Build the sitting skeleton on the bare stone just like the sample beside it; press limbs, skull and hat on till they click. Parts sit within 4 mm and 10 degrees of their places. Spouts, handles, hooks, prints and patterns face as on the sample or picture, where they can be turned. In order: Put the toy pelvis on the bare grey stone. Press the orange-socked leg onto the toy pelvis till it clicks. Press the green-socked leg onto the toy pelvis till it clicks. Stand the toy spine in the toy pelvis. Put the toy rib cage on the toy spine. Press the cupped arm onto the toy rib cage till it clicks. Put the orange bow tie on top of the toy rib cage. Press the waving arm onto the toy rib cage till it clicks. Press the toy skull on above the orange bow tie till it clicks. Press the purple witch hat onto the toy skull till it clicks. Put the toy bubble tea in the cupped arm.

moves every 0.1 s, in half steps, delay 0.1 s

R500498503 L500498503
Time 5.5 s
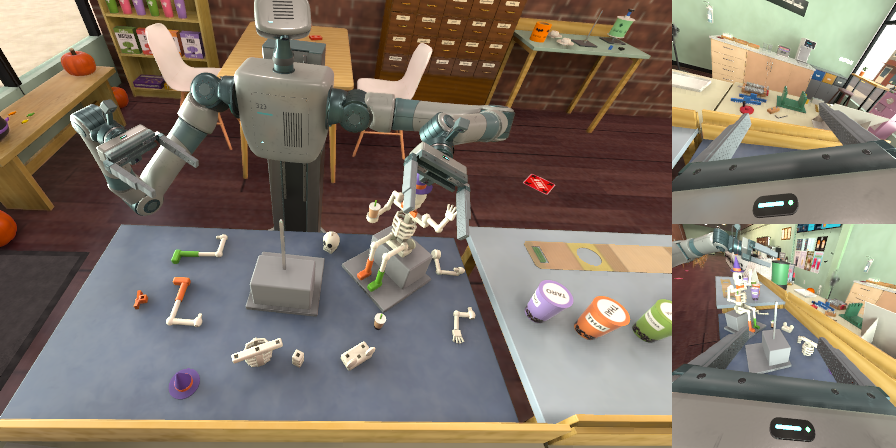C546 R412632413586527456454503411128e350696464 L561611363484522404410457506128e633616483

R500494503 L500492503
R498482501e500484500 L500480503e500478500
R497466502e501466502 L498462504e500460500
R497446502e500450500 L498446504e500444500
R498434504e498438494 L498434504e498432501
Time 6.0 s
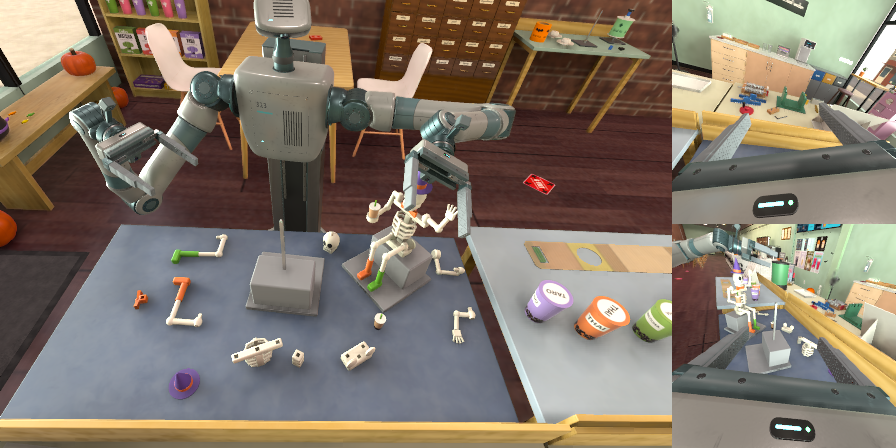C546 R412628413586527456454503411128e350691464 L561607363484522404410457506128e633611483

R500434503e497438492 L500432503e498430501
R500440503e499442496 L500438503e500436500
R500446503e502448499 L500444503e500442500
R500446503e502448499 L500446503e500442500
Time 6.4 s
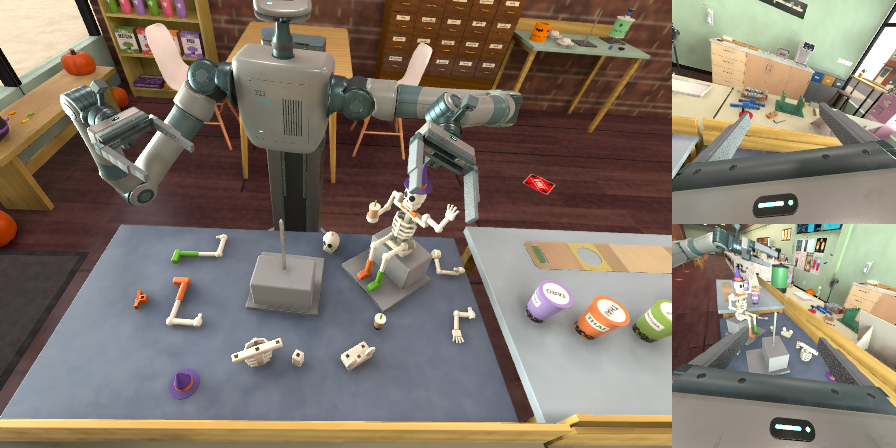C546 R412618413586527456454503411128e349680463 L561597363484522404410457506128e633600483

R500448503e503450500 L500446503e500444500
R497450502e502452503 L498448504e500446500
R497460502e507460510 L498460504e502456499
L498474504e502472499
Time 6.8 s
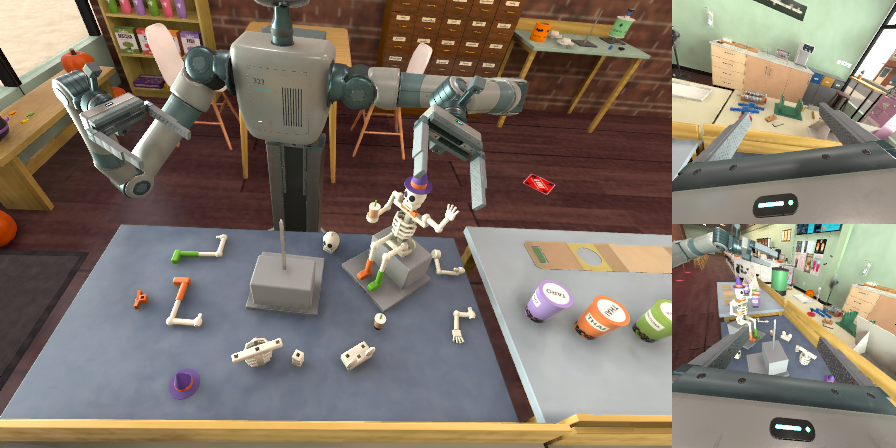C546 R412609413586527456454503411128e349672463 L561588363484522404410457506128e633592483

R500490503 Le500482500
hold
L500498503
hold
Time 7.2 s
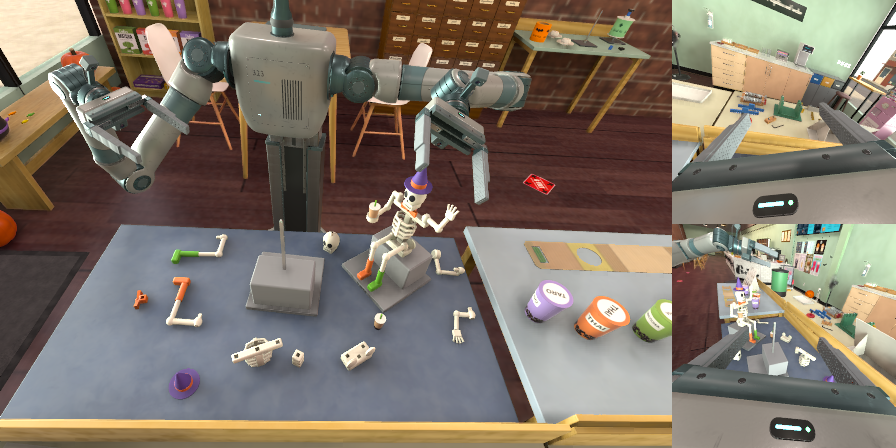C546 R413607413586527456454503411128e350671464 L561586363484522404410457506128e633590483

hold
hold
B499494500
B497483500
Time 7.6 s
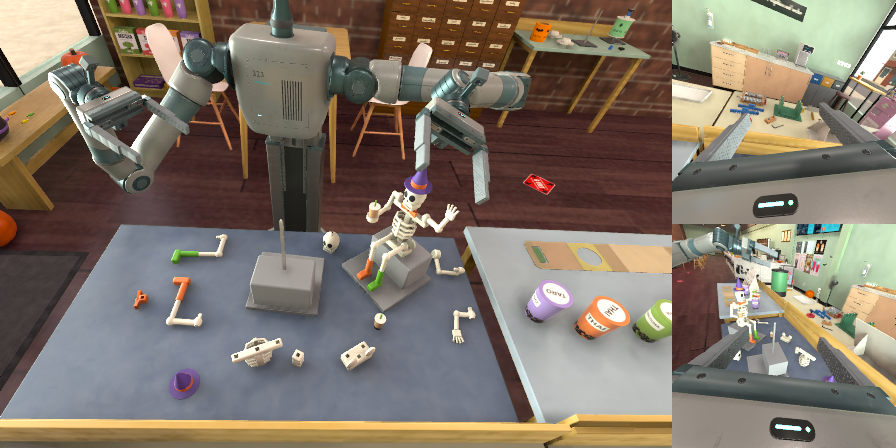C546 R412607413586527456454503411128e349671464 L561586363484522404410457506128e632591483

B494470500
B491458500
B489447500
B488439500
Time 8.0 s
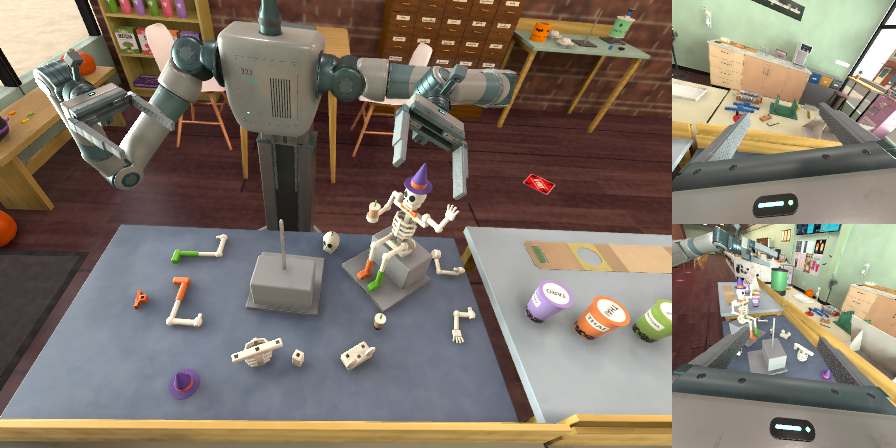C546 R397607418586527456454503411128e333671469 L545586368483522404410457506128e617589488

B487436500
B487435500
B488437500
B489442500
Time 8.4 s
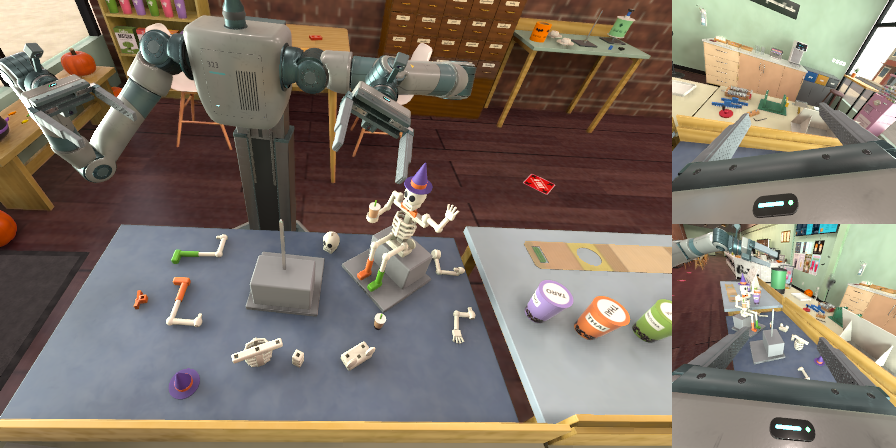C546 R370607427586527456454503411128e308671477 L519586376484522404410457506128e591591497

B490449500
B491459500
B494471500
B497484500
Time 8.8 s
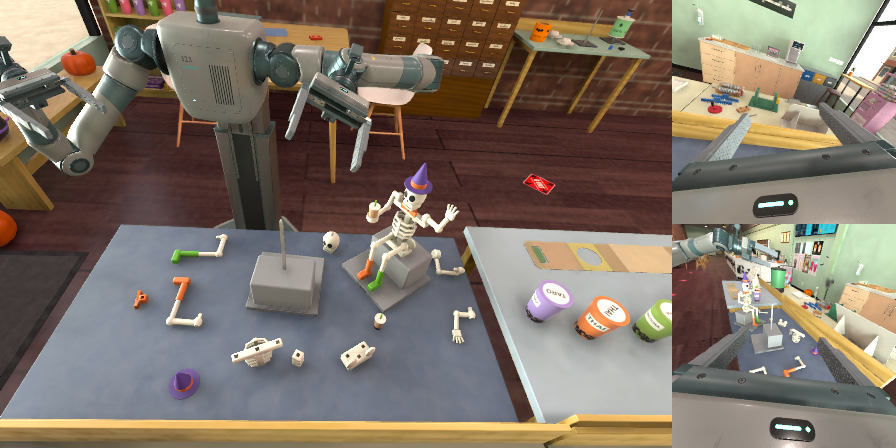C546 R352607433586526456454503411128e291671483 L500585382484522404410457506128e574590503

hold
hold
hold
hold
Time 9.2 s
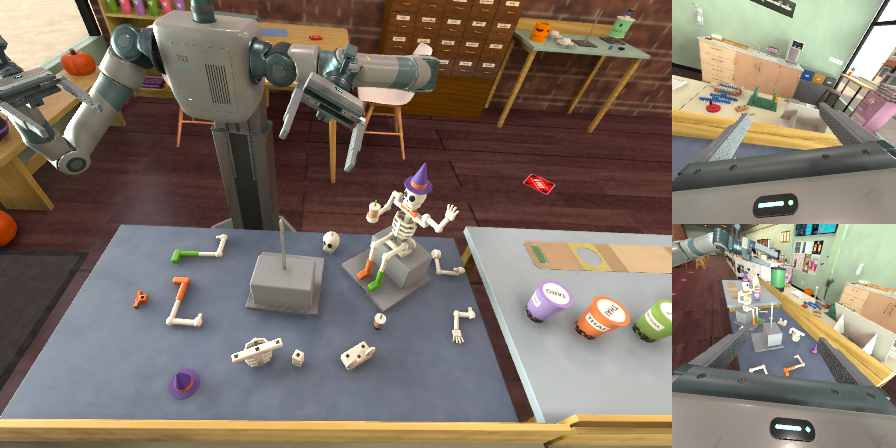C546 R353607432586527456454503411128e289671483 L501586382484522404410457505128e573590503

hold
R494498505
hold
hold
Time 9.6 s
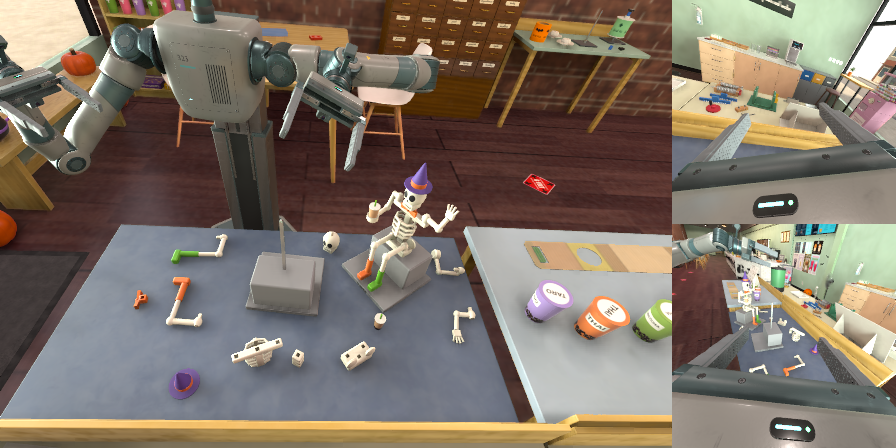C546 R352607433586527456454503411128e289671483 L500586382484522404410457506128e573591503

hold
B500502500
B499507500
B498515500
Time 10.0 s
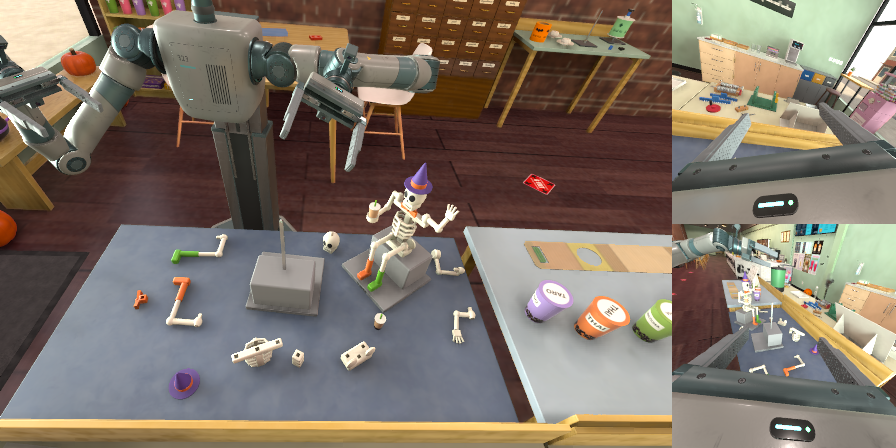C546 R352607432586527456454503411128e289671483 L501586382484522404410457506128e573591503

B497524500
B496533500
B495540500
B494547500
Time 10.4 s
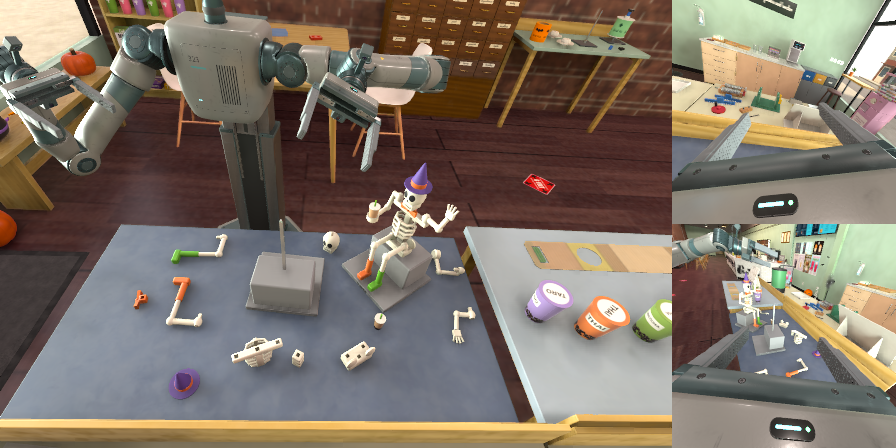C546 R362607433586527456454503411128e298671483 L511586382484522404410457505128e582591503

B493553500
B492559499
B492563499
B491567500
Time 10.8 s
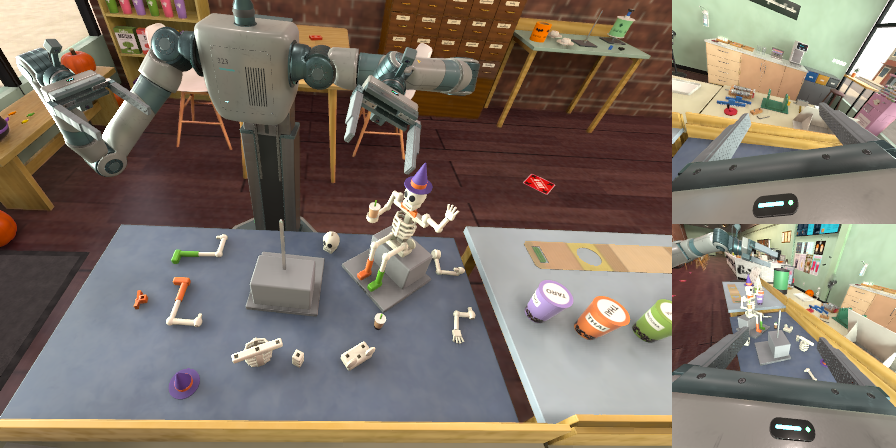C546 R389607433586527456454503411128e326671484 L537586383484522404410457506128e610591503

B491570500
B490573500
B491574500
B490575500
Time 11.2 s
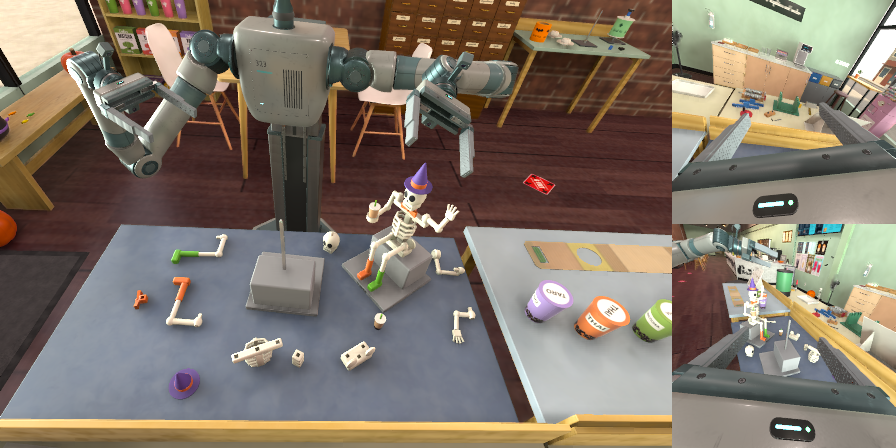C546 R419607433586527456454503411128e356671484 L567586383484522404410457506128e640591504

B491574500
B490572500
B491569500
B491565499
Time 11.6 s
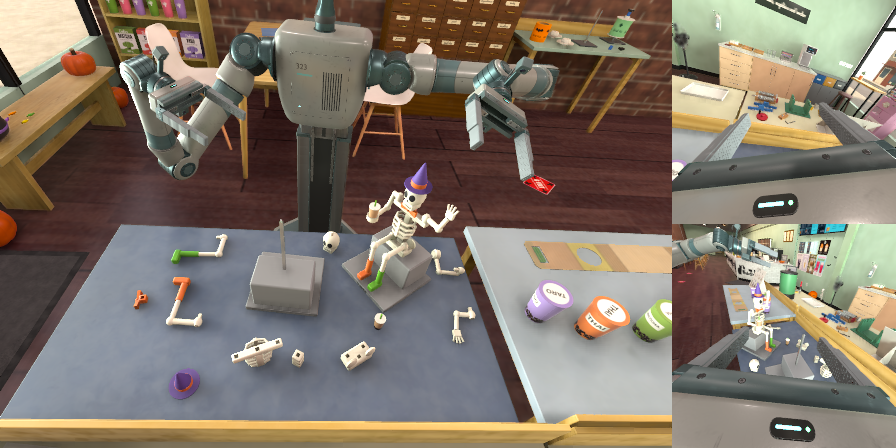C546 R450607434586527456454503411128e387671485 L598586383483522404410457506128e670591504

B492561499
B493556500
B494550500
B495543500
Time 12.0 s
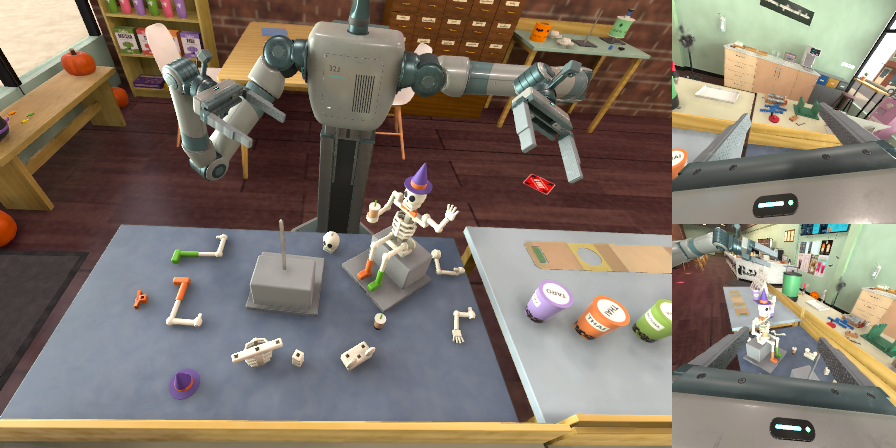C546 R473607434586527456454503412128e410671485 L622586383483522404410457506128e694590504

B495536500
B496528500
B497520500
B499511500
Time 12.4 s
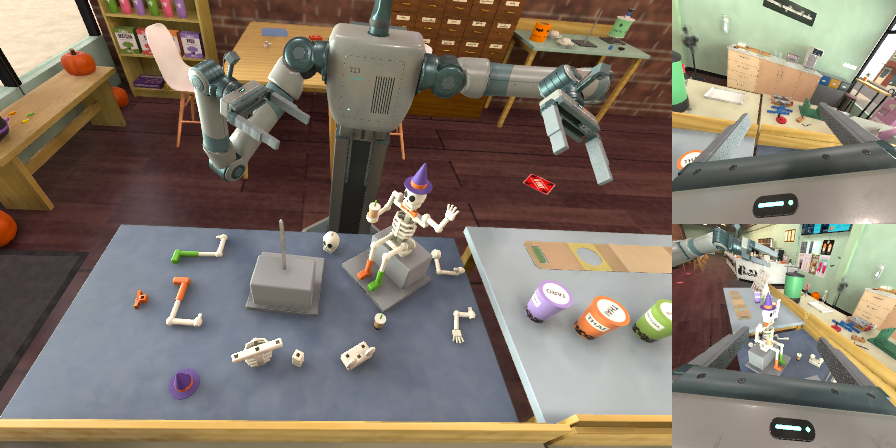C546 R485607434586527456453503412128e421671485 L633586384483522404410457506128e704590504

hold
hold
hold
hold
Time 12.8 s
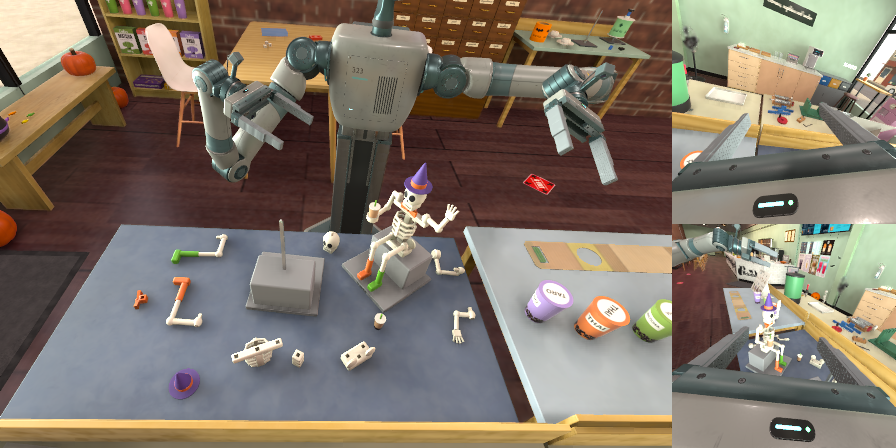C546 R486607434586527456453503412128e424671485 L634586383483522404410457506128e707590504

hold
hold
hold
hold
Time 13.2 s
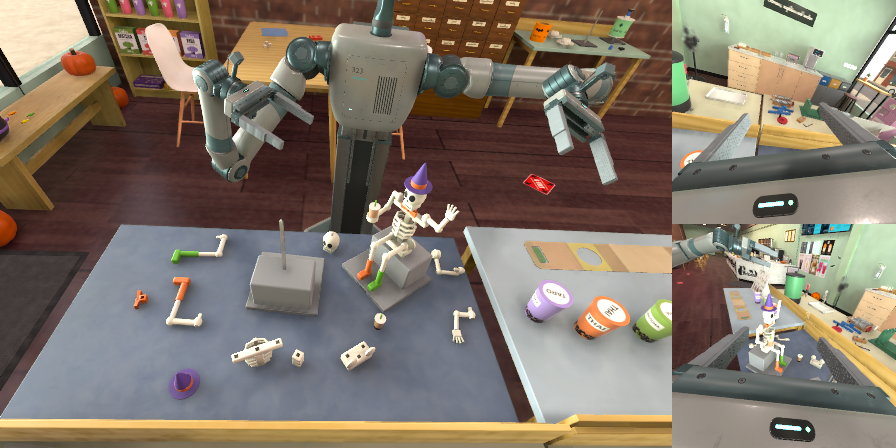C546 R487607434586527456454503411128e424671485 L635586383483522404410457506128e707591504

R510526477494502509474
R526552451490502520500
R540580427489504528500
R546588415488506531500
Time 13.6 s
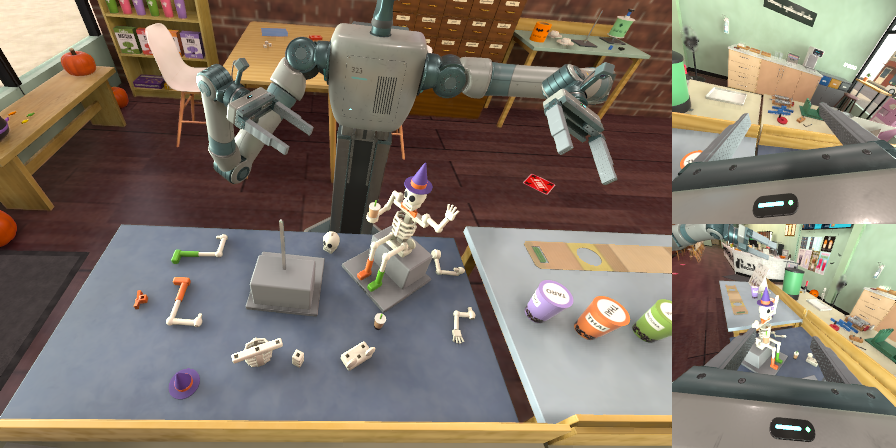C546 R489612429583531454453497412102e425672485 L635586384483522404410457506128e707591504

R552594413490510530500e550526487
R556594415492512529500e556526485
R564592419495514526500e561526484
R570588423498514524500e562524483
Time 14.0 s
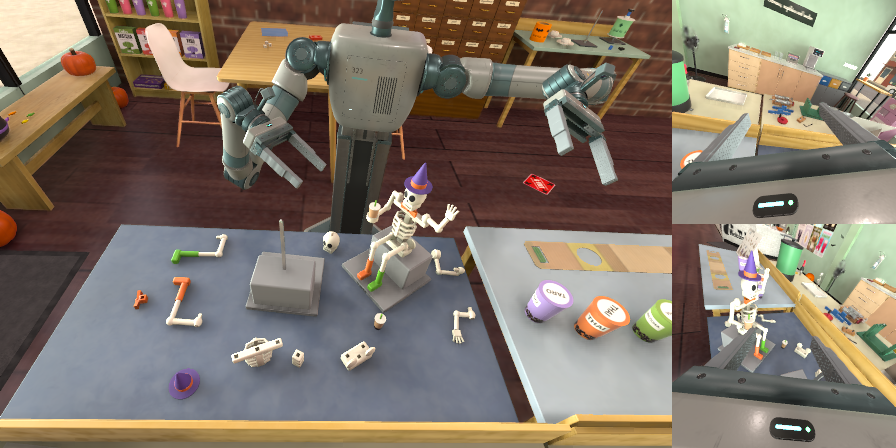C546 R500630412573544448450483415102e436677482 L635586383483522404410457506128e707591504

R576586425501514522500e568522481
R579584428502516519500e573522480
R583584430505518516500e577520480
R584584432506518515500e580520480
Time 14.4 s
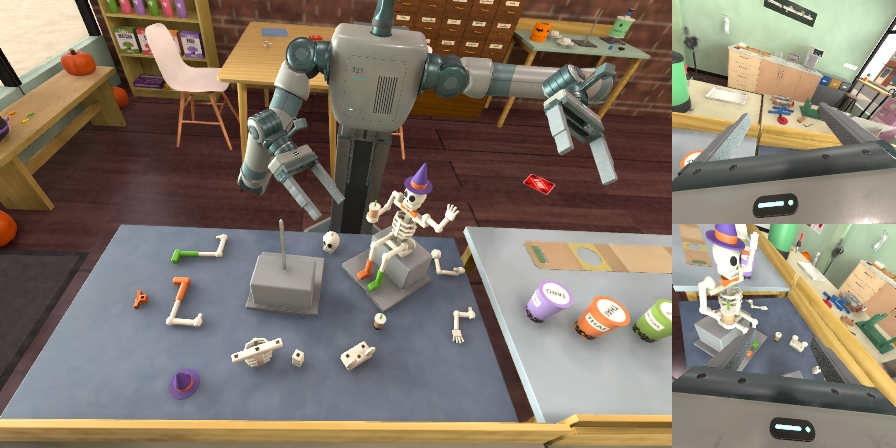C546 R513645399563553443445478419102e447680479 L635586383483522404410457506128e707591504

R580584430510520513500e583516480
R572586426510520510500e581512482
R560588420513522508500e577508482
R549592416515522506500e571504482
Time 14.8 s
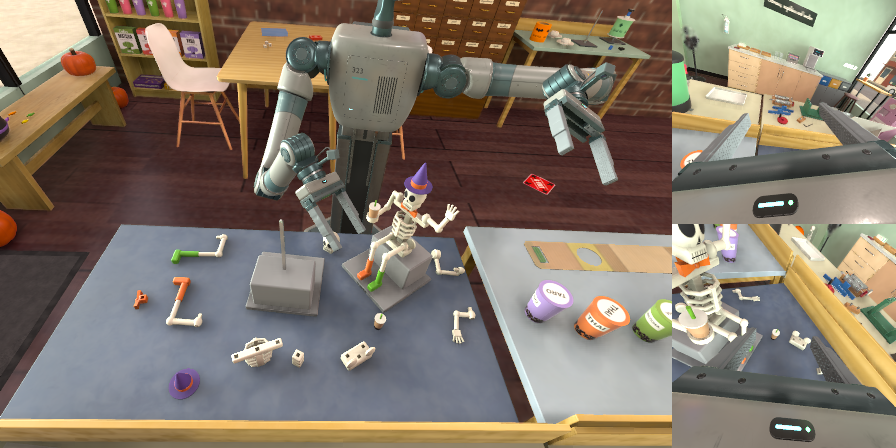C546 R526660386553560440438479424102e461683475 L635586383483522404410457506128e707590504

R536594408515522504500e564498479
R522596406517522502500e558494477
R507596402517524500500
R494596402519526498500
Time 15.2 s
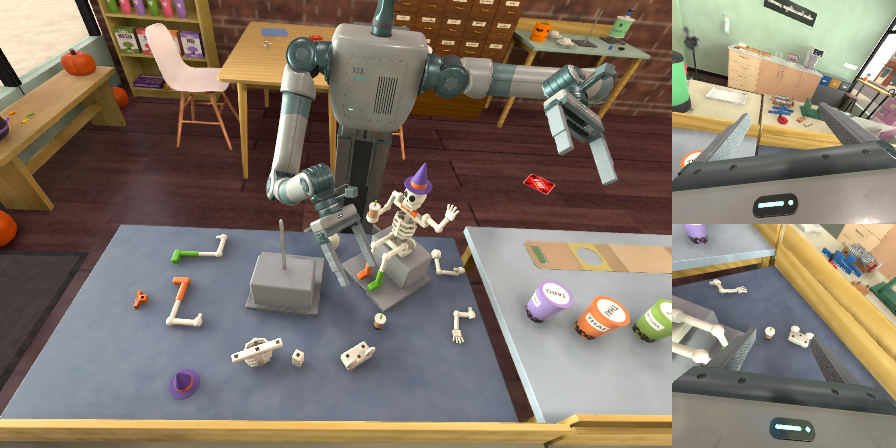C546 R531677370544567441430485431102e471682471 L635586383483522404410457506128e707590504

R487596400520526497500e527468460
R484594402522526496500e513456450
R484592409522526493500e498446444
R487586420520524493500e506448448
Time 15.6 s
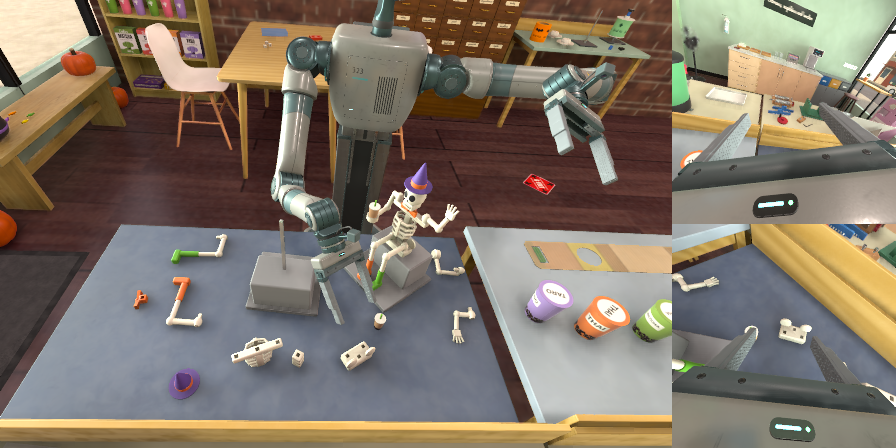C546 R530693354537574444420495440102e474676464 L635586383483522404410457506128e707590504

R494574439514518495500e514462462
R502556459e514474475
R504534479e506486485
hold
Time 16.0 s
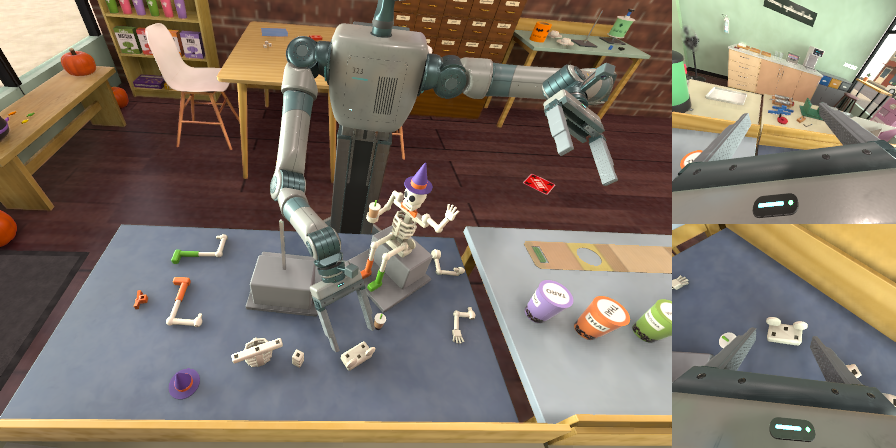C546 R530705345534577446416500446102e475670459 L635586383483522404410457506128e707591504

hold
hold
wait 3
R500496503
R498494504
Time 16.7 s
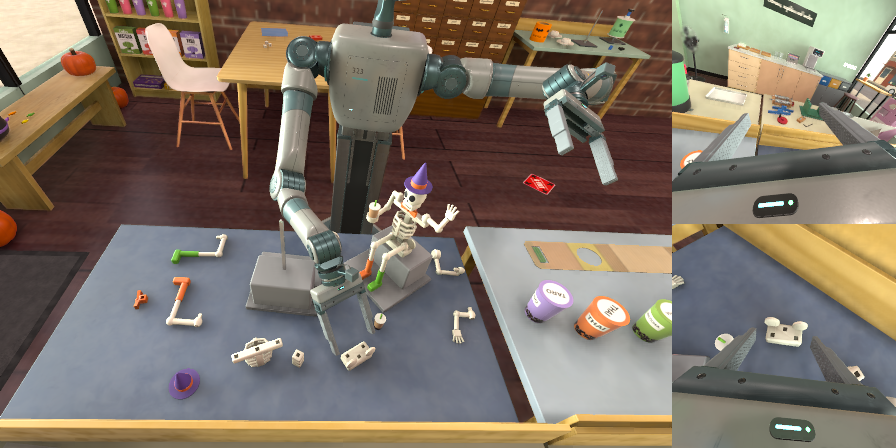C546 R530705344534577446415500447102e475670459 L635586383483522404410457506128e707590504

hold
hold
hold
R501516494
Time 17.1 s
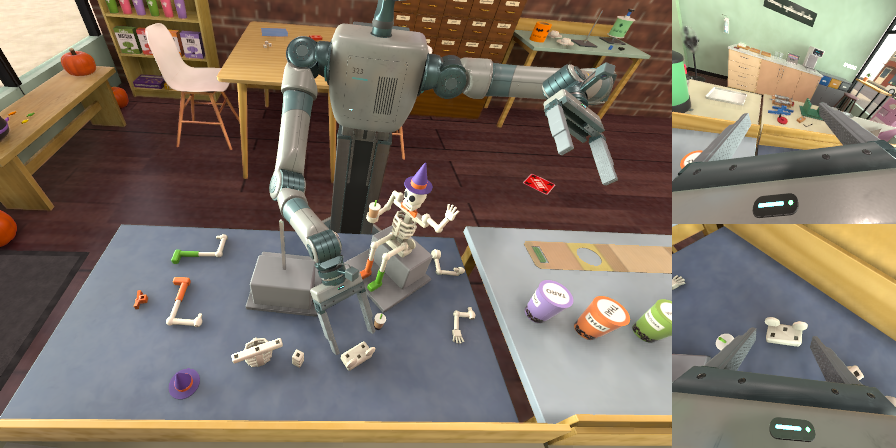C546 R530705345534577446415500447102e475670459 L635586383483522404410457506128e707590504

R505532486
R510546480
R512546479
R510540483
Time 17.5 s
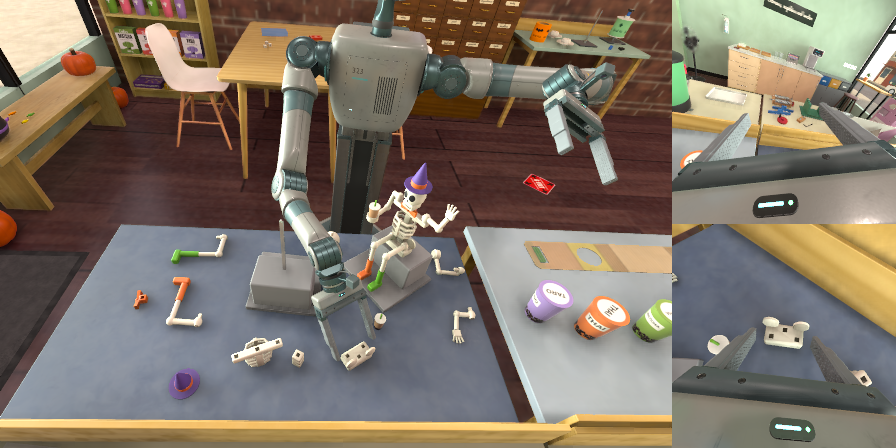C546 R531712341534577446416500446102e478669457 L635586383483522404410457506128e707590504

R506530488
R504516495
hold
hold
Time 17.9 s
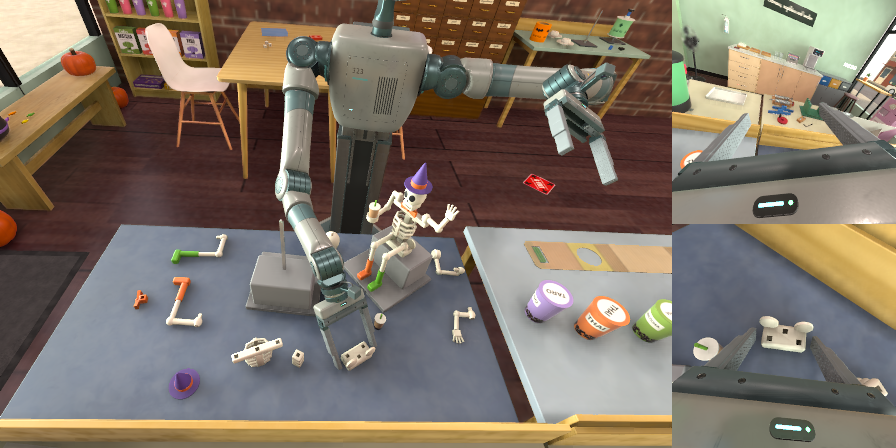C546 R532716340534577446416500446102e480668456 L635586383483522404410457506128e707590504

R498496501499500498472
hold
hold
hold
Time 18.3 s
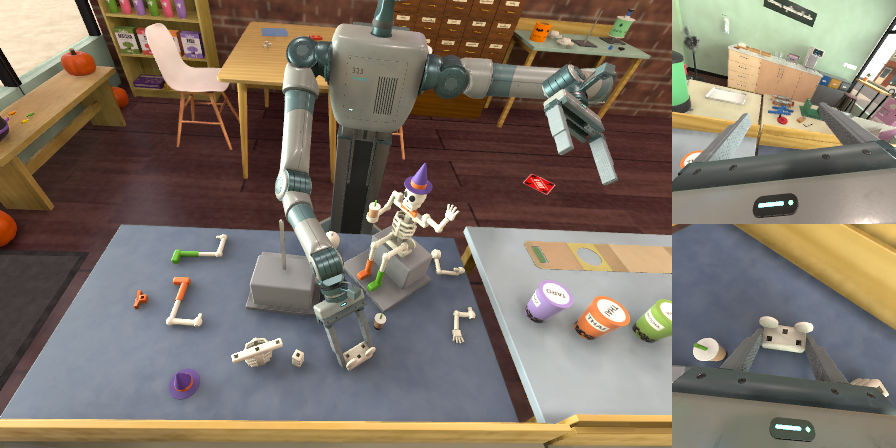C546 R532716339535576446416500446077e480668456 L635586383483522404410457506128e707590504

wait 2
R497478502
R498456504497502500500
R500426507489510496500
R506408515480516487500e492536533
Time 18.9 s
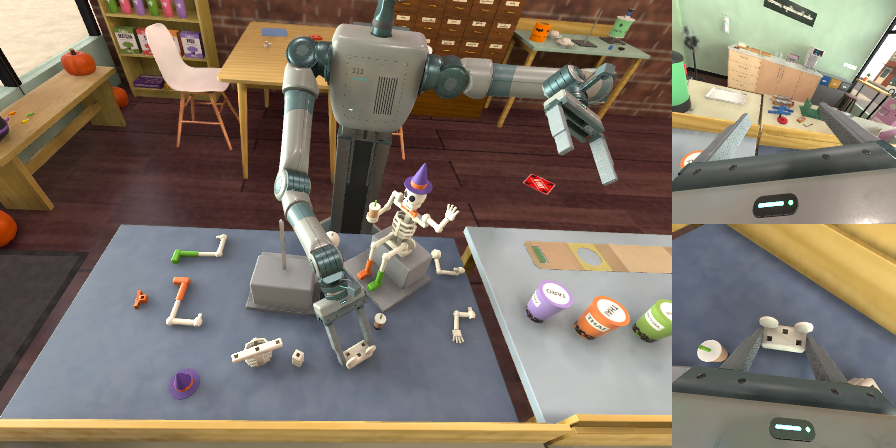C546 R532710340534575444415500448077e478669457 L635586383483522404410457506128e707590504

R510388527473518480500e492552549
R515374536469514476500e491552554
R518364544471504474500e485540544
R520364550476492475500
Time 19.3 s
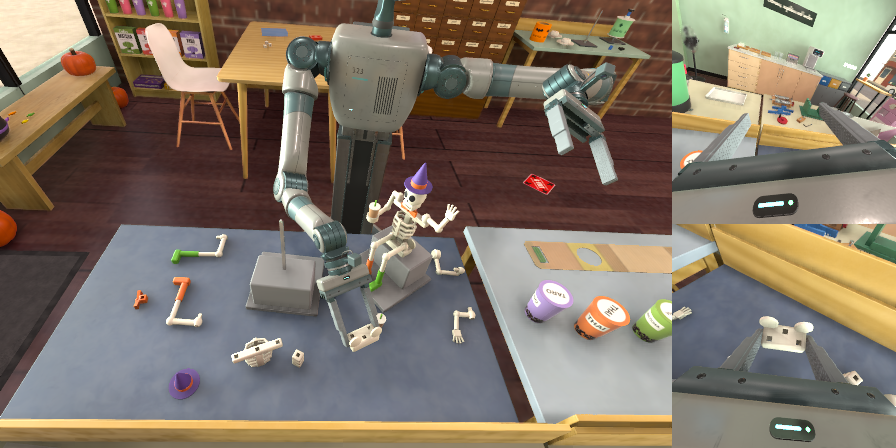C546 R534693344536563431411502455077e477675463 L635586383483522404410457506128e707591504

R522366553483482478500
R525368556487474480500
R524370562494466482500
R522372569496462485500
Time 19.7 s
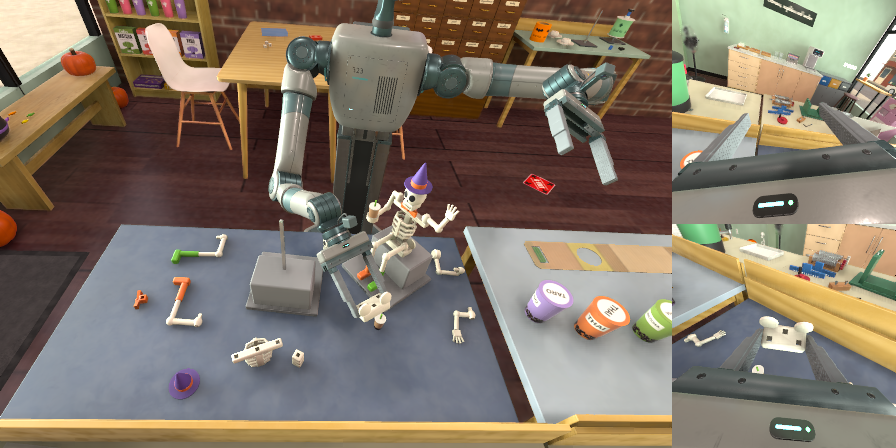C546 R539668354552549431418509444077e470677467 L635586383483522404410457506128e707590504

R516374575502460489500
R508378581504460492500e460452463
R496388591508462497500e460452463
R483402600510466500500
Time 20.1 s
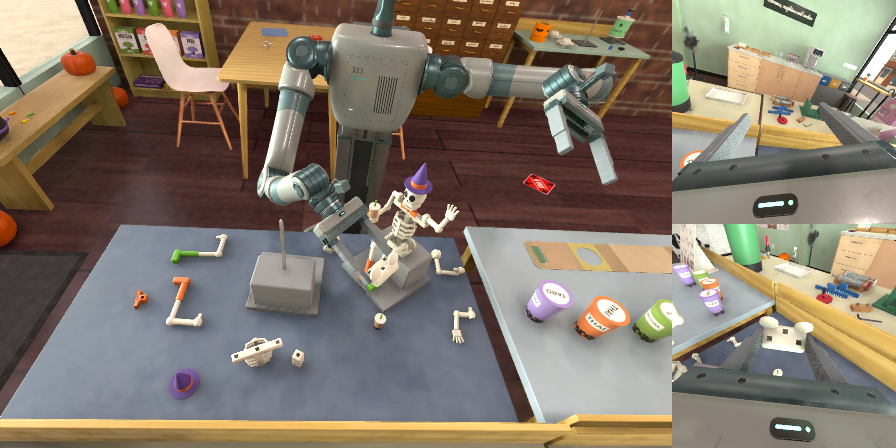C546 R541648367569547445432514428077e463670461 L635586383483522404410457506128e707591504

R458420604514474505500
R433434600516484511500
R404448585516496515500
R385458566516508518500
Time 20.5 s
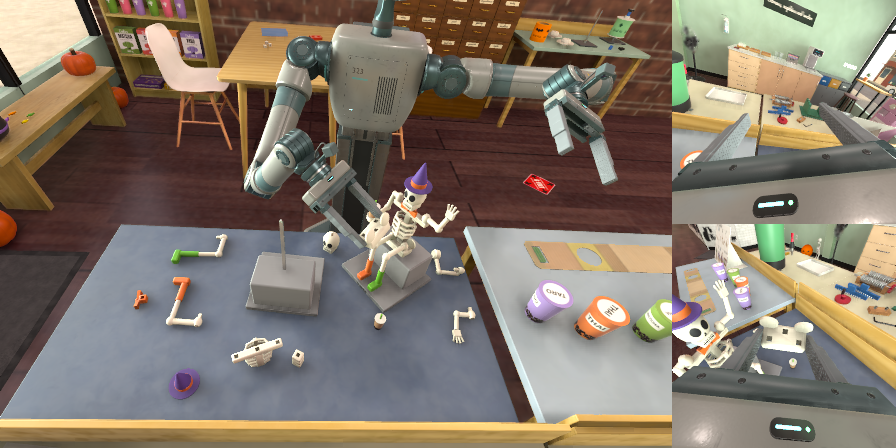C546 R531636383572554456439517422077e451663459 L635586383483522404410457506128e707591504

R377466542517522520500e428450494
R380472527516532521500e422442496
R391478514513538520500e420434497
R403482508510542520500e414428502
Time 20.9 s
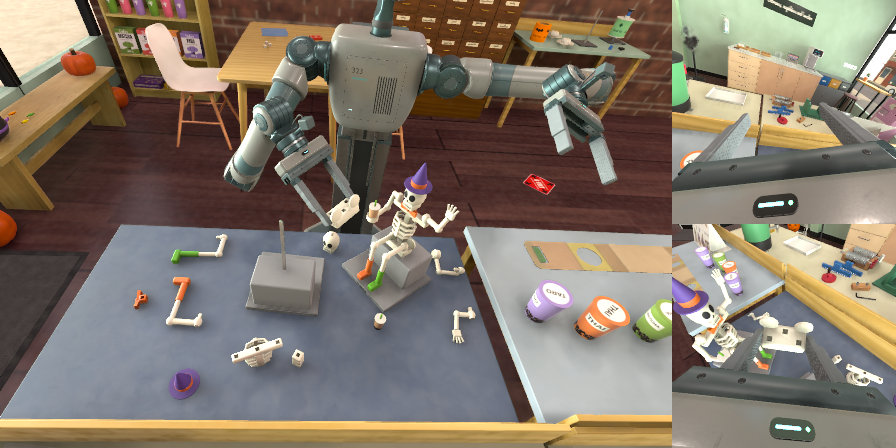C546 R512631389557566451426516434077e438654458 L635586383483522404410457506128e707591504

R414486505509544516500e415422506
R421488504508544514500e416416508
R428490504507546512500e423414508
R434492505505546514500e434414505
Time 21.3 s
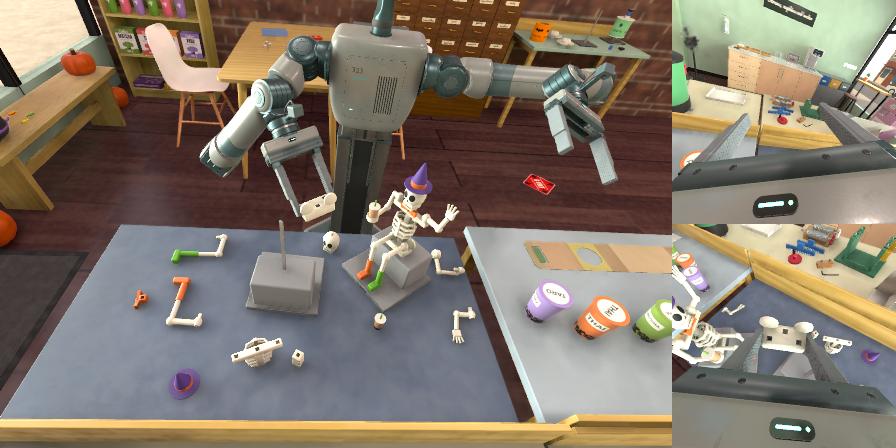C546 R498629389537573442410511457077e423641460 L635586383483522404410457506128e707591504

R438492504504546512500e447416502
R439494506504544512500e454414502
R442496506503546510500e463418500
R446500508502546509500e472418499
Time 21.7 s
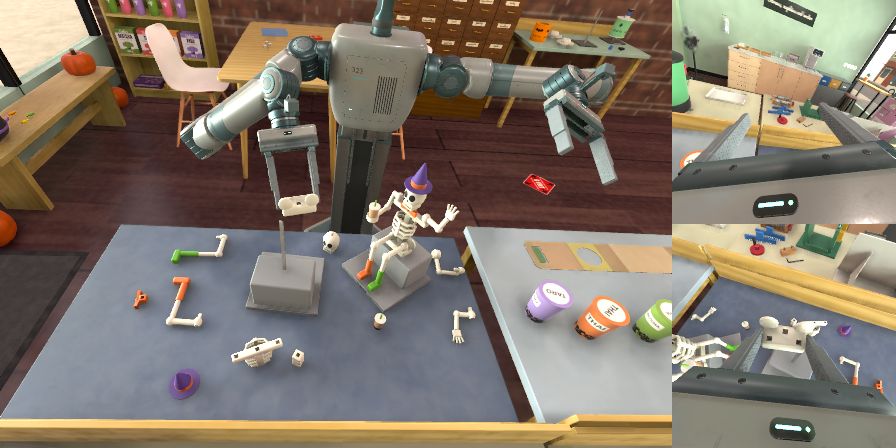C546 R488628390515576437402505483077e415626460 L635586383483522404410457506128e707591504

R449508508502544509500e480432497
R455516506500538507500e483446500
R469532506501524504500e485468506
R484540505501512502500e486490511
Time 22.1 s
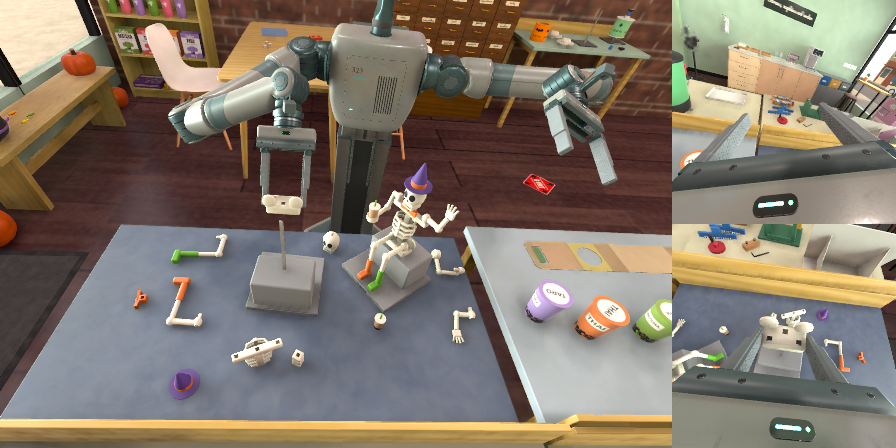C546 R481630390497576436400500505077e412618460 L635586383483522404410457506128e707591504

R492532503
hold
hold
R500500503
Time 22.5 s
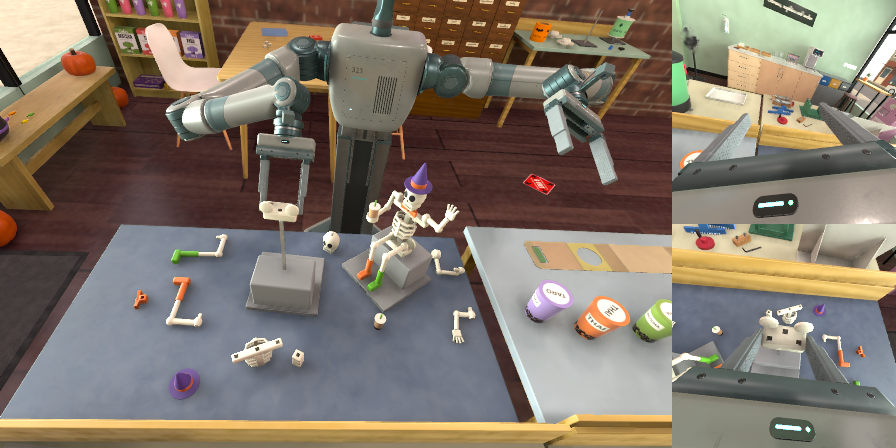C546 R480636391495577436400500508077e410616462 L635586383483522404410457506128e707591504

hold
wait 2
R500502503
R501506504497500500500
R501512504
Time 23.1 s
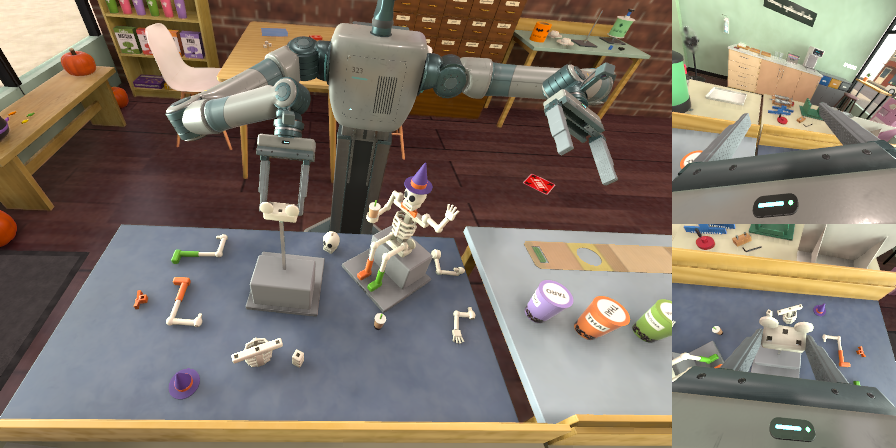C546 R480636391495577436400500507077e410617462 L635586383483522404410457506128e707591504

R498514504
R498518504
R498526504
R498550504
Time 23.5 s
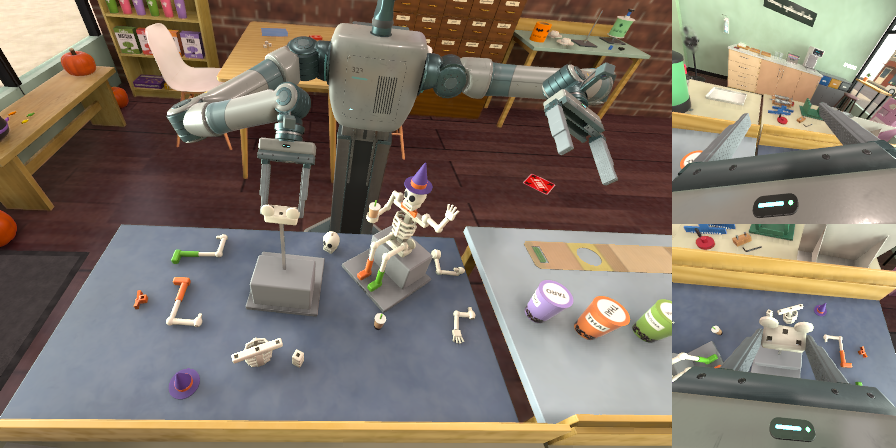C546 R480639391495576435400500508077e410619463 L635586383483522404410457506128e707591504

R498574504
R498592504
R498600504
R498600504
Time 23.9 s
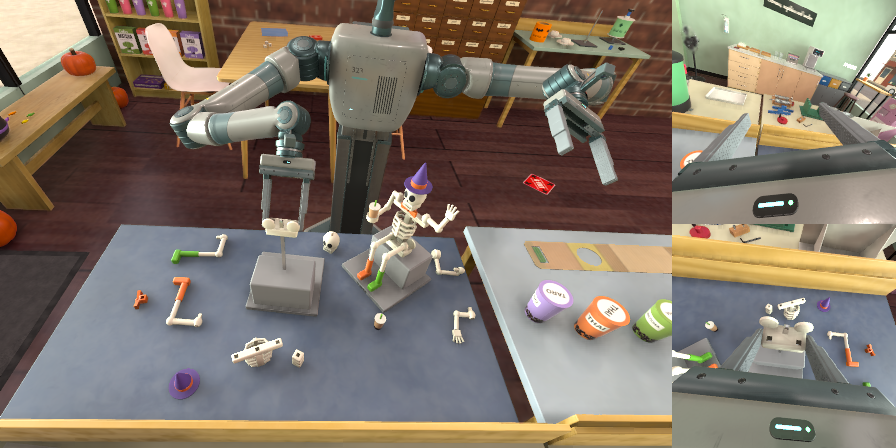C546 R480654391495576435400500508077e409628466 L635586383483522404410457506128e707591504

R500600503
R500600503e496546525
R500600503e499546526
R498600504
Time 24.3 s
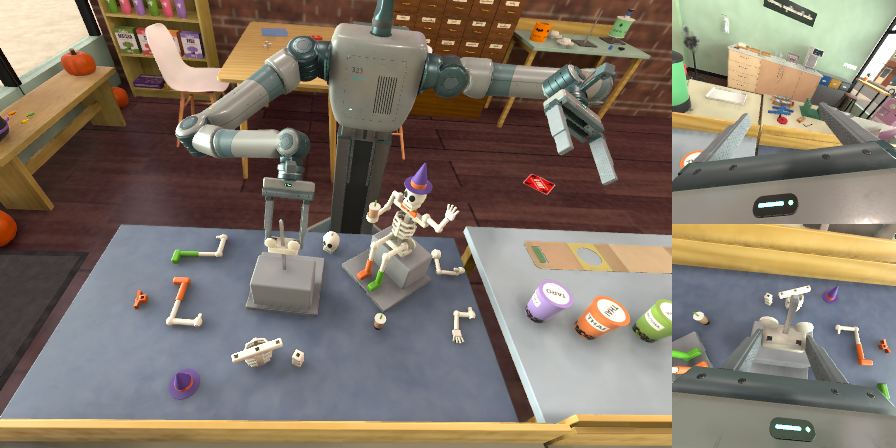C546 R480671391495576435400500508077e409636471 L635586383483522404410457506128e707591504

R498594504
R498572504
R500546503
R500518503502500499500
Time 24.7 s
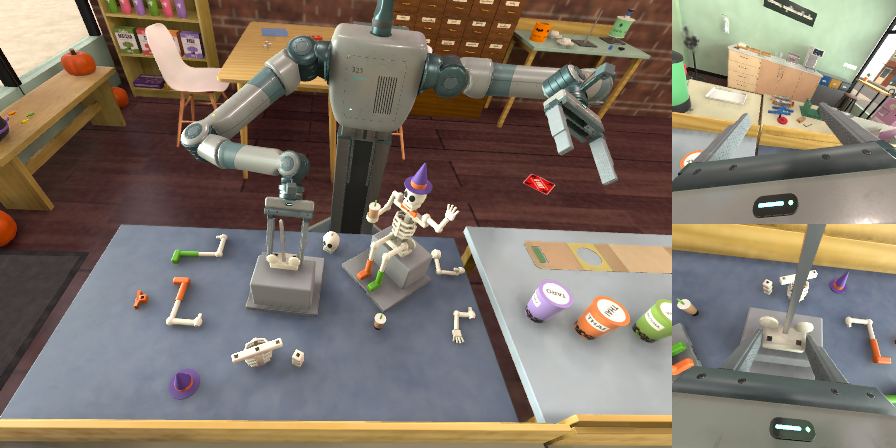C546 R480685391495576435400500508077e409644475 L635586383483522404410457506128e707591504

R500506503
hold
hold
R498498504500500500525
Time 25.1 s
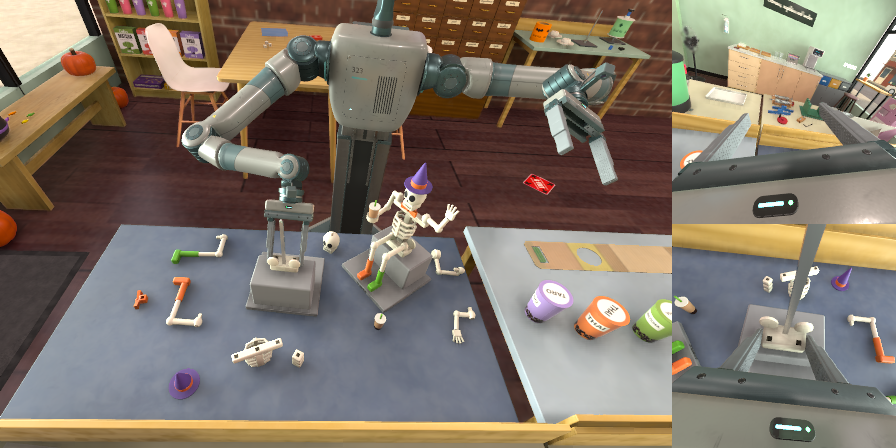C546 R480686391495577436400500507077e409644475 L635586383483522404410457506128e707591504

hold
hold
R498498501
R499490506
R500478513
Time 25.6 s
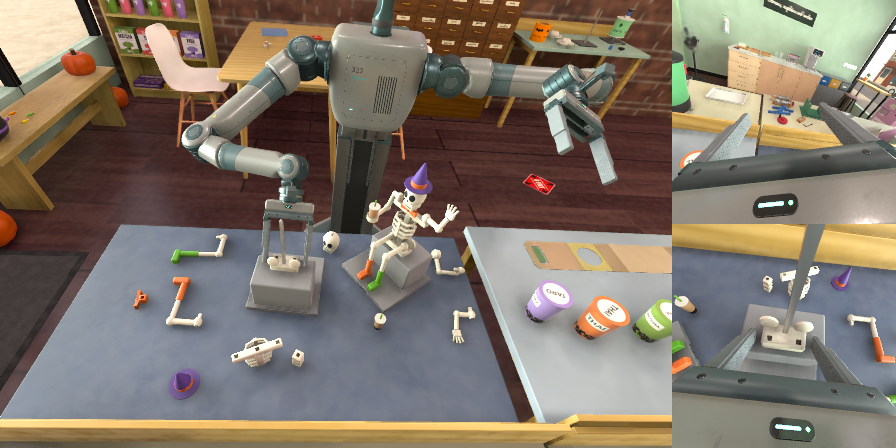C546 R480686391495577436400500507102e409644475 L635586383483522404410457506128e707591504

R501458524497494500500
R504440532494484499500
R508428537492476499500
R515424534489470498500e458458524
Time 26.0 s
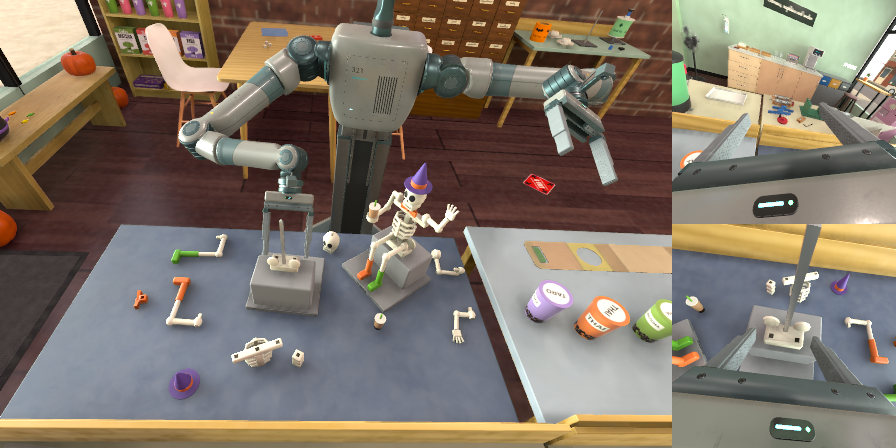C546 R481677395500575434400501500102e405640477 L635586383483522404410457506128e707591504

R514438525489474498500
R511464514
R505486506497492500500
hold
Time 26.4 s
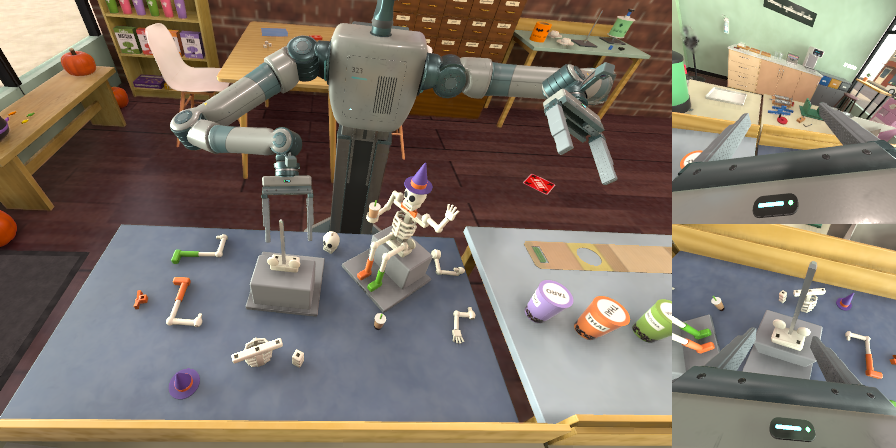C546 R483670398508572431401501489102e401636480 L635586384483522404410457506128e707591504

hold
hold
B500498500
B498492500
B497483500
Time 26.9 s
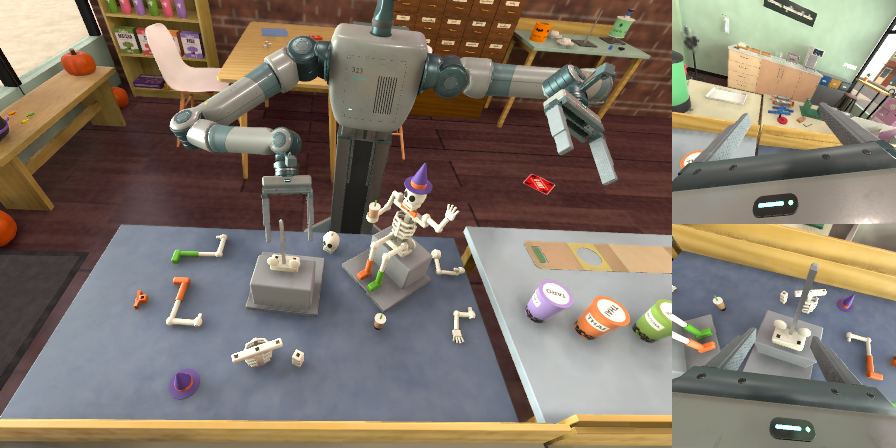C546 R483669398509572431401501488102e400636480 L635586383483522404410457506128e706591504

B495474500
B493465500
B491457500
B490449499
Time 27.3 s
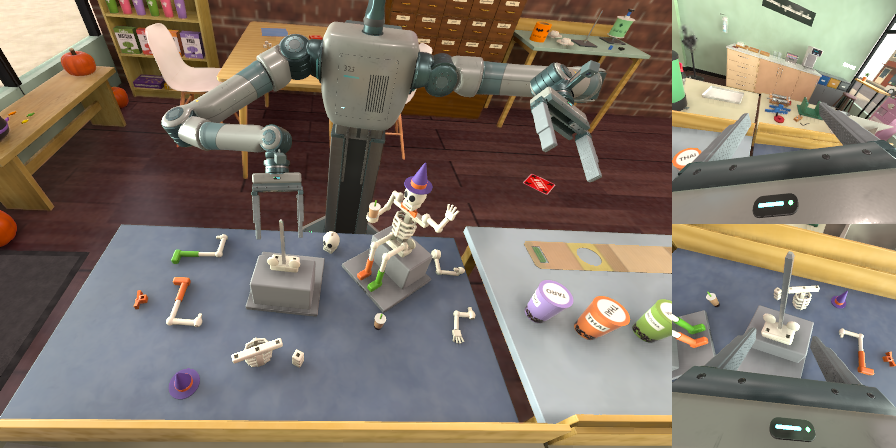C546 R472670402509572431401501488102e387636485 L623586387483522404410457506128e693590509

B489443499
B488438499
B487434500
B486431500
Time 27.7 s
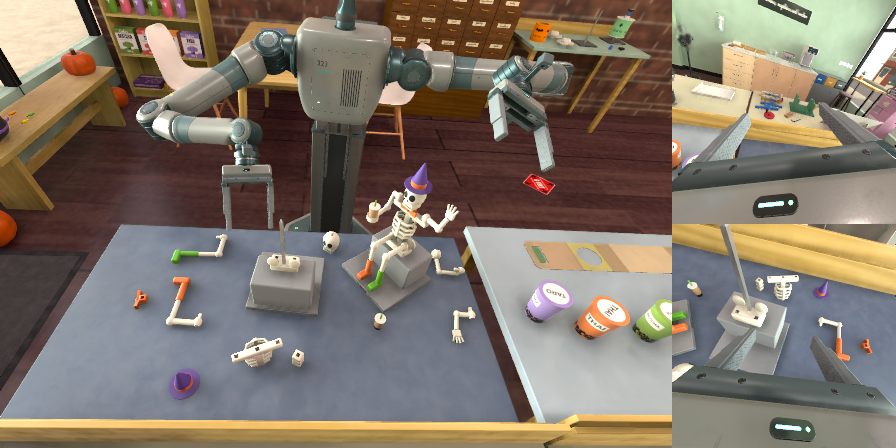C546 R451670409509572431401501488102e369636491 L603586393483522404410457506128e675590514

B485429500
B485428499
B486428499
B486429499
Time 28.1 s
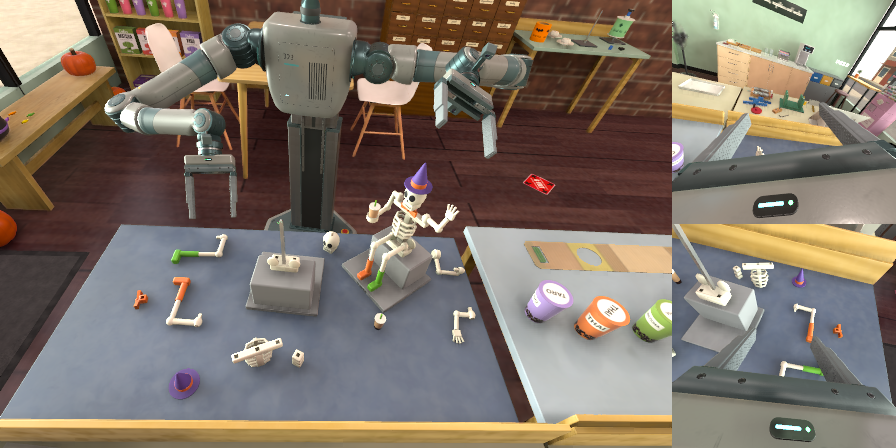C546 R423669418509572431401501489102e341636500 L574586403483522404410457506128e647591523

B487432499
B487436499
B488442500
B489448500
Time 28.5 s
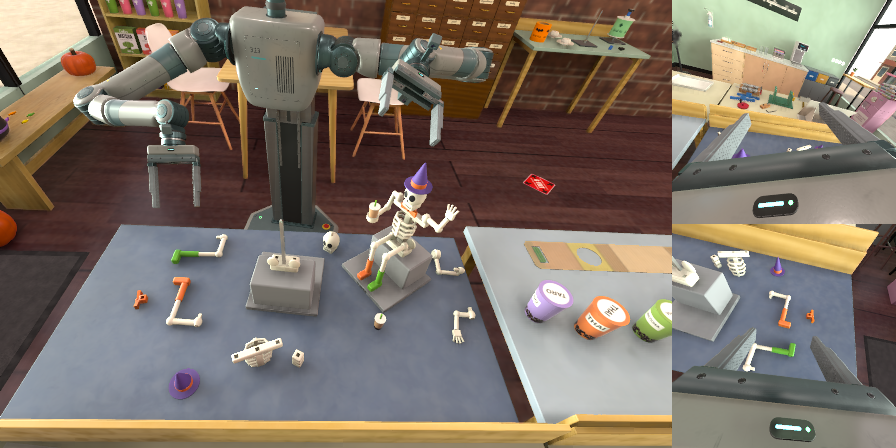C546 R392670428509572431401501489102e308636511 L543586413483522404410457506128e614591534

B491455500
B493462500
B494470500
B496479499
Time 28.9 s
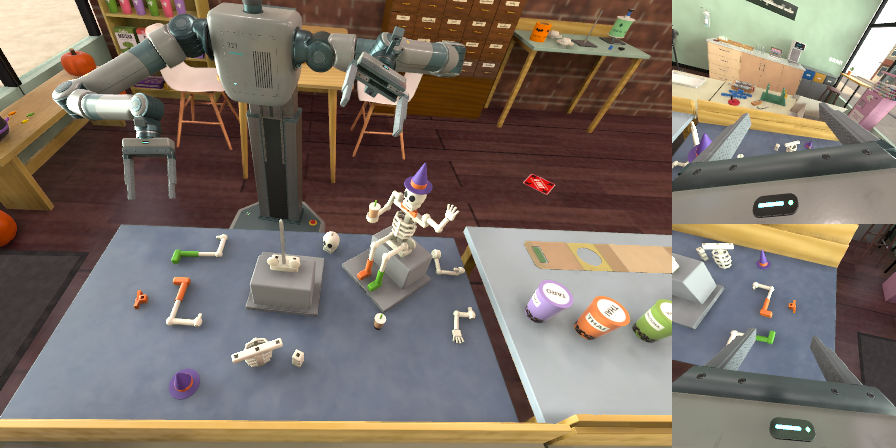C546 R374670434509572431401501489102e292636516 L525586419483522404410457506128e598590539

B498488499
hold
hold
hold
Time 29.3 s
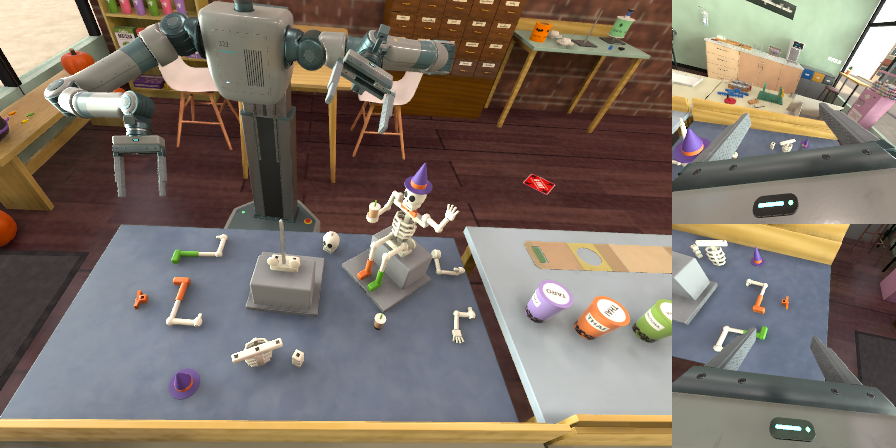C546 R369670436509572431401501489102e288636518 L521586420483522404410457506128e595590539

hold
hold
hold
hold
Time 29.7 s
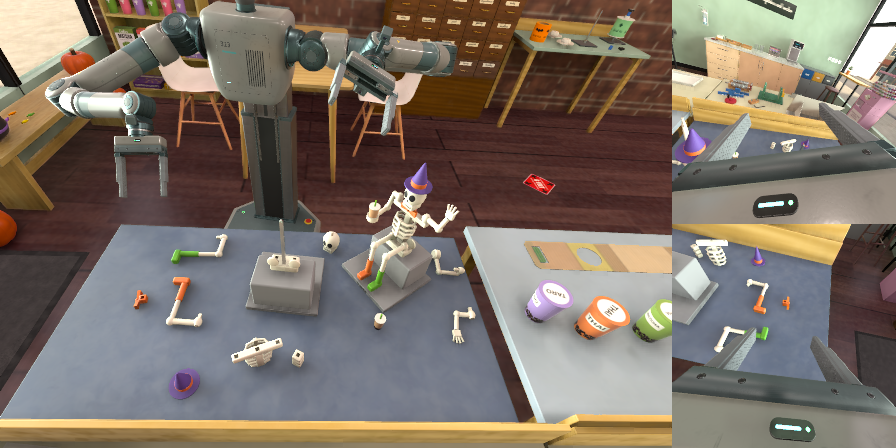C546 R370670435508572431401501489102e289636517 L522586419483522404410457506128e595591539

hold
hold
R518516477506502495460 L514518499505496514460
R538534451511504492460 L526540495512490529460
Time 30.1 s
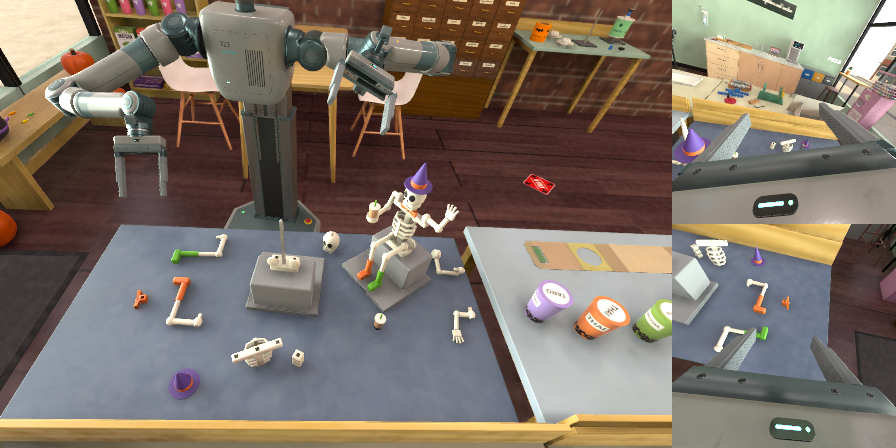C546 R370670435508572431401501489102e289636518 L522586419483522404410457506128e595591539

R558552424517506490460 L536558491516488541460
R568558411516508491481 L534564489517486542460
R572560409514508495500 L528566491517488542460
R572560409508508497500 L522564493516488541463
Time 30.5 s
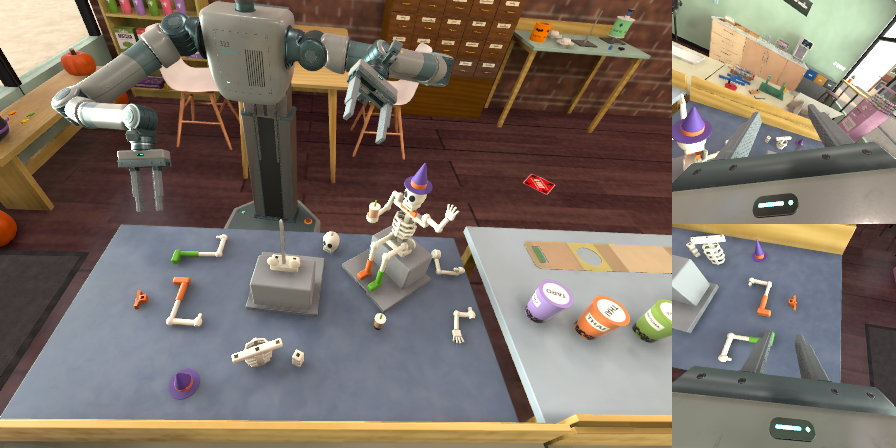C546 R378677424510577437401507492043e298640508 L527594418484526405420440497079e595601539

R570560410503508500500e601524432 L514566495517488542500
R569560408500508503500 L508568494518488541500
R569560406498506507500 L501570494520490543500
R566560405494506509500 L497572492521490542500
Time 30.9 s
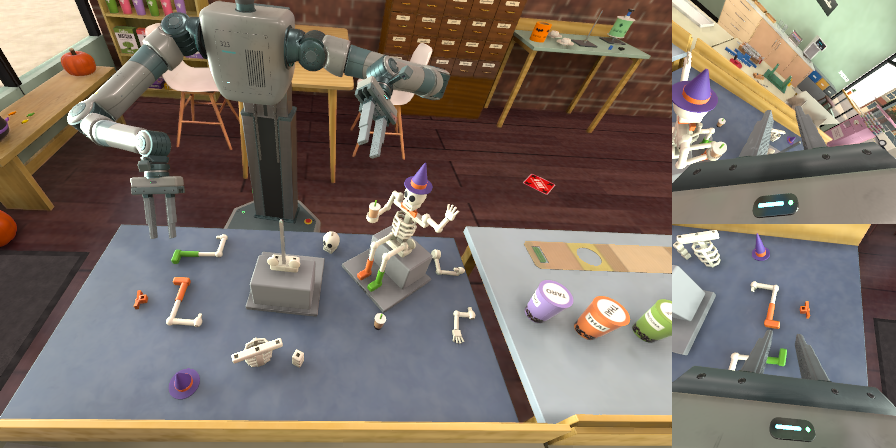C546 R392689406507579440400507498043e320645494 L530608416483532407440422484042e594612539

R560560410493504510500 L491572494521490542500
R547560420490502510500 L485570494520492540500
R529556438 L478570497520492540500
R512548459494500505500 L472570496521494542500
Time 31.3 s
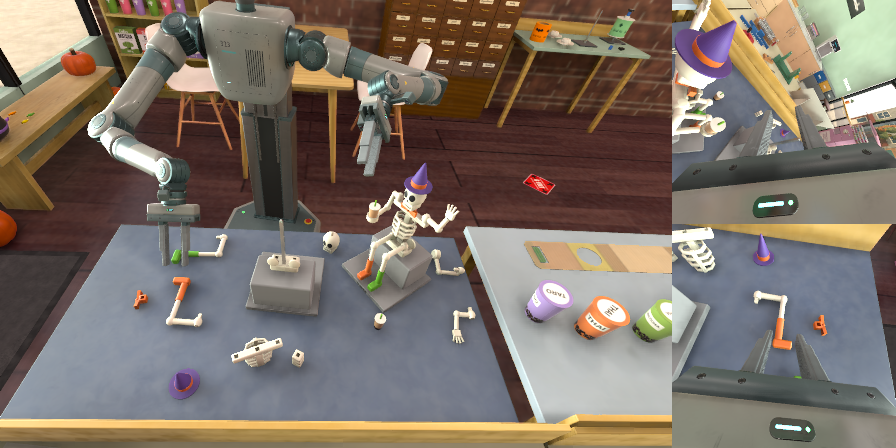C546 R401698392502578438400502500043e333648488 L529619414480538410460413472042e594615539

R502530479 L465570496523494540500
L462566496523494538500
L470544500516496525500
hold
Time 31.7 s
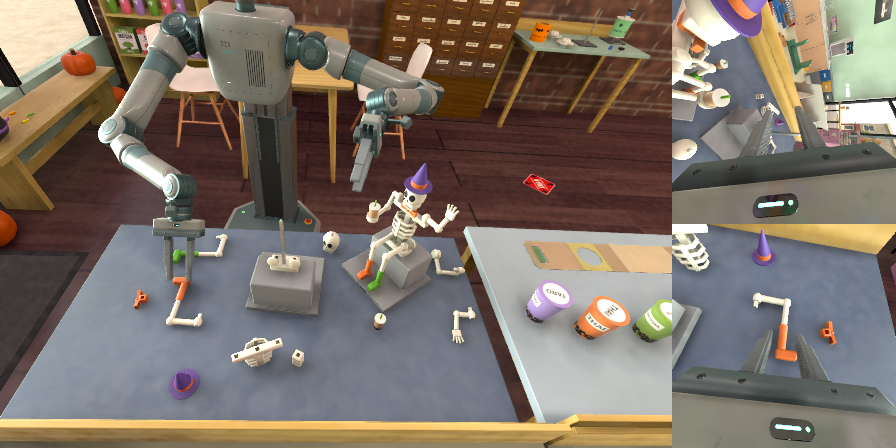C546 R403705387500577436400500500043e339650487 L523632412473545415485411458042e591624535

L494504505502500503500
L498498504
hold
hold
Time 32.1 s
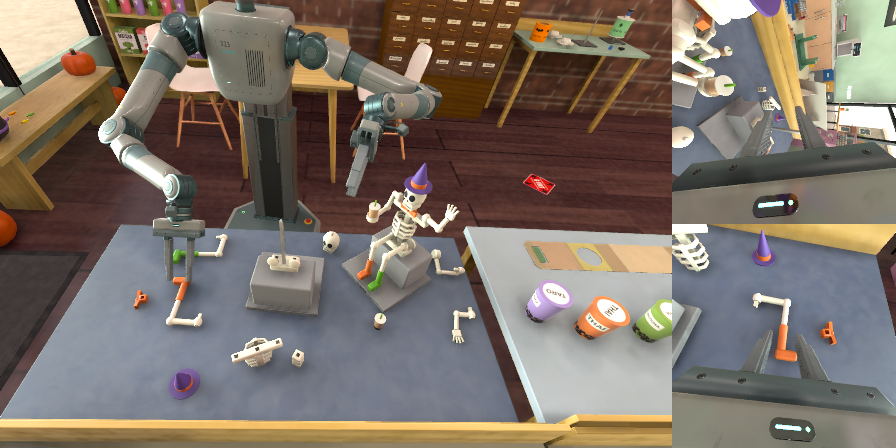C546 R403705387500576436400500500043e339650487 L522634412471546416488411455042e591625535

hold
R497498502 L498496504
R497498502 L499494506
hold
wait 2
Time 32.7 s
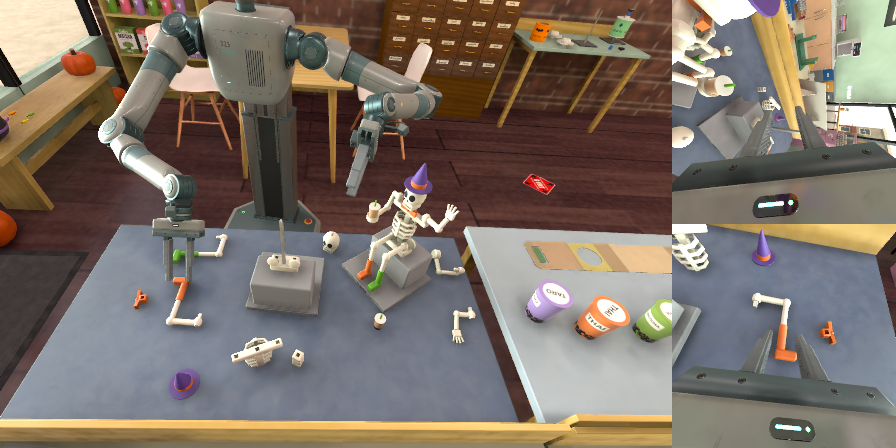C546 R403705387500576436400500500043e339650487 L522634413471546416488411456042e591625535

R500514493
R501532484
R502546476
R501546474
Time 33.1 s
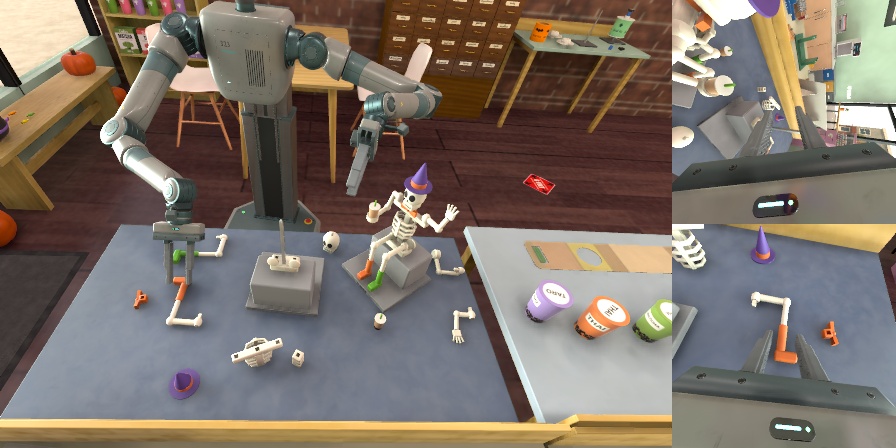C546 R403710384500577436400500500043e342651487 L522634413471546416488411455042e591625535

R502536479
R499528486
R500516493
hold
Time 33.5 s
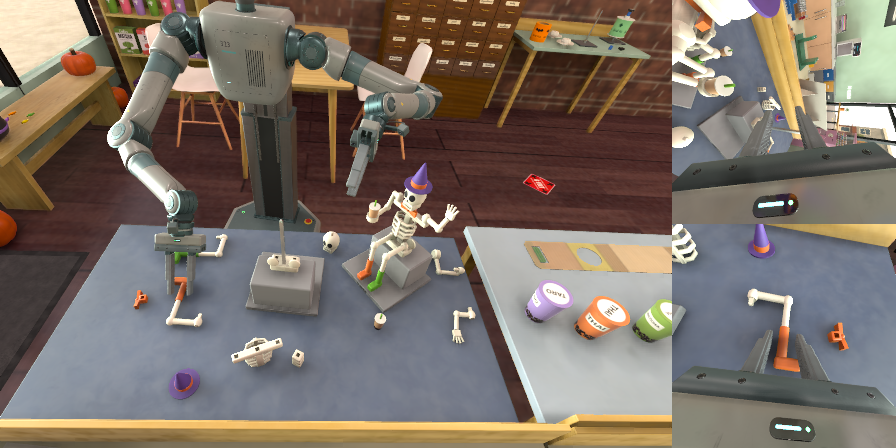C546 R403716381500577436400500500043e346653487 L522634413471546416488411455042e591625535

hold
R497498502500500500470
hold
hold
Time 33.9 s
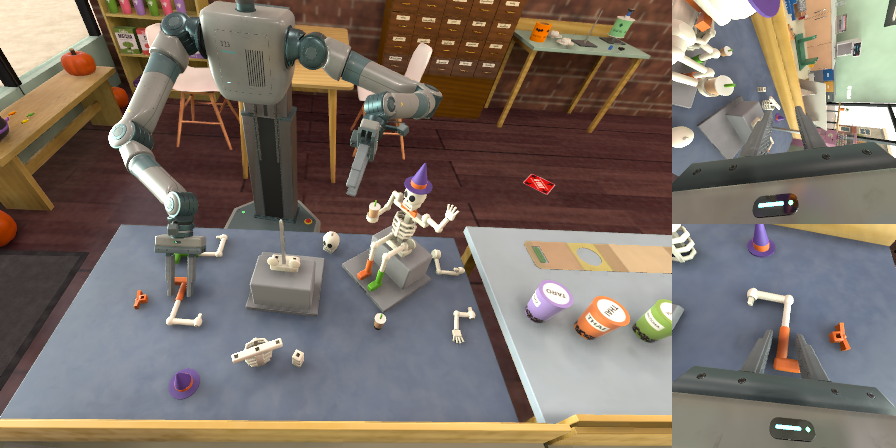C546 R403716381500577436400500500018e346653487 L522634413471546416488411455042e591625535

hold
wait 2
R500478503 L481520502508498514500
R500458503500498500500 L462542499518498527500
R501444504498486501500 L443560498525496536500
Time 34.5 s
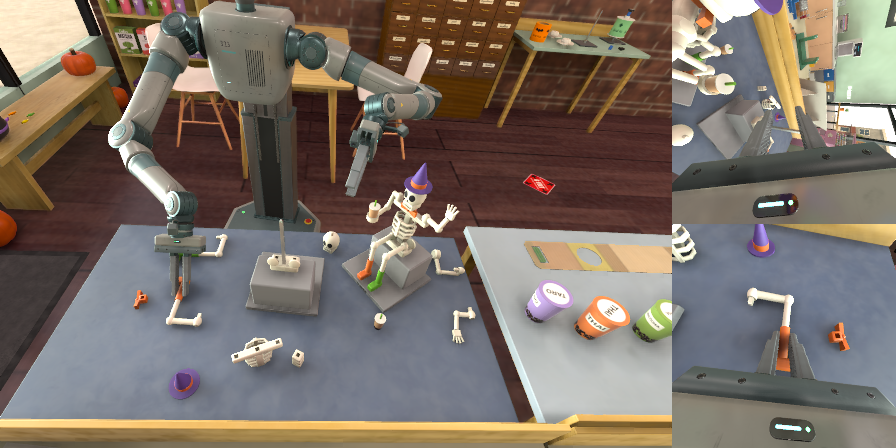C546 R403713381500577436400499500018e345652486 L520637413469548418494413452042e590628534

R502444506495470504500 L434562499526498538500
R503448510494458505500 L428560501528498537500e460576460
R502448513492454506500e440464500 L425556504528498537500
R505448516492454506500 L420552503530498537500
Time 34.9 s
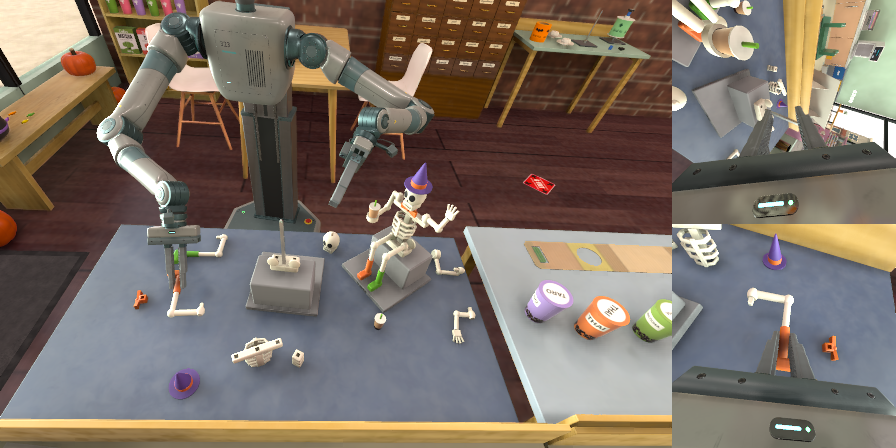C546 R404705382511575435402496480018e336647486 L508648412459552425513422438042e584640527

R503448518489454506500 L414550505532500536500
R503452520488454504500 L410546507534502535500
R501452522487454502500 L407542510532502533500
R502452523485454504500 L404538512534502532500
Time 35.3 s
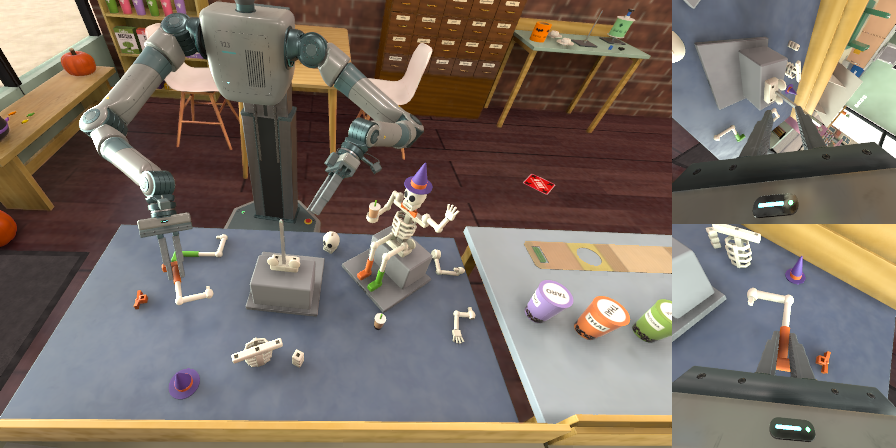C546 R405697385526571435411491454018e326642488 L494656412447556436528440425042e576649520

R502450526482454503500 L401536514536502531500
R503454530482456503500 L399530518537504530500
R502456533482456503500e451460514 L398528521538504527500e436544448
R504456535482456503500e454456512 L398524524538506524500e433540448
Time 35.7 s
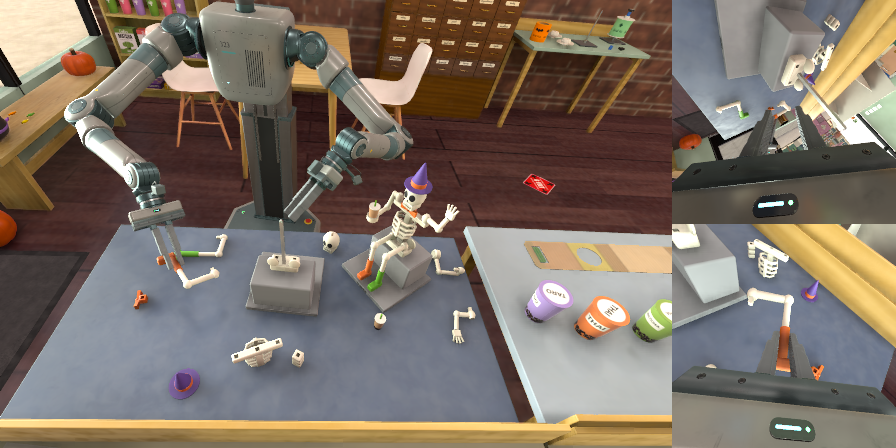C546 R405690389540566436424484436018e318638490 L479662414438558448535460415042e569655514

R502460536481456504500e457452510 L399520526540506523500
R503462540480456503500 L399516528542506519500
R504466542480458503500 L401514532543506518500
R504466545480458503500 L402510536544506515500
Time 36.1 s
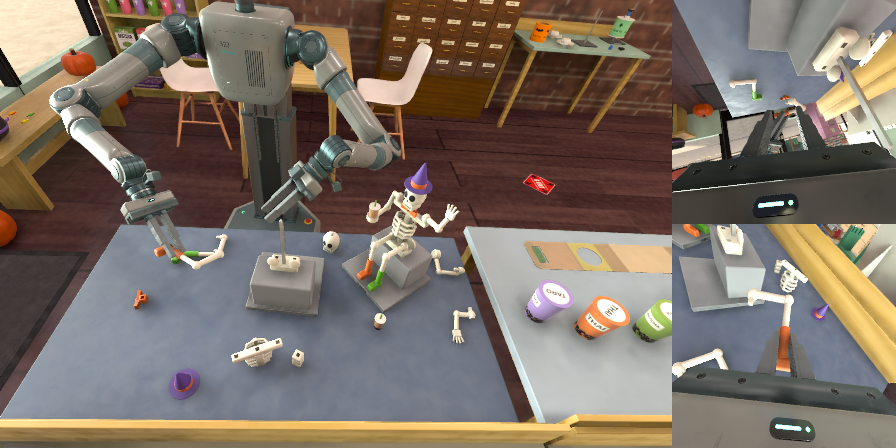C546 R406683395556560442446473420018e308628494 L460666419427560466535490407042e555662503

R504470545480458503500 L407508540544506512500
R505470546480456503500 L414504542546506508500
R503472548480456503500 L420504543546508505500
R503472548480456503500 L428502544547506500500
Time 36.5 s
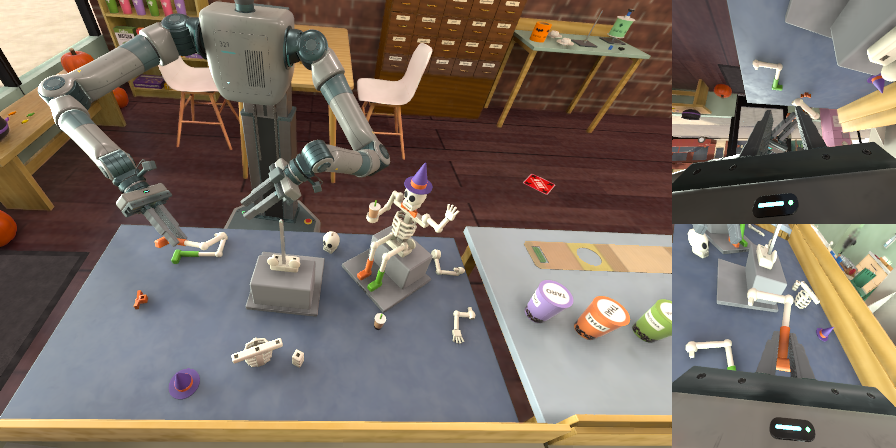C546 R406678403568555451468462413018e303623496 L444667426423562486531517407042e545663494

R503472548480456503500 L437500542546506498500
R504474549480454503500 L447498542545504494500
R504474549480454503500 L457500542546504491500
R502476549480454503500 L468498541545502486500
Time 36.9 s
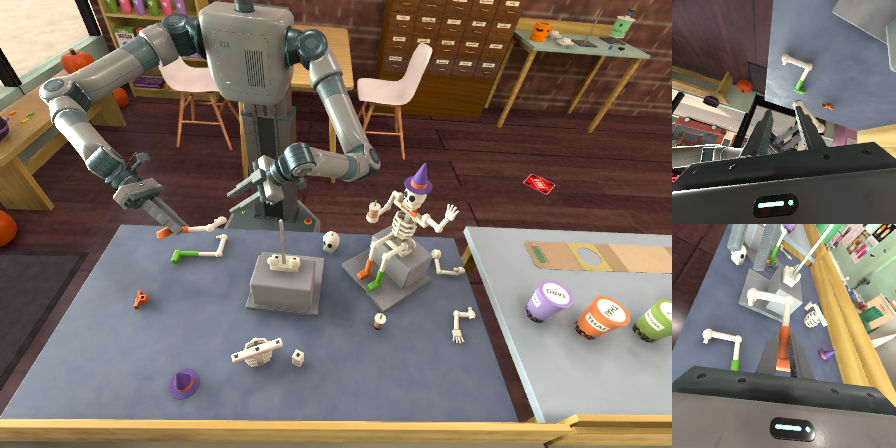C546 R407675409577552462489453413018e301627499 L435668432424565503529538413042e538662488

R498476547481456504500 L479498538544500482500
R498478547482456503500 L489496536543500480500
R499478546484458502500 L496496531539498478500
R500486533488470501500 L501498522526498485500
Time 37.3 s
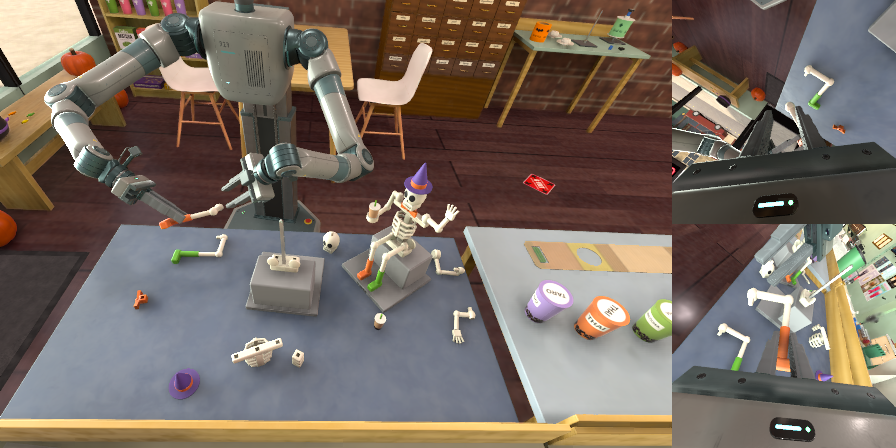C546 R407671417584550478512443418018e301632502 L432668438431569521534557425042e531658481

hold
L504498505505500496500
R502496503500498500500
hold
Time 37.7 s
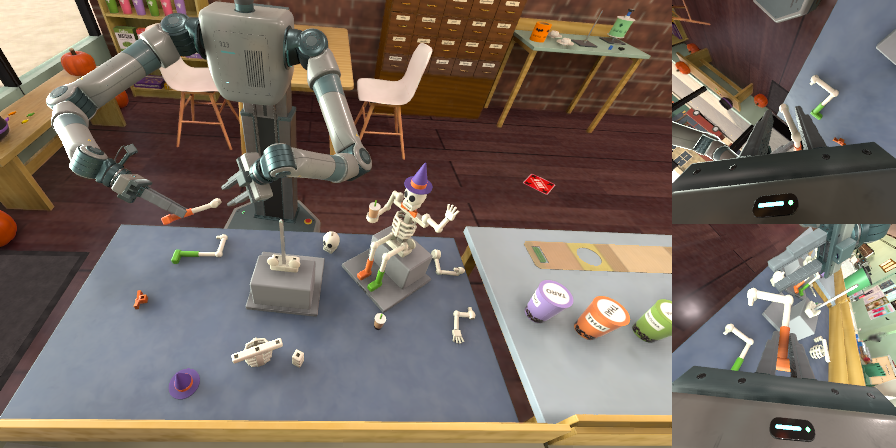C546 R406670420585550484520440422018e301633502 L432668440435571527538561431042e529656478

hold
L483514510498500501500
L466530518
L454544522
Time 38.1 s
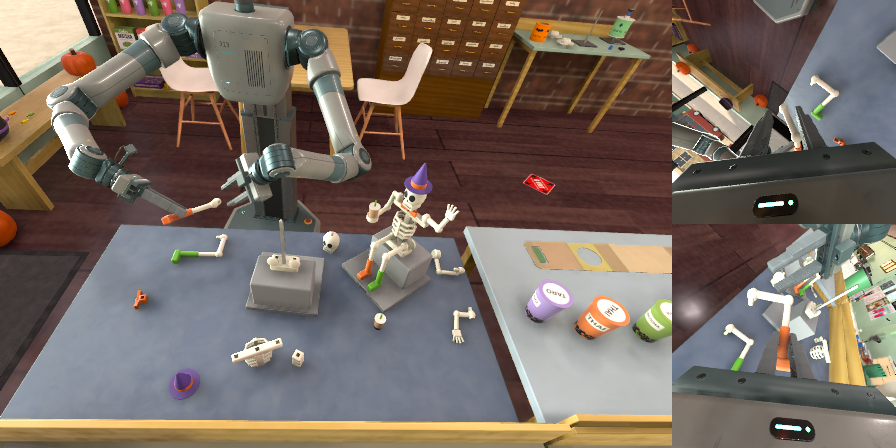C546 R407670420586550485521441422018e302633501 L430670441435571527538561431042e527657479

L454544519
L462538516
L471530514500498500500
L483516510
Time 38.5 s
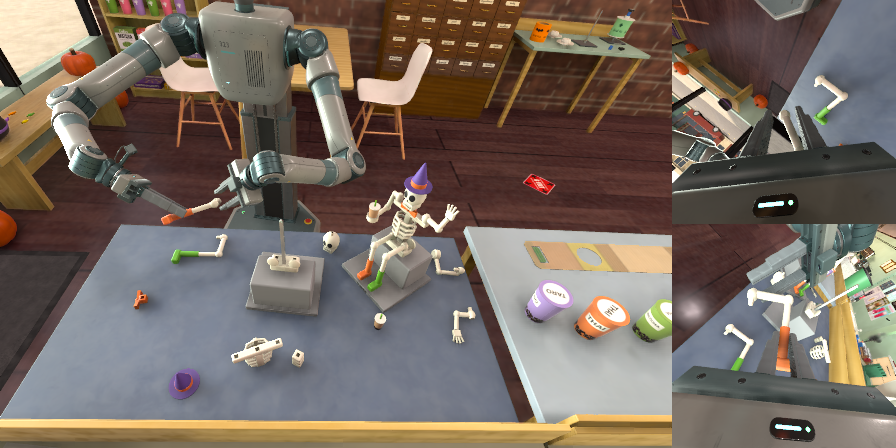C546 R406670420586550485521441422018e302633501 L423676443435571527538561431042e524661480

hold
hold
L501498502500500500460
L501498502500500500460
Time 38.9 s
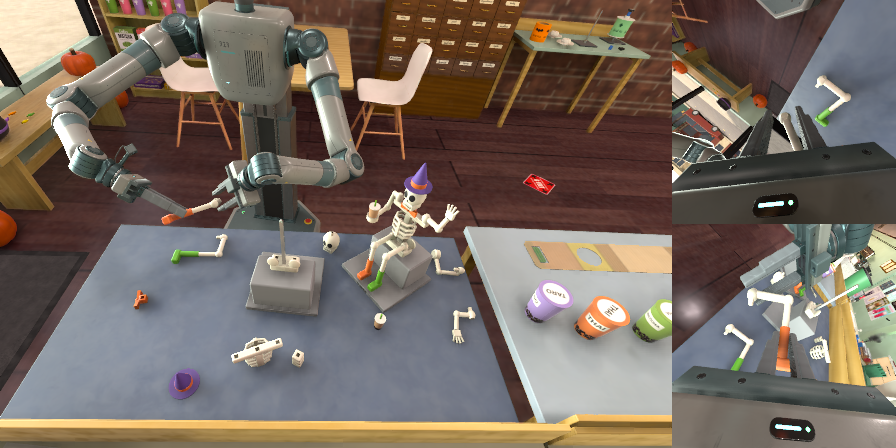C546 R407670420586550485521441422018e302633501 L422678444434571526538561431027e523662481

L501498502500500500473
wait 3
R501498502500500500517
hold
hold
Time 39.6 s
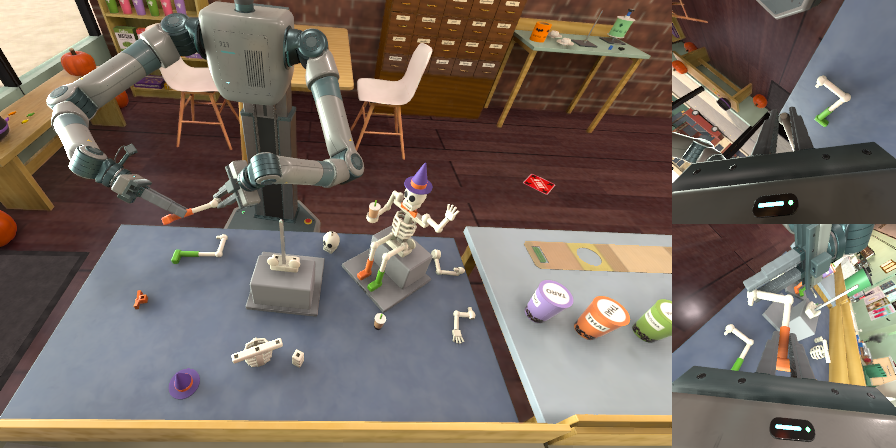C546 R406670420586550485521441422035e302633501 L422678444435571526538561431021e523662481

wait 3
R494494505
R478486507
R456474511501502502500 L510500497493504500500
R431460514506502501500 L526504491479512498500
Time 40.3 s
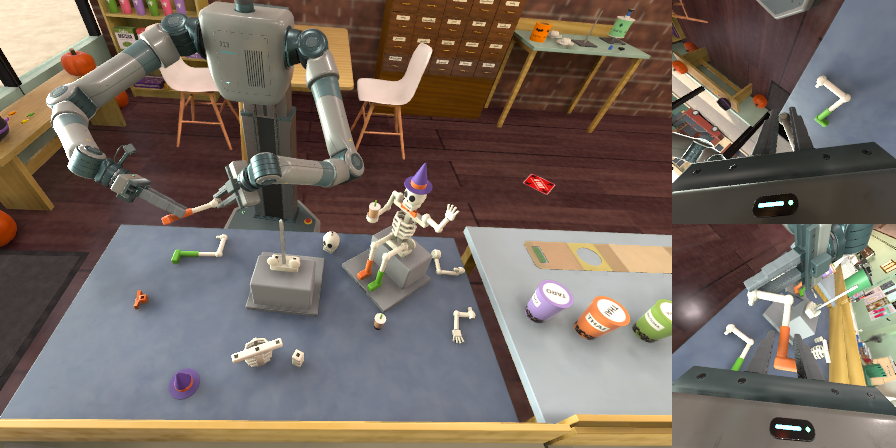C546 R405669420586550485521441422035e301633502 L422678444435571527538561431021e523662481

R420472517514504502503 L544508485466518498500
R423506518527508502500 L551508482460522497500
R444550515536510505500e495494504 L553510480459524496500
R469582508542512506500 L550510480459524496500
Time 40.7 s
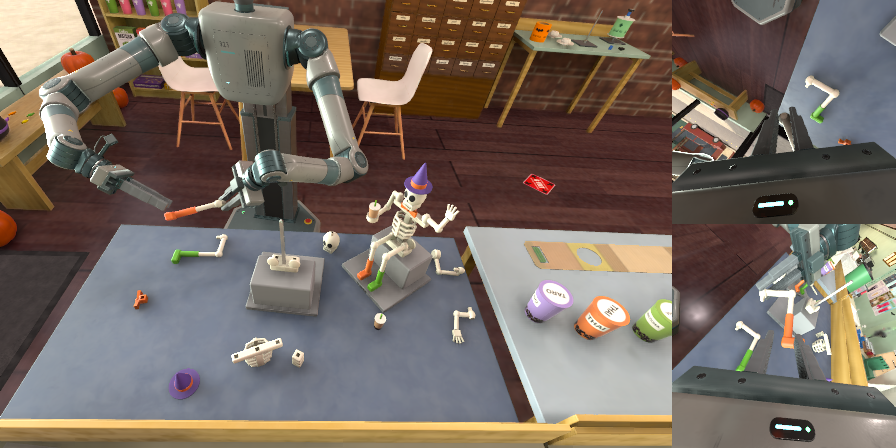C546 R393665422585551486519446418038e295629506 L427679442437575521532549419021e528661481

R495600504542510506500 L547510480460526493500
R517606500543512508500 L547508480460526493500
R535604494542512509500 L547506480460526493500
R552598489541514512500 L544504479460526493500
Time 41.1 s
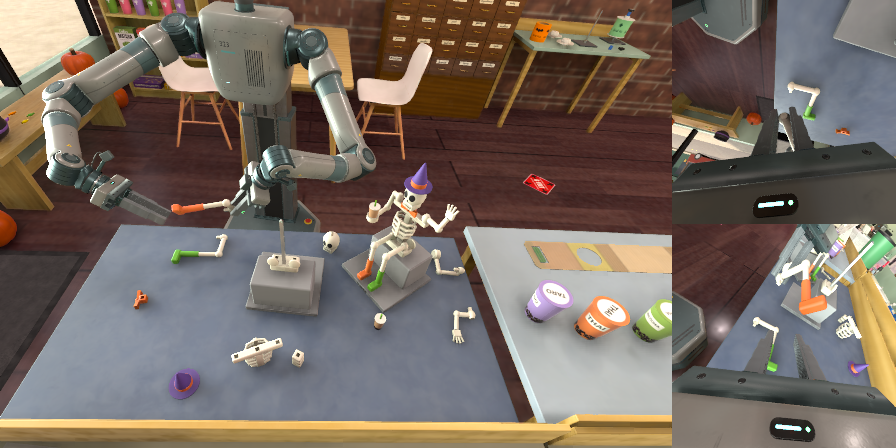C546 R391683423582557496514473405038e301633502 L436682437443582510519524405021e535658483

R560590487537514512500 L543506478461526492500
R563584488535516514500 L540504477463526490500
R557572492527512512500 L542504476463526490500
R546558495 L539502476462528489500
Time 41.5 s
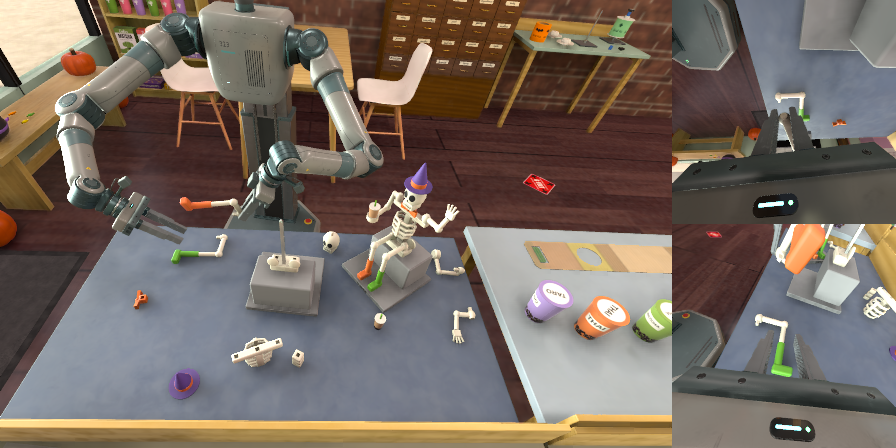C546 R399697421579562502508493401038e311636495 L443683434447585500506504400021e539656484

R530538500505504504500 L538502474463528488500
R515520504 L535502474463528488500
L534500475465528486500
L534500475465528486500
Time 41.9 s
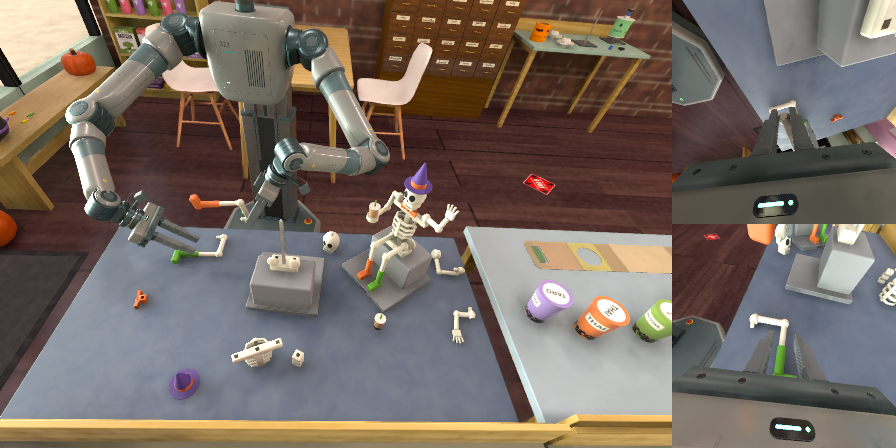C546 R406705420577564504505500400038e318639492 L449683429452587490489482402021e544653486

L534496472465528486500
L534496472464528485500
L534492475465528484500
L532492476467528482500
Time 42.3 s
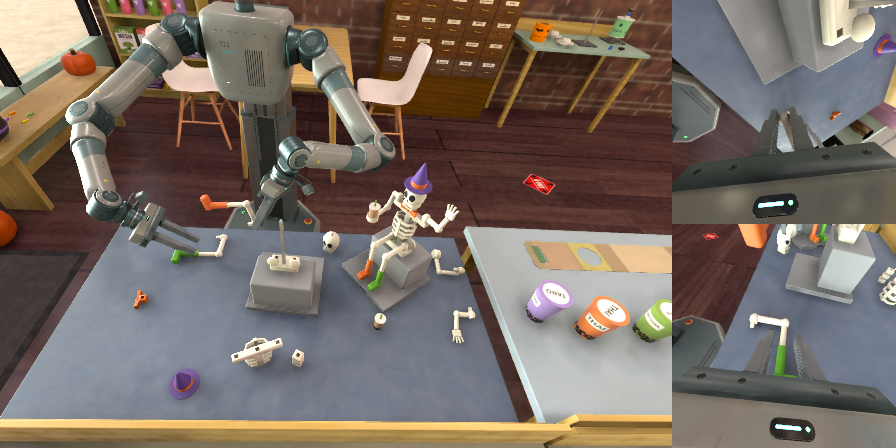C546 R406706420577564504505500400038e318639492 L456684423458588477468462413021e550650488

L535490476467528482500
L532488476467528482500
L533486478467528482500
L533486478468528481500
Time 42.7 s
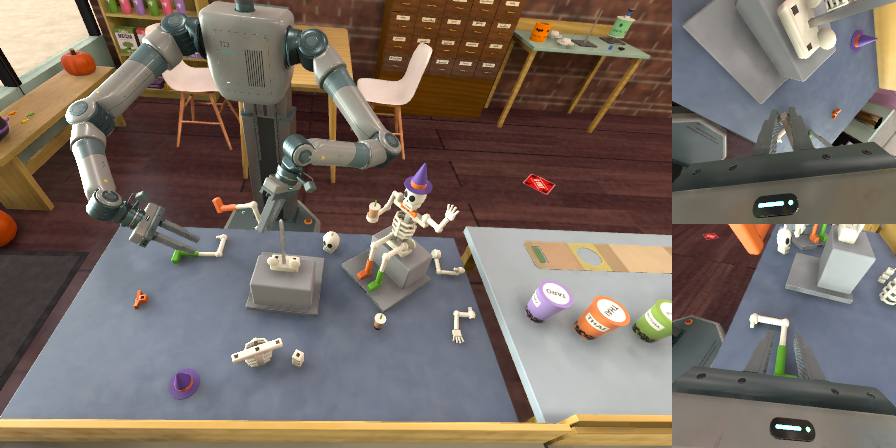C546 R406706420577564504505500400038e318639492 L462682419462587467450451429021e554647489

L533486478469530478500
L532486479469530478500
L532486479470528477500
L533484480470528477500
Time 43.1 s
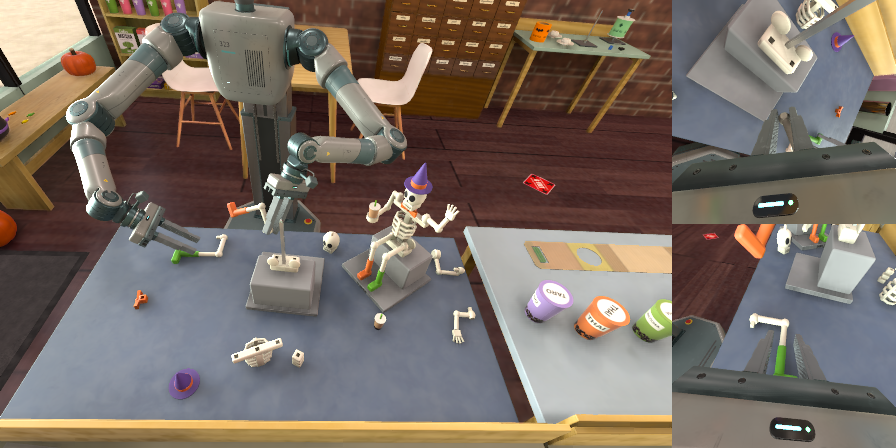C546 R406706420577564504504500400038e318639492 L467681415466584458435447446021e558644491

L531484482470528477500
L531484482470528477500
L530482480472528476500
L533482480471528474500
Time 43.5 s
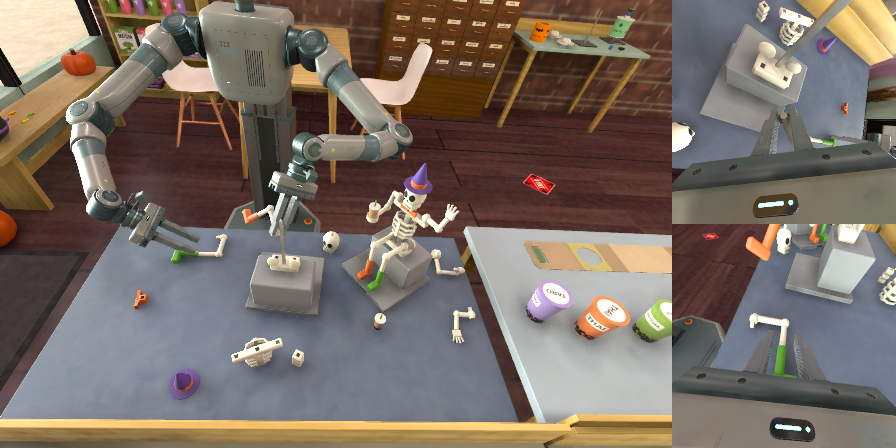C546 R406706420577564504504500400038e318639492 L473678411470580448419450470021e563640494

L531482482472528473500
L530482480472528473500
L530482480474528472500
L527484480475528474500
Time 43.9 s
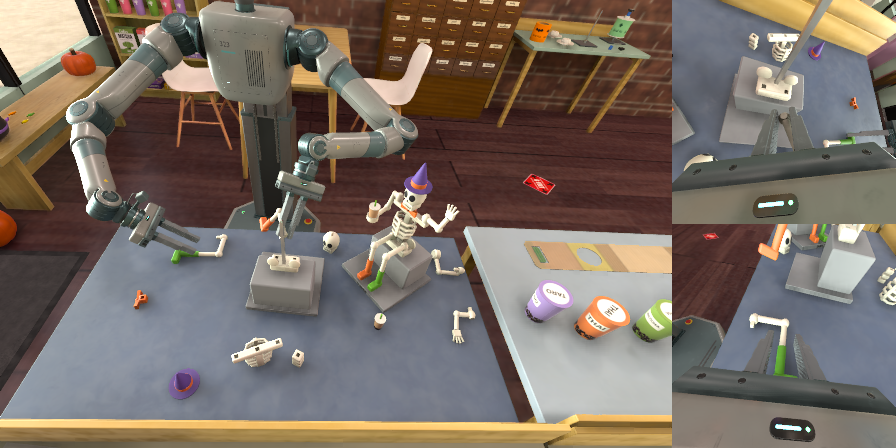C546 R406706420577564504505500400038e318639492 L478676408472576441409459490021e566638495

L529486478475528474500
L527486480474528472500
L528486477476528471500
L525486476476528471500
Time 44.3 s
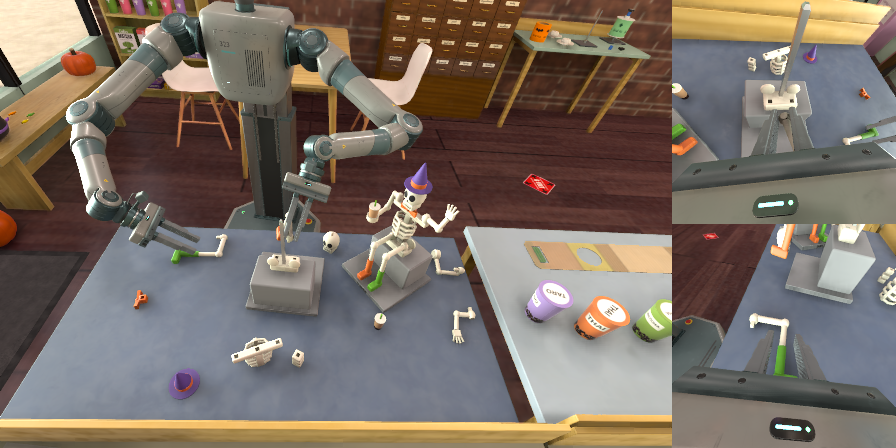C546 R406706420577564504504500400038e318639492 L483674404474571434404474511021e569634498

L520490470478526471500
L515496464480524473500
L505502456484518479500
L495510454e475516476
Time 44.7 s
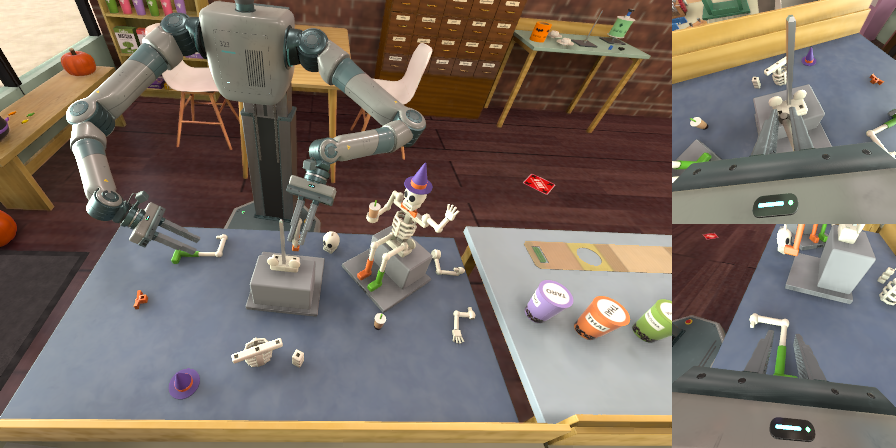C546 R406706420577564504504500400038e318639492 L487673397475565429405496530021e571632498

L490510463
L490506477
L495500494500500500500
L498496501
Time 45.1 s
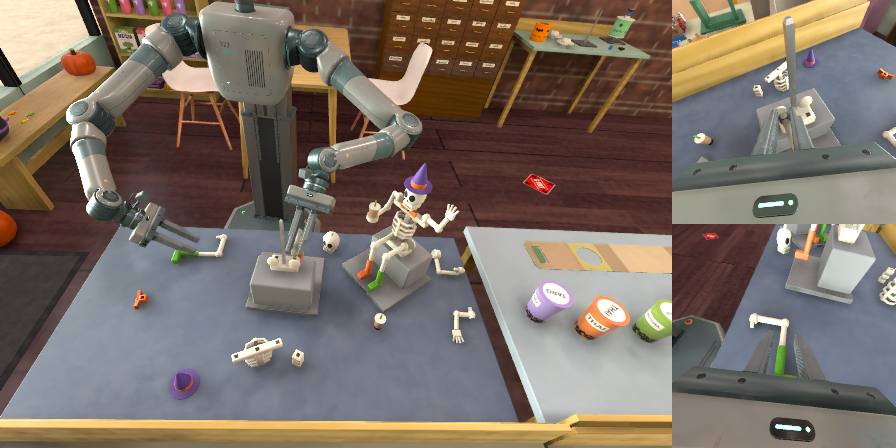C546 R406706420577564504505500400038e318640492 L486675391474564428406499533021e568634496

hold
hold
hold
hold
hold
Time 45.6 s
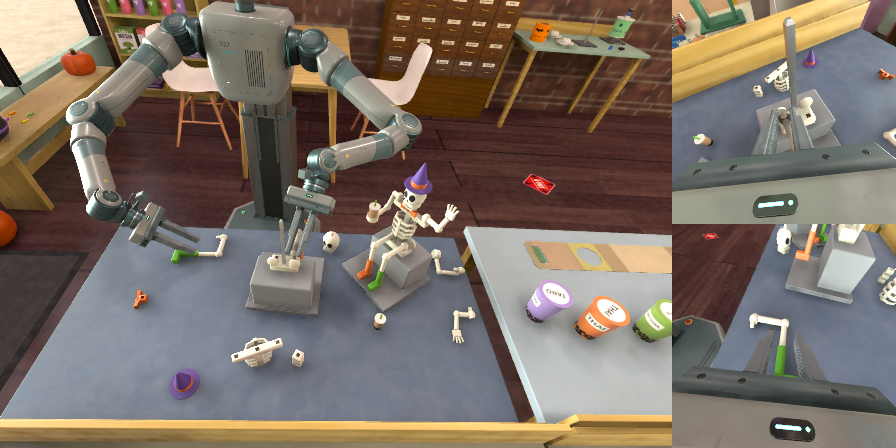C546 R406706420577564504505500400038e318640492 L486674391474564428406499533021e568634496

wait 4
L498498501
hold
hold
L496498501499502498500
L496502501
L496508501
L498514501
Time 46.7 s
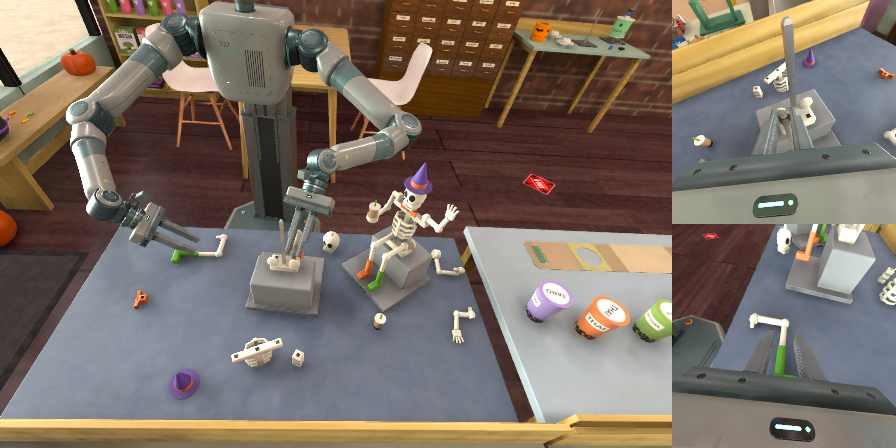C546 R406706420577564504505500400038e318640492 L486675391474564428406500534021e567634495

L500520503
L500526503
L501530504
L501534504
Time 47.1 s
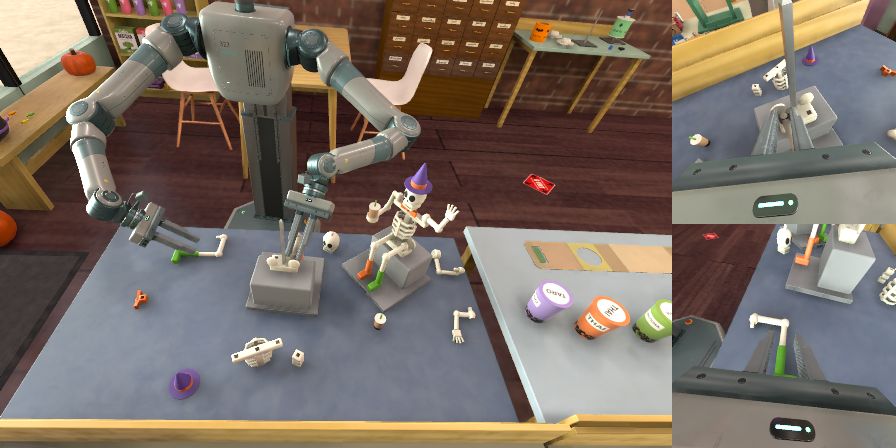C546 R406706420577564504505500400038e318639492 L486679390474563427406500534021e567636496

L502540506
L502546509
L502548509
hold
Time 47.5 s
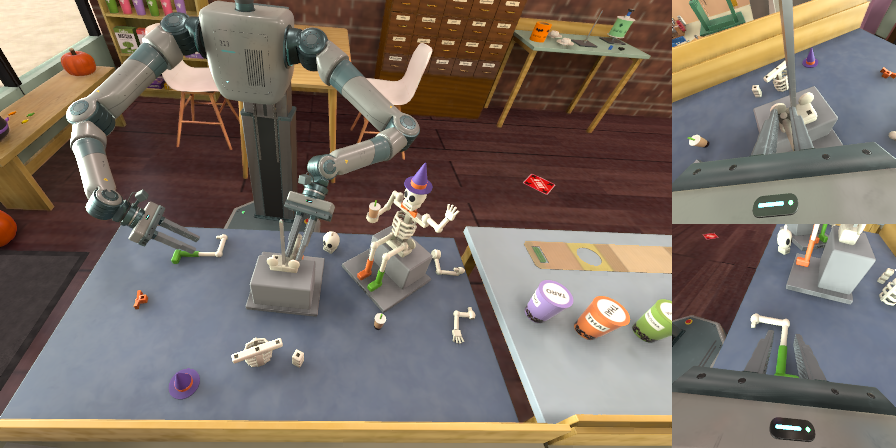C546 R405705421577564503504500400038e318640492 L486679390474561426406500533021e567637497

hold
L502546509508502497500
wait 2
L499524506
L498504504508502497525
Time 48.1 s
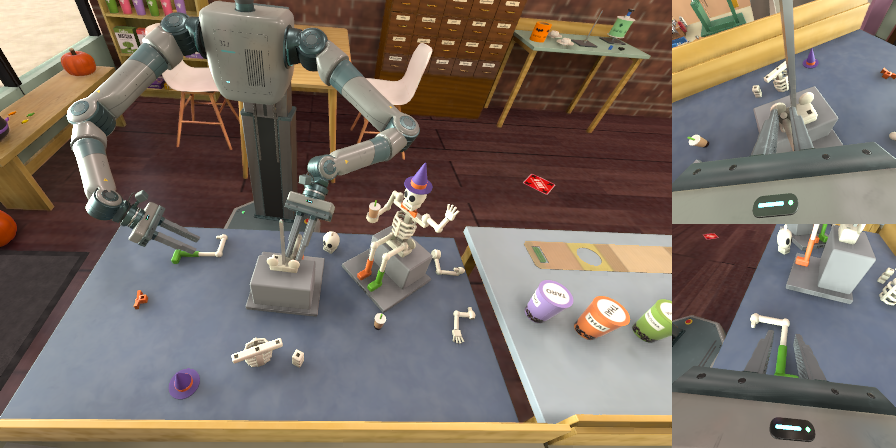C546 R405706420577564503504500400038e318640492 L486679391474561425406500533021e567637497

R502498499 L498500504
hold
hold
R499498506 L499490508
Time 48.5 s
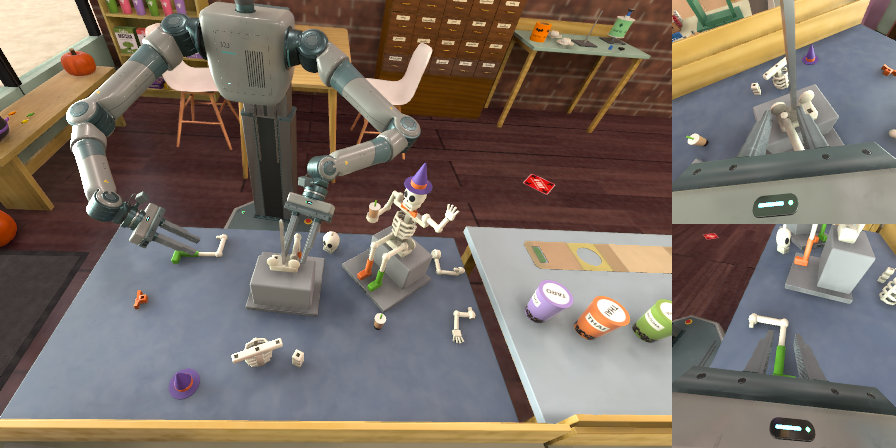C546 R406706420577564504505500400038e318640492 L486680390474564428406500534046e567636496

R511514504 L503482518
R524530502e529512488 L511470532
R534542502e539522488 L520452553500496500500
R535542504498500501500e539520488 L529438576500490500500
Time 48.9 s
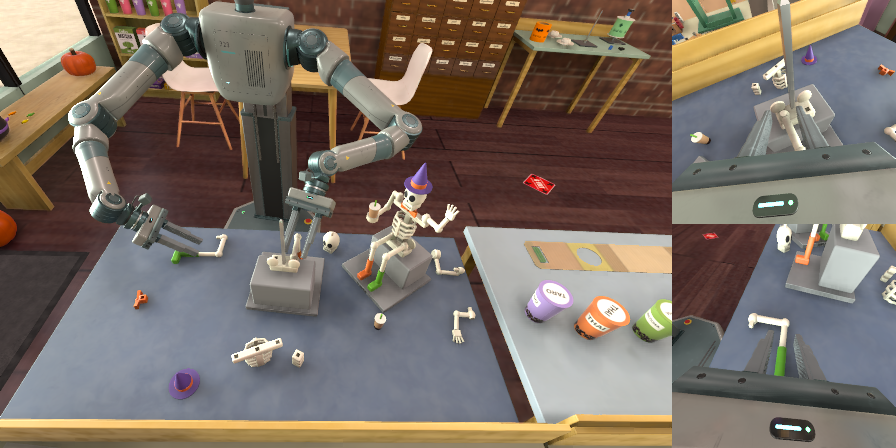C546 R409710420577564504505500400038e321641491 L487675395474564428406500534046e570634498

R528536504 L535442596500480500500
R521528504 L541458609500472500500
L540482607500470500500
R504508502 L537500592500472500500
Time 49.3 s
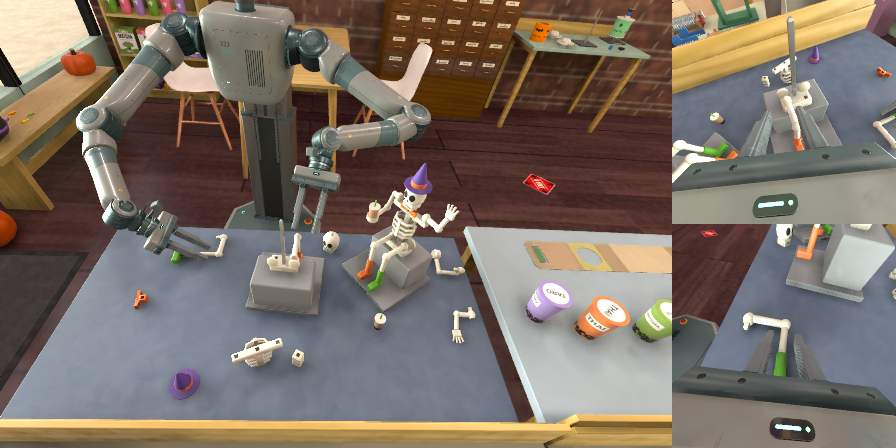C546 R413715420576564504505500400038e325644490 L494668412484564425402500521046e577629506

L526506561
hold
L503502510
R500498503500500500471 L500500503502498499500
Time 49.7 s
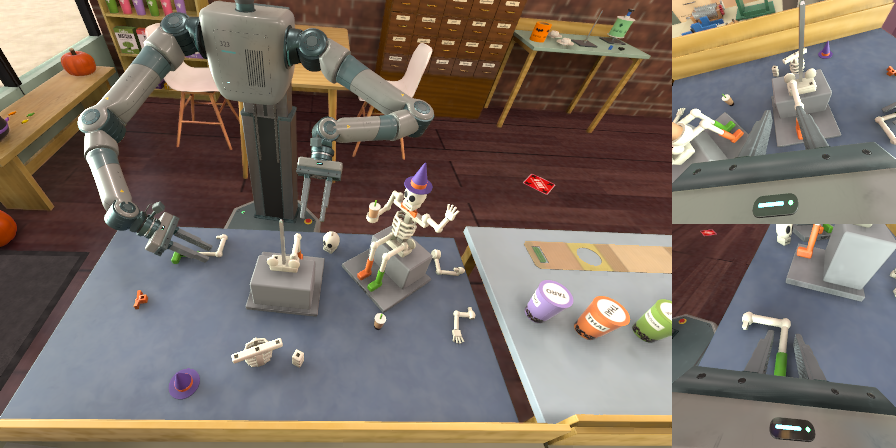C546 R413716420576564503504500400038e325644490 L497669419490564424401500513046e579629510

hold
hold
hold
hold
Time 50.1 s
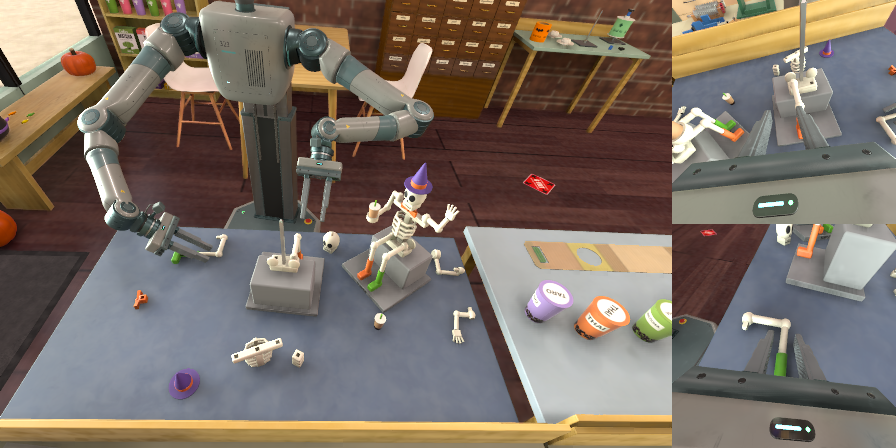C546 R414716420576564503505500400038e325644490 L497669419491564424401500512046e579629509

hold
hold
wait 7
R497478502 L483500508508492511496
R497458502497498500500 L470502513518484521500
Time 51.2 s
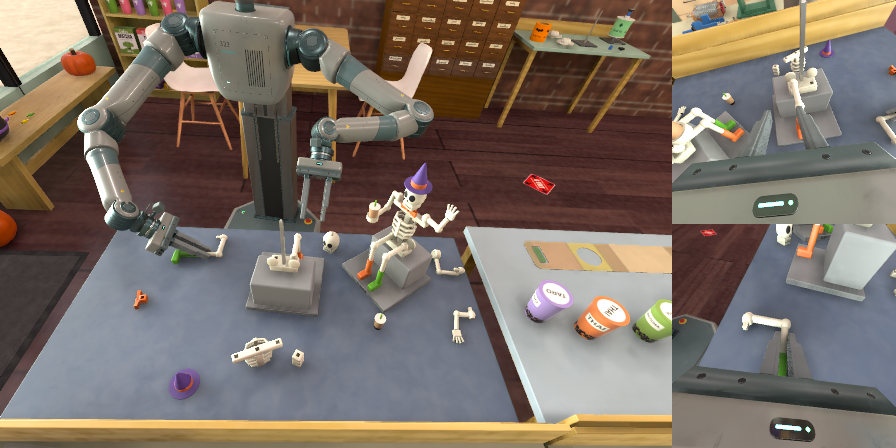C546 R414715420576564503505500400013e325644490 L497669419490565425401499512046e579630509

R494430502489492498500 L458504517524478529500
R490416507478484497500 L454506519527476530500
R483404510469478496500 L454506519528474531500
R476400518464472495500 L456506521530474530500
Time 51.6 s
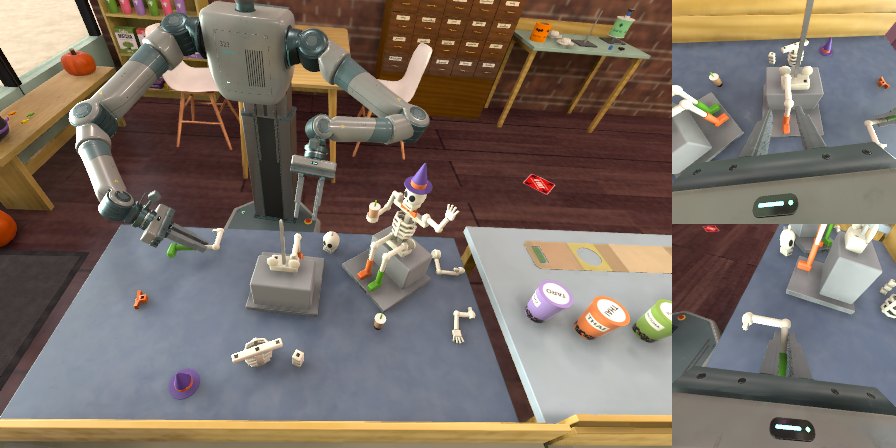C546 R412703421577564502511489401013e318638491 L490670422488574434402481496042e574633503

R467400520464470495500 L456506521532474529500
R463404520464470495500 L457504520532476529500
R459412518464472495500 L456504518530476527500
R458418517462472493500 L454504519530474527500
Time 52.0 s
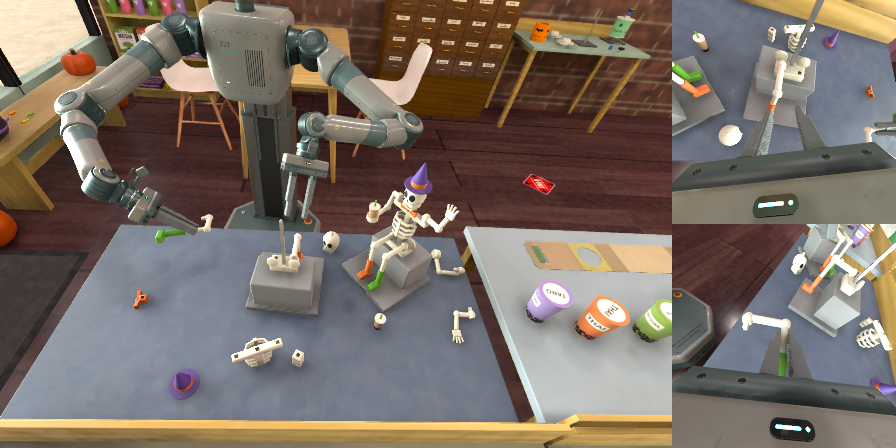C546 R408688423578563501526470408013e311633494 L483671425484582445407468480042e570635498

R459426516461474494500 L456506518532474526500
R459432516460474497500 L453504518532474526500
R461440514459476498500e462478523 L455504516534474525500
R463442510459478498500 L455502516534474525500
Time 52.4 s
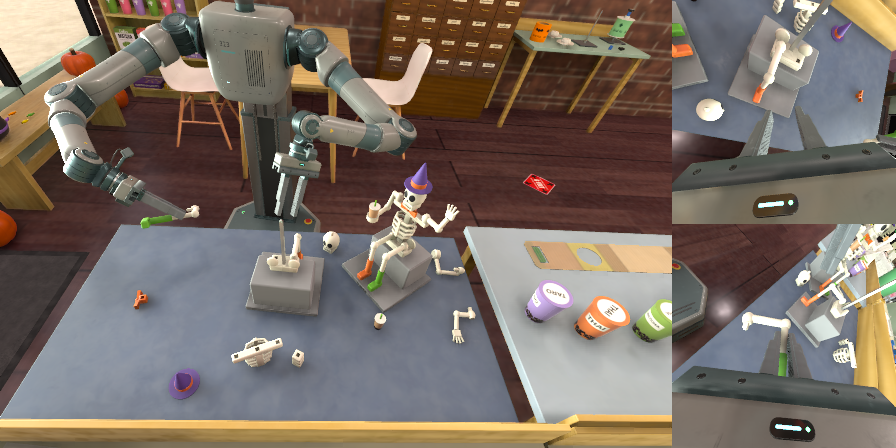C546 R400676426579561499538450422013e303630498 L476673427478588458418460459042e564637493

R466448508460480500500 L455502516534474522500
R469454508461482502500 L455502514534474522500
R480468507471486502500 L455502514534474522500
R489482506 L454502512534472522500
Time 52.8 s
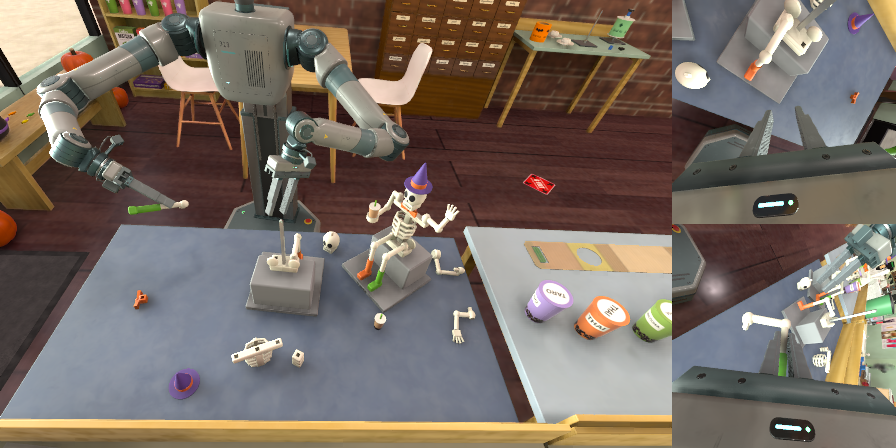C546 R395668427579561494546434441013e297626503 L468673429471592473431460439042e558640488

L454502512536472521500
L454502512537472520500
L453500510536474518500
L453500510536474518500
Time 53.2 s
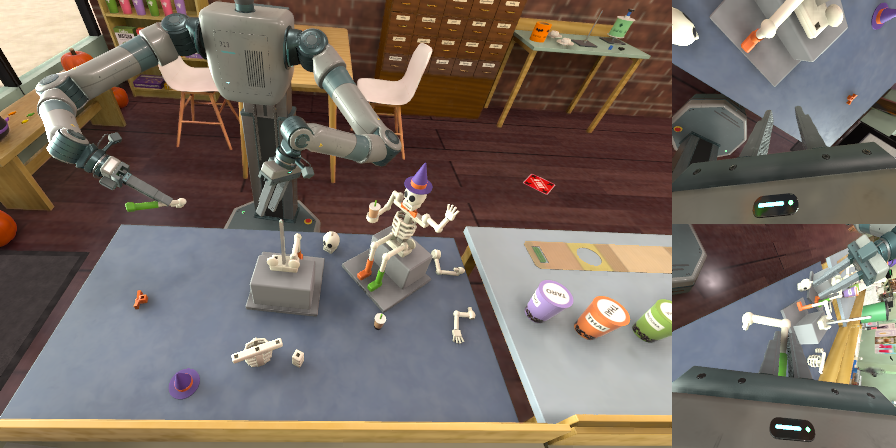C546 R394666427579560493548431445013e295626504 L459674431462592489450470419042e550644483

L453500510536474518500
L454500509538472517500
L453500508536472515500
L452498509538474514500
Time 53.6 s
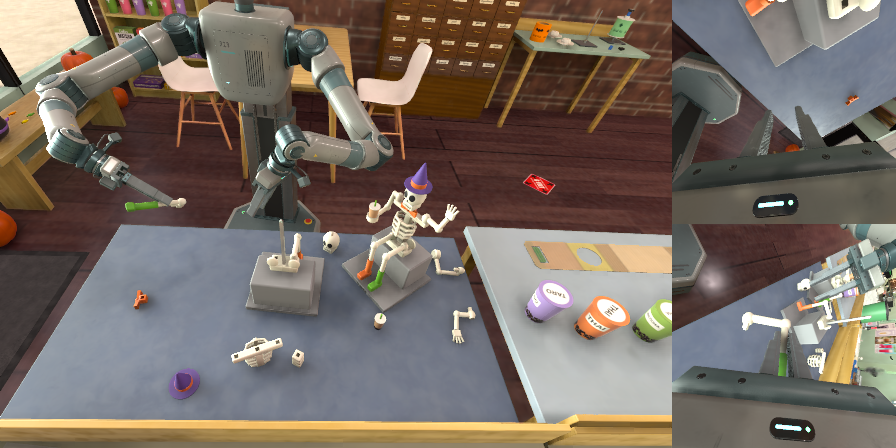C546 R394666427579560493548431445013e295626504 L452674432455589501464483408042e545646481

L452498509538474514500
L452498509538474514500
L452498506538472514500
L450496507538472511500
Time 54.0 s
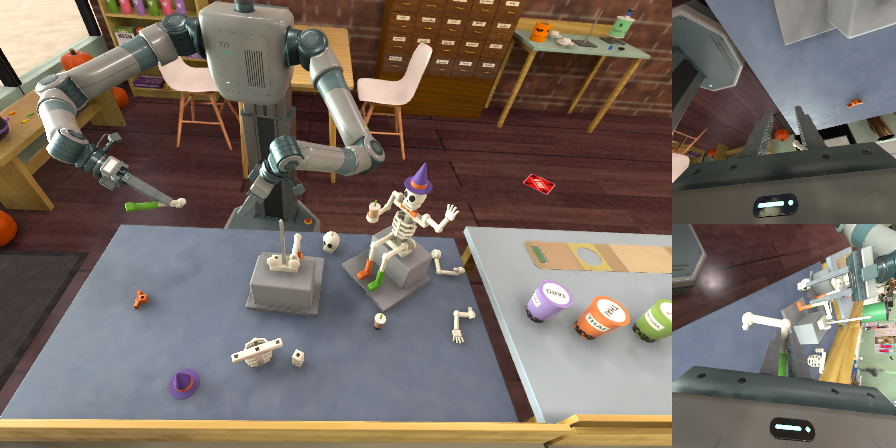C546 R394666427579560493548431445013e295626504 L443674434446583514481505402042e537650479

L450496507538474511500
L449496508538474511500
L448498507540474513500
L446496505540474513500
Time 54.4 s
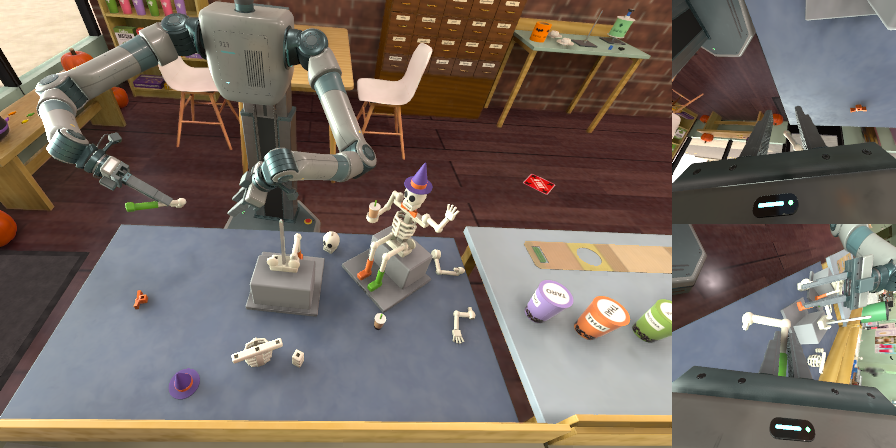C546 R394666427579560493548431445013e295626504 L434674434438575524496527404042e530653477

L446496505541474512500
R501498502 L446496505540474510500
L445496506540474510500
L444496505538476511500
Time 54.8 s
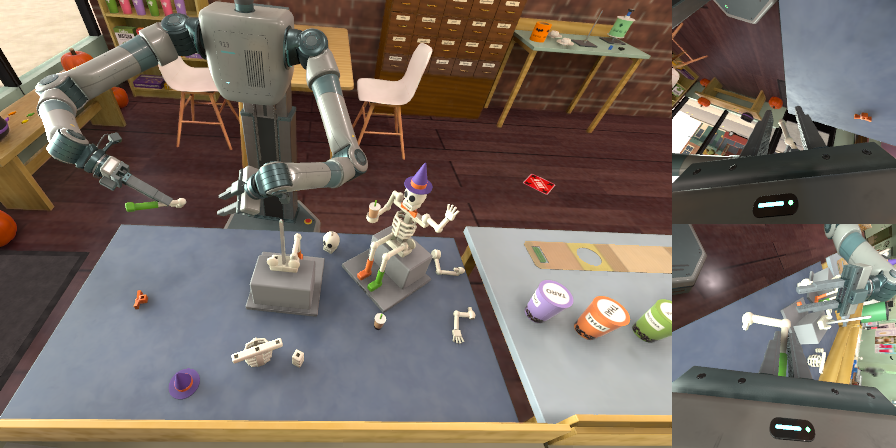C546 R394666427579560493548431445013e295626504 L426674435430565530506547412042e525656477

L441496504540476513500
L439498506541476514500
L436500508541476514500
L436502511538478514500
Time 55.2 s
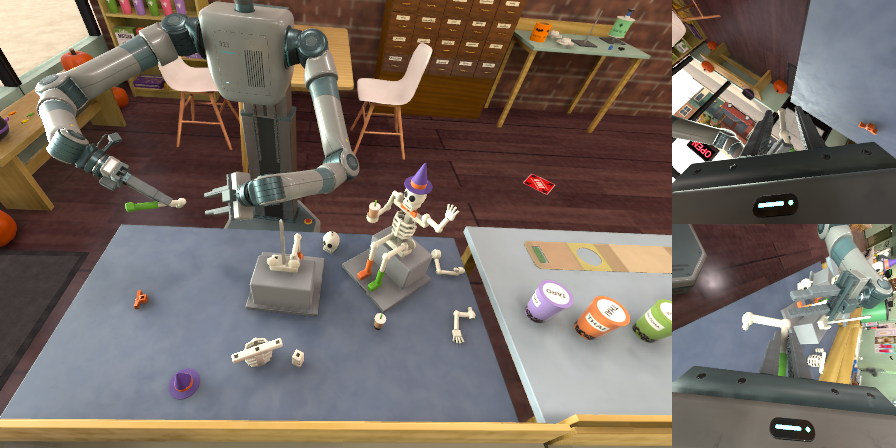C546 R394667427579560493548431445013e295626504 L416673435421552534514567427042e519661478

L438508514527486510500
L448512514515492506500
L465512514
hold
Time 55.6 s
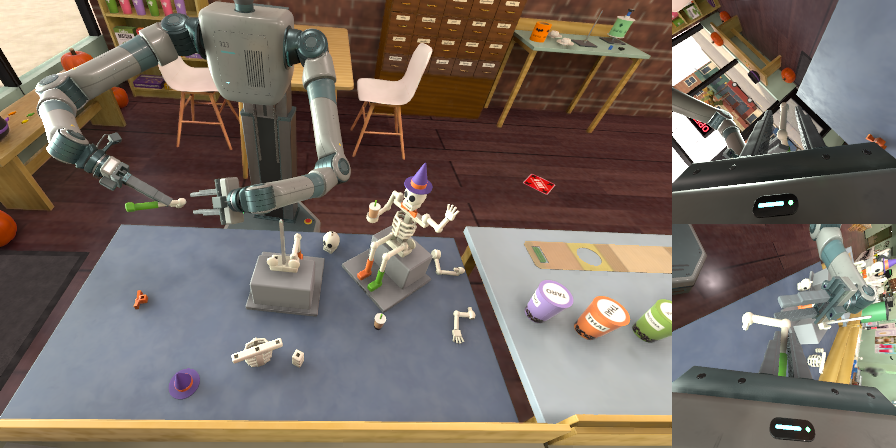C546 R394667427579560493548431445013e295626504 L405675437416542534515579440042e512667480

hold
hold
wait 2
R502498503 L504498502
R505498504
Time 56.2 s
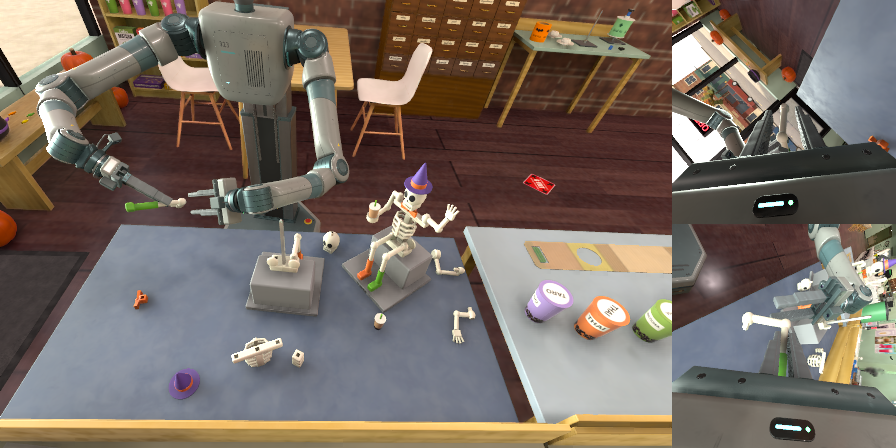C546 R394667427579560493547431445013e295626504 L404676438416542534515579440042e511668481

L506498501
L504498502
hold
hold
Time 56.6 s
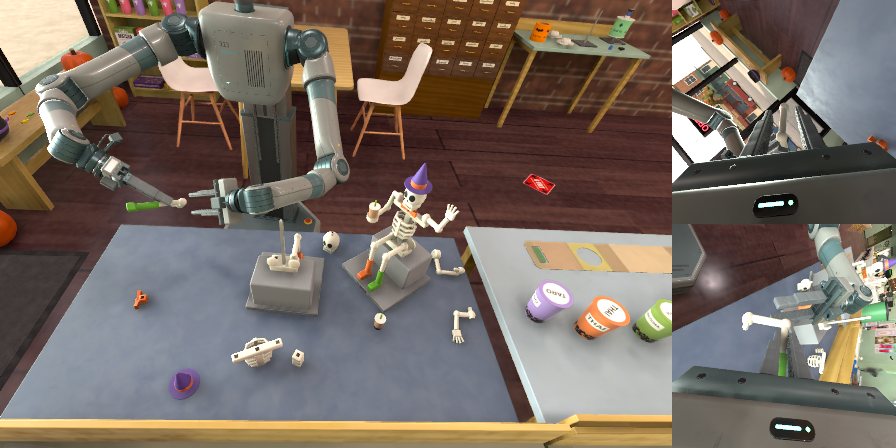C546 R394667427579560493548431445013e296626504 L405676438416542534515579440042e511668481

L481506512
L462516519499498498500
L444524525
L444526525
L453522520
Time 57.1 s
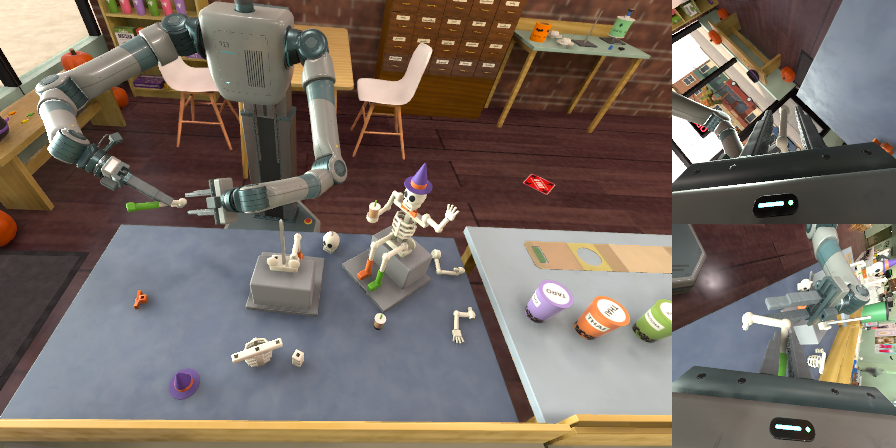C546 R394667427579560493548431445013e296626504 L400678440416543533516578440042e509669482

L465516516
L480508510
hold
L500500503
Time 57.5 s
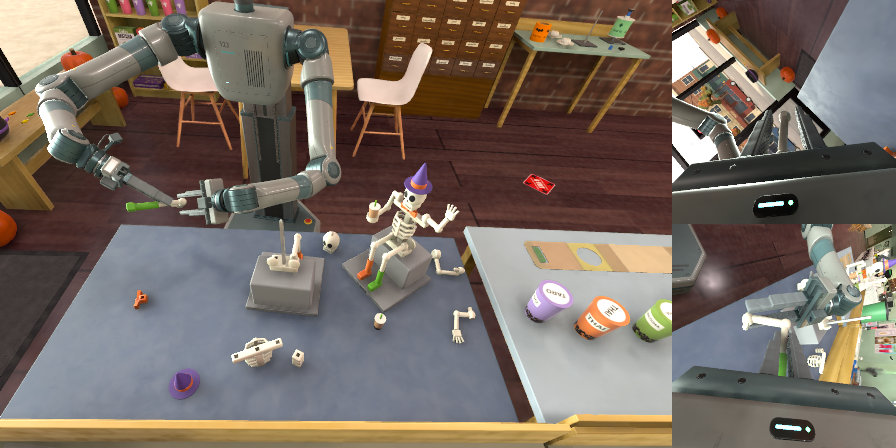C546 R394667427579560493548431445013e296626504 L392682443416543533516578440042e504672483

L501498502500500500460
L501498502500500500460
L501498502500500500460
hold
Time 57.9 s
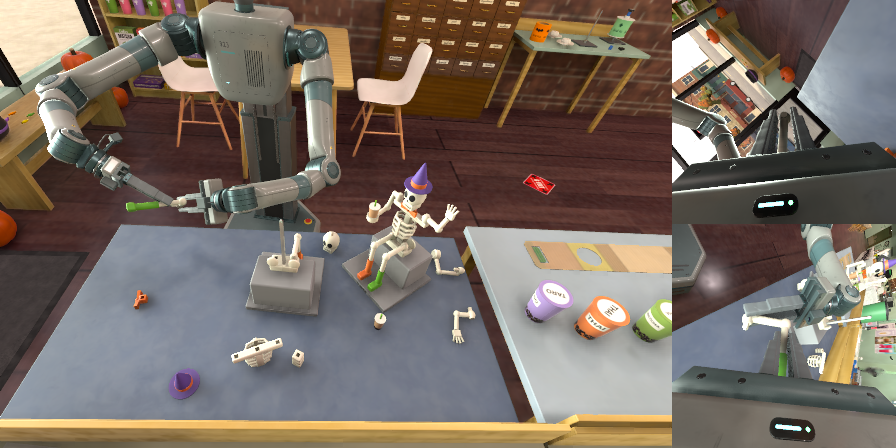C546 R394667427579560493547431445013e296626504 L392682443416543533516578440021e504672483

hold
hold
R501498502500500500517
hold
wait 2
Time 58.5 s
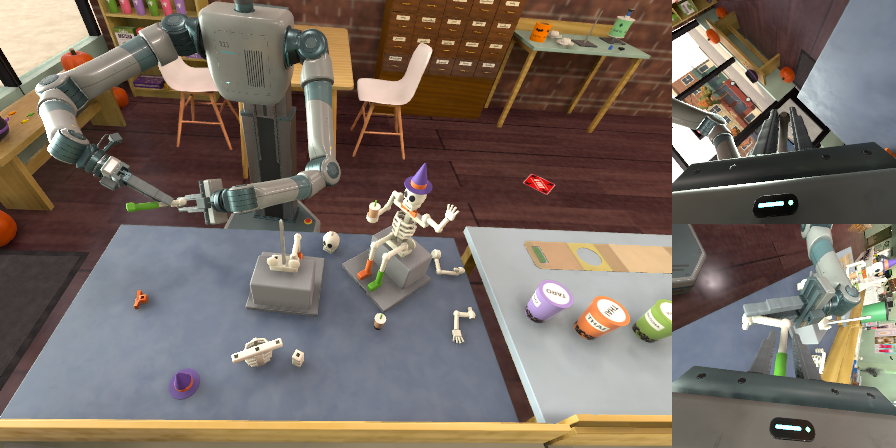C546 R394667427580560493547431445030e296626504 L392682443416543533516578440021e504672483

R492490503
R478478504
R458462507501502502500
R439450508506504501500
R437446510514510502500 L509502496493506498500
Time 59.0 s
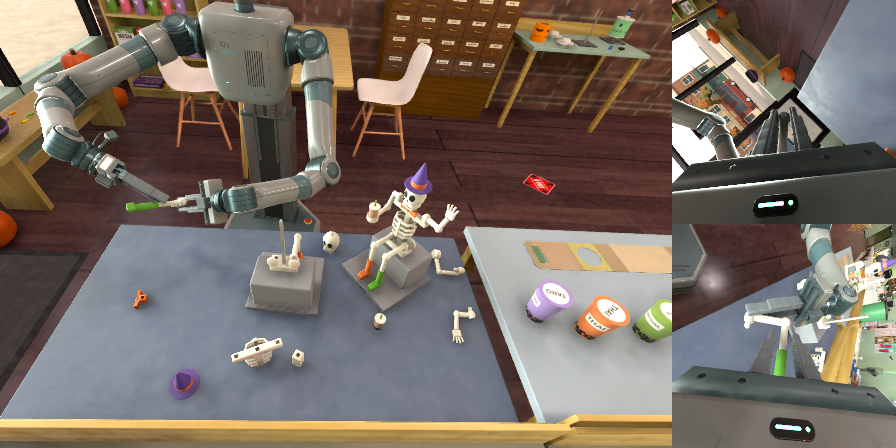C546 R390663427579561493547432444030e293623507 L392682443416543533516578440021e504672483

R444450509527518502500 L521514484484516492500
R469454506534526502500 L531524472475524484500
R493456500536532501500 L536530465470528480500
R519458496533534498500 L538532464466528478500
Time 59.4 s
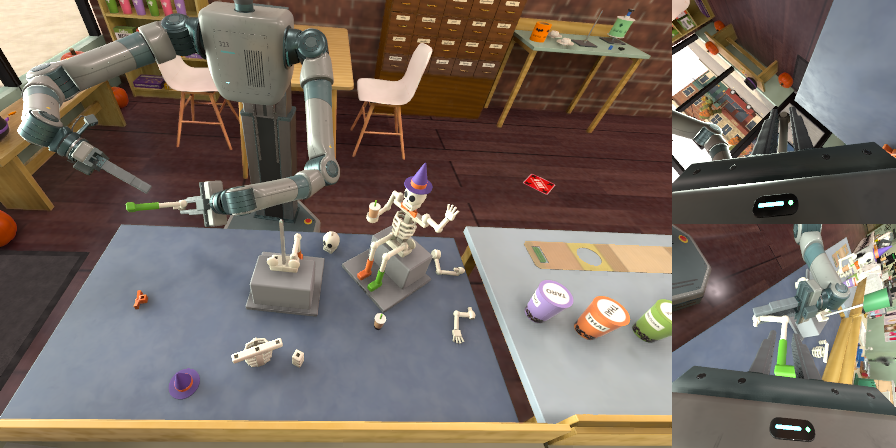C546 R381655428578562493541442430030e289617509 L395685440422550537514572432021e502666478

R540464493530538493500e503476490 L538530464464528479500
R549470486526540488500e506482488 L538530464464528479500
R551480474523540488500 L537530462464530482500
R542492463519542486500 L538528461464528482500
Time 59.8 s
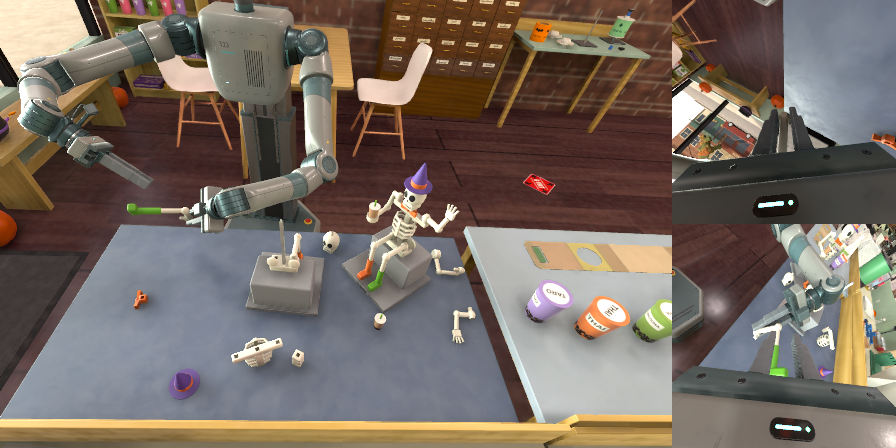C546 R387649426578561487521454414030e289613508 L401691433435567537509555417021e500658471

R533514458518542484500 L538526461464528482500
R523540460518544484500 L541522462463526480500
R516564471519544486500 L542520463463526480500
R508582481518538491500 L544514462463526480500
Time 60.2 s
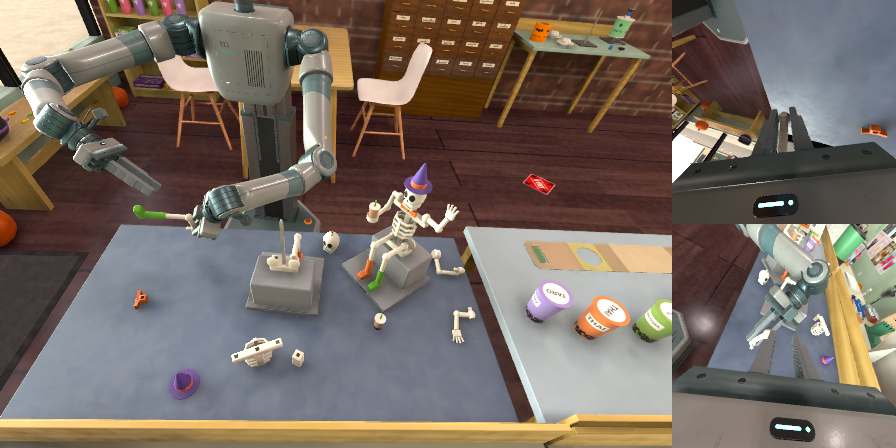C546 R391651420579556476498463407030e290615507 L407695427447579532500538407021e499653468

R506592491520530500500 L547510462463526480500
R504580495516520505500 L547502462463526480500
R504548499510512507500 L551498464463526480500
R503518500 L550490467463524480500
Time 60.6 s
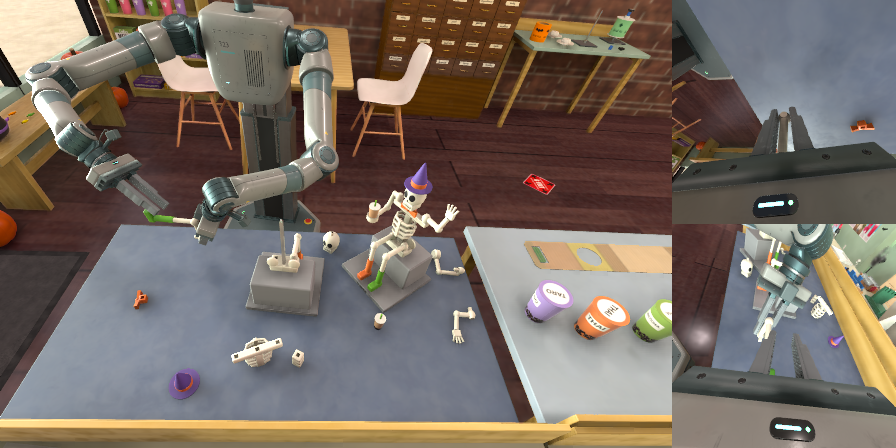C546 R392666417575558467479474406030e291619507 L414698420462590520489517402021e501648466

L551486472464524479500
L549480476464524479500
L549476476464524479500
L547472480463524478500
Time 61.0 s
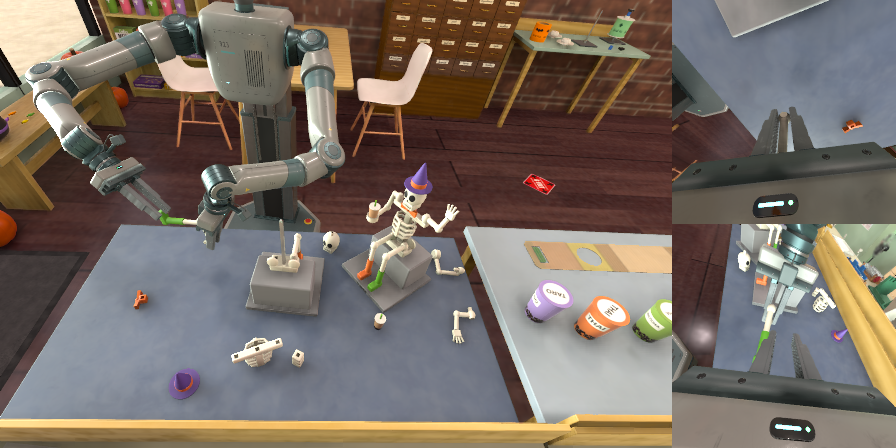C546 R393668417573560467477475406030e291618506 L423696414477597502473496404021e507642464

L547468480463524478500
L547464482463524478500
L547464482465524476500
L547464482465524476500
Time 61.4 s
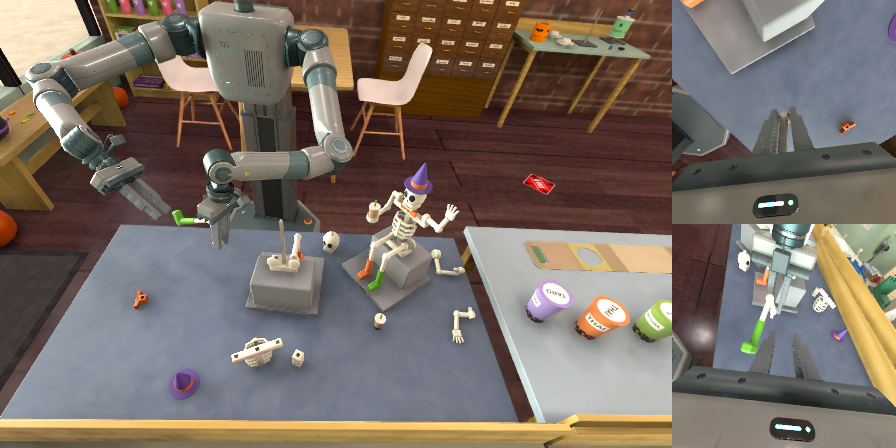C546 R393668417573560467477475406030e291618506 L430691411487598485460482410021e512639463

L548466481465522476500
L548464481465522476500
L548464481466522475500
L548466481468524474500
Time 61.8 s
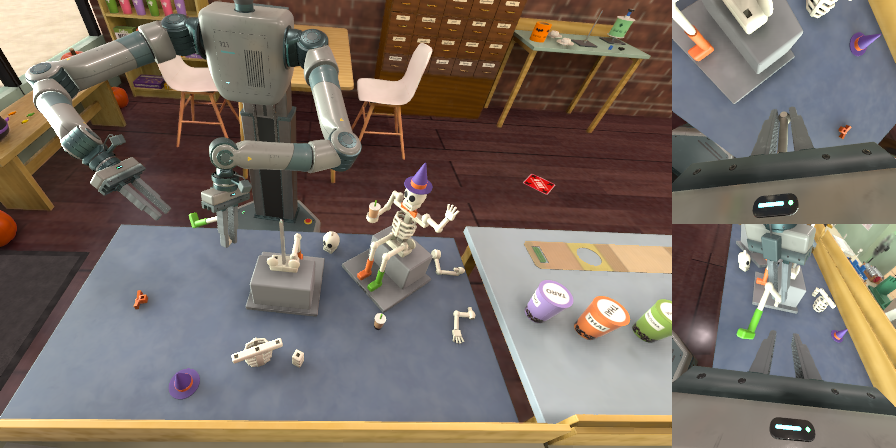C546 R393668417573560467477475406030e291618506 L439685407499593463443469424021e519633463

L550464480468524474500
L550466480468524474500
L551466482470524473500
L551468482470524470500
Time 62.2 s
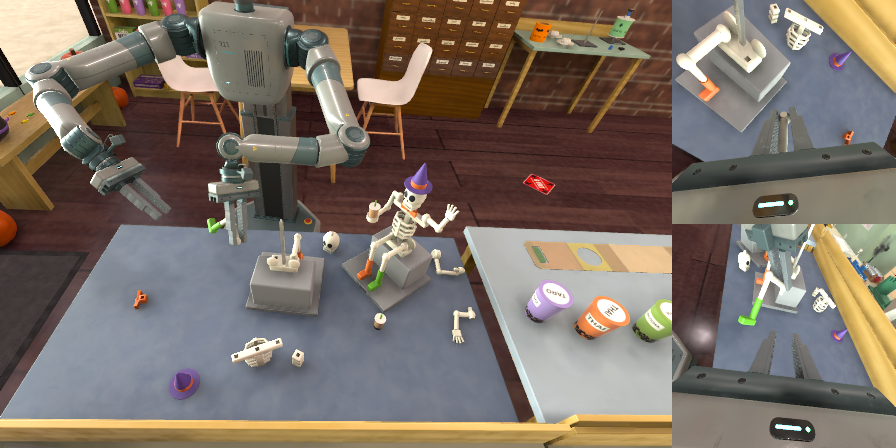C546 R393668417573560467477475406030e291618506 L448679403506584446428466439021e526629464

L553468480470524470500
L553468480473524470500
L553468480473526470500
L553468480474528469500
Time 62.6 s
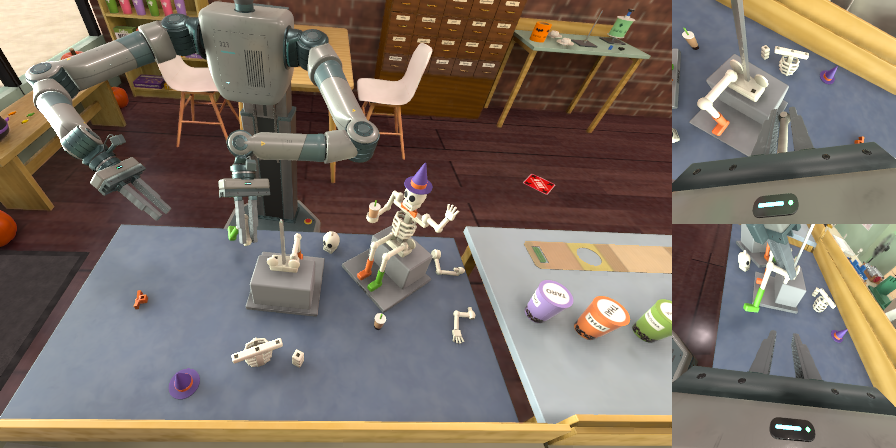C546 R393668417573560467477475406030e291618506 L455675400511573432416470454021e531627465

L553472480476528468500
L553474480479530468500
L553476480480530467500
L554484482483532468500
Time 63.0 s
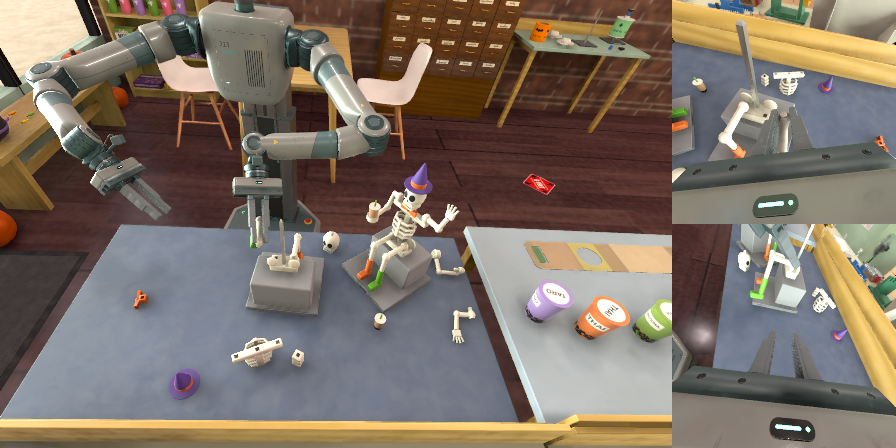C546 R393668417573560467477475406030e291618506 L465670395510559420405483475021e542622469

L552492483487532470500
L545508486490526477500
L527528492495516486500
L512536499
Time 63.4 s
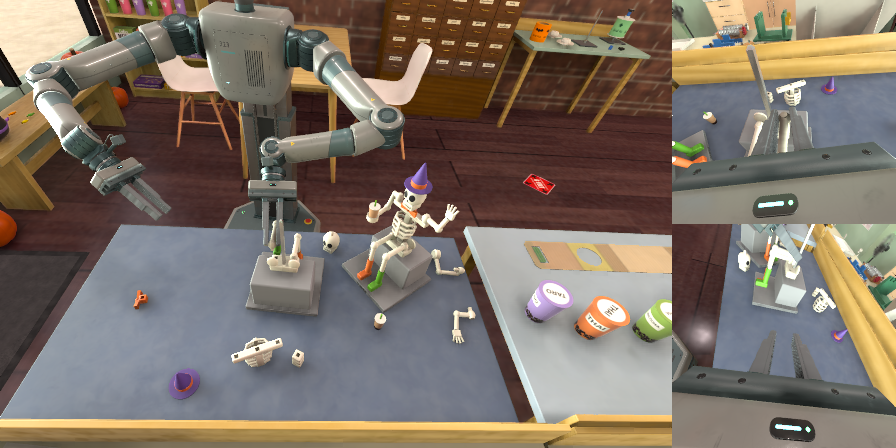C546 R393668417573560467477475406030e291618506 L474669392505551414400498493021e551620475

L501526502
hold
hold
hold
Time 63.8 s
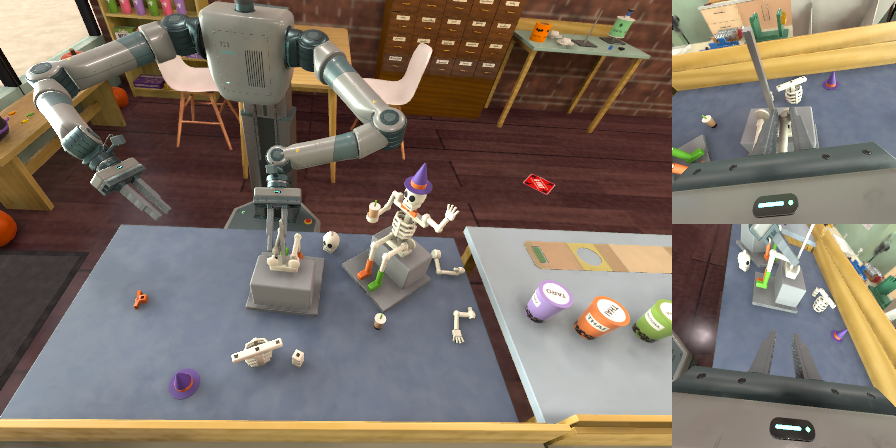C546 R393668417573560467477475406030e291618506 L474674392504550414400500495021e551621475

hold
hold
L498498501
hold
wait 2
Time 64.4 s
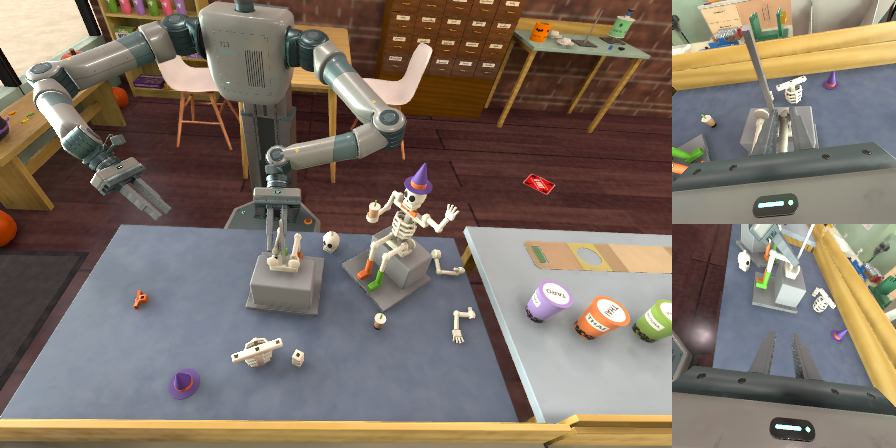C546 R393668417573560467477475406030e291618506 L474674392504550414400499495021e551622475

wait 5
L498500501499500498500
L497504502
L497508502
L498512501497498500500
L500514500
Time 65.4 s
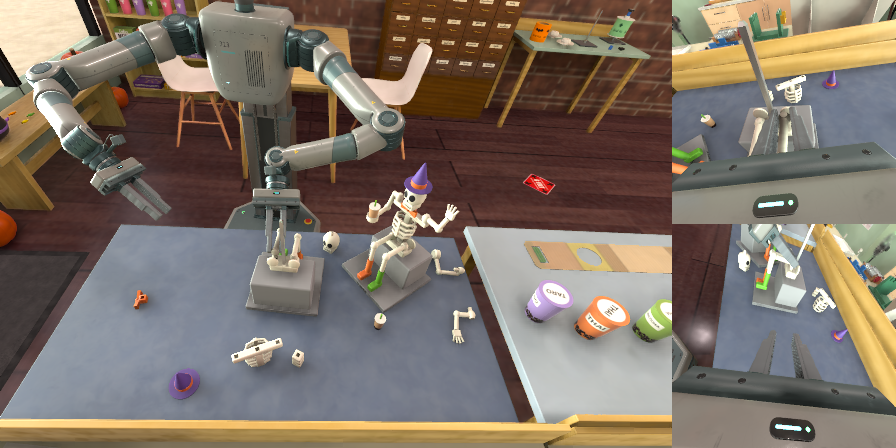C546 R393668417573560467477475406030e291618506 L474675392505550413400500495021e550623475

L501516502500500500500
L500512503500506500500e504498502
L501506504500510500500
L501502504500506500500
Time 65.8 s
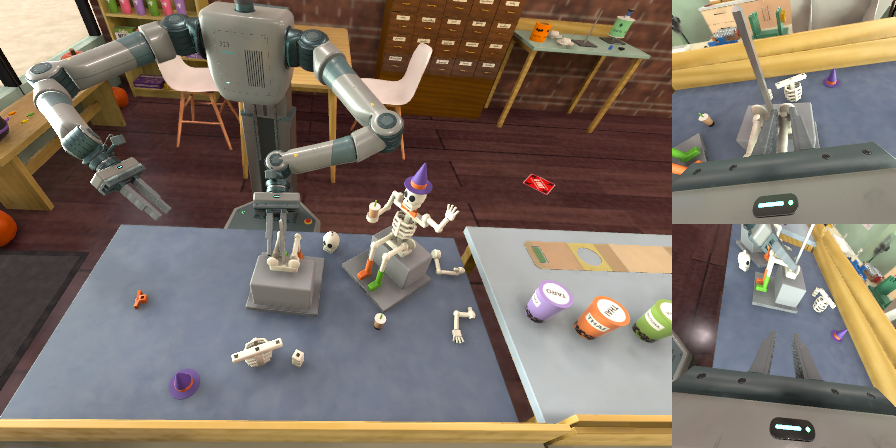C546 R393668417573560467477475406030e291618506 L474678392503549413400500496021e550623475

L501504504500500500500
L500514503
L501524504
L502534506
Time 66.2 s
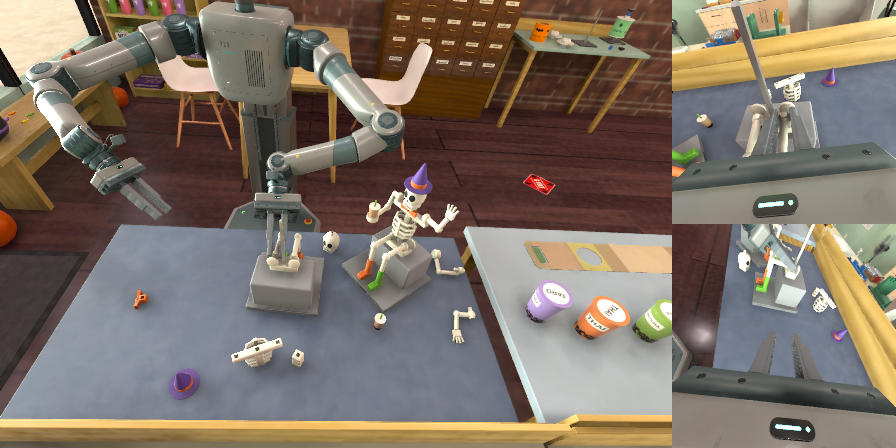C546 R393668417573560467477475406030e291618506 L474678392503548413400500496021e550624475

L503544508
L503546508506500501500
hold
hold
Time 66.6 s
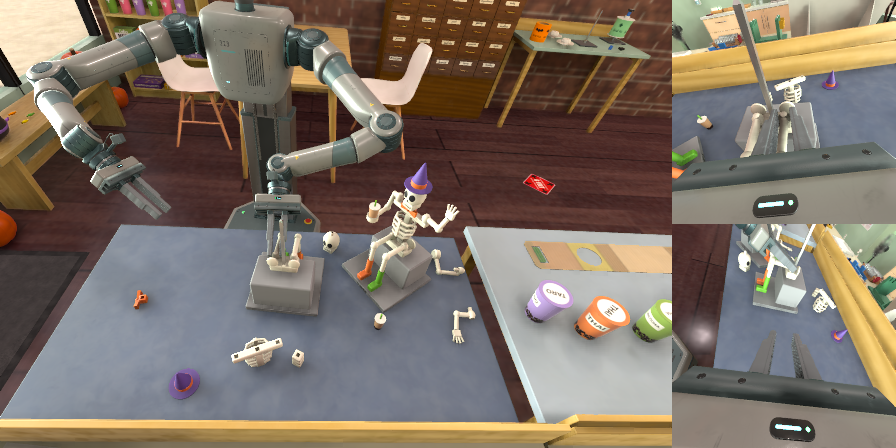C546 R392668417573560466477475406030e292619506 L474679392503545411400500496021e550626476

L501522504
L500506503510500500525
L500500503
hold
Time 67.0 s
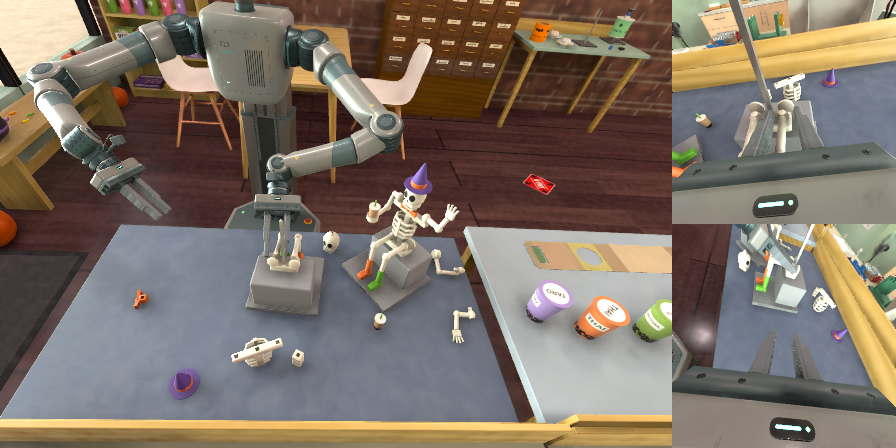C546 R392669416573560467477475406030e292619506 L473680392503548412400500496045e550625475

hold
R498496507500502500500 L502492509
R474498505501510504500 L499482518
R448502504503522508500e476466521 L497468532
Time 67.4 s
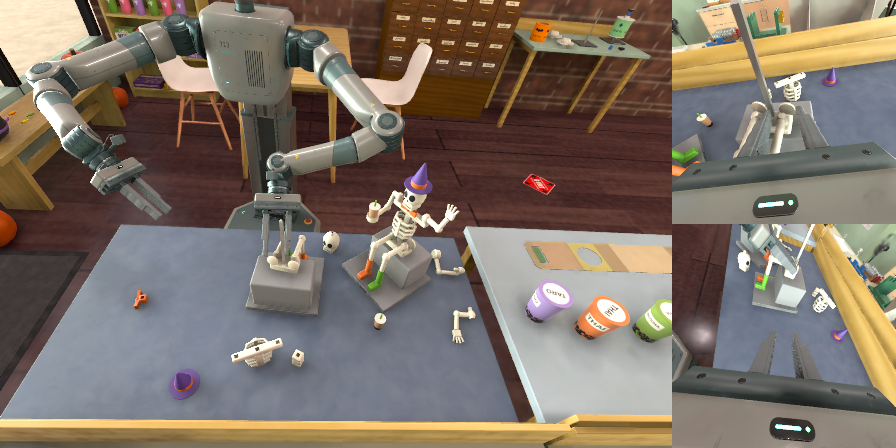C546 R392668417572560466476475406030e291618507 L474678393503549413400500496046e550624475

R422500506509528508500e465462534 L491444554505502504500
R411500512514528505500e465462536 L479426576508504507500
R412500513517524502500e469476536 L452420583512508509500
R424502512517520502500 L422428583513510508500
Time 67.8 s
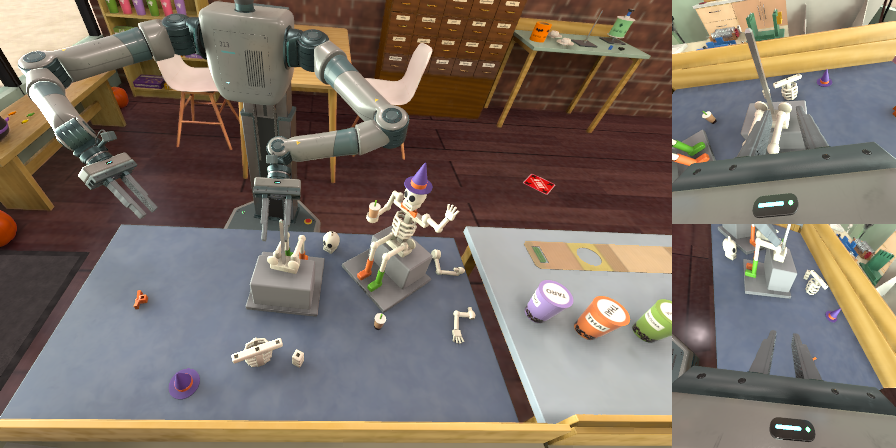C546 R378669418564565459462480410030e284611514 L471668403500552415400497498046e553619476

R452502506514514502500 L399438576515514504500
R477502502 L387444572516514501500
R494500502 L387444572515514496500e410462440
L391440574514514492500e402452439
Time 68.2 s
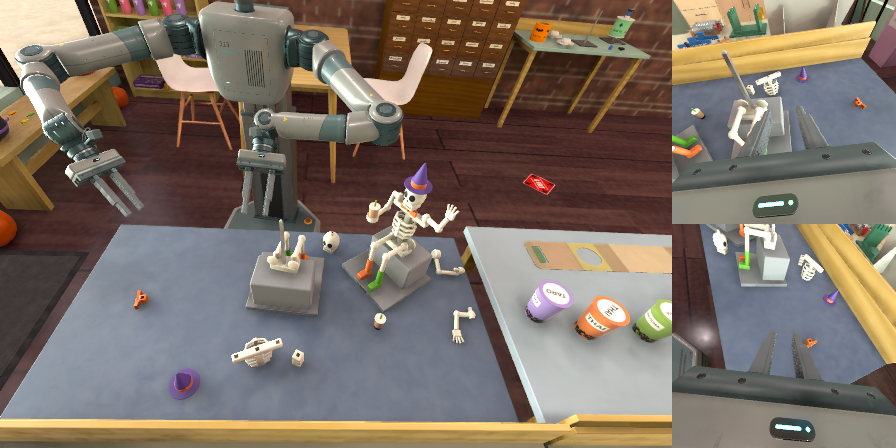C546 R372669419561568459457486411030e283610516 L453658416493559420400496506046e542614468

L406442571511512492500
L421450562508510491500
L450468540
L477484520
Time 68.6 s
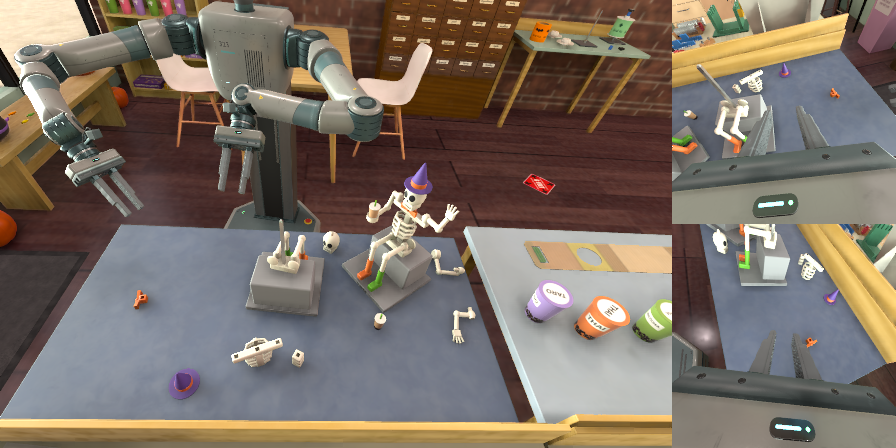C546 R371669419561568459457486411030e283610516 L438649426491564424401500512046e527606460

hold
hold
hold
hold
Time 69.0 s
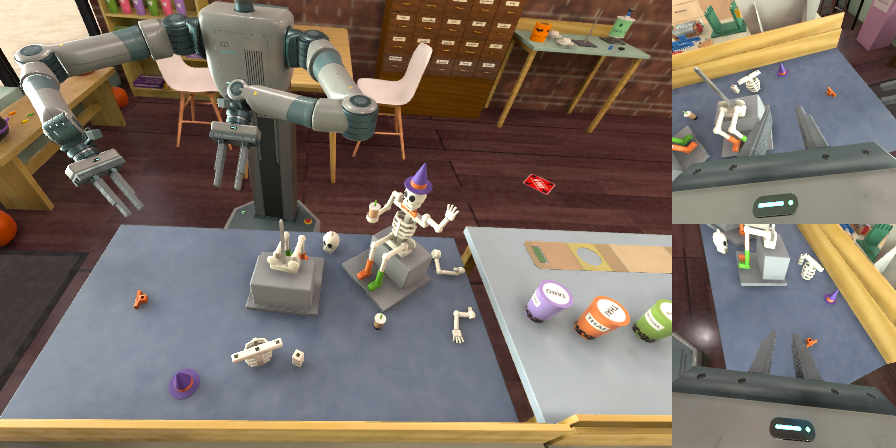C546 R372669419561568459457485411030e283610516 L437649427491564424401500512046e526606460

hold
R501498502
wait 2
B502501503
B509502511
B518505524
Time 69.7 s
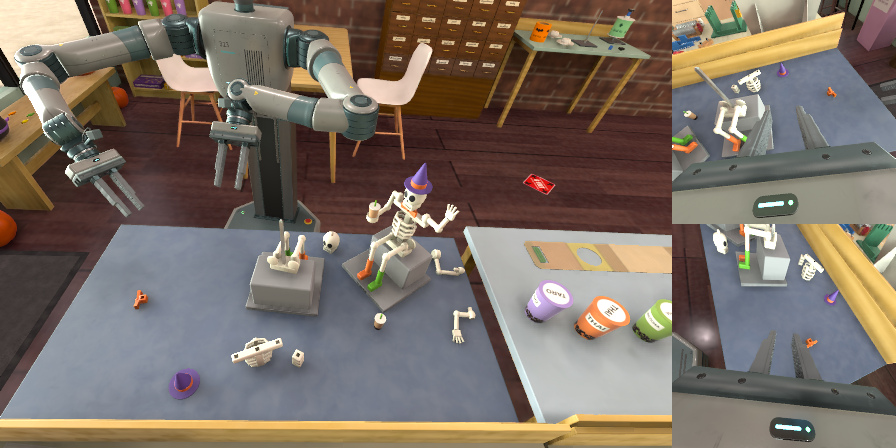C546 R373669418561568460458485411030e284610513 L439648426492564424401500511046e528606459

L505502496 B528508537
B536512548
B543514557
B548516564
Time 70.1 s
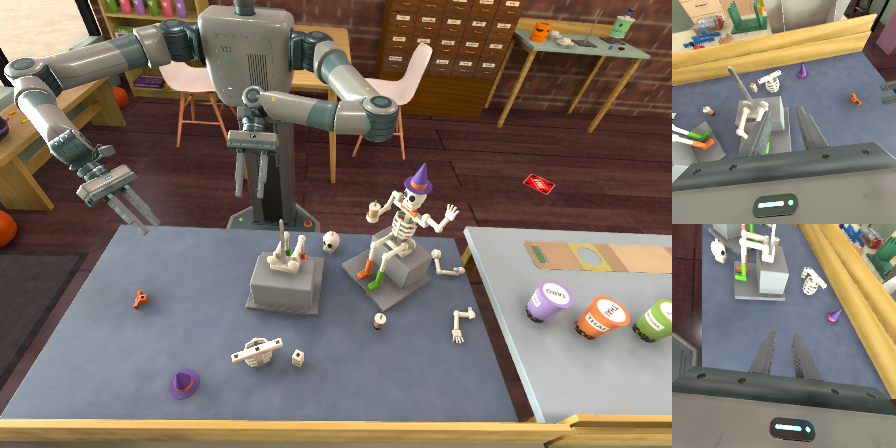C546 R399669396566568468470486406030e298610480 L463649413502564423400500498046e547606459

B551517568
B552517570
B551517570
B549517568
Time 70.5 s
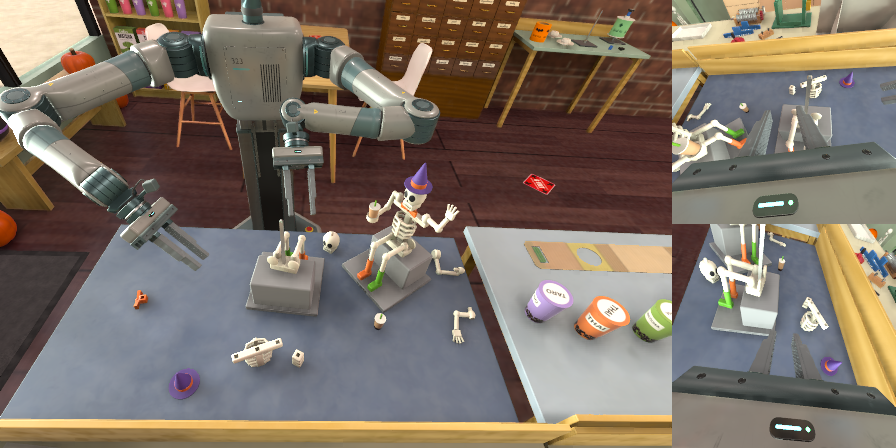C546 R442669371571568482489486402030e326610433 L501649401517564425402500478046e574606462

B545515562
B540513553
B532510543
B523507532
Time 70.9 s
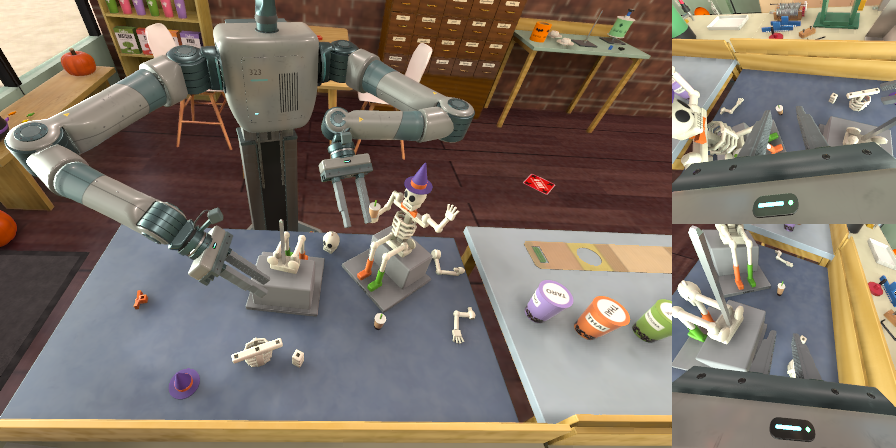C546 R480669358573568493505486401030e355609401 L534649397528564429407500463046e596606468

B513504519
hold
hold
hold
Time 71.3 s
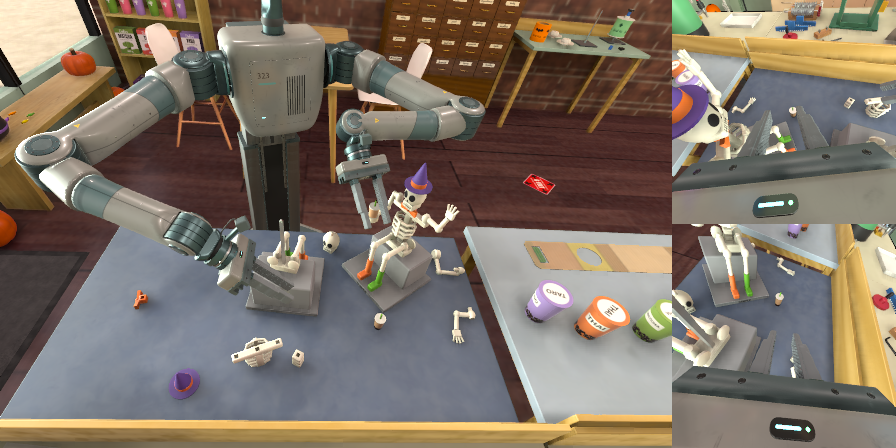C546 R488669357573568496508485401030e361609395 L541649397530564430408500460046e600606470

hold
hold
hold
hold
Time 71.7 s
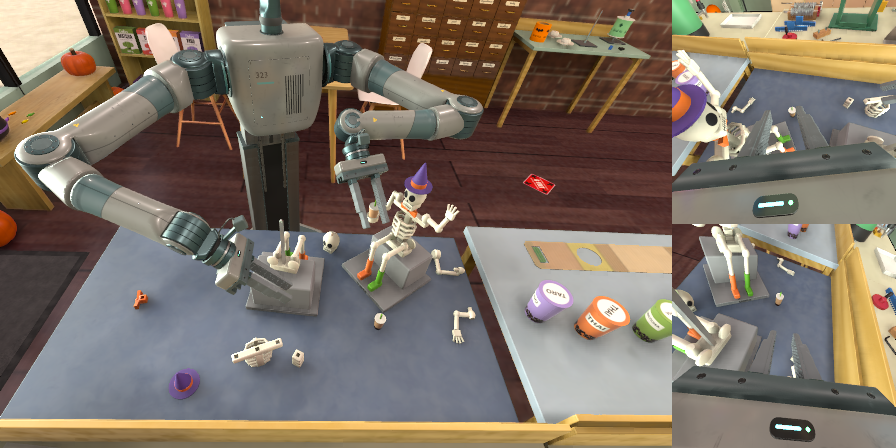C546 R487669357573568496508486401030e361610395 L540649397531564430408500460046e600606470

hold
hold
hold
hold
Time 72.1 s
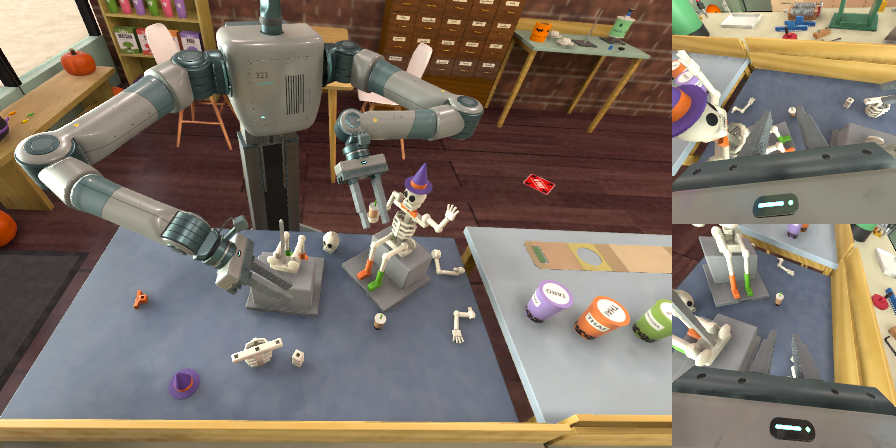C546 R487669357573568496508485401030e361610395 L540649397531564430408500460046e600606470

R505506486504514505519
R509516468506526511500
R509528456509536516500
R508538451509538516500
R502554453512540516500
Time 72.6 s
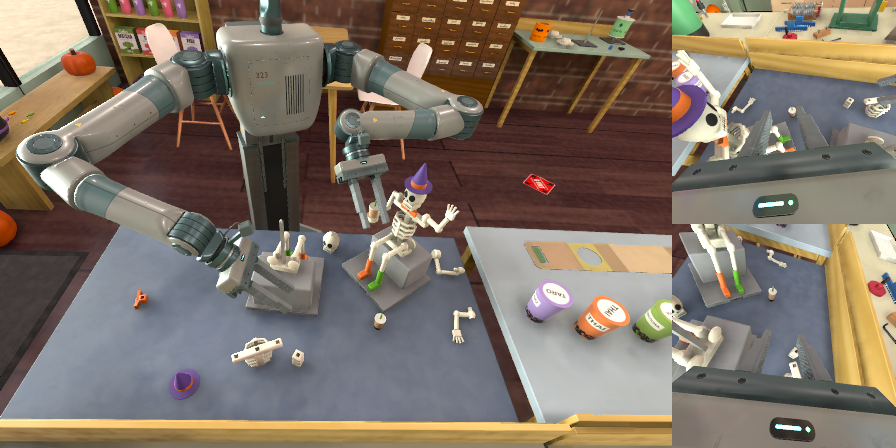C546 R488673351568573488494489401049e367607393 L540649397531564430408500460046e600606470

R498568454513540518500
R496578455515538516500
R499586458516536518500e572516479
R502586463514534519500e576520481
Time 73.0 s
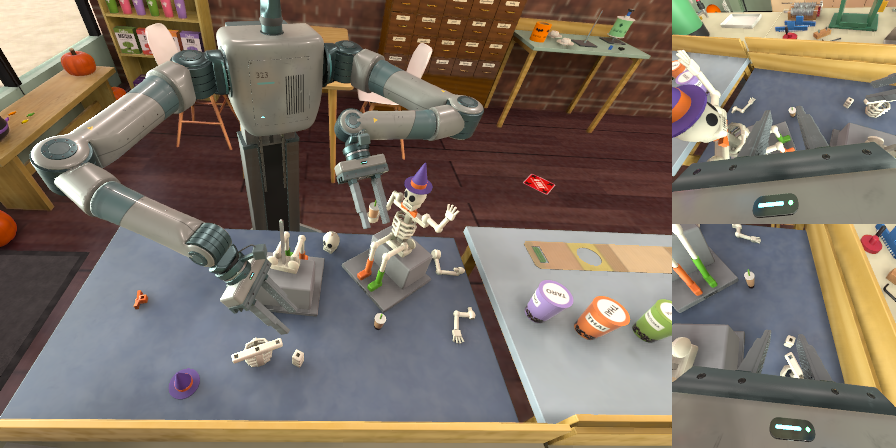C546 R488683344558579481475495403049e373609390 L540649397531564430408500460046e600606470

R507582470512532519500e581524482
R513570480508522514500e564528489
R513554490e550528493
R509530496e528518497
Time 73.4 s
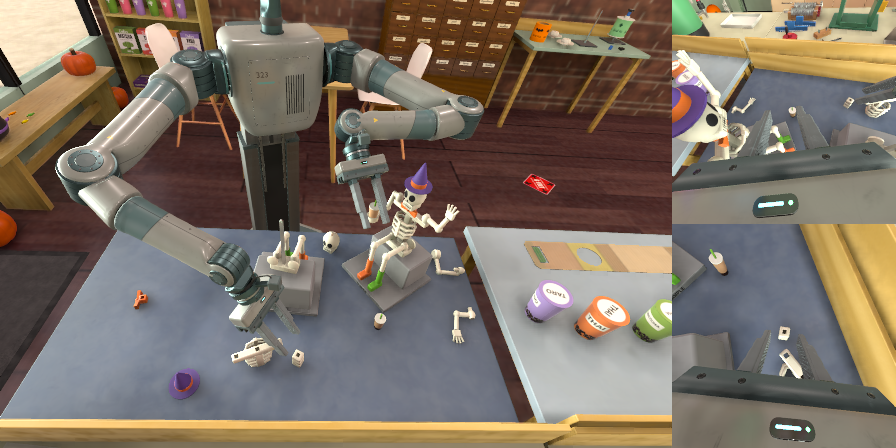C546 R489697338546586479458500409049e385612388 L540649397531564430408500460046e600606470

R504512499
hold
hold
R500498503
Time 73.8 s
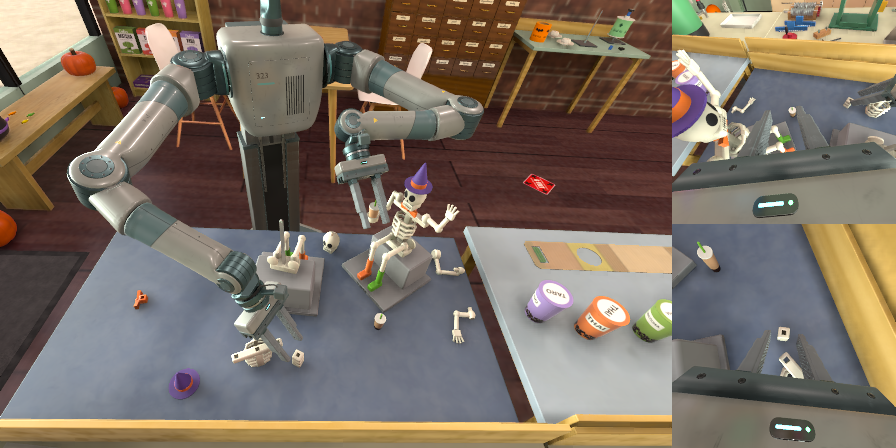C546 R490701337545587478457500410049e388614387 L540649397531564430408500460046e600606470

R501502502
R509518498
R516534495502500499500
R521548494
R521548492
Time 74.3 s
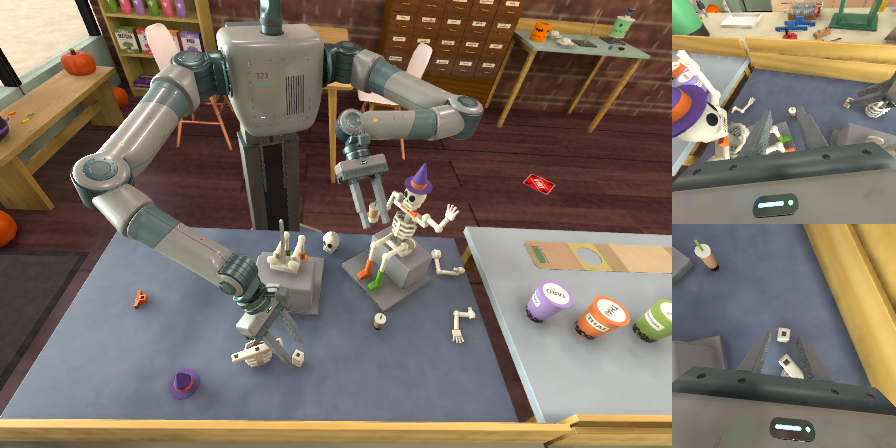C546 R492705336545587479457500410049e391618387 L540649397531564430408500460046e600606470

R516542495
R512530496
R506518498
R503506500
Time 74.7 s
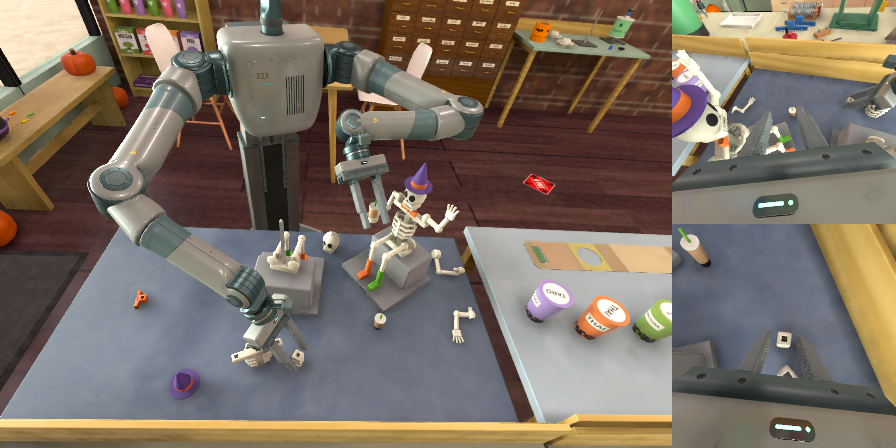C546 R495713335545587479457501410049e395622387 L540649397531564430408500460046e600606470

hold
R500496503500500500472
hold
hold
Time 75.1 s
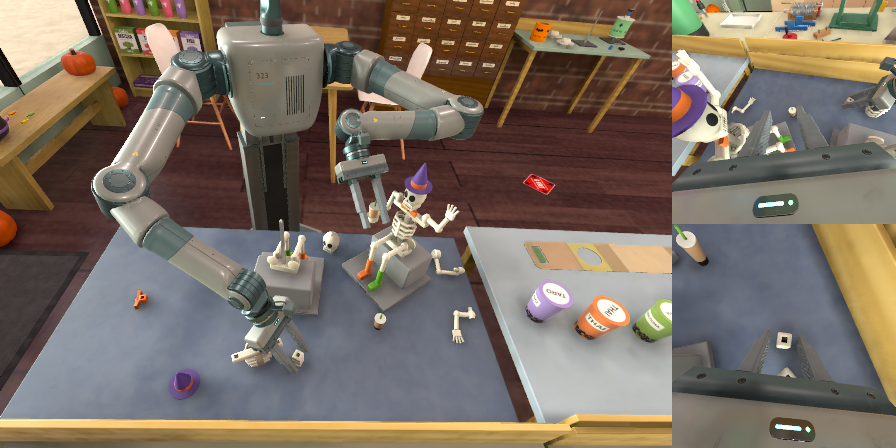C546 R495713335545587479457501410026e395622387 L540649397531564430408500460046e600606470

hold
hold
R500498503497500500496
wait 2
R500498503500500500500
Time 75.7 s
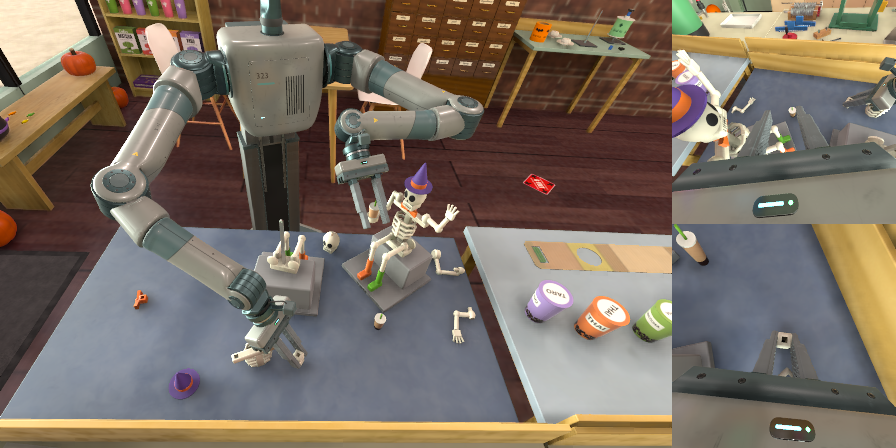C546 R495713335545587478457500410023e395622387 L540649397531564430408500460046e600606470

hold
hold
R500478503
R500456503
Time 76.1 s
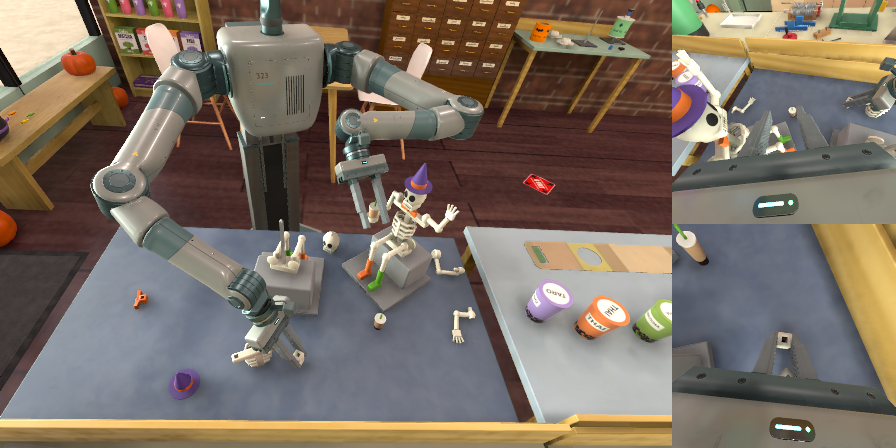C546 R495713335545587479457500410023e395622387 L540649397531564430408500460046e600606470

R497422512500496500500
R492402526500492500500
R487384540500490500500e462436496
R483378550501488502500e459430498
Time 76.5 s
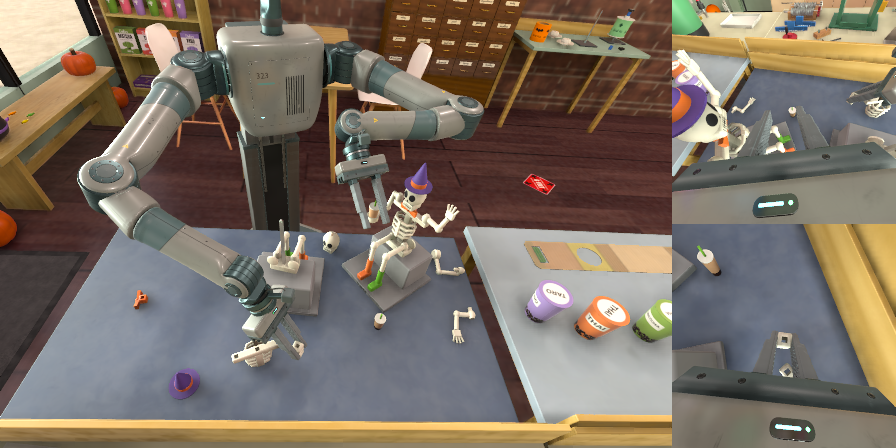C546 R494698338546586480460500408023e389614387 L540649397531564430408500460046e600606470

R482376556501486502500e458428501
R481376562500486500500
R482376563500486500500
R482378566500486500500
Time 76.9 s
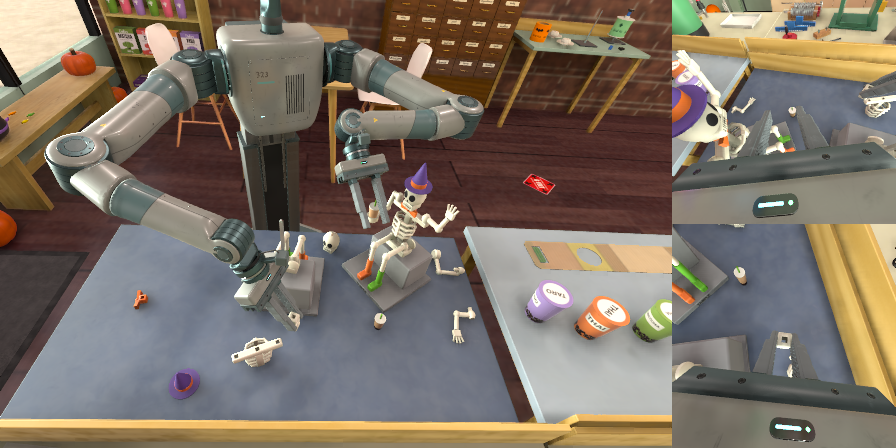C546 R491677347547586483467499406023e380601388 L540649397531564430408500460046e600606470

R484380569501484502500
R484380572501484502500e468442511
R486382575501482502500e470440513
R487384580500482500500e475440514
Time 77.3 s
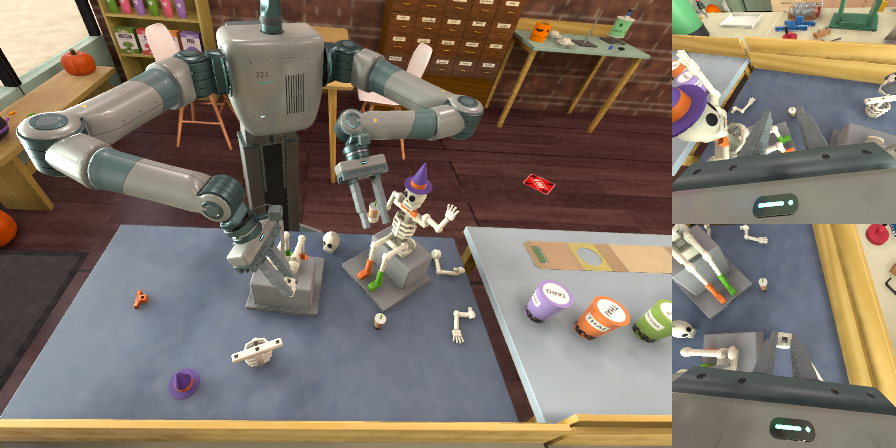C546 R488657359548587487475499403023e374591390 L540649397531564430408500460046e600606470

R488388584500484500500
R486390588501484502500
R481396592503484500500
R476402595503484500500
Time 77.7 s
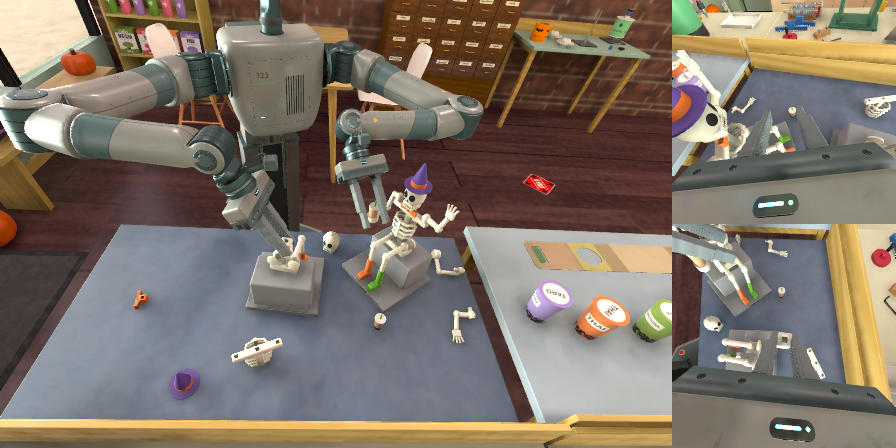C546 R486638373549587491484499401023e369582393 L540649397531564430408500460046e600606470

R474426595503484500500
R476452588503486500500
R484492562
R492520533e491506502
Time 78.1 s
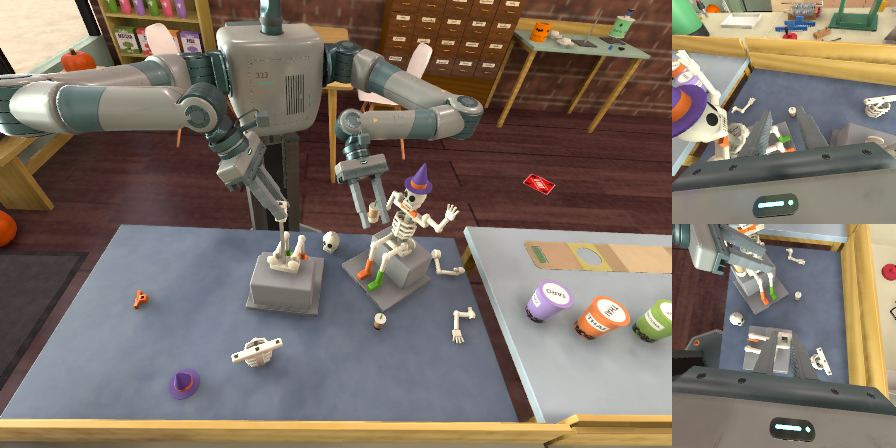C546 R482629387550587496492500400023e364578396 L540649397531564430408500460046e600606470

R497528512
hold
hold
hold
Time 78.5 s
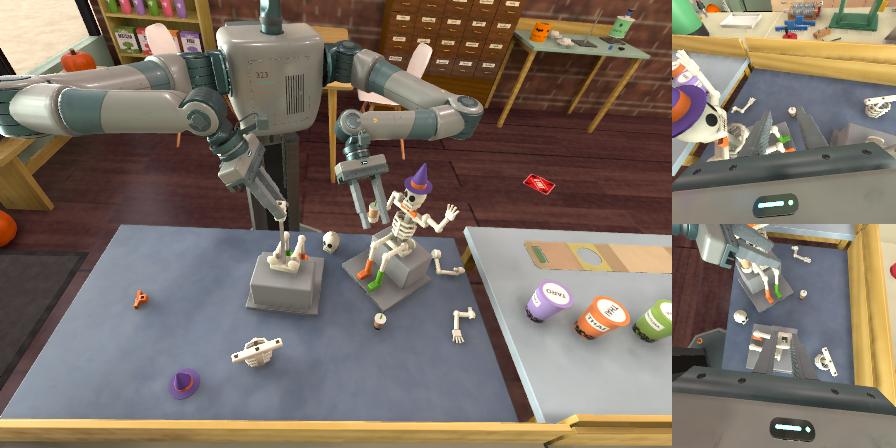C546 R481633388550587497493500400023e363579396 L540649397531564430408500460046e600606470

hold
R502504503
R504512502
R504516502
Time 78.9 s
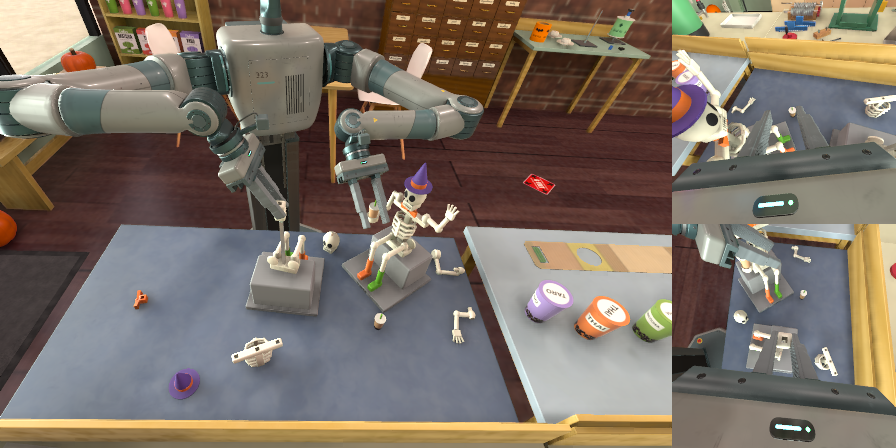C546 R482634389550587497493500400023e363579396 L540649397531564430408500460046e600606470

R503518500
R501520502
R500528503
R501556502
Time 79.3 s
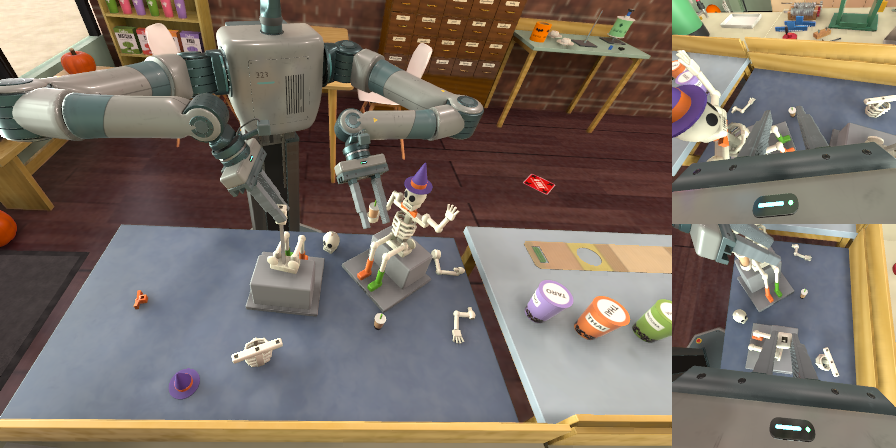C546 R482636389549587497493500400023e364580395 L540649397531564430408500460046e600606470

R501580502
R501598502
R501604502e504552492
R501606502e507552492
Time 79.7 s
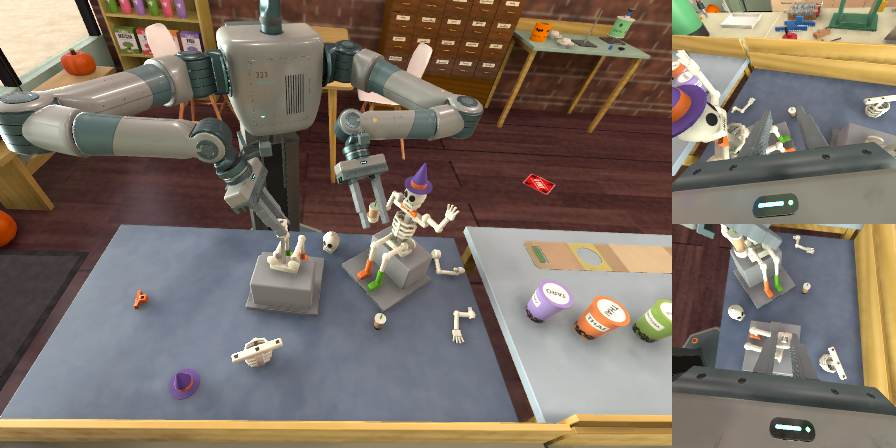C546 R482652389550587497492500400023e363589394 L540649397531564430408500460046e600606470

R501606502e505550494
R501608502e510554493
R501602502e511550494
R501576502
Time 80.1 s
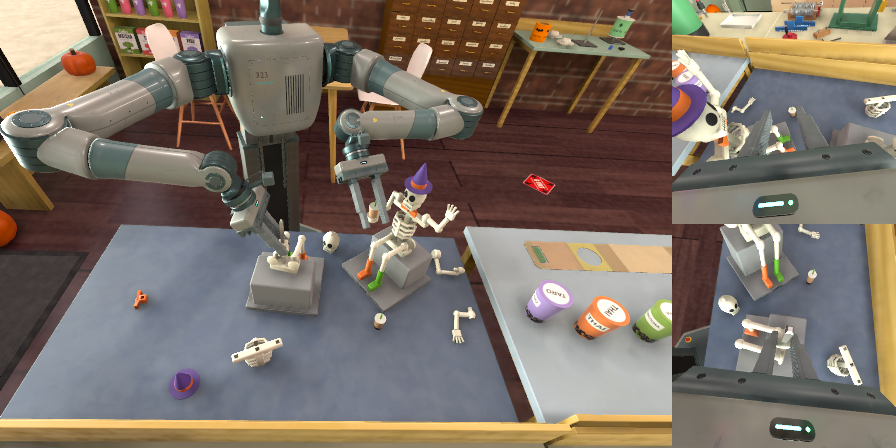C546 R482671389550587497493500400023e364598393 L540649397531564430408500460046e600606470

R501548502
R501520502
hold
hold
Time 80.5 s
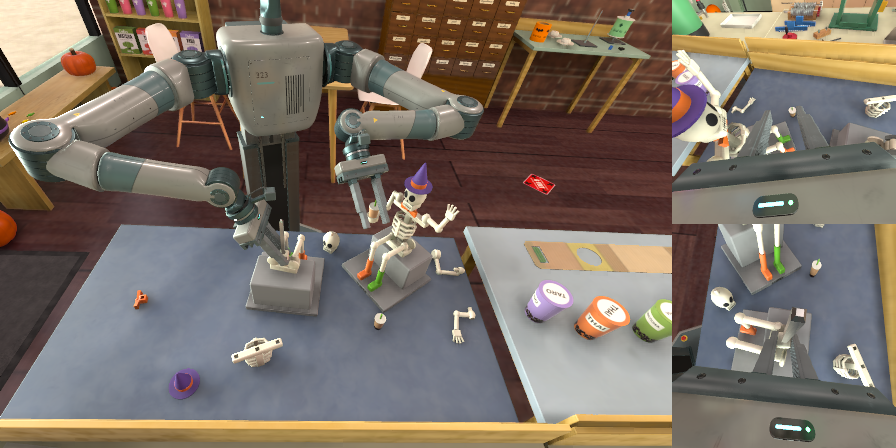C546 R482677389550587497493500400023e365601393 L540649397531564430408500460046e600606470

R500498503
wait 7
R500498503500500500525
hold
hold
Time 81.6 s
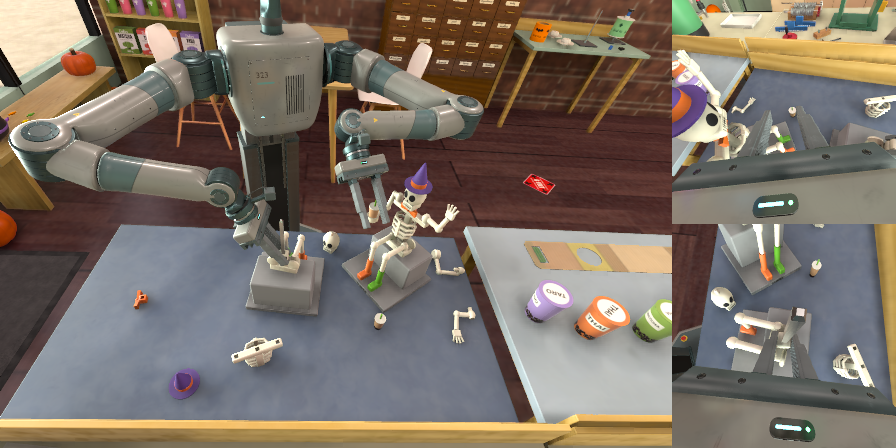C546 R482677389550587497493500400041e365601393 L540649397531564430408500460046e600606470

hold
hold
R494488502
R487472502
R470444503
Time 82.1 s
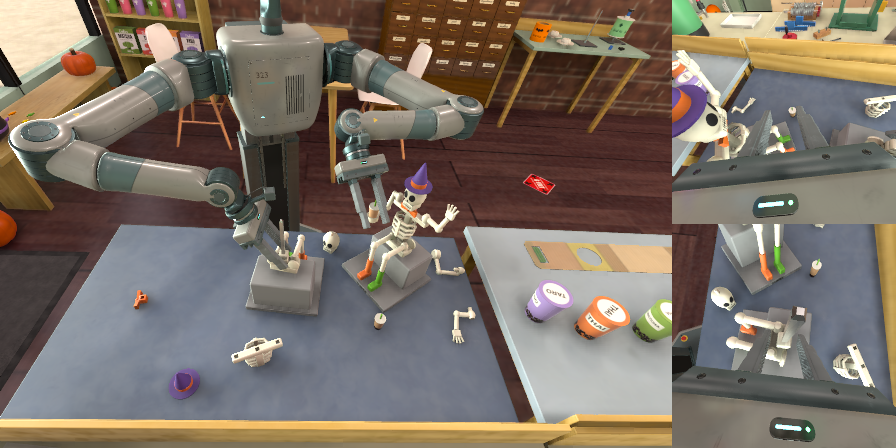C546 R481676389550587497493500400048e364600394 L540649397531564430408500460046e600606470

R454416505500500500483
R446406501502490499500
R445412496504476495500
R451438474506462491500
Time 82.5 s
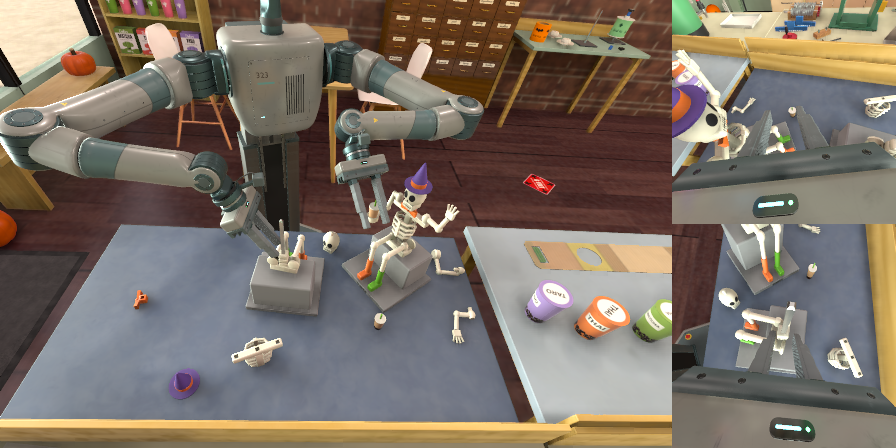C546 R474663389550586498495500400031e354595398 L540649397531564430408500460046e600606470

R455472444504456489500
R464508415502456489500
R473540398499462488500e520538487
R481560392497470490500e533540480
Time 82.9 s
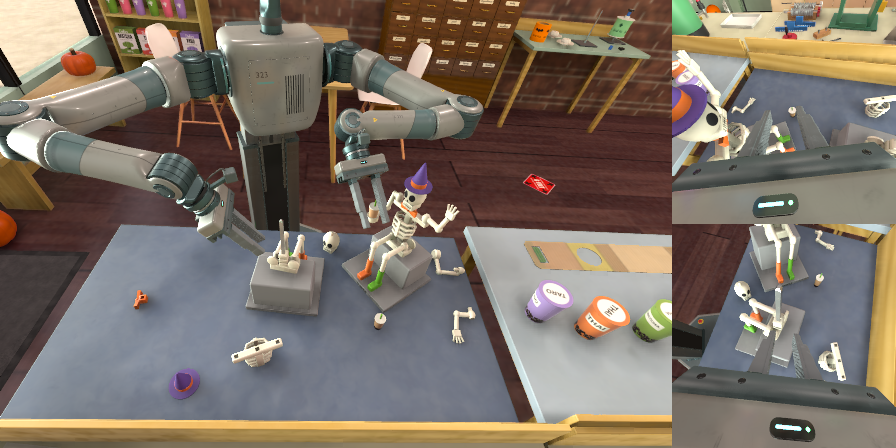C546 R467658381554584511517503401031e350596401 L540649397531564430408500460046e600606470

R486570388497478490500
R488574387497484490500
R488574387498490487500
R489568388499494486500
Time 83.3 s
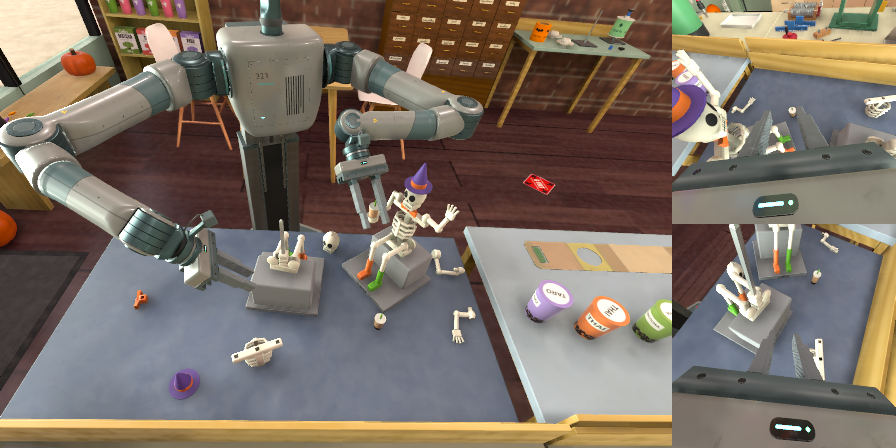C546 R463671359557579520533501405031e359607396 L540649397531564430408500460046e600606470

R489562391502496483500
R492552399506496481500
R498546417507496480500
R504540435507494480500
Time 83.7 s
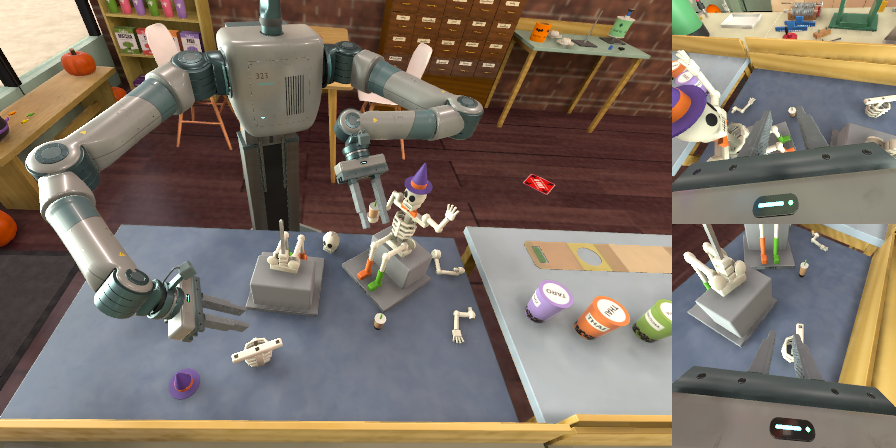C546 R461682340565572525536500407031e371617392 L540649397531564430408500460046e600606470

R510538453507496482500
R518540477504498489500
R523538498
R518524507
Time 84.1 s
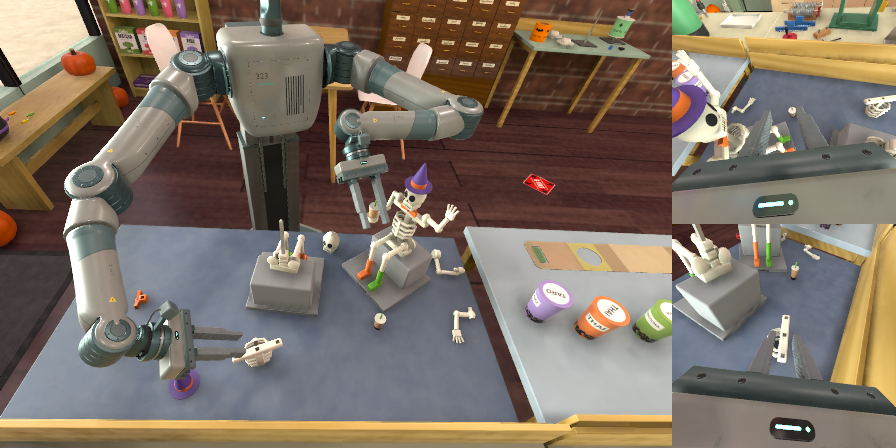C546 R462688332571565529538500407031e383624390 L540649397531564430408500460046e600606470

hold
hold
R501498504
hold
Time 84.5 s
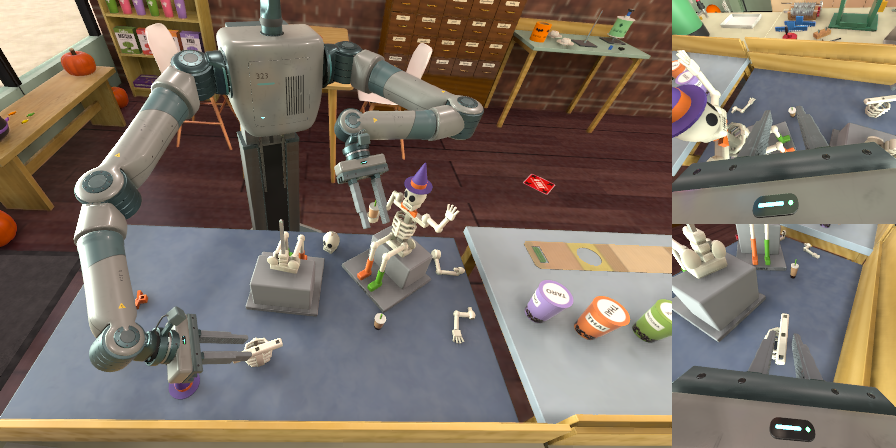C546 R464691333571564529538500407031e385626390 L540649397531564430408500460046e600606470

R505502506
R514516509500498500500
R524532515
R530542517
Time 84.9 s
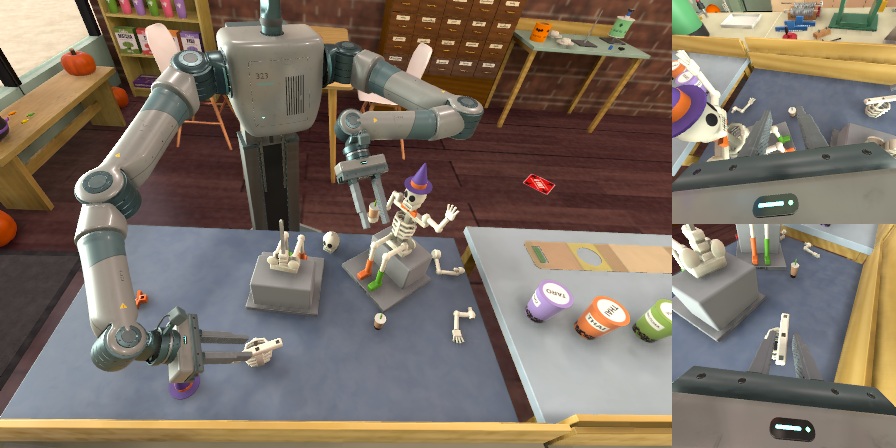C546 R465693333571564529538500408031e387627390 L540649397531564430408500460046e600606470

R530542517
R526534515
R520524513
R512512509
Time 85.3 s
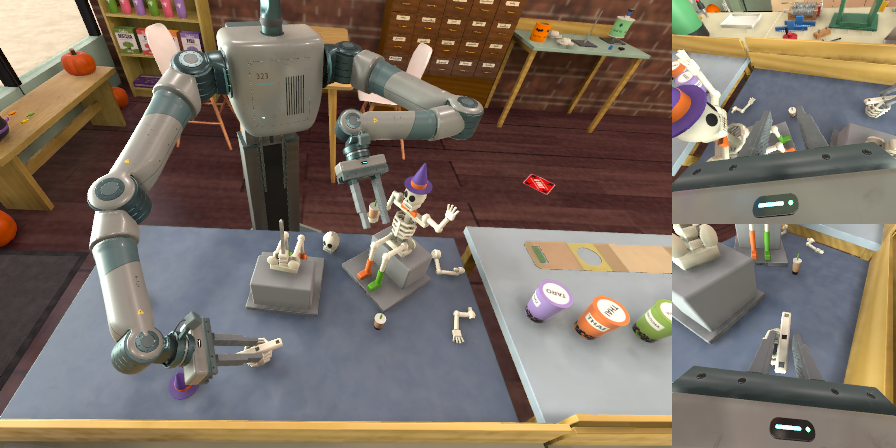C546 R470700335570564530539500408031e390631391 L540649397531564430408500460046e600606470

hold
hold
R500498503498500501484
hold
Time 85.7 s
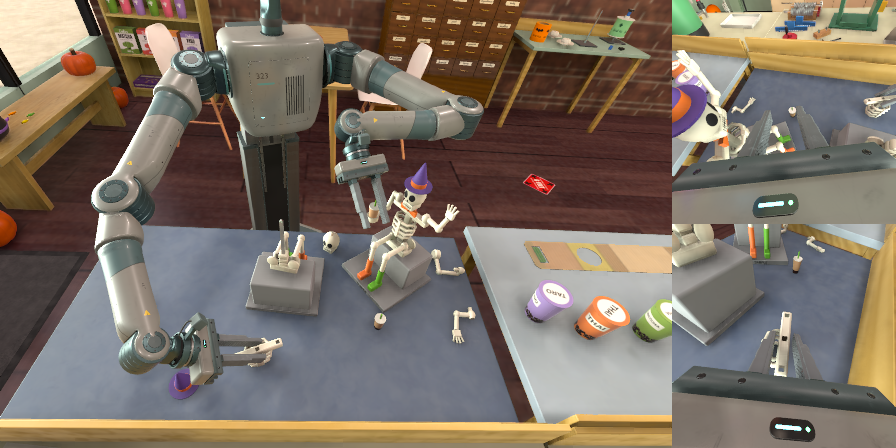C546 R471701336570564530539500408031e391632391 L540649397531564430408500460046e600606470

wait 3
R500496503500500500496
hold
hold
R501496504
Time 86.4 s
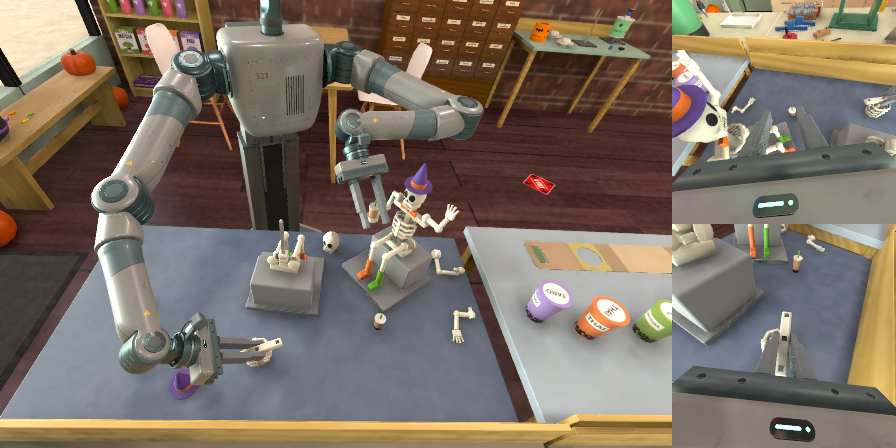C546 R471702336570565530539500408019e391632391 L540649397531564430408500460046e600606470

hold
R501490504
R501474504
R500448507502502499500e484472495
R500418517506508498500
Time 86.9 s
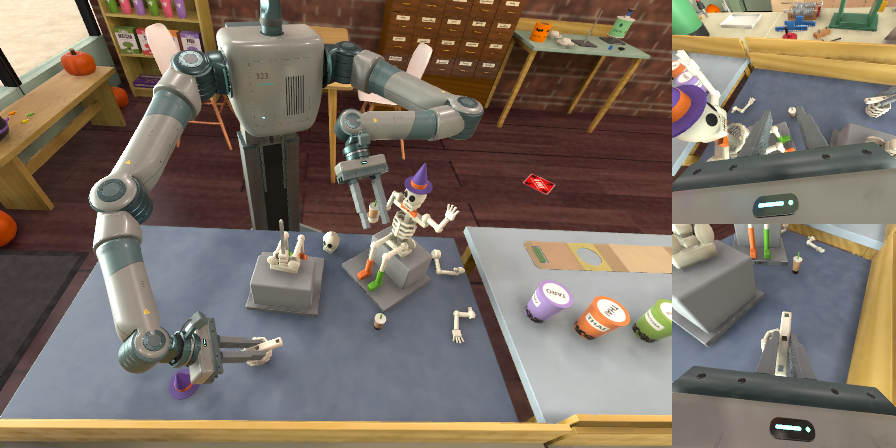C546 R471700336570565529539500408019e390631391 L540649397531564430408500460046e600606470

R500392533509516496500
R499378548512520496500
R497372560512520496500
R496372565512518499500
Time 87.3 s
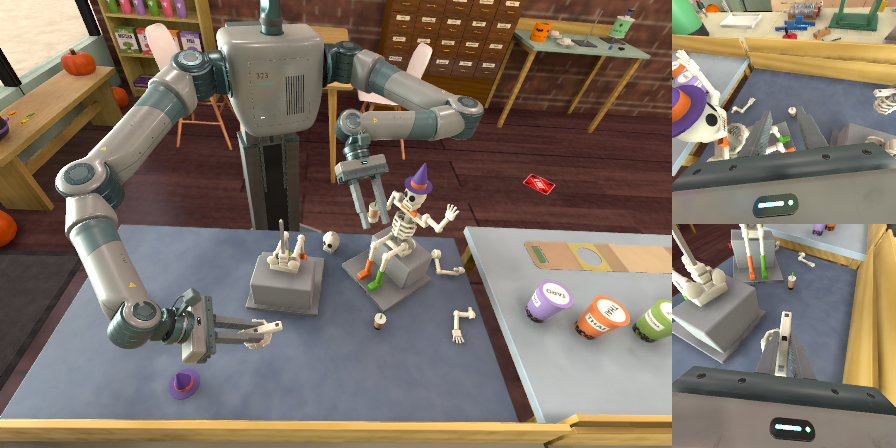C546 R471683341574563526530504405019e376623392 L540649397531564430408500460046e600606470

R498374567510516503500
R502376569506514505500e436426518
R503378570503512508500
R506378571500512507500
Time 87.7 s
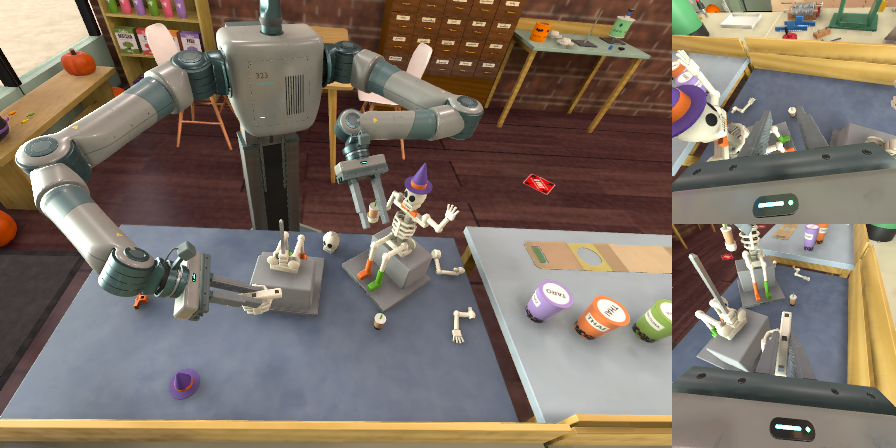C546 R471659353575563521519509402019e358608397 L540649397531564430408500460046e600606470

R507378572498512507500
R511380572496514505500
R517382572496514505500
R522386576495516504500
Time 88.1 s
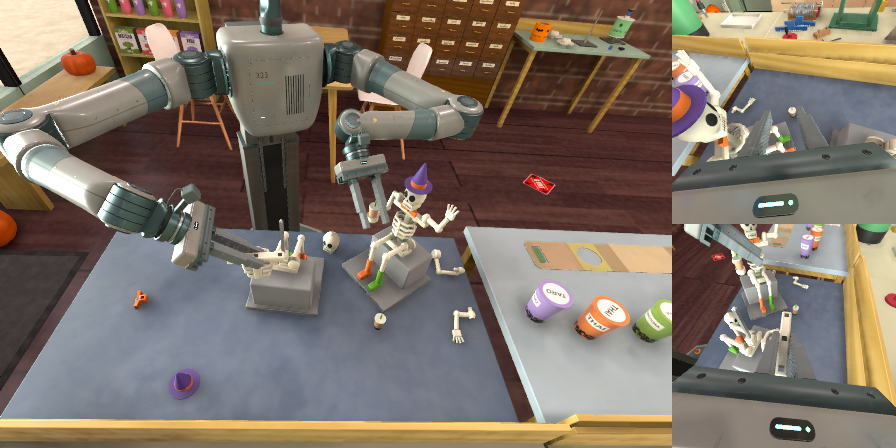C546 R472639365573567513511508401019e350596401 L540649397531564430408500460046e600606470

R528390581494516502500e484434515
R532398586492518499500
R537408590491518494500
R540430590491518492500
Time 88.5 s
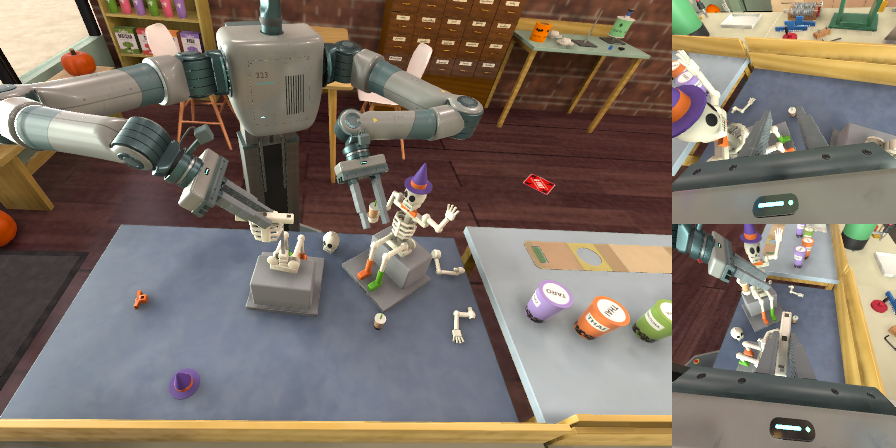C546 R478622378574567502500503400019e347585404 L540649397531564430408500460046e600606470

R538460581494516492500
R526498555496510495500
R513524528
R504526509
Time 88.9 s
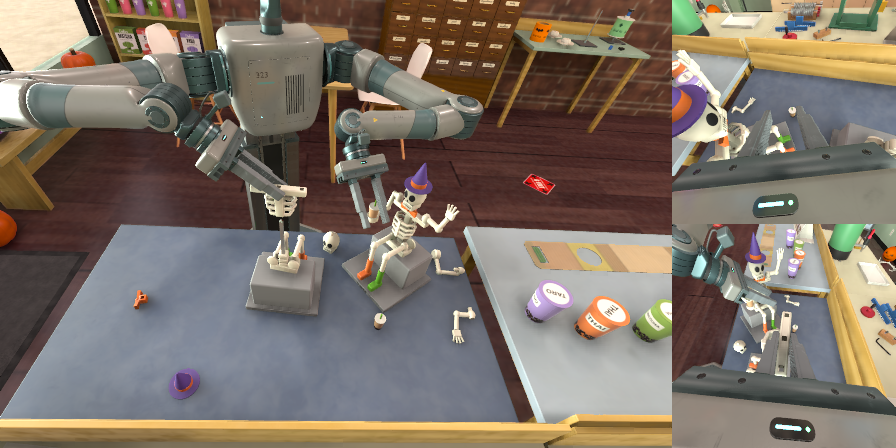C546 R483619389576565494493500400019e347582404 L540649397531564430408500460046e600606470

R500514503
hold
hold
hold
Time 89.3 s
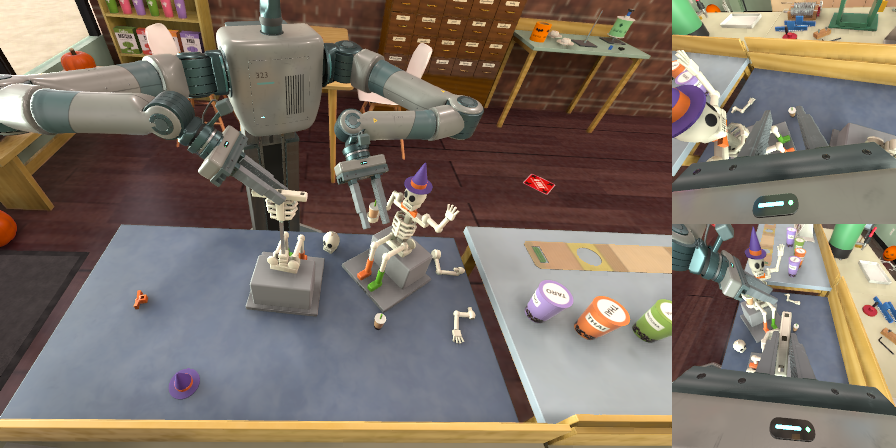C546 R482621388576565495493500400019e347583404 L540649397531564430408500460046e600606470

hold
hold
R501498502
R502498503
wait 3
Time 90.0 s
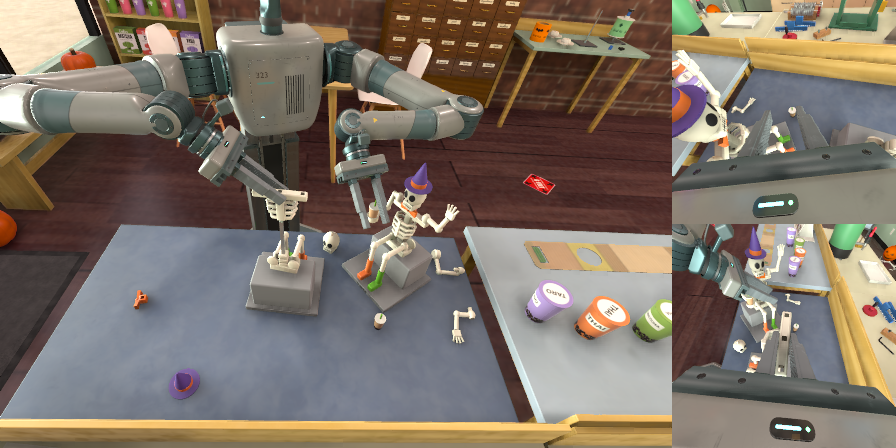C546 R483621389576565495493500400019e347583404 L540649397531564430408500460046e600606470

R500502503500502500500
R498508504
R499512506
R499514506
R501518504
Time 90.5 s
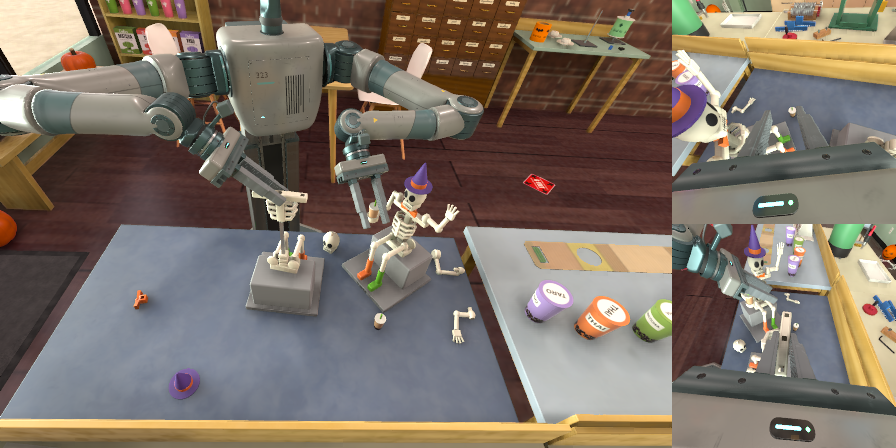C546 R483623389576565494492500400019e347584404 L540649397531564430408500460046e600606470

R500526503
R500550503e500514497
R501574502
R500590503
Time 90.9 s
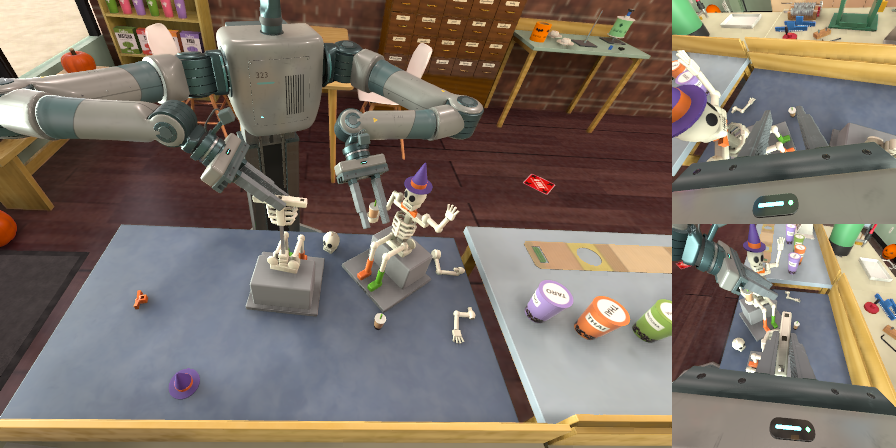C546 R482629389576565494492500400019e347586404 L540649397531564430408500460046e600606470

R501596504
R501598504
R501592504
R501570504
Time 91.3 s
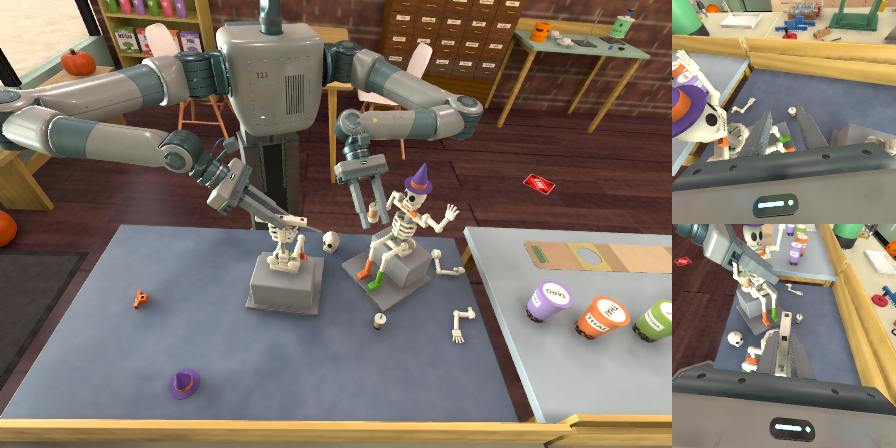C546 R482646389576565494492500400019e347594403 L540649397531564430408500460046e600606470

R501544504
hold
hold
hold
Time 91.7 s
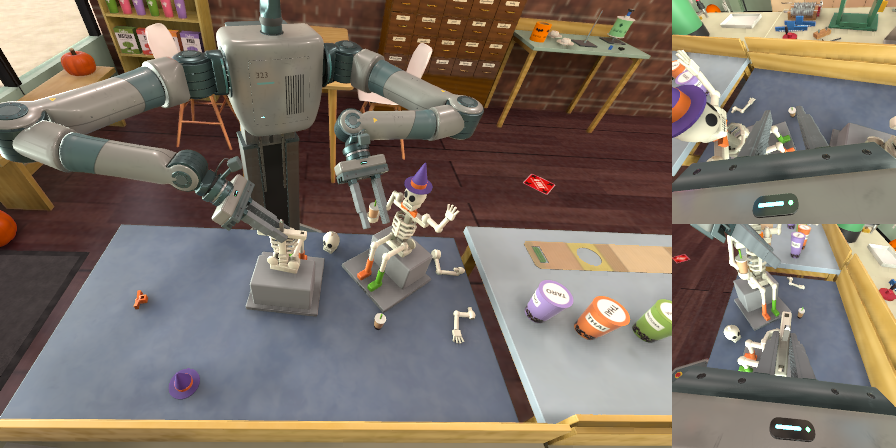C546 R482654389576565494492500400019e347597403 L540649397531564430408500460046e600606470

hold
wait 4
R501498504500500500516
hold
hold
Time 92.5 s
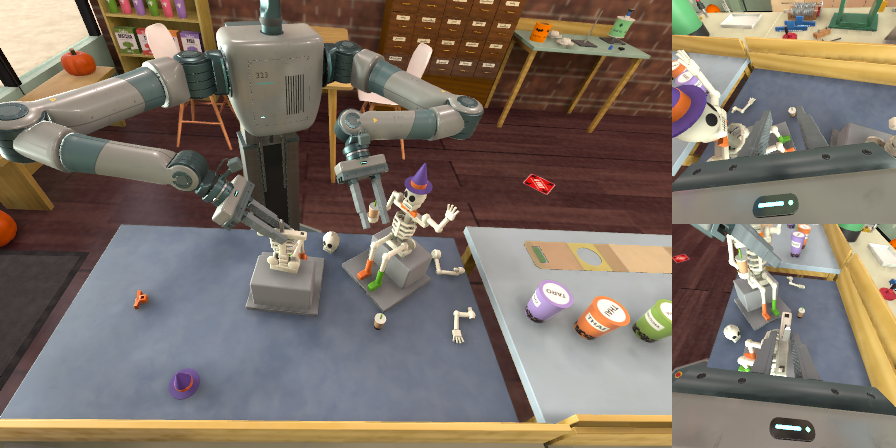C546 R482654389576565494492500400035e348597403 L540649397531564430408500460046e600606470

hold
R494492502e497492502
R482482503e487488510
R466468505504502502500e474482519
R452458509509502506500e465476526
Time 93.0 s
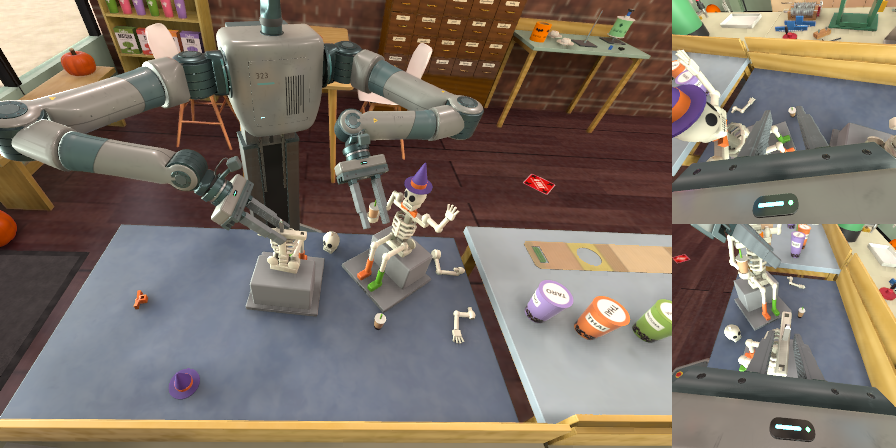C546 R481652389576565494492500400035e345596404 L540649397531564430408500460046e600606470

R441452512517502510500
R435448514527502512500
R435448514535506514500
R438448514537510512500
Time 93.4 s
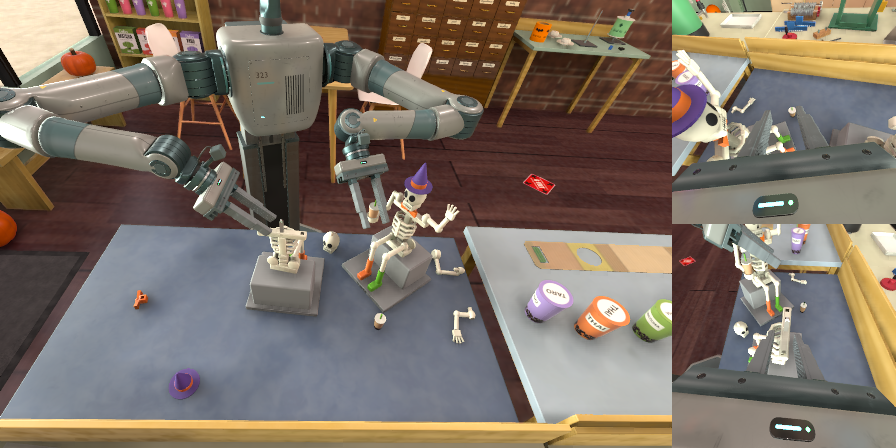C546 R471644390572569500490511401035e338591410 L540649397531564430408500460046e600606470

R451458512530512510500
R472474509
R489488506507504502500
hold
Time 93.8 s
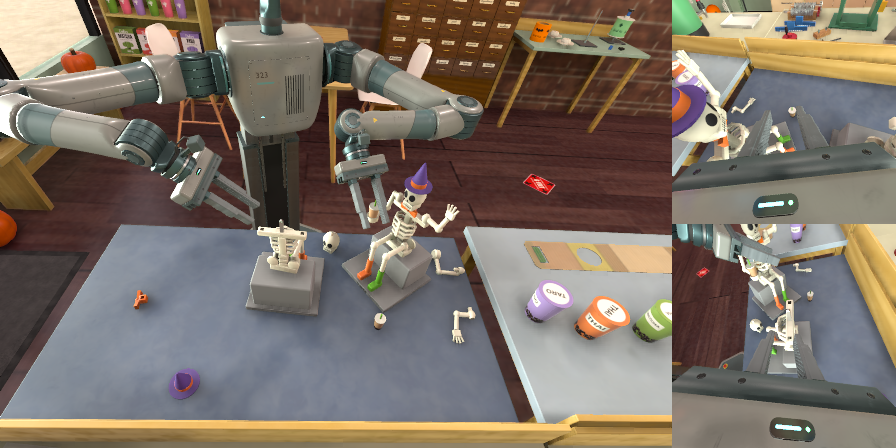C546 R463638392569572507484525405035e335590413 L540649397531564430408500460046e600606470

hold
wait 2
R502494503 L501494504
R502484503e505482496 L501482504e500486500
R502466503e505468496 L500466503e500470500
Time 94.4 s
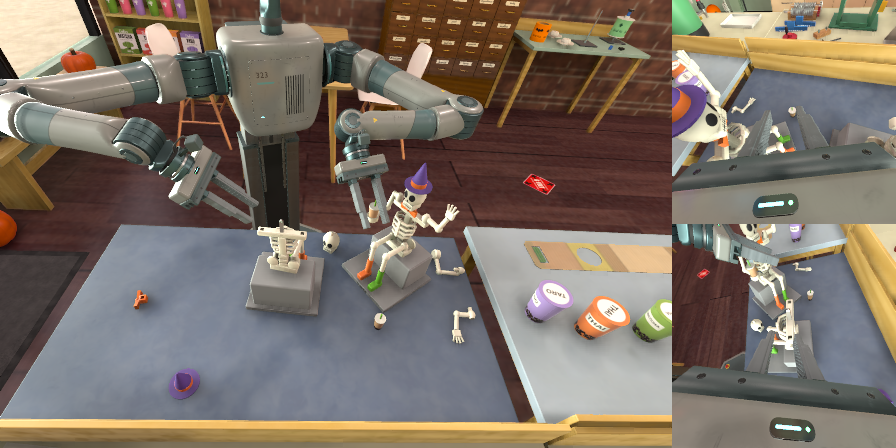C546 R463638392569572507483526405035e335590413 L540649397531564430408500460046e600606470

R500448503e503452498 L501448502e500452500
R500436503e503444498 L500438503e500444500
R500436503e503444498 L501436504e501442502
R502442503e505446496 L501442504e501446502
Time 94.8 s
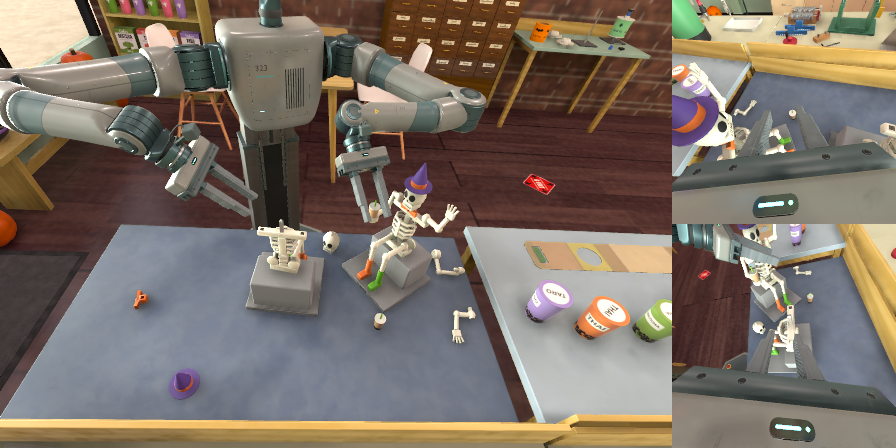C546 R463629392569572507483526405035e335581413 L540640397531564430408500460046e600597470

R502448503e505450496 L502448503e501450502
R502454503e505454496 L501454502e500458500
R501456502e505458496 L501456502e500460500
R500460503e505460496 L500458503e500462500
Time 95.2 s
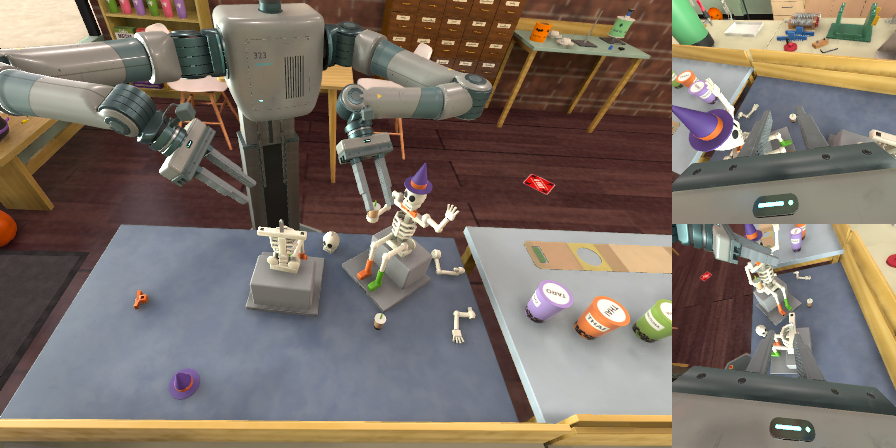C546 R463621392569572507483526405035e335572413 L540631397531564430408500460046e600589470

R501456504e505458496 L501456504e501458502
R501460504e503458498 L501460504e500460503
R501470504e504464495 L502470503e501468502
hold
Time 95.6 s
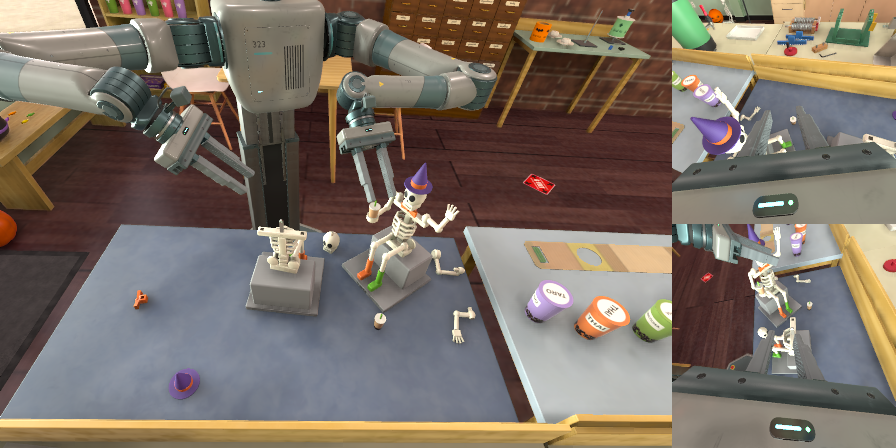C546 R463614392569572507483526405035e335565413 L540625397531564430408500460046e600582470

hold
hold
hold
hold
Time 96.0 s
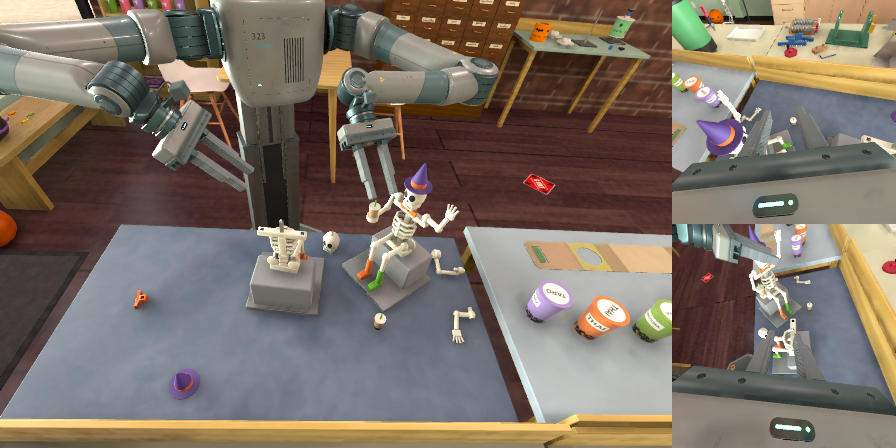C546 R463613392569572507483526405035e335564413 L540624397531564430408500460046e600581470

L505494504500500500486
L530476510501500502500
L561456514502500503500
L590436520504502505500
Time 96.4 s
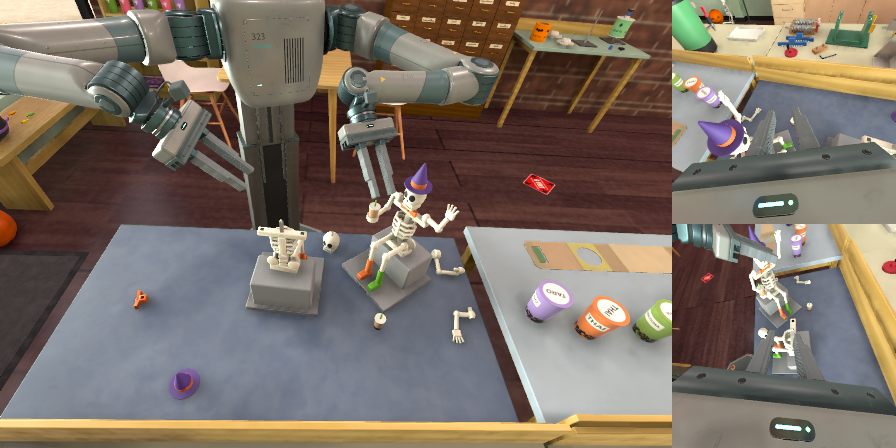C546 R463613392569572507483526405035e335564413 L541623397531564430408500460032e601580471

L606426521505504506500
L614428525
L619438529501506504500
L621466535500506503500
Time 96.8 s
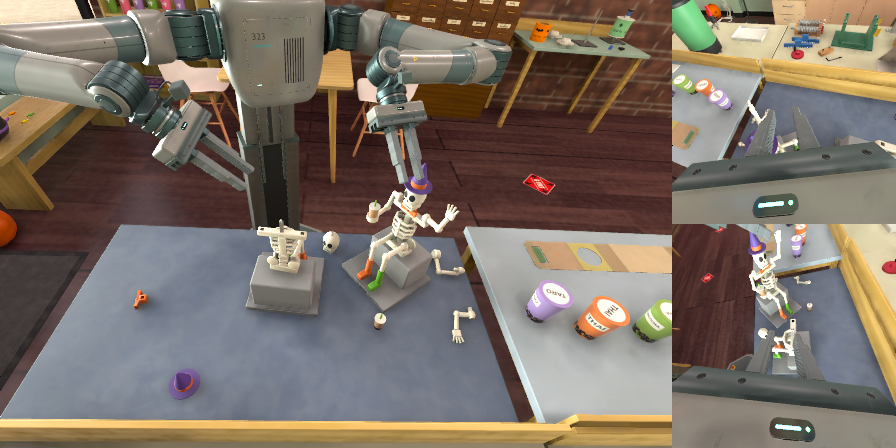C546 R463613392569572507483526405035e335564413 L557612400528567431408499462032e612572488

L621496542498508504500
L612534549498508504500
L600566553497508502500
L581590554497510502500
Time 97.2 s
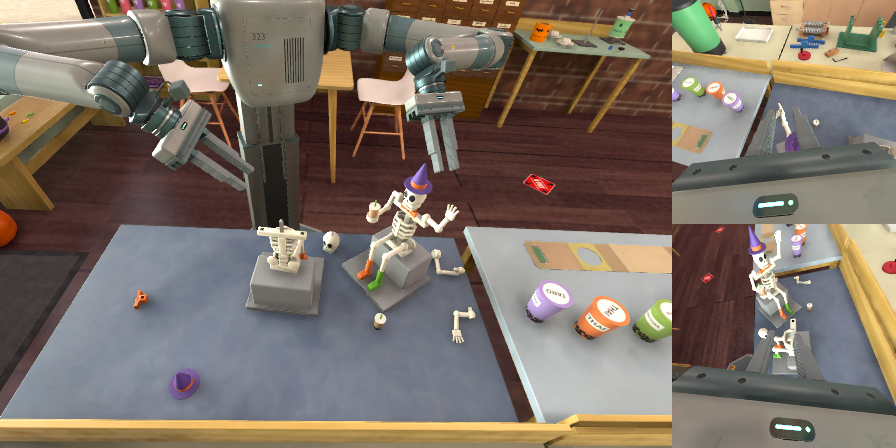C546 R463613392569572507483526405035e335565413 L580611407522567430406496466032e623574519

L567606552496510501500
L553612550494512502500
L547616550494512502500
L542620549495512504500
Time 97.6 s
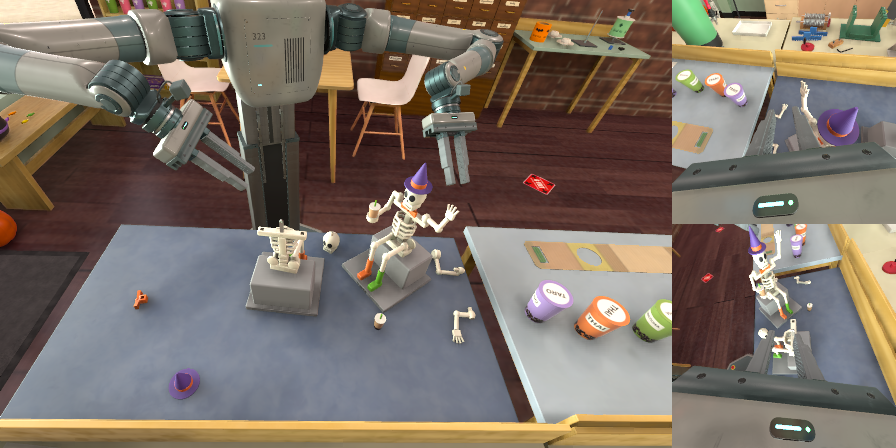C546 R463613392569572507483526405035e335564413 L592629415517566426404494472032e625582539

L537622550495512504500
L533622548496514505500
L530624547496514505500
L529624546496516505500
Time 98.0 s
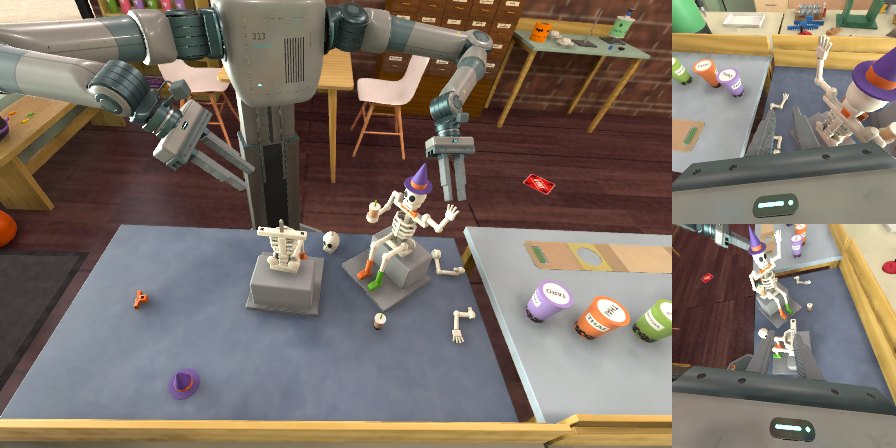C546 R463613392569572507483526405035e335564413 L598650423510564424403491480032e623586552

L526626548496516505500
L526624548496516508500
L525626546497514510500
L525626544500516510500
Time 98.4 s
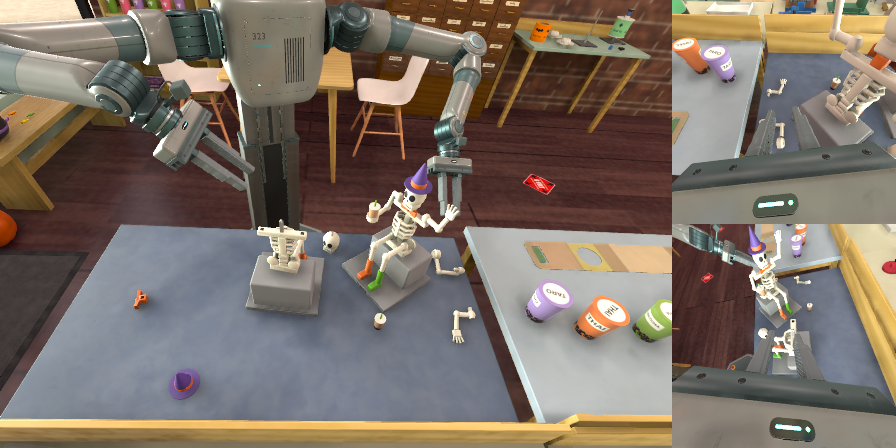C546 R463613392569572507483526405035e335564413 L603672431500562422401487489032e622591557

L522628539501516512500
L517622530502514513500
L512614519501512512500
L503590500
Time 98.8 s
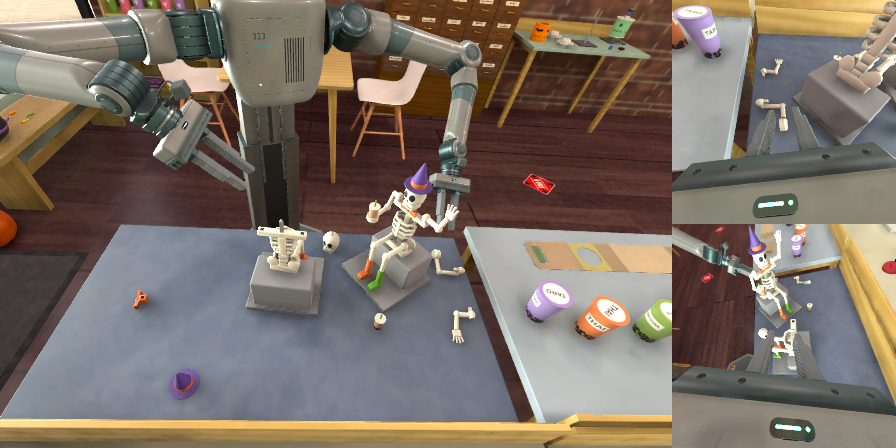C546 R463613392569572507483526405035e335564413 L607693437489562423402480498032e620600555

L495564486502504503500
L494532485
L496512491
hold
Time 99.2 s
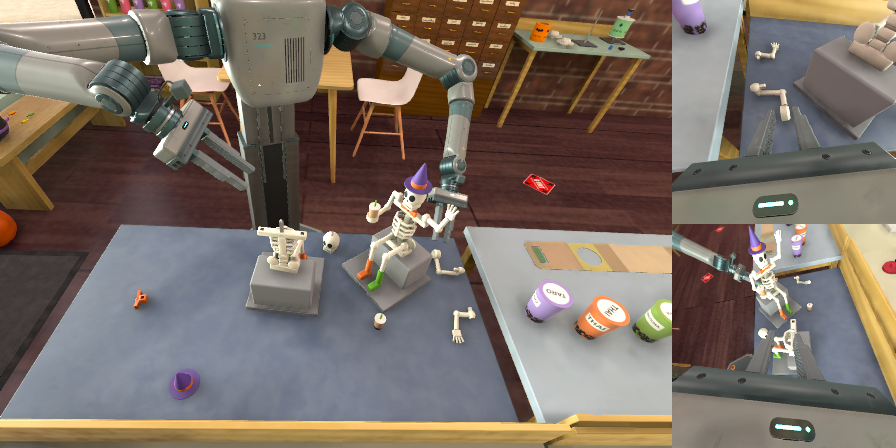C546 R463613392569572507483526405035e335564413 L607704435485563423403477500032e619605550

hold
L497498502
L497500500
L494514489
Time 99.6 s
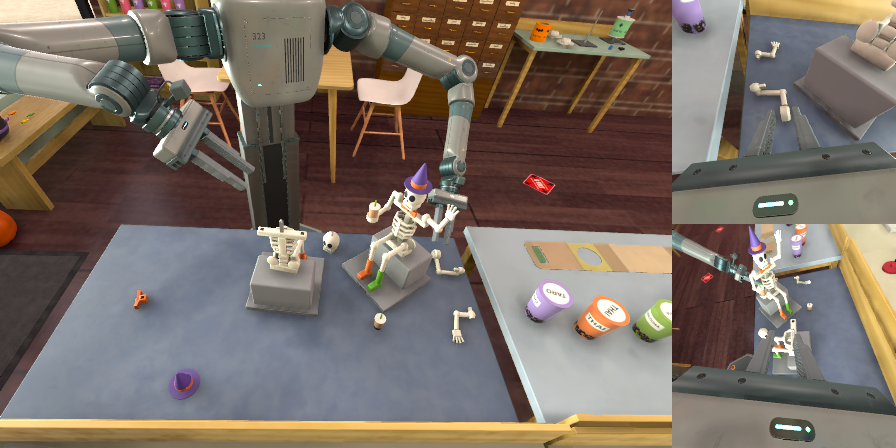C546 R463613392569572507483526405035e335564413 L607704435485563424403477500032e619605550

L490530477
L487540470500498500500
L486542468
L490534473
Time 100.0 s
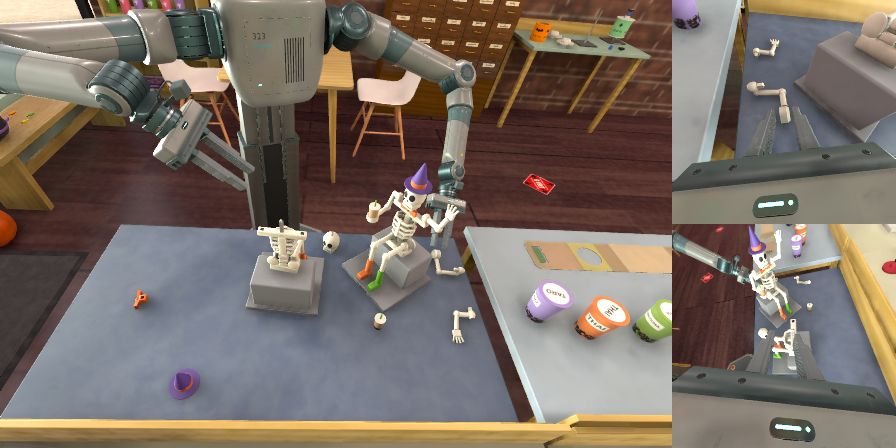C546 R463613392569572507483526405035e335564413 L606710431485563424403477500032e618611546

L492526479
L496514488499500498500
L496506495
L498500501
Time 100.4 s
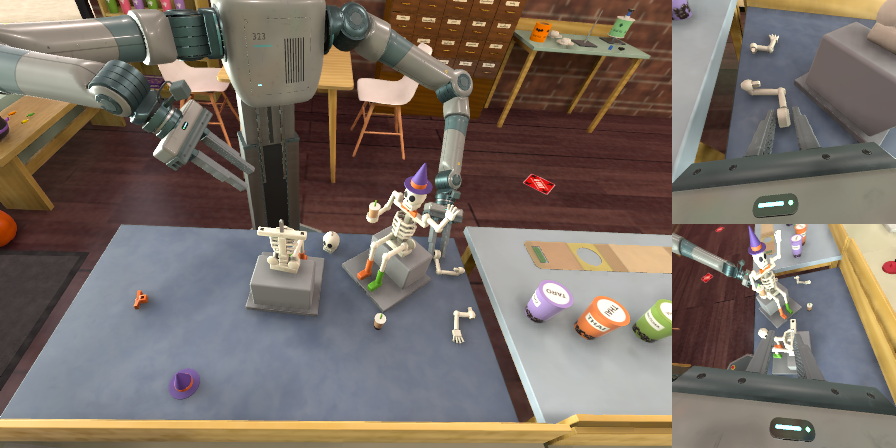C546 R463613392569572507483526405035e335564413 L605714427486563423403477500032e616615543

L500498503500500500482
hold
hold
hold
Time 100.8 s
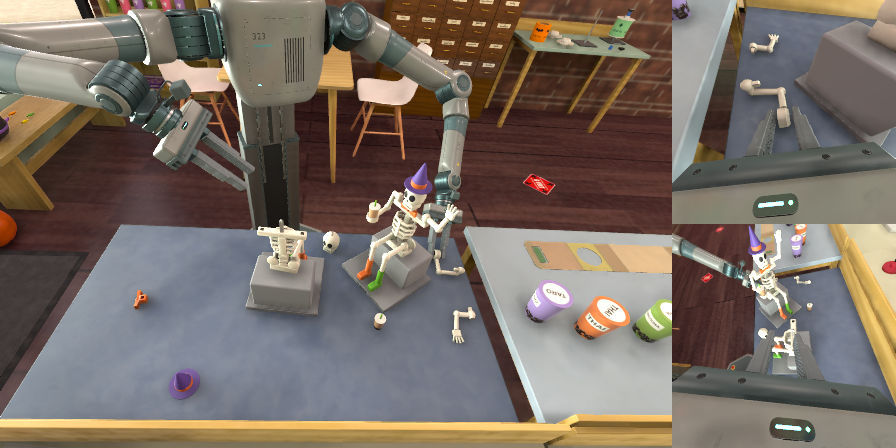C546 R463613392569572507483526405035e335564413 L605714427486563423403477500032e616615543

hold
hold
hold
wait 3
L497496500
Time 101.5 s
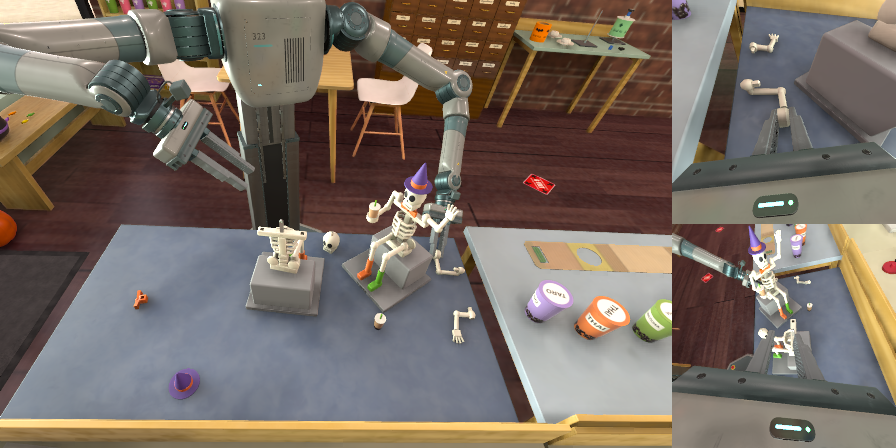C546 R463613392569572507483526405035e335564413 L605714427486563424403477500019e616615543

hold
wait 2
R531500492511500504507 L498480501
R564502482520502510500 L497458500
R592504473528502514500 L498434487497506502500
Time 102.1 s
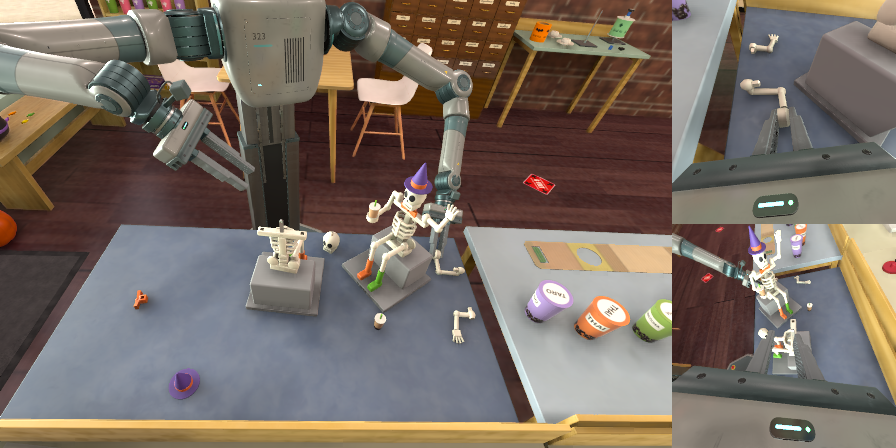C546 R464613392569572508483527405040e336564412 L604714427486563423403477500019e617615543

R600504473531504514500 L498422474498514507500
R604504472532508513500 L496408458496522508500e527422452
R608504471534512515500e637484433 L496394445495526506500e524418442
R614504469536514515500e648486437 L493388438492530503500e519422438
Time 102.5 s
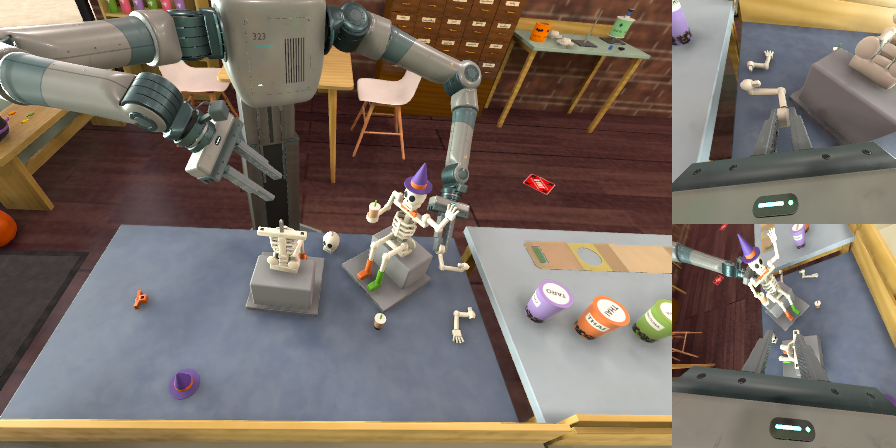C546 R480614386563575520478542412042e356562398 L604701423480561423403475506019e620604539

R619502469536514515500 L493382428492532499500e513424430
R622504466536516515500 L494384425492534493500e508426424
R622504466536516515500 L497384422494534489500
R617506473535516514500 L495386424494534485500
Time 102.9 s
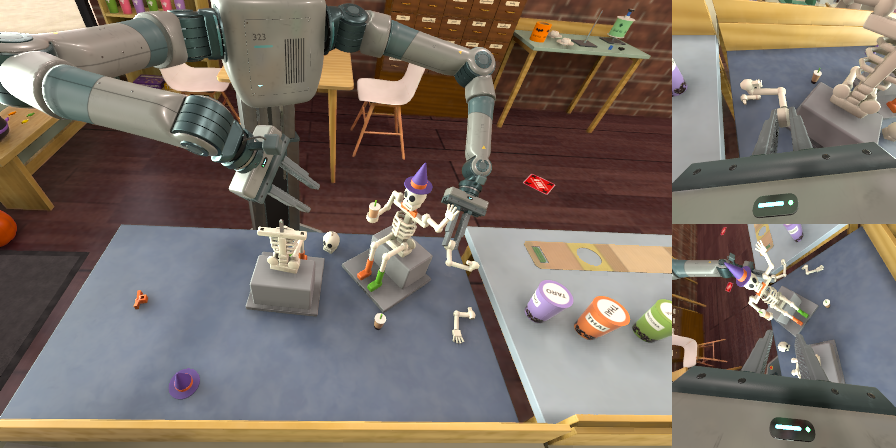C546 R503615380557575534465559427042e388560387 L603680410464558427407476527019e623588526

R610512483533514510500 L495386424494532479500
R588522497525512506500 L492388423495532476500
R562528509 L491386424496532471500
R534526515 L485386426498530467500e478414411
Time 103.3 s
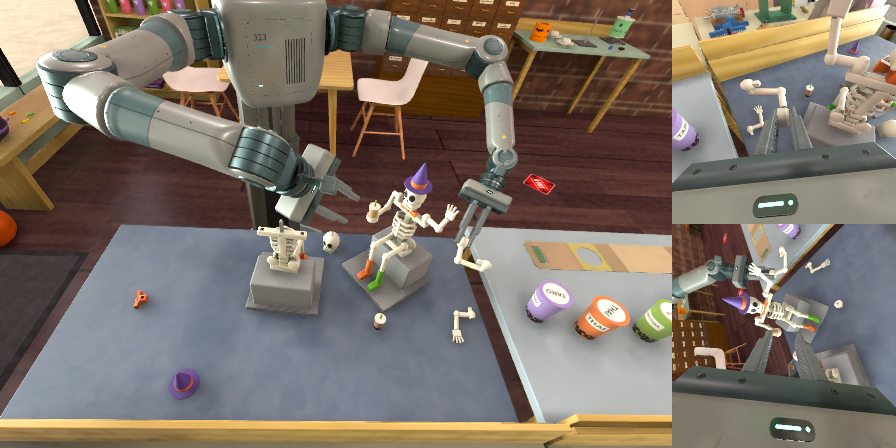C546 R520617377555572543457568441042e405563385 L603664398458559432411486543019e623579517

L480386430498528464500e474412419
L474388435500526463500e471414424
R497498502500500500500 L468392441500526460500e469424436
R497498502 L459396448500524457500e467424440
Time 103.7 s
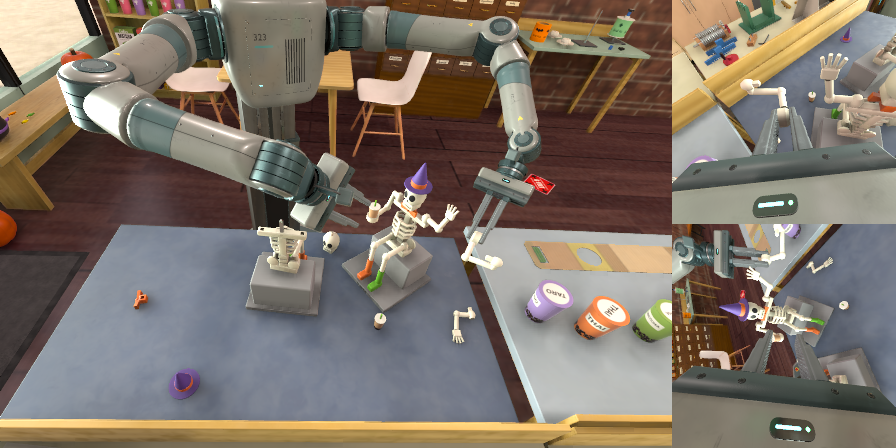C546 R525621378556571543456570443042e409566384 L600643384459568439420506560019e618560503

L444400459500522457500e468428451
L428408474500520457500e470428463
L412420489500518457500e470432470
L399438508500518457500e472440476
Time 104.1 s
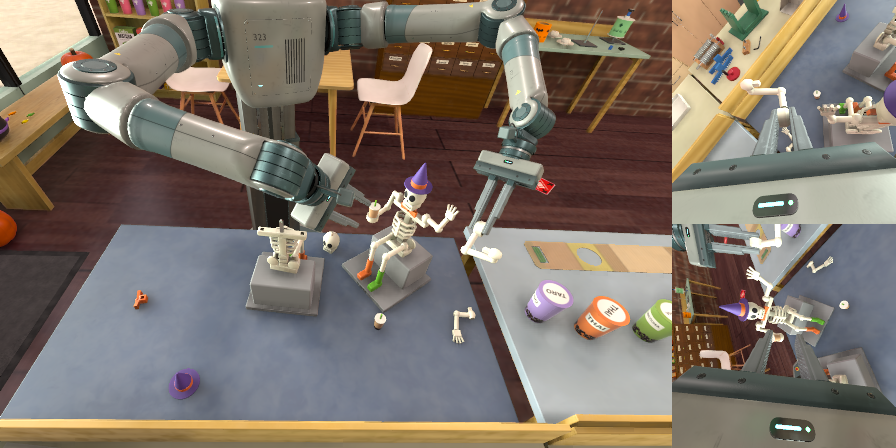C546 R525621378555571544456570444042e409566384 L591627378470578444433524570019e613546497

L389458525500516457500e474450479
L388482544500516457500e480466483
L389502558499516456500e480474480
L394520569500516457500e484490475
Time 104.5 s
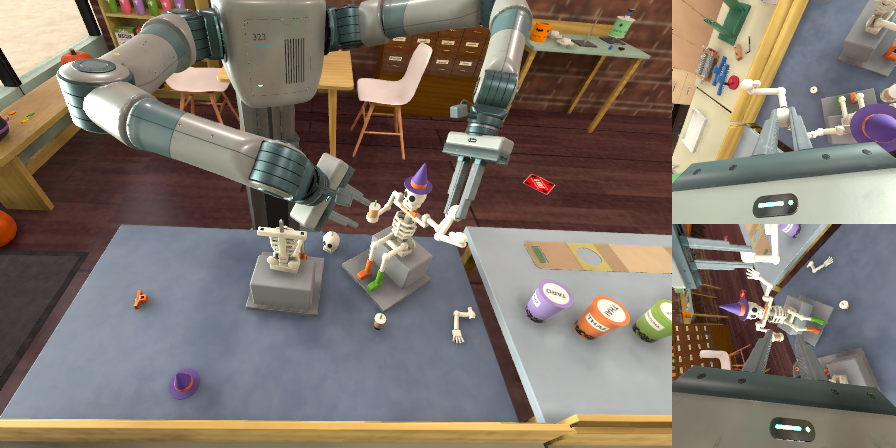C546 R525621378555571544456570444042e409566384 L572621382486583447448540576019e609538495

L398532574499516458500e484502465
L400540577500516463500e479504456
L402544579499518466500e472502446
L406542575498518471500e463500440
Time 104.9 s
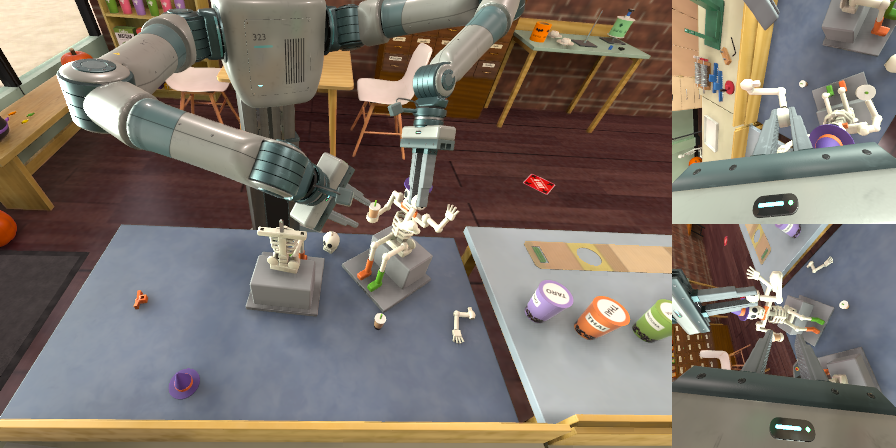C546 R525621378555571544456570444042e410566384 L555626394502585447466551579019e606538489

L418538567499516476500
L438528551500512483500
L464516529
L485506514
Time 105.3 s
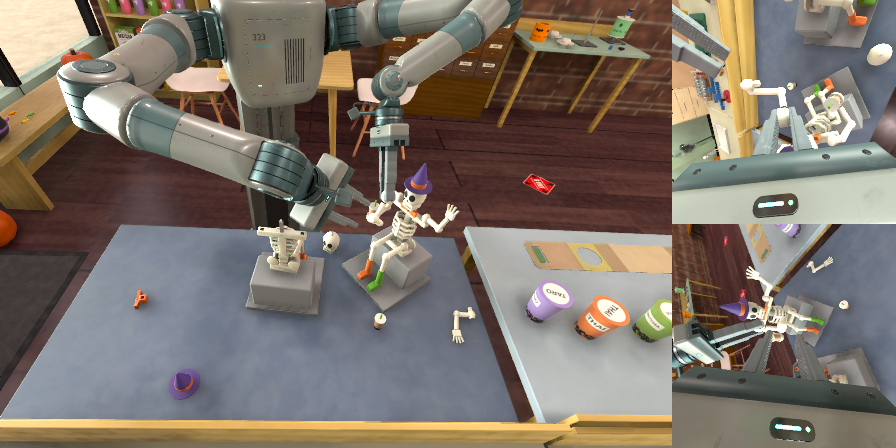C546 R524621378555571544456570444042e410566384 L542633405509583446481555581019e601538481

hold
L500498503
hold
hold
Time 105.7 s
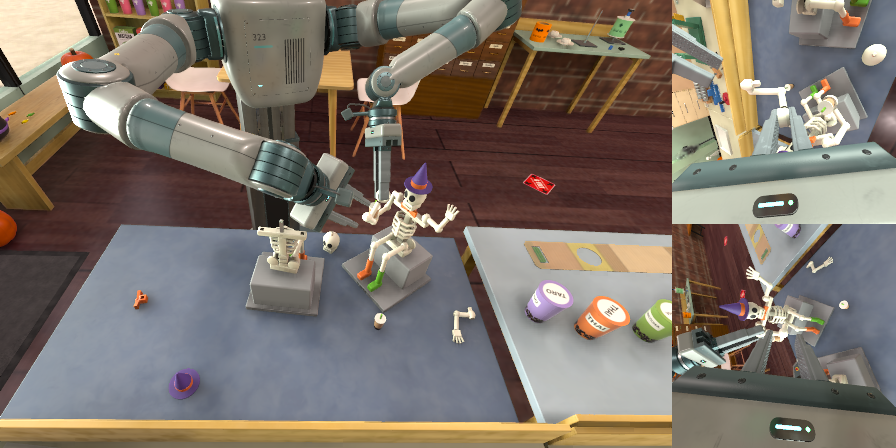C546 R525621378555571544456570444042e410566384 L542633406509584446482555582019e601538481

hold
R496498501
hold
hold
hold
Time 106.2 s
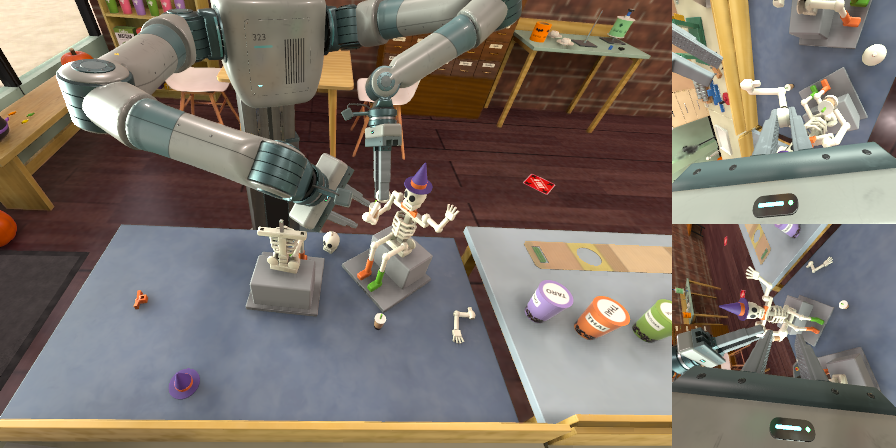C546 R524621378555571544456570444042e409566384 L542633406509584446482555582019e601538481

R508516514
R520532523
R528546531
R533544530
R528538527
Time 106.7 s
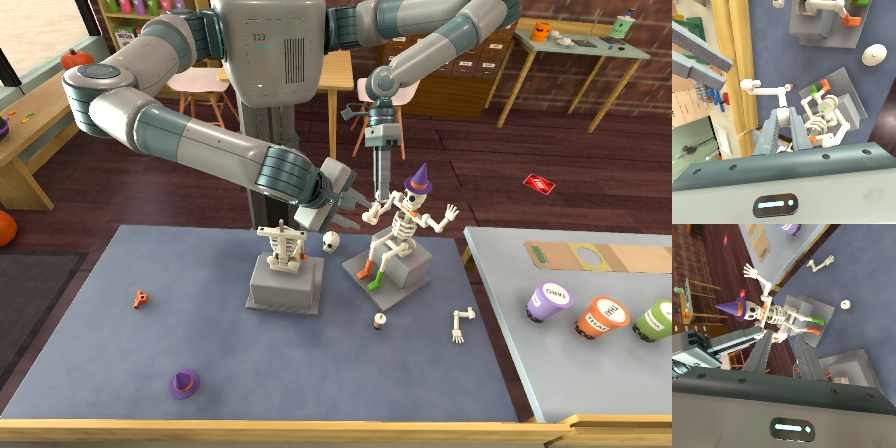C546 R527625381555571544456570443042e411568384 L542633406509584446482555582019e601538481

R524530522
R512516513
hold
hold
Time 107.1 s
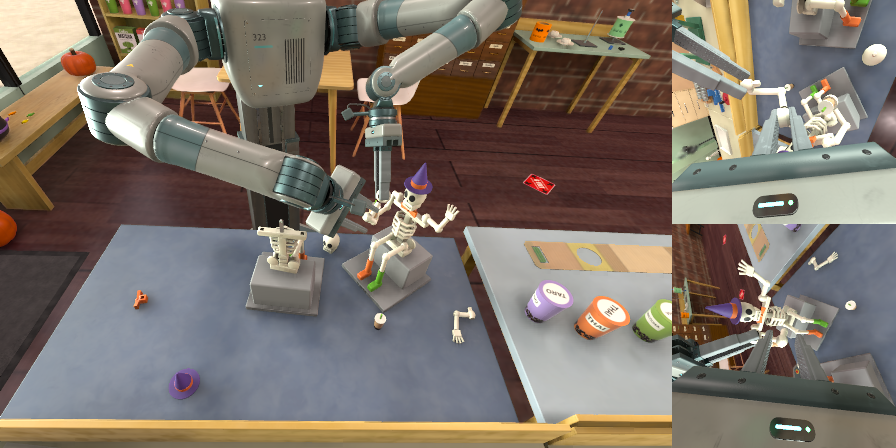C546 R532631384555571544456570443042e415571384 L542633406509584446482555582019e601538481

R497500502500502500460
R497498502500502500460
R498498501500500500473
R497500500498500501500
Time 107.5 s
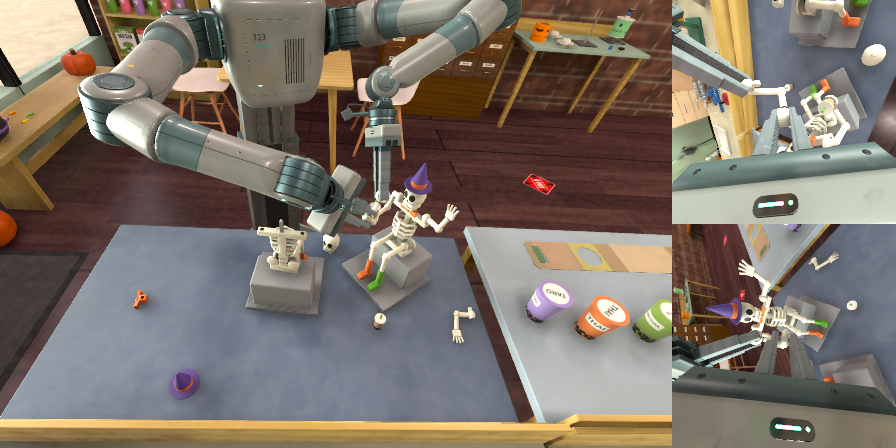C546 R532631385556571544455570444020e414571384 L542633405509584446482554582019e601538480

hold
hold
hold
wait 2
L500496503499500498513
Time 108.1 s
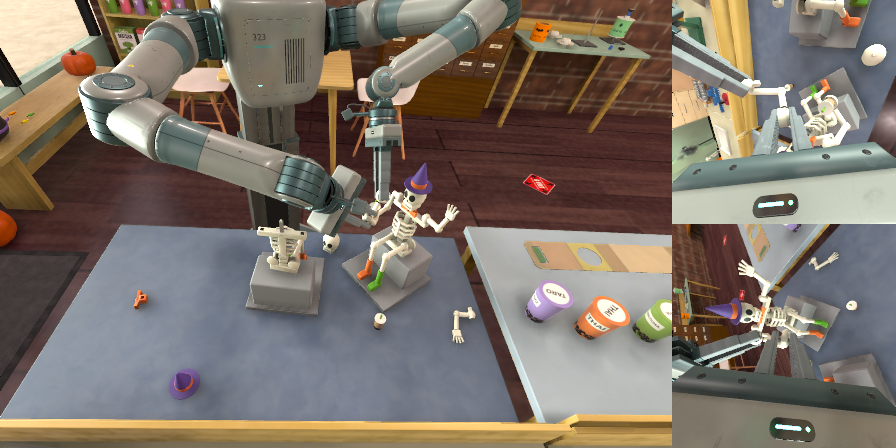C546 R532631385556571544456570444020e415571384 L542633405509584446482555582019e601538480

hold
hold
hold
L497490510
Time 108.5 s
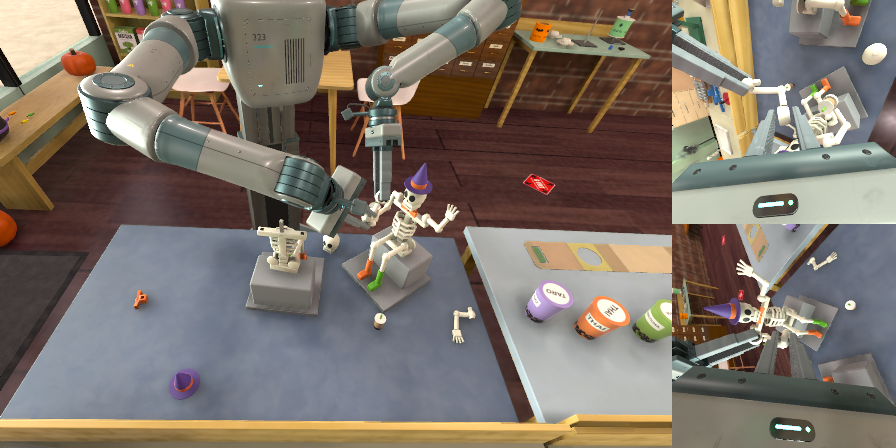C546 R532631384555571543455569443020e415571384 L542633406509583446482555582032e601538481

L494474519
L494450535500498503500
L494426552500496510500e517456560
R488498504494498495500 L509416568500492520500e541462602
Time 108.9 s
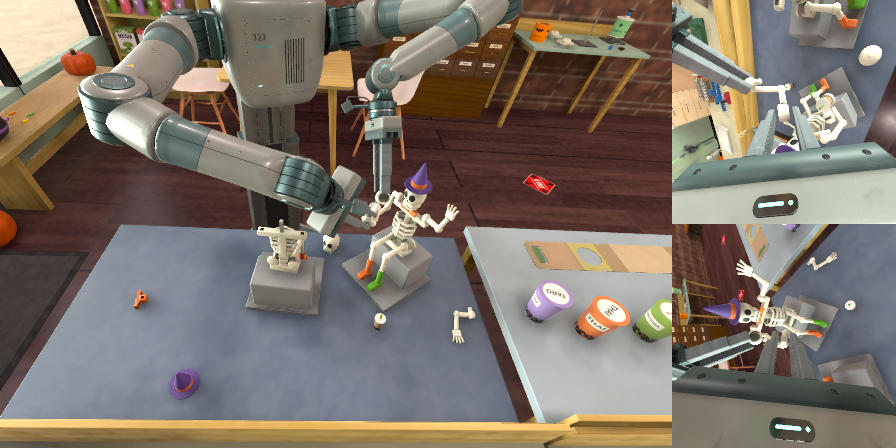C546 R532631384555571543455569443020e415571384 L541628409509583446481555581032e601536483

R471500504482492489500 L534420579498488531500e566488645
R455502504469486486500 L565442584498484537500e586528678
R448500504464482482500 L592464579496480541500e585558696
R446500505462482483500 L608492564497476540500
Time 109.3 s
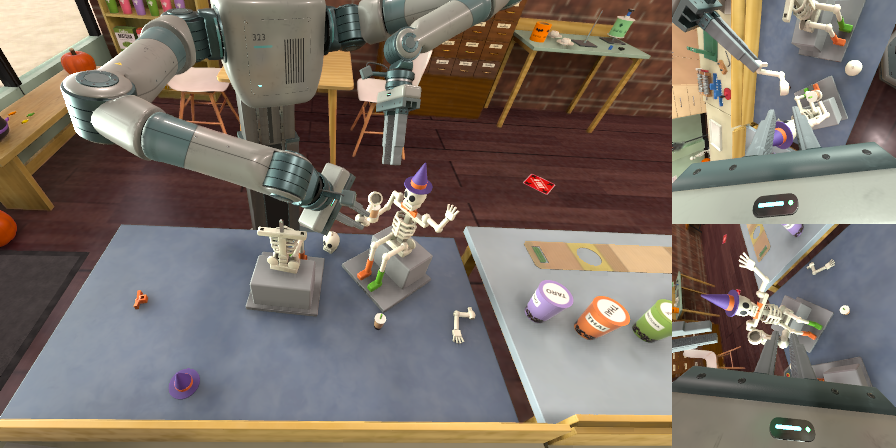C546 R526632385558573536464563431020e406570384 L550615423496583445463550578032e615535513

R445502506462482483500 L616516545496474538500e557608667
R444502505462480483500 L617542523495474534500e540618630
R441502504462480483500 L614562502494472529500
R441502504464480482500e424496512 L607578483495472526500
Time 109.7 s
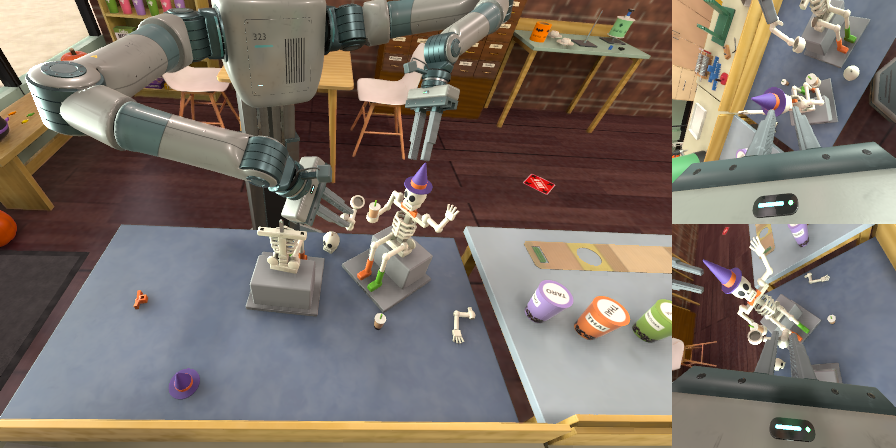C546 R518632385561574527476550417020e396568385 L568619429488580442444543571032e622549535

R439500506464480482500e425498514 L595588466495470524500
R438500507464480482500 L582596456496472521500
R438500507461482482500 L570602447494472519500
R436502508461484482500 L560606440495472516500
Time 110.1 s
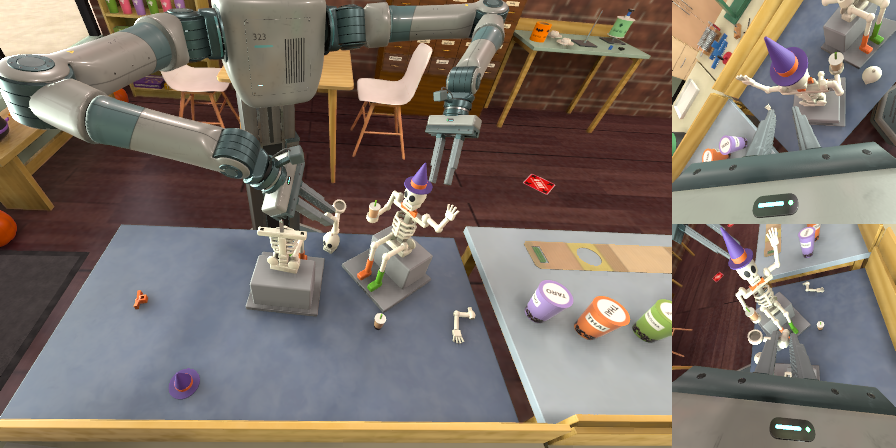C546 R507633386567572517493530405020e379568388 L586637422486577437426534558032e624562541

R437502510461484482500 L552608436494474515500e502542433
R440510510463486480500 L546608431494476512500e499548418
R447526510464488482500 L543608430494478512500e496552415
R460540507474492485500 L540602433494480509500
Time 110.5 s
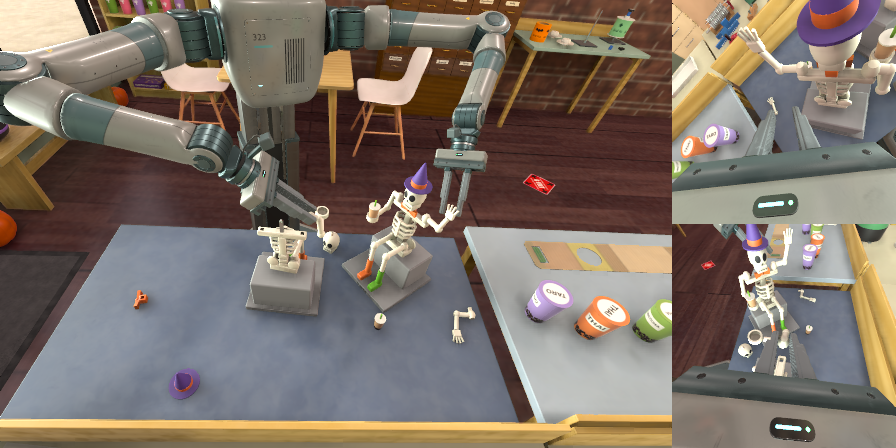C546 R497635387574567507503507400020e364570393 L595656410489574433415529545032e625570530

R476546505 L534590439496484508500
R491542504495498496500 L525568456
L512538473
R500508503
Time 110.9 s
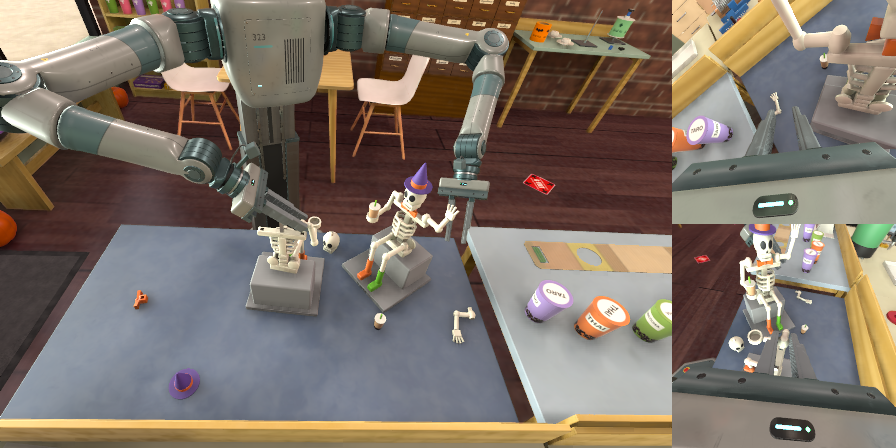C546 R494642388576564504505500400020e361575395 L601669402491572432412526539032e623578521

hold
hold
hold
L497498502500498500500
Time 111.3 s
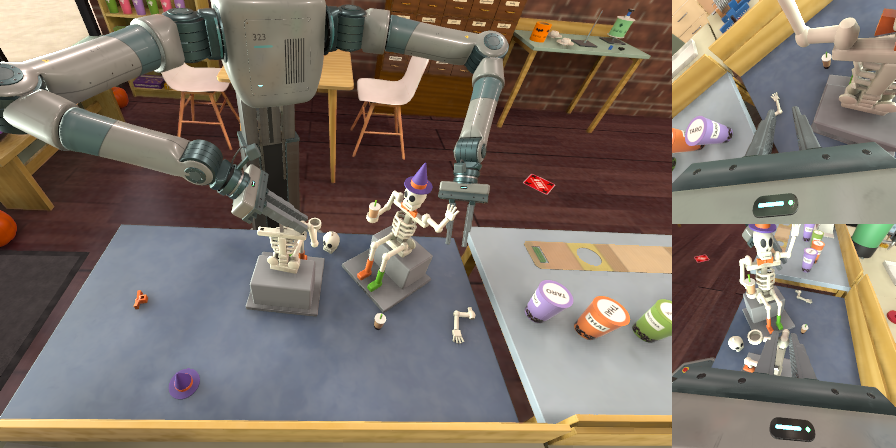C546 R494642388576565504505500400020e361575395 L600669402492572431412526539032e623578520

hold
R500498500
R501498502
hold
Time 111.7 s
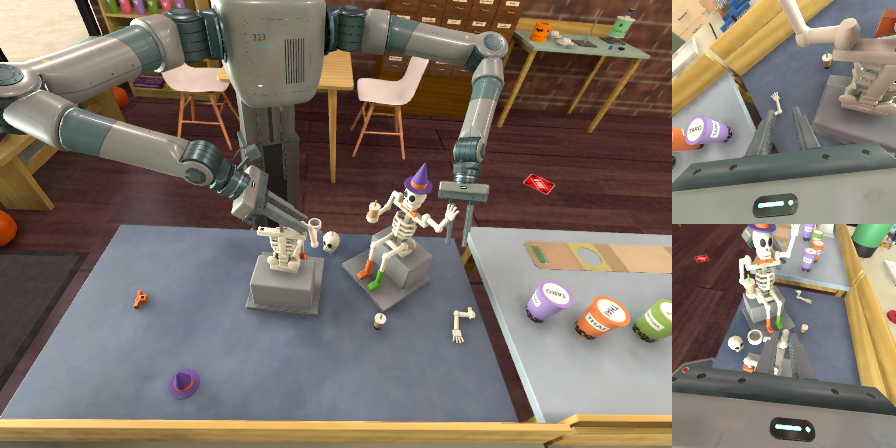C546 R494642387576565504505500400020e361575395 L600669402492572431411526538032e623579520

L498498501
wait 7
R497500502
R495502504
R496506505
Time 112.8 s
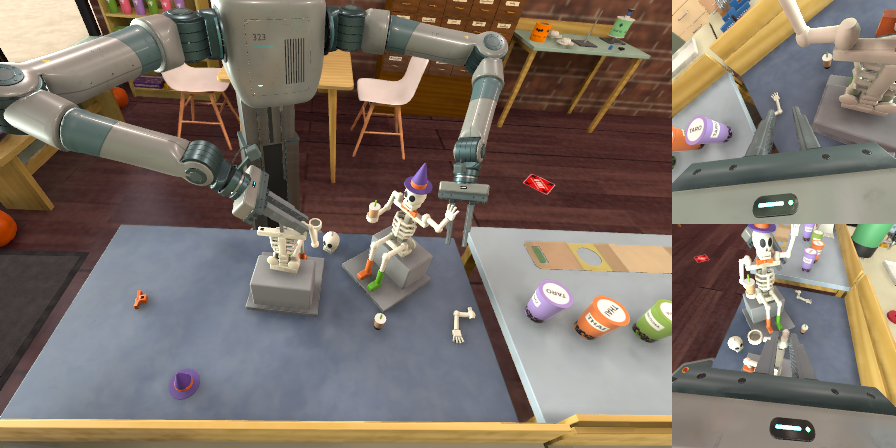C546 R494642388576565504505500400020e361575395 L601670402492572431411526538032e623579520

R496512505
R498518504
R497524502e508508497
R497526502
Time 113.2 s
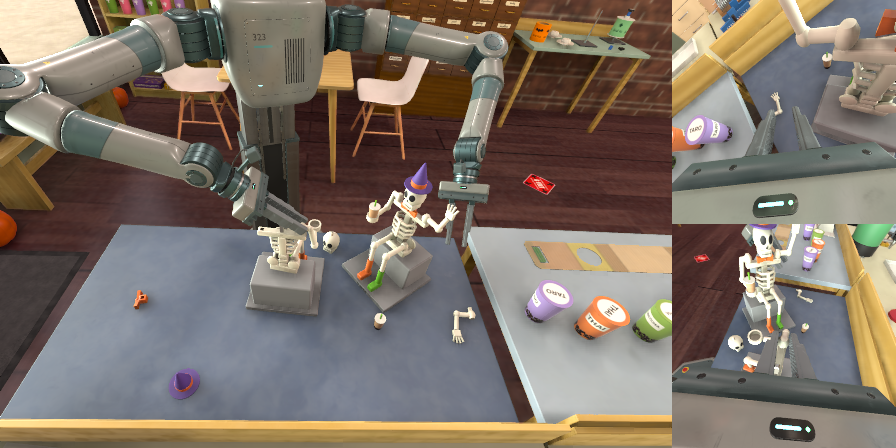C546 R494645388576565504505500400020e361577395 L600669402492572431411526538032e623579520

R495528504
R495530506
R494536505498500501500
R494538505
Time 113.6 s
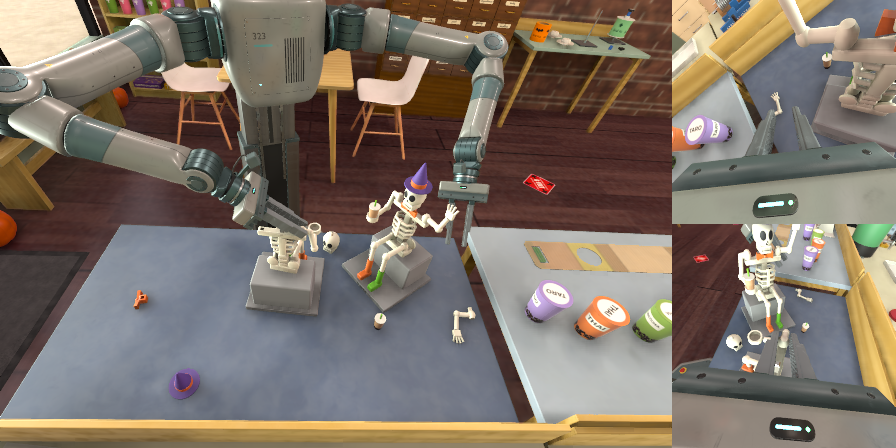C546 R494647388577563503505499400020e361578395 L600669402492572431411526538032e623578520

hold
hold
R492538503
hold
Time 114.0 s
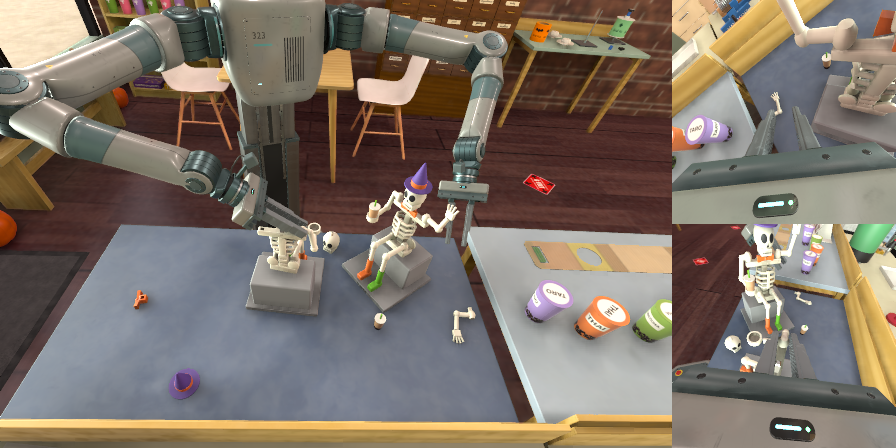C546 R494647388579561503505498400020e361579395 L600669402492572431411526538032e623579520

R492536503
R494520502
R497506502502500509526
R497502502
hold
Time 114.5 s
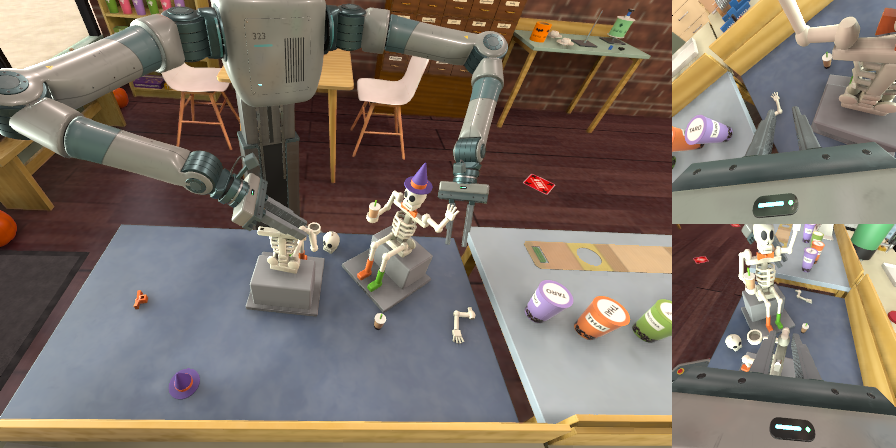C546 R494648388577563504505499400046e361579395 L601670401492572431411526538032e623579520

hold
R495490506
R485480504
R474468499501498502500
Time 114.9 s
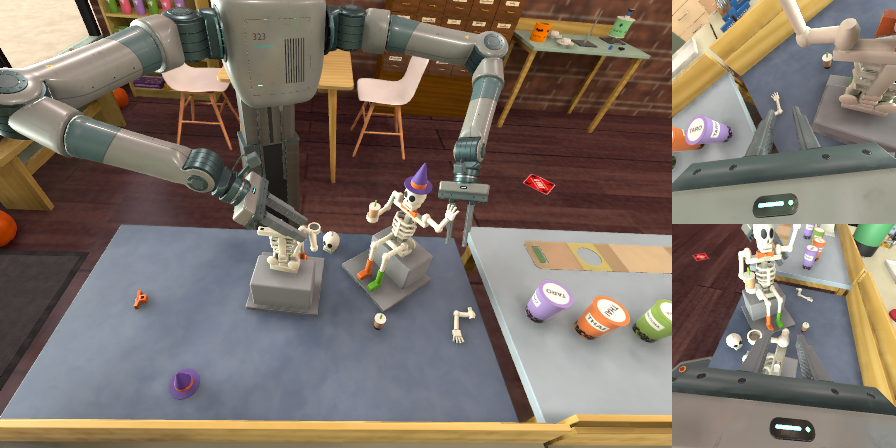C546 R494647388576564504505499400046e361578395 L601669402492572431411526538032e623578520

R450456497501490502500e457496522
R429452498504478502508e441506532
R402462499504468502500
R384478499504458502500
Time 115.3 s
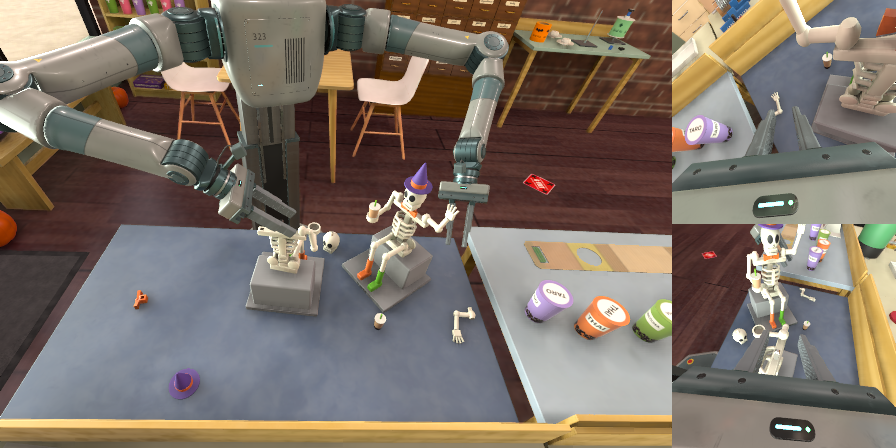C546 R485640387575565509512500401054e355576398 L601670401492572431411526538032e623579520

R373498497503454500500
R371514494500452500500
R372528489497452500500
R371538484494454502500
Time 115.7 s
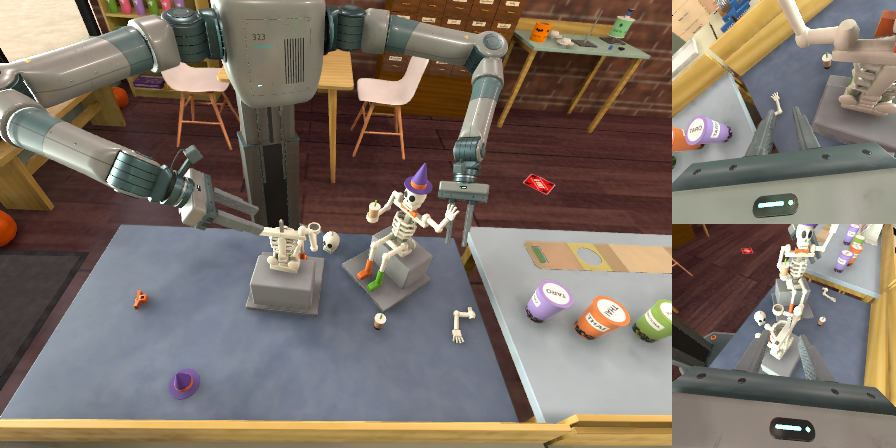C546 R461641386569566531540501409054e342582407 L600669402492572431411526538032e623579520

R373544480491454502500e488514511
R373550477490454503500e498506501
R375554476488454504500e506506495
R378560474486454505500
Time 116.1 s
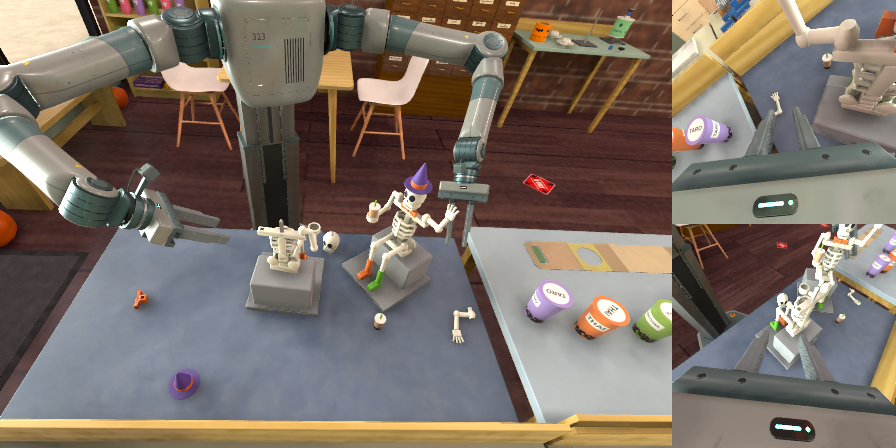C546 R443647383560568543561497420054e340583409 L600669401492572431411526538032e623578520

R382564476485454506500
R384570479484454509500
R388572481484456509500
R391576481484456509500
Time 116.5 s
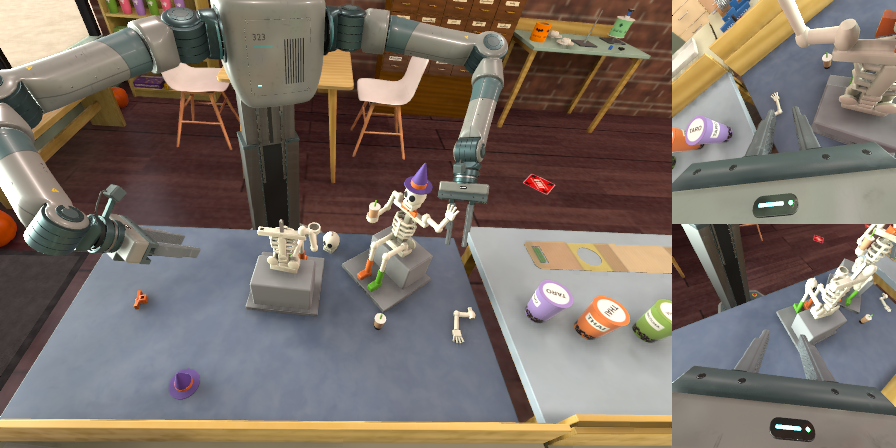C546 R423658379545573551579493440054e340585409 L600669401492572431411526538032e623579520

R396578481484456509500
R400580483484454509500
R406582485484454509500e528518481
R410582487484454509500
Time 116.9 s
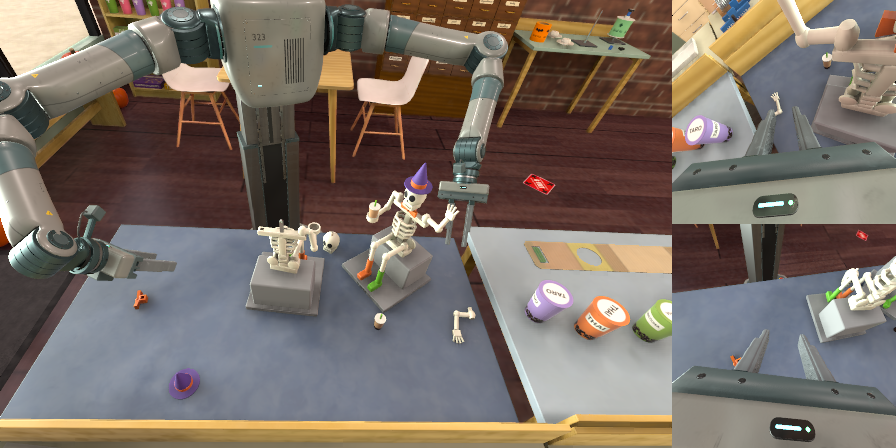C546 R405671375529579555592492463054e343589407 L600669401492572431411526538032e623579520

R413582488487456510500
R417580490487456510500
R420580490489454508500
R422578493489454508500
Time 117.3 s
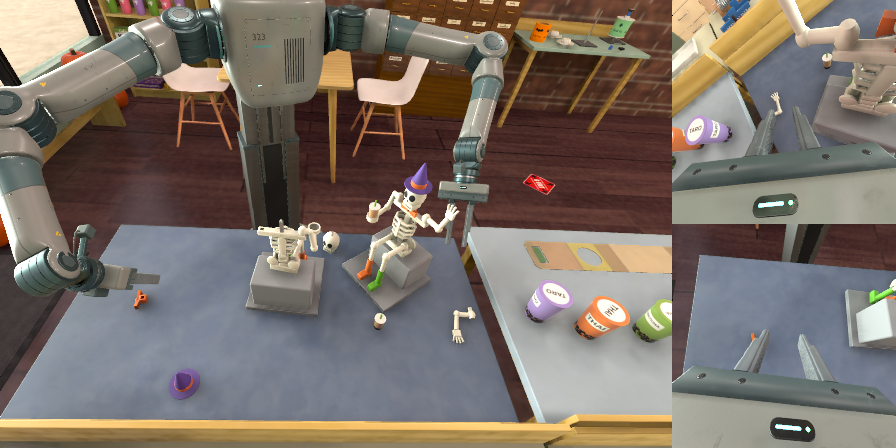C546 R391685373511584554599495488054e346592405 L600669401492572431411526538032e623579520

R428578494490454507500
R436576498493458508500
R454568505495470506500
R474556512
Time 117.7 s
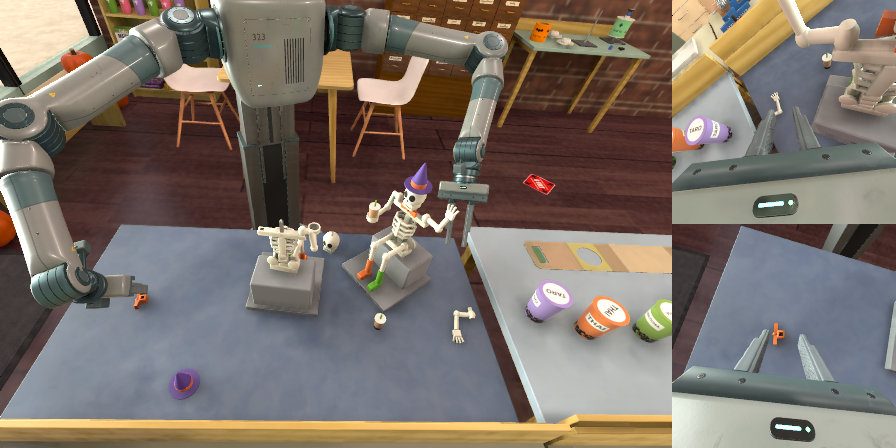C546 R379699372494586551599499515054e349597404 L600669401492572431411526538032e623579520

R488536511
hold
R499504506
hold
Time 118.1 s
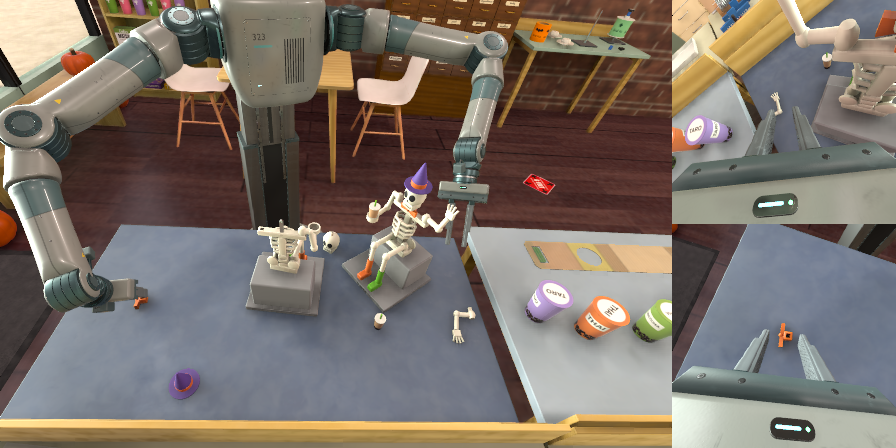C546 R376705373490586549598500519054e351600405 L600669401492572431411526538032e623579520

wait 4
R501496502
hold
hold
hold
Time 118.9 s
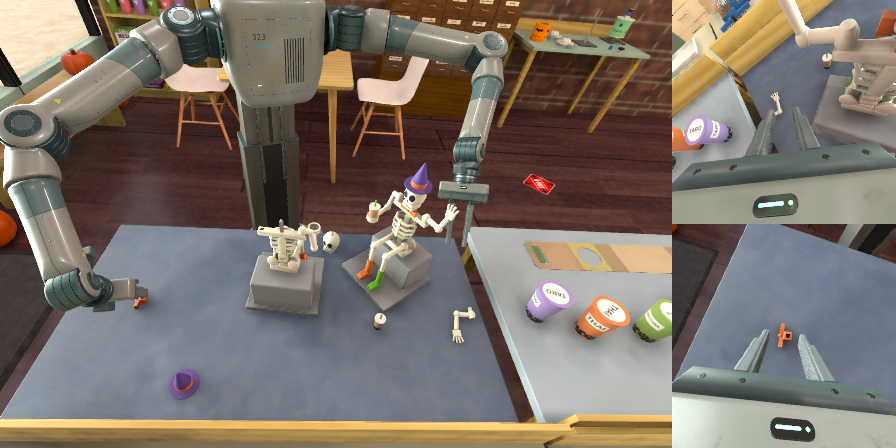C546 R376705373490586549598500519054e351600405 L600669401492572431411526538032e623579520

R501516512
R502536519
R501550524
R500550523
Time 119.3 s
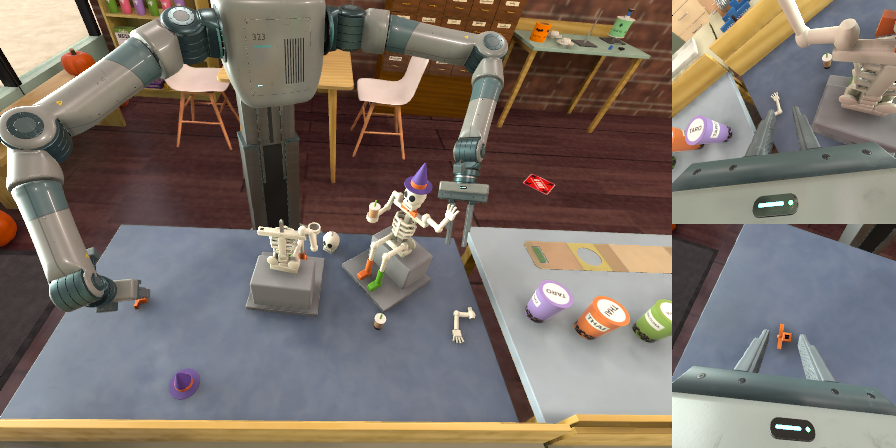C546 R377709375490586549598500519054e351602405 L600669402492572431411526538032e623579520

R497542520e513518498
R498532517
R497518510
R499508506
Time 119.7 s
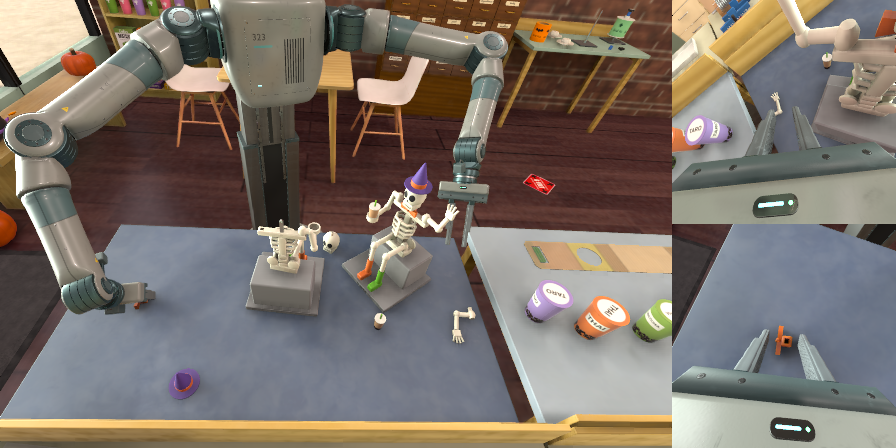C546 R377716378490586549598500519054e352605405 L600669401492572431411526538032e623579520

hold
R500500503499498498472
hold
hold
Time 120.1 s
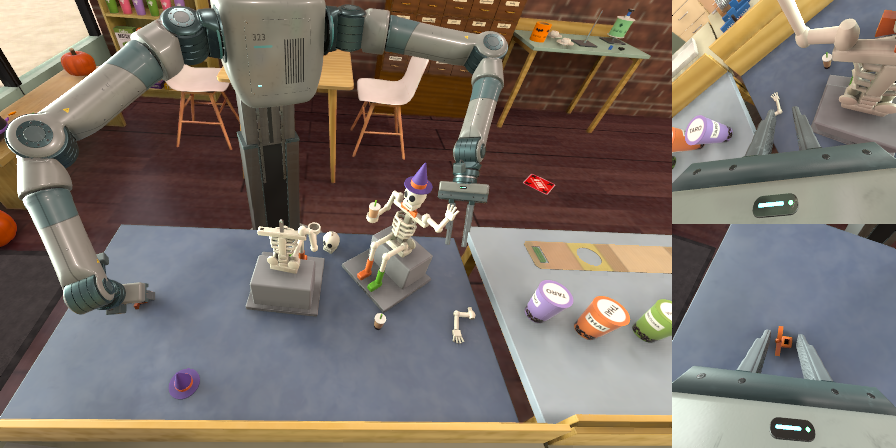C546 R376716378490587549598500519029e352605405 L600669401492572431411526538032e623579520

R498498501500500500500
hold
hold
hold
R500478503 L512524483502492506540
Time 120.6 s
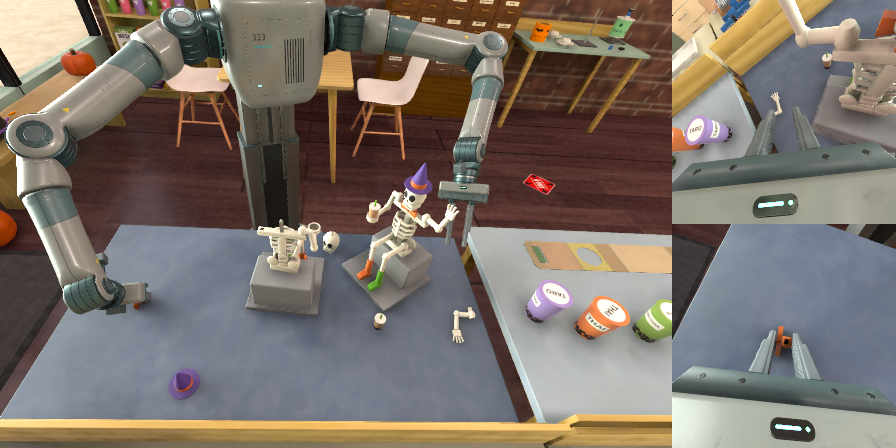C546 R376716378490587549598500519030e352605405 L600669401492572431411526538032e623579520

R502456503500502500500 L527552462505484514540e486520438
R515432504500516500500 L540580443507474520540e477532412
R532422509501530502500 L545590434507468520500e470540403
R548418511501542502500 L548596431507464520500e462552396
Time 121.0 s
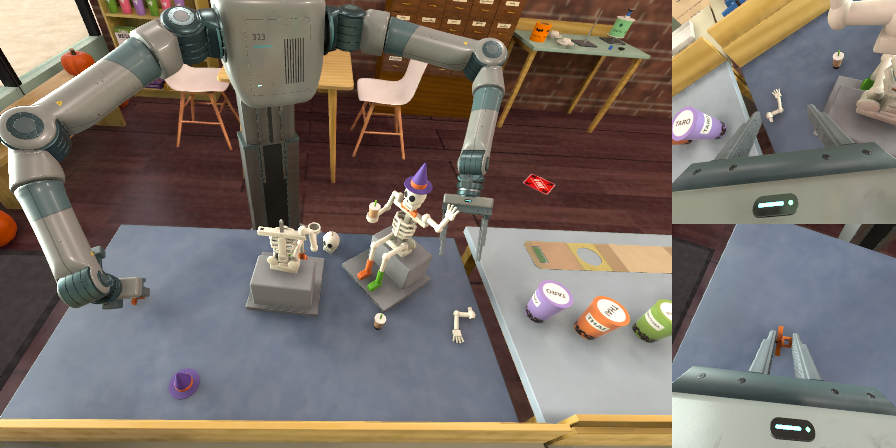C546 R378707378493587549599501512030e348600406 L606681393493574433405516528090e620583509

R559418516501546502500 L550596433506462518500e456560398
R565418516501548502500 L545592436505462516500e452568409
R572418519501550502500 L536586445504466515500e451576424
R576416518501550502500 L523572458503476510500
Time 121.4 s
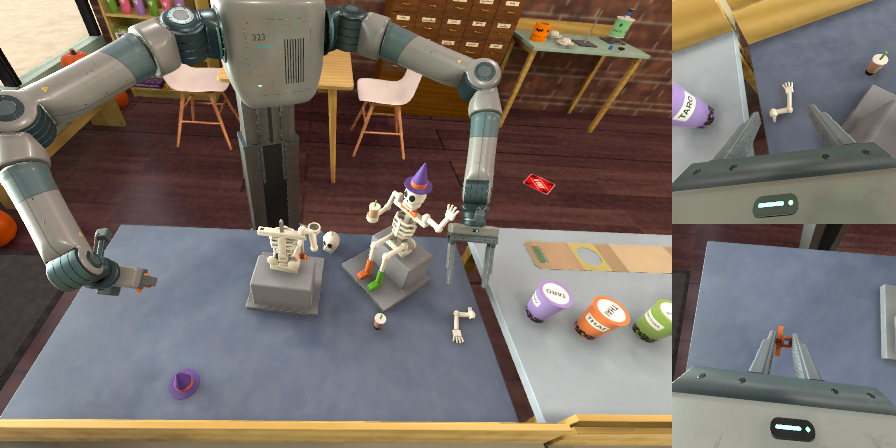C546 R389694381506587549599502484030e342593409 L613697382499576435400505507090e613593494

R579416518501550502500 L512556469501486504500
R583414518502548499500 L504532482
R586412518502548499500
R590412517502548499500
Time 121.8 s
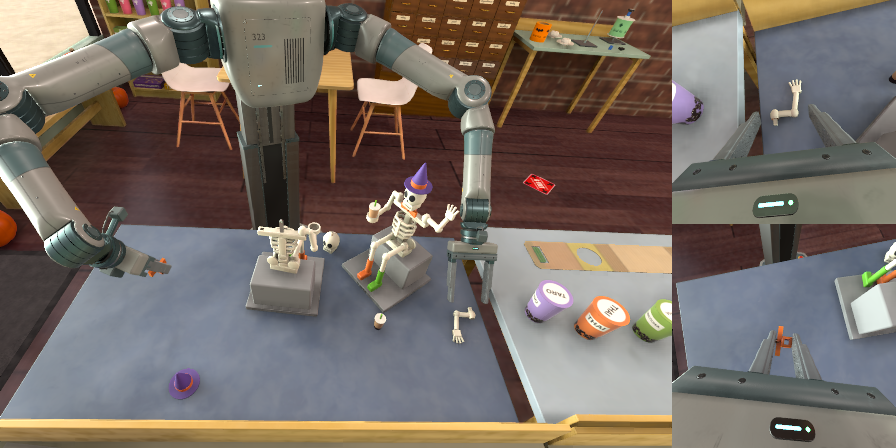C546 R401682383518587546592503460030e338589411 L615704377501577436400503501090e609599488

R592410516500550500500 L500498503
R596410515500550500500
R600408513499550498500
R604410512500548497500e506470491 L498498504
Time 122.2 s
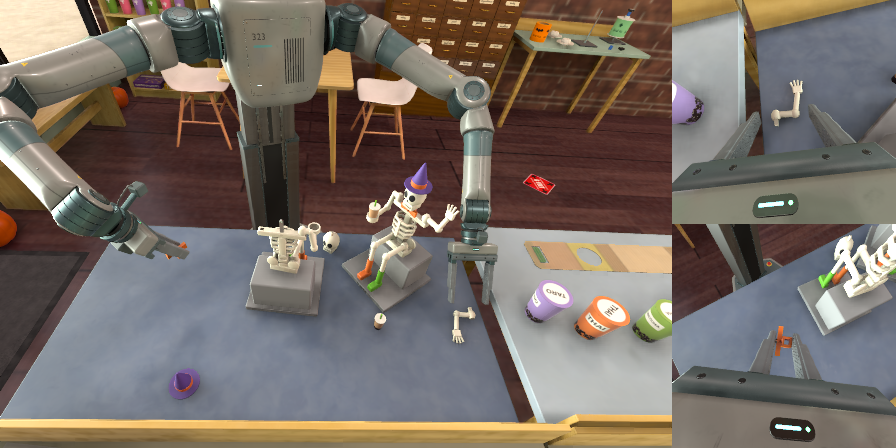C546 R419665385531587538574503433030e335583413 L615705377502576436400503501090e608600488

R606410511500548497500e509470488
R608412511500548497500
R611412512499548498500
R614418512499548498500
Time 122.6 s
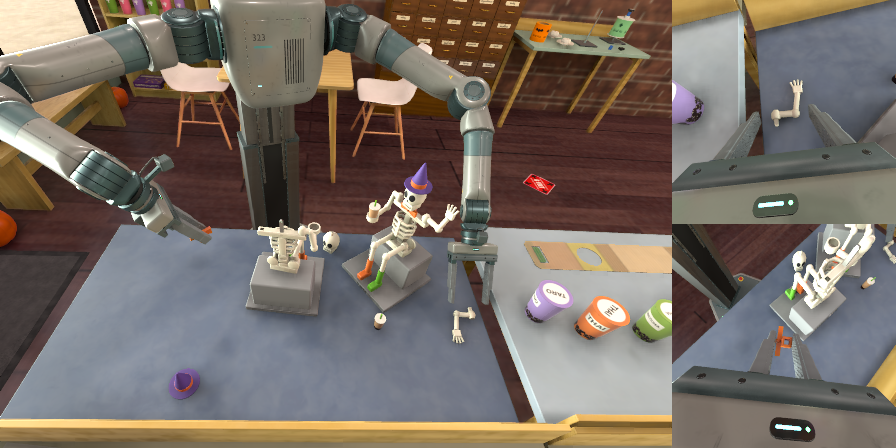C546 R437650386541587527552502415030e337579411 L615705377502576436400503501090e608600488

R617422513499548498500
R618428514500548497500
R620434513500550497500
R621442515499550498500
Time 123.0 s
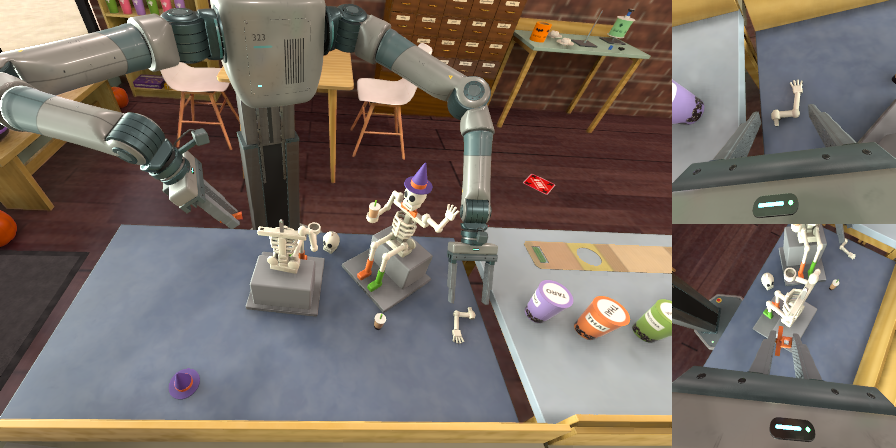C546 R455639388547587515530501404030e342576407 L615705377502576436400503501090e608600488

R621450515499548498500e586468445
R615466514499546498500
R604486512499542498500
R570514510499528498500
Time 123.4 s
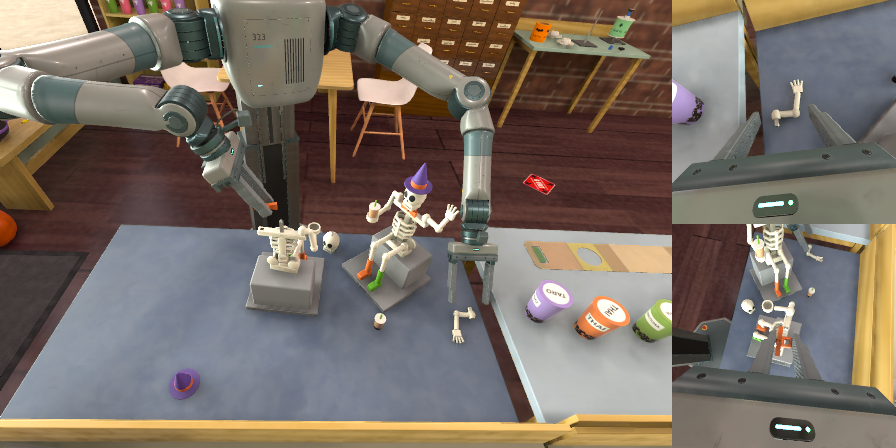C546 R478631390549587500499500400030e359570396 L616705377502576436400503501090e608600488

R536532505
R508530504
hold
hold
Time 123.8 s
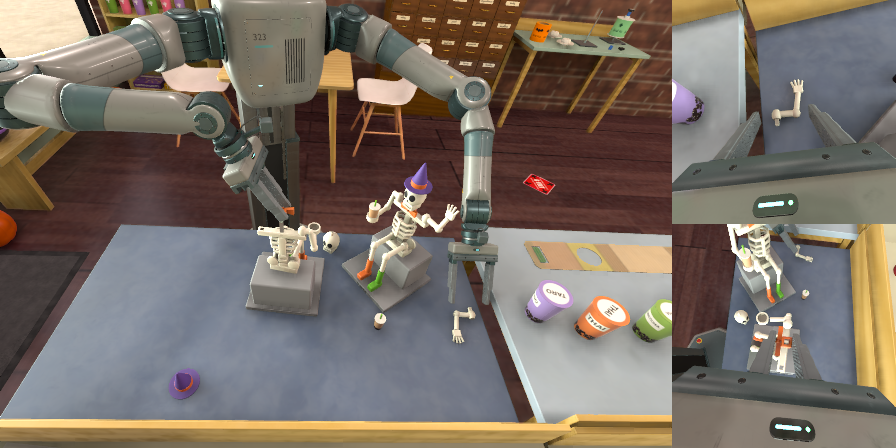C546 R482636390550587496493500400030e364572394 L616705377502576436400503501090e608600488

R497500502
hold
hold
hold
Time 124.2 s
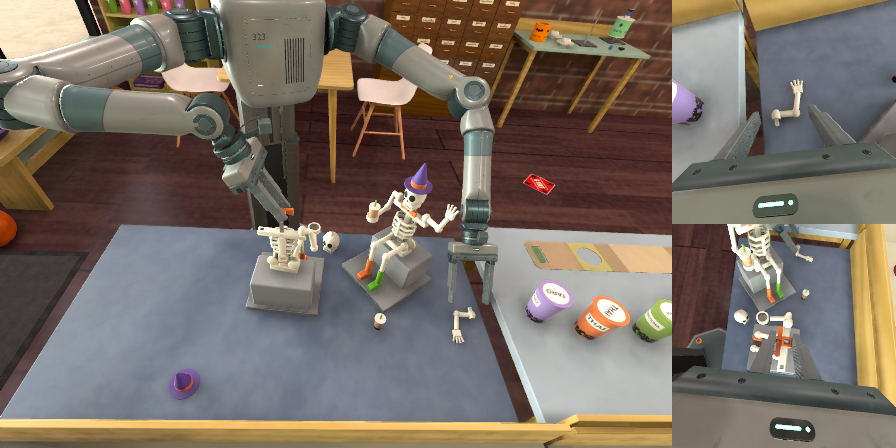C546 R482636390550587496493500400030e363573394 L616705377502576436400503501090e608600488

R498498501500502500500 L494496505
L492496506
R498498501
hold
hold
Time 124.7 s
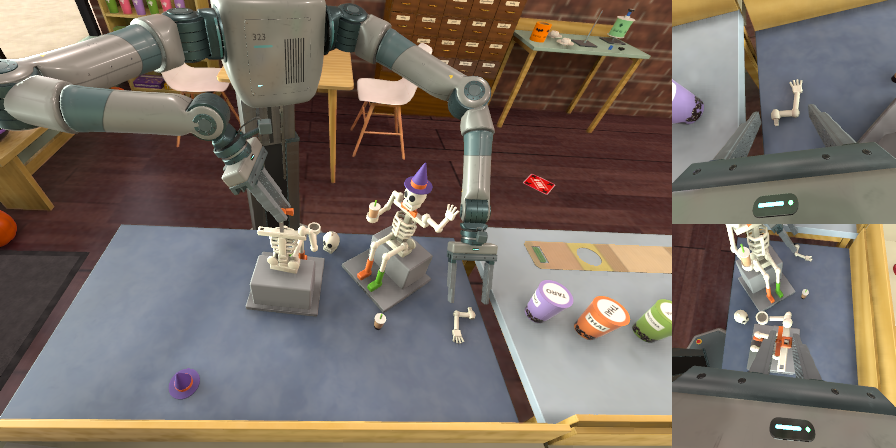C546 R482636390550587496492500400030e363573394 L615705377502576436400503501090e609600488

hold
R498504501
R497508500502500499500
R497514500
R498516501
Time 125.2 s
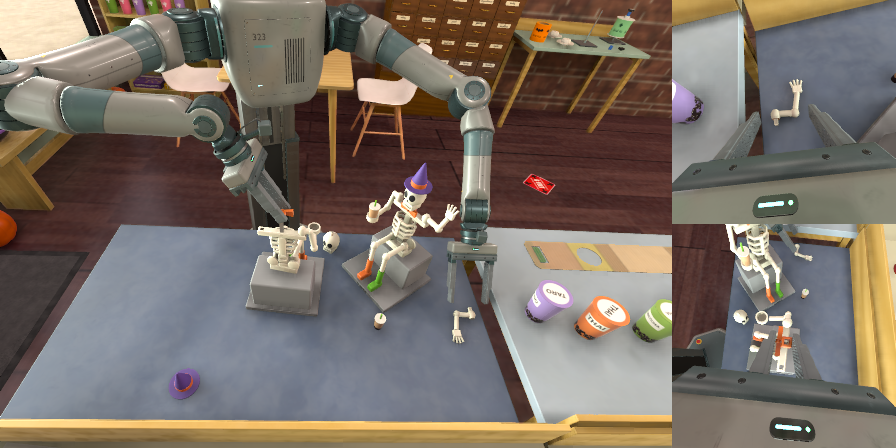C546 R482637390550586497492501400030e363573394 L615705378502576436400503501090e609600488

R498520504
R500524503
R500534503e506514498
R498542501
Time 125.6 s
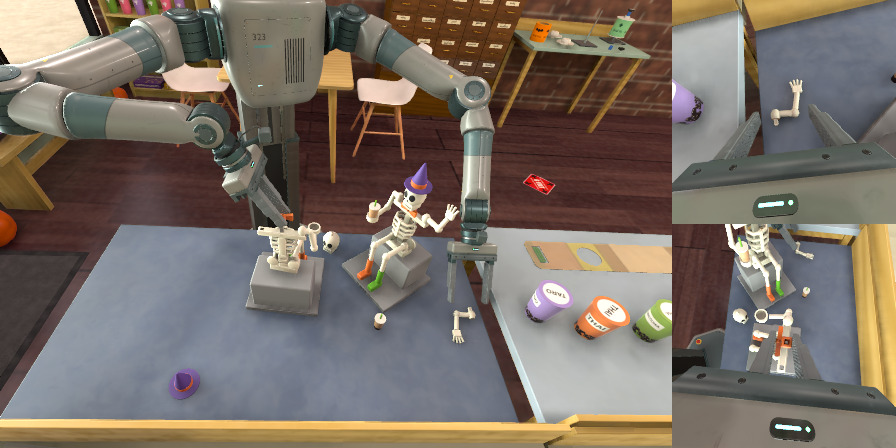C546 R482641390550586497492501400030e363575394 L615705378502576436400503501090e609600488

R498540501
R498530501 L495498504
R498514501
hold
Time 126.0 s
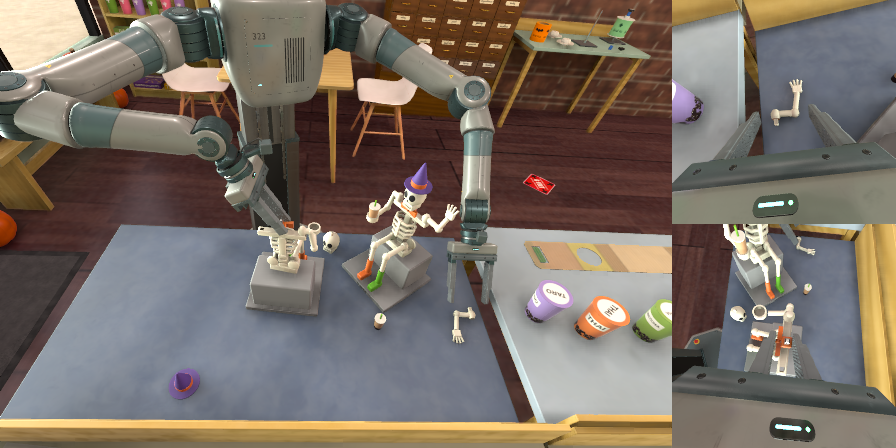C546 R482648390550586497492501400030e364578394 L615705377502576436400503501090e608600488

hold
hold
R500498503500500500525
hold
hold
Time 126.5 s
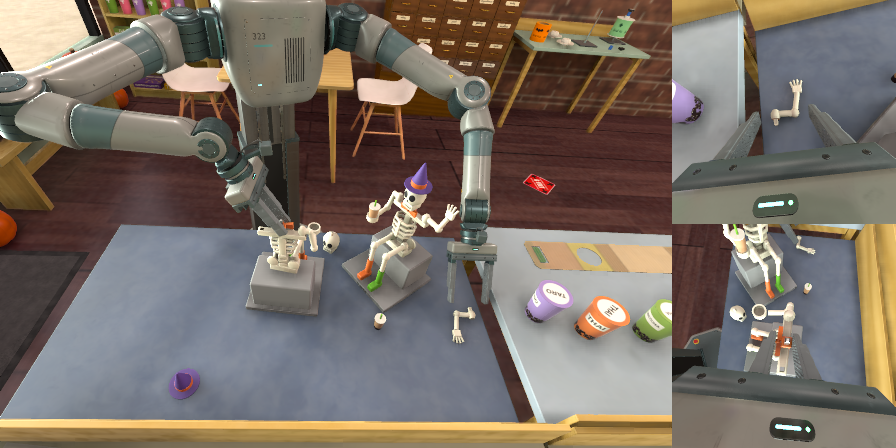C546 R482648390550586497492501400050e364578394 L615705378502576436400503501090e608600488

hold
R501490502 L496506498
R507472502 L497522490
R514448502502502499500 L498538481500502500500
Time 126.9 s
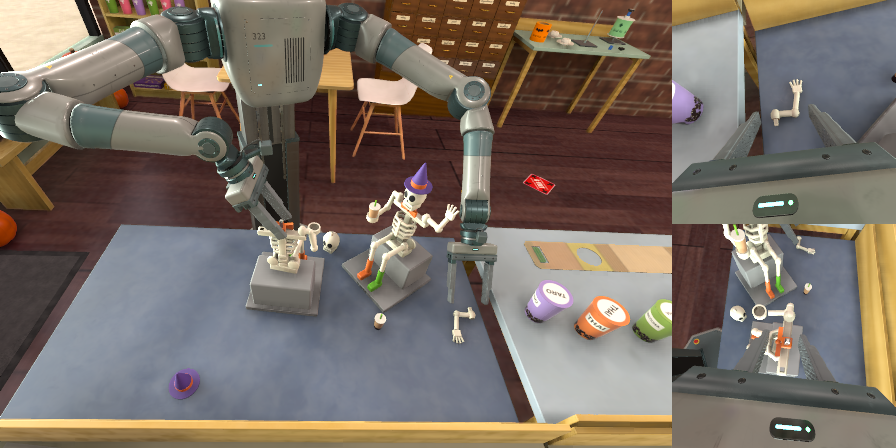C546 R482646390550586497492501400055e364578394 L615706377502576436400503501090e607601487

R521428502506504498500 L498546477
R526422498515510496500e522466489 L499544478
R529426498526516495500e520472490 L498534484
R532434496534520492480e521480492 L500522490
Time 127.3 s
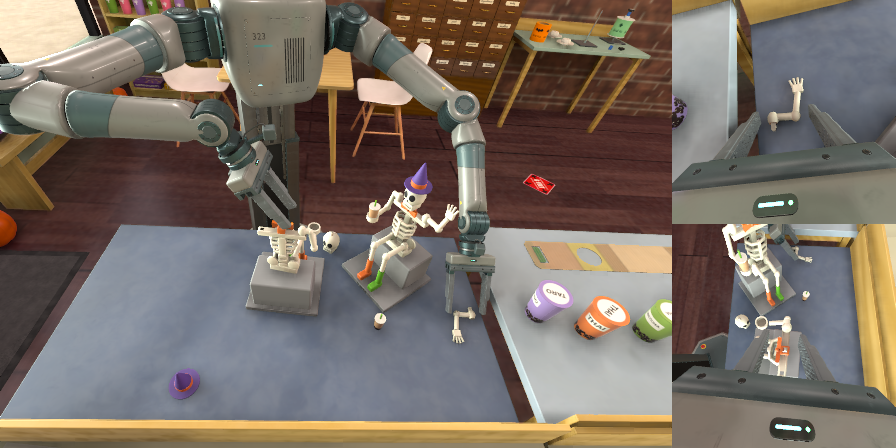C546 R486636390551586499489506401055e366574393 L615713373501577436400503502090e603609485

R535440494538524491500 L499510496
R540444487538524491500 L499502498499498498470
R547450482540526493500 L497498502
R553454478538526494500
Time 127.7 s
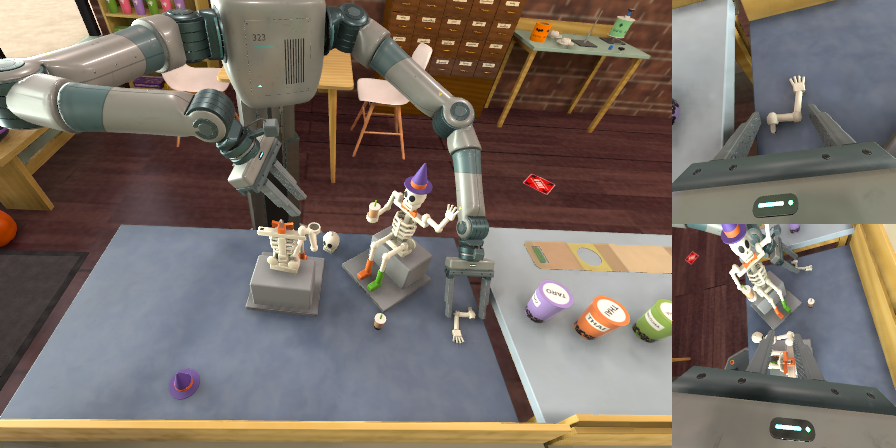C546 R492626388556582511476528407035e369571391 L615716372501576436400503502075e600614484

R554458475538526494500 L497496502500500500500
R555458474537526492500
R554458475537528492500
R552458476535528494500 L495496504
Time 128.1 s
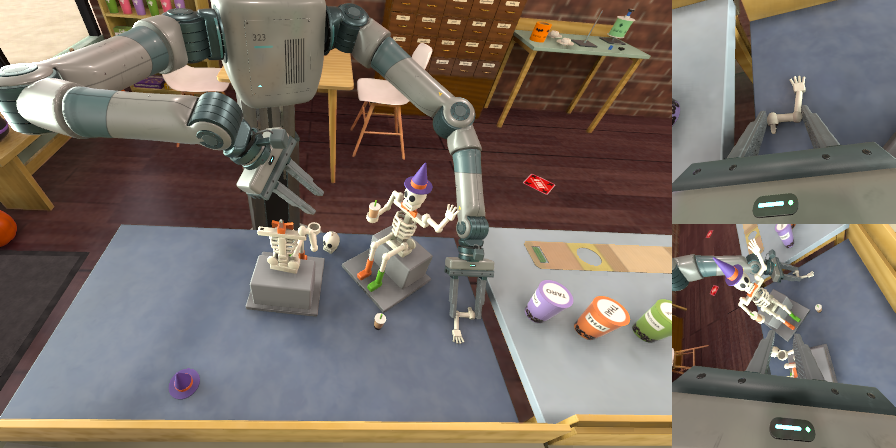C546 R502619383561577520464549421035e376571389 L615716372501576436400503502063e600614483

R551458474535528494500
R550460477537526492500
R548460477537526492500
R546462478537526492500
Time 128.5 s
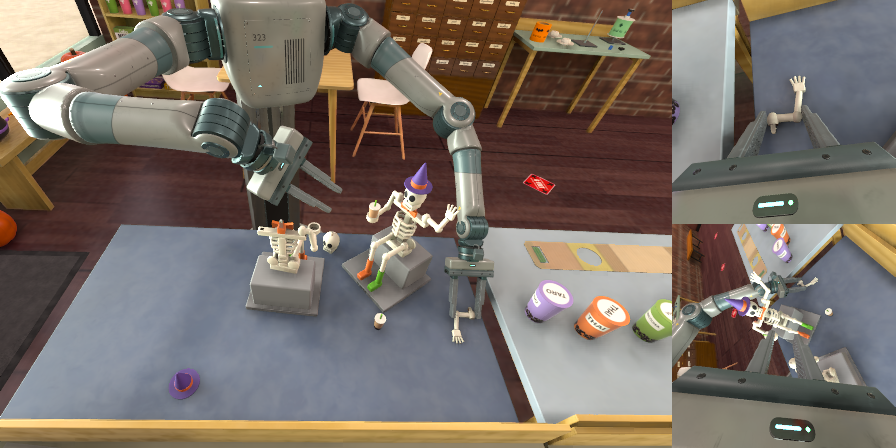C546 R511612379568569526455566440035e383572387 L615716372501576435400503502063e600614483

R544462479537528492500
R543462480537528490500
R541462482537526490500
R538464481537526490500
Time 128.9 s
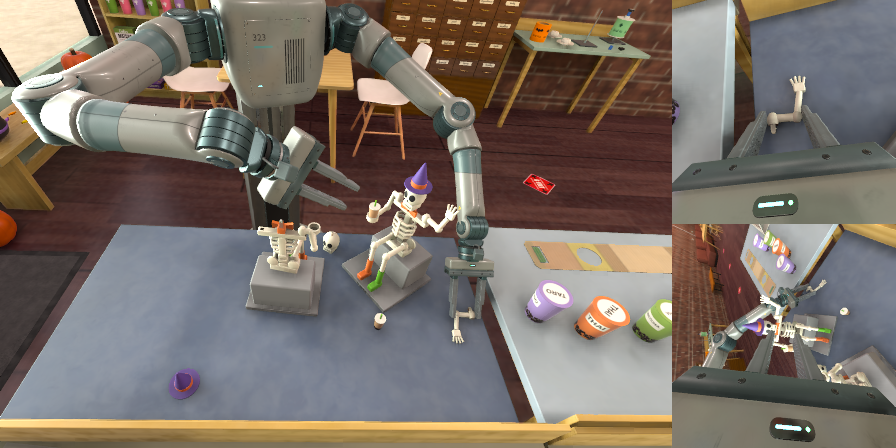C546 R519605374576558529451581467035e389575386 L615716372501576435400503502063e600614483

R538466481537526490500
R537468482537526490500
R534468482537526490500
R526474485531520492500
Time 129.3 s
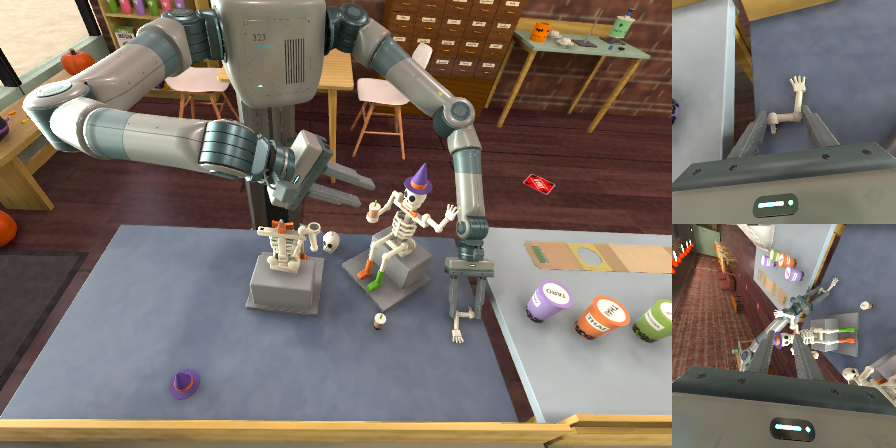C546 R525600371583548529452587490035e391577386 L615716372501576436400503502063e600614483

hold
R506492498
hold
hold
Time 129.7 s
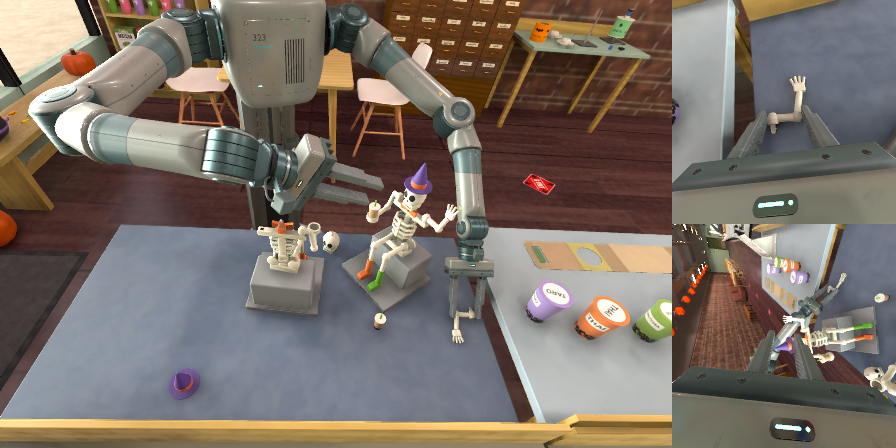C546 R528598369586543528455589503035e392578385 L615716372501576436400503502063e600614483

hold
hold
hold
R498498504 L497494502
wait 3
L497474502
L495452504
L490418503502500506500
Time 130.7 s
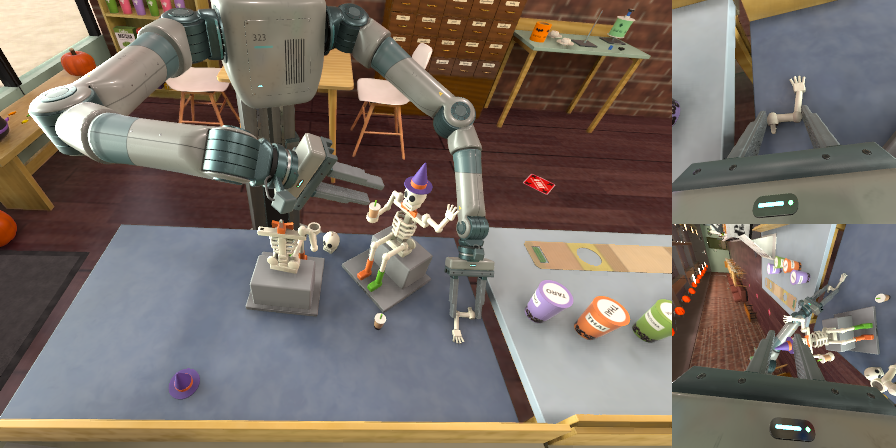C546 R528598369586543528455589503035e392578385 L615714372501576435400503502063e602611483

L481394504505500514500
L474374502506502521500
L468362501505502524500
L464358499502502526500
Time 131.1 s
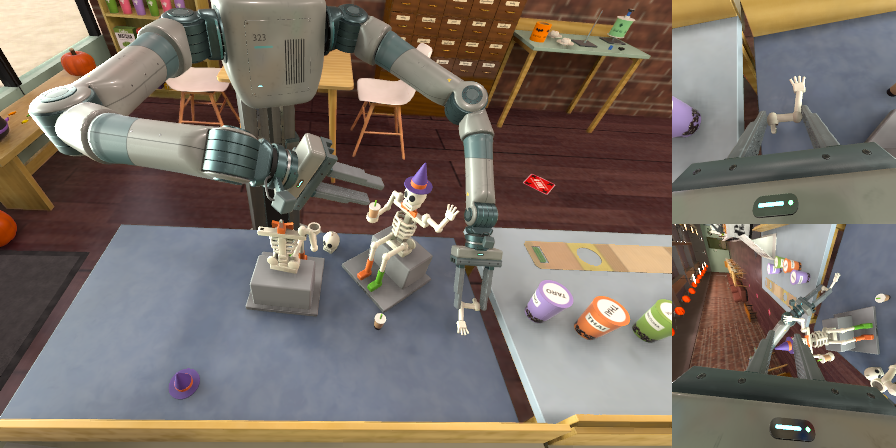C546 R528598370586543528455589503035e392578385 L613697371496578437400496502063e609598487

R497498502 L462356496502502526500
L462356496499504526500e521450524
L460358497498506527500e517454520
L458358497495508526500
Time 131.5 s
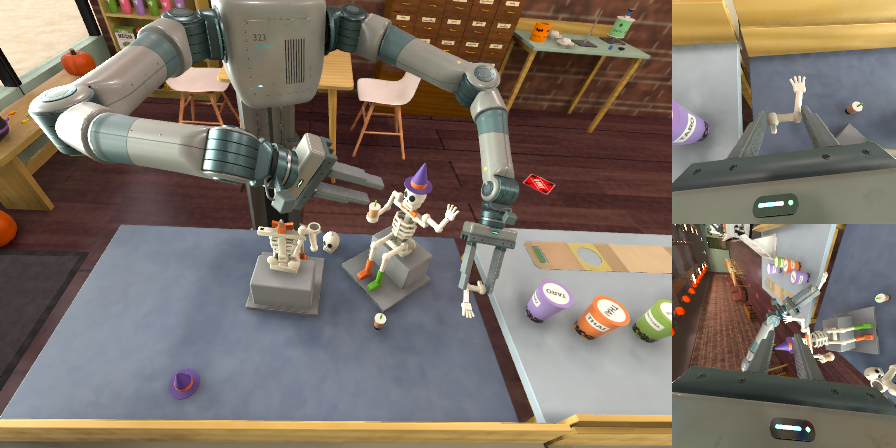C546 R528598370586543528455589503035e392578385 L608676371485577438402483502063e613590491

L453360498494508525500
L446360498492510523500
L438364501492510523500
L426370505491512522500
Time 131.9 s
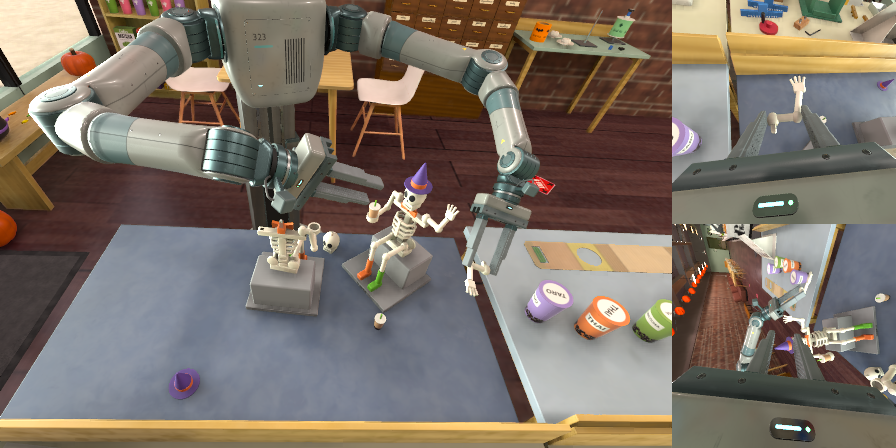C546 R528598370586543528455589503035e392578385 L600650370470571436406467508063e616581497

L413382510490514520500
L396398515489516516500
L383414520488516514500
L375424526488518511500e504480509
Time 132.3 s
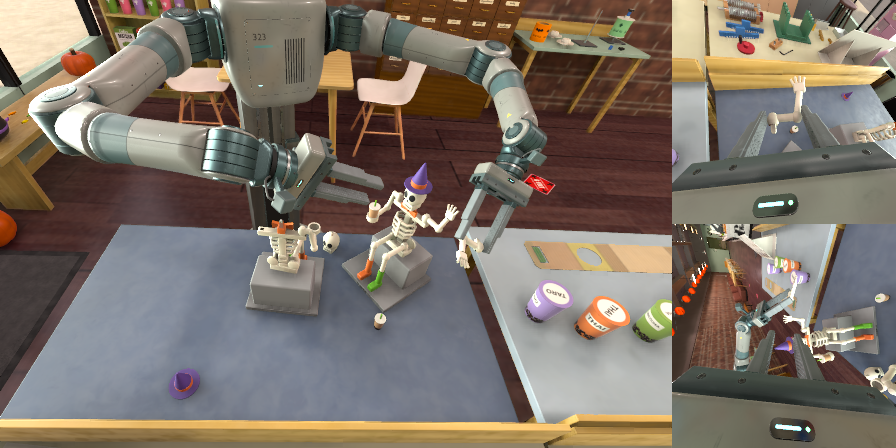C546 R528598370586543528455589503035e392578385 L587632371459564436410458516063e618577500

Re504496499 L373426530489518508500
L375424536489522506500
L382422539490522503500
L396426538490522500500
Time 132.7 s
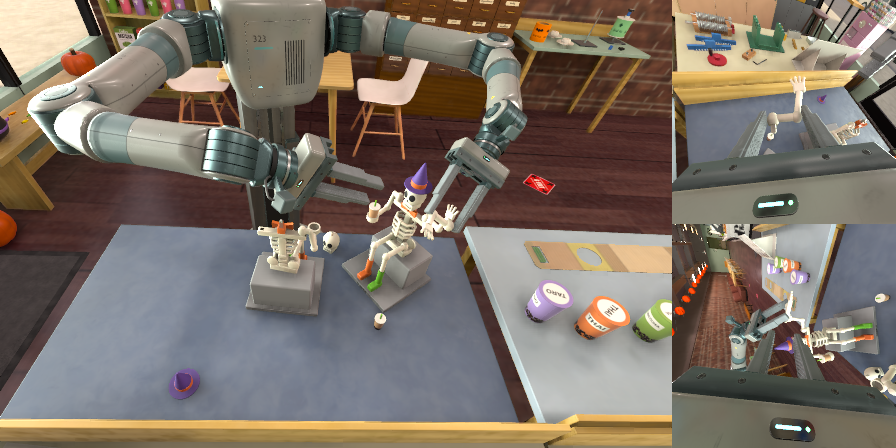C546 R528598370586543528455589503035e392577385 L564618377448557437415456530063e619572503

L414436532492518499500
L444458522494512499500
hold
hold
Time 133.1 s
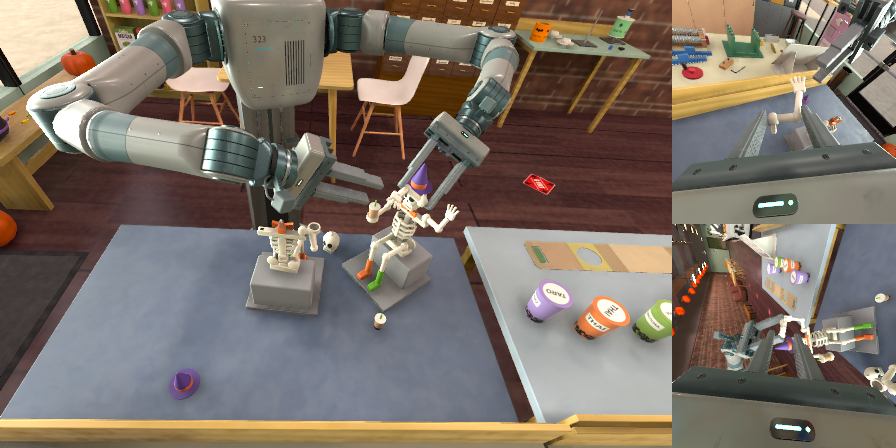C546 R528598370586543528455589503035e392577385 L551609381442555439418458539063e619569503

hold
hold
hold
hold
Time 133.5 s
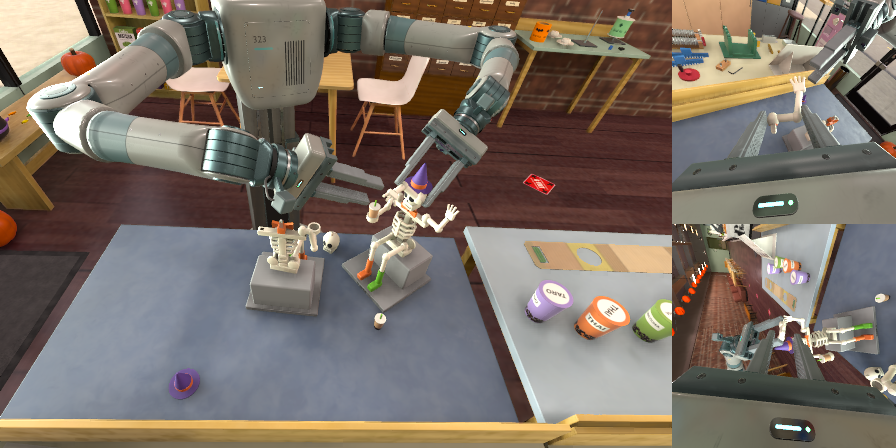C546 R528598370586543528455589503035e392577385 L550608381442554440419457540063e619569503

hold
L498498501
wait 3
R518506511
R538514517
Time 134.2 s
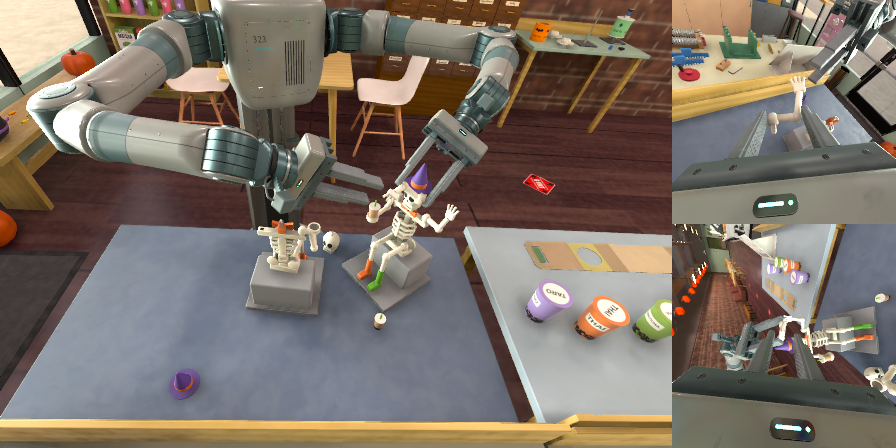C546 R528598370586543528455589503035e392577385 L550608381442554440419458540063e619569503

R554522522
R556524521
R547522520
R535516516
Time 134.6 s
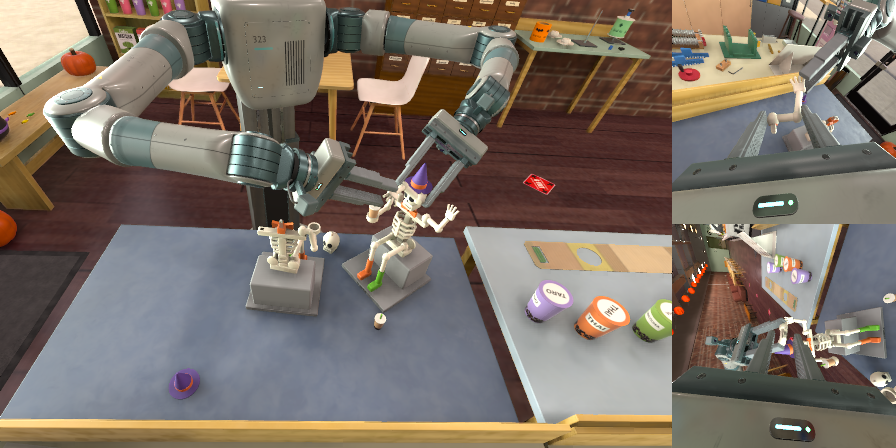C546 R538602373586543529455589503035e400579385 L551608381442554440419457540063e619569503

R518508511
R506502505
R500500503
R498498501499502498465
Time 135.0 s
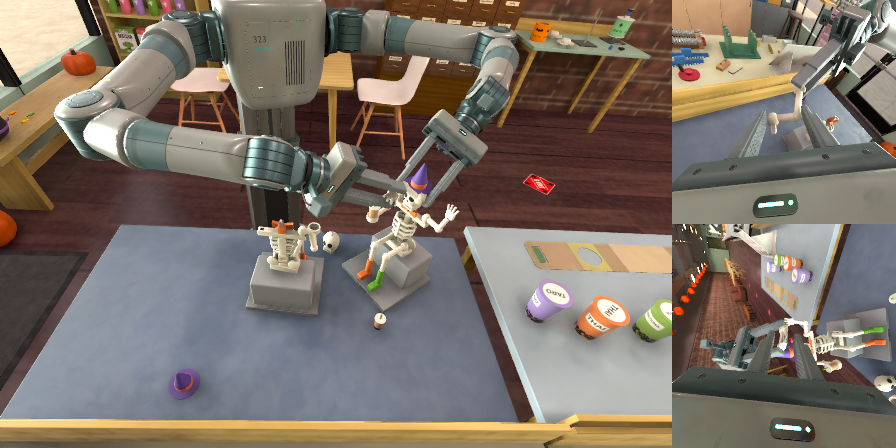C546 R541604374586543528455589503035e402579384 L550608381442554440419458540063e619569503

hold
R497498502500500500500
hold
hold
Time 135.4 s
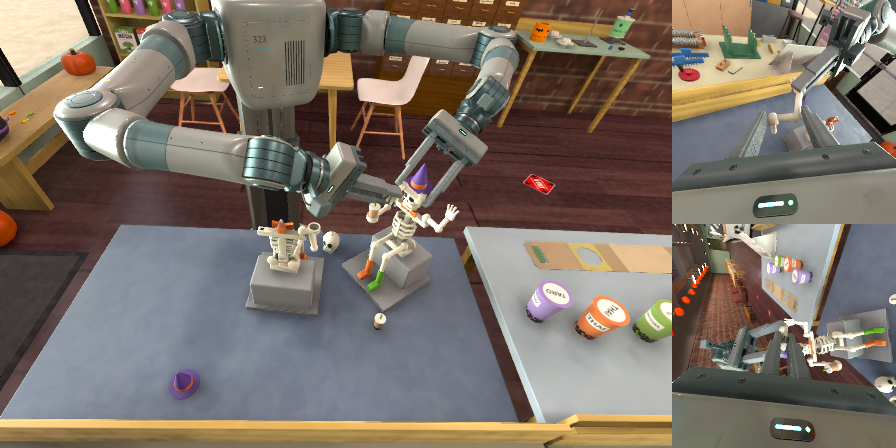C546 R541604374586543528455589503011e402579384 L550608381442554440419457540063e619569503

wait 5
R496498501
hold
hold
L498498501500500500518
hold
hold
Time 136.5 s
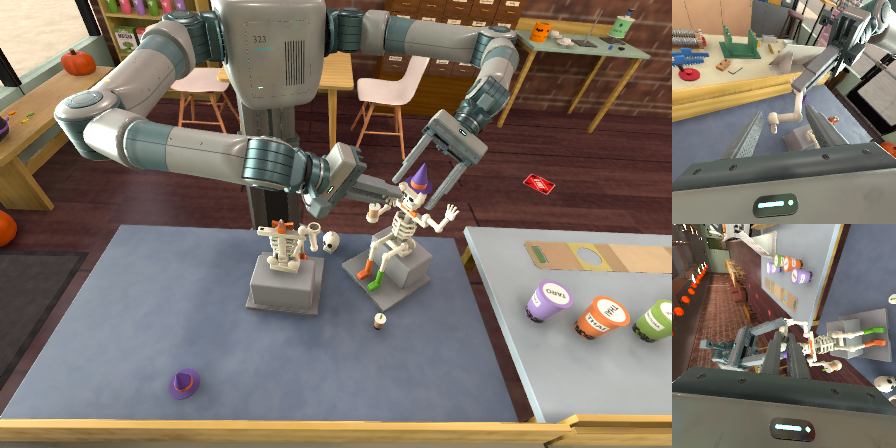C546 R540604374586543528455589503011e402579384 L551608381442554440419457540081e619569503

hold
L503492510
L513482520
L528468537502498499500
L541456554504494499500
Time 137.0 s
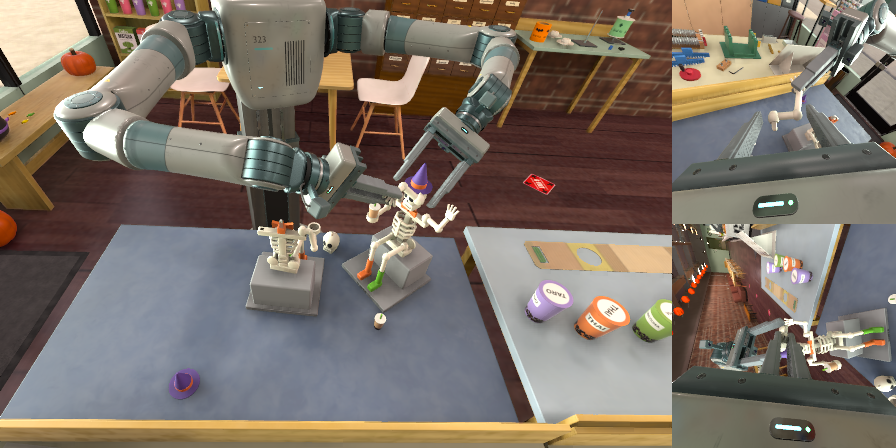C546 R540604374586543528455589503011e402579384 L553606384442555440419457540081e620568506

R480498507492498499500 L532458569512486499500
R450502510479492498500 L505474576520476500500
R420504513466486498500 L466496575526468501500
R400506513459482498500 L435516566527464500500
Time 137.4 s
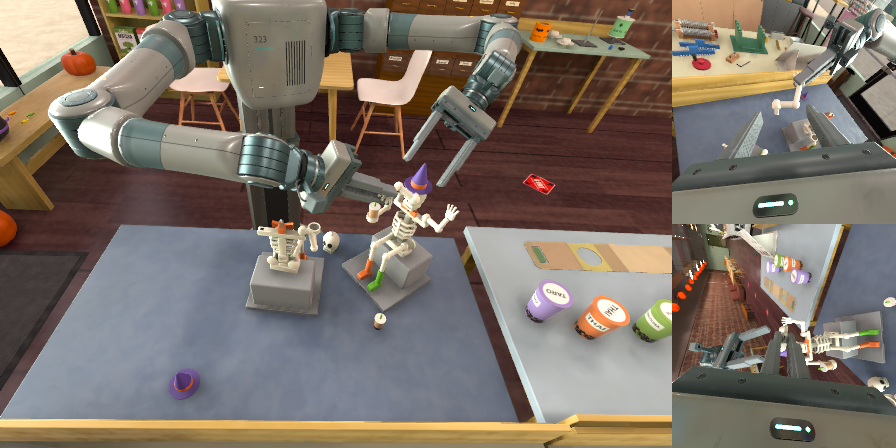C546 R535604375585545527455589493011e396579385 L556602396449560438415454525081e622561516

R395506513456480498500 L418532557527464500500
R400506513456480498500 L414542552527464500500e478440461
R404506515456482498500 L416552551527462500500
R405504516456482498500 L417562552526462498500
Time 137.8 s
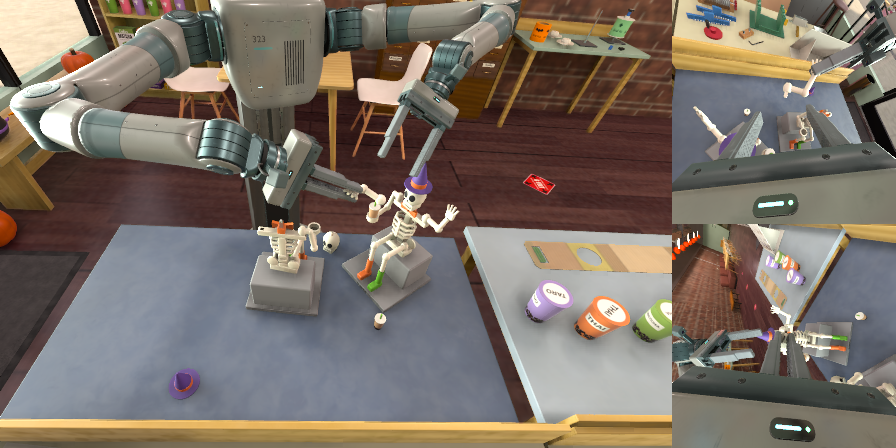C546 R517606377583551523459584465011e381578388 L542608405463570439412453499081e619551513

R403502520456482498500 L417572552526460498500
R401500524457480500500 L420582553523460498500
R402500526456482501500 L424590552522460496500e453514380
R403498528454482499500 L430602550521460494500e445528369
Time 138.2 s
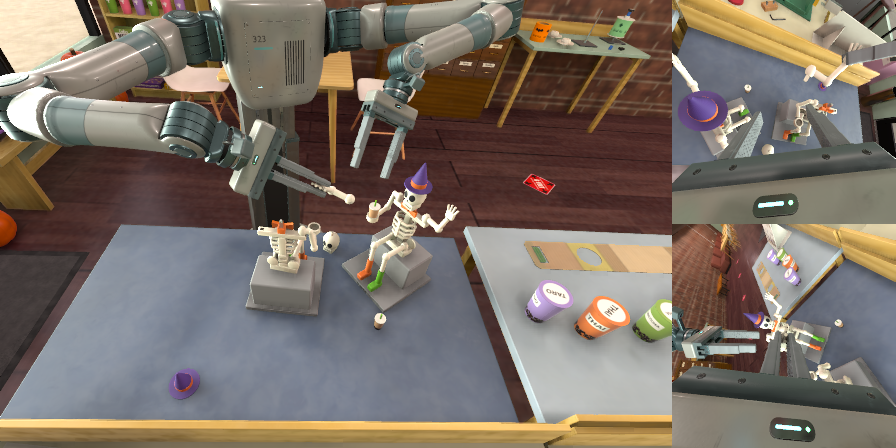C546 R501606380581556518464572440011e365577393 L529622414479579443414457472081e613550496

R406500528454482499500 L439608548520462493500e438540367
R405504526454482499500 L447614550517462492500e428560367
R406512525456482501500 L454618549514464489500e420576370
R408520527456482501500 L459622548512464486500e411588372
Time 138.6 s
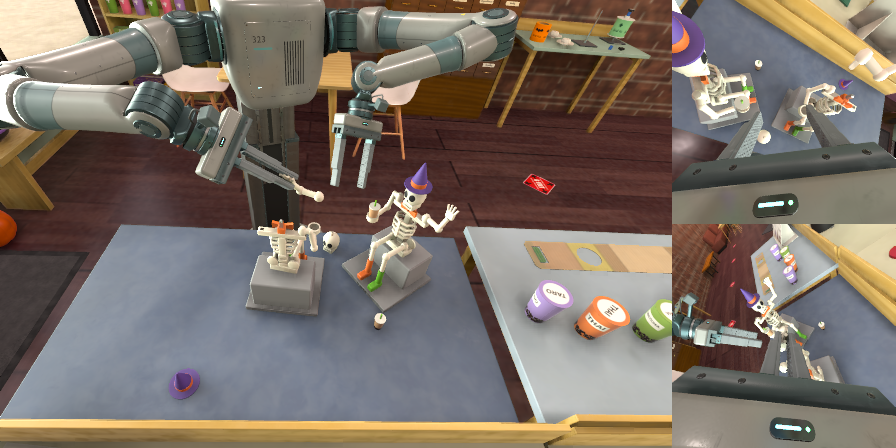C546 R485607384580559510471552420011e349576401 L519641421495586448421465450081e602559474

R409526526457480502500 L463622548512466483500e402594379
R412532523455480504500 L466622545510468480500
R416538521455480504500 L471622544509470476500e384608399
R418546521455482504500 L474624545507472472500e371618411
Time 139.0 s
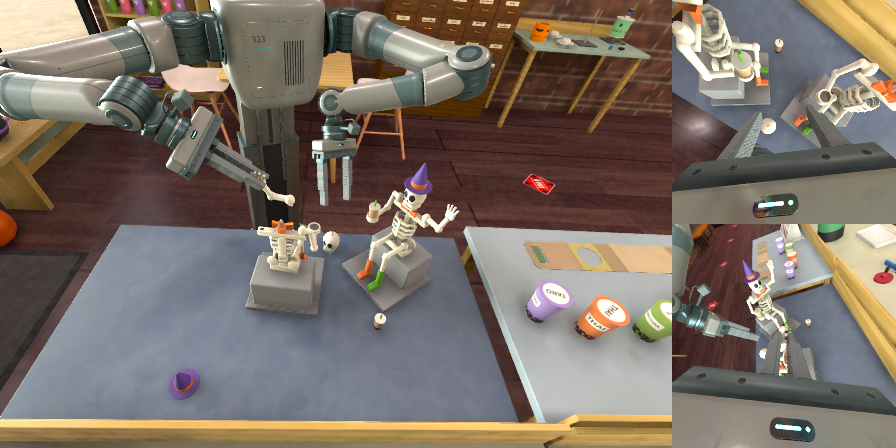C546 R469612388578562503481528406011e336577412 L513663429514588455429477433081e584576454

R422550519456482505500 L477620542503472468500e365618423
R429558518459482506500 L478618541501472464500e363626440
R445562514466484505500 L483612538501474462500e363622457
R468562511480490503500 L490606533500478463500
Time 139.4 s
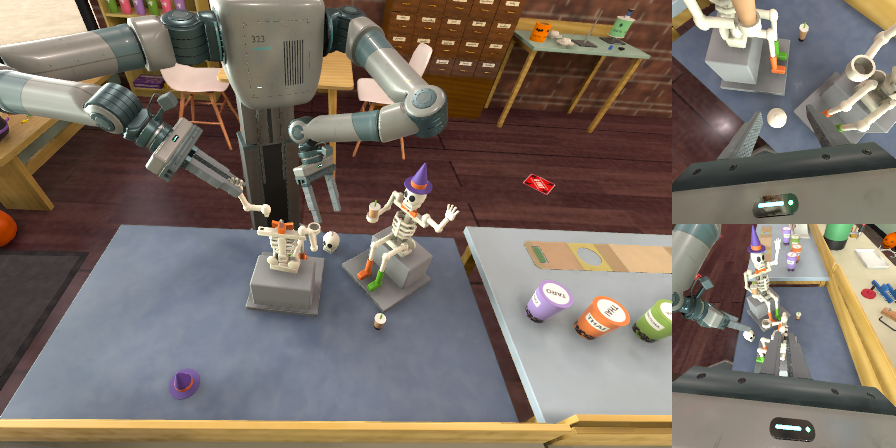C546 R458621390577564496489506401011e327578421 L509681435535585460437490423081e566592444

R489550506 L498590521499482468500
R500530503 L509572508497490480500
L513550500
R502500503 L512526499
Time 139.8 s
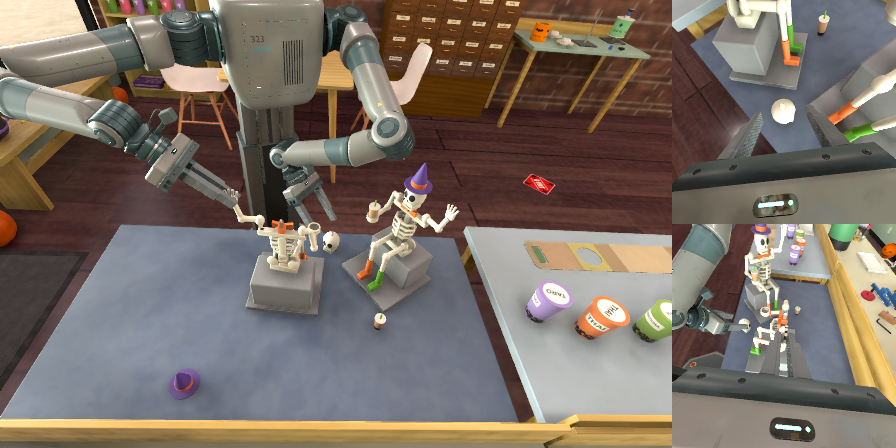C546 R455629391577564494492500400011e324580424 L509696437553577464444500417081e549609442

hold
hold
hold
hold
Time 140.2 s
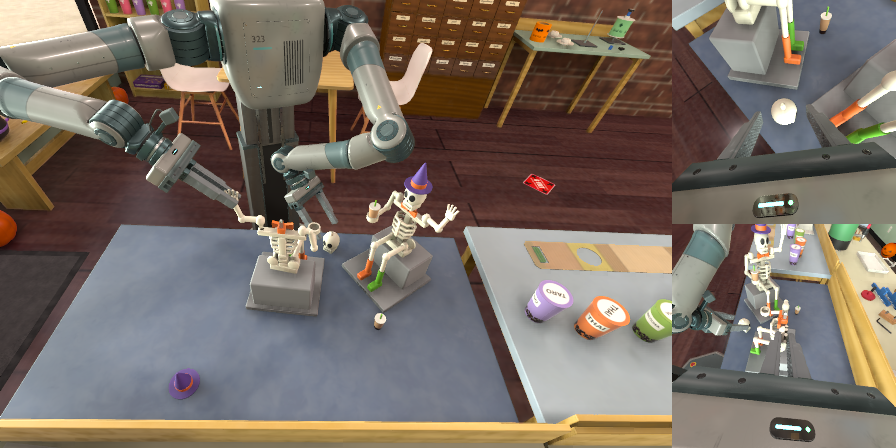C546 R455629391577564494492500400011e324580425 L510698437553576463444500417081e549611443

hold
hold
R505496504 L504500502
R508496504
L504500502
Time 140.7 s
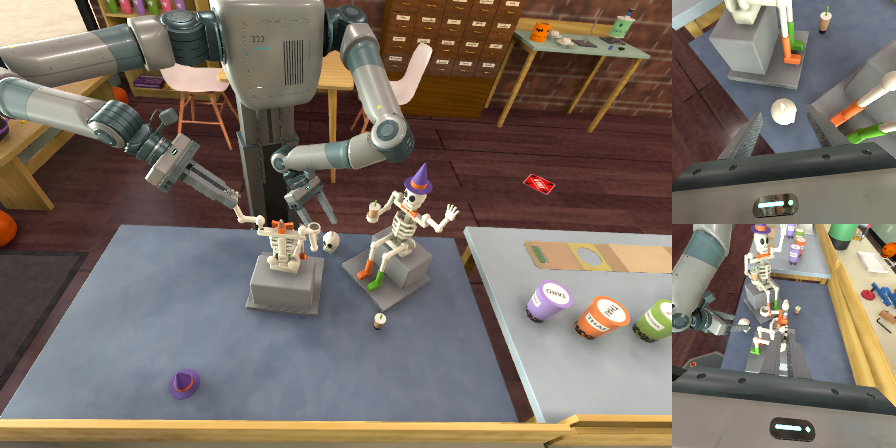C546 R455629391577564494492500400011e324580424 L510698437553576463444500417081e549611443

hold
hold
hold
hold
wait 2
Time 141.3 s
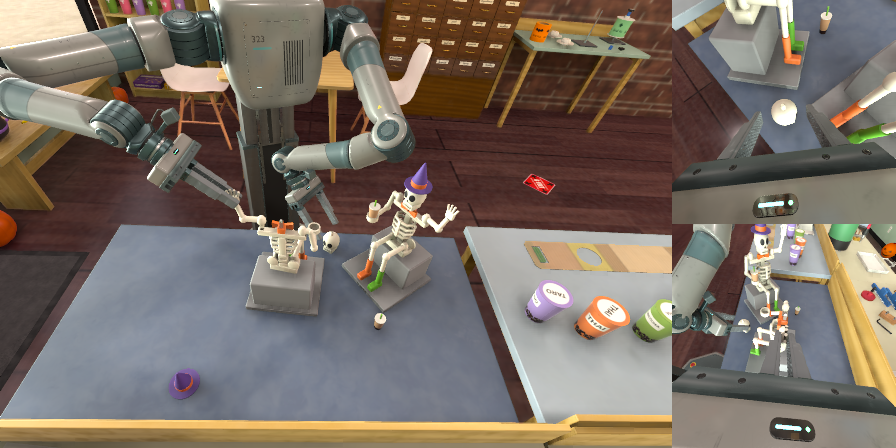C546 R456629391577564494492500400011e324580424 L511698437553576463444500417081e549611443

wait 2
R501502504498500501500
R501504504498500504500
R501510504
R501512504
R501518504
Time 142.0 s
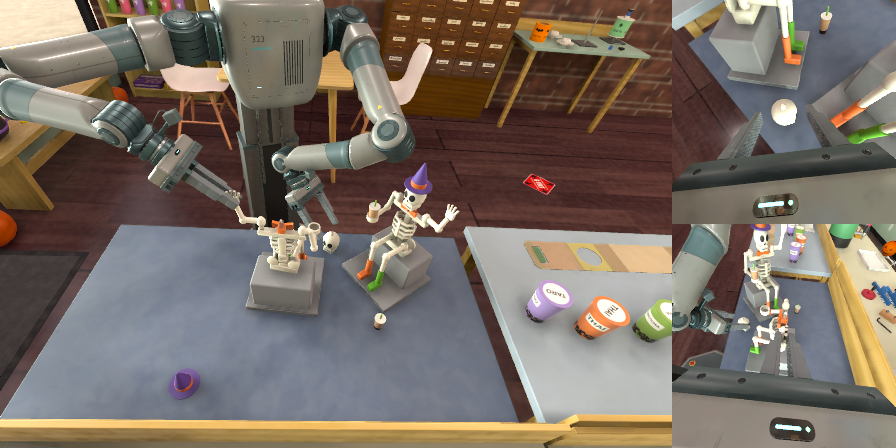C546 R455630391575565494492500400011e325580424 L511698437553576463444500417081e549611443

R501520504
hold
hold
R502500503
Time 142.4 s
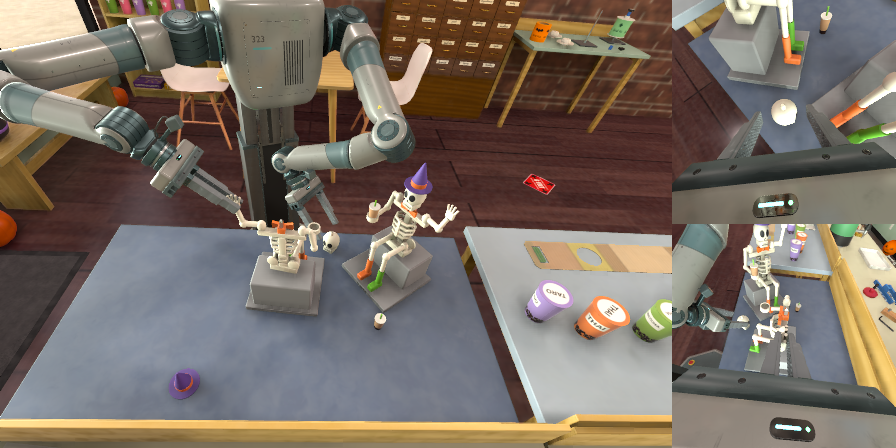C546 R455633391576565494492499400011e325581424 L511698437553576463444500417081e549611443

hold
hold
R501498504500500500523
hold
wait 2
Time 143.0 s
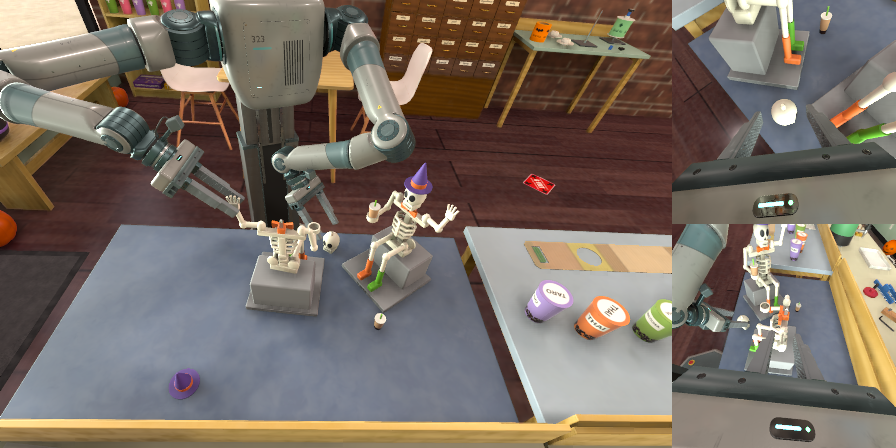C546 R455633391576565494492500400034e325581424 L511698437553576463444500417081e549611443

R492496503
R474496505
R452494506497496500500
R430492507492492499500
R431492494487482500466
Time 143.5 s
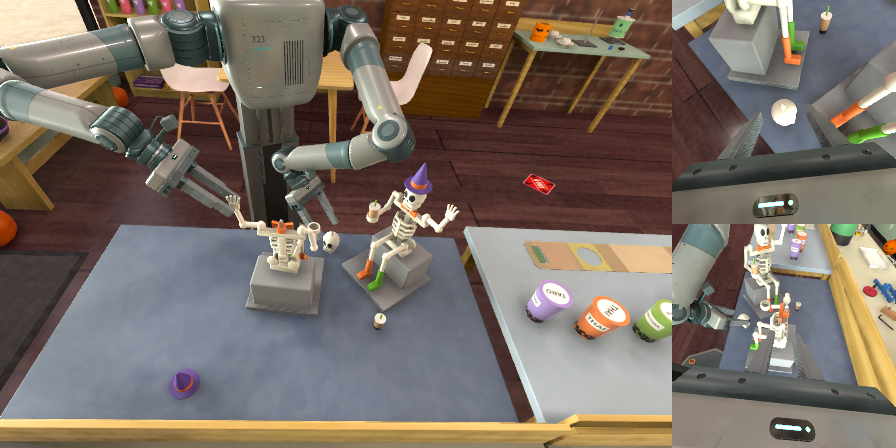C546 R452633391576565494493499400034e322580427 L511699437553577463444500417081e549611443

R447496472483472500500
R483500450486462501500
R524506435491456502500e557514422
R560508443498454501500e585526396
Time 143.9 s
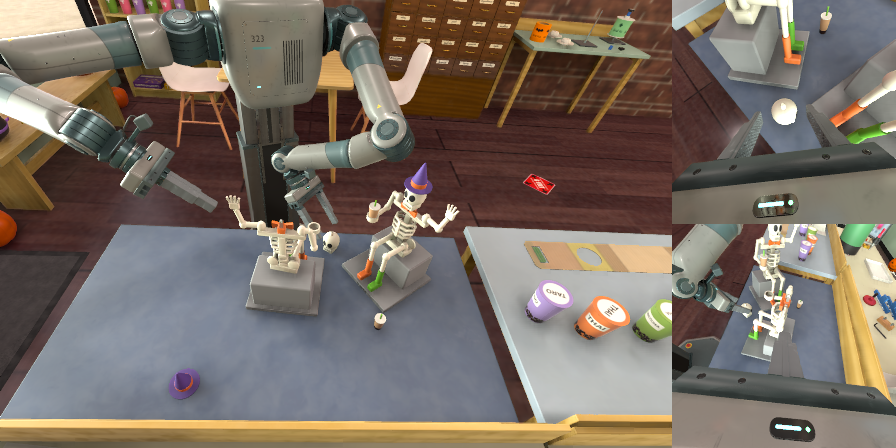C546 R442633386576565501510490401000e321580428 L510698437553576463444500417081e549611443

R582508466504454502500e602528389
R590506500507456502500e602526399
R588506531510456503500
R580502550511456504500
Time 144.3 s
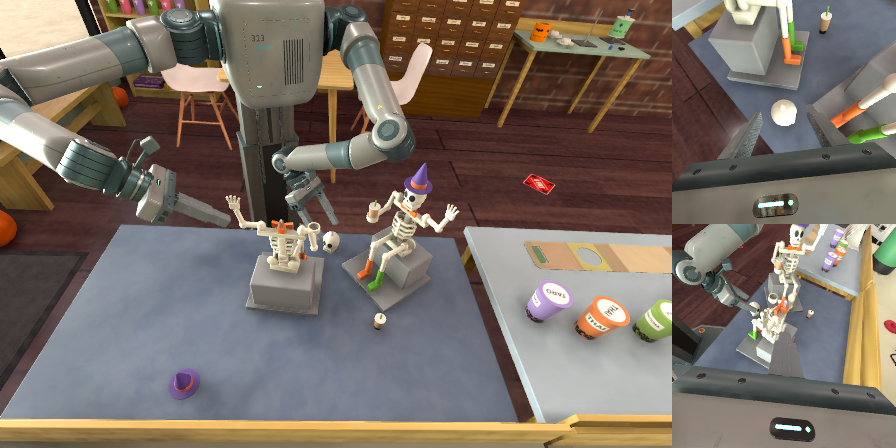C546 R455635380572565524536493407000e338584411 L511699437553577464444500417081e549612443

R573504560511456504500
R559512556507462502500
R541524542504472502500
R524530525501484502500
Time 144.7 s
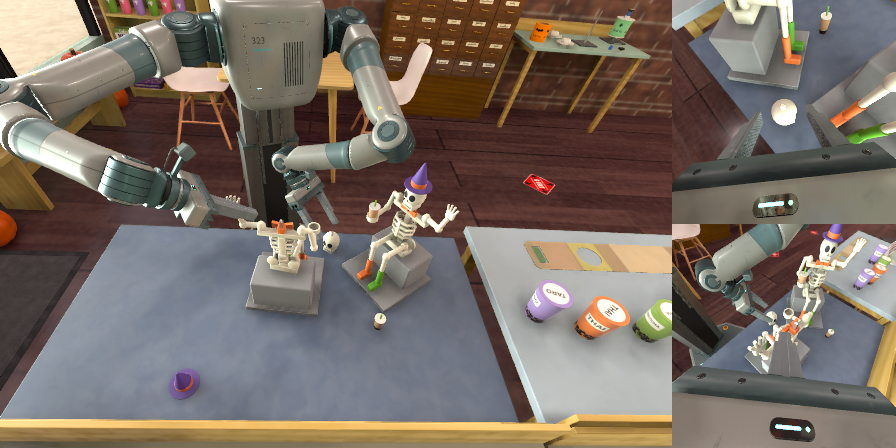C546 R467636389563564544558499419000e352588401 L511698437553576463444500417081e549612443

R510530513
R503528508500498500500
R501526504
R500526503
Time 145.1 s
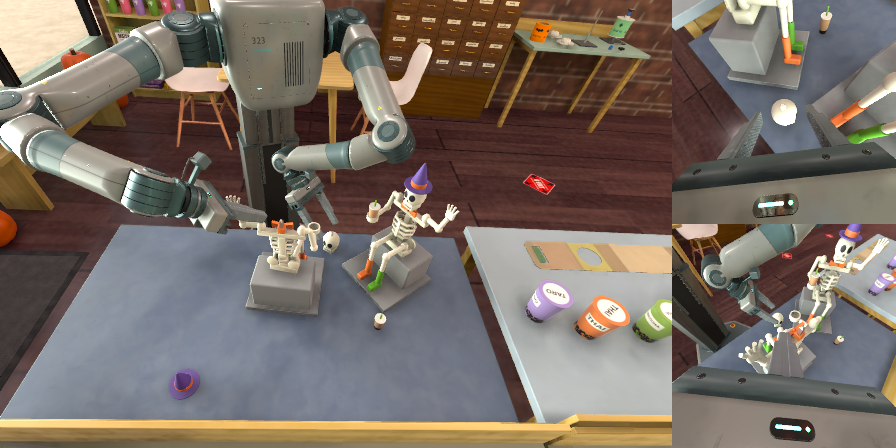C546 R469641391560564547562500422000e354590400 L510698437553576463444500417081e549612443

R498528504
R498532504
hold
hold
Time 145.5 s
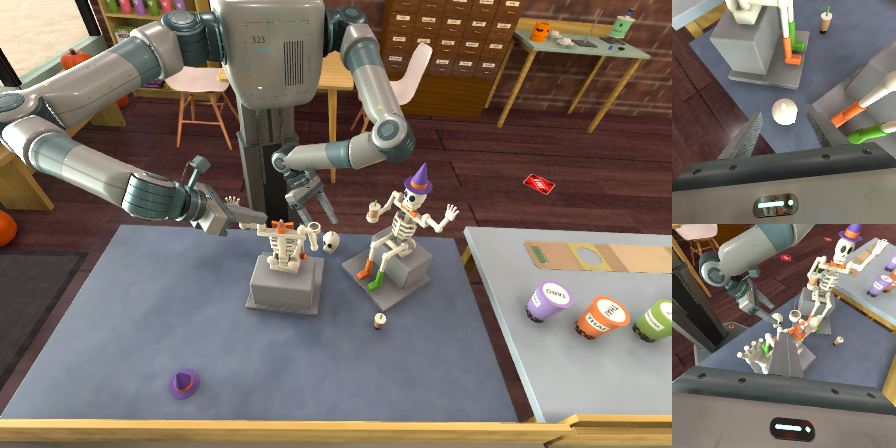C546 R469642391562563548562499421000e354591400 L511698437553576463444500417081e549612443

hold
R498532504
hold
R499518506
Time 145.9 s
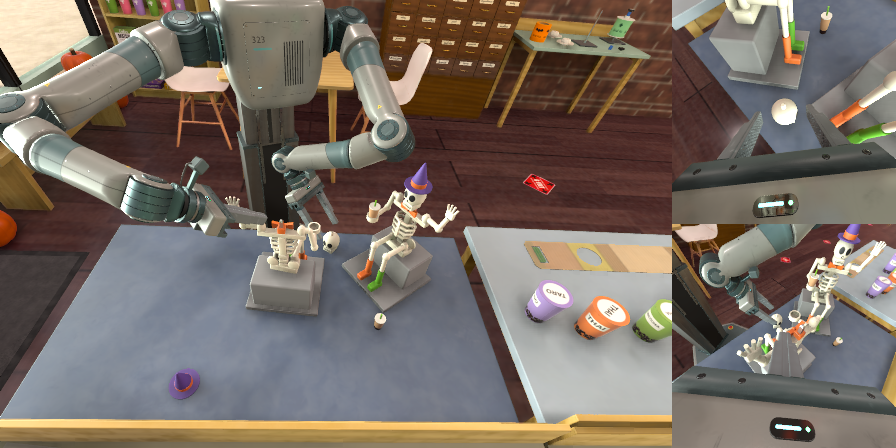C546 R469642391562562548562499422000e354592400 L511699437553576463444500417081e549612443

R501496504
R502476503 L506508498e500494500
R502460503 L514524492
R499452496497506502500 L520538490
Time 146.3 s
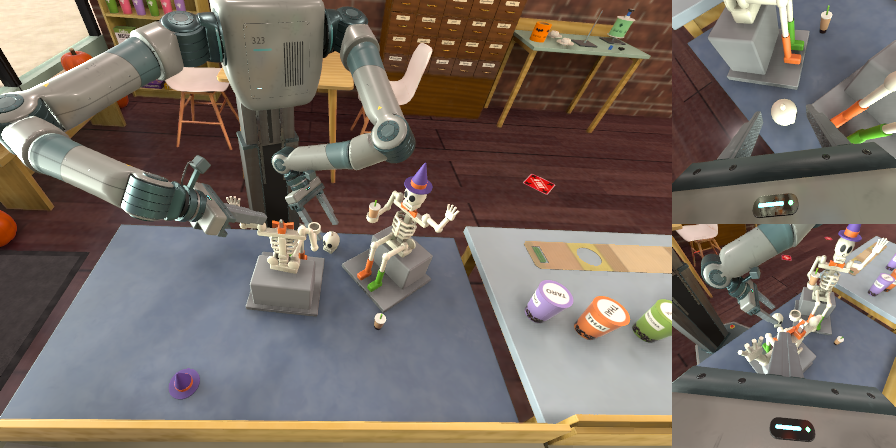C546 R469640391560564548562500422000e354590400 L511700436553577464444500417081e549611443

R492464479497520502500 L523546490
R484488459497532500500 L522544493
R475518444497538500500 L518536491
R470544437499540498500 L512524493
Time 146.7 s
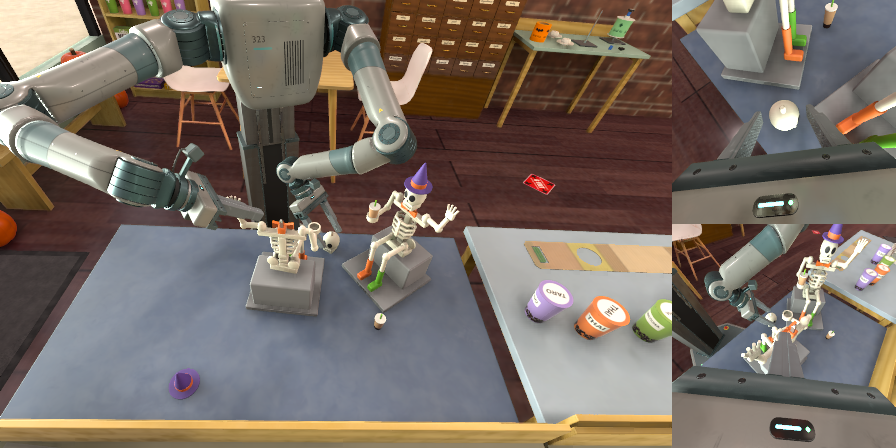C546 R467636385566565538550499413000e349587403 L515708434553576464444500417081e551614445

R470556430500542500500
R476556431500542500500 L503504500500500500460
R482550433500540500500e482506513 L502500503500500500460
R490538450500532500500e490502507 L501500504500500500460
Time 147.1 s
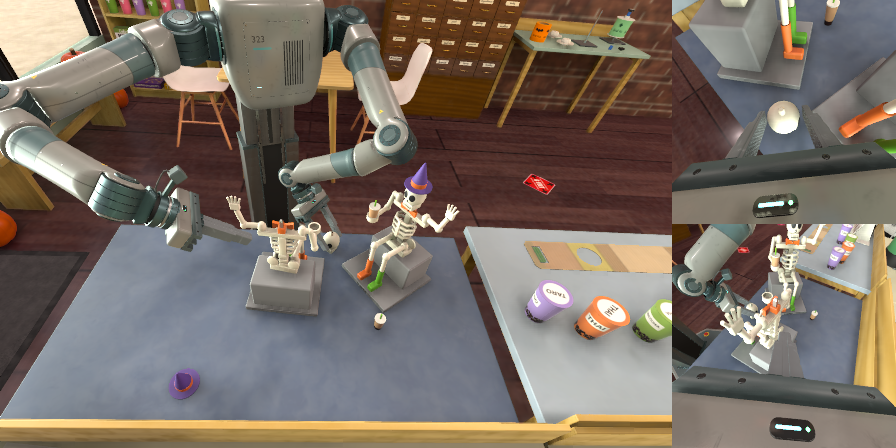C546 R462646373574564521528499404000e343590407 L516709433553576464444500417055e552615445

R496520471500520500500e497500502 L501500504501500502490
R500506490e501506502 L501500502500500500490
Re503502498 L501500502500500500490
R501498502500500500500
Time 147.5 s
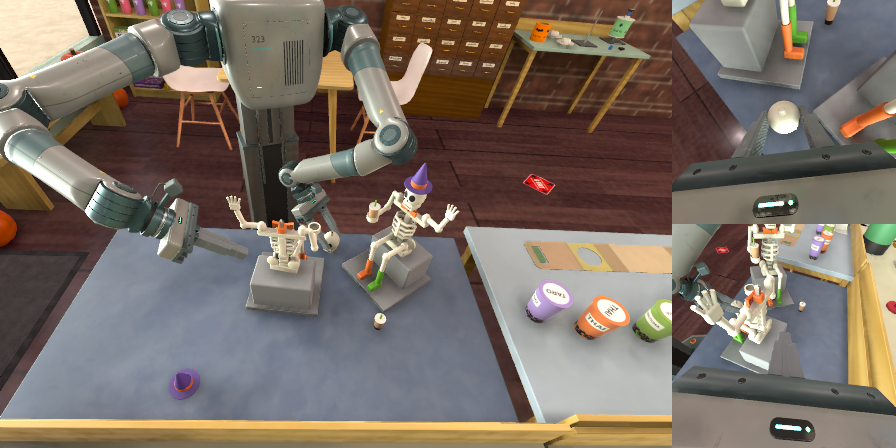C546 R461649369575564515519500402000e342590408 L516709434553576464444500417055e551615445

hold
hold
R501498504
hold
hold
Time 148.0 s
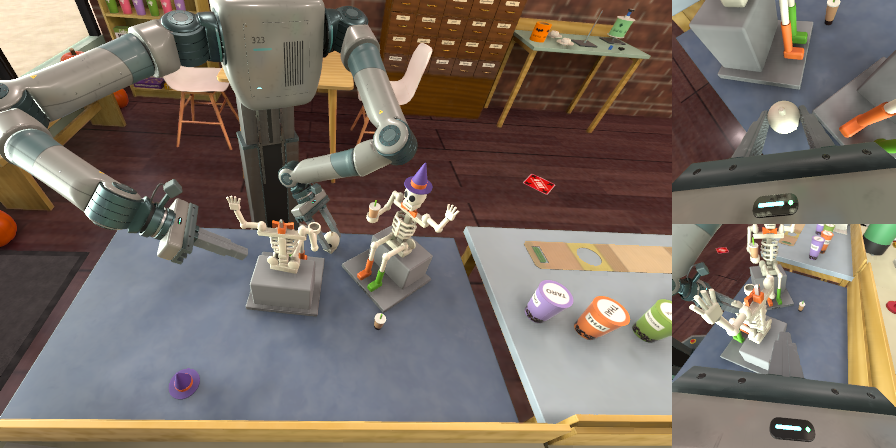C546 R461649369575564515519500402000e342589407 L516709434553576464444500417055e552615445

hold
hold
L501480502
L500460503501502502500e506468491
L494440499504512499500
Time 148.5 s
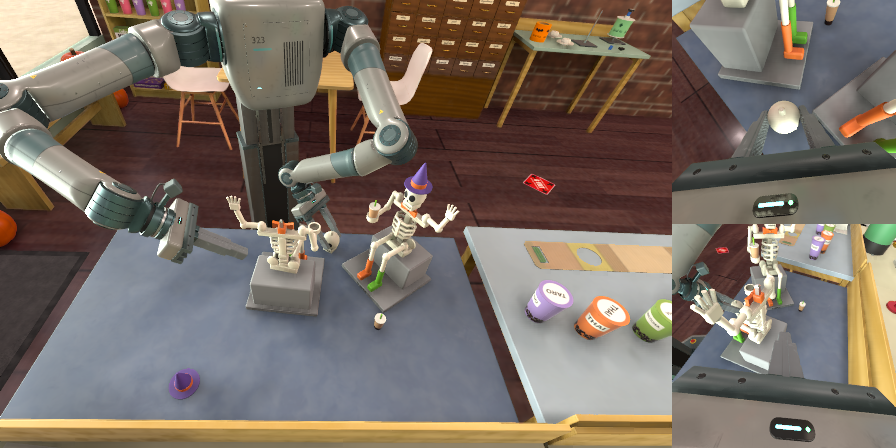C546 R461649369575564515519500402000e342589407 L516708434553577464443500418055e552615445

L485432496509526498500
L475430494513538498500
L468428491513544498500
L463426490513546498500e491412474
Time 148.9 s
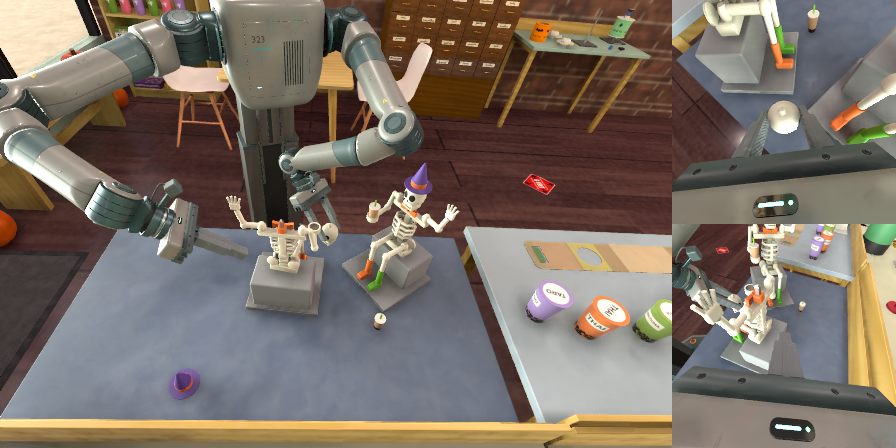C546 R461649369575564515519500402000e342589407 L512696432546579459429506430055e553602441

L460422490512546496500
L456418488510546497500
L453414488510546497500
L448412487509546498500e490404487
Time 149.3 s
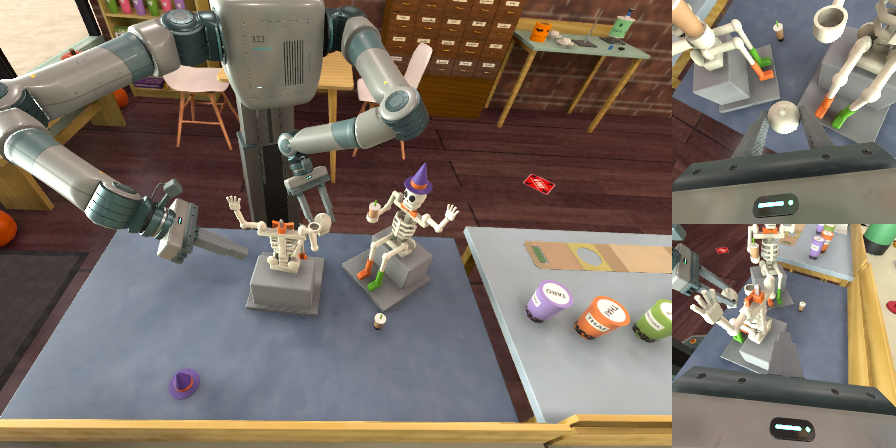C546 R461649369575564515519500402000e342589407 L506684430537581454414511449055e551591438

L446408485509546498500e490398490
L444406482506546498500e494394495
L446404481504546499500e497392502
L446406478503546500500e504394509
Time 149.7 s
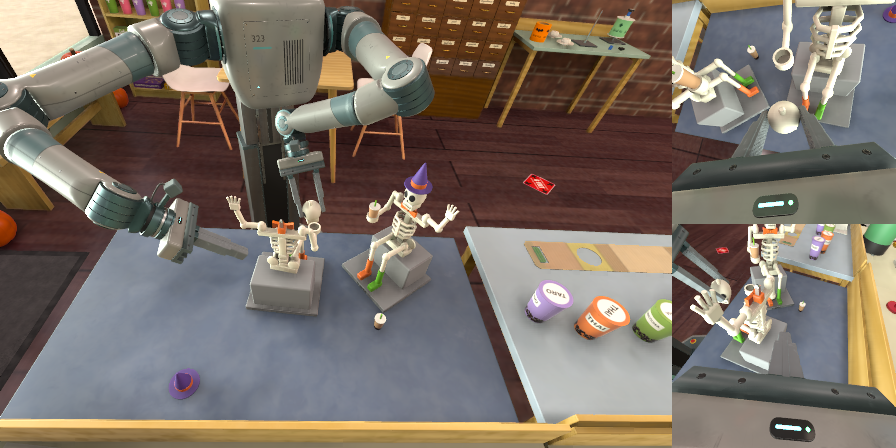C546 R461649369575564515519500402000e342589407 L495667427523583449403514478055e549569436

L448406474503548500500e515394516
L452410469503548500500e522400523
L455412466503548500500e527406530
L458418464501548502500e535418534
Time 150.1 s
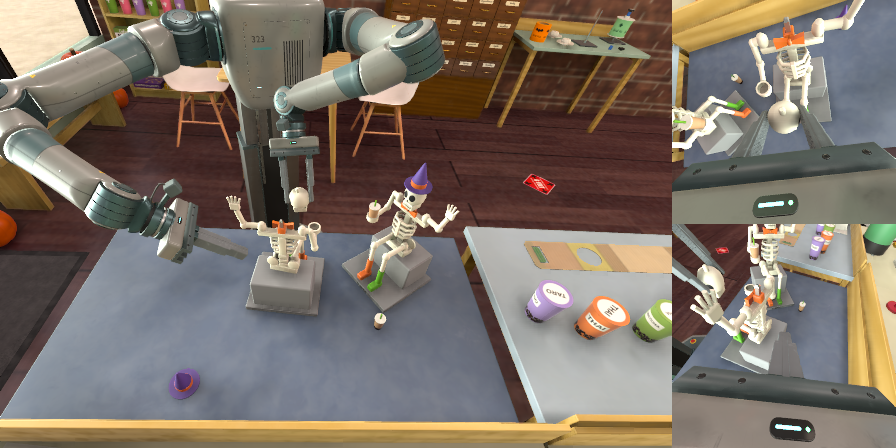C546 R461649369575564515519500402000e342589407 L486652421509584447401514506055e551552439

L460422463500546503500e539426536
L464428462501546504500e544434539
L468434461501548504500e546442541
L471438462501548504500e548450541
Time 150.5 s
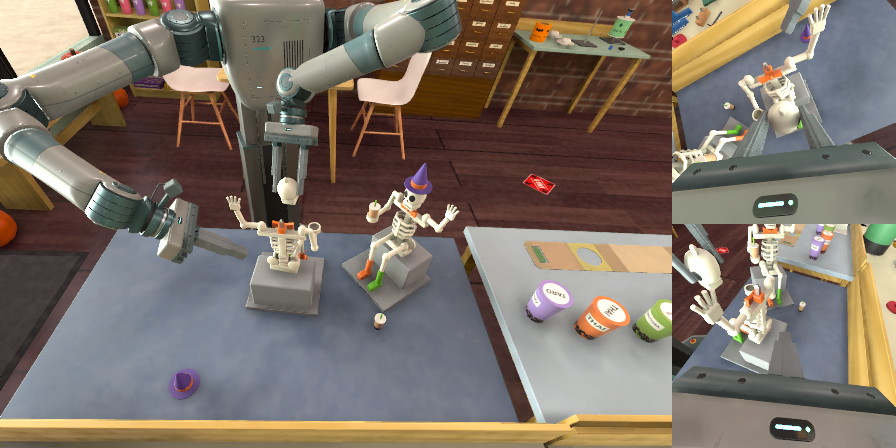C546 R461649369575564515519500402000e342589407 L480639414493585447407512533055e558539446

L473442460499548506500e544458539
L477446462500546507500e542462539
L480450463502546506500
L482454466502548506500
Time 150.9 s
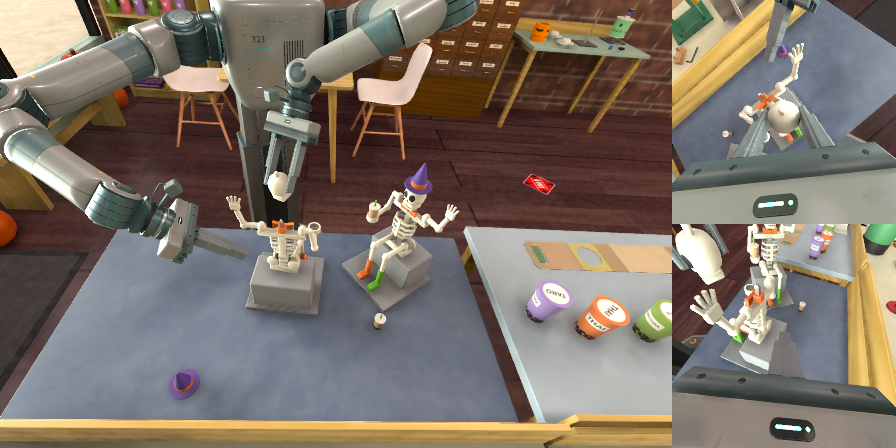C546 R461649369575564515519500402000e342589407 L475631407476585453419509558055e565532452

L485456466500548507500
L488458467500548507500
L490460467500546507500
L493464468499546508500
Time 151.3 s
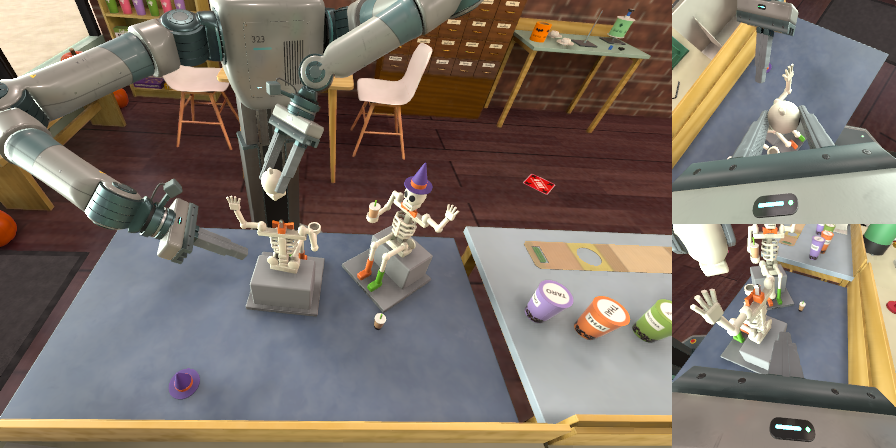C546 R461649369575564515519500402000e342589408 L473624401460584463438505578055e568527457

L496466468499546508500
L503474468499548508500
L511482472502548509500
L518492477502548509500
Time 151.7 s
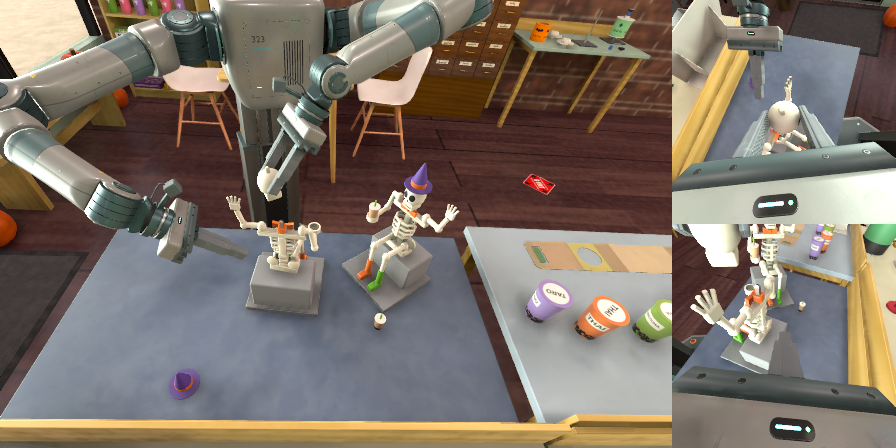C546 R461649369575564515519500402000e342589408 L473619395448582476462503592055e576539456

L521500482500548510500
L522508486500548510500
L522514489500546510500
L520522493500544510500
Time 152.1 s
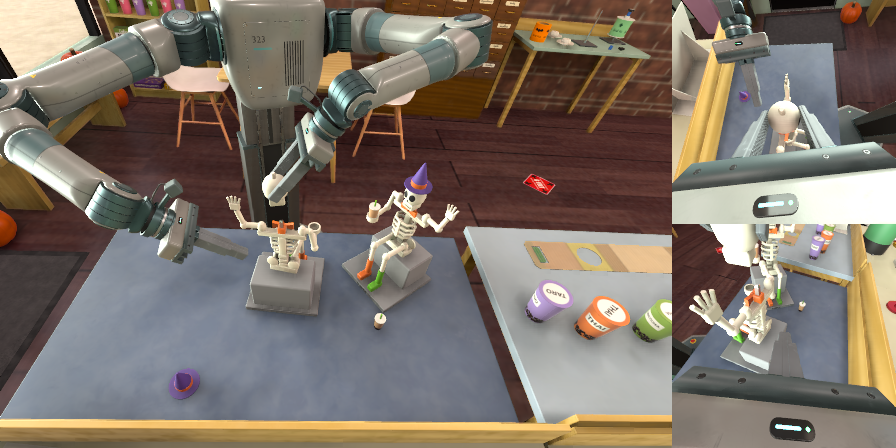C546 R461649369575564515519500402000e342589408 L476620392439579493489500599055e580558453

L515528496499540508500
L510538500499528506500
L504542502
L502534503
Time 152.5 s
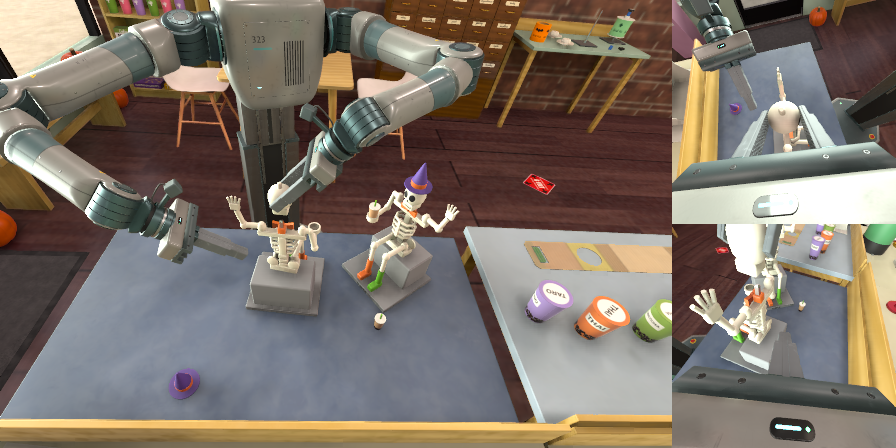C546 R461649369575564515519500402000e342589408 L478626391436576505507500600055e579569451

hold
hold
hold
hold
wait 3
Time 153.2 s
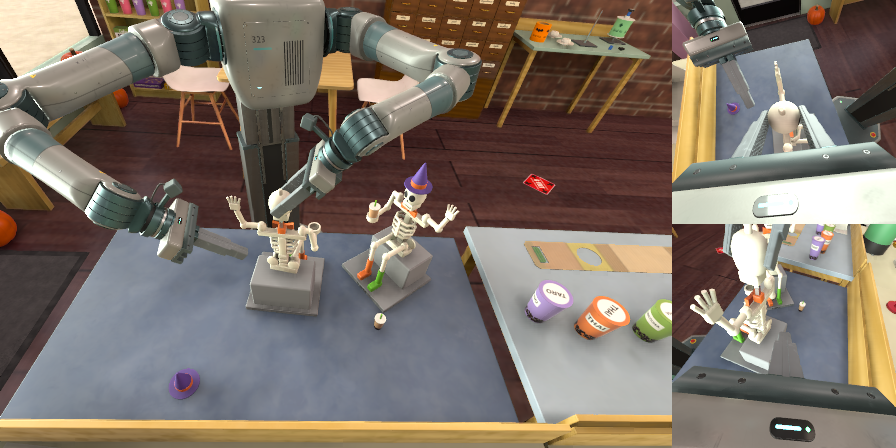C546 R461649369575564515519500402000e342589408 L478629391436577505507500600055e579571451

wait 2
L499504506
L498510507
L498514507
L498516504
L500518503
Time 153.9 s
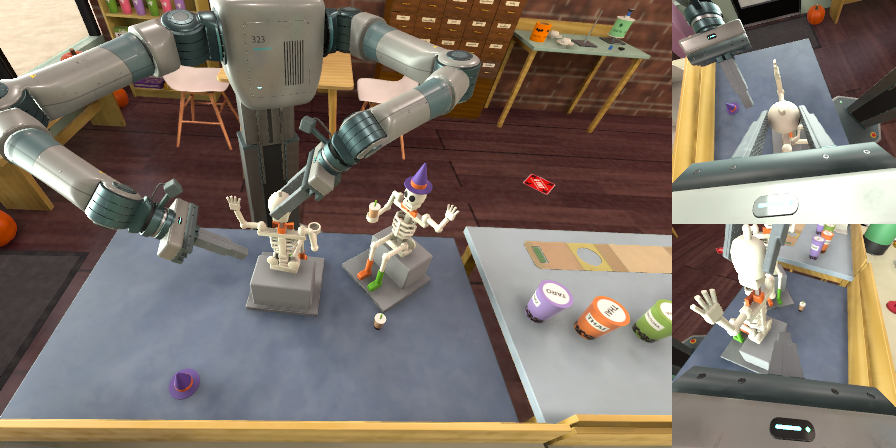C546 R461649369575564515519500402000e342589408 L478631391436577505507500600055e579571451

L501522504
L501522504
L502520503
L501522504e494510495
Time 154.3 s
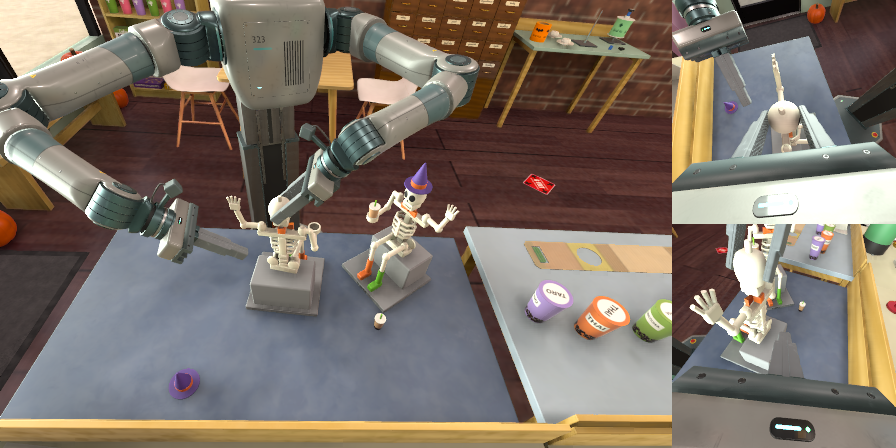C546 R461649369575564515519500402000e342589408 L478635391436577505507500600055e579574450

L501524504
L499530506502500499500
L499538506
hold
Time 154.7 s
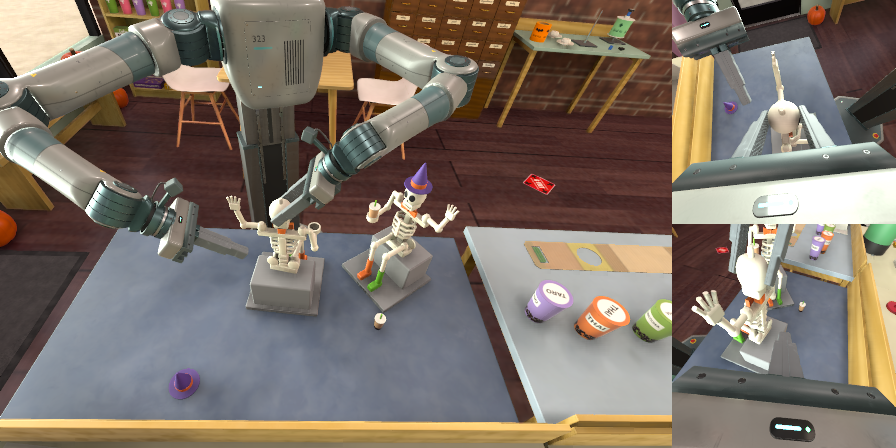C546 R461649369575564515519500402000e342589408 L478636391435576505507500600055e578575450

hold
L498540507
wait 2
L499520506
L498504504502500496525
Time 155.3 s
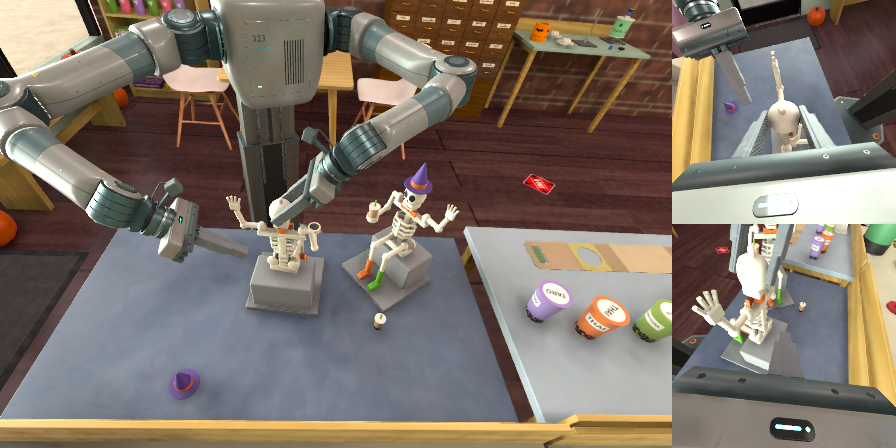C546 R461649369575564515519500402000e343589407 L478636391435576505507500600055e578575450

L498500504
L498498504
L499490506499500498500
R498498504500502500540 L504490509
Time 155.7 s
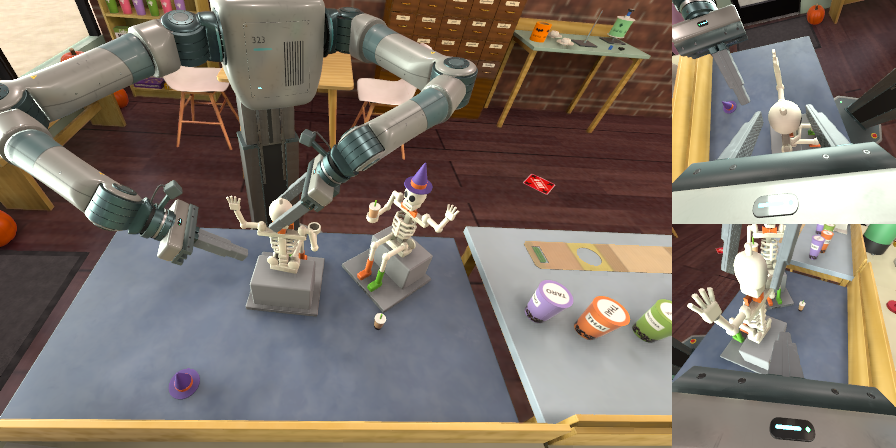C546 R461649368575564515519500402000e342589408 L477637390436576506507499600080e578574450

R483522488501514502540 L515480506
R465548464504528502540 L531464502
R446572445506540501540 L550440497500498500500
R435580436506546501540 L568424501500494500500
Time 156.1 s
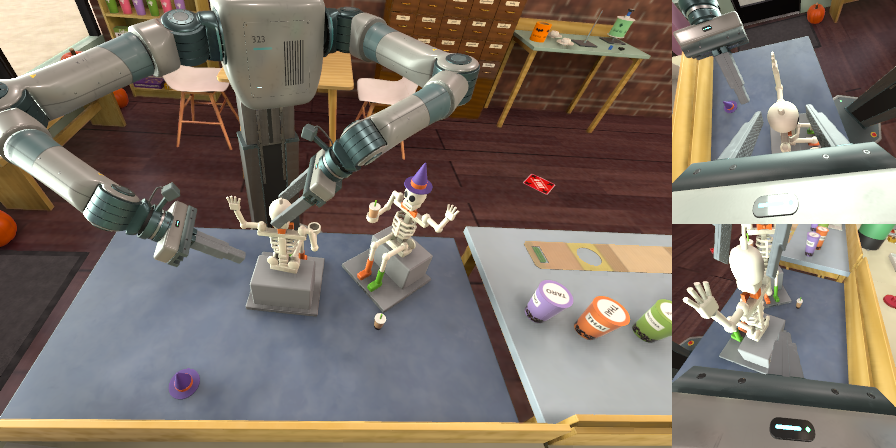C546 R459652366576565511513501401000e341590409 L479634391436577505507499600080e579573451

R425584434504550502540 L586430521500484500500
R421582434502550503527 L593452548501474502500e587464580
R412580433501550504500 L586494575501466502500
R410578430498550504500 L573532590500464503500
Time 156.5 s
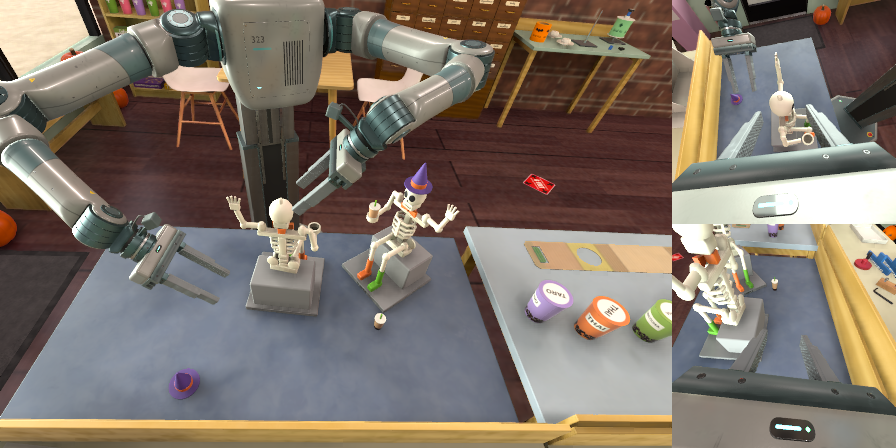C546 R445668353575565489482505402064e335593415 L494622394436576498497499600080e594565464

R406580428498550504500 L560562600499464506500
R409584426497550502500 L553570600498464507500
R417588422495548504500 L551572602496462508500
R427594422494548502500 L551570604494464509500e567516617
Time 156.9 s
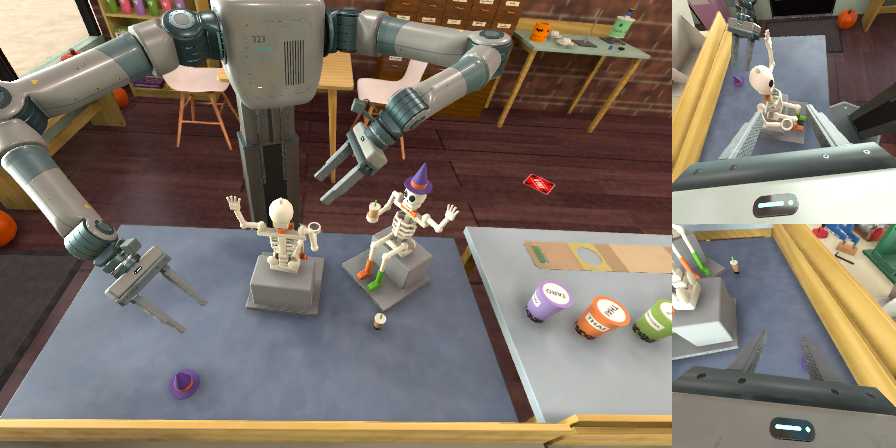C546 R429682341568566468454503411064e333596417 L505632410436575483475500597080e609567484

R445594424493546500500 L550568607494464509500
R463592430492542499500 L547564607496466511500
R487576442494530499500 L542556599496470508500
R502558459 L535548584496476508500
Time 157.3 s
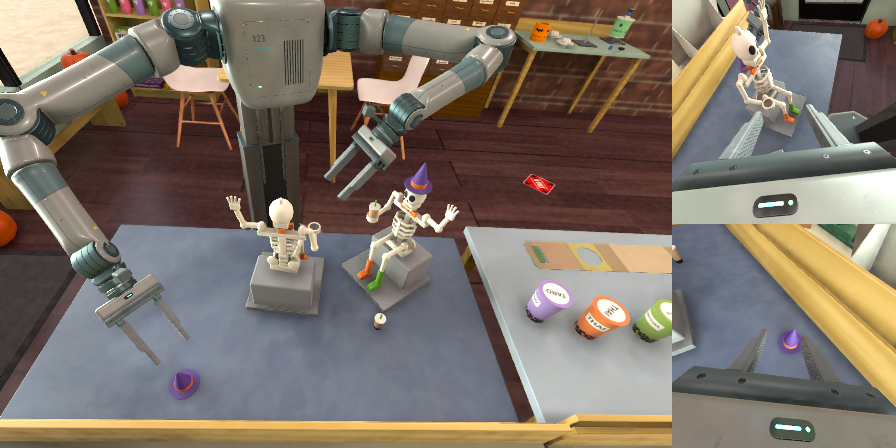C546 R421697329558565451435501424064e338600414 L512643426437571468456502590080e617569499

R508534477498506501500 L522530556498484504500
hold
hold
hold
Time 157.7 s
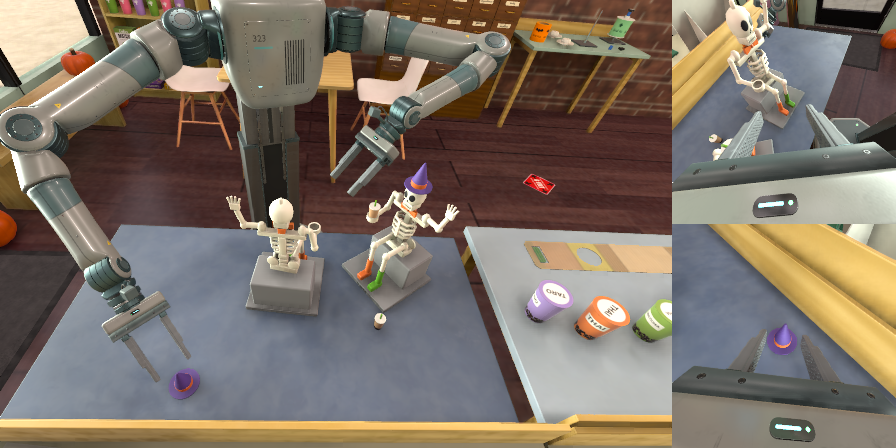C546 R421704324554564446430500429064e344605410 L517649437439568460446501584080e622577514

hold
hold
hold
L501500504
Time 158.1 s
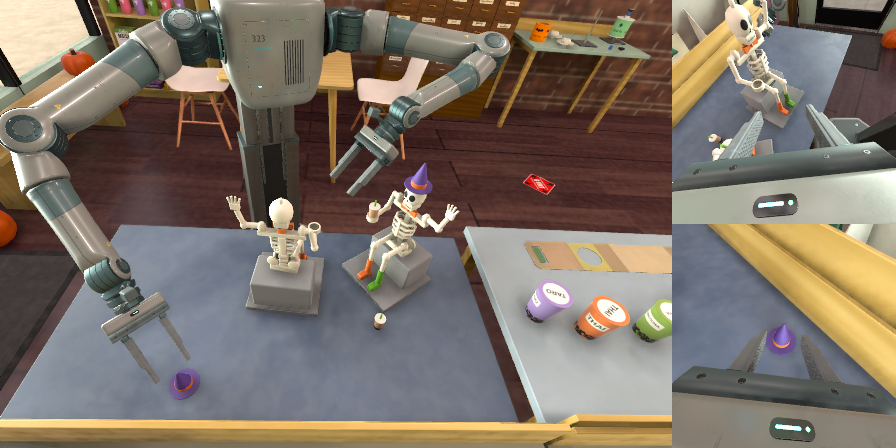C546 R421705324554564446430500429064e344605410 L517649436439568460446501584080e622577514

hold
R500496503
L500500503
hold
R502496503
hold
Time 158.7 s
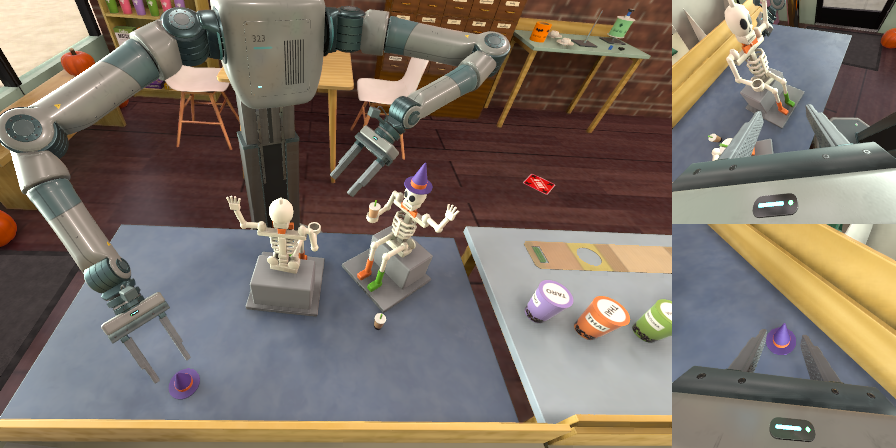C546 R421705324554564446430500429064e344604410 L517649437439568460446501584080e622577514

R509504498
R517520492500498500500
R524536485
R522544483
R520540483
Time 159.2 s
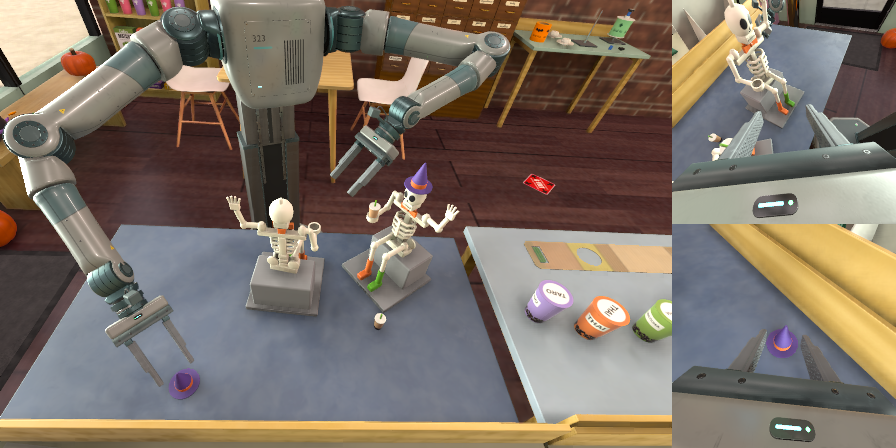C546 R423708322555564447430500428064e346611411 L517649437439568460446501584080e622577514

R516532485
R513522490
hold
hold
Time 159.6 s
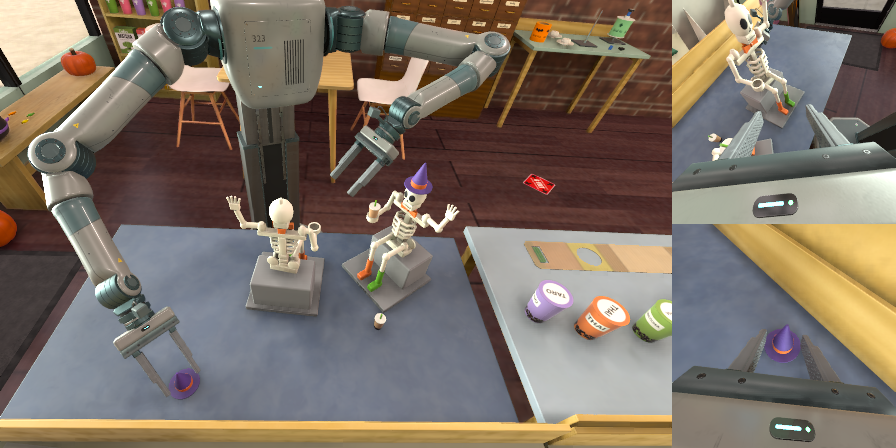C546 R427714319555564447430500428064e351622413 L517649436439568460446501584080e622577514

hold
R500498503498500501460
R500496503500500500460
R500496503500500500460
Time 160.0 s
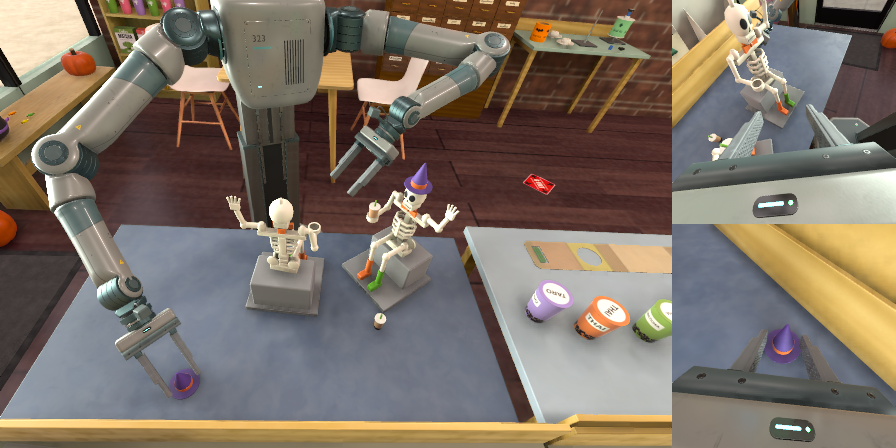C546 R426715319555564446430500428038e351622413 L517649437439568460446501584080e622577514

R501496502500500500490
R501498502500500500490
R501496502500500500490
hold
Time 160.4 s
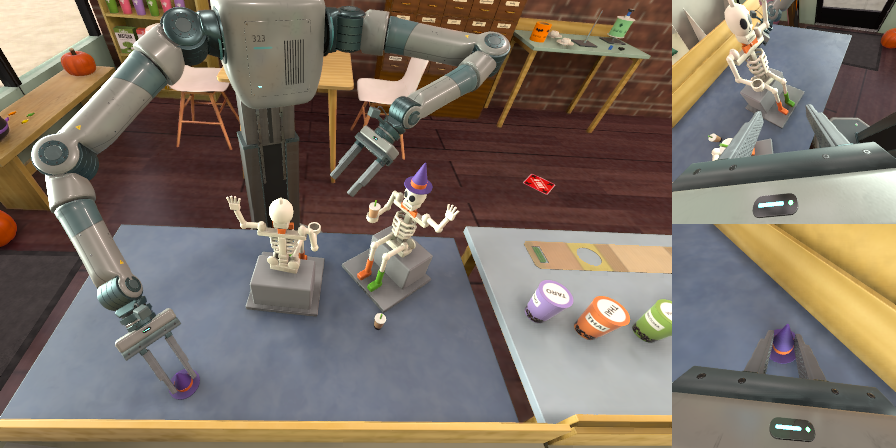C546 R426715319555564447430500428038e351622413 L517649437439568460446501584080e622577514

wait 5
R500498503
hold
hold
R500498503
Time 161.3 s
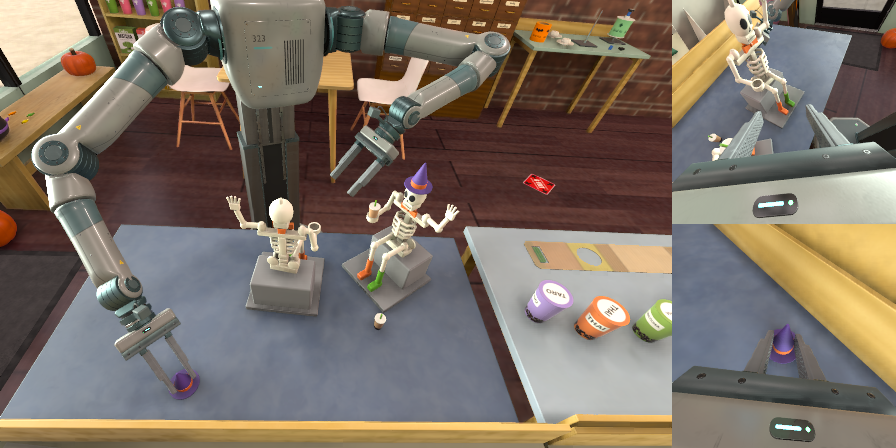C546 R426715319555564447430500428038e351622413 L517649437439568460446501584080e622577514

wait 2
R501478502
R504456505500498500500
R512422519500490500500
R523402538503480500500
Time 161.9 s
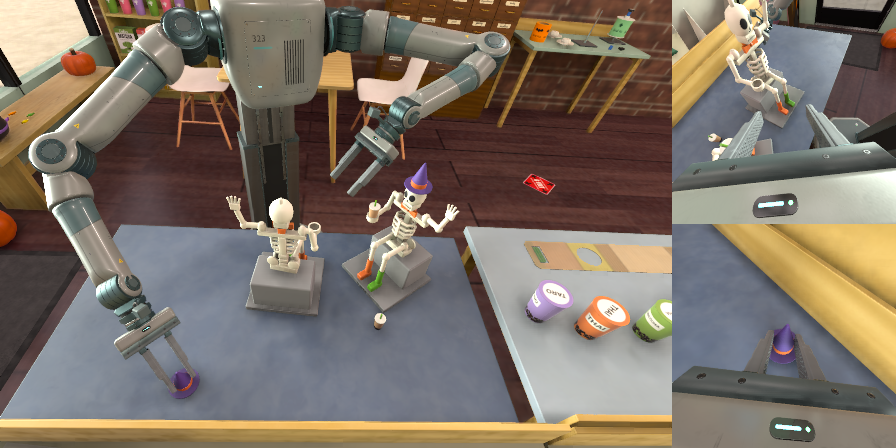C546 R426711319555564447431500428038e349616412 L517649436439568460446501584080e622577514

R539390558506472501500
R551386572507466500500
R557386580507466500500
R560386583507466500500
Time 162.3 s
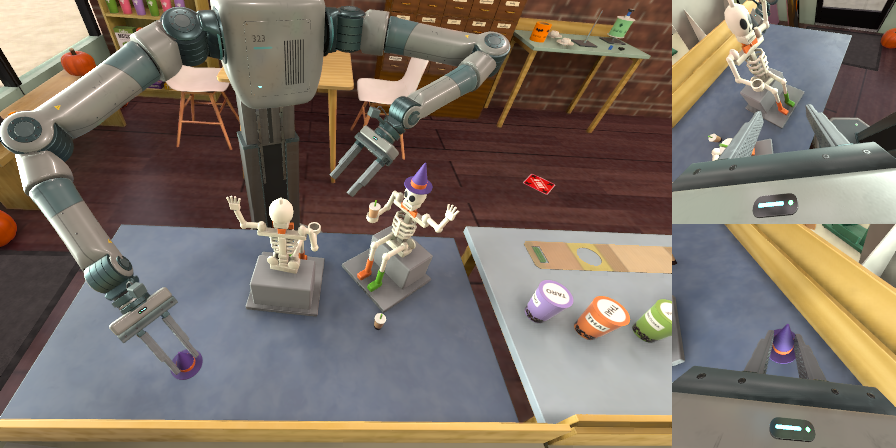C546 R431696326561566456440501420038e343606412 L517649437439568460446501584080e622577514

R558386584507466500500
R557386582506466498500
R554384582506466498500
R553382580505468496500
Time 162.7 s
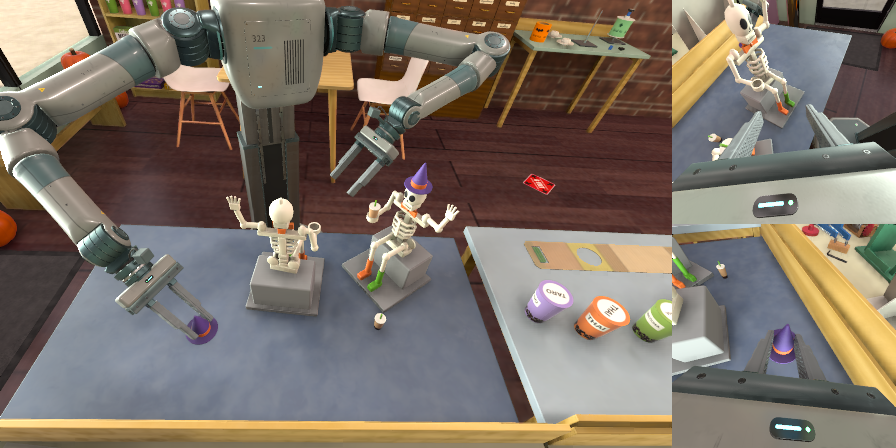C546 R442675341569567472459505409038e337596413 L517649437439568460446501584080e622577514

R550380577503468498500
R549380576503468498500
R549380576502468496500
R548382577502470496500
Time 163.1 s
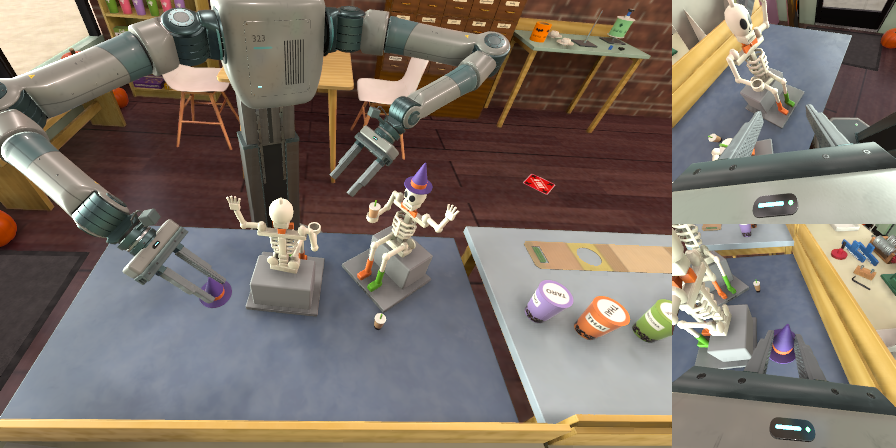C546 R450655354573567487476507403038e335590414 L517649437439568460446501584080e622577514

R547384580499470496500
R550388583498470497500
R552396589498470497500
R555402594496470498500
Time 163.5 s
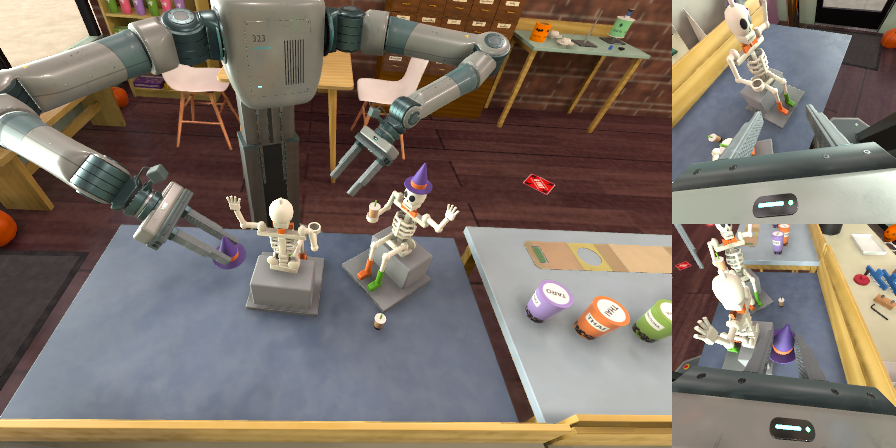C546 R457638365576565498491507401038e335586413 L517649436439568460446501584080e622577514

R559410598495470496500
R564418599492470496500e533478470
R574438592492474496500
R578458577492478499500
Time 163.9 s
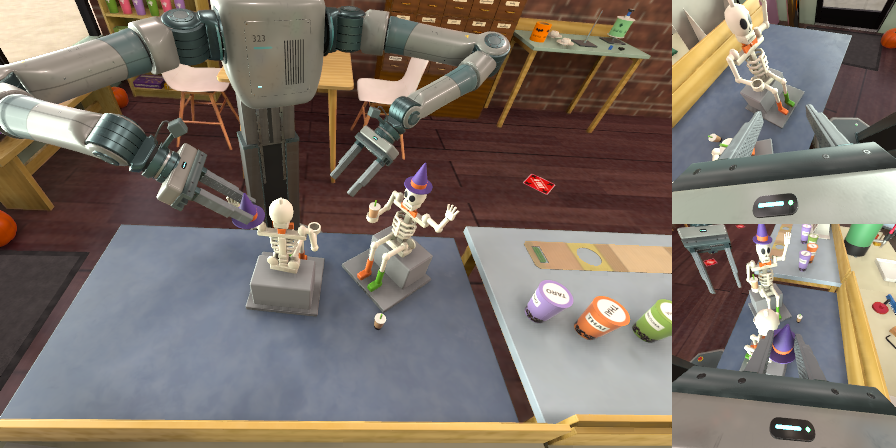C546 R469621383576564510510503401038e340582408 L517649437439568460446501584080e622577514

R574484555494486499500
R561500532
R538506514
hold
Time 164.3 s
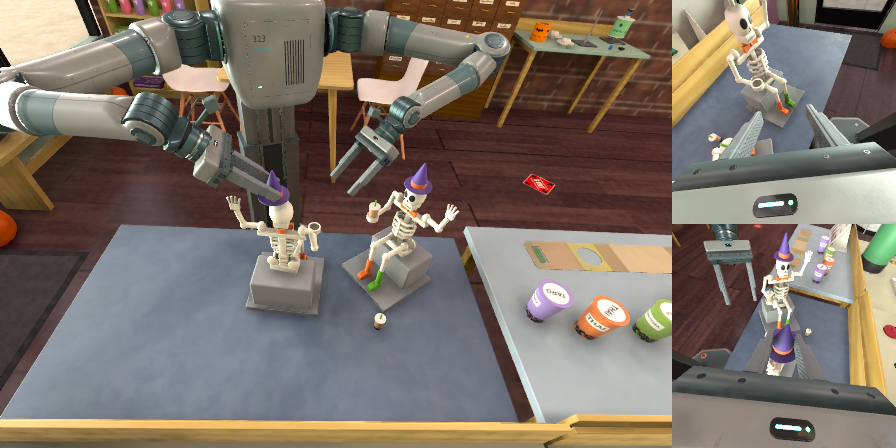C546 R481619391575565514518500402038e348582402 L517649436439568460446501584080e622577514

R502500503
hold
hold
hold
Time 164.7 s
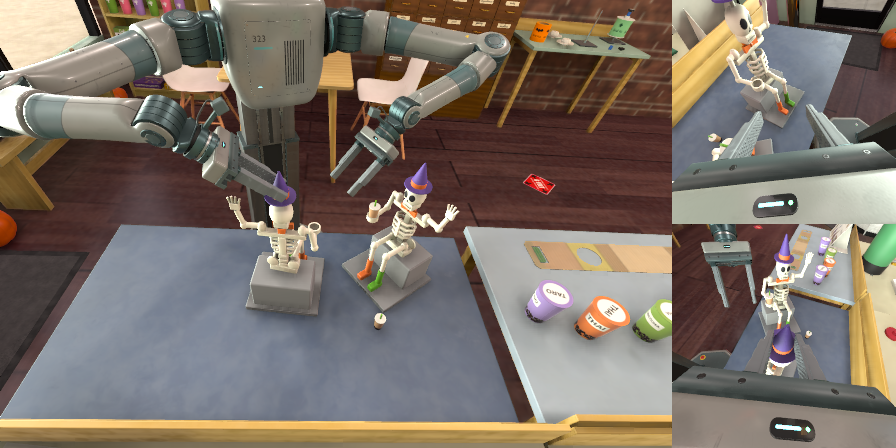C546 R482619391575564514518500402038e349582402 L517649437439568460446501584080e622577514

hold
hold
R498500501
hold
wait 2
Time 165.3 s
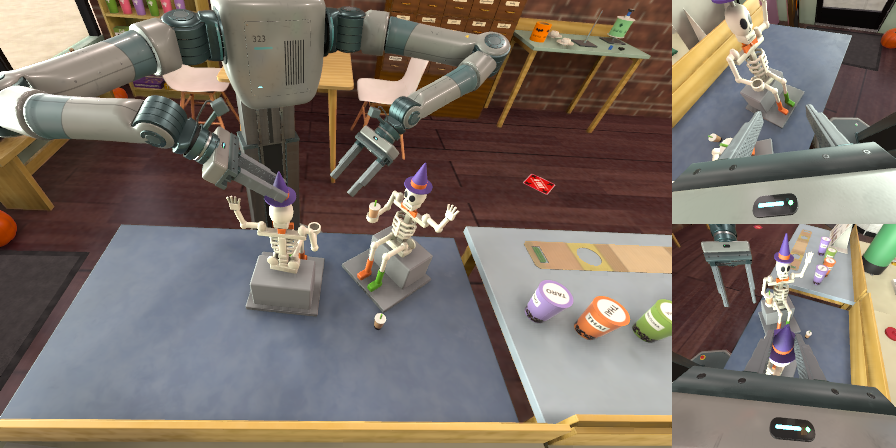C546 R482619391575564514518500402038e349582402 L517649437439568460446501584080e622577514

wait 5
R501500502
R500502500
R500506500
R498512501
R498518501
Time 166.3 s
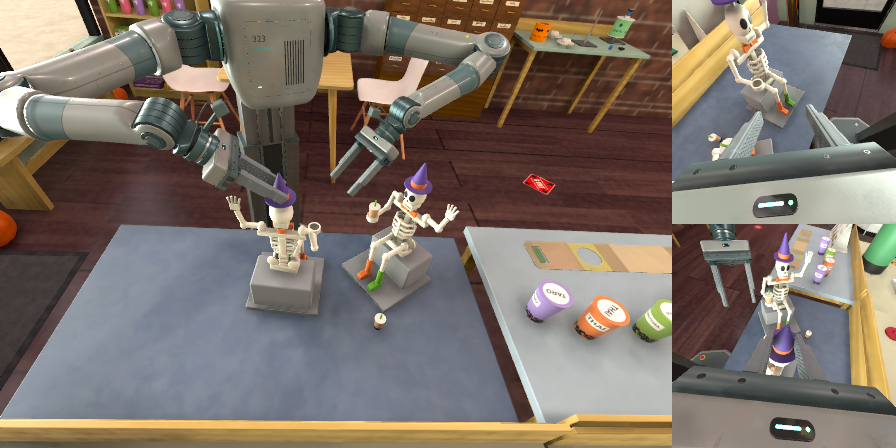C546 R482620391575564514518500402038e349583402 L517649437439568460446501584080e622577514

R500524503
R500526503
R498528504
R498530504
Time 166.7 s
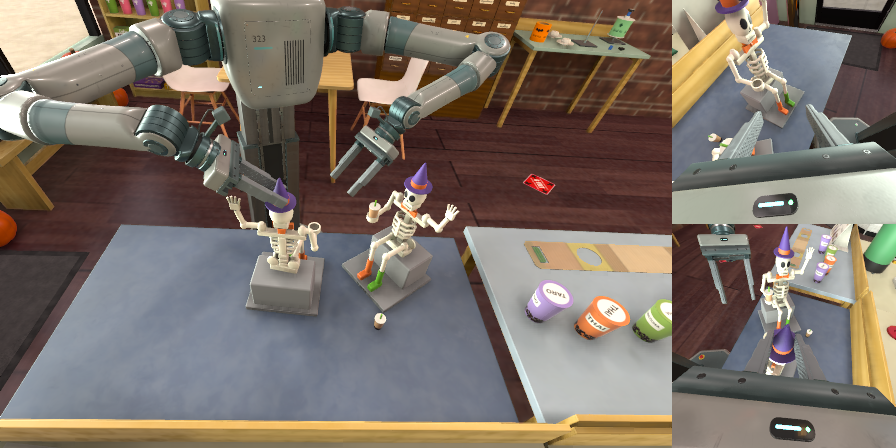C546 R482624391575564514518500402038e349584402 L517649437439568460446501584080e622577514

R498538504
hold
R498540504
hold
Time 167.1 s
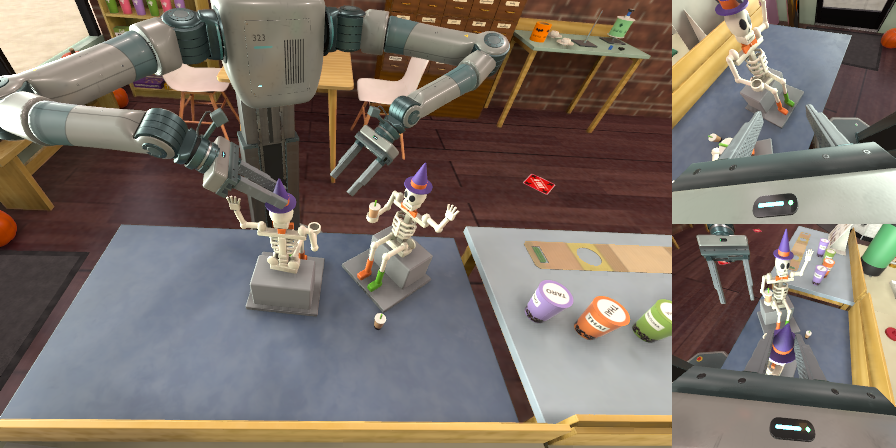C546 R482624391577562513518499402038e348586403 L517649437439568460446501584080e622577513

hold
hold
R498520504
R500506503500500507526
R500502503
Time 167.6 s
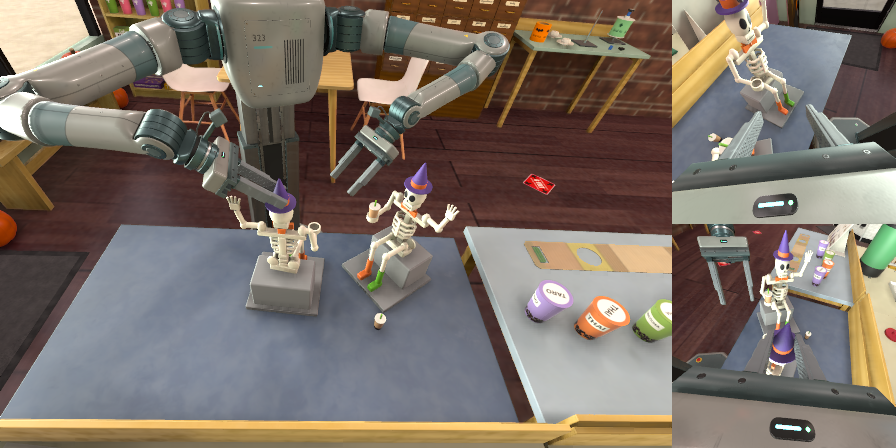C546 R482624391577563514518499402043e348586403 L517650437439568460446501584080e622577513

hold
hold
R495494506 L499492506
R484484502e492486503 L498466504e502474499
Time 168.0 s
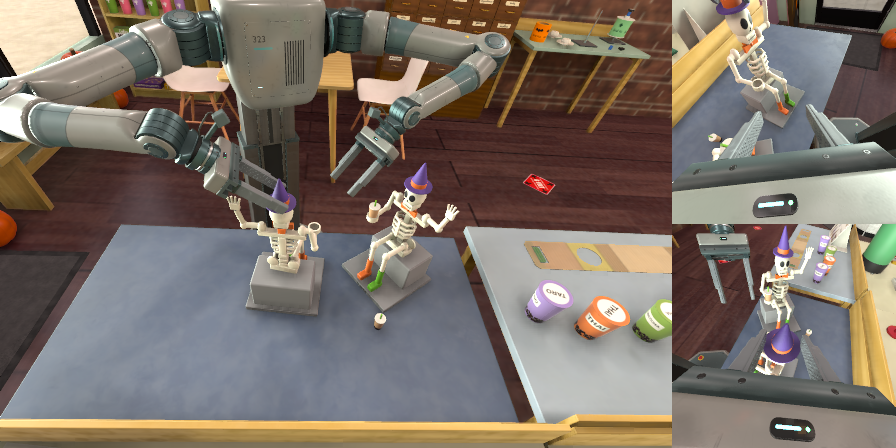C546 R482624391576564514518500402064e349585403 L517649437439568460446501584080e622577514

R468470497 L498436504e502456506
R443448490498502504500 L497406502e502436509
R429428488498506507500 L498392504e502430516
R457408492497514502500 L496394505
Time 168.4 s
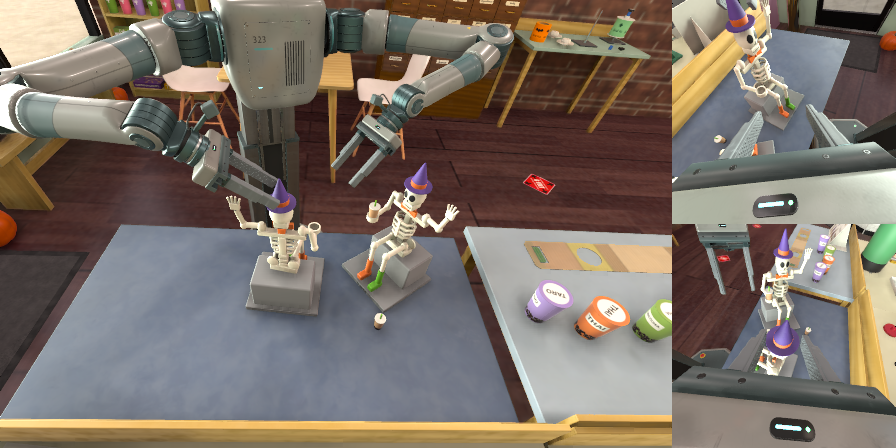C546 R474617389575565512516499401064e343580406 L517636437439568460446501584080e622568516

R502402499497522500500 L496410505
R550420507499528496500 L498444504
R573444508502530496500 L501474502
R560472507503522498500
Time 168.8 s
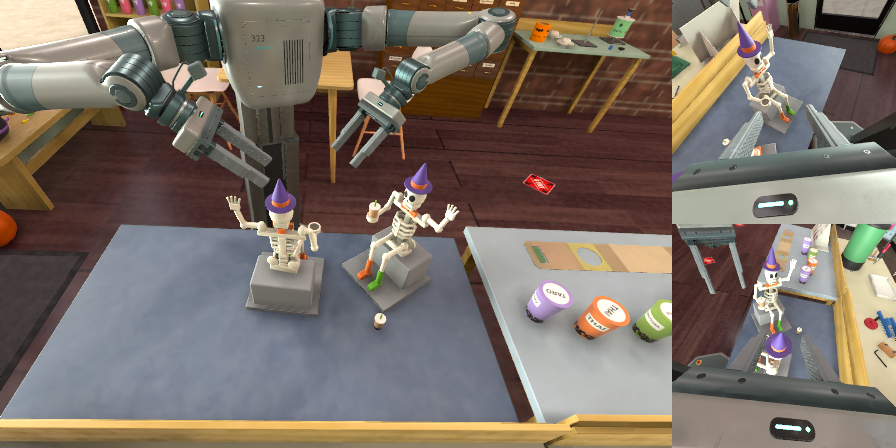C546 R478603389576565501502499400064e345574405 L517624437439569460446501584080e622562518

R534486505
R508494504
hold
L497498502
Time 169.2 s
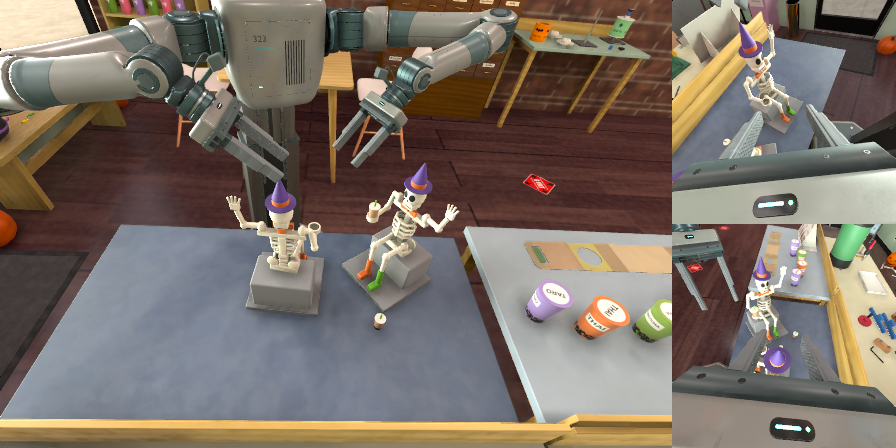C546 R482601389576565497497500400064e348573402 L517624437439568460446501584080e622562518

hold
hold
hold
hold
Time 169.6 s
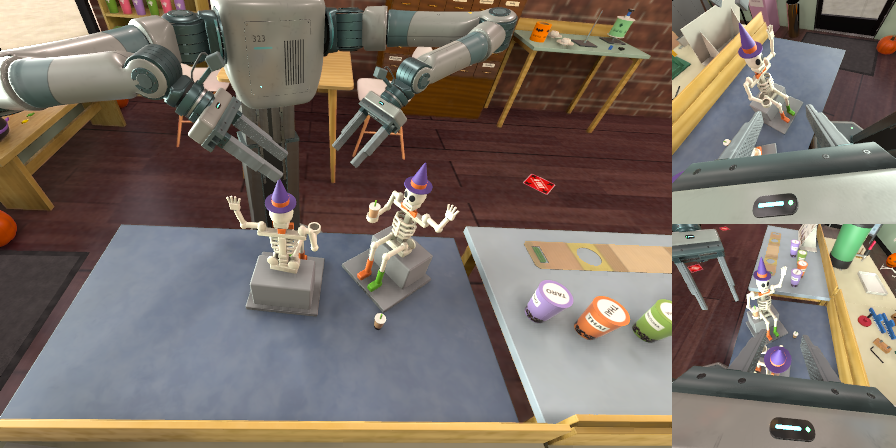C546 R482601389576565497497500400064e348573402 L517624437439568460446501584080e622562518

hold
L497498502
hold
hold
hold
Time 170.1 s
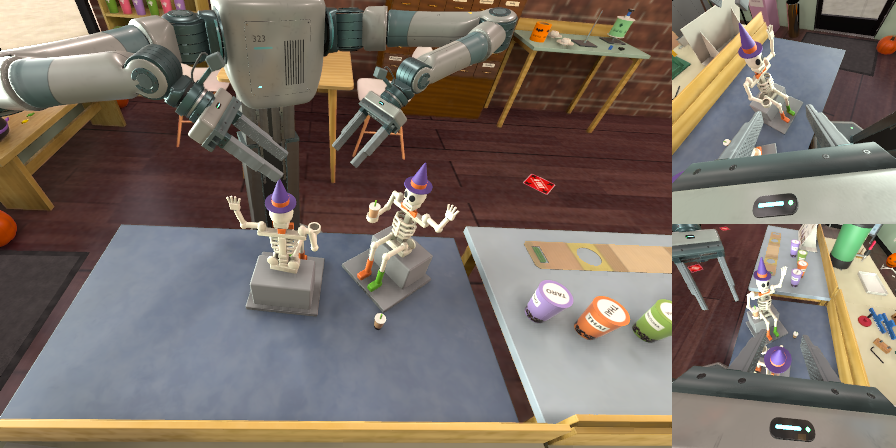C546 R482601389576564497497500400064e348573402 L517624437439568460446501584080e622562517

hold
B500504494
B500510484
B501518471
B502525460
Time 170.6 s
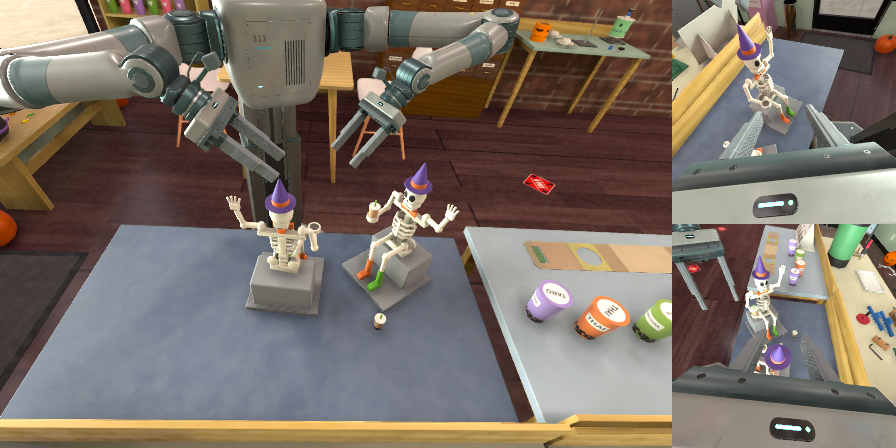C546 R479601390576564494493500400064e346573408 L516624435437569463450501586080e625562512

B502532449
B502538440
B503542432
B504546426
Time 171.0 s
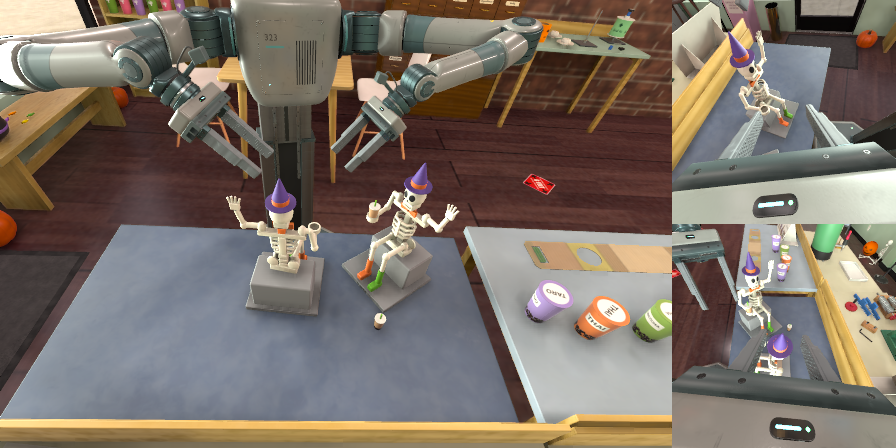C546 R470601392574564482476500403064e341573433 L514624431432568474465501594080e633562489

B505548421
B505550418
B505550418
B504550420
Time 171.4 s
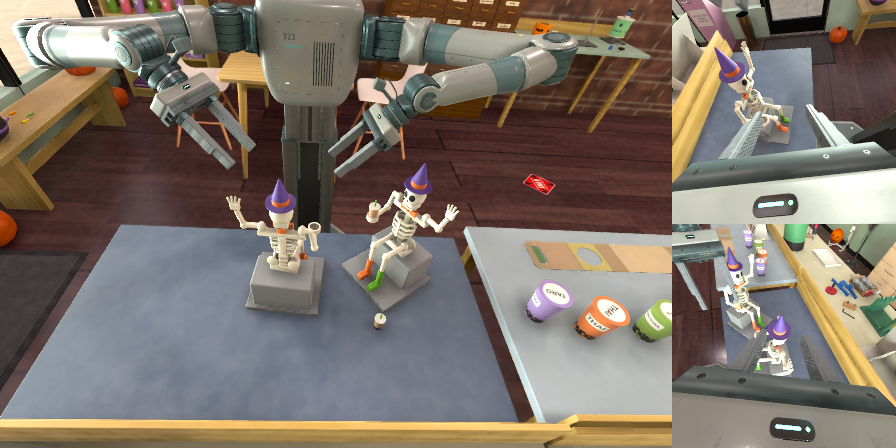C546 R459601397569564467457500410064e341573458 L510624427428568488484501599080e638562463

B504547423
B504544427
B503540434
B502535443
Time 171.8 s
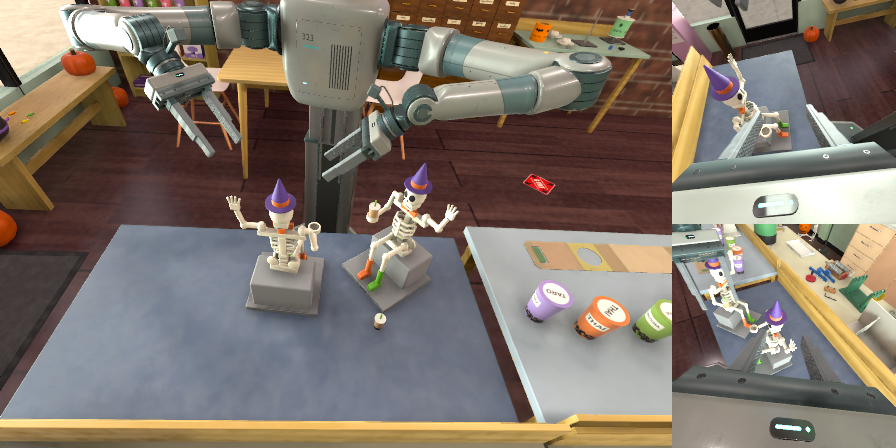C546 R449601405560565453439500421064e346573491 L505624423427568504506501600080e637562430

B502529453
B502522464
B501515475
B500508487
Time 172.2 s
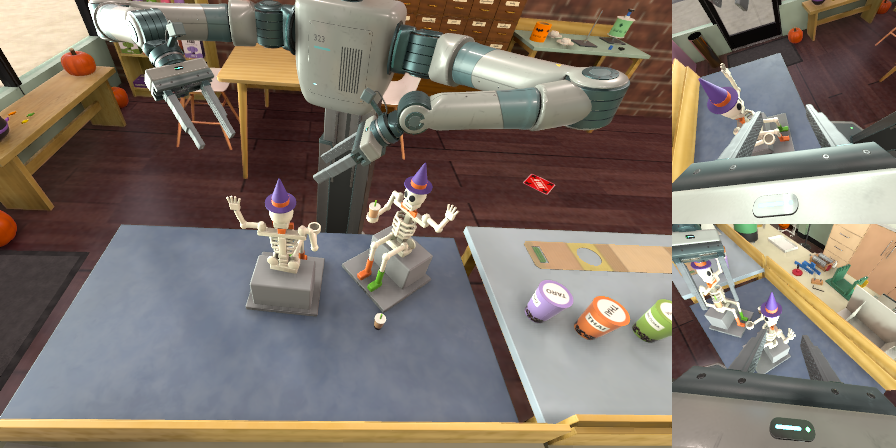C546 R443601410553565445429500430064e355573513 L501624421428568513519501598080e632562407

hold
hold
hold
hold
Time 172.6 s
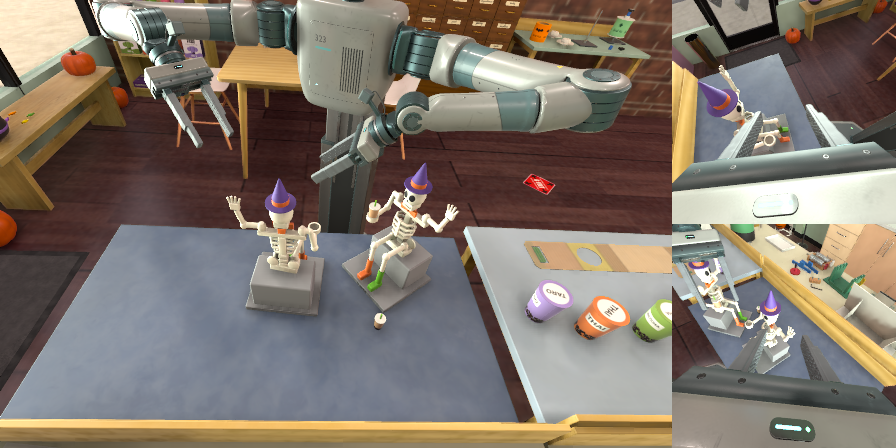C546 R443601411553564445428500430064e355573514 L500624421428568514520501598080e632562406

hold
hold
hold
hold
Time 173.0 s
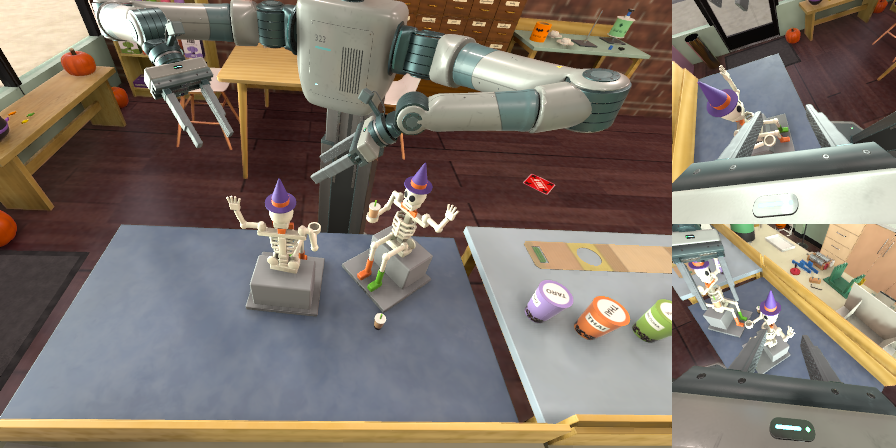C546 R443601411553565445428500430064e355573514 L501624421428568514520501598080e632562406

hold
L511518474502502499476
L524538445503504500500
L536560415504506499500
L541568404
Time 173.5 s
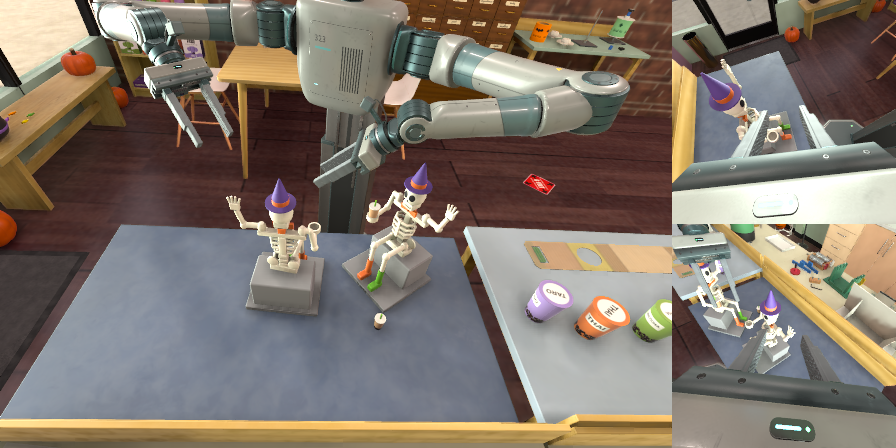C546 R443601411553564445428500430064e355573514 L502628415429568516521500598056e633564406

L544572399503504498500
L547574400500502497500
L552578403499500496500
L556580408496498495500
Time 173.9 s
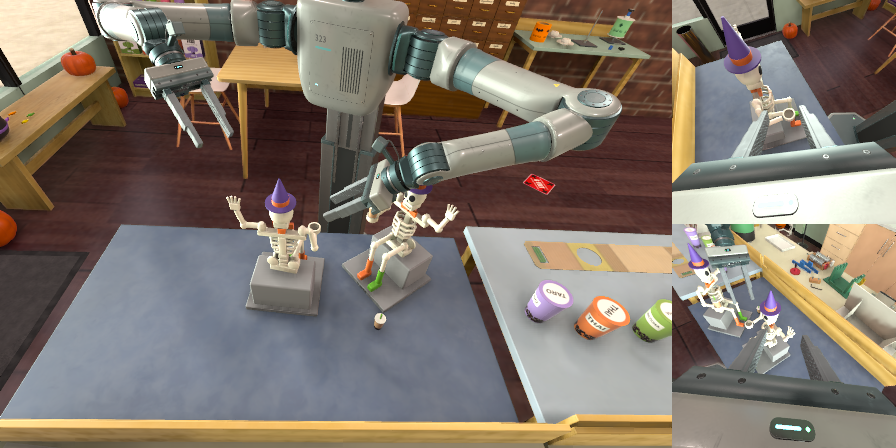C546 R443601411553565445428500430064e355573514 L511642396430569519524497597056e637575408

L561584412495496494500e501530502
L566586418495494494500e502528503
L574588425495492494500e505532506
L580588433496492495500
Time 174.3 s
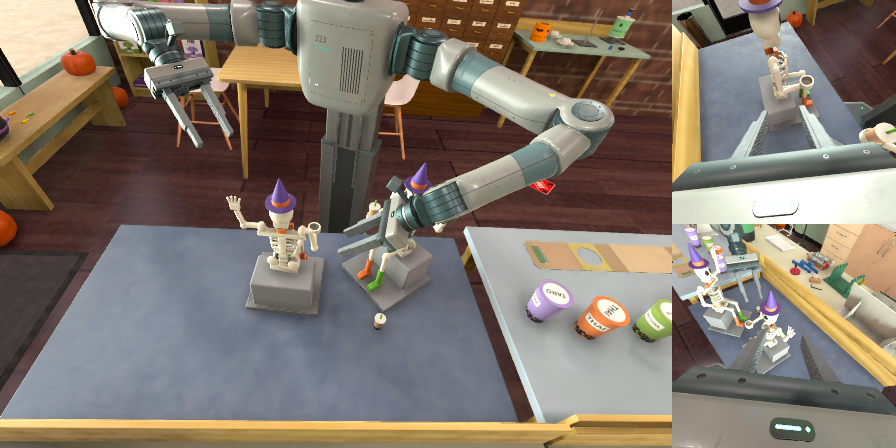C546 R443601411553565445428500430064e355573514 L522657381432571516521499598056e638580410

L583588440498490497500
L588590447497490500500
L590588453497488502500
L593588458498488504500
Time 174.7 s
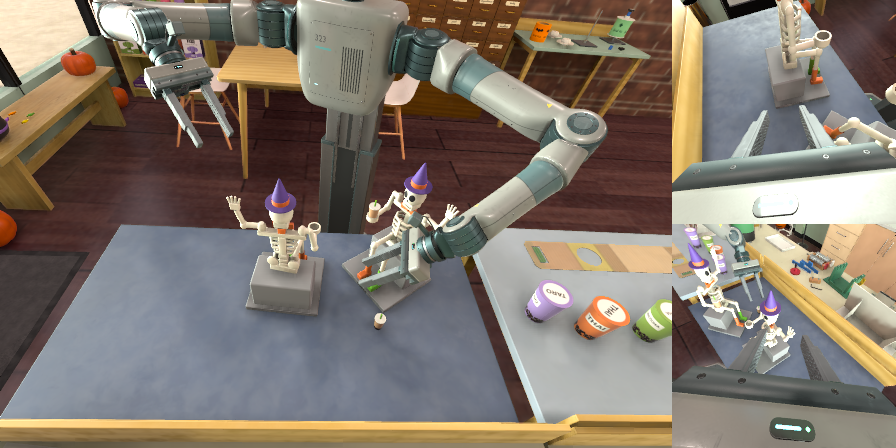C546 R443601411553565445428500430064e355573514 L534671372432572512517499599056e641586412

L594586462498488507500
L592588466500488510500
L580586470500490513500
L562584476501492514500
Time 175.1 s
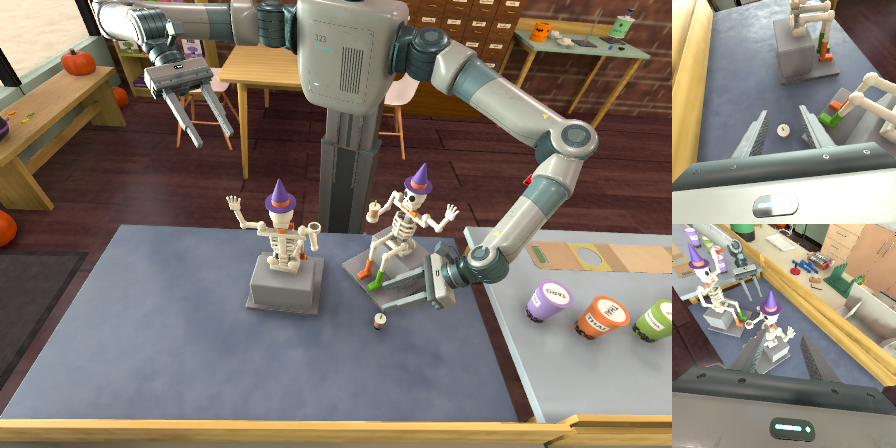C546 R443601411553565445428500430064e355573514 L550686365428569507510500599056e645594417

L529572486500494510500e479550496
L501556494e476538491
L487532500
hold
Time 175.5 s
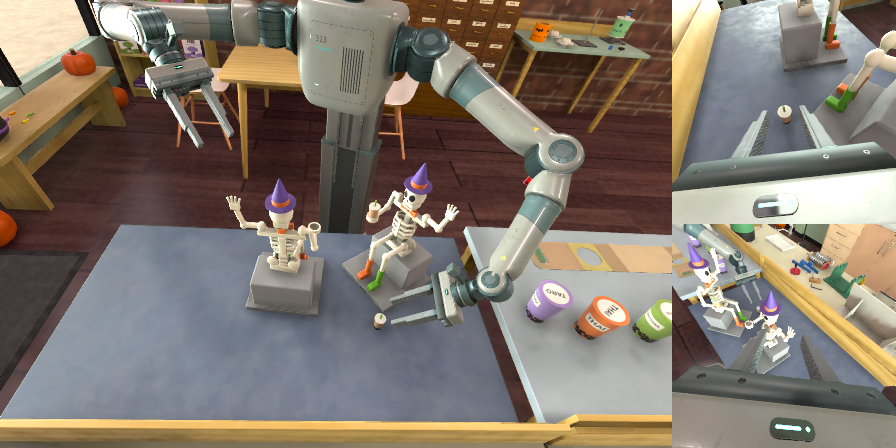C546 R443601411553565445428500430064e355573514 L555699362423564505507500600056e642605418

hold
hold
hold
hold
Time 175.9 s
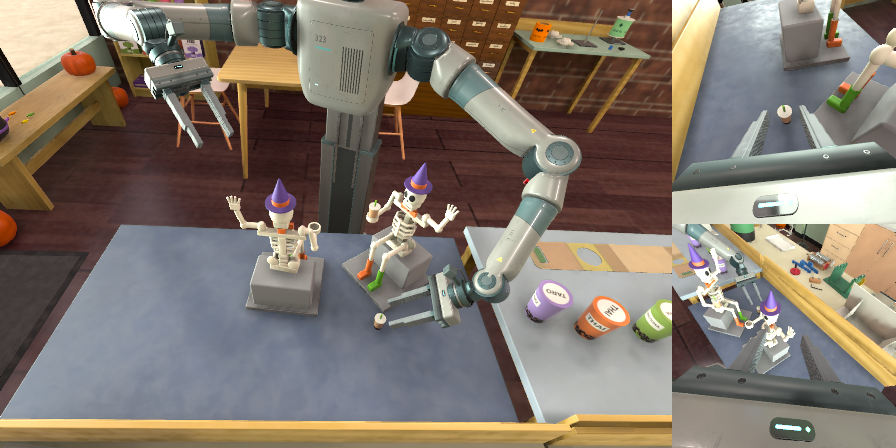C546 R443601411553565445428500430064e355573514 L554699363424564505507500600056e642605418

hold
L497496502
hold
hold
hold
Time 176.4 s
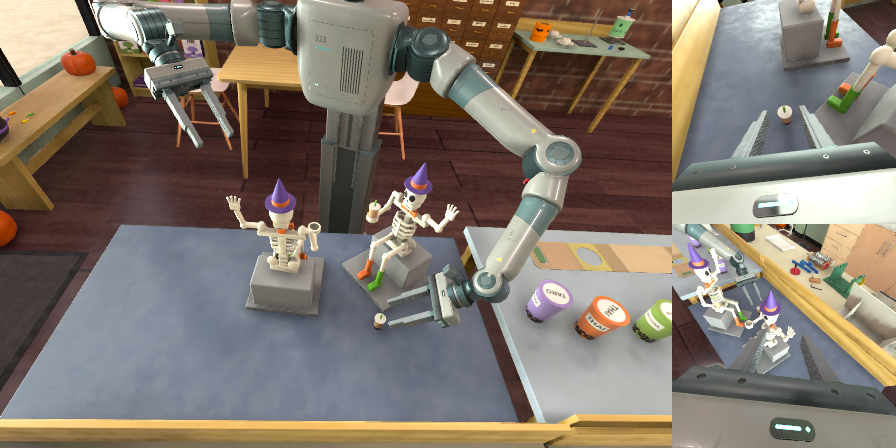C546 R443601411553565445428500430064e355573514 L554699363424564505507500600056e642605418

L485514504
L471530504500498500500
L461542504
L462542503
L471536504
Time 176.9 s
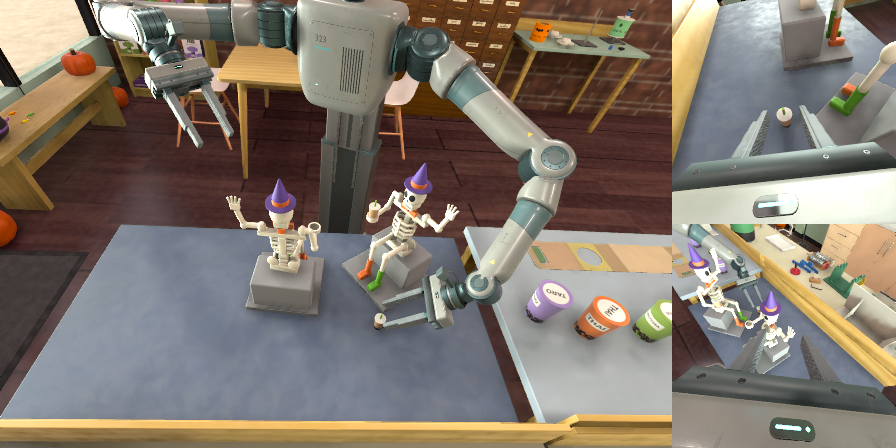C546 R443601411553565445428500430064e355573514 L550703363424564505506500600056e639608417

L478528504
L488516504
hold
L500500503
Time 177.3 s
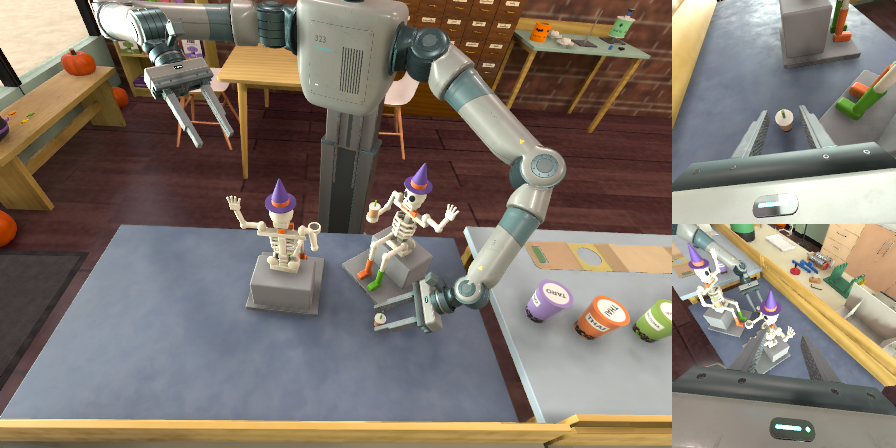C546 R443601411553565445428500430064e355573514 L546709363424564505506500600056e635612415

L500498503500500500473
hold
hold
hold
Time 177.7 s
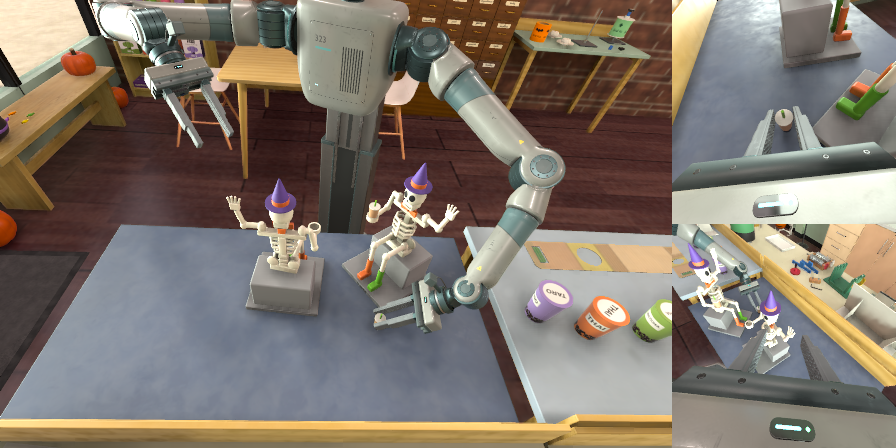C546 R443601411553565445428500430064e355573514 L546709363424564505506500600031e635612415

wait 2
L501480502
L500460503500502500500
L490430513503512498500
L478412527506524495500
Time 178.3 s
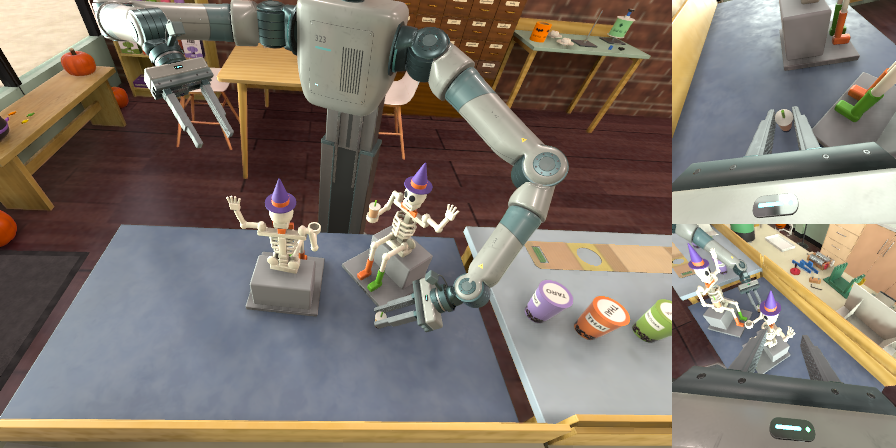C546 R443601411553565445428500430064e355573514 L546704364424565506508499600031e637609415

L460398543506532495500e488440467
L451398554508536494500e482440466
L441398562506534495500e480444467
L438400564506532495500e476452468
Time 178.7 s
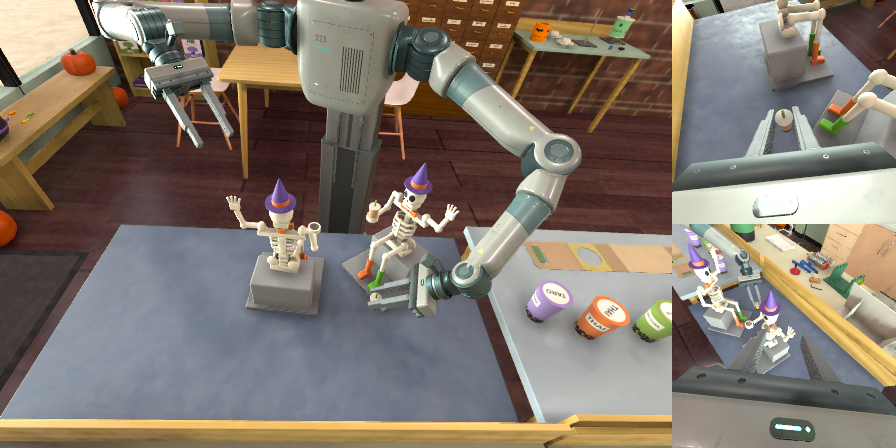C546 R443601411553565445428500430064e355573514 L538687372429566523526495596031e635598410

L438400564505528496500e480452473
L438400564503526498500
L438400564500522500500
L435402564498520501500
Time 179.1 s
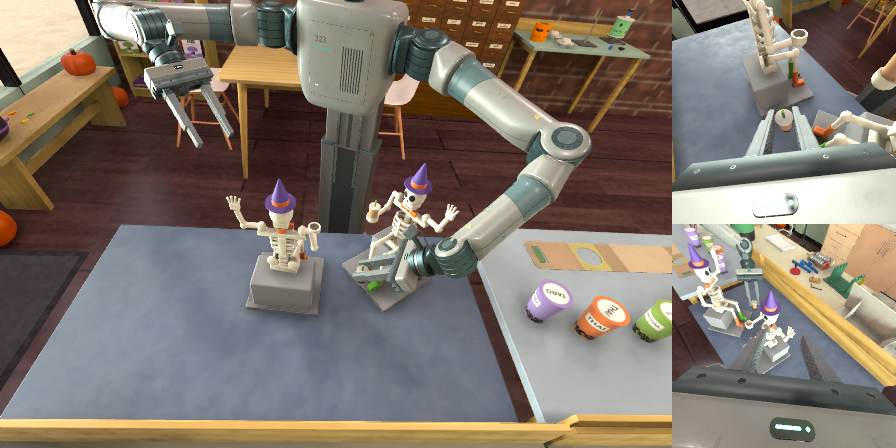C546 R443601411553565445428500430064e355573514 L527670382435567535541493591031e633590407

L431404564497518502500
L426408568498518504500
L422418569498518507500e465468474
L416428571497516510500
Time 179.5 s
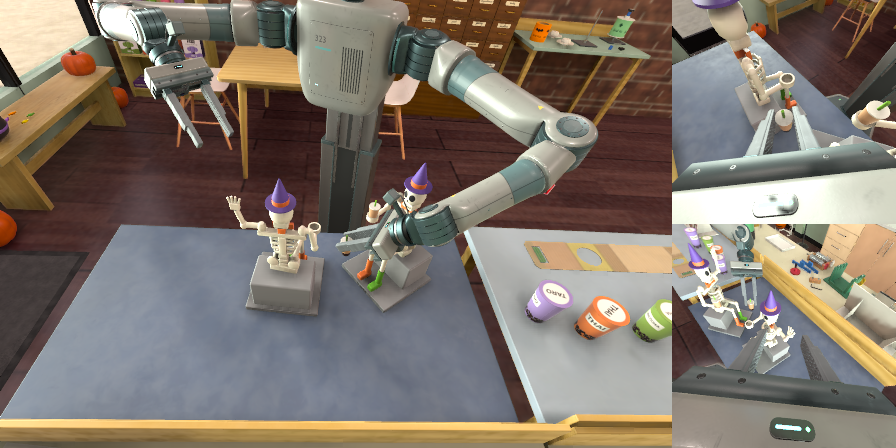C546 R443601411553565445428500430064e355573514 L517657392437567539549495587031e631585405

L413448568496514511500
L418470564497510510500
L432492553498508507500
L448506541
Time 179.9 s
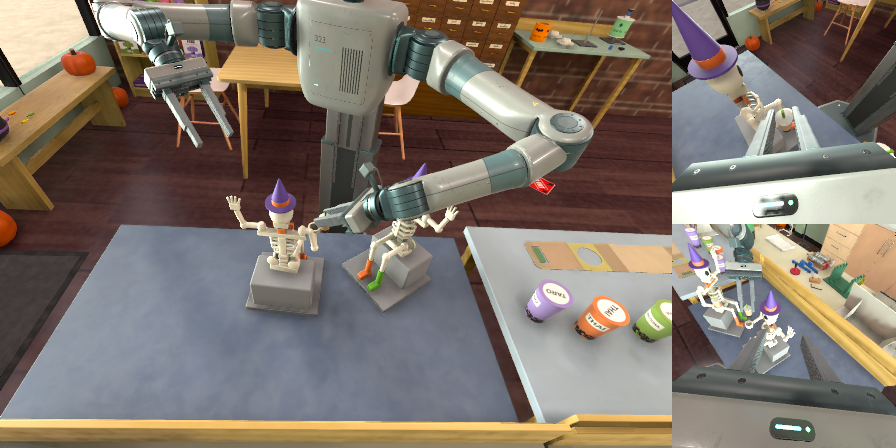C546 R443601411553565445428500430064e355573514 L502649403437565543556499583031e624582400

L470508523
hold
hold
hold
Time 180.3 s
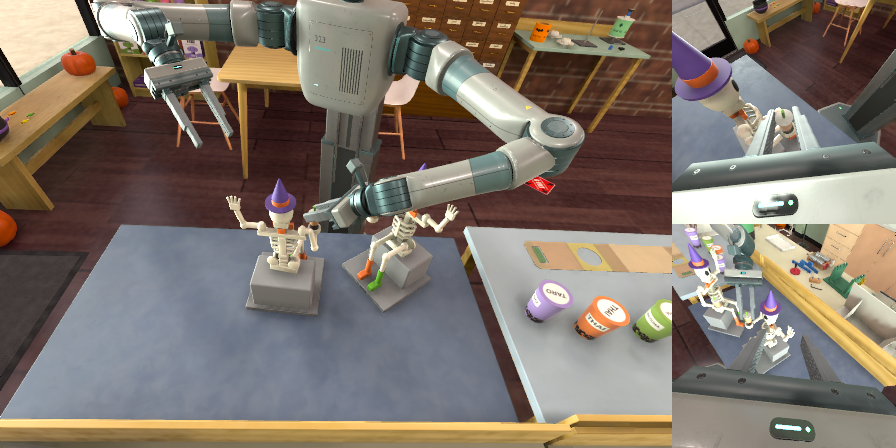C546 R443601411553564445428500430064e355573514 L497650406437565544557500582031e619583398

hold
hold
hold
L504500502
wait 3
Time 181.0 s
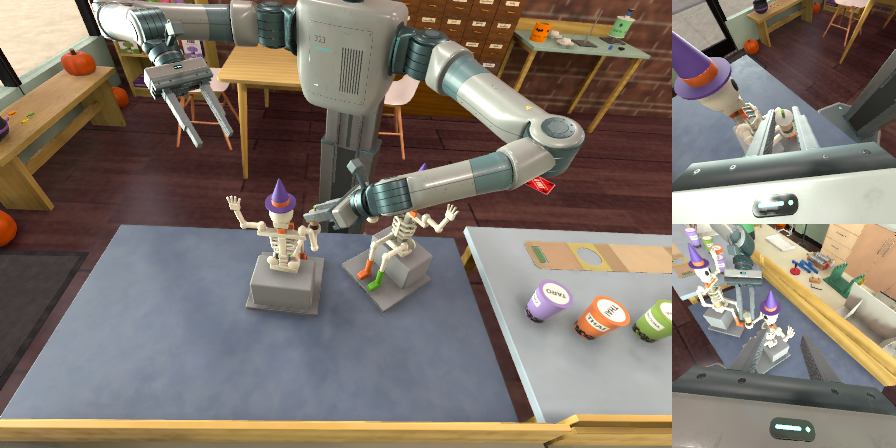C546 R443601411553564445428500430064e355573514 L497650406437564544557500582031e619583398

hold
L501504504
L501508504500500497500
L502514506
L501514504
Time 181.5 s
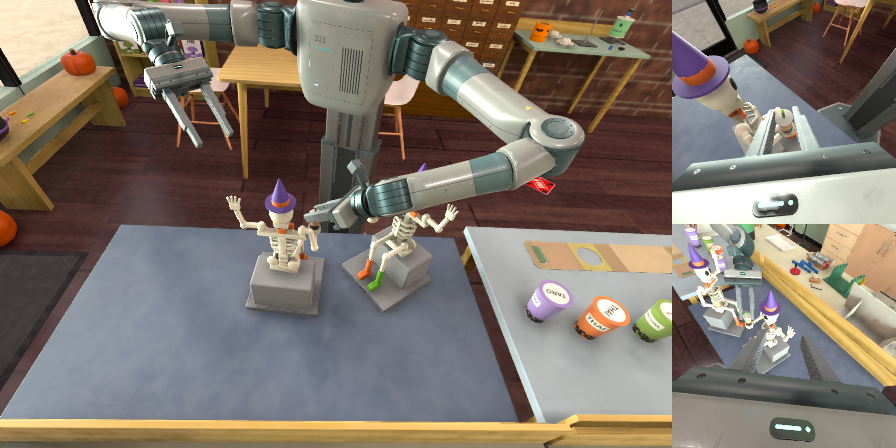C546 R443601411553565445428500430064e355573514 L497651407438565544557500582031e619584398

L501520504
L500520503
L501516502
hold
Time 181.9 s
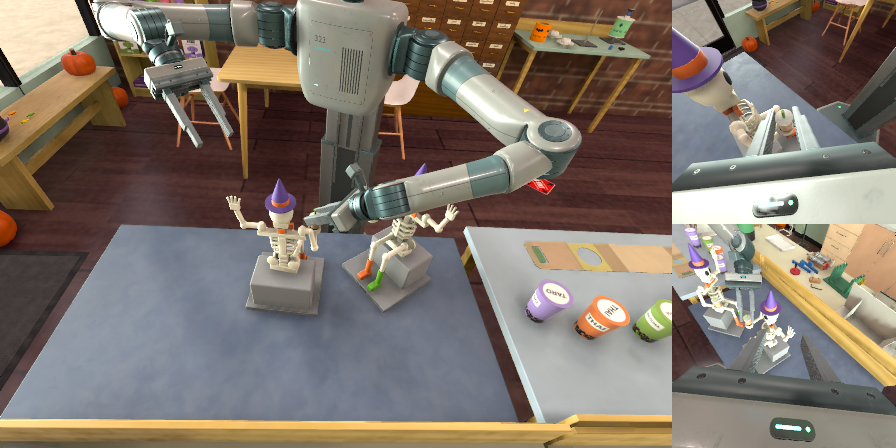C546 R443601411553565445428500430064e355573514 L497655407438565544557499582031e618585398

hold
L501498502
hold
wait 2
L501498502500500500525
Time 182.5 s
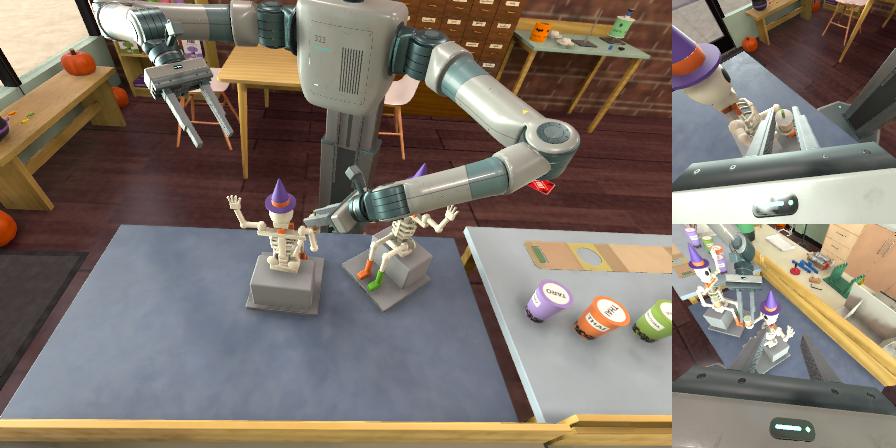C546 R443601411553564445428500430064e355573514 L497655407438565544557499582031e618586398

hold
hold
hold
hold
L509488498
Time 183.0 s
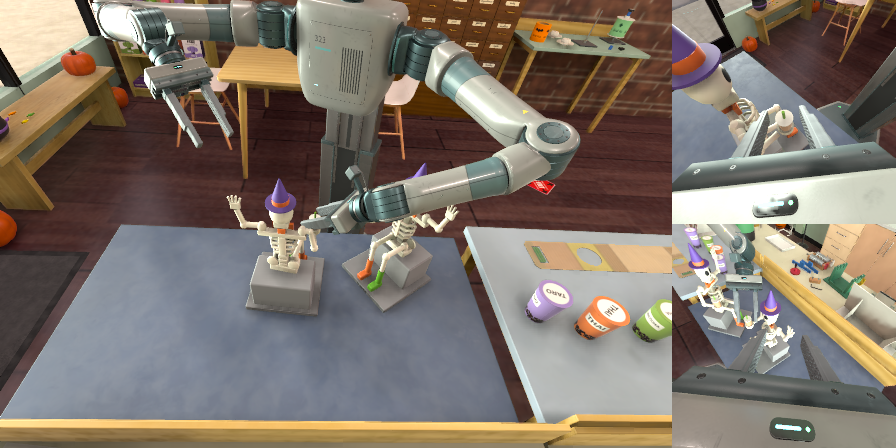C546 R443601411553564445428500430064e355573514 L497655407438565544557499582056e618586398

L518476491
L533450480
L544430472500500500534
L557410462
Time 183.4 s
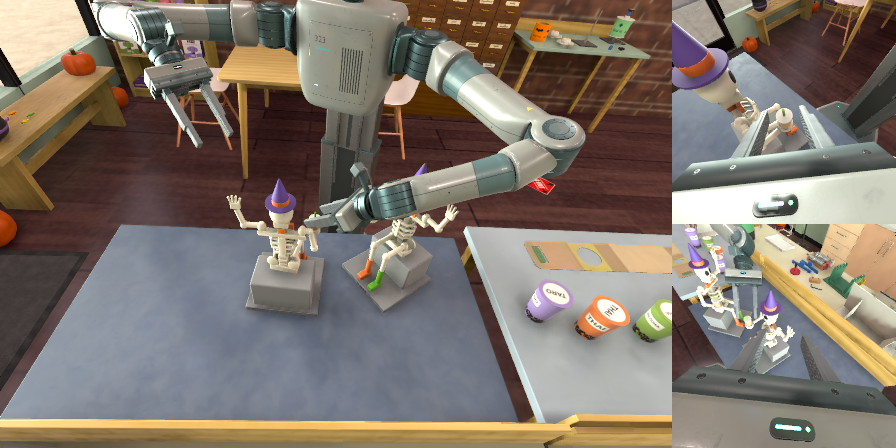C546 R443601411553564445428500430064e355573514 L502648404438565544557499582061e622583399

L563404458
L564410459e542460523
L558424464
L539448476
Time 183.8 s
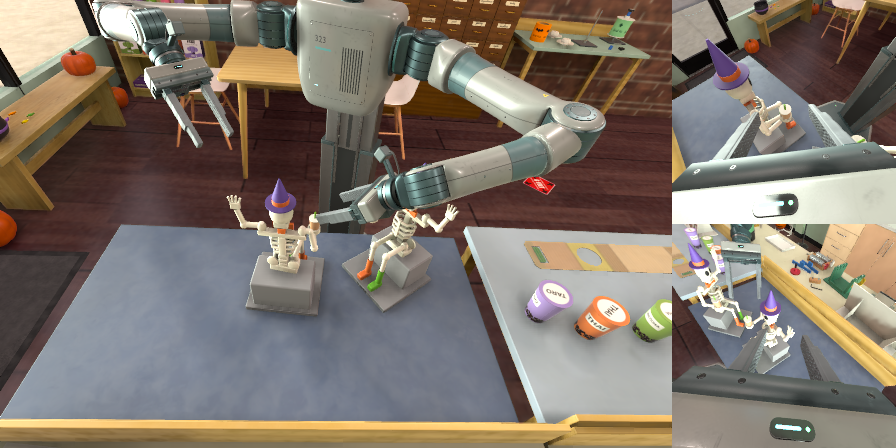C546 R443601411553564445428500430064e355573514 L512633397438565544557499582090e630576404

hold
hold
hold
L500498503
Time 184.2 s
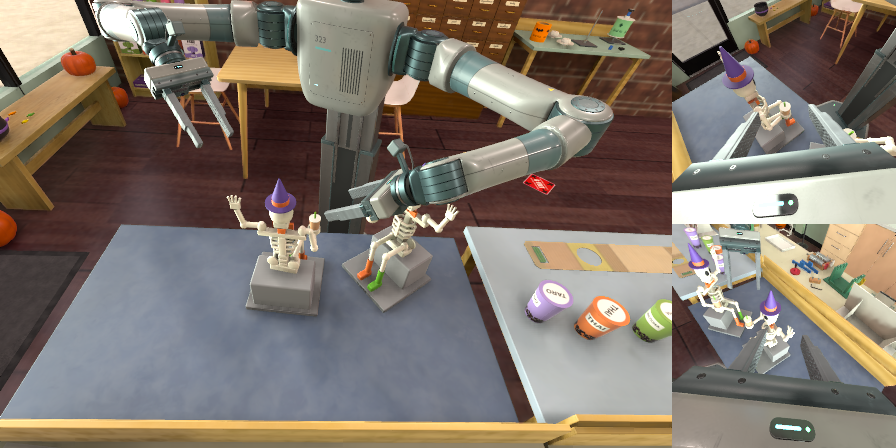C546 R443601411553565445428500430064e355573514 L514630395438565544557499582090e632575404

R502500503500500500471
R508526507500498500500 L502498503
R516562511500494500500
R521598514502492499500
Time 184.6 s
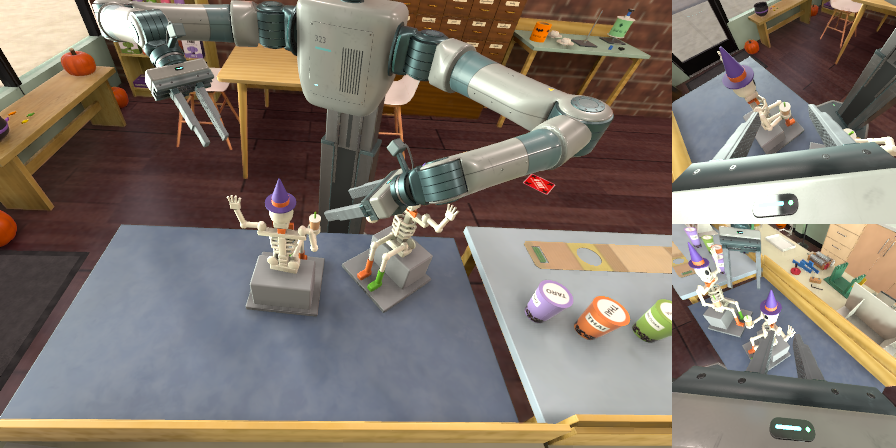C546 R444605412554565446429500430035e355575514 L515630395438565544557499582090e632575405

R525618516500490497500
R528626517499490498500e505556496
R530630520499490498500e506556495
R533628520498490501500
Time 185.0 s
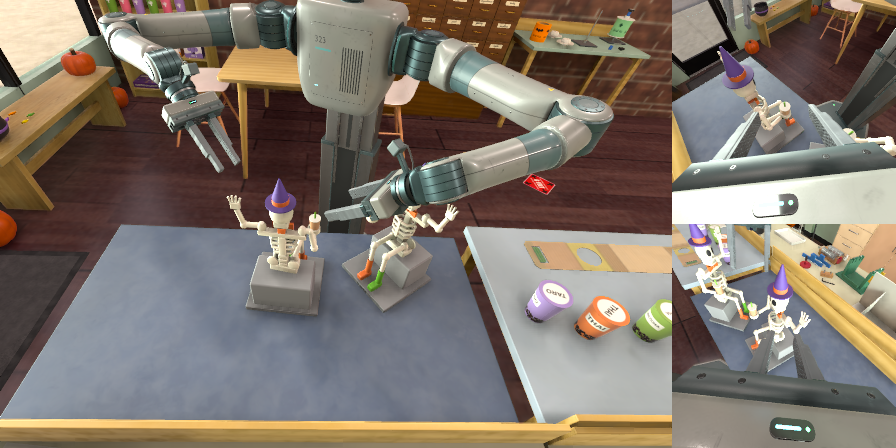C546 R448626414557564449433500425035e355584514 L515630395438565544557499582090e632575405

R534628519500490500500
R536628518500492500500
R535630516500492500500
R535630516500494500500e520566480
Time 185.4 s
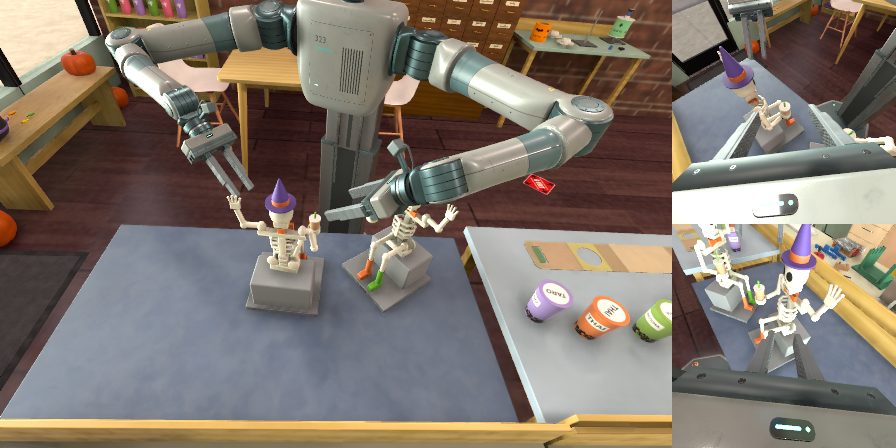C546 R453646416560564452437501422035e357593513 L515630395438565544557499582090e632575405

R534630515500494500500e521566482
R534628515500494500500e524566479
R535628514e527570480
R542626509502496499500
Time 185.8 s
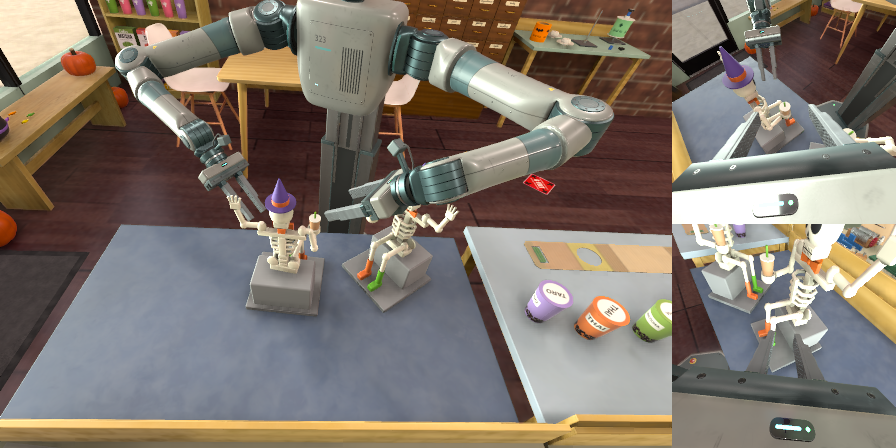C546 R459668418562564454440501420035e360604510 L515630395438565544557499582090e632575405

R550620500
R565596484504498499500
R576566468503498500500
R573536460
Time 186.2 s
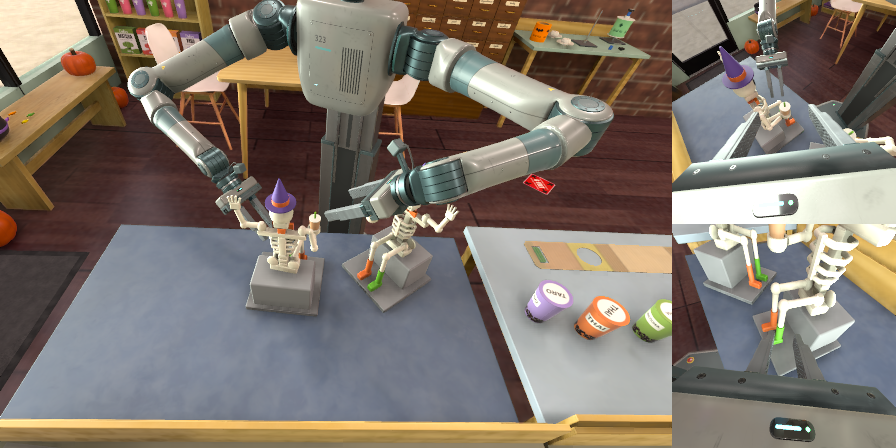C546 R468688417564564457442503419035e367617505 L515630395438565544557499582090e632575405

R560516463
R538504477
R517498490
R504498499
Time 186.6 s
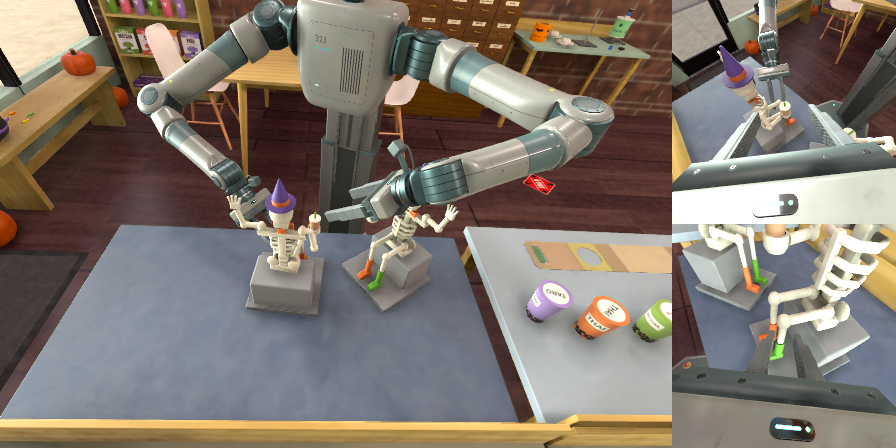C546 R478691411564564457442503418035e374625496 L515630395438565544557499582090e632575405

R498498501499500498477
hold
hold
hold
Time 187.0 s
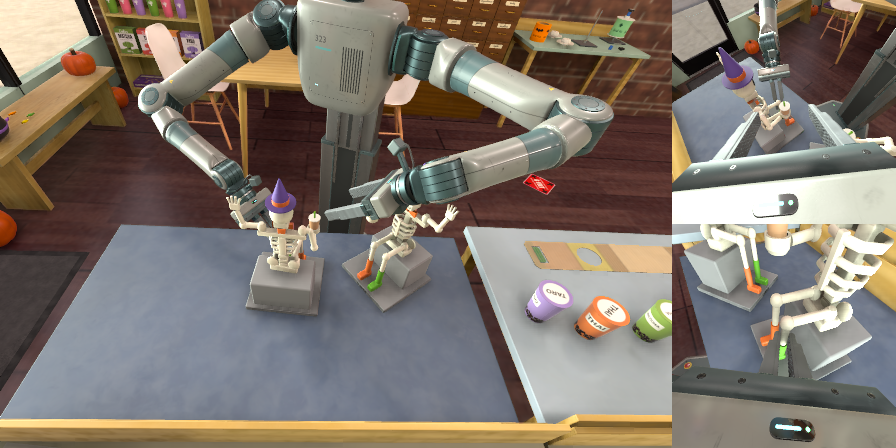C546 R478691412564564458443503418013e375626496 L515630395438565544557499582090e632575405

R499498496500502500522
hold
hold
hold
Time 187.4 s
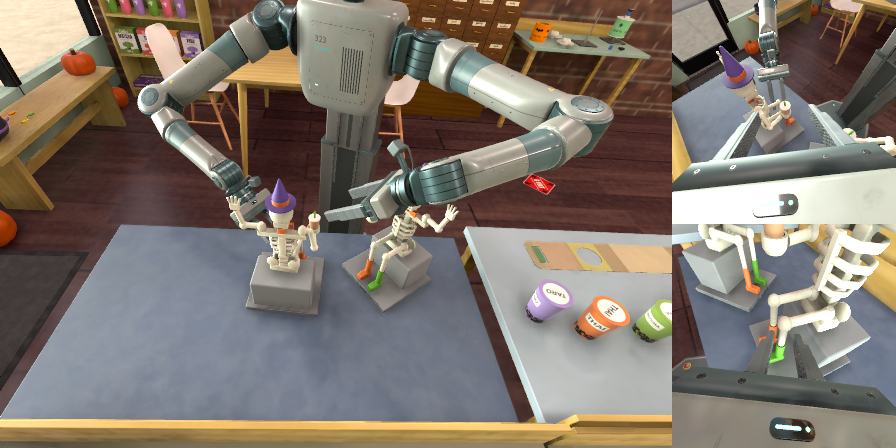C546 R478692411564564457442503419035e375626496 L515630395438565544557499582090e632575404

hold
hold
hold
hold
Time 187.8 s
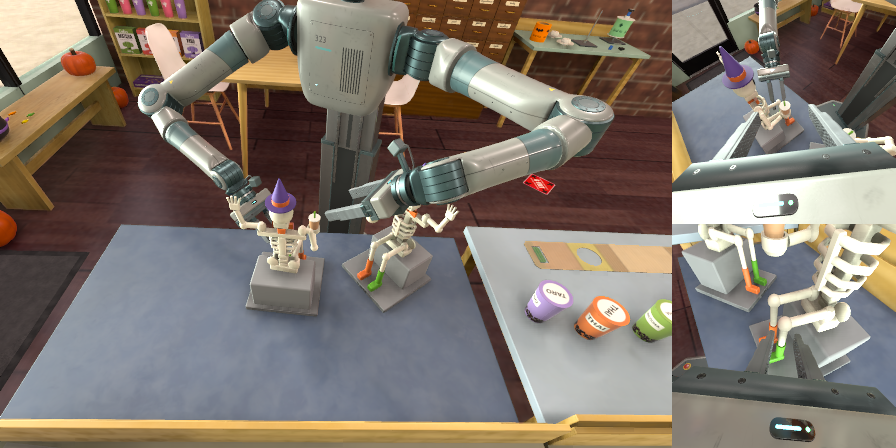C546 R478691411564564457442503419035e375626496 L515630395438565544557499582090e632575405

hold
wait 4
R490484510e490482500
R480466517e479468508
R465440526498500501500
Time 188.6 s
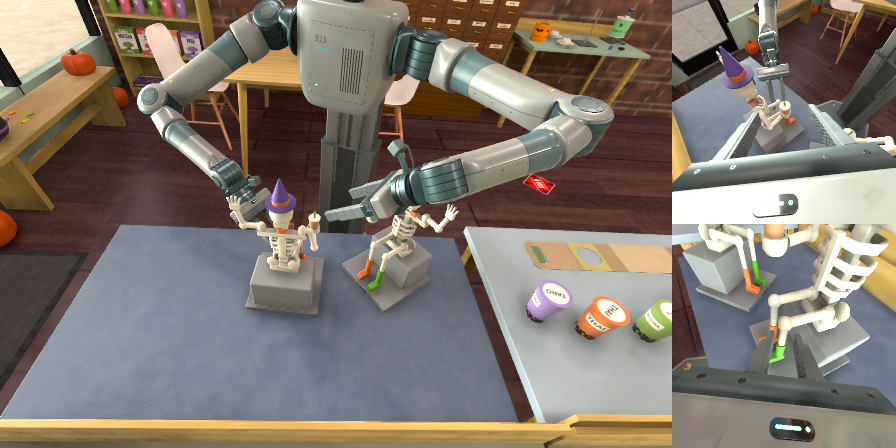C546 R477689412564564457442503419035e373624497 L515630395438565544557499582090e632575405

R454422535500500500540
R443406540500500500540
R438400544500498500540
R440412543500498500519
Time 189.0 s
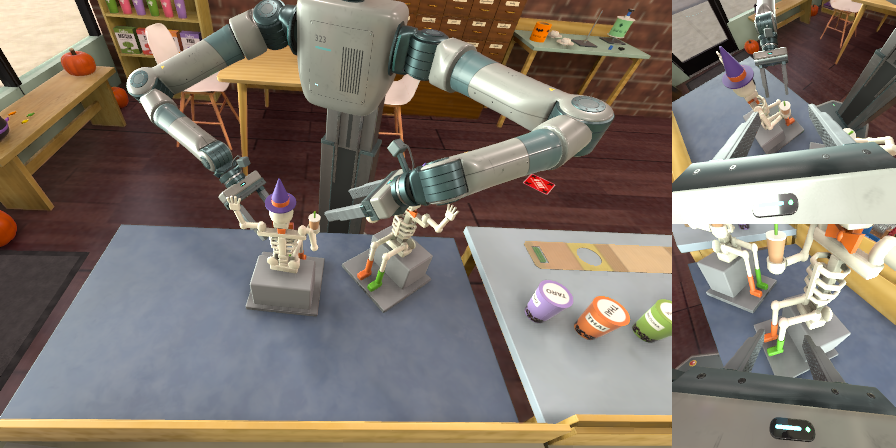C546 R468675418563564457442503419081e365613505 L515630395438565544557499582090e632575405

R447432540e460434550
R466460528e475458534
R484480515e488476514
hold
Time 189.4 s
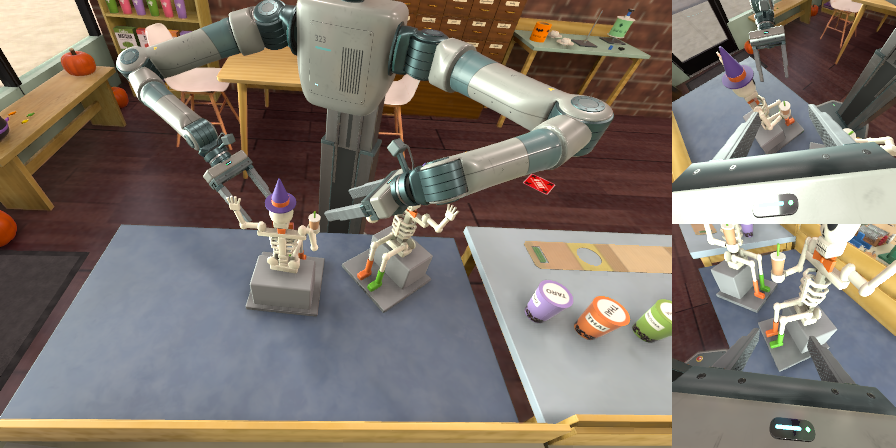C546 R460666423564564457442503418090e360605512 L515630395438565544557499582090e632575405

hold
hold
R508530504500502503460
R514562505500506503460
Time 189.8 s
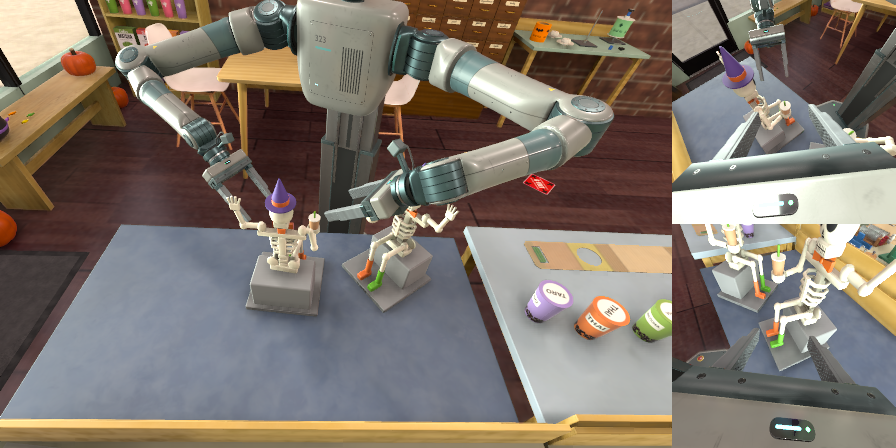C546 R461667423563564457442503418088e360605512 L515630395438565544557499582090e632575404

R520596507500508500460
R524606502499510496470
R540598487499510496500
R558580467500510500500e552588463 L500498503
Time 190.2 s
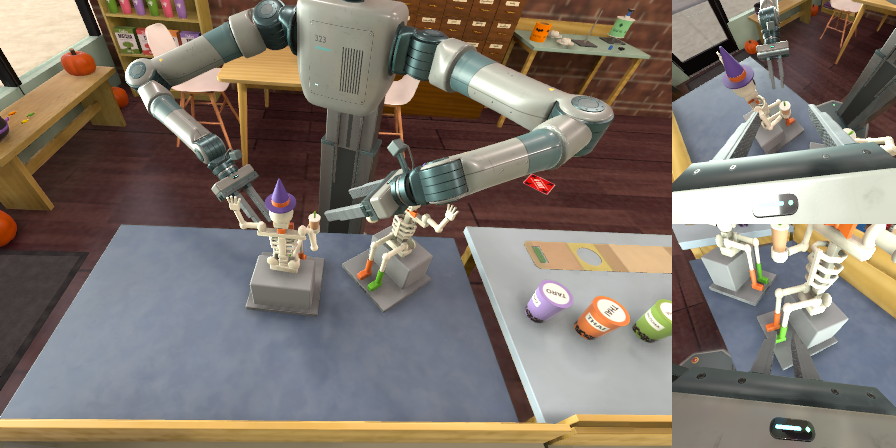C546 R465684423562564454438503421027e365618512 L515630395438565544557499582090e632575405

R571550452e557576442
R572528446500504503500e556560435
R561510452e547542442
R545504464
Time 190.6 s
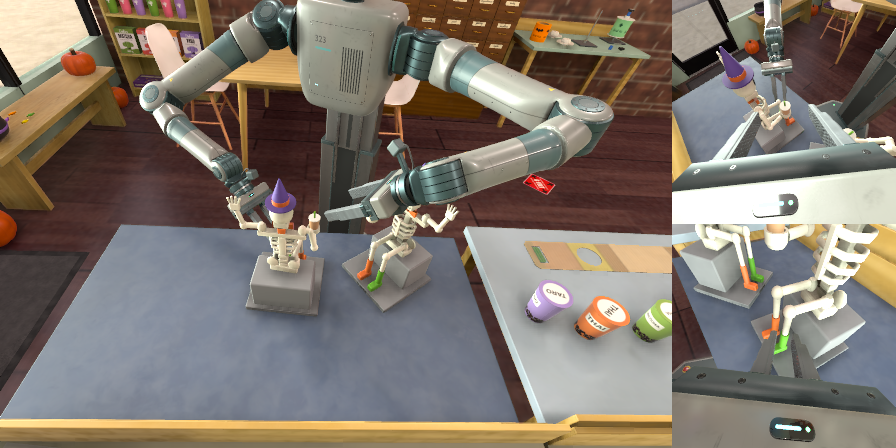C546 R475691415560564453436503423027e372627504 L515630395438565544557499582090e632575404

R526500481
R511498492
R503498500
R501498502500500500483
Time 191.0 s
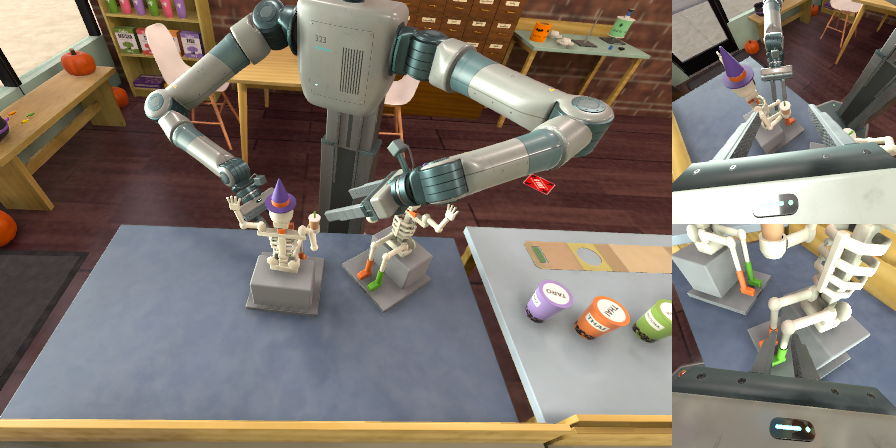C546 R480691411560564452436503423027e377631499 L515630395438565544557499582090e632575405

hold
hold
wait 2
R496500505500494500496
R492500503500490500500
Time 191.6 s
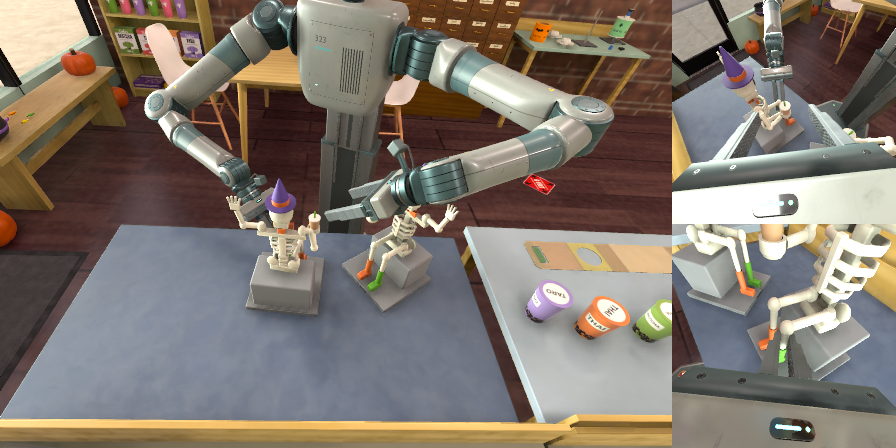C546 R480691411560564452436503423013e377631498 L515630395438565544557499582090e632575405

R488500504500484500500
R488500504500486500500
R490500503500490500500
hold
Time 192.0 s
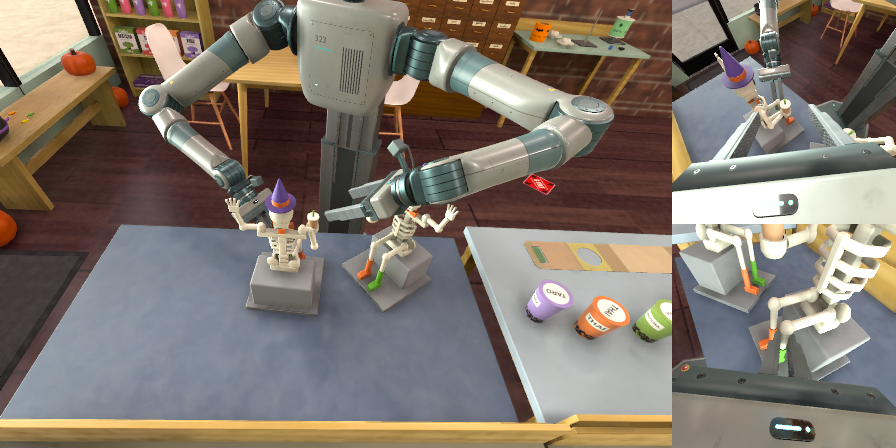C546 R478691411564564457442503418013e374624495 L515630395438565544557499582090e632575405

hold
hold
hold
R495500504500496500500
R491500502500494500500
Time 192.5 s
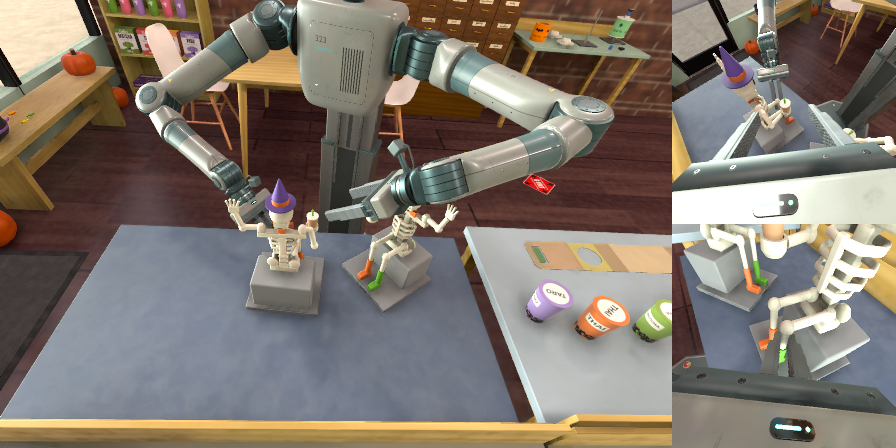C546 R478691411564564458443503418013e374624495 L515630395438565544557499582090e632575405

R491500502500494500500e496474481
R494500502500496500515
hold
hold
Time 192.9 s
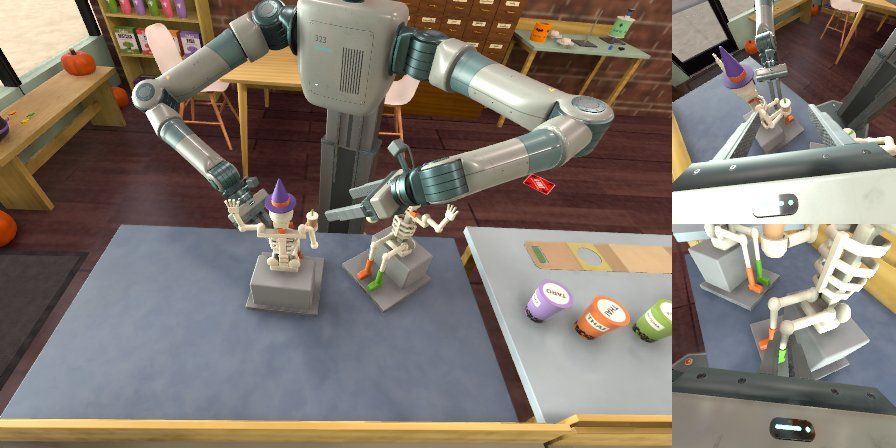C546 R477691411566564460446503416027e373620492 L515630395438565544557499582090e632575405

hold
hold
hold
R500498503500500500482 L497514500498486491460
L495532496498474484460
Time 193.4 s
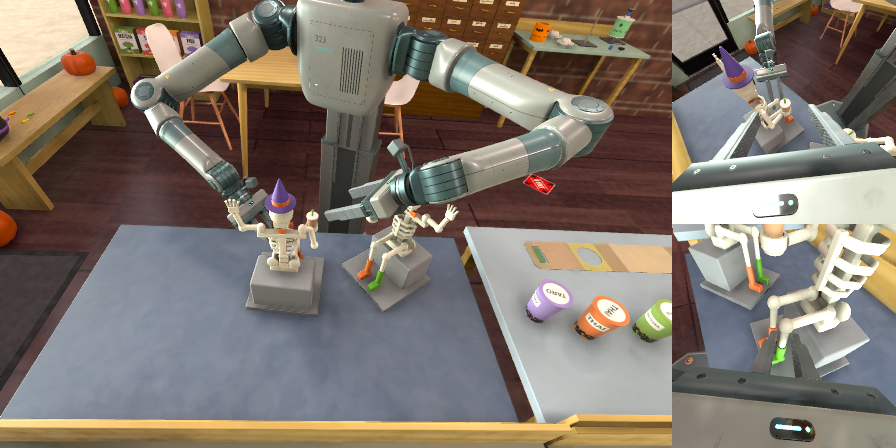C546 R477691411566564460446503416028e373620492 L515630395438565544557499582087e632574405

L496548495498464477460
L498554494496460475478
L501558492495458476500
R501498502500502500495 L504562492493458480500
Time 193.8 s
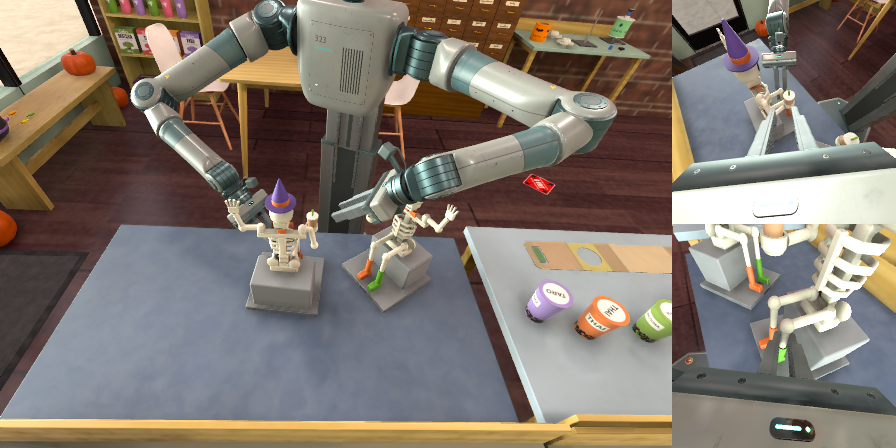C546 R477691411566564461447503416015e373620492 L514637394439572532541494591028e633573405

R501498502500502500504 L510568493494458485500e505490504
L510570493493456490500e505494504
R500498503500500500500 L491566492494456499500e495504496
L463554490495458506500e481510484
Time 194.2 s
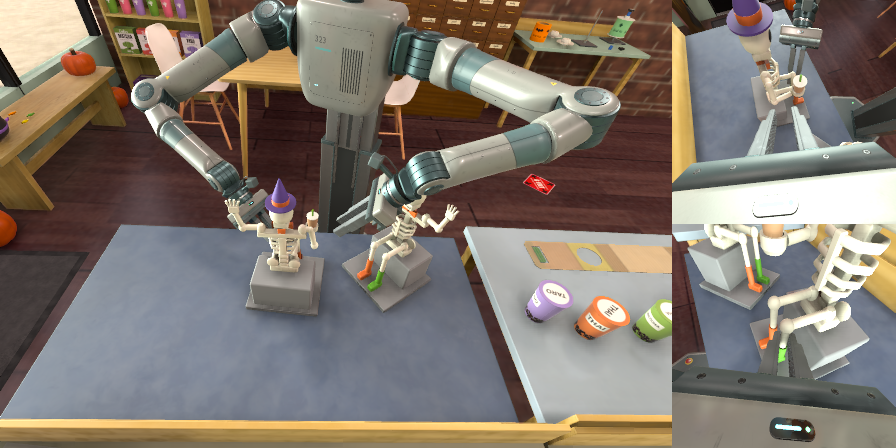C546 R477691411566564460446503416015e373620492 L515650392441580512513495599028e634571406

L431538494497468510500e449516466
L410522497499480508500e431518454
L414512499e425516456
L430508500e438514464
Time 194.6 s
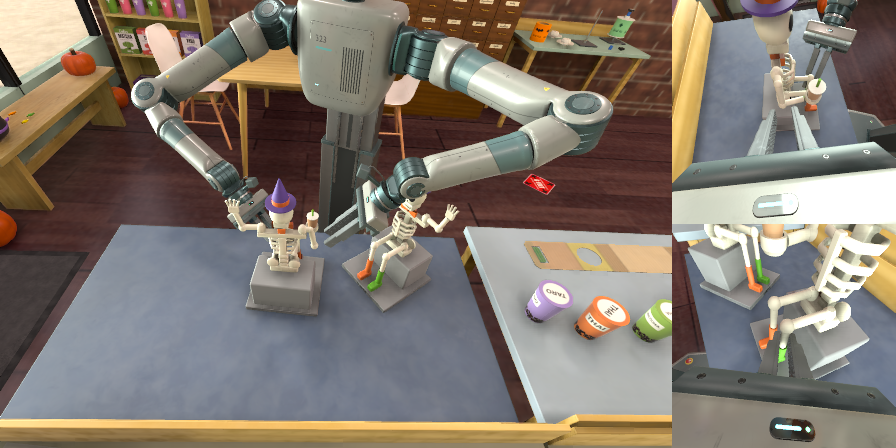C546 R477691411566564460446503416013e373620492 L504657390436577500496497600028e624573400

L458502501e462508479
Le480502490
L497498500498500501500
L501498502498500501482
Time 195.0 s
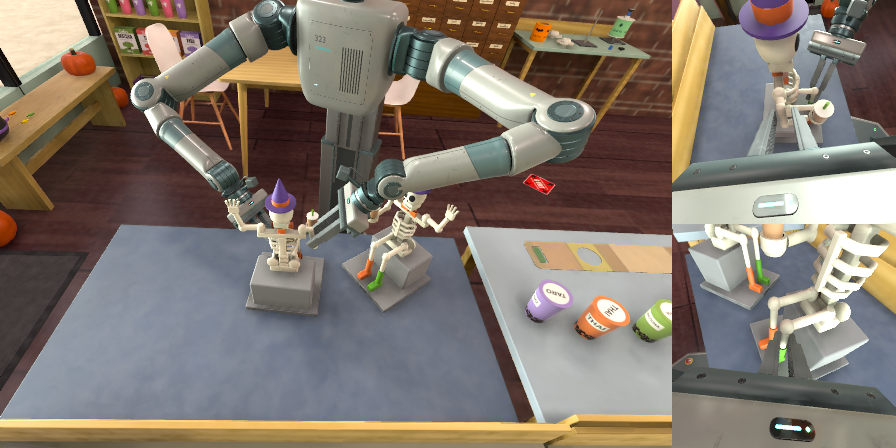C546 R477691411566564460446503416013e373620492 L497658390436577499495497600028e619574397

hold
hold
hold
L500498503500502500500
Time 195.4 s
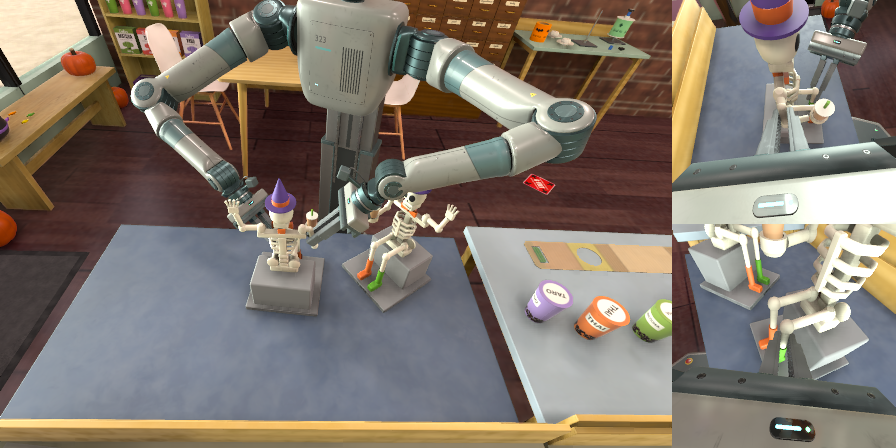C546 R477691411566564460446503416013e373620492 L497658390435576499495497600013e620574398

L499500498500508500500
L501500494500514500500
L500500490500518500500
Re502500496 L500498490500518500500e485492494
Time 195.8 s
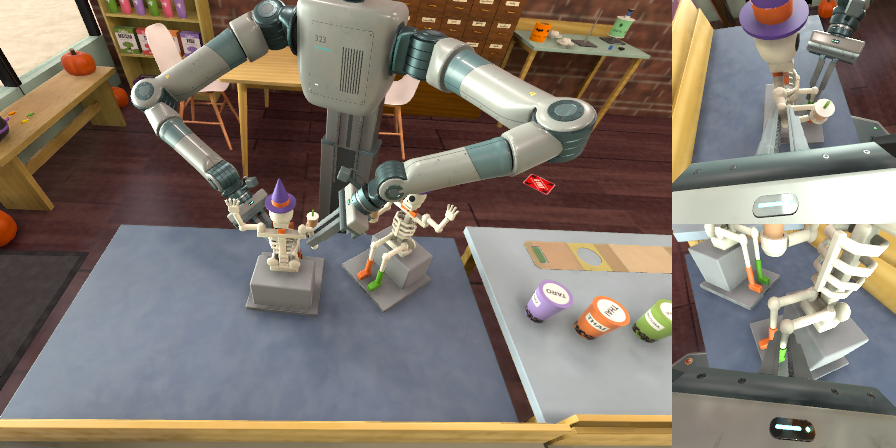C546 R477691411566564460446503416013e373620492 L497658389435576502500497600013e619573397

hold
L499498498499506498500
L498498501
hold
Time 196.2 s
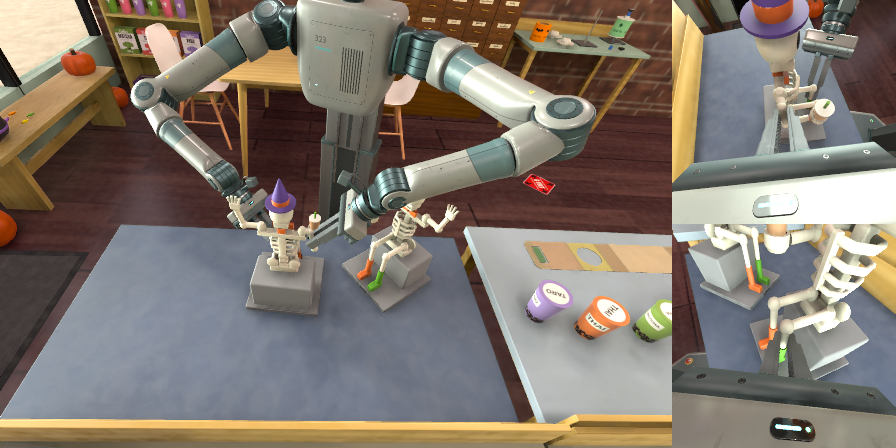C546 R477691411566564460446503416013e373620492 L497658388436576507508497600012e618572397

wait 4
L498500501
hold
hold
R500502503500500500515 L498500501500500500515
hold
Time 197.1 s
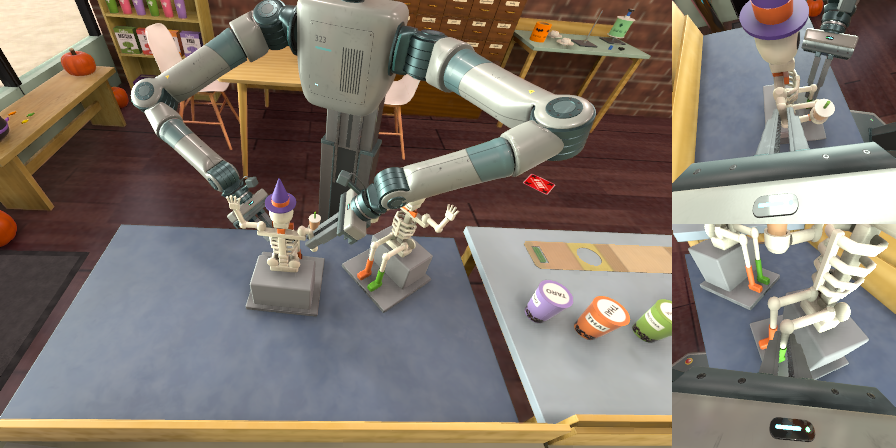C546 R477691411566564460446503416013e373620492 L497658388436576507508497600018e617572397

hold
L500498503
hold
hold
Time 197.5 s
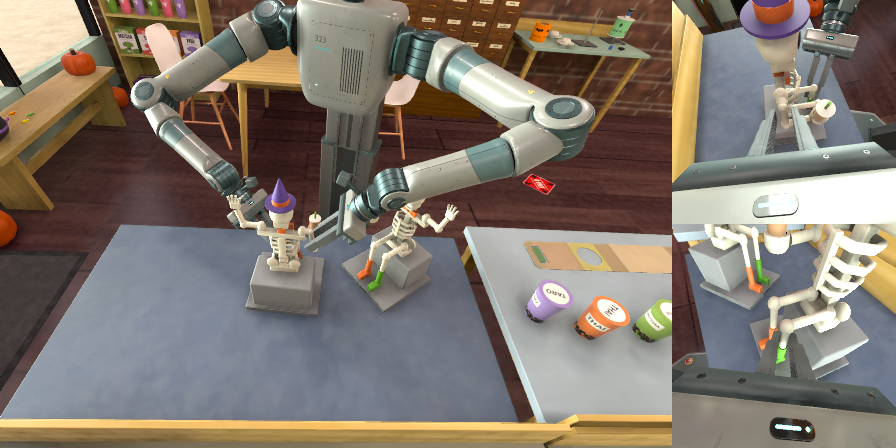C546 R476692411566564460446503416028e373620492 L497658388436576507508497600027e617573396

R501492504 L502492503
R492478509 L511478502
R478460517 L523458500
R462436526 L537432500
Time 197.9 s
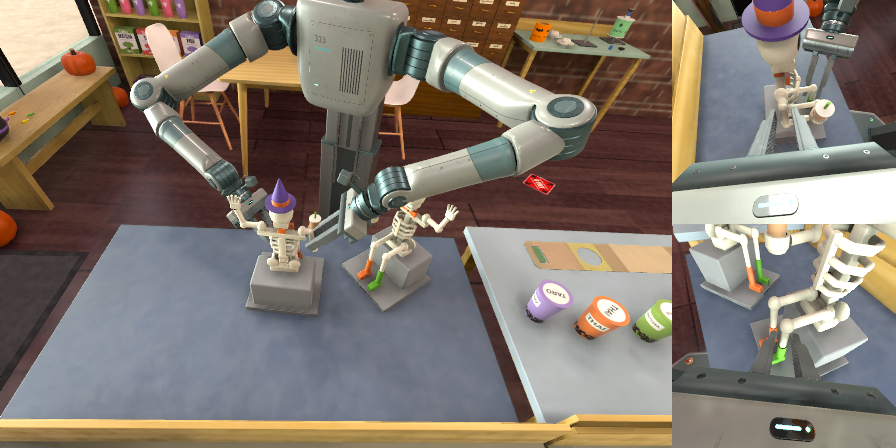C546 R476690411566564460446503416028e373620493 L498656387436576507508497600027e618572397

R450418533500500500540 L549410498500500500540
R442404539500500500540 L558394497500500500540
R437402540500500500540e451422554 L562392496500500500540e562462543
R440416540500500500522e456428555 L560404497500500500522
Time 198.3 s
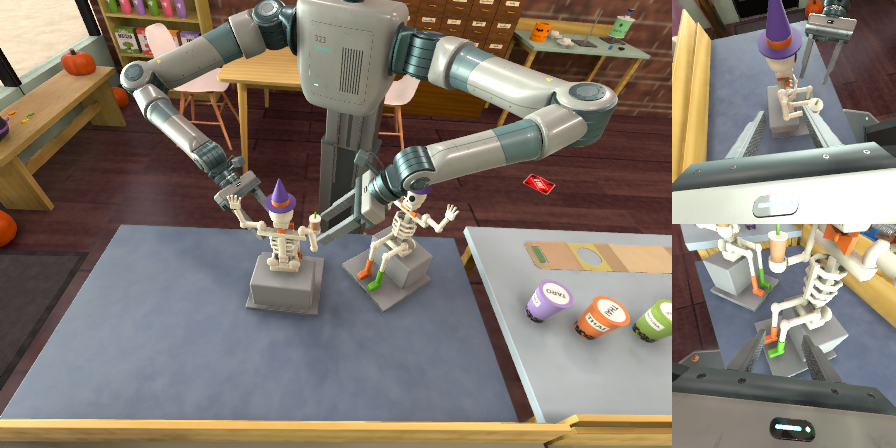C546 R466674417565564460446503416086e364608503 L508639386436576507507497600079e630566404

R449438536 L553424498
R468464524 L534454499
hold
L504496502
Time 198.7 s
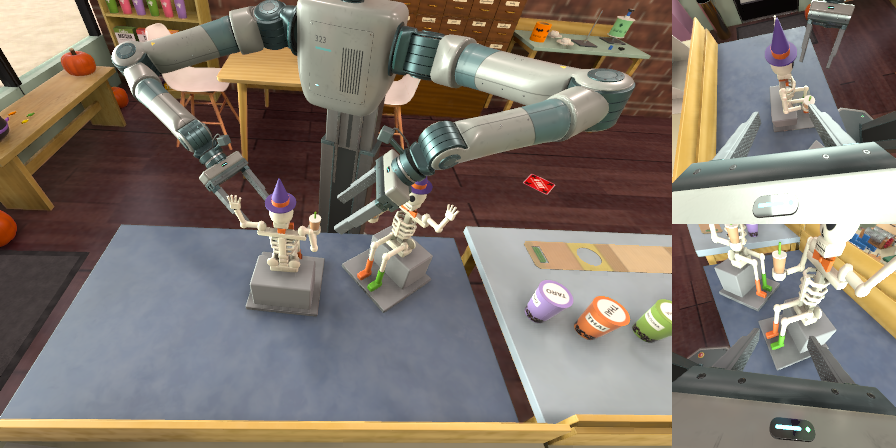C546 R459666422565564460446502416090e359601509 L514629386436576507507497600090e637563409

hold
hold
hold
R501498504
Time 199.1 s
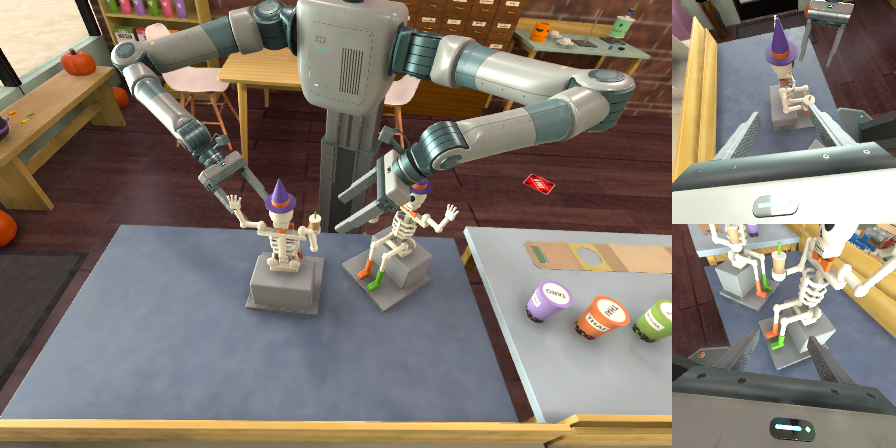C546 R459666422565564460446503416090e359600510 L515629386436576507507497600090e637563409

hold
hold
hold
hold
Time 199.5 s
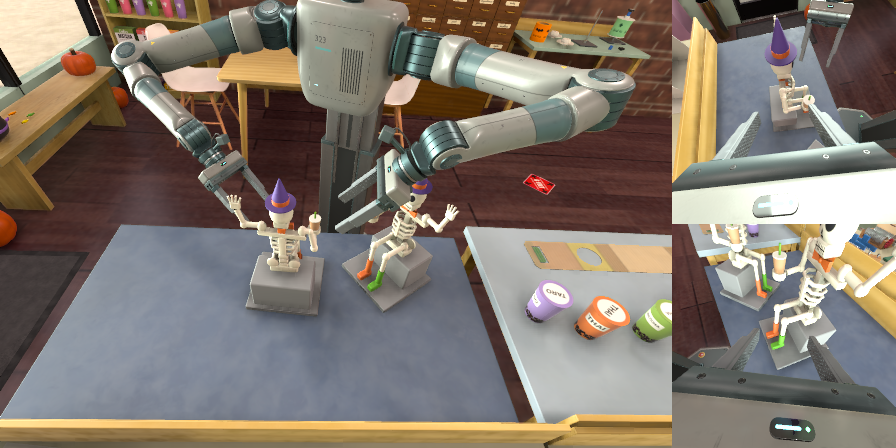C546 R459666422565564460446503416090e359600510 L515629386436576507507497600090e637563409

hold
hold
hold
hold
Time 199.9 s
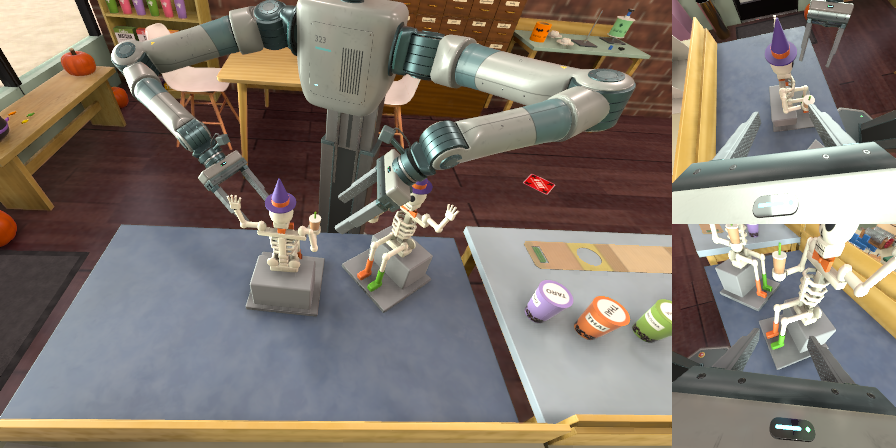C546 R459666422565564460446503416090e359600510 L515629386436576507507497600090e637563409

hold
hold
hold
hold
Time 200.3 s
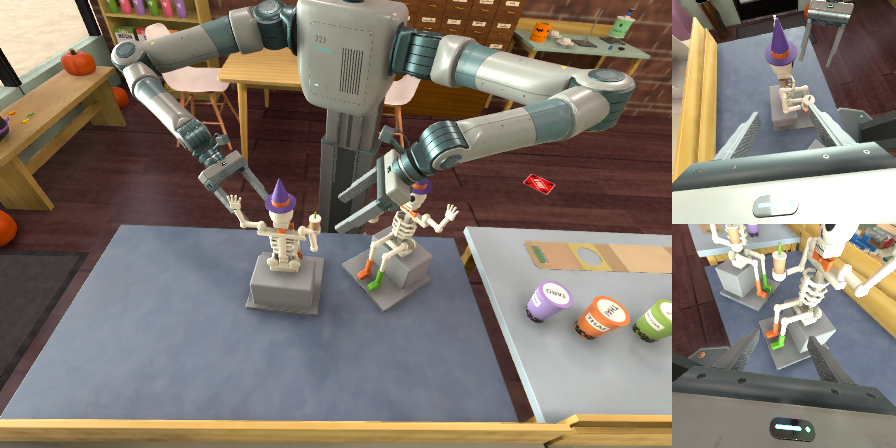C546 R459666422565564460446503416090e359600510 L515629386436576507507497600090e637563409

done
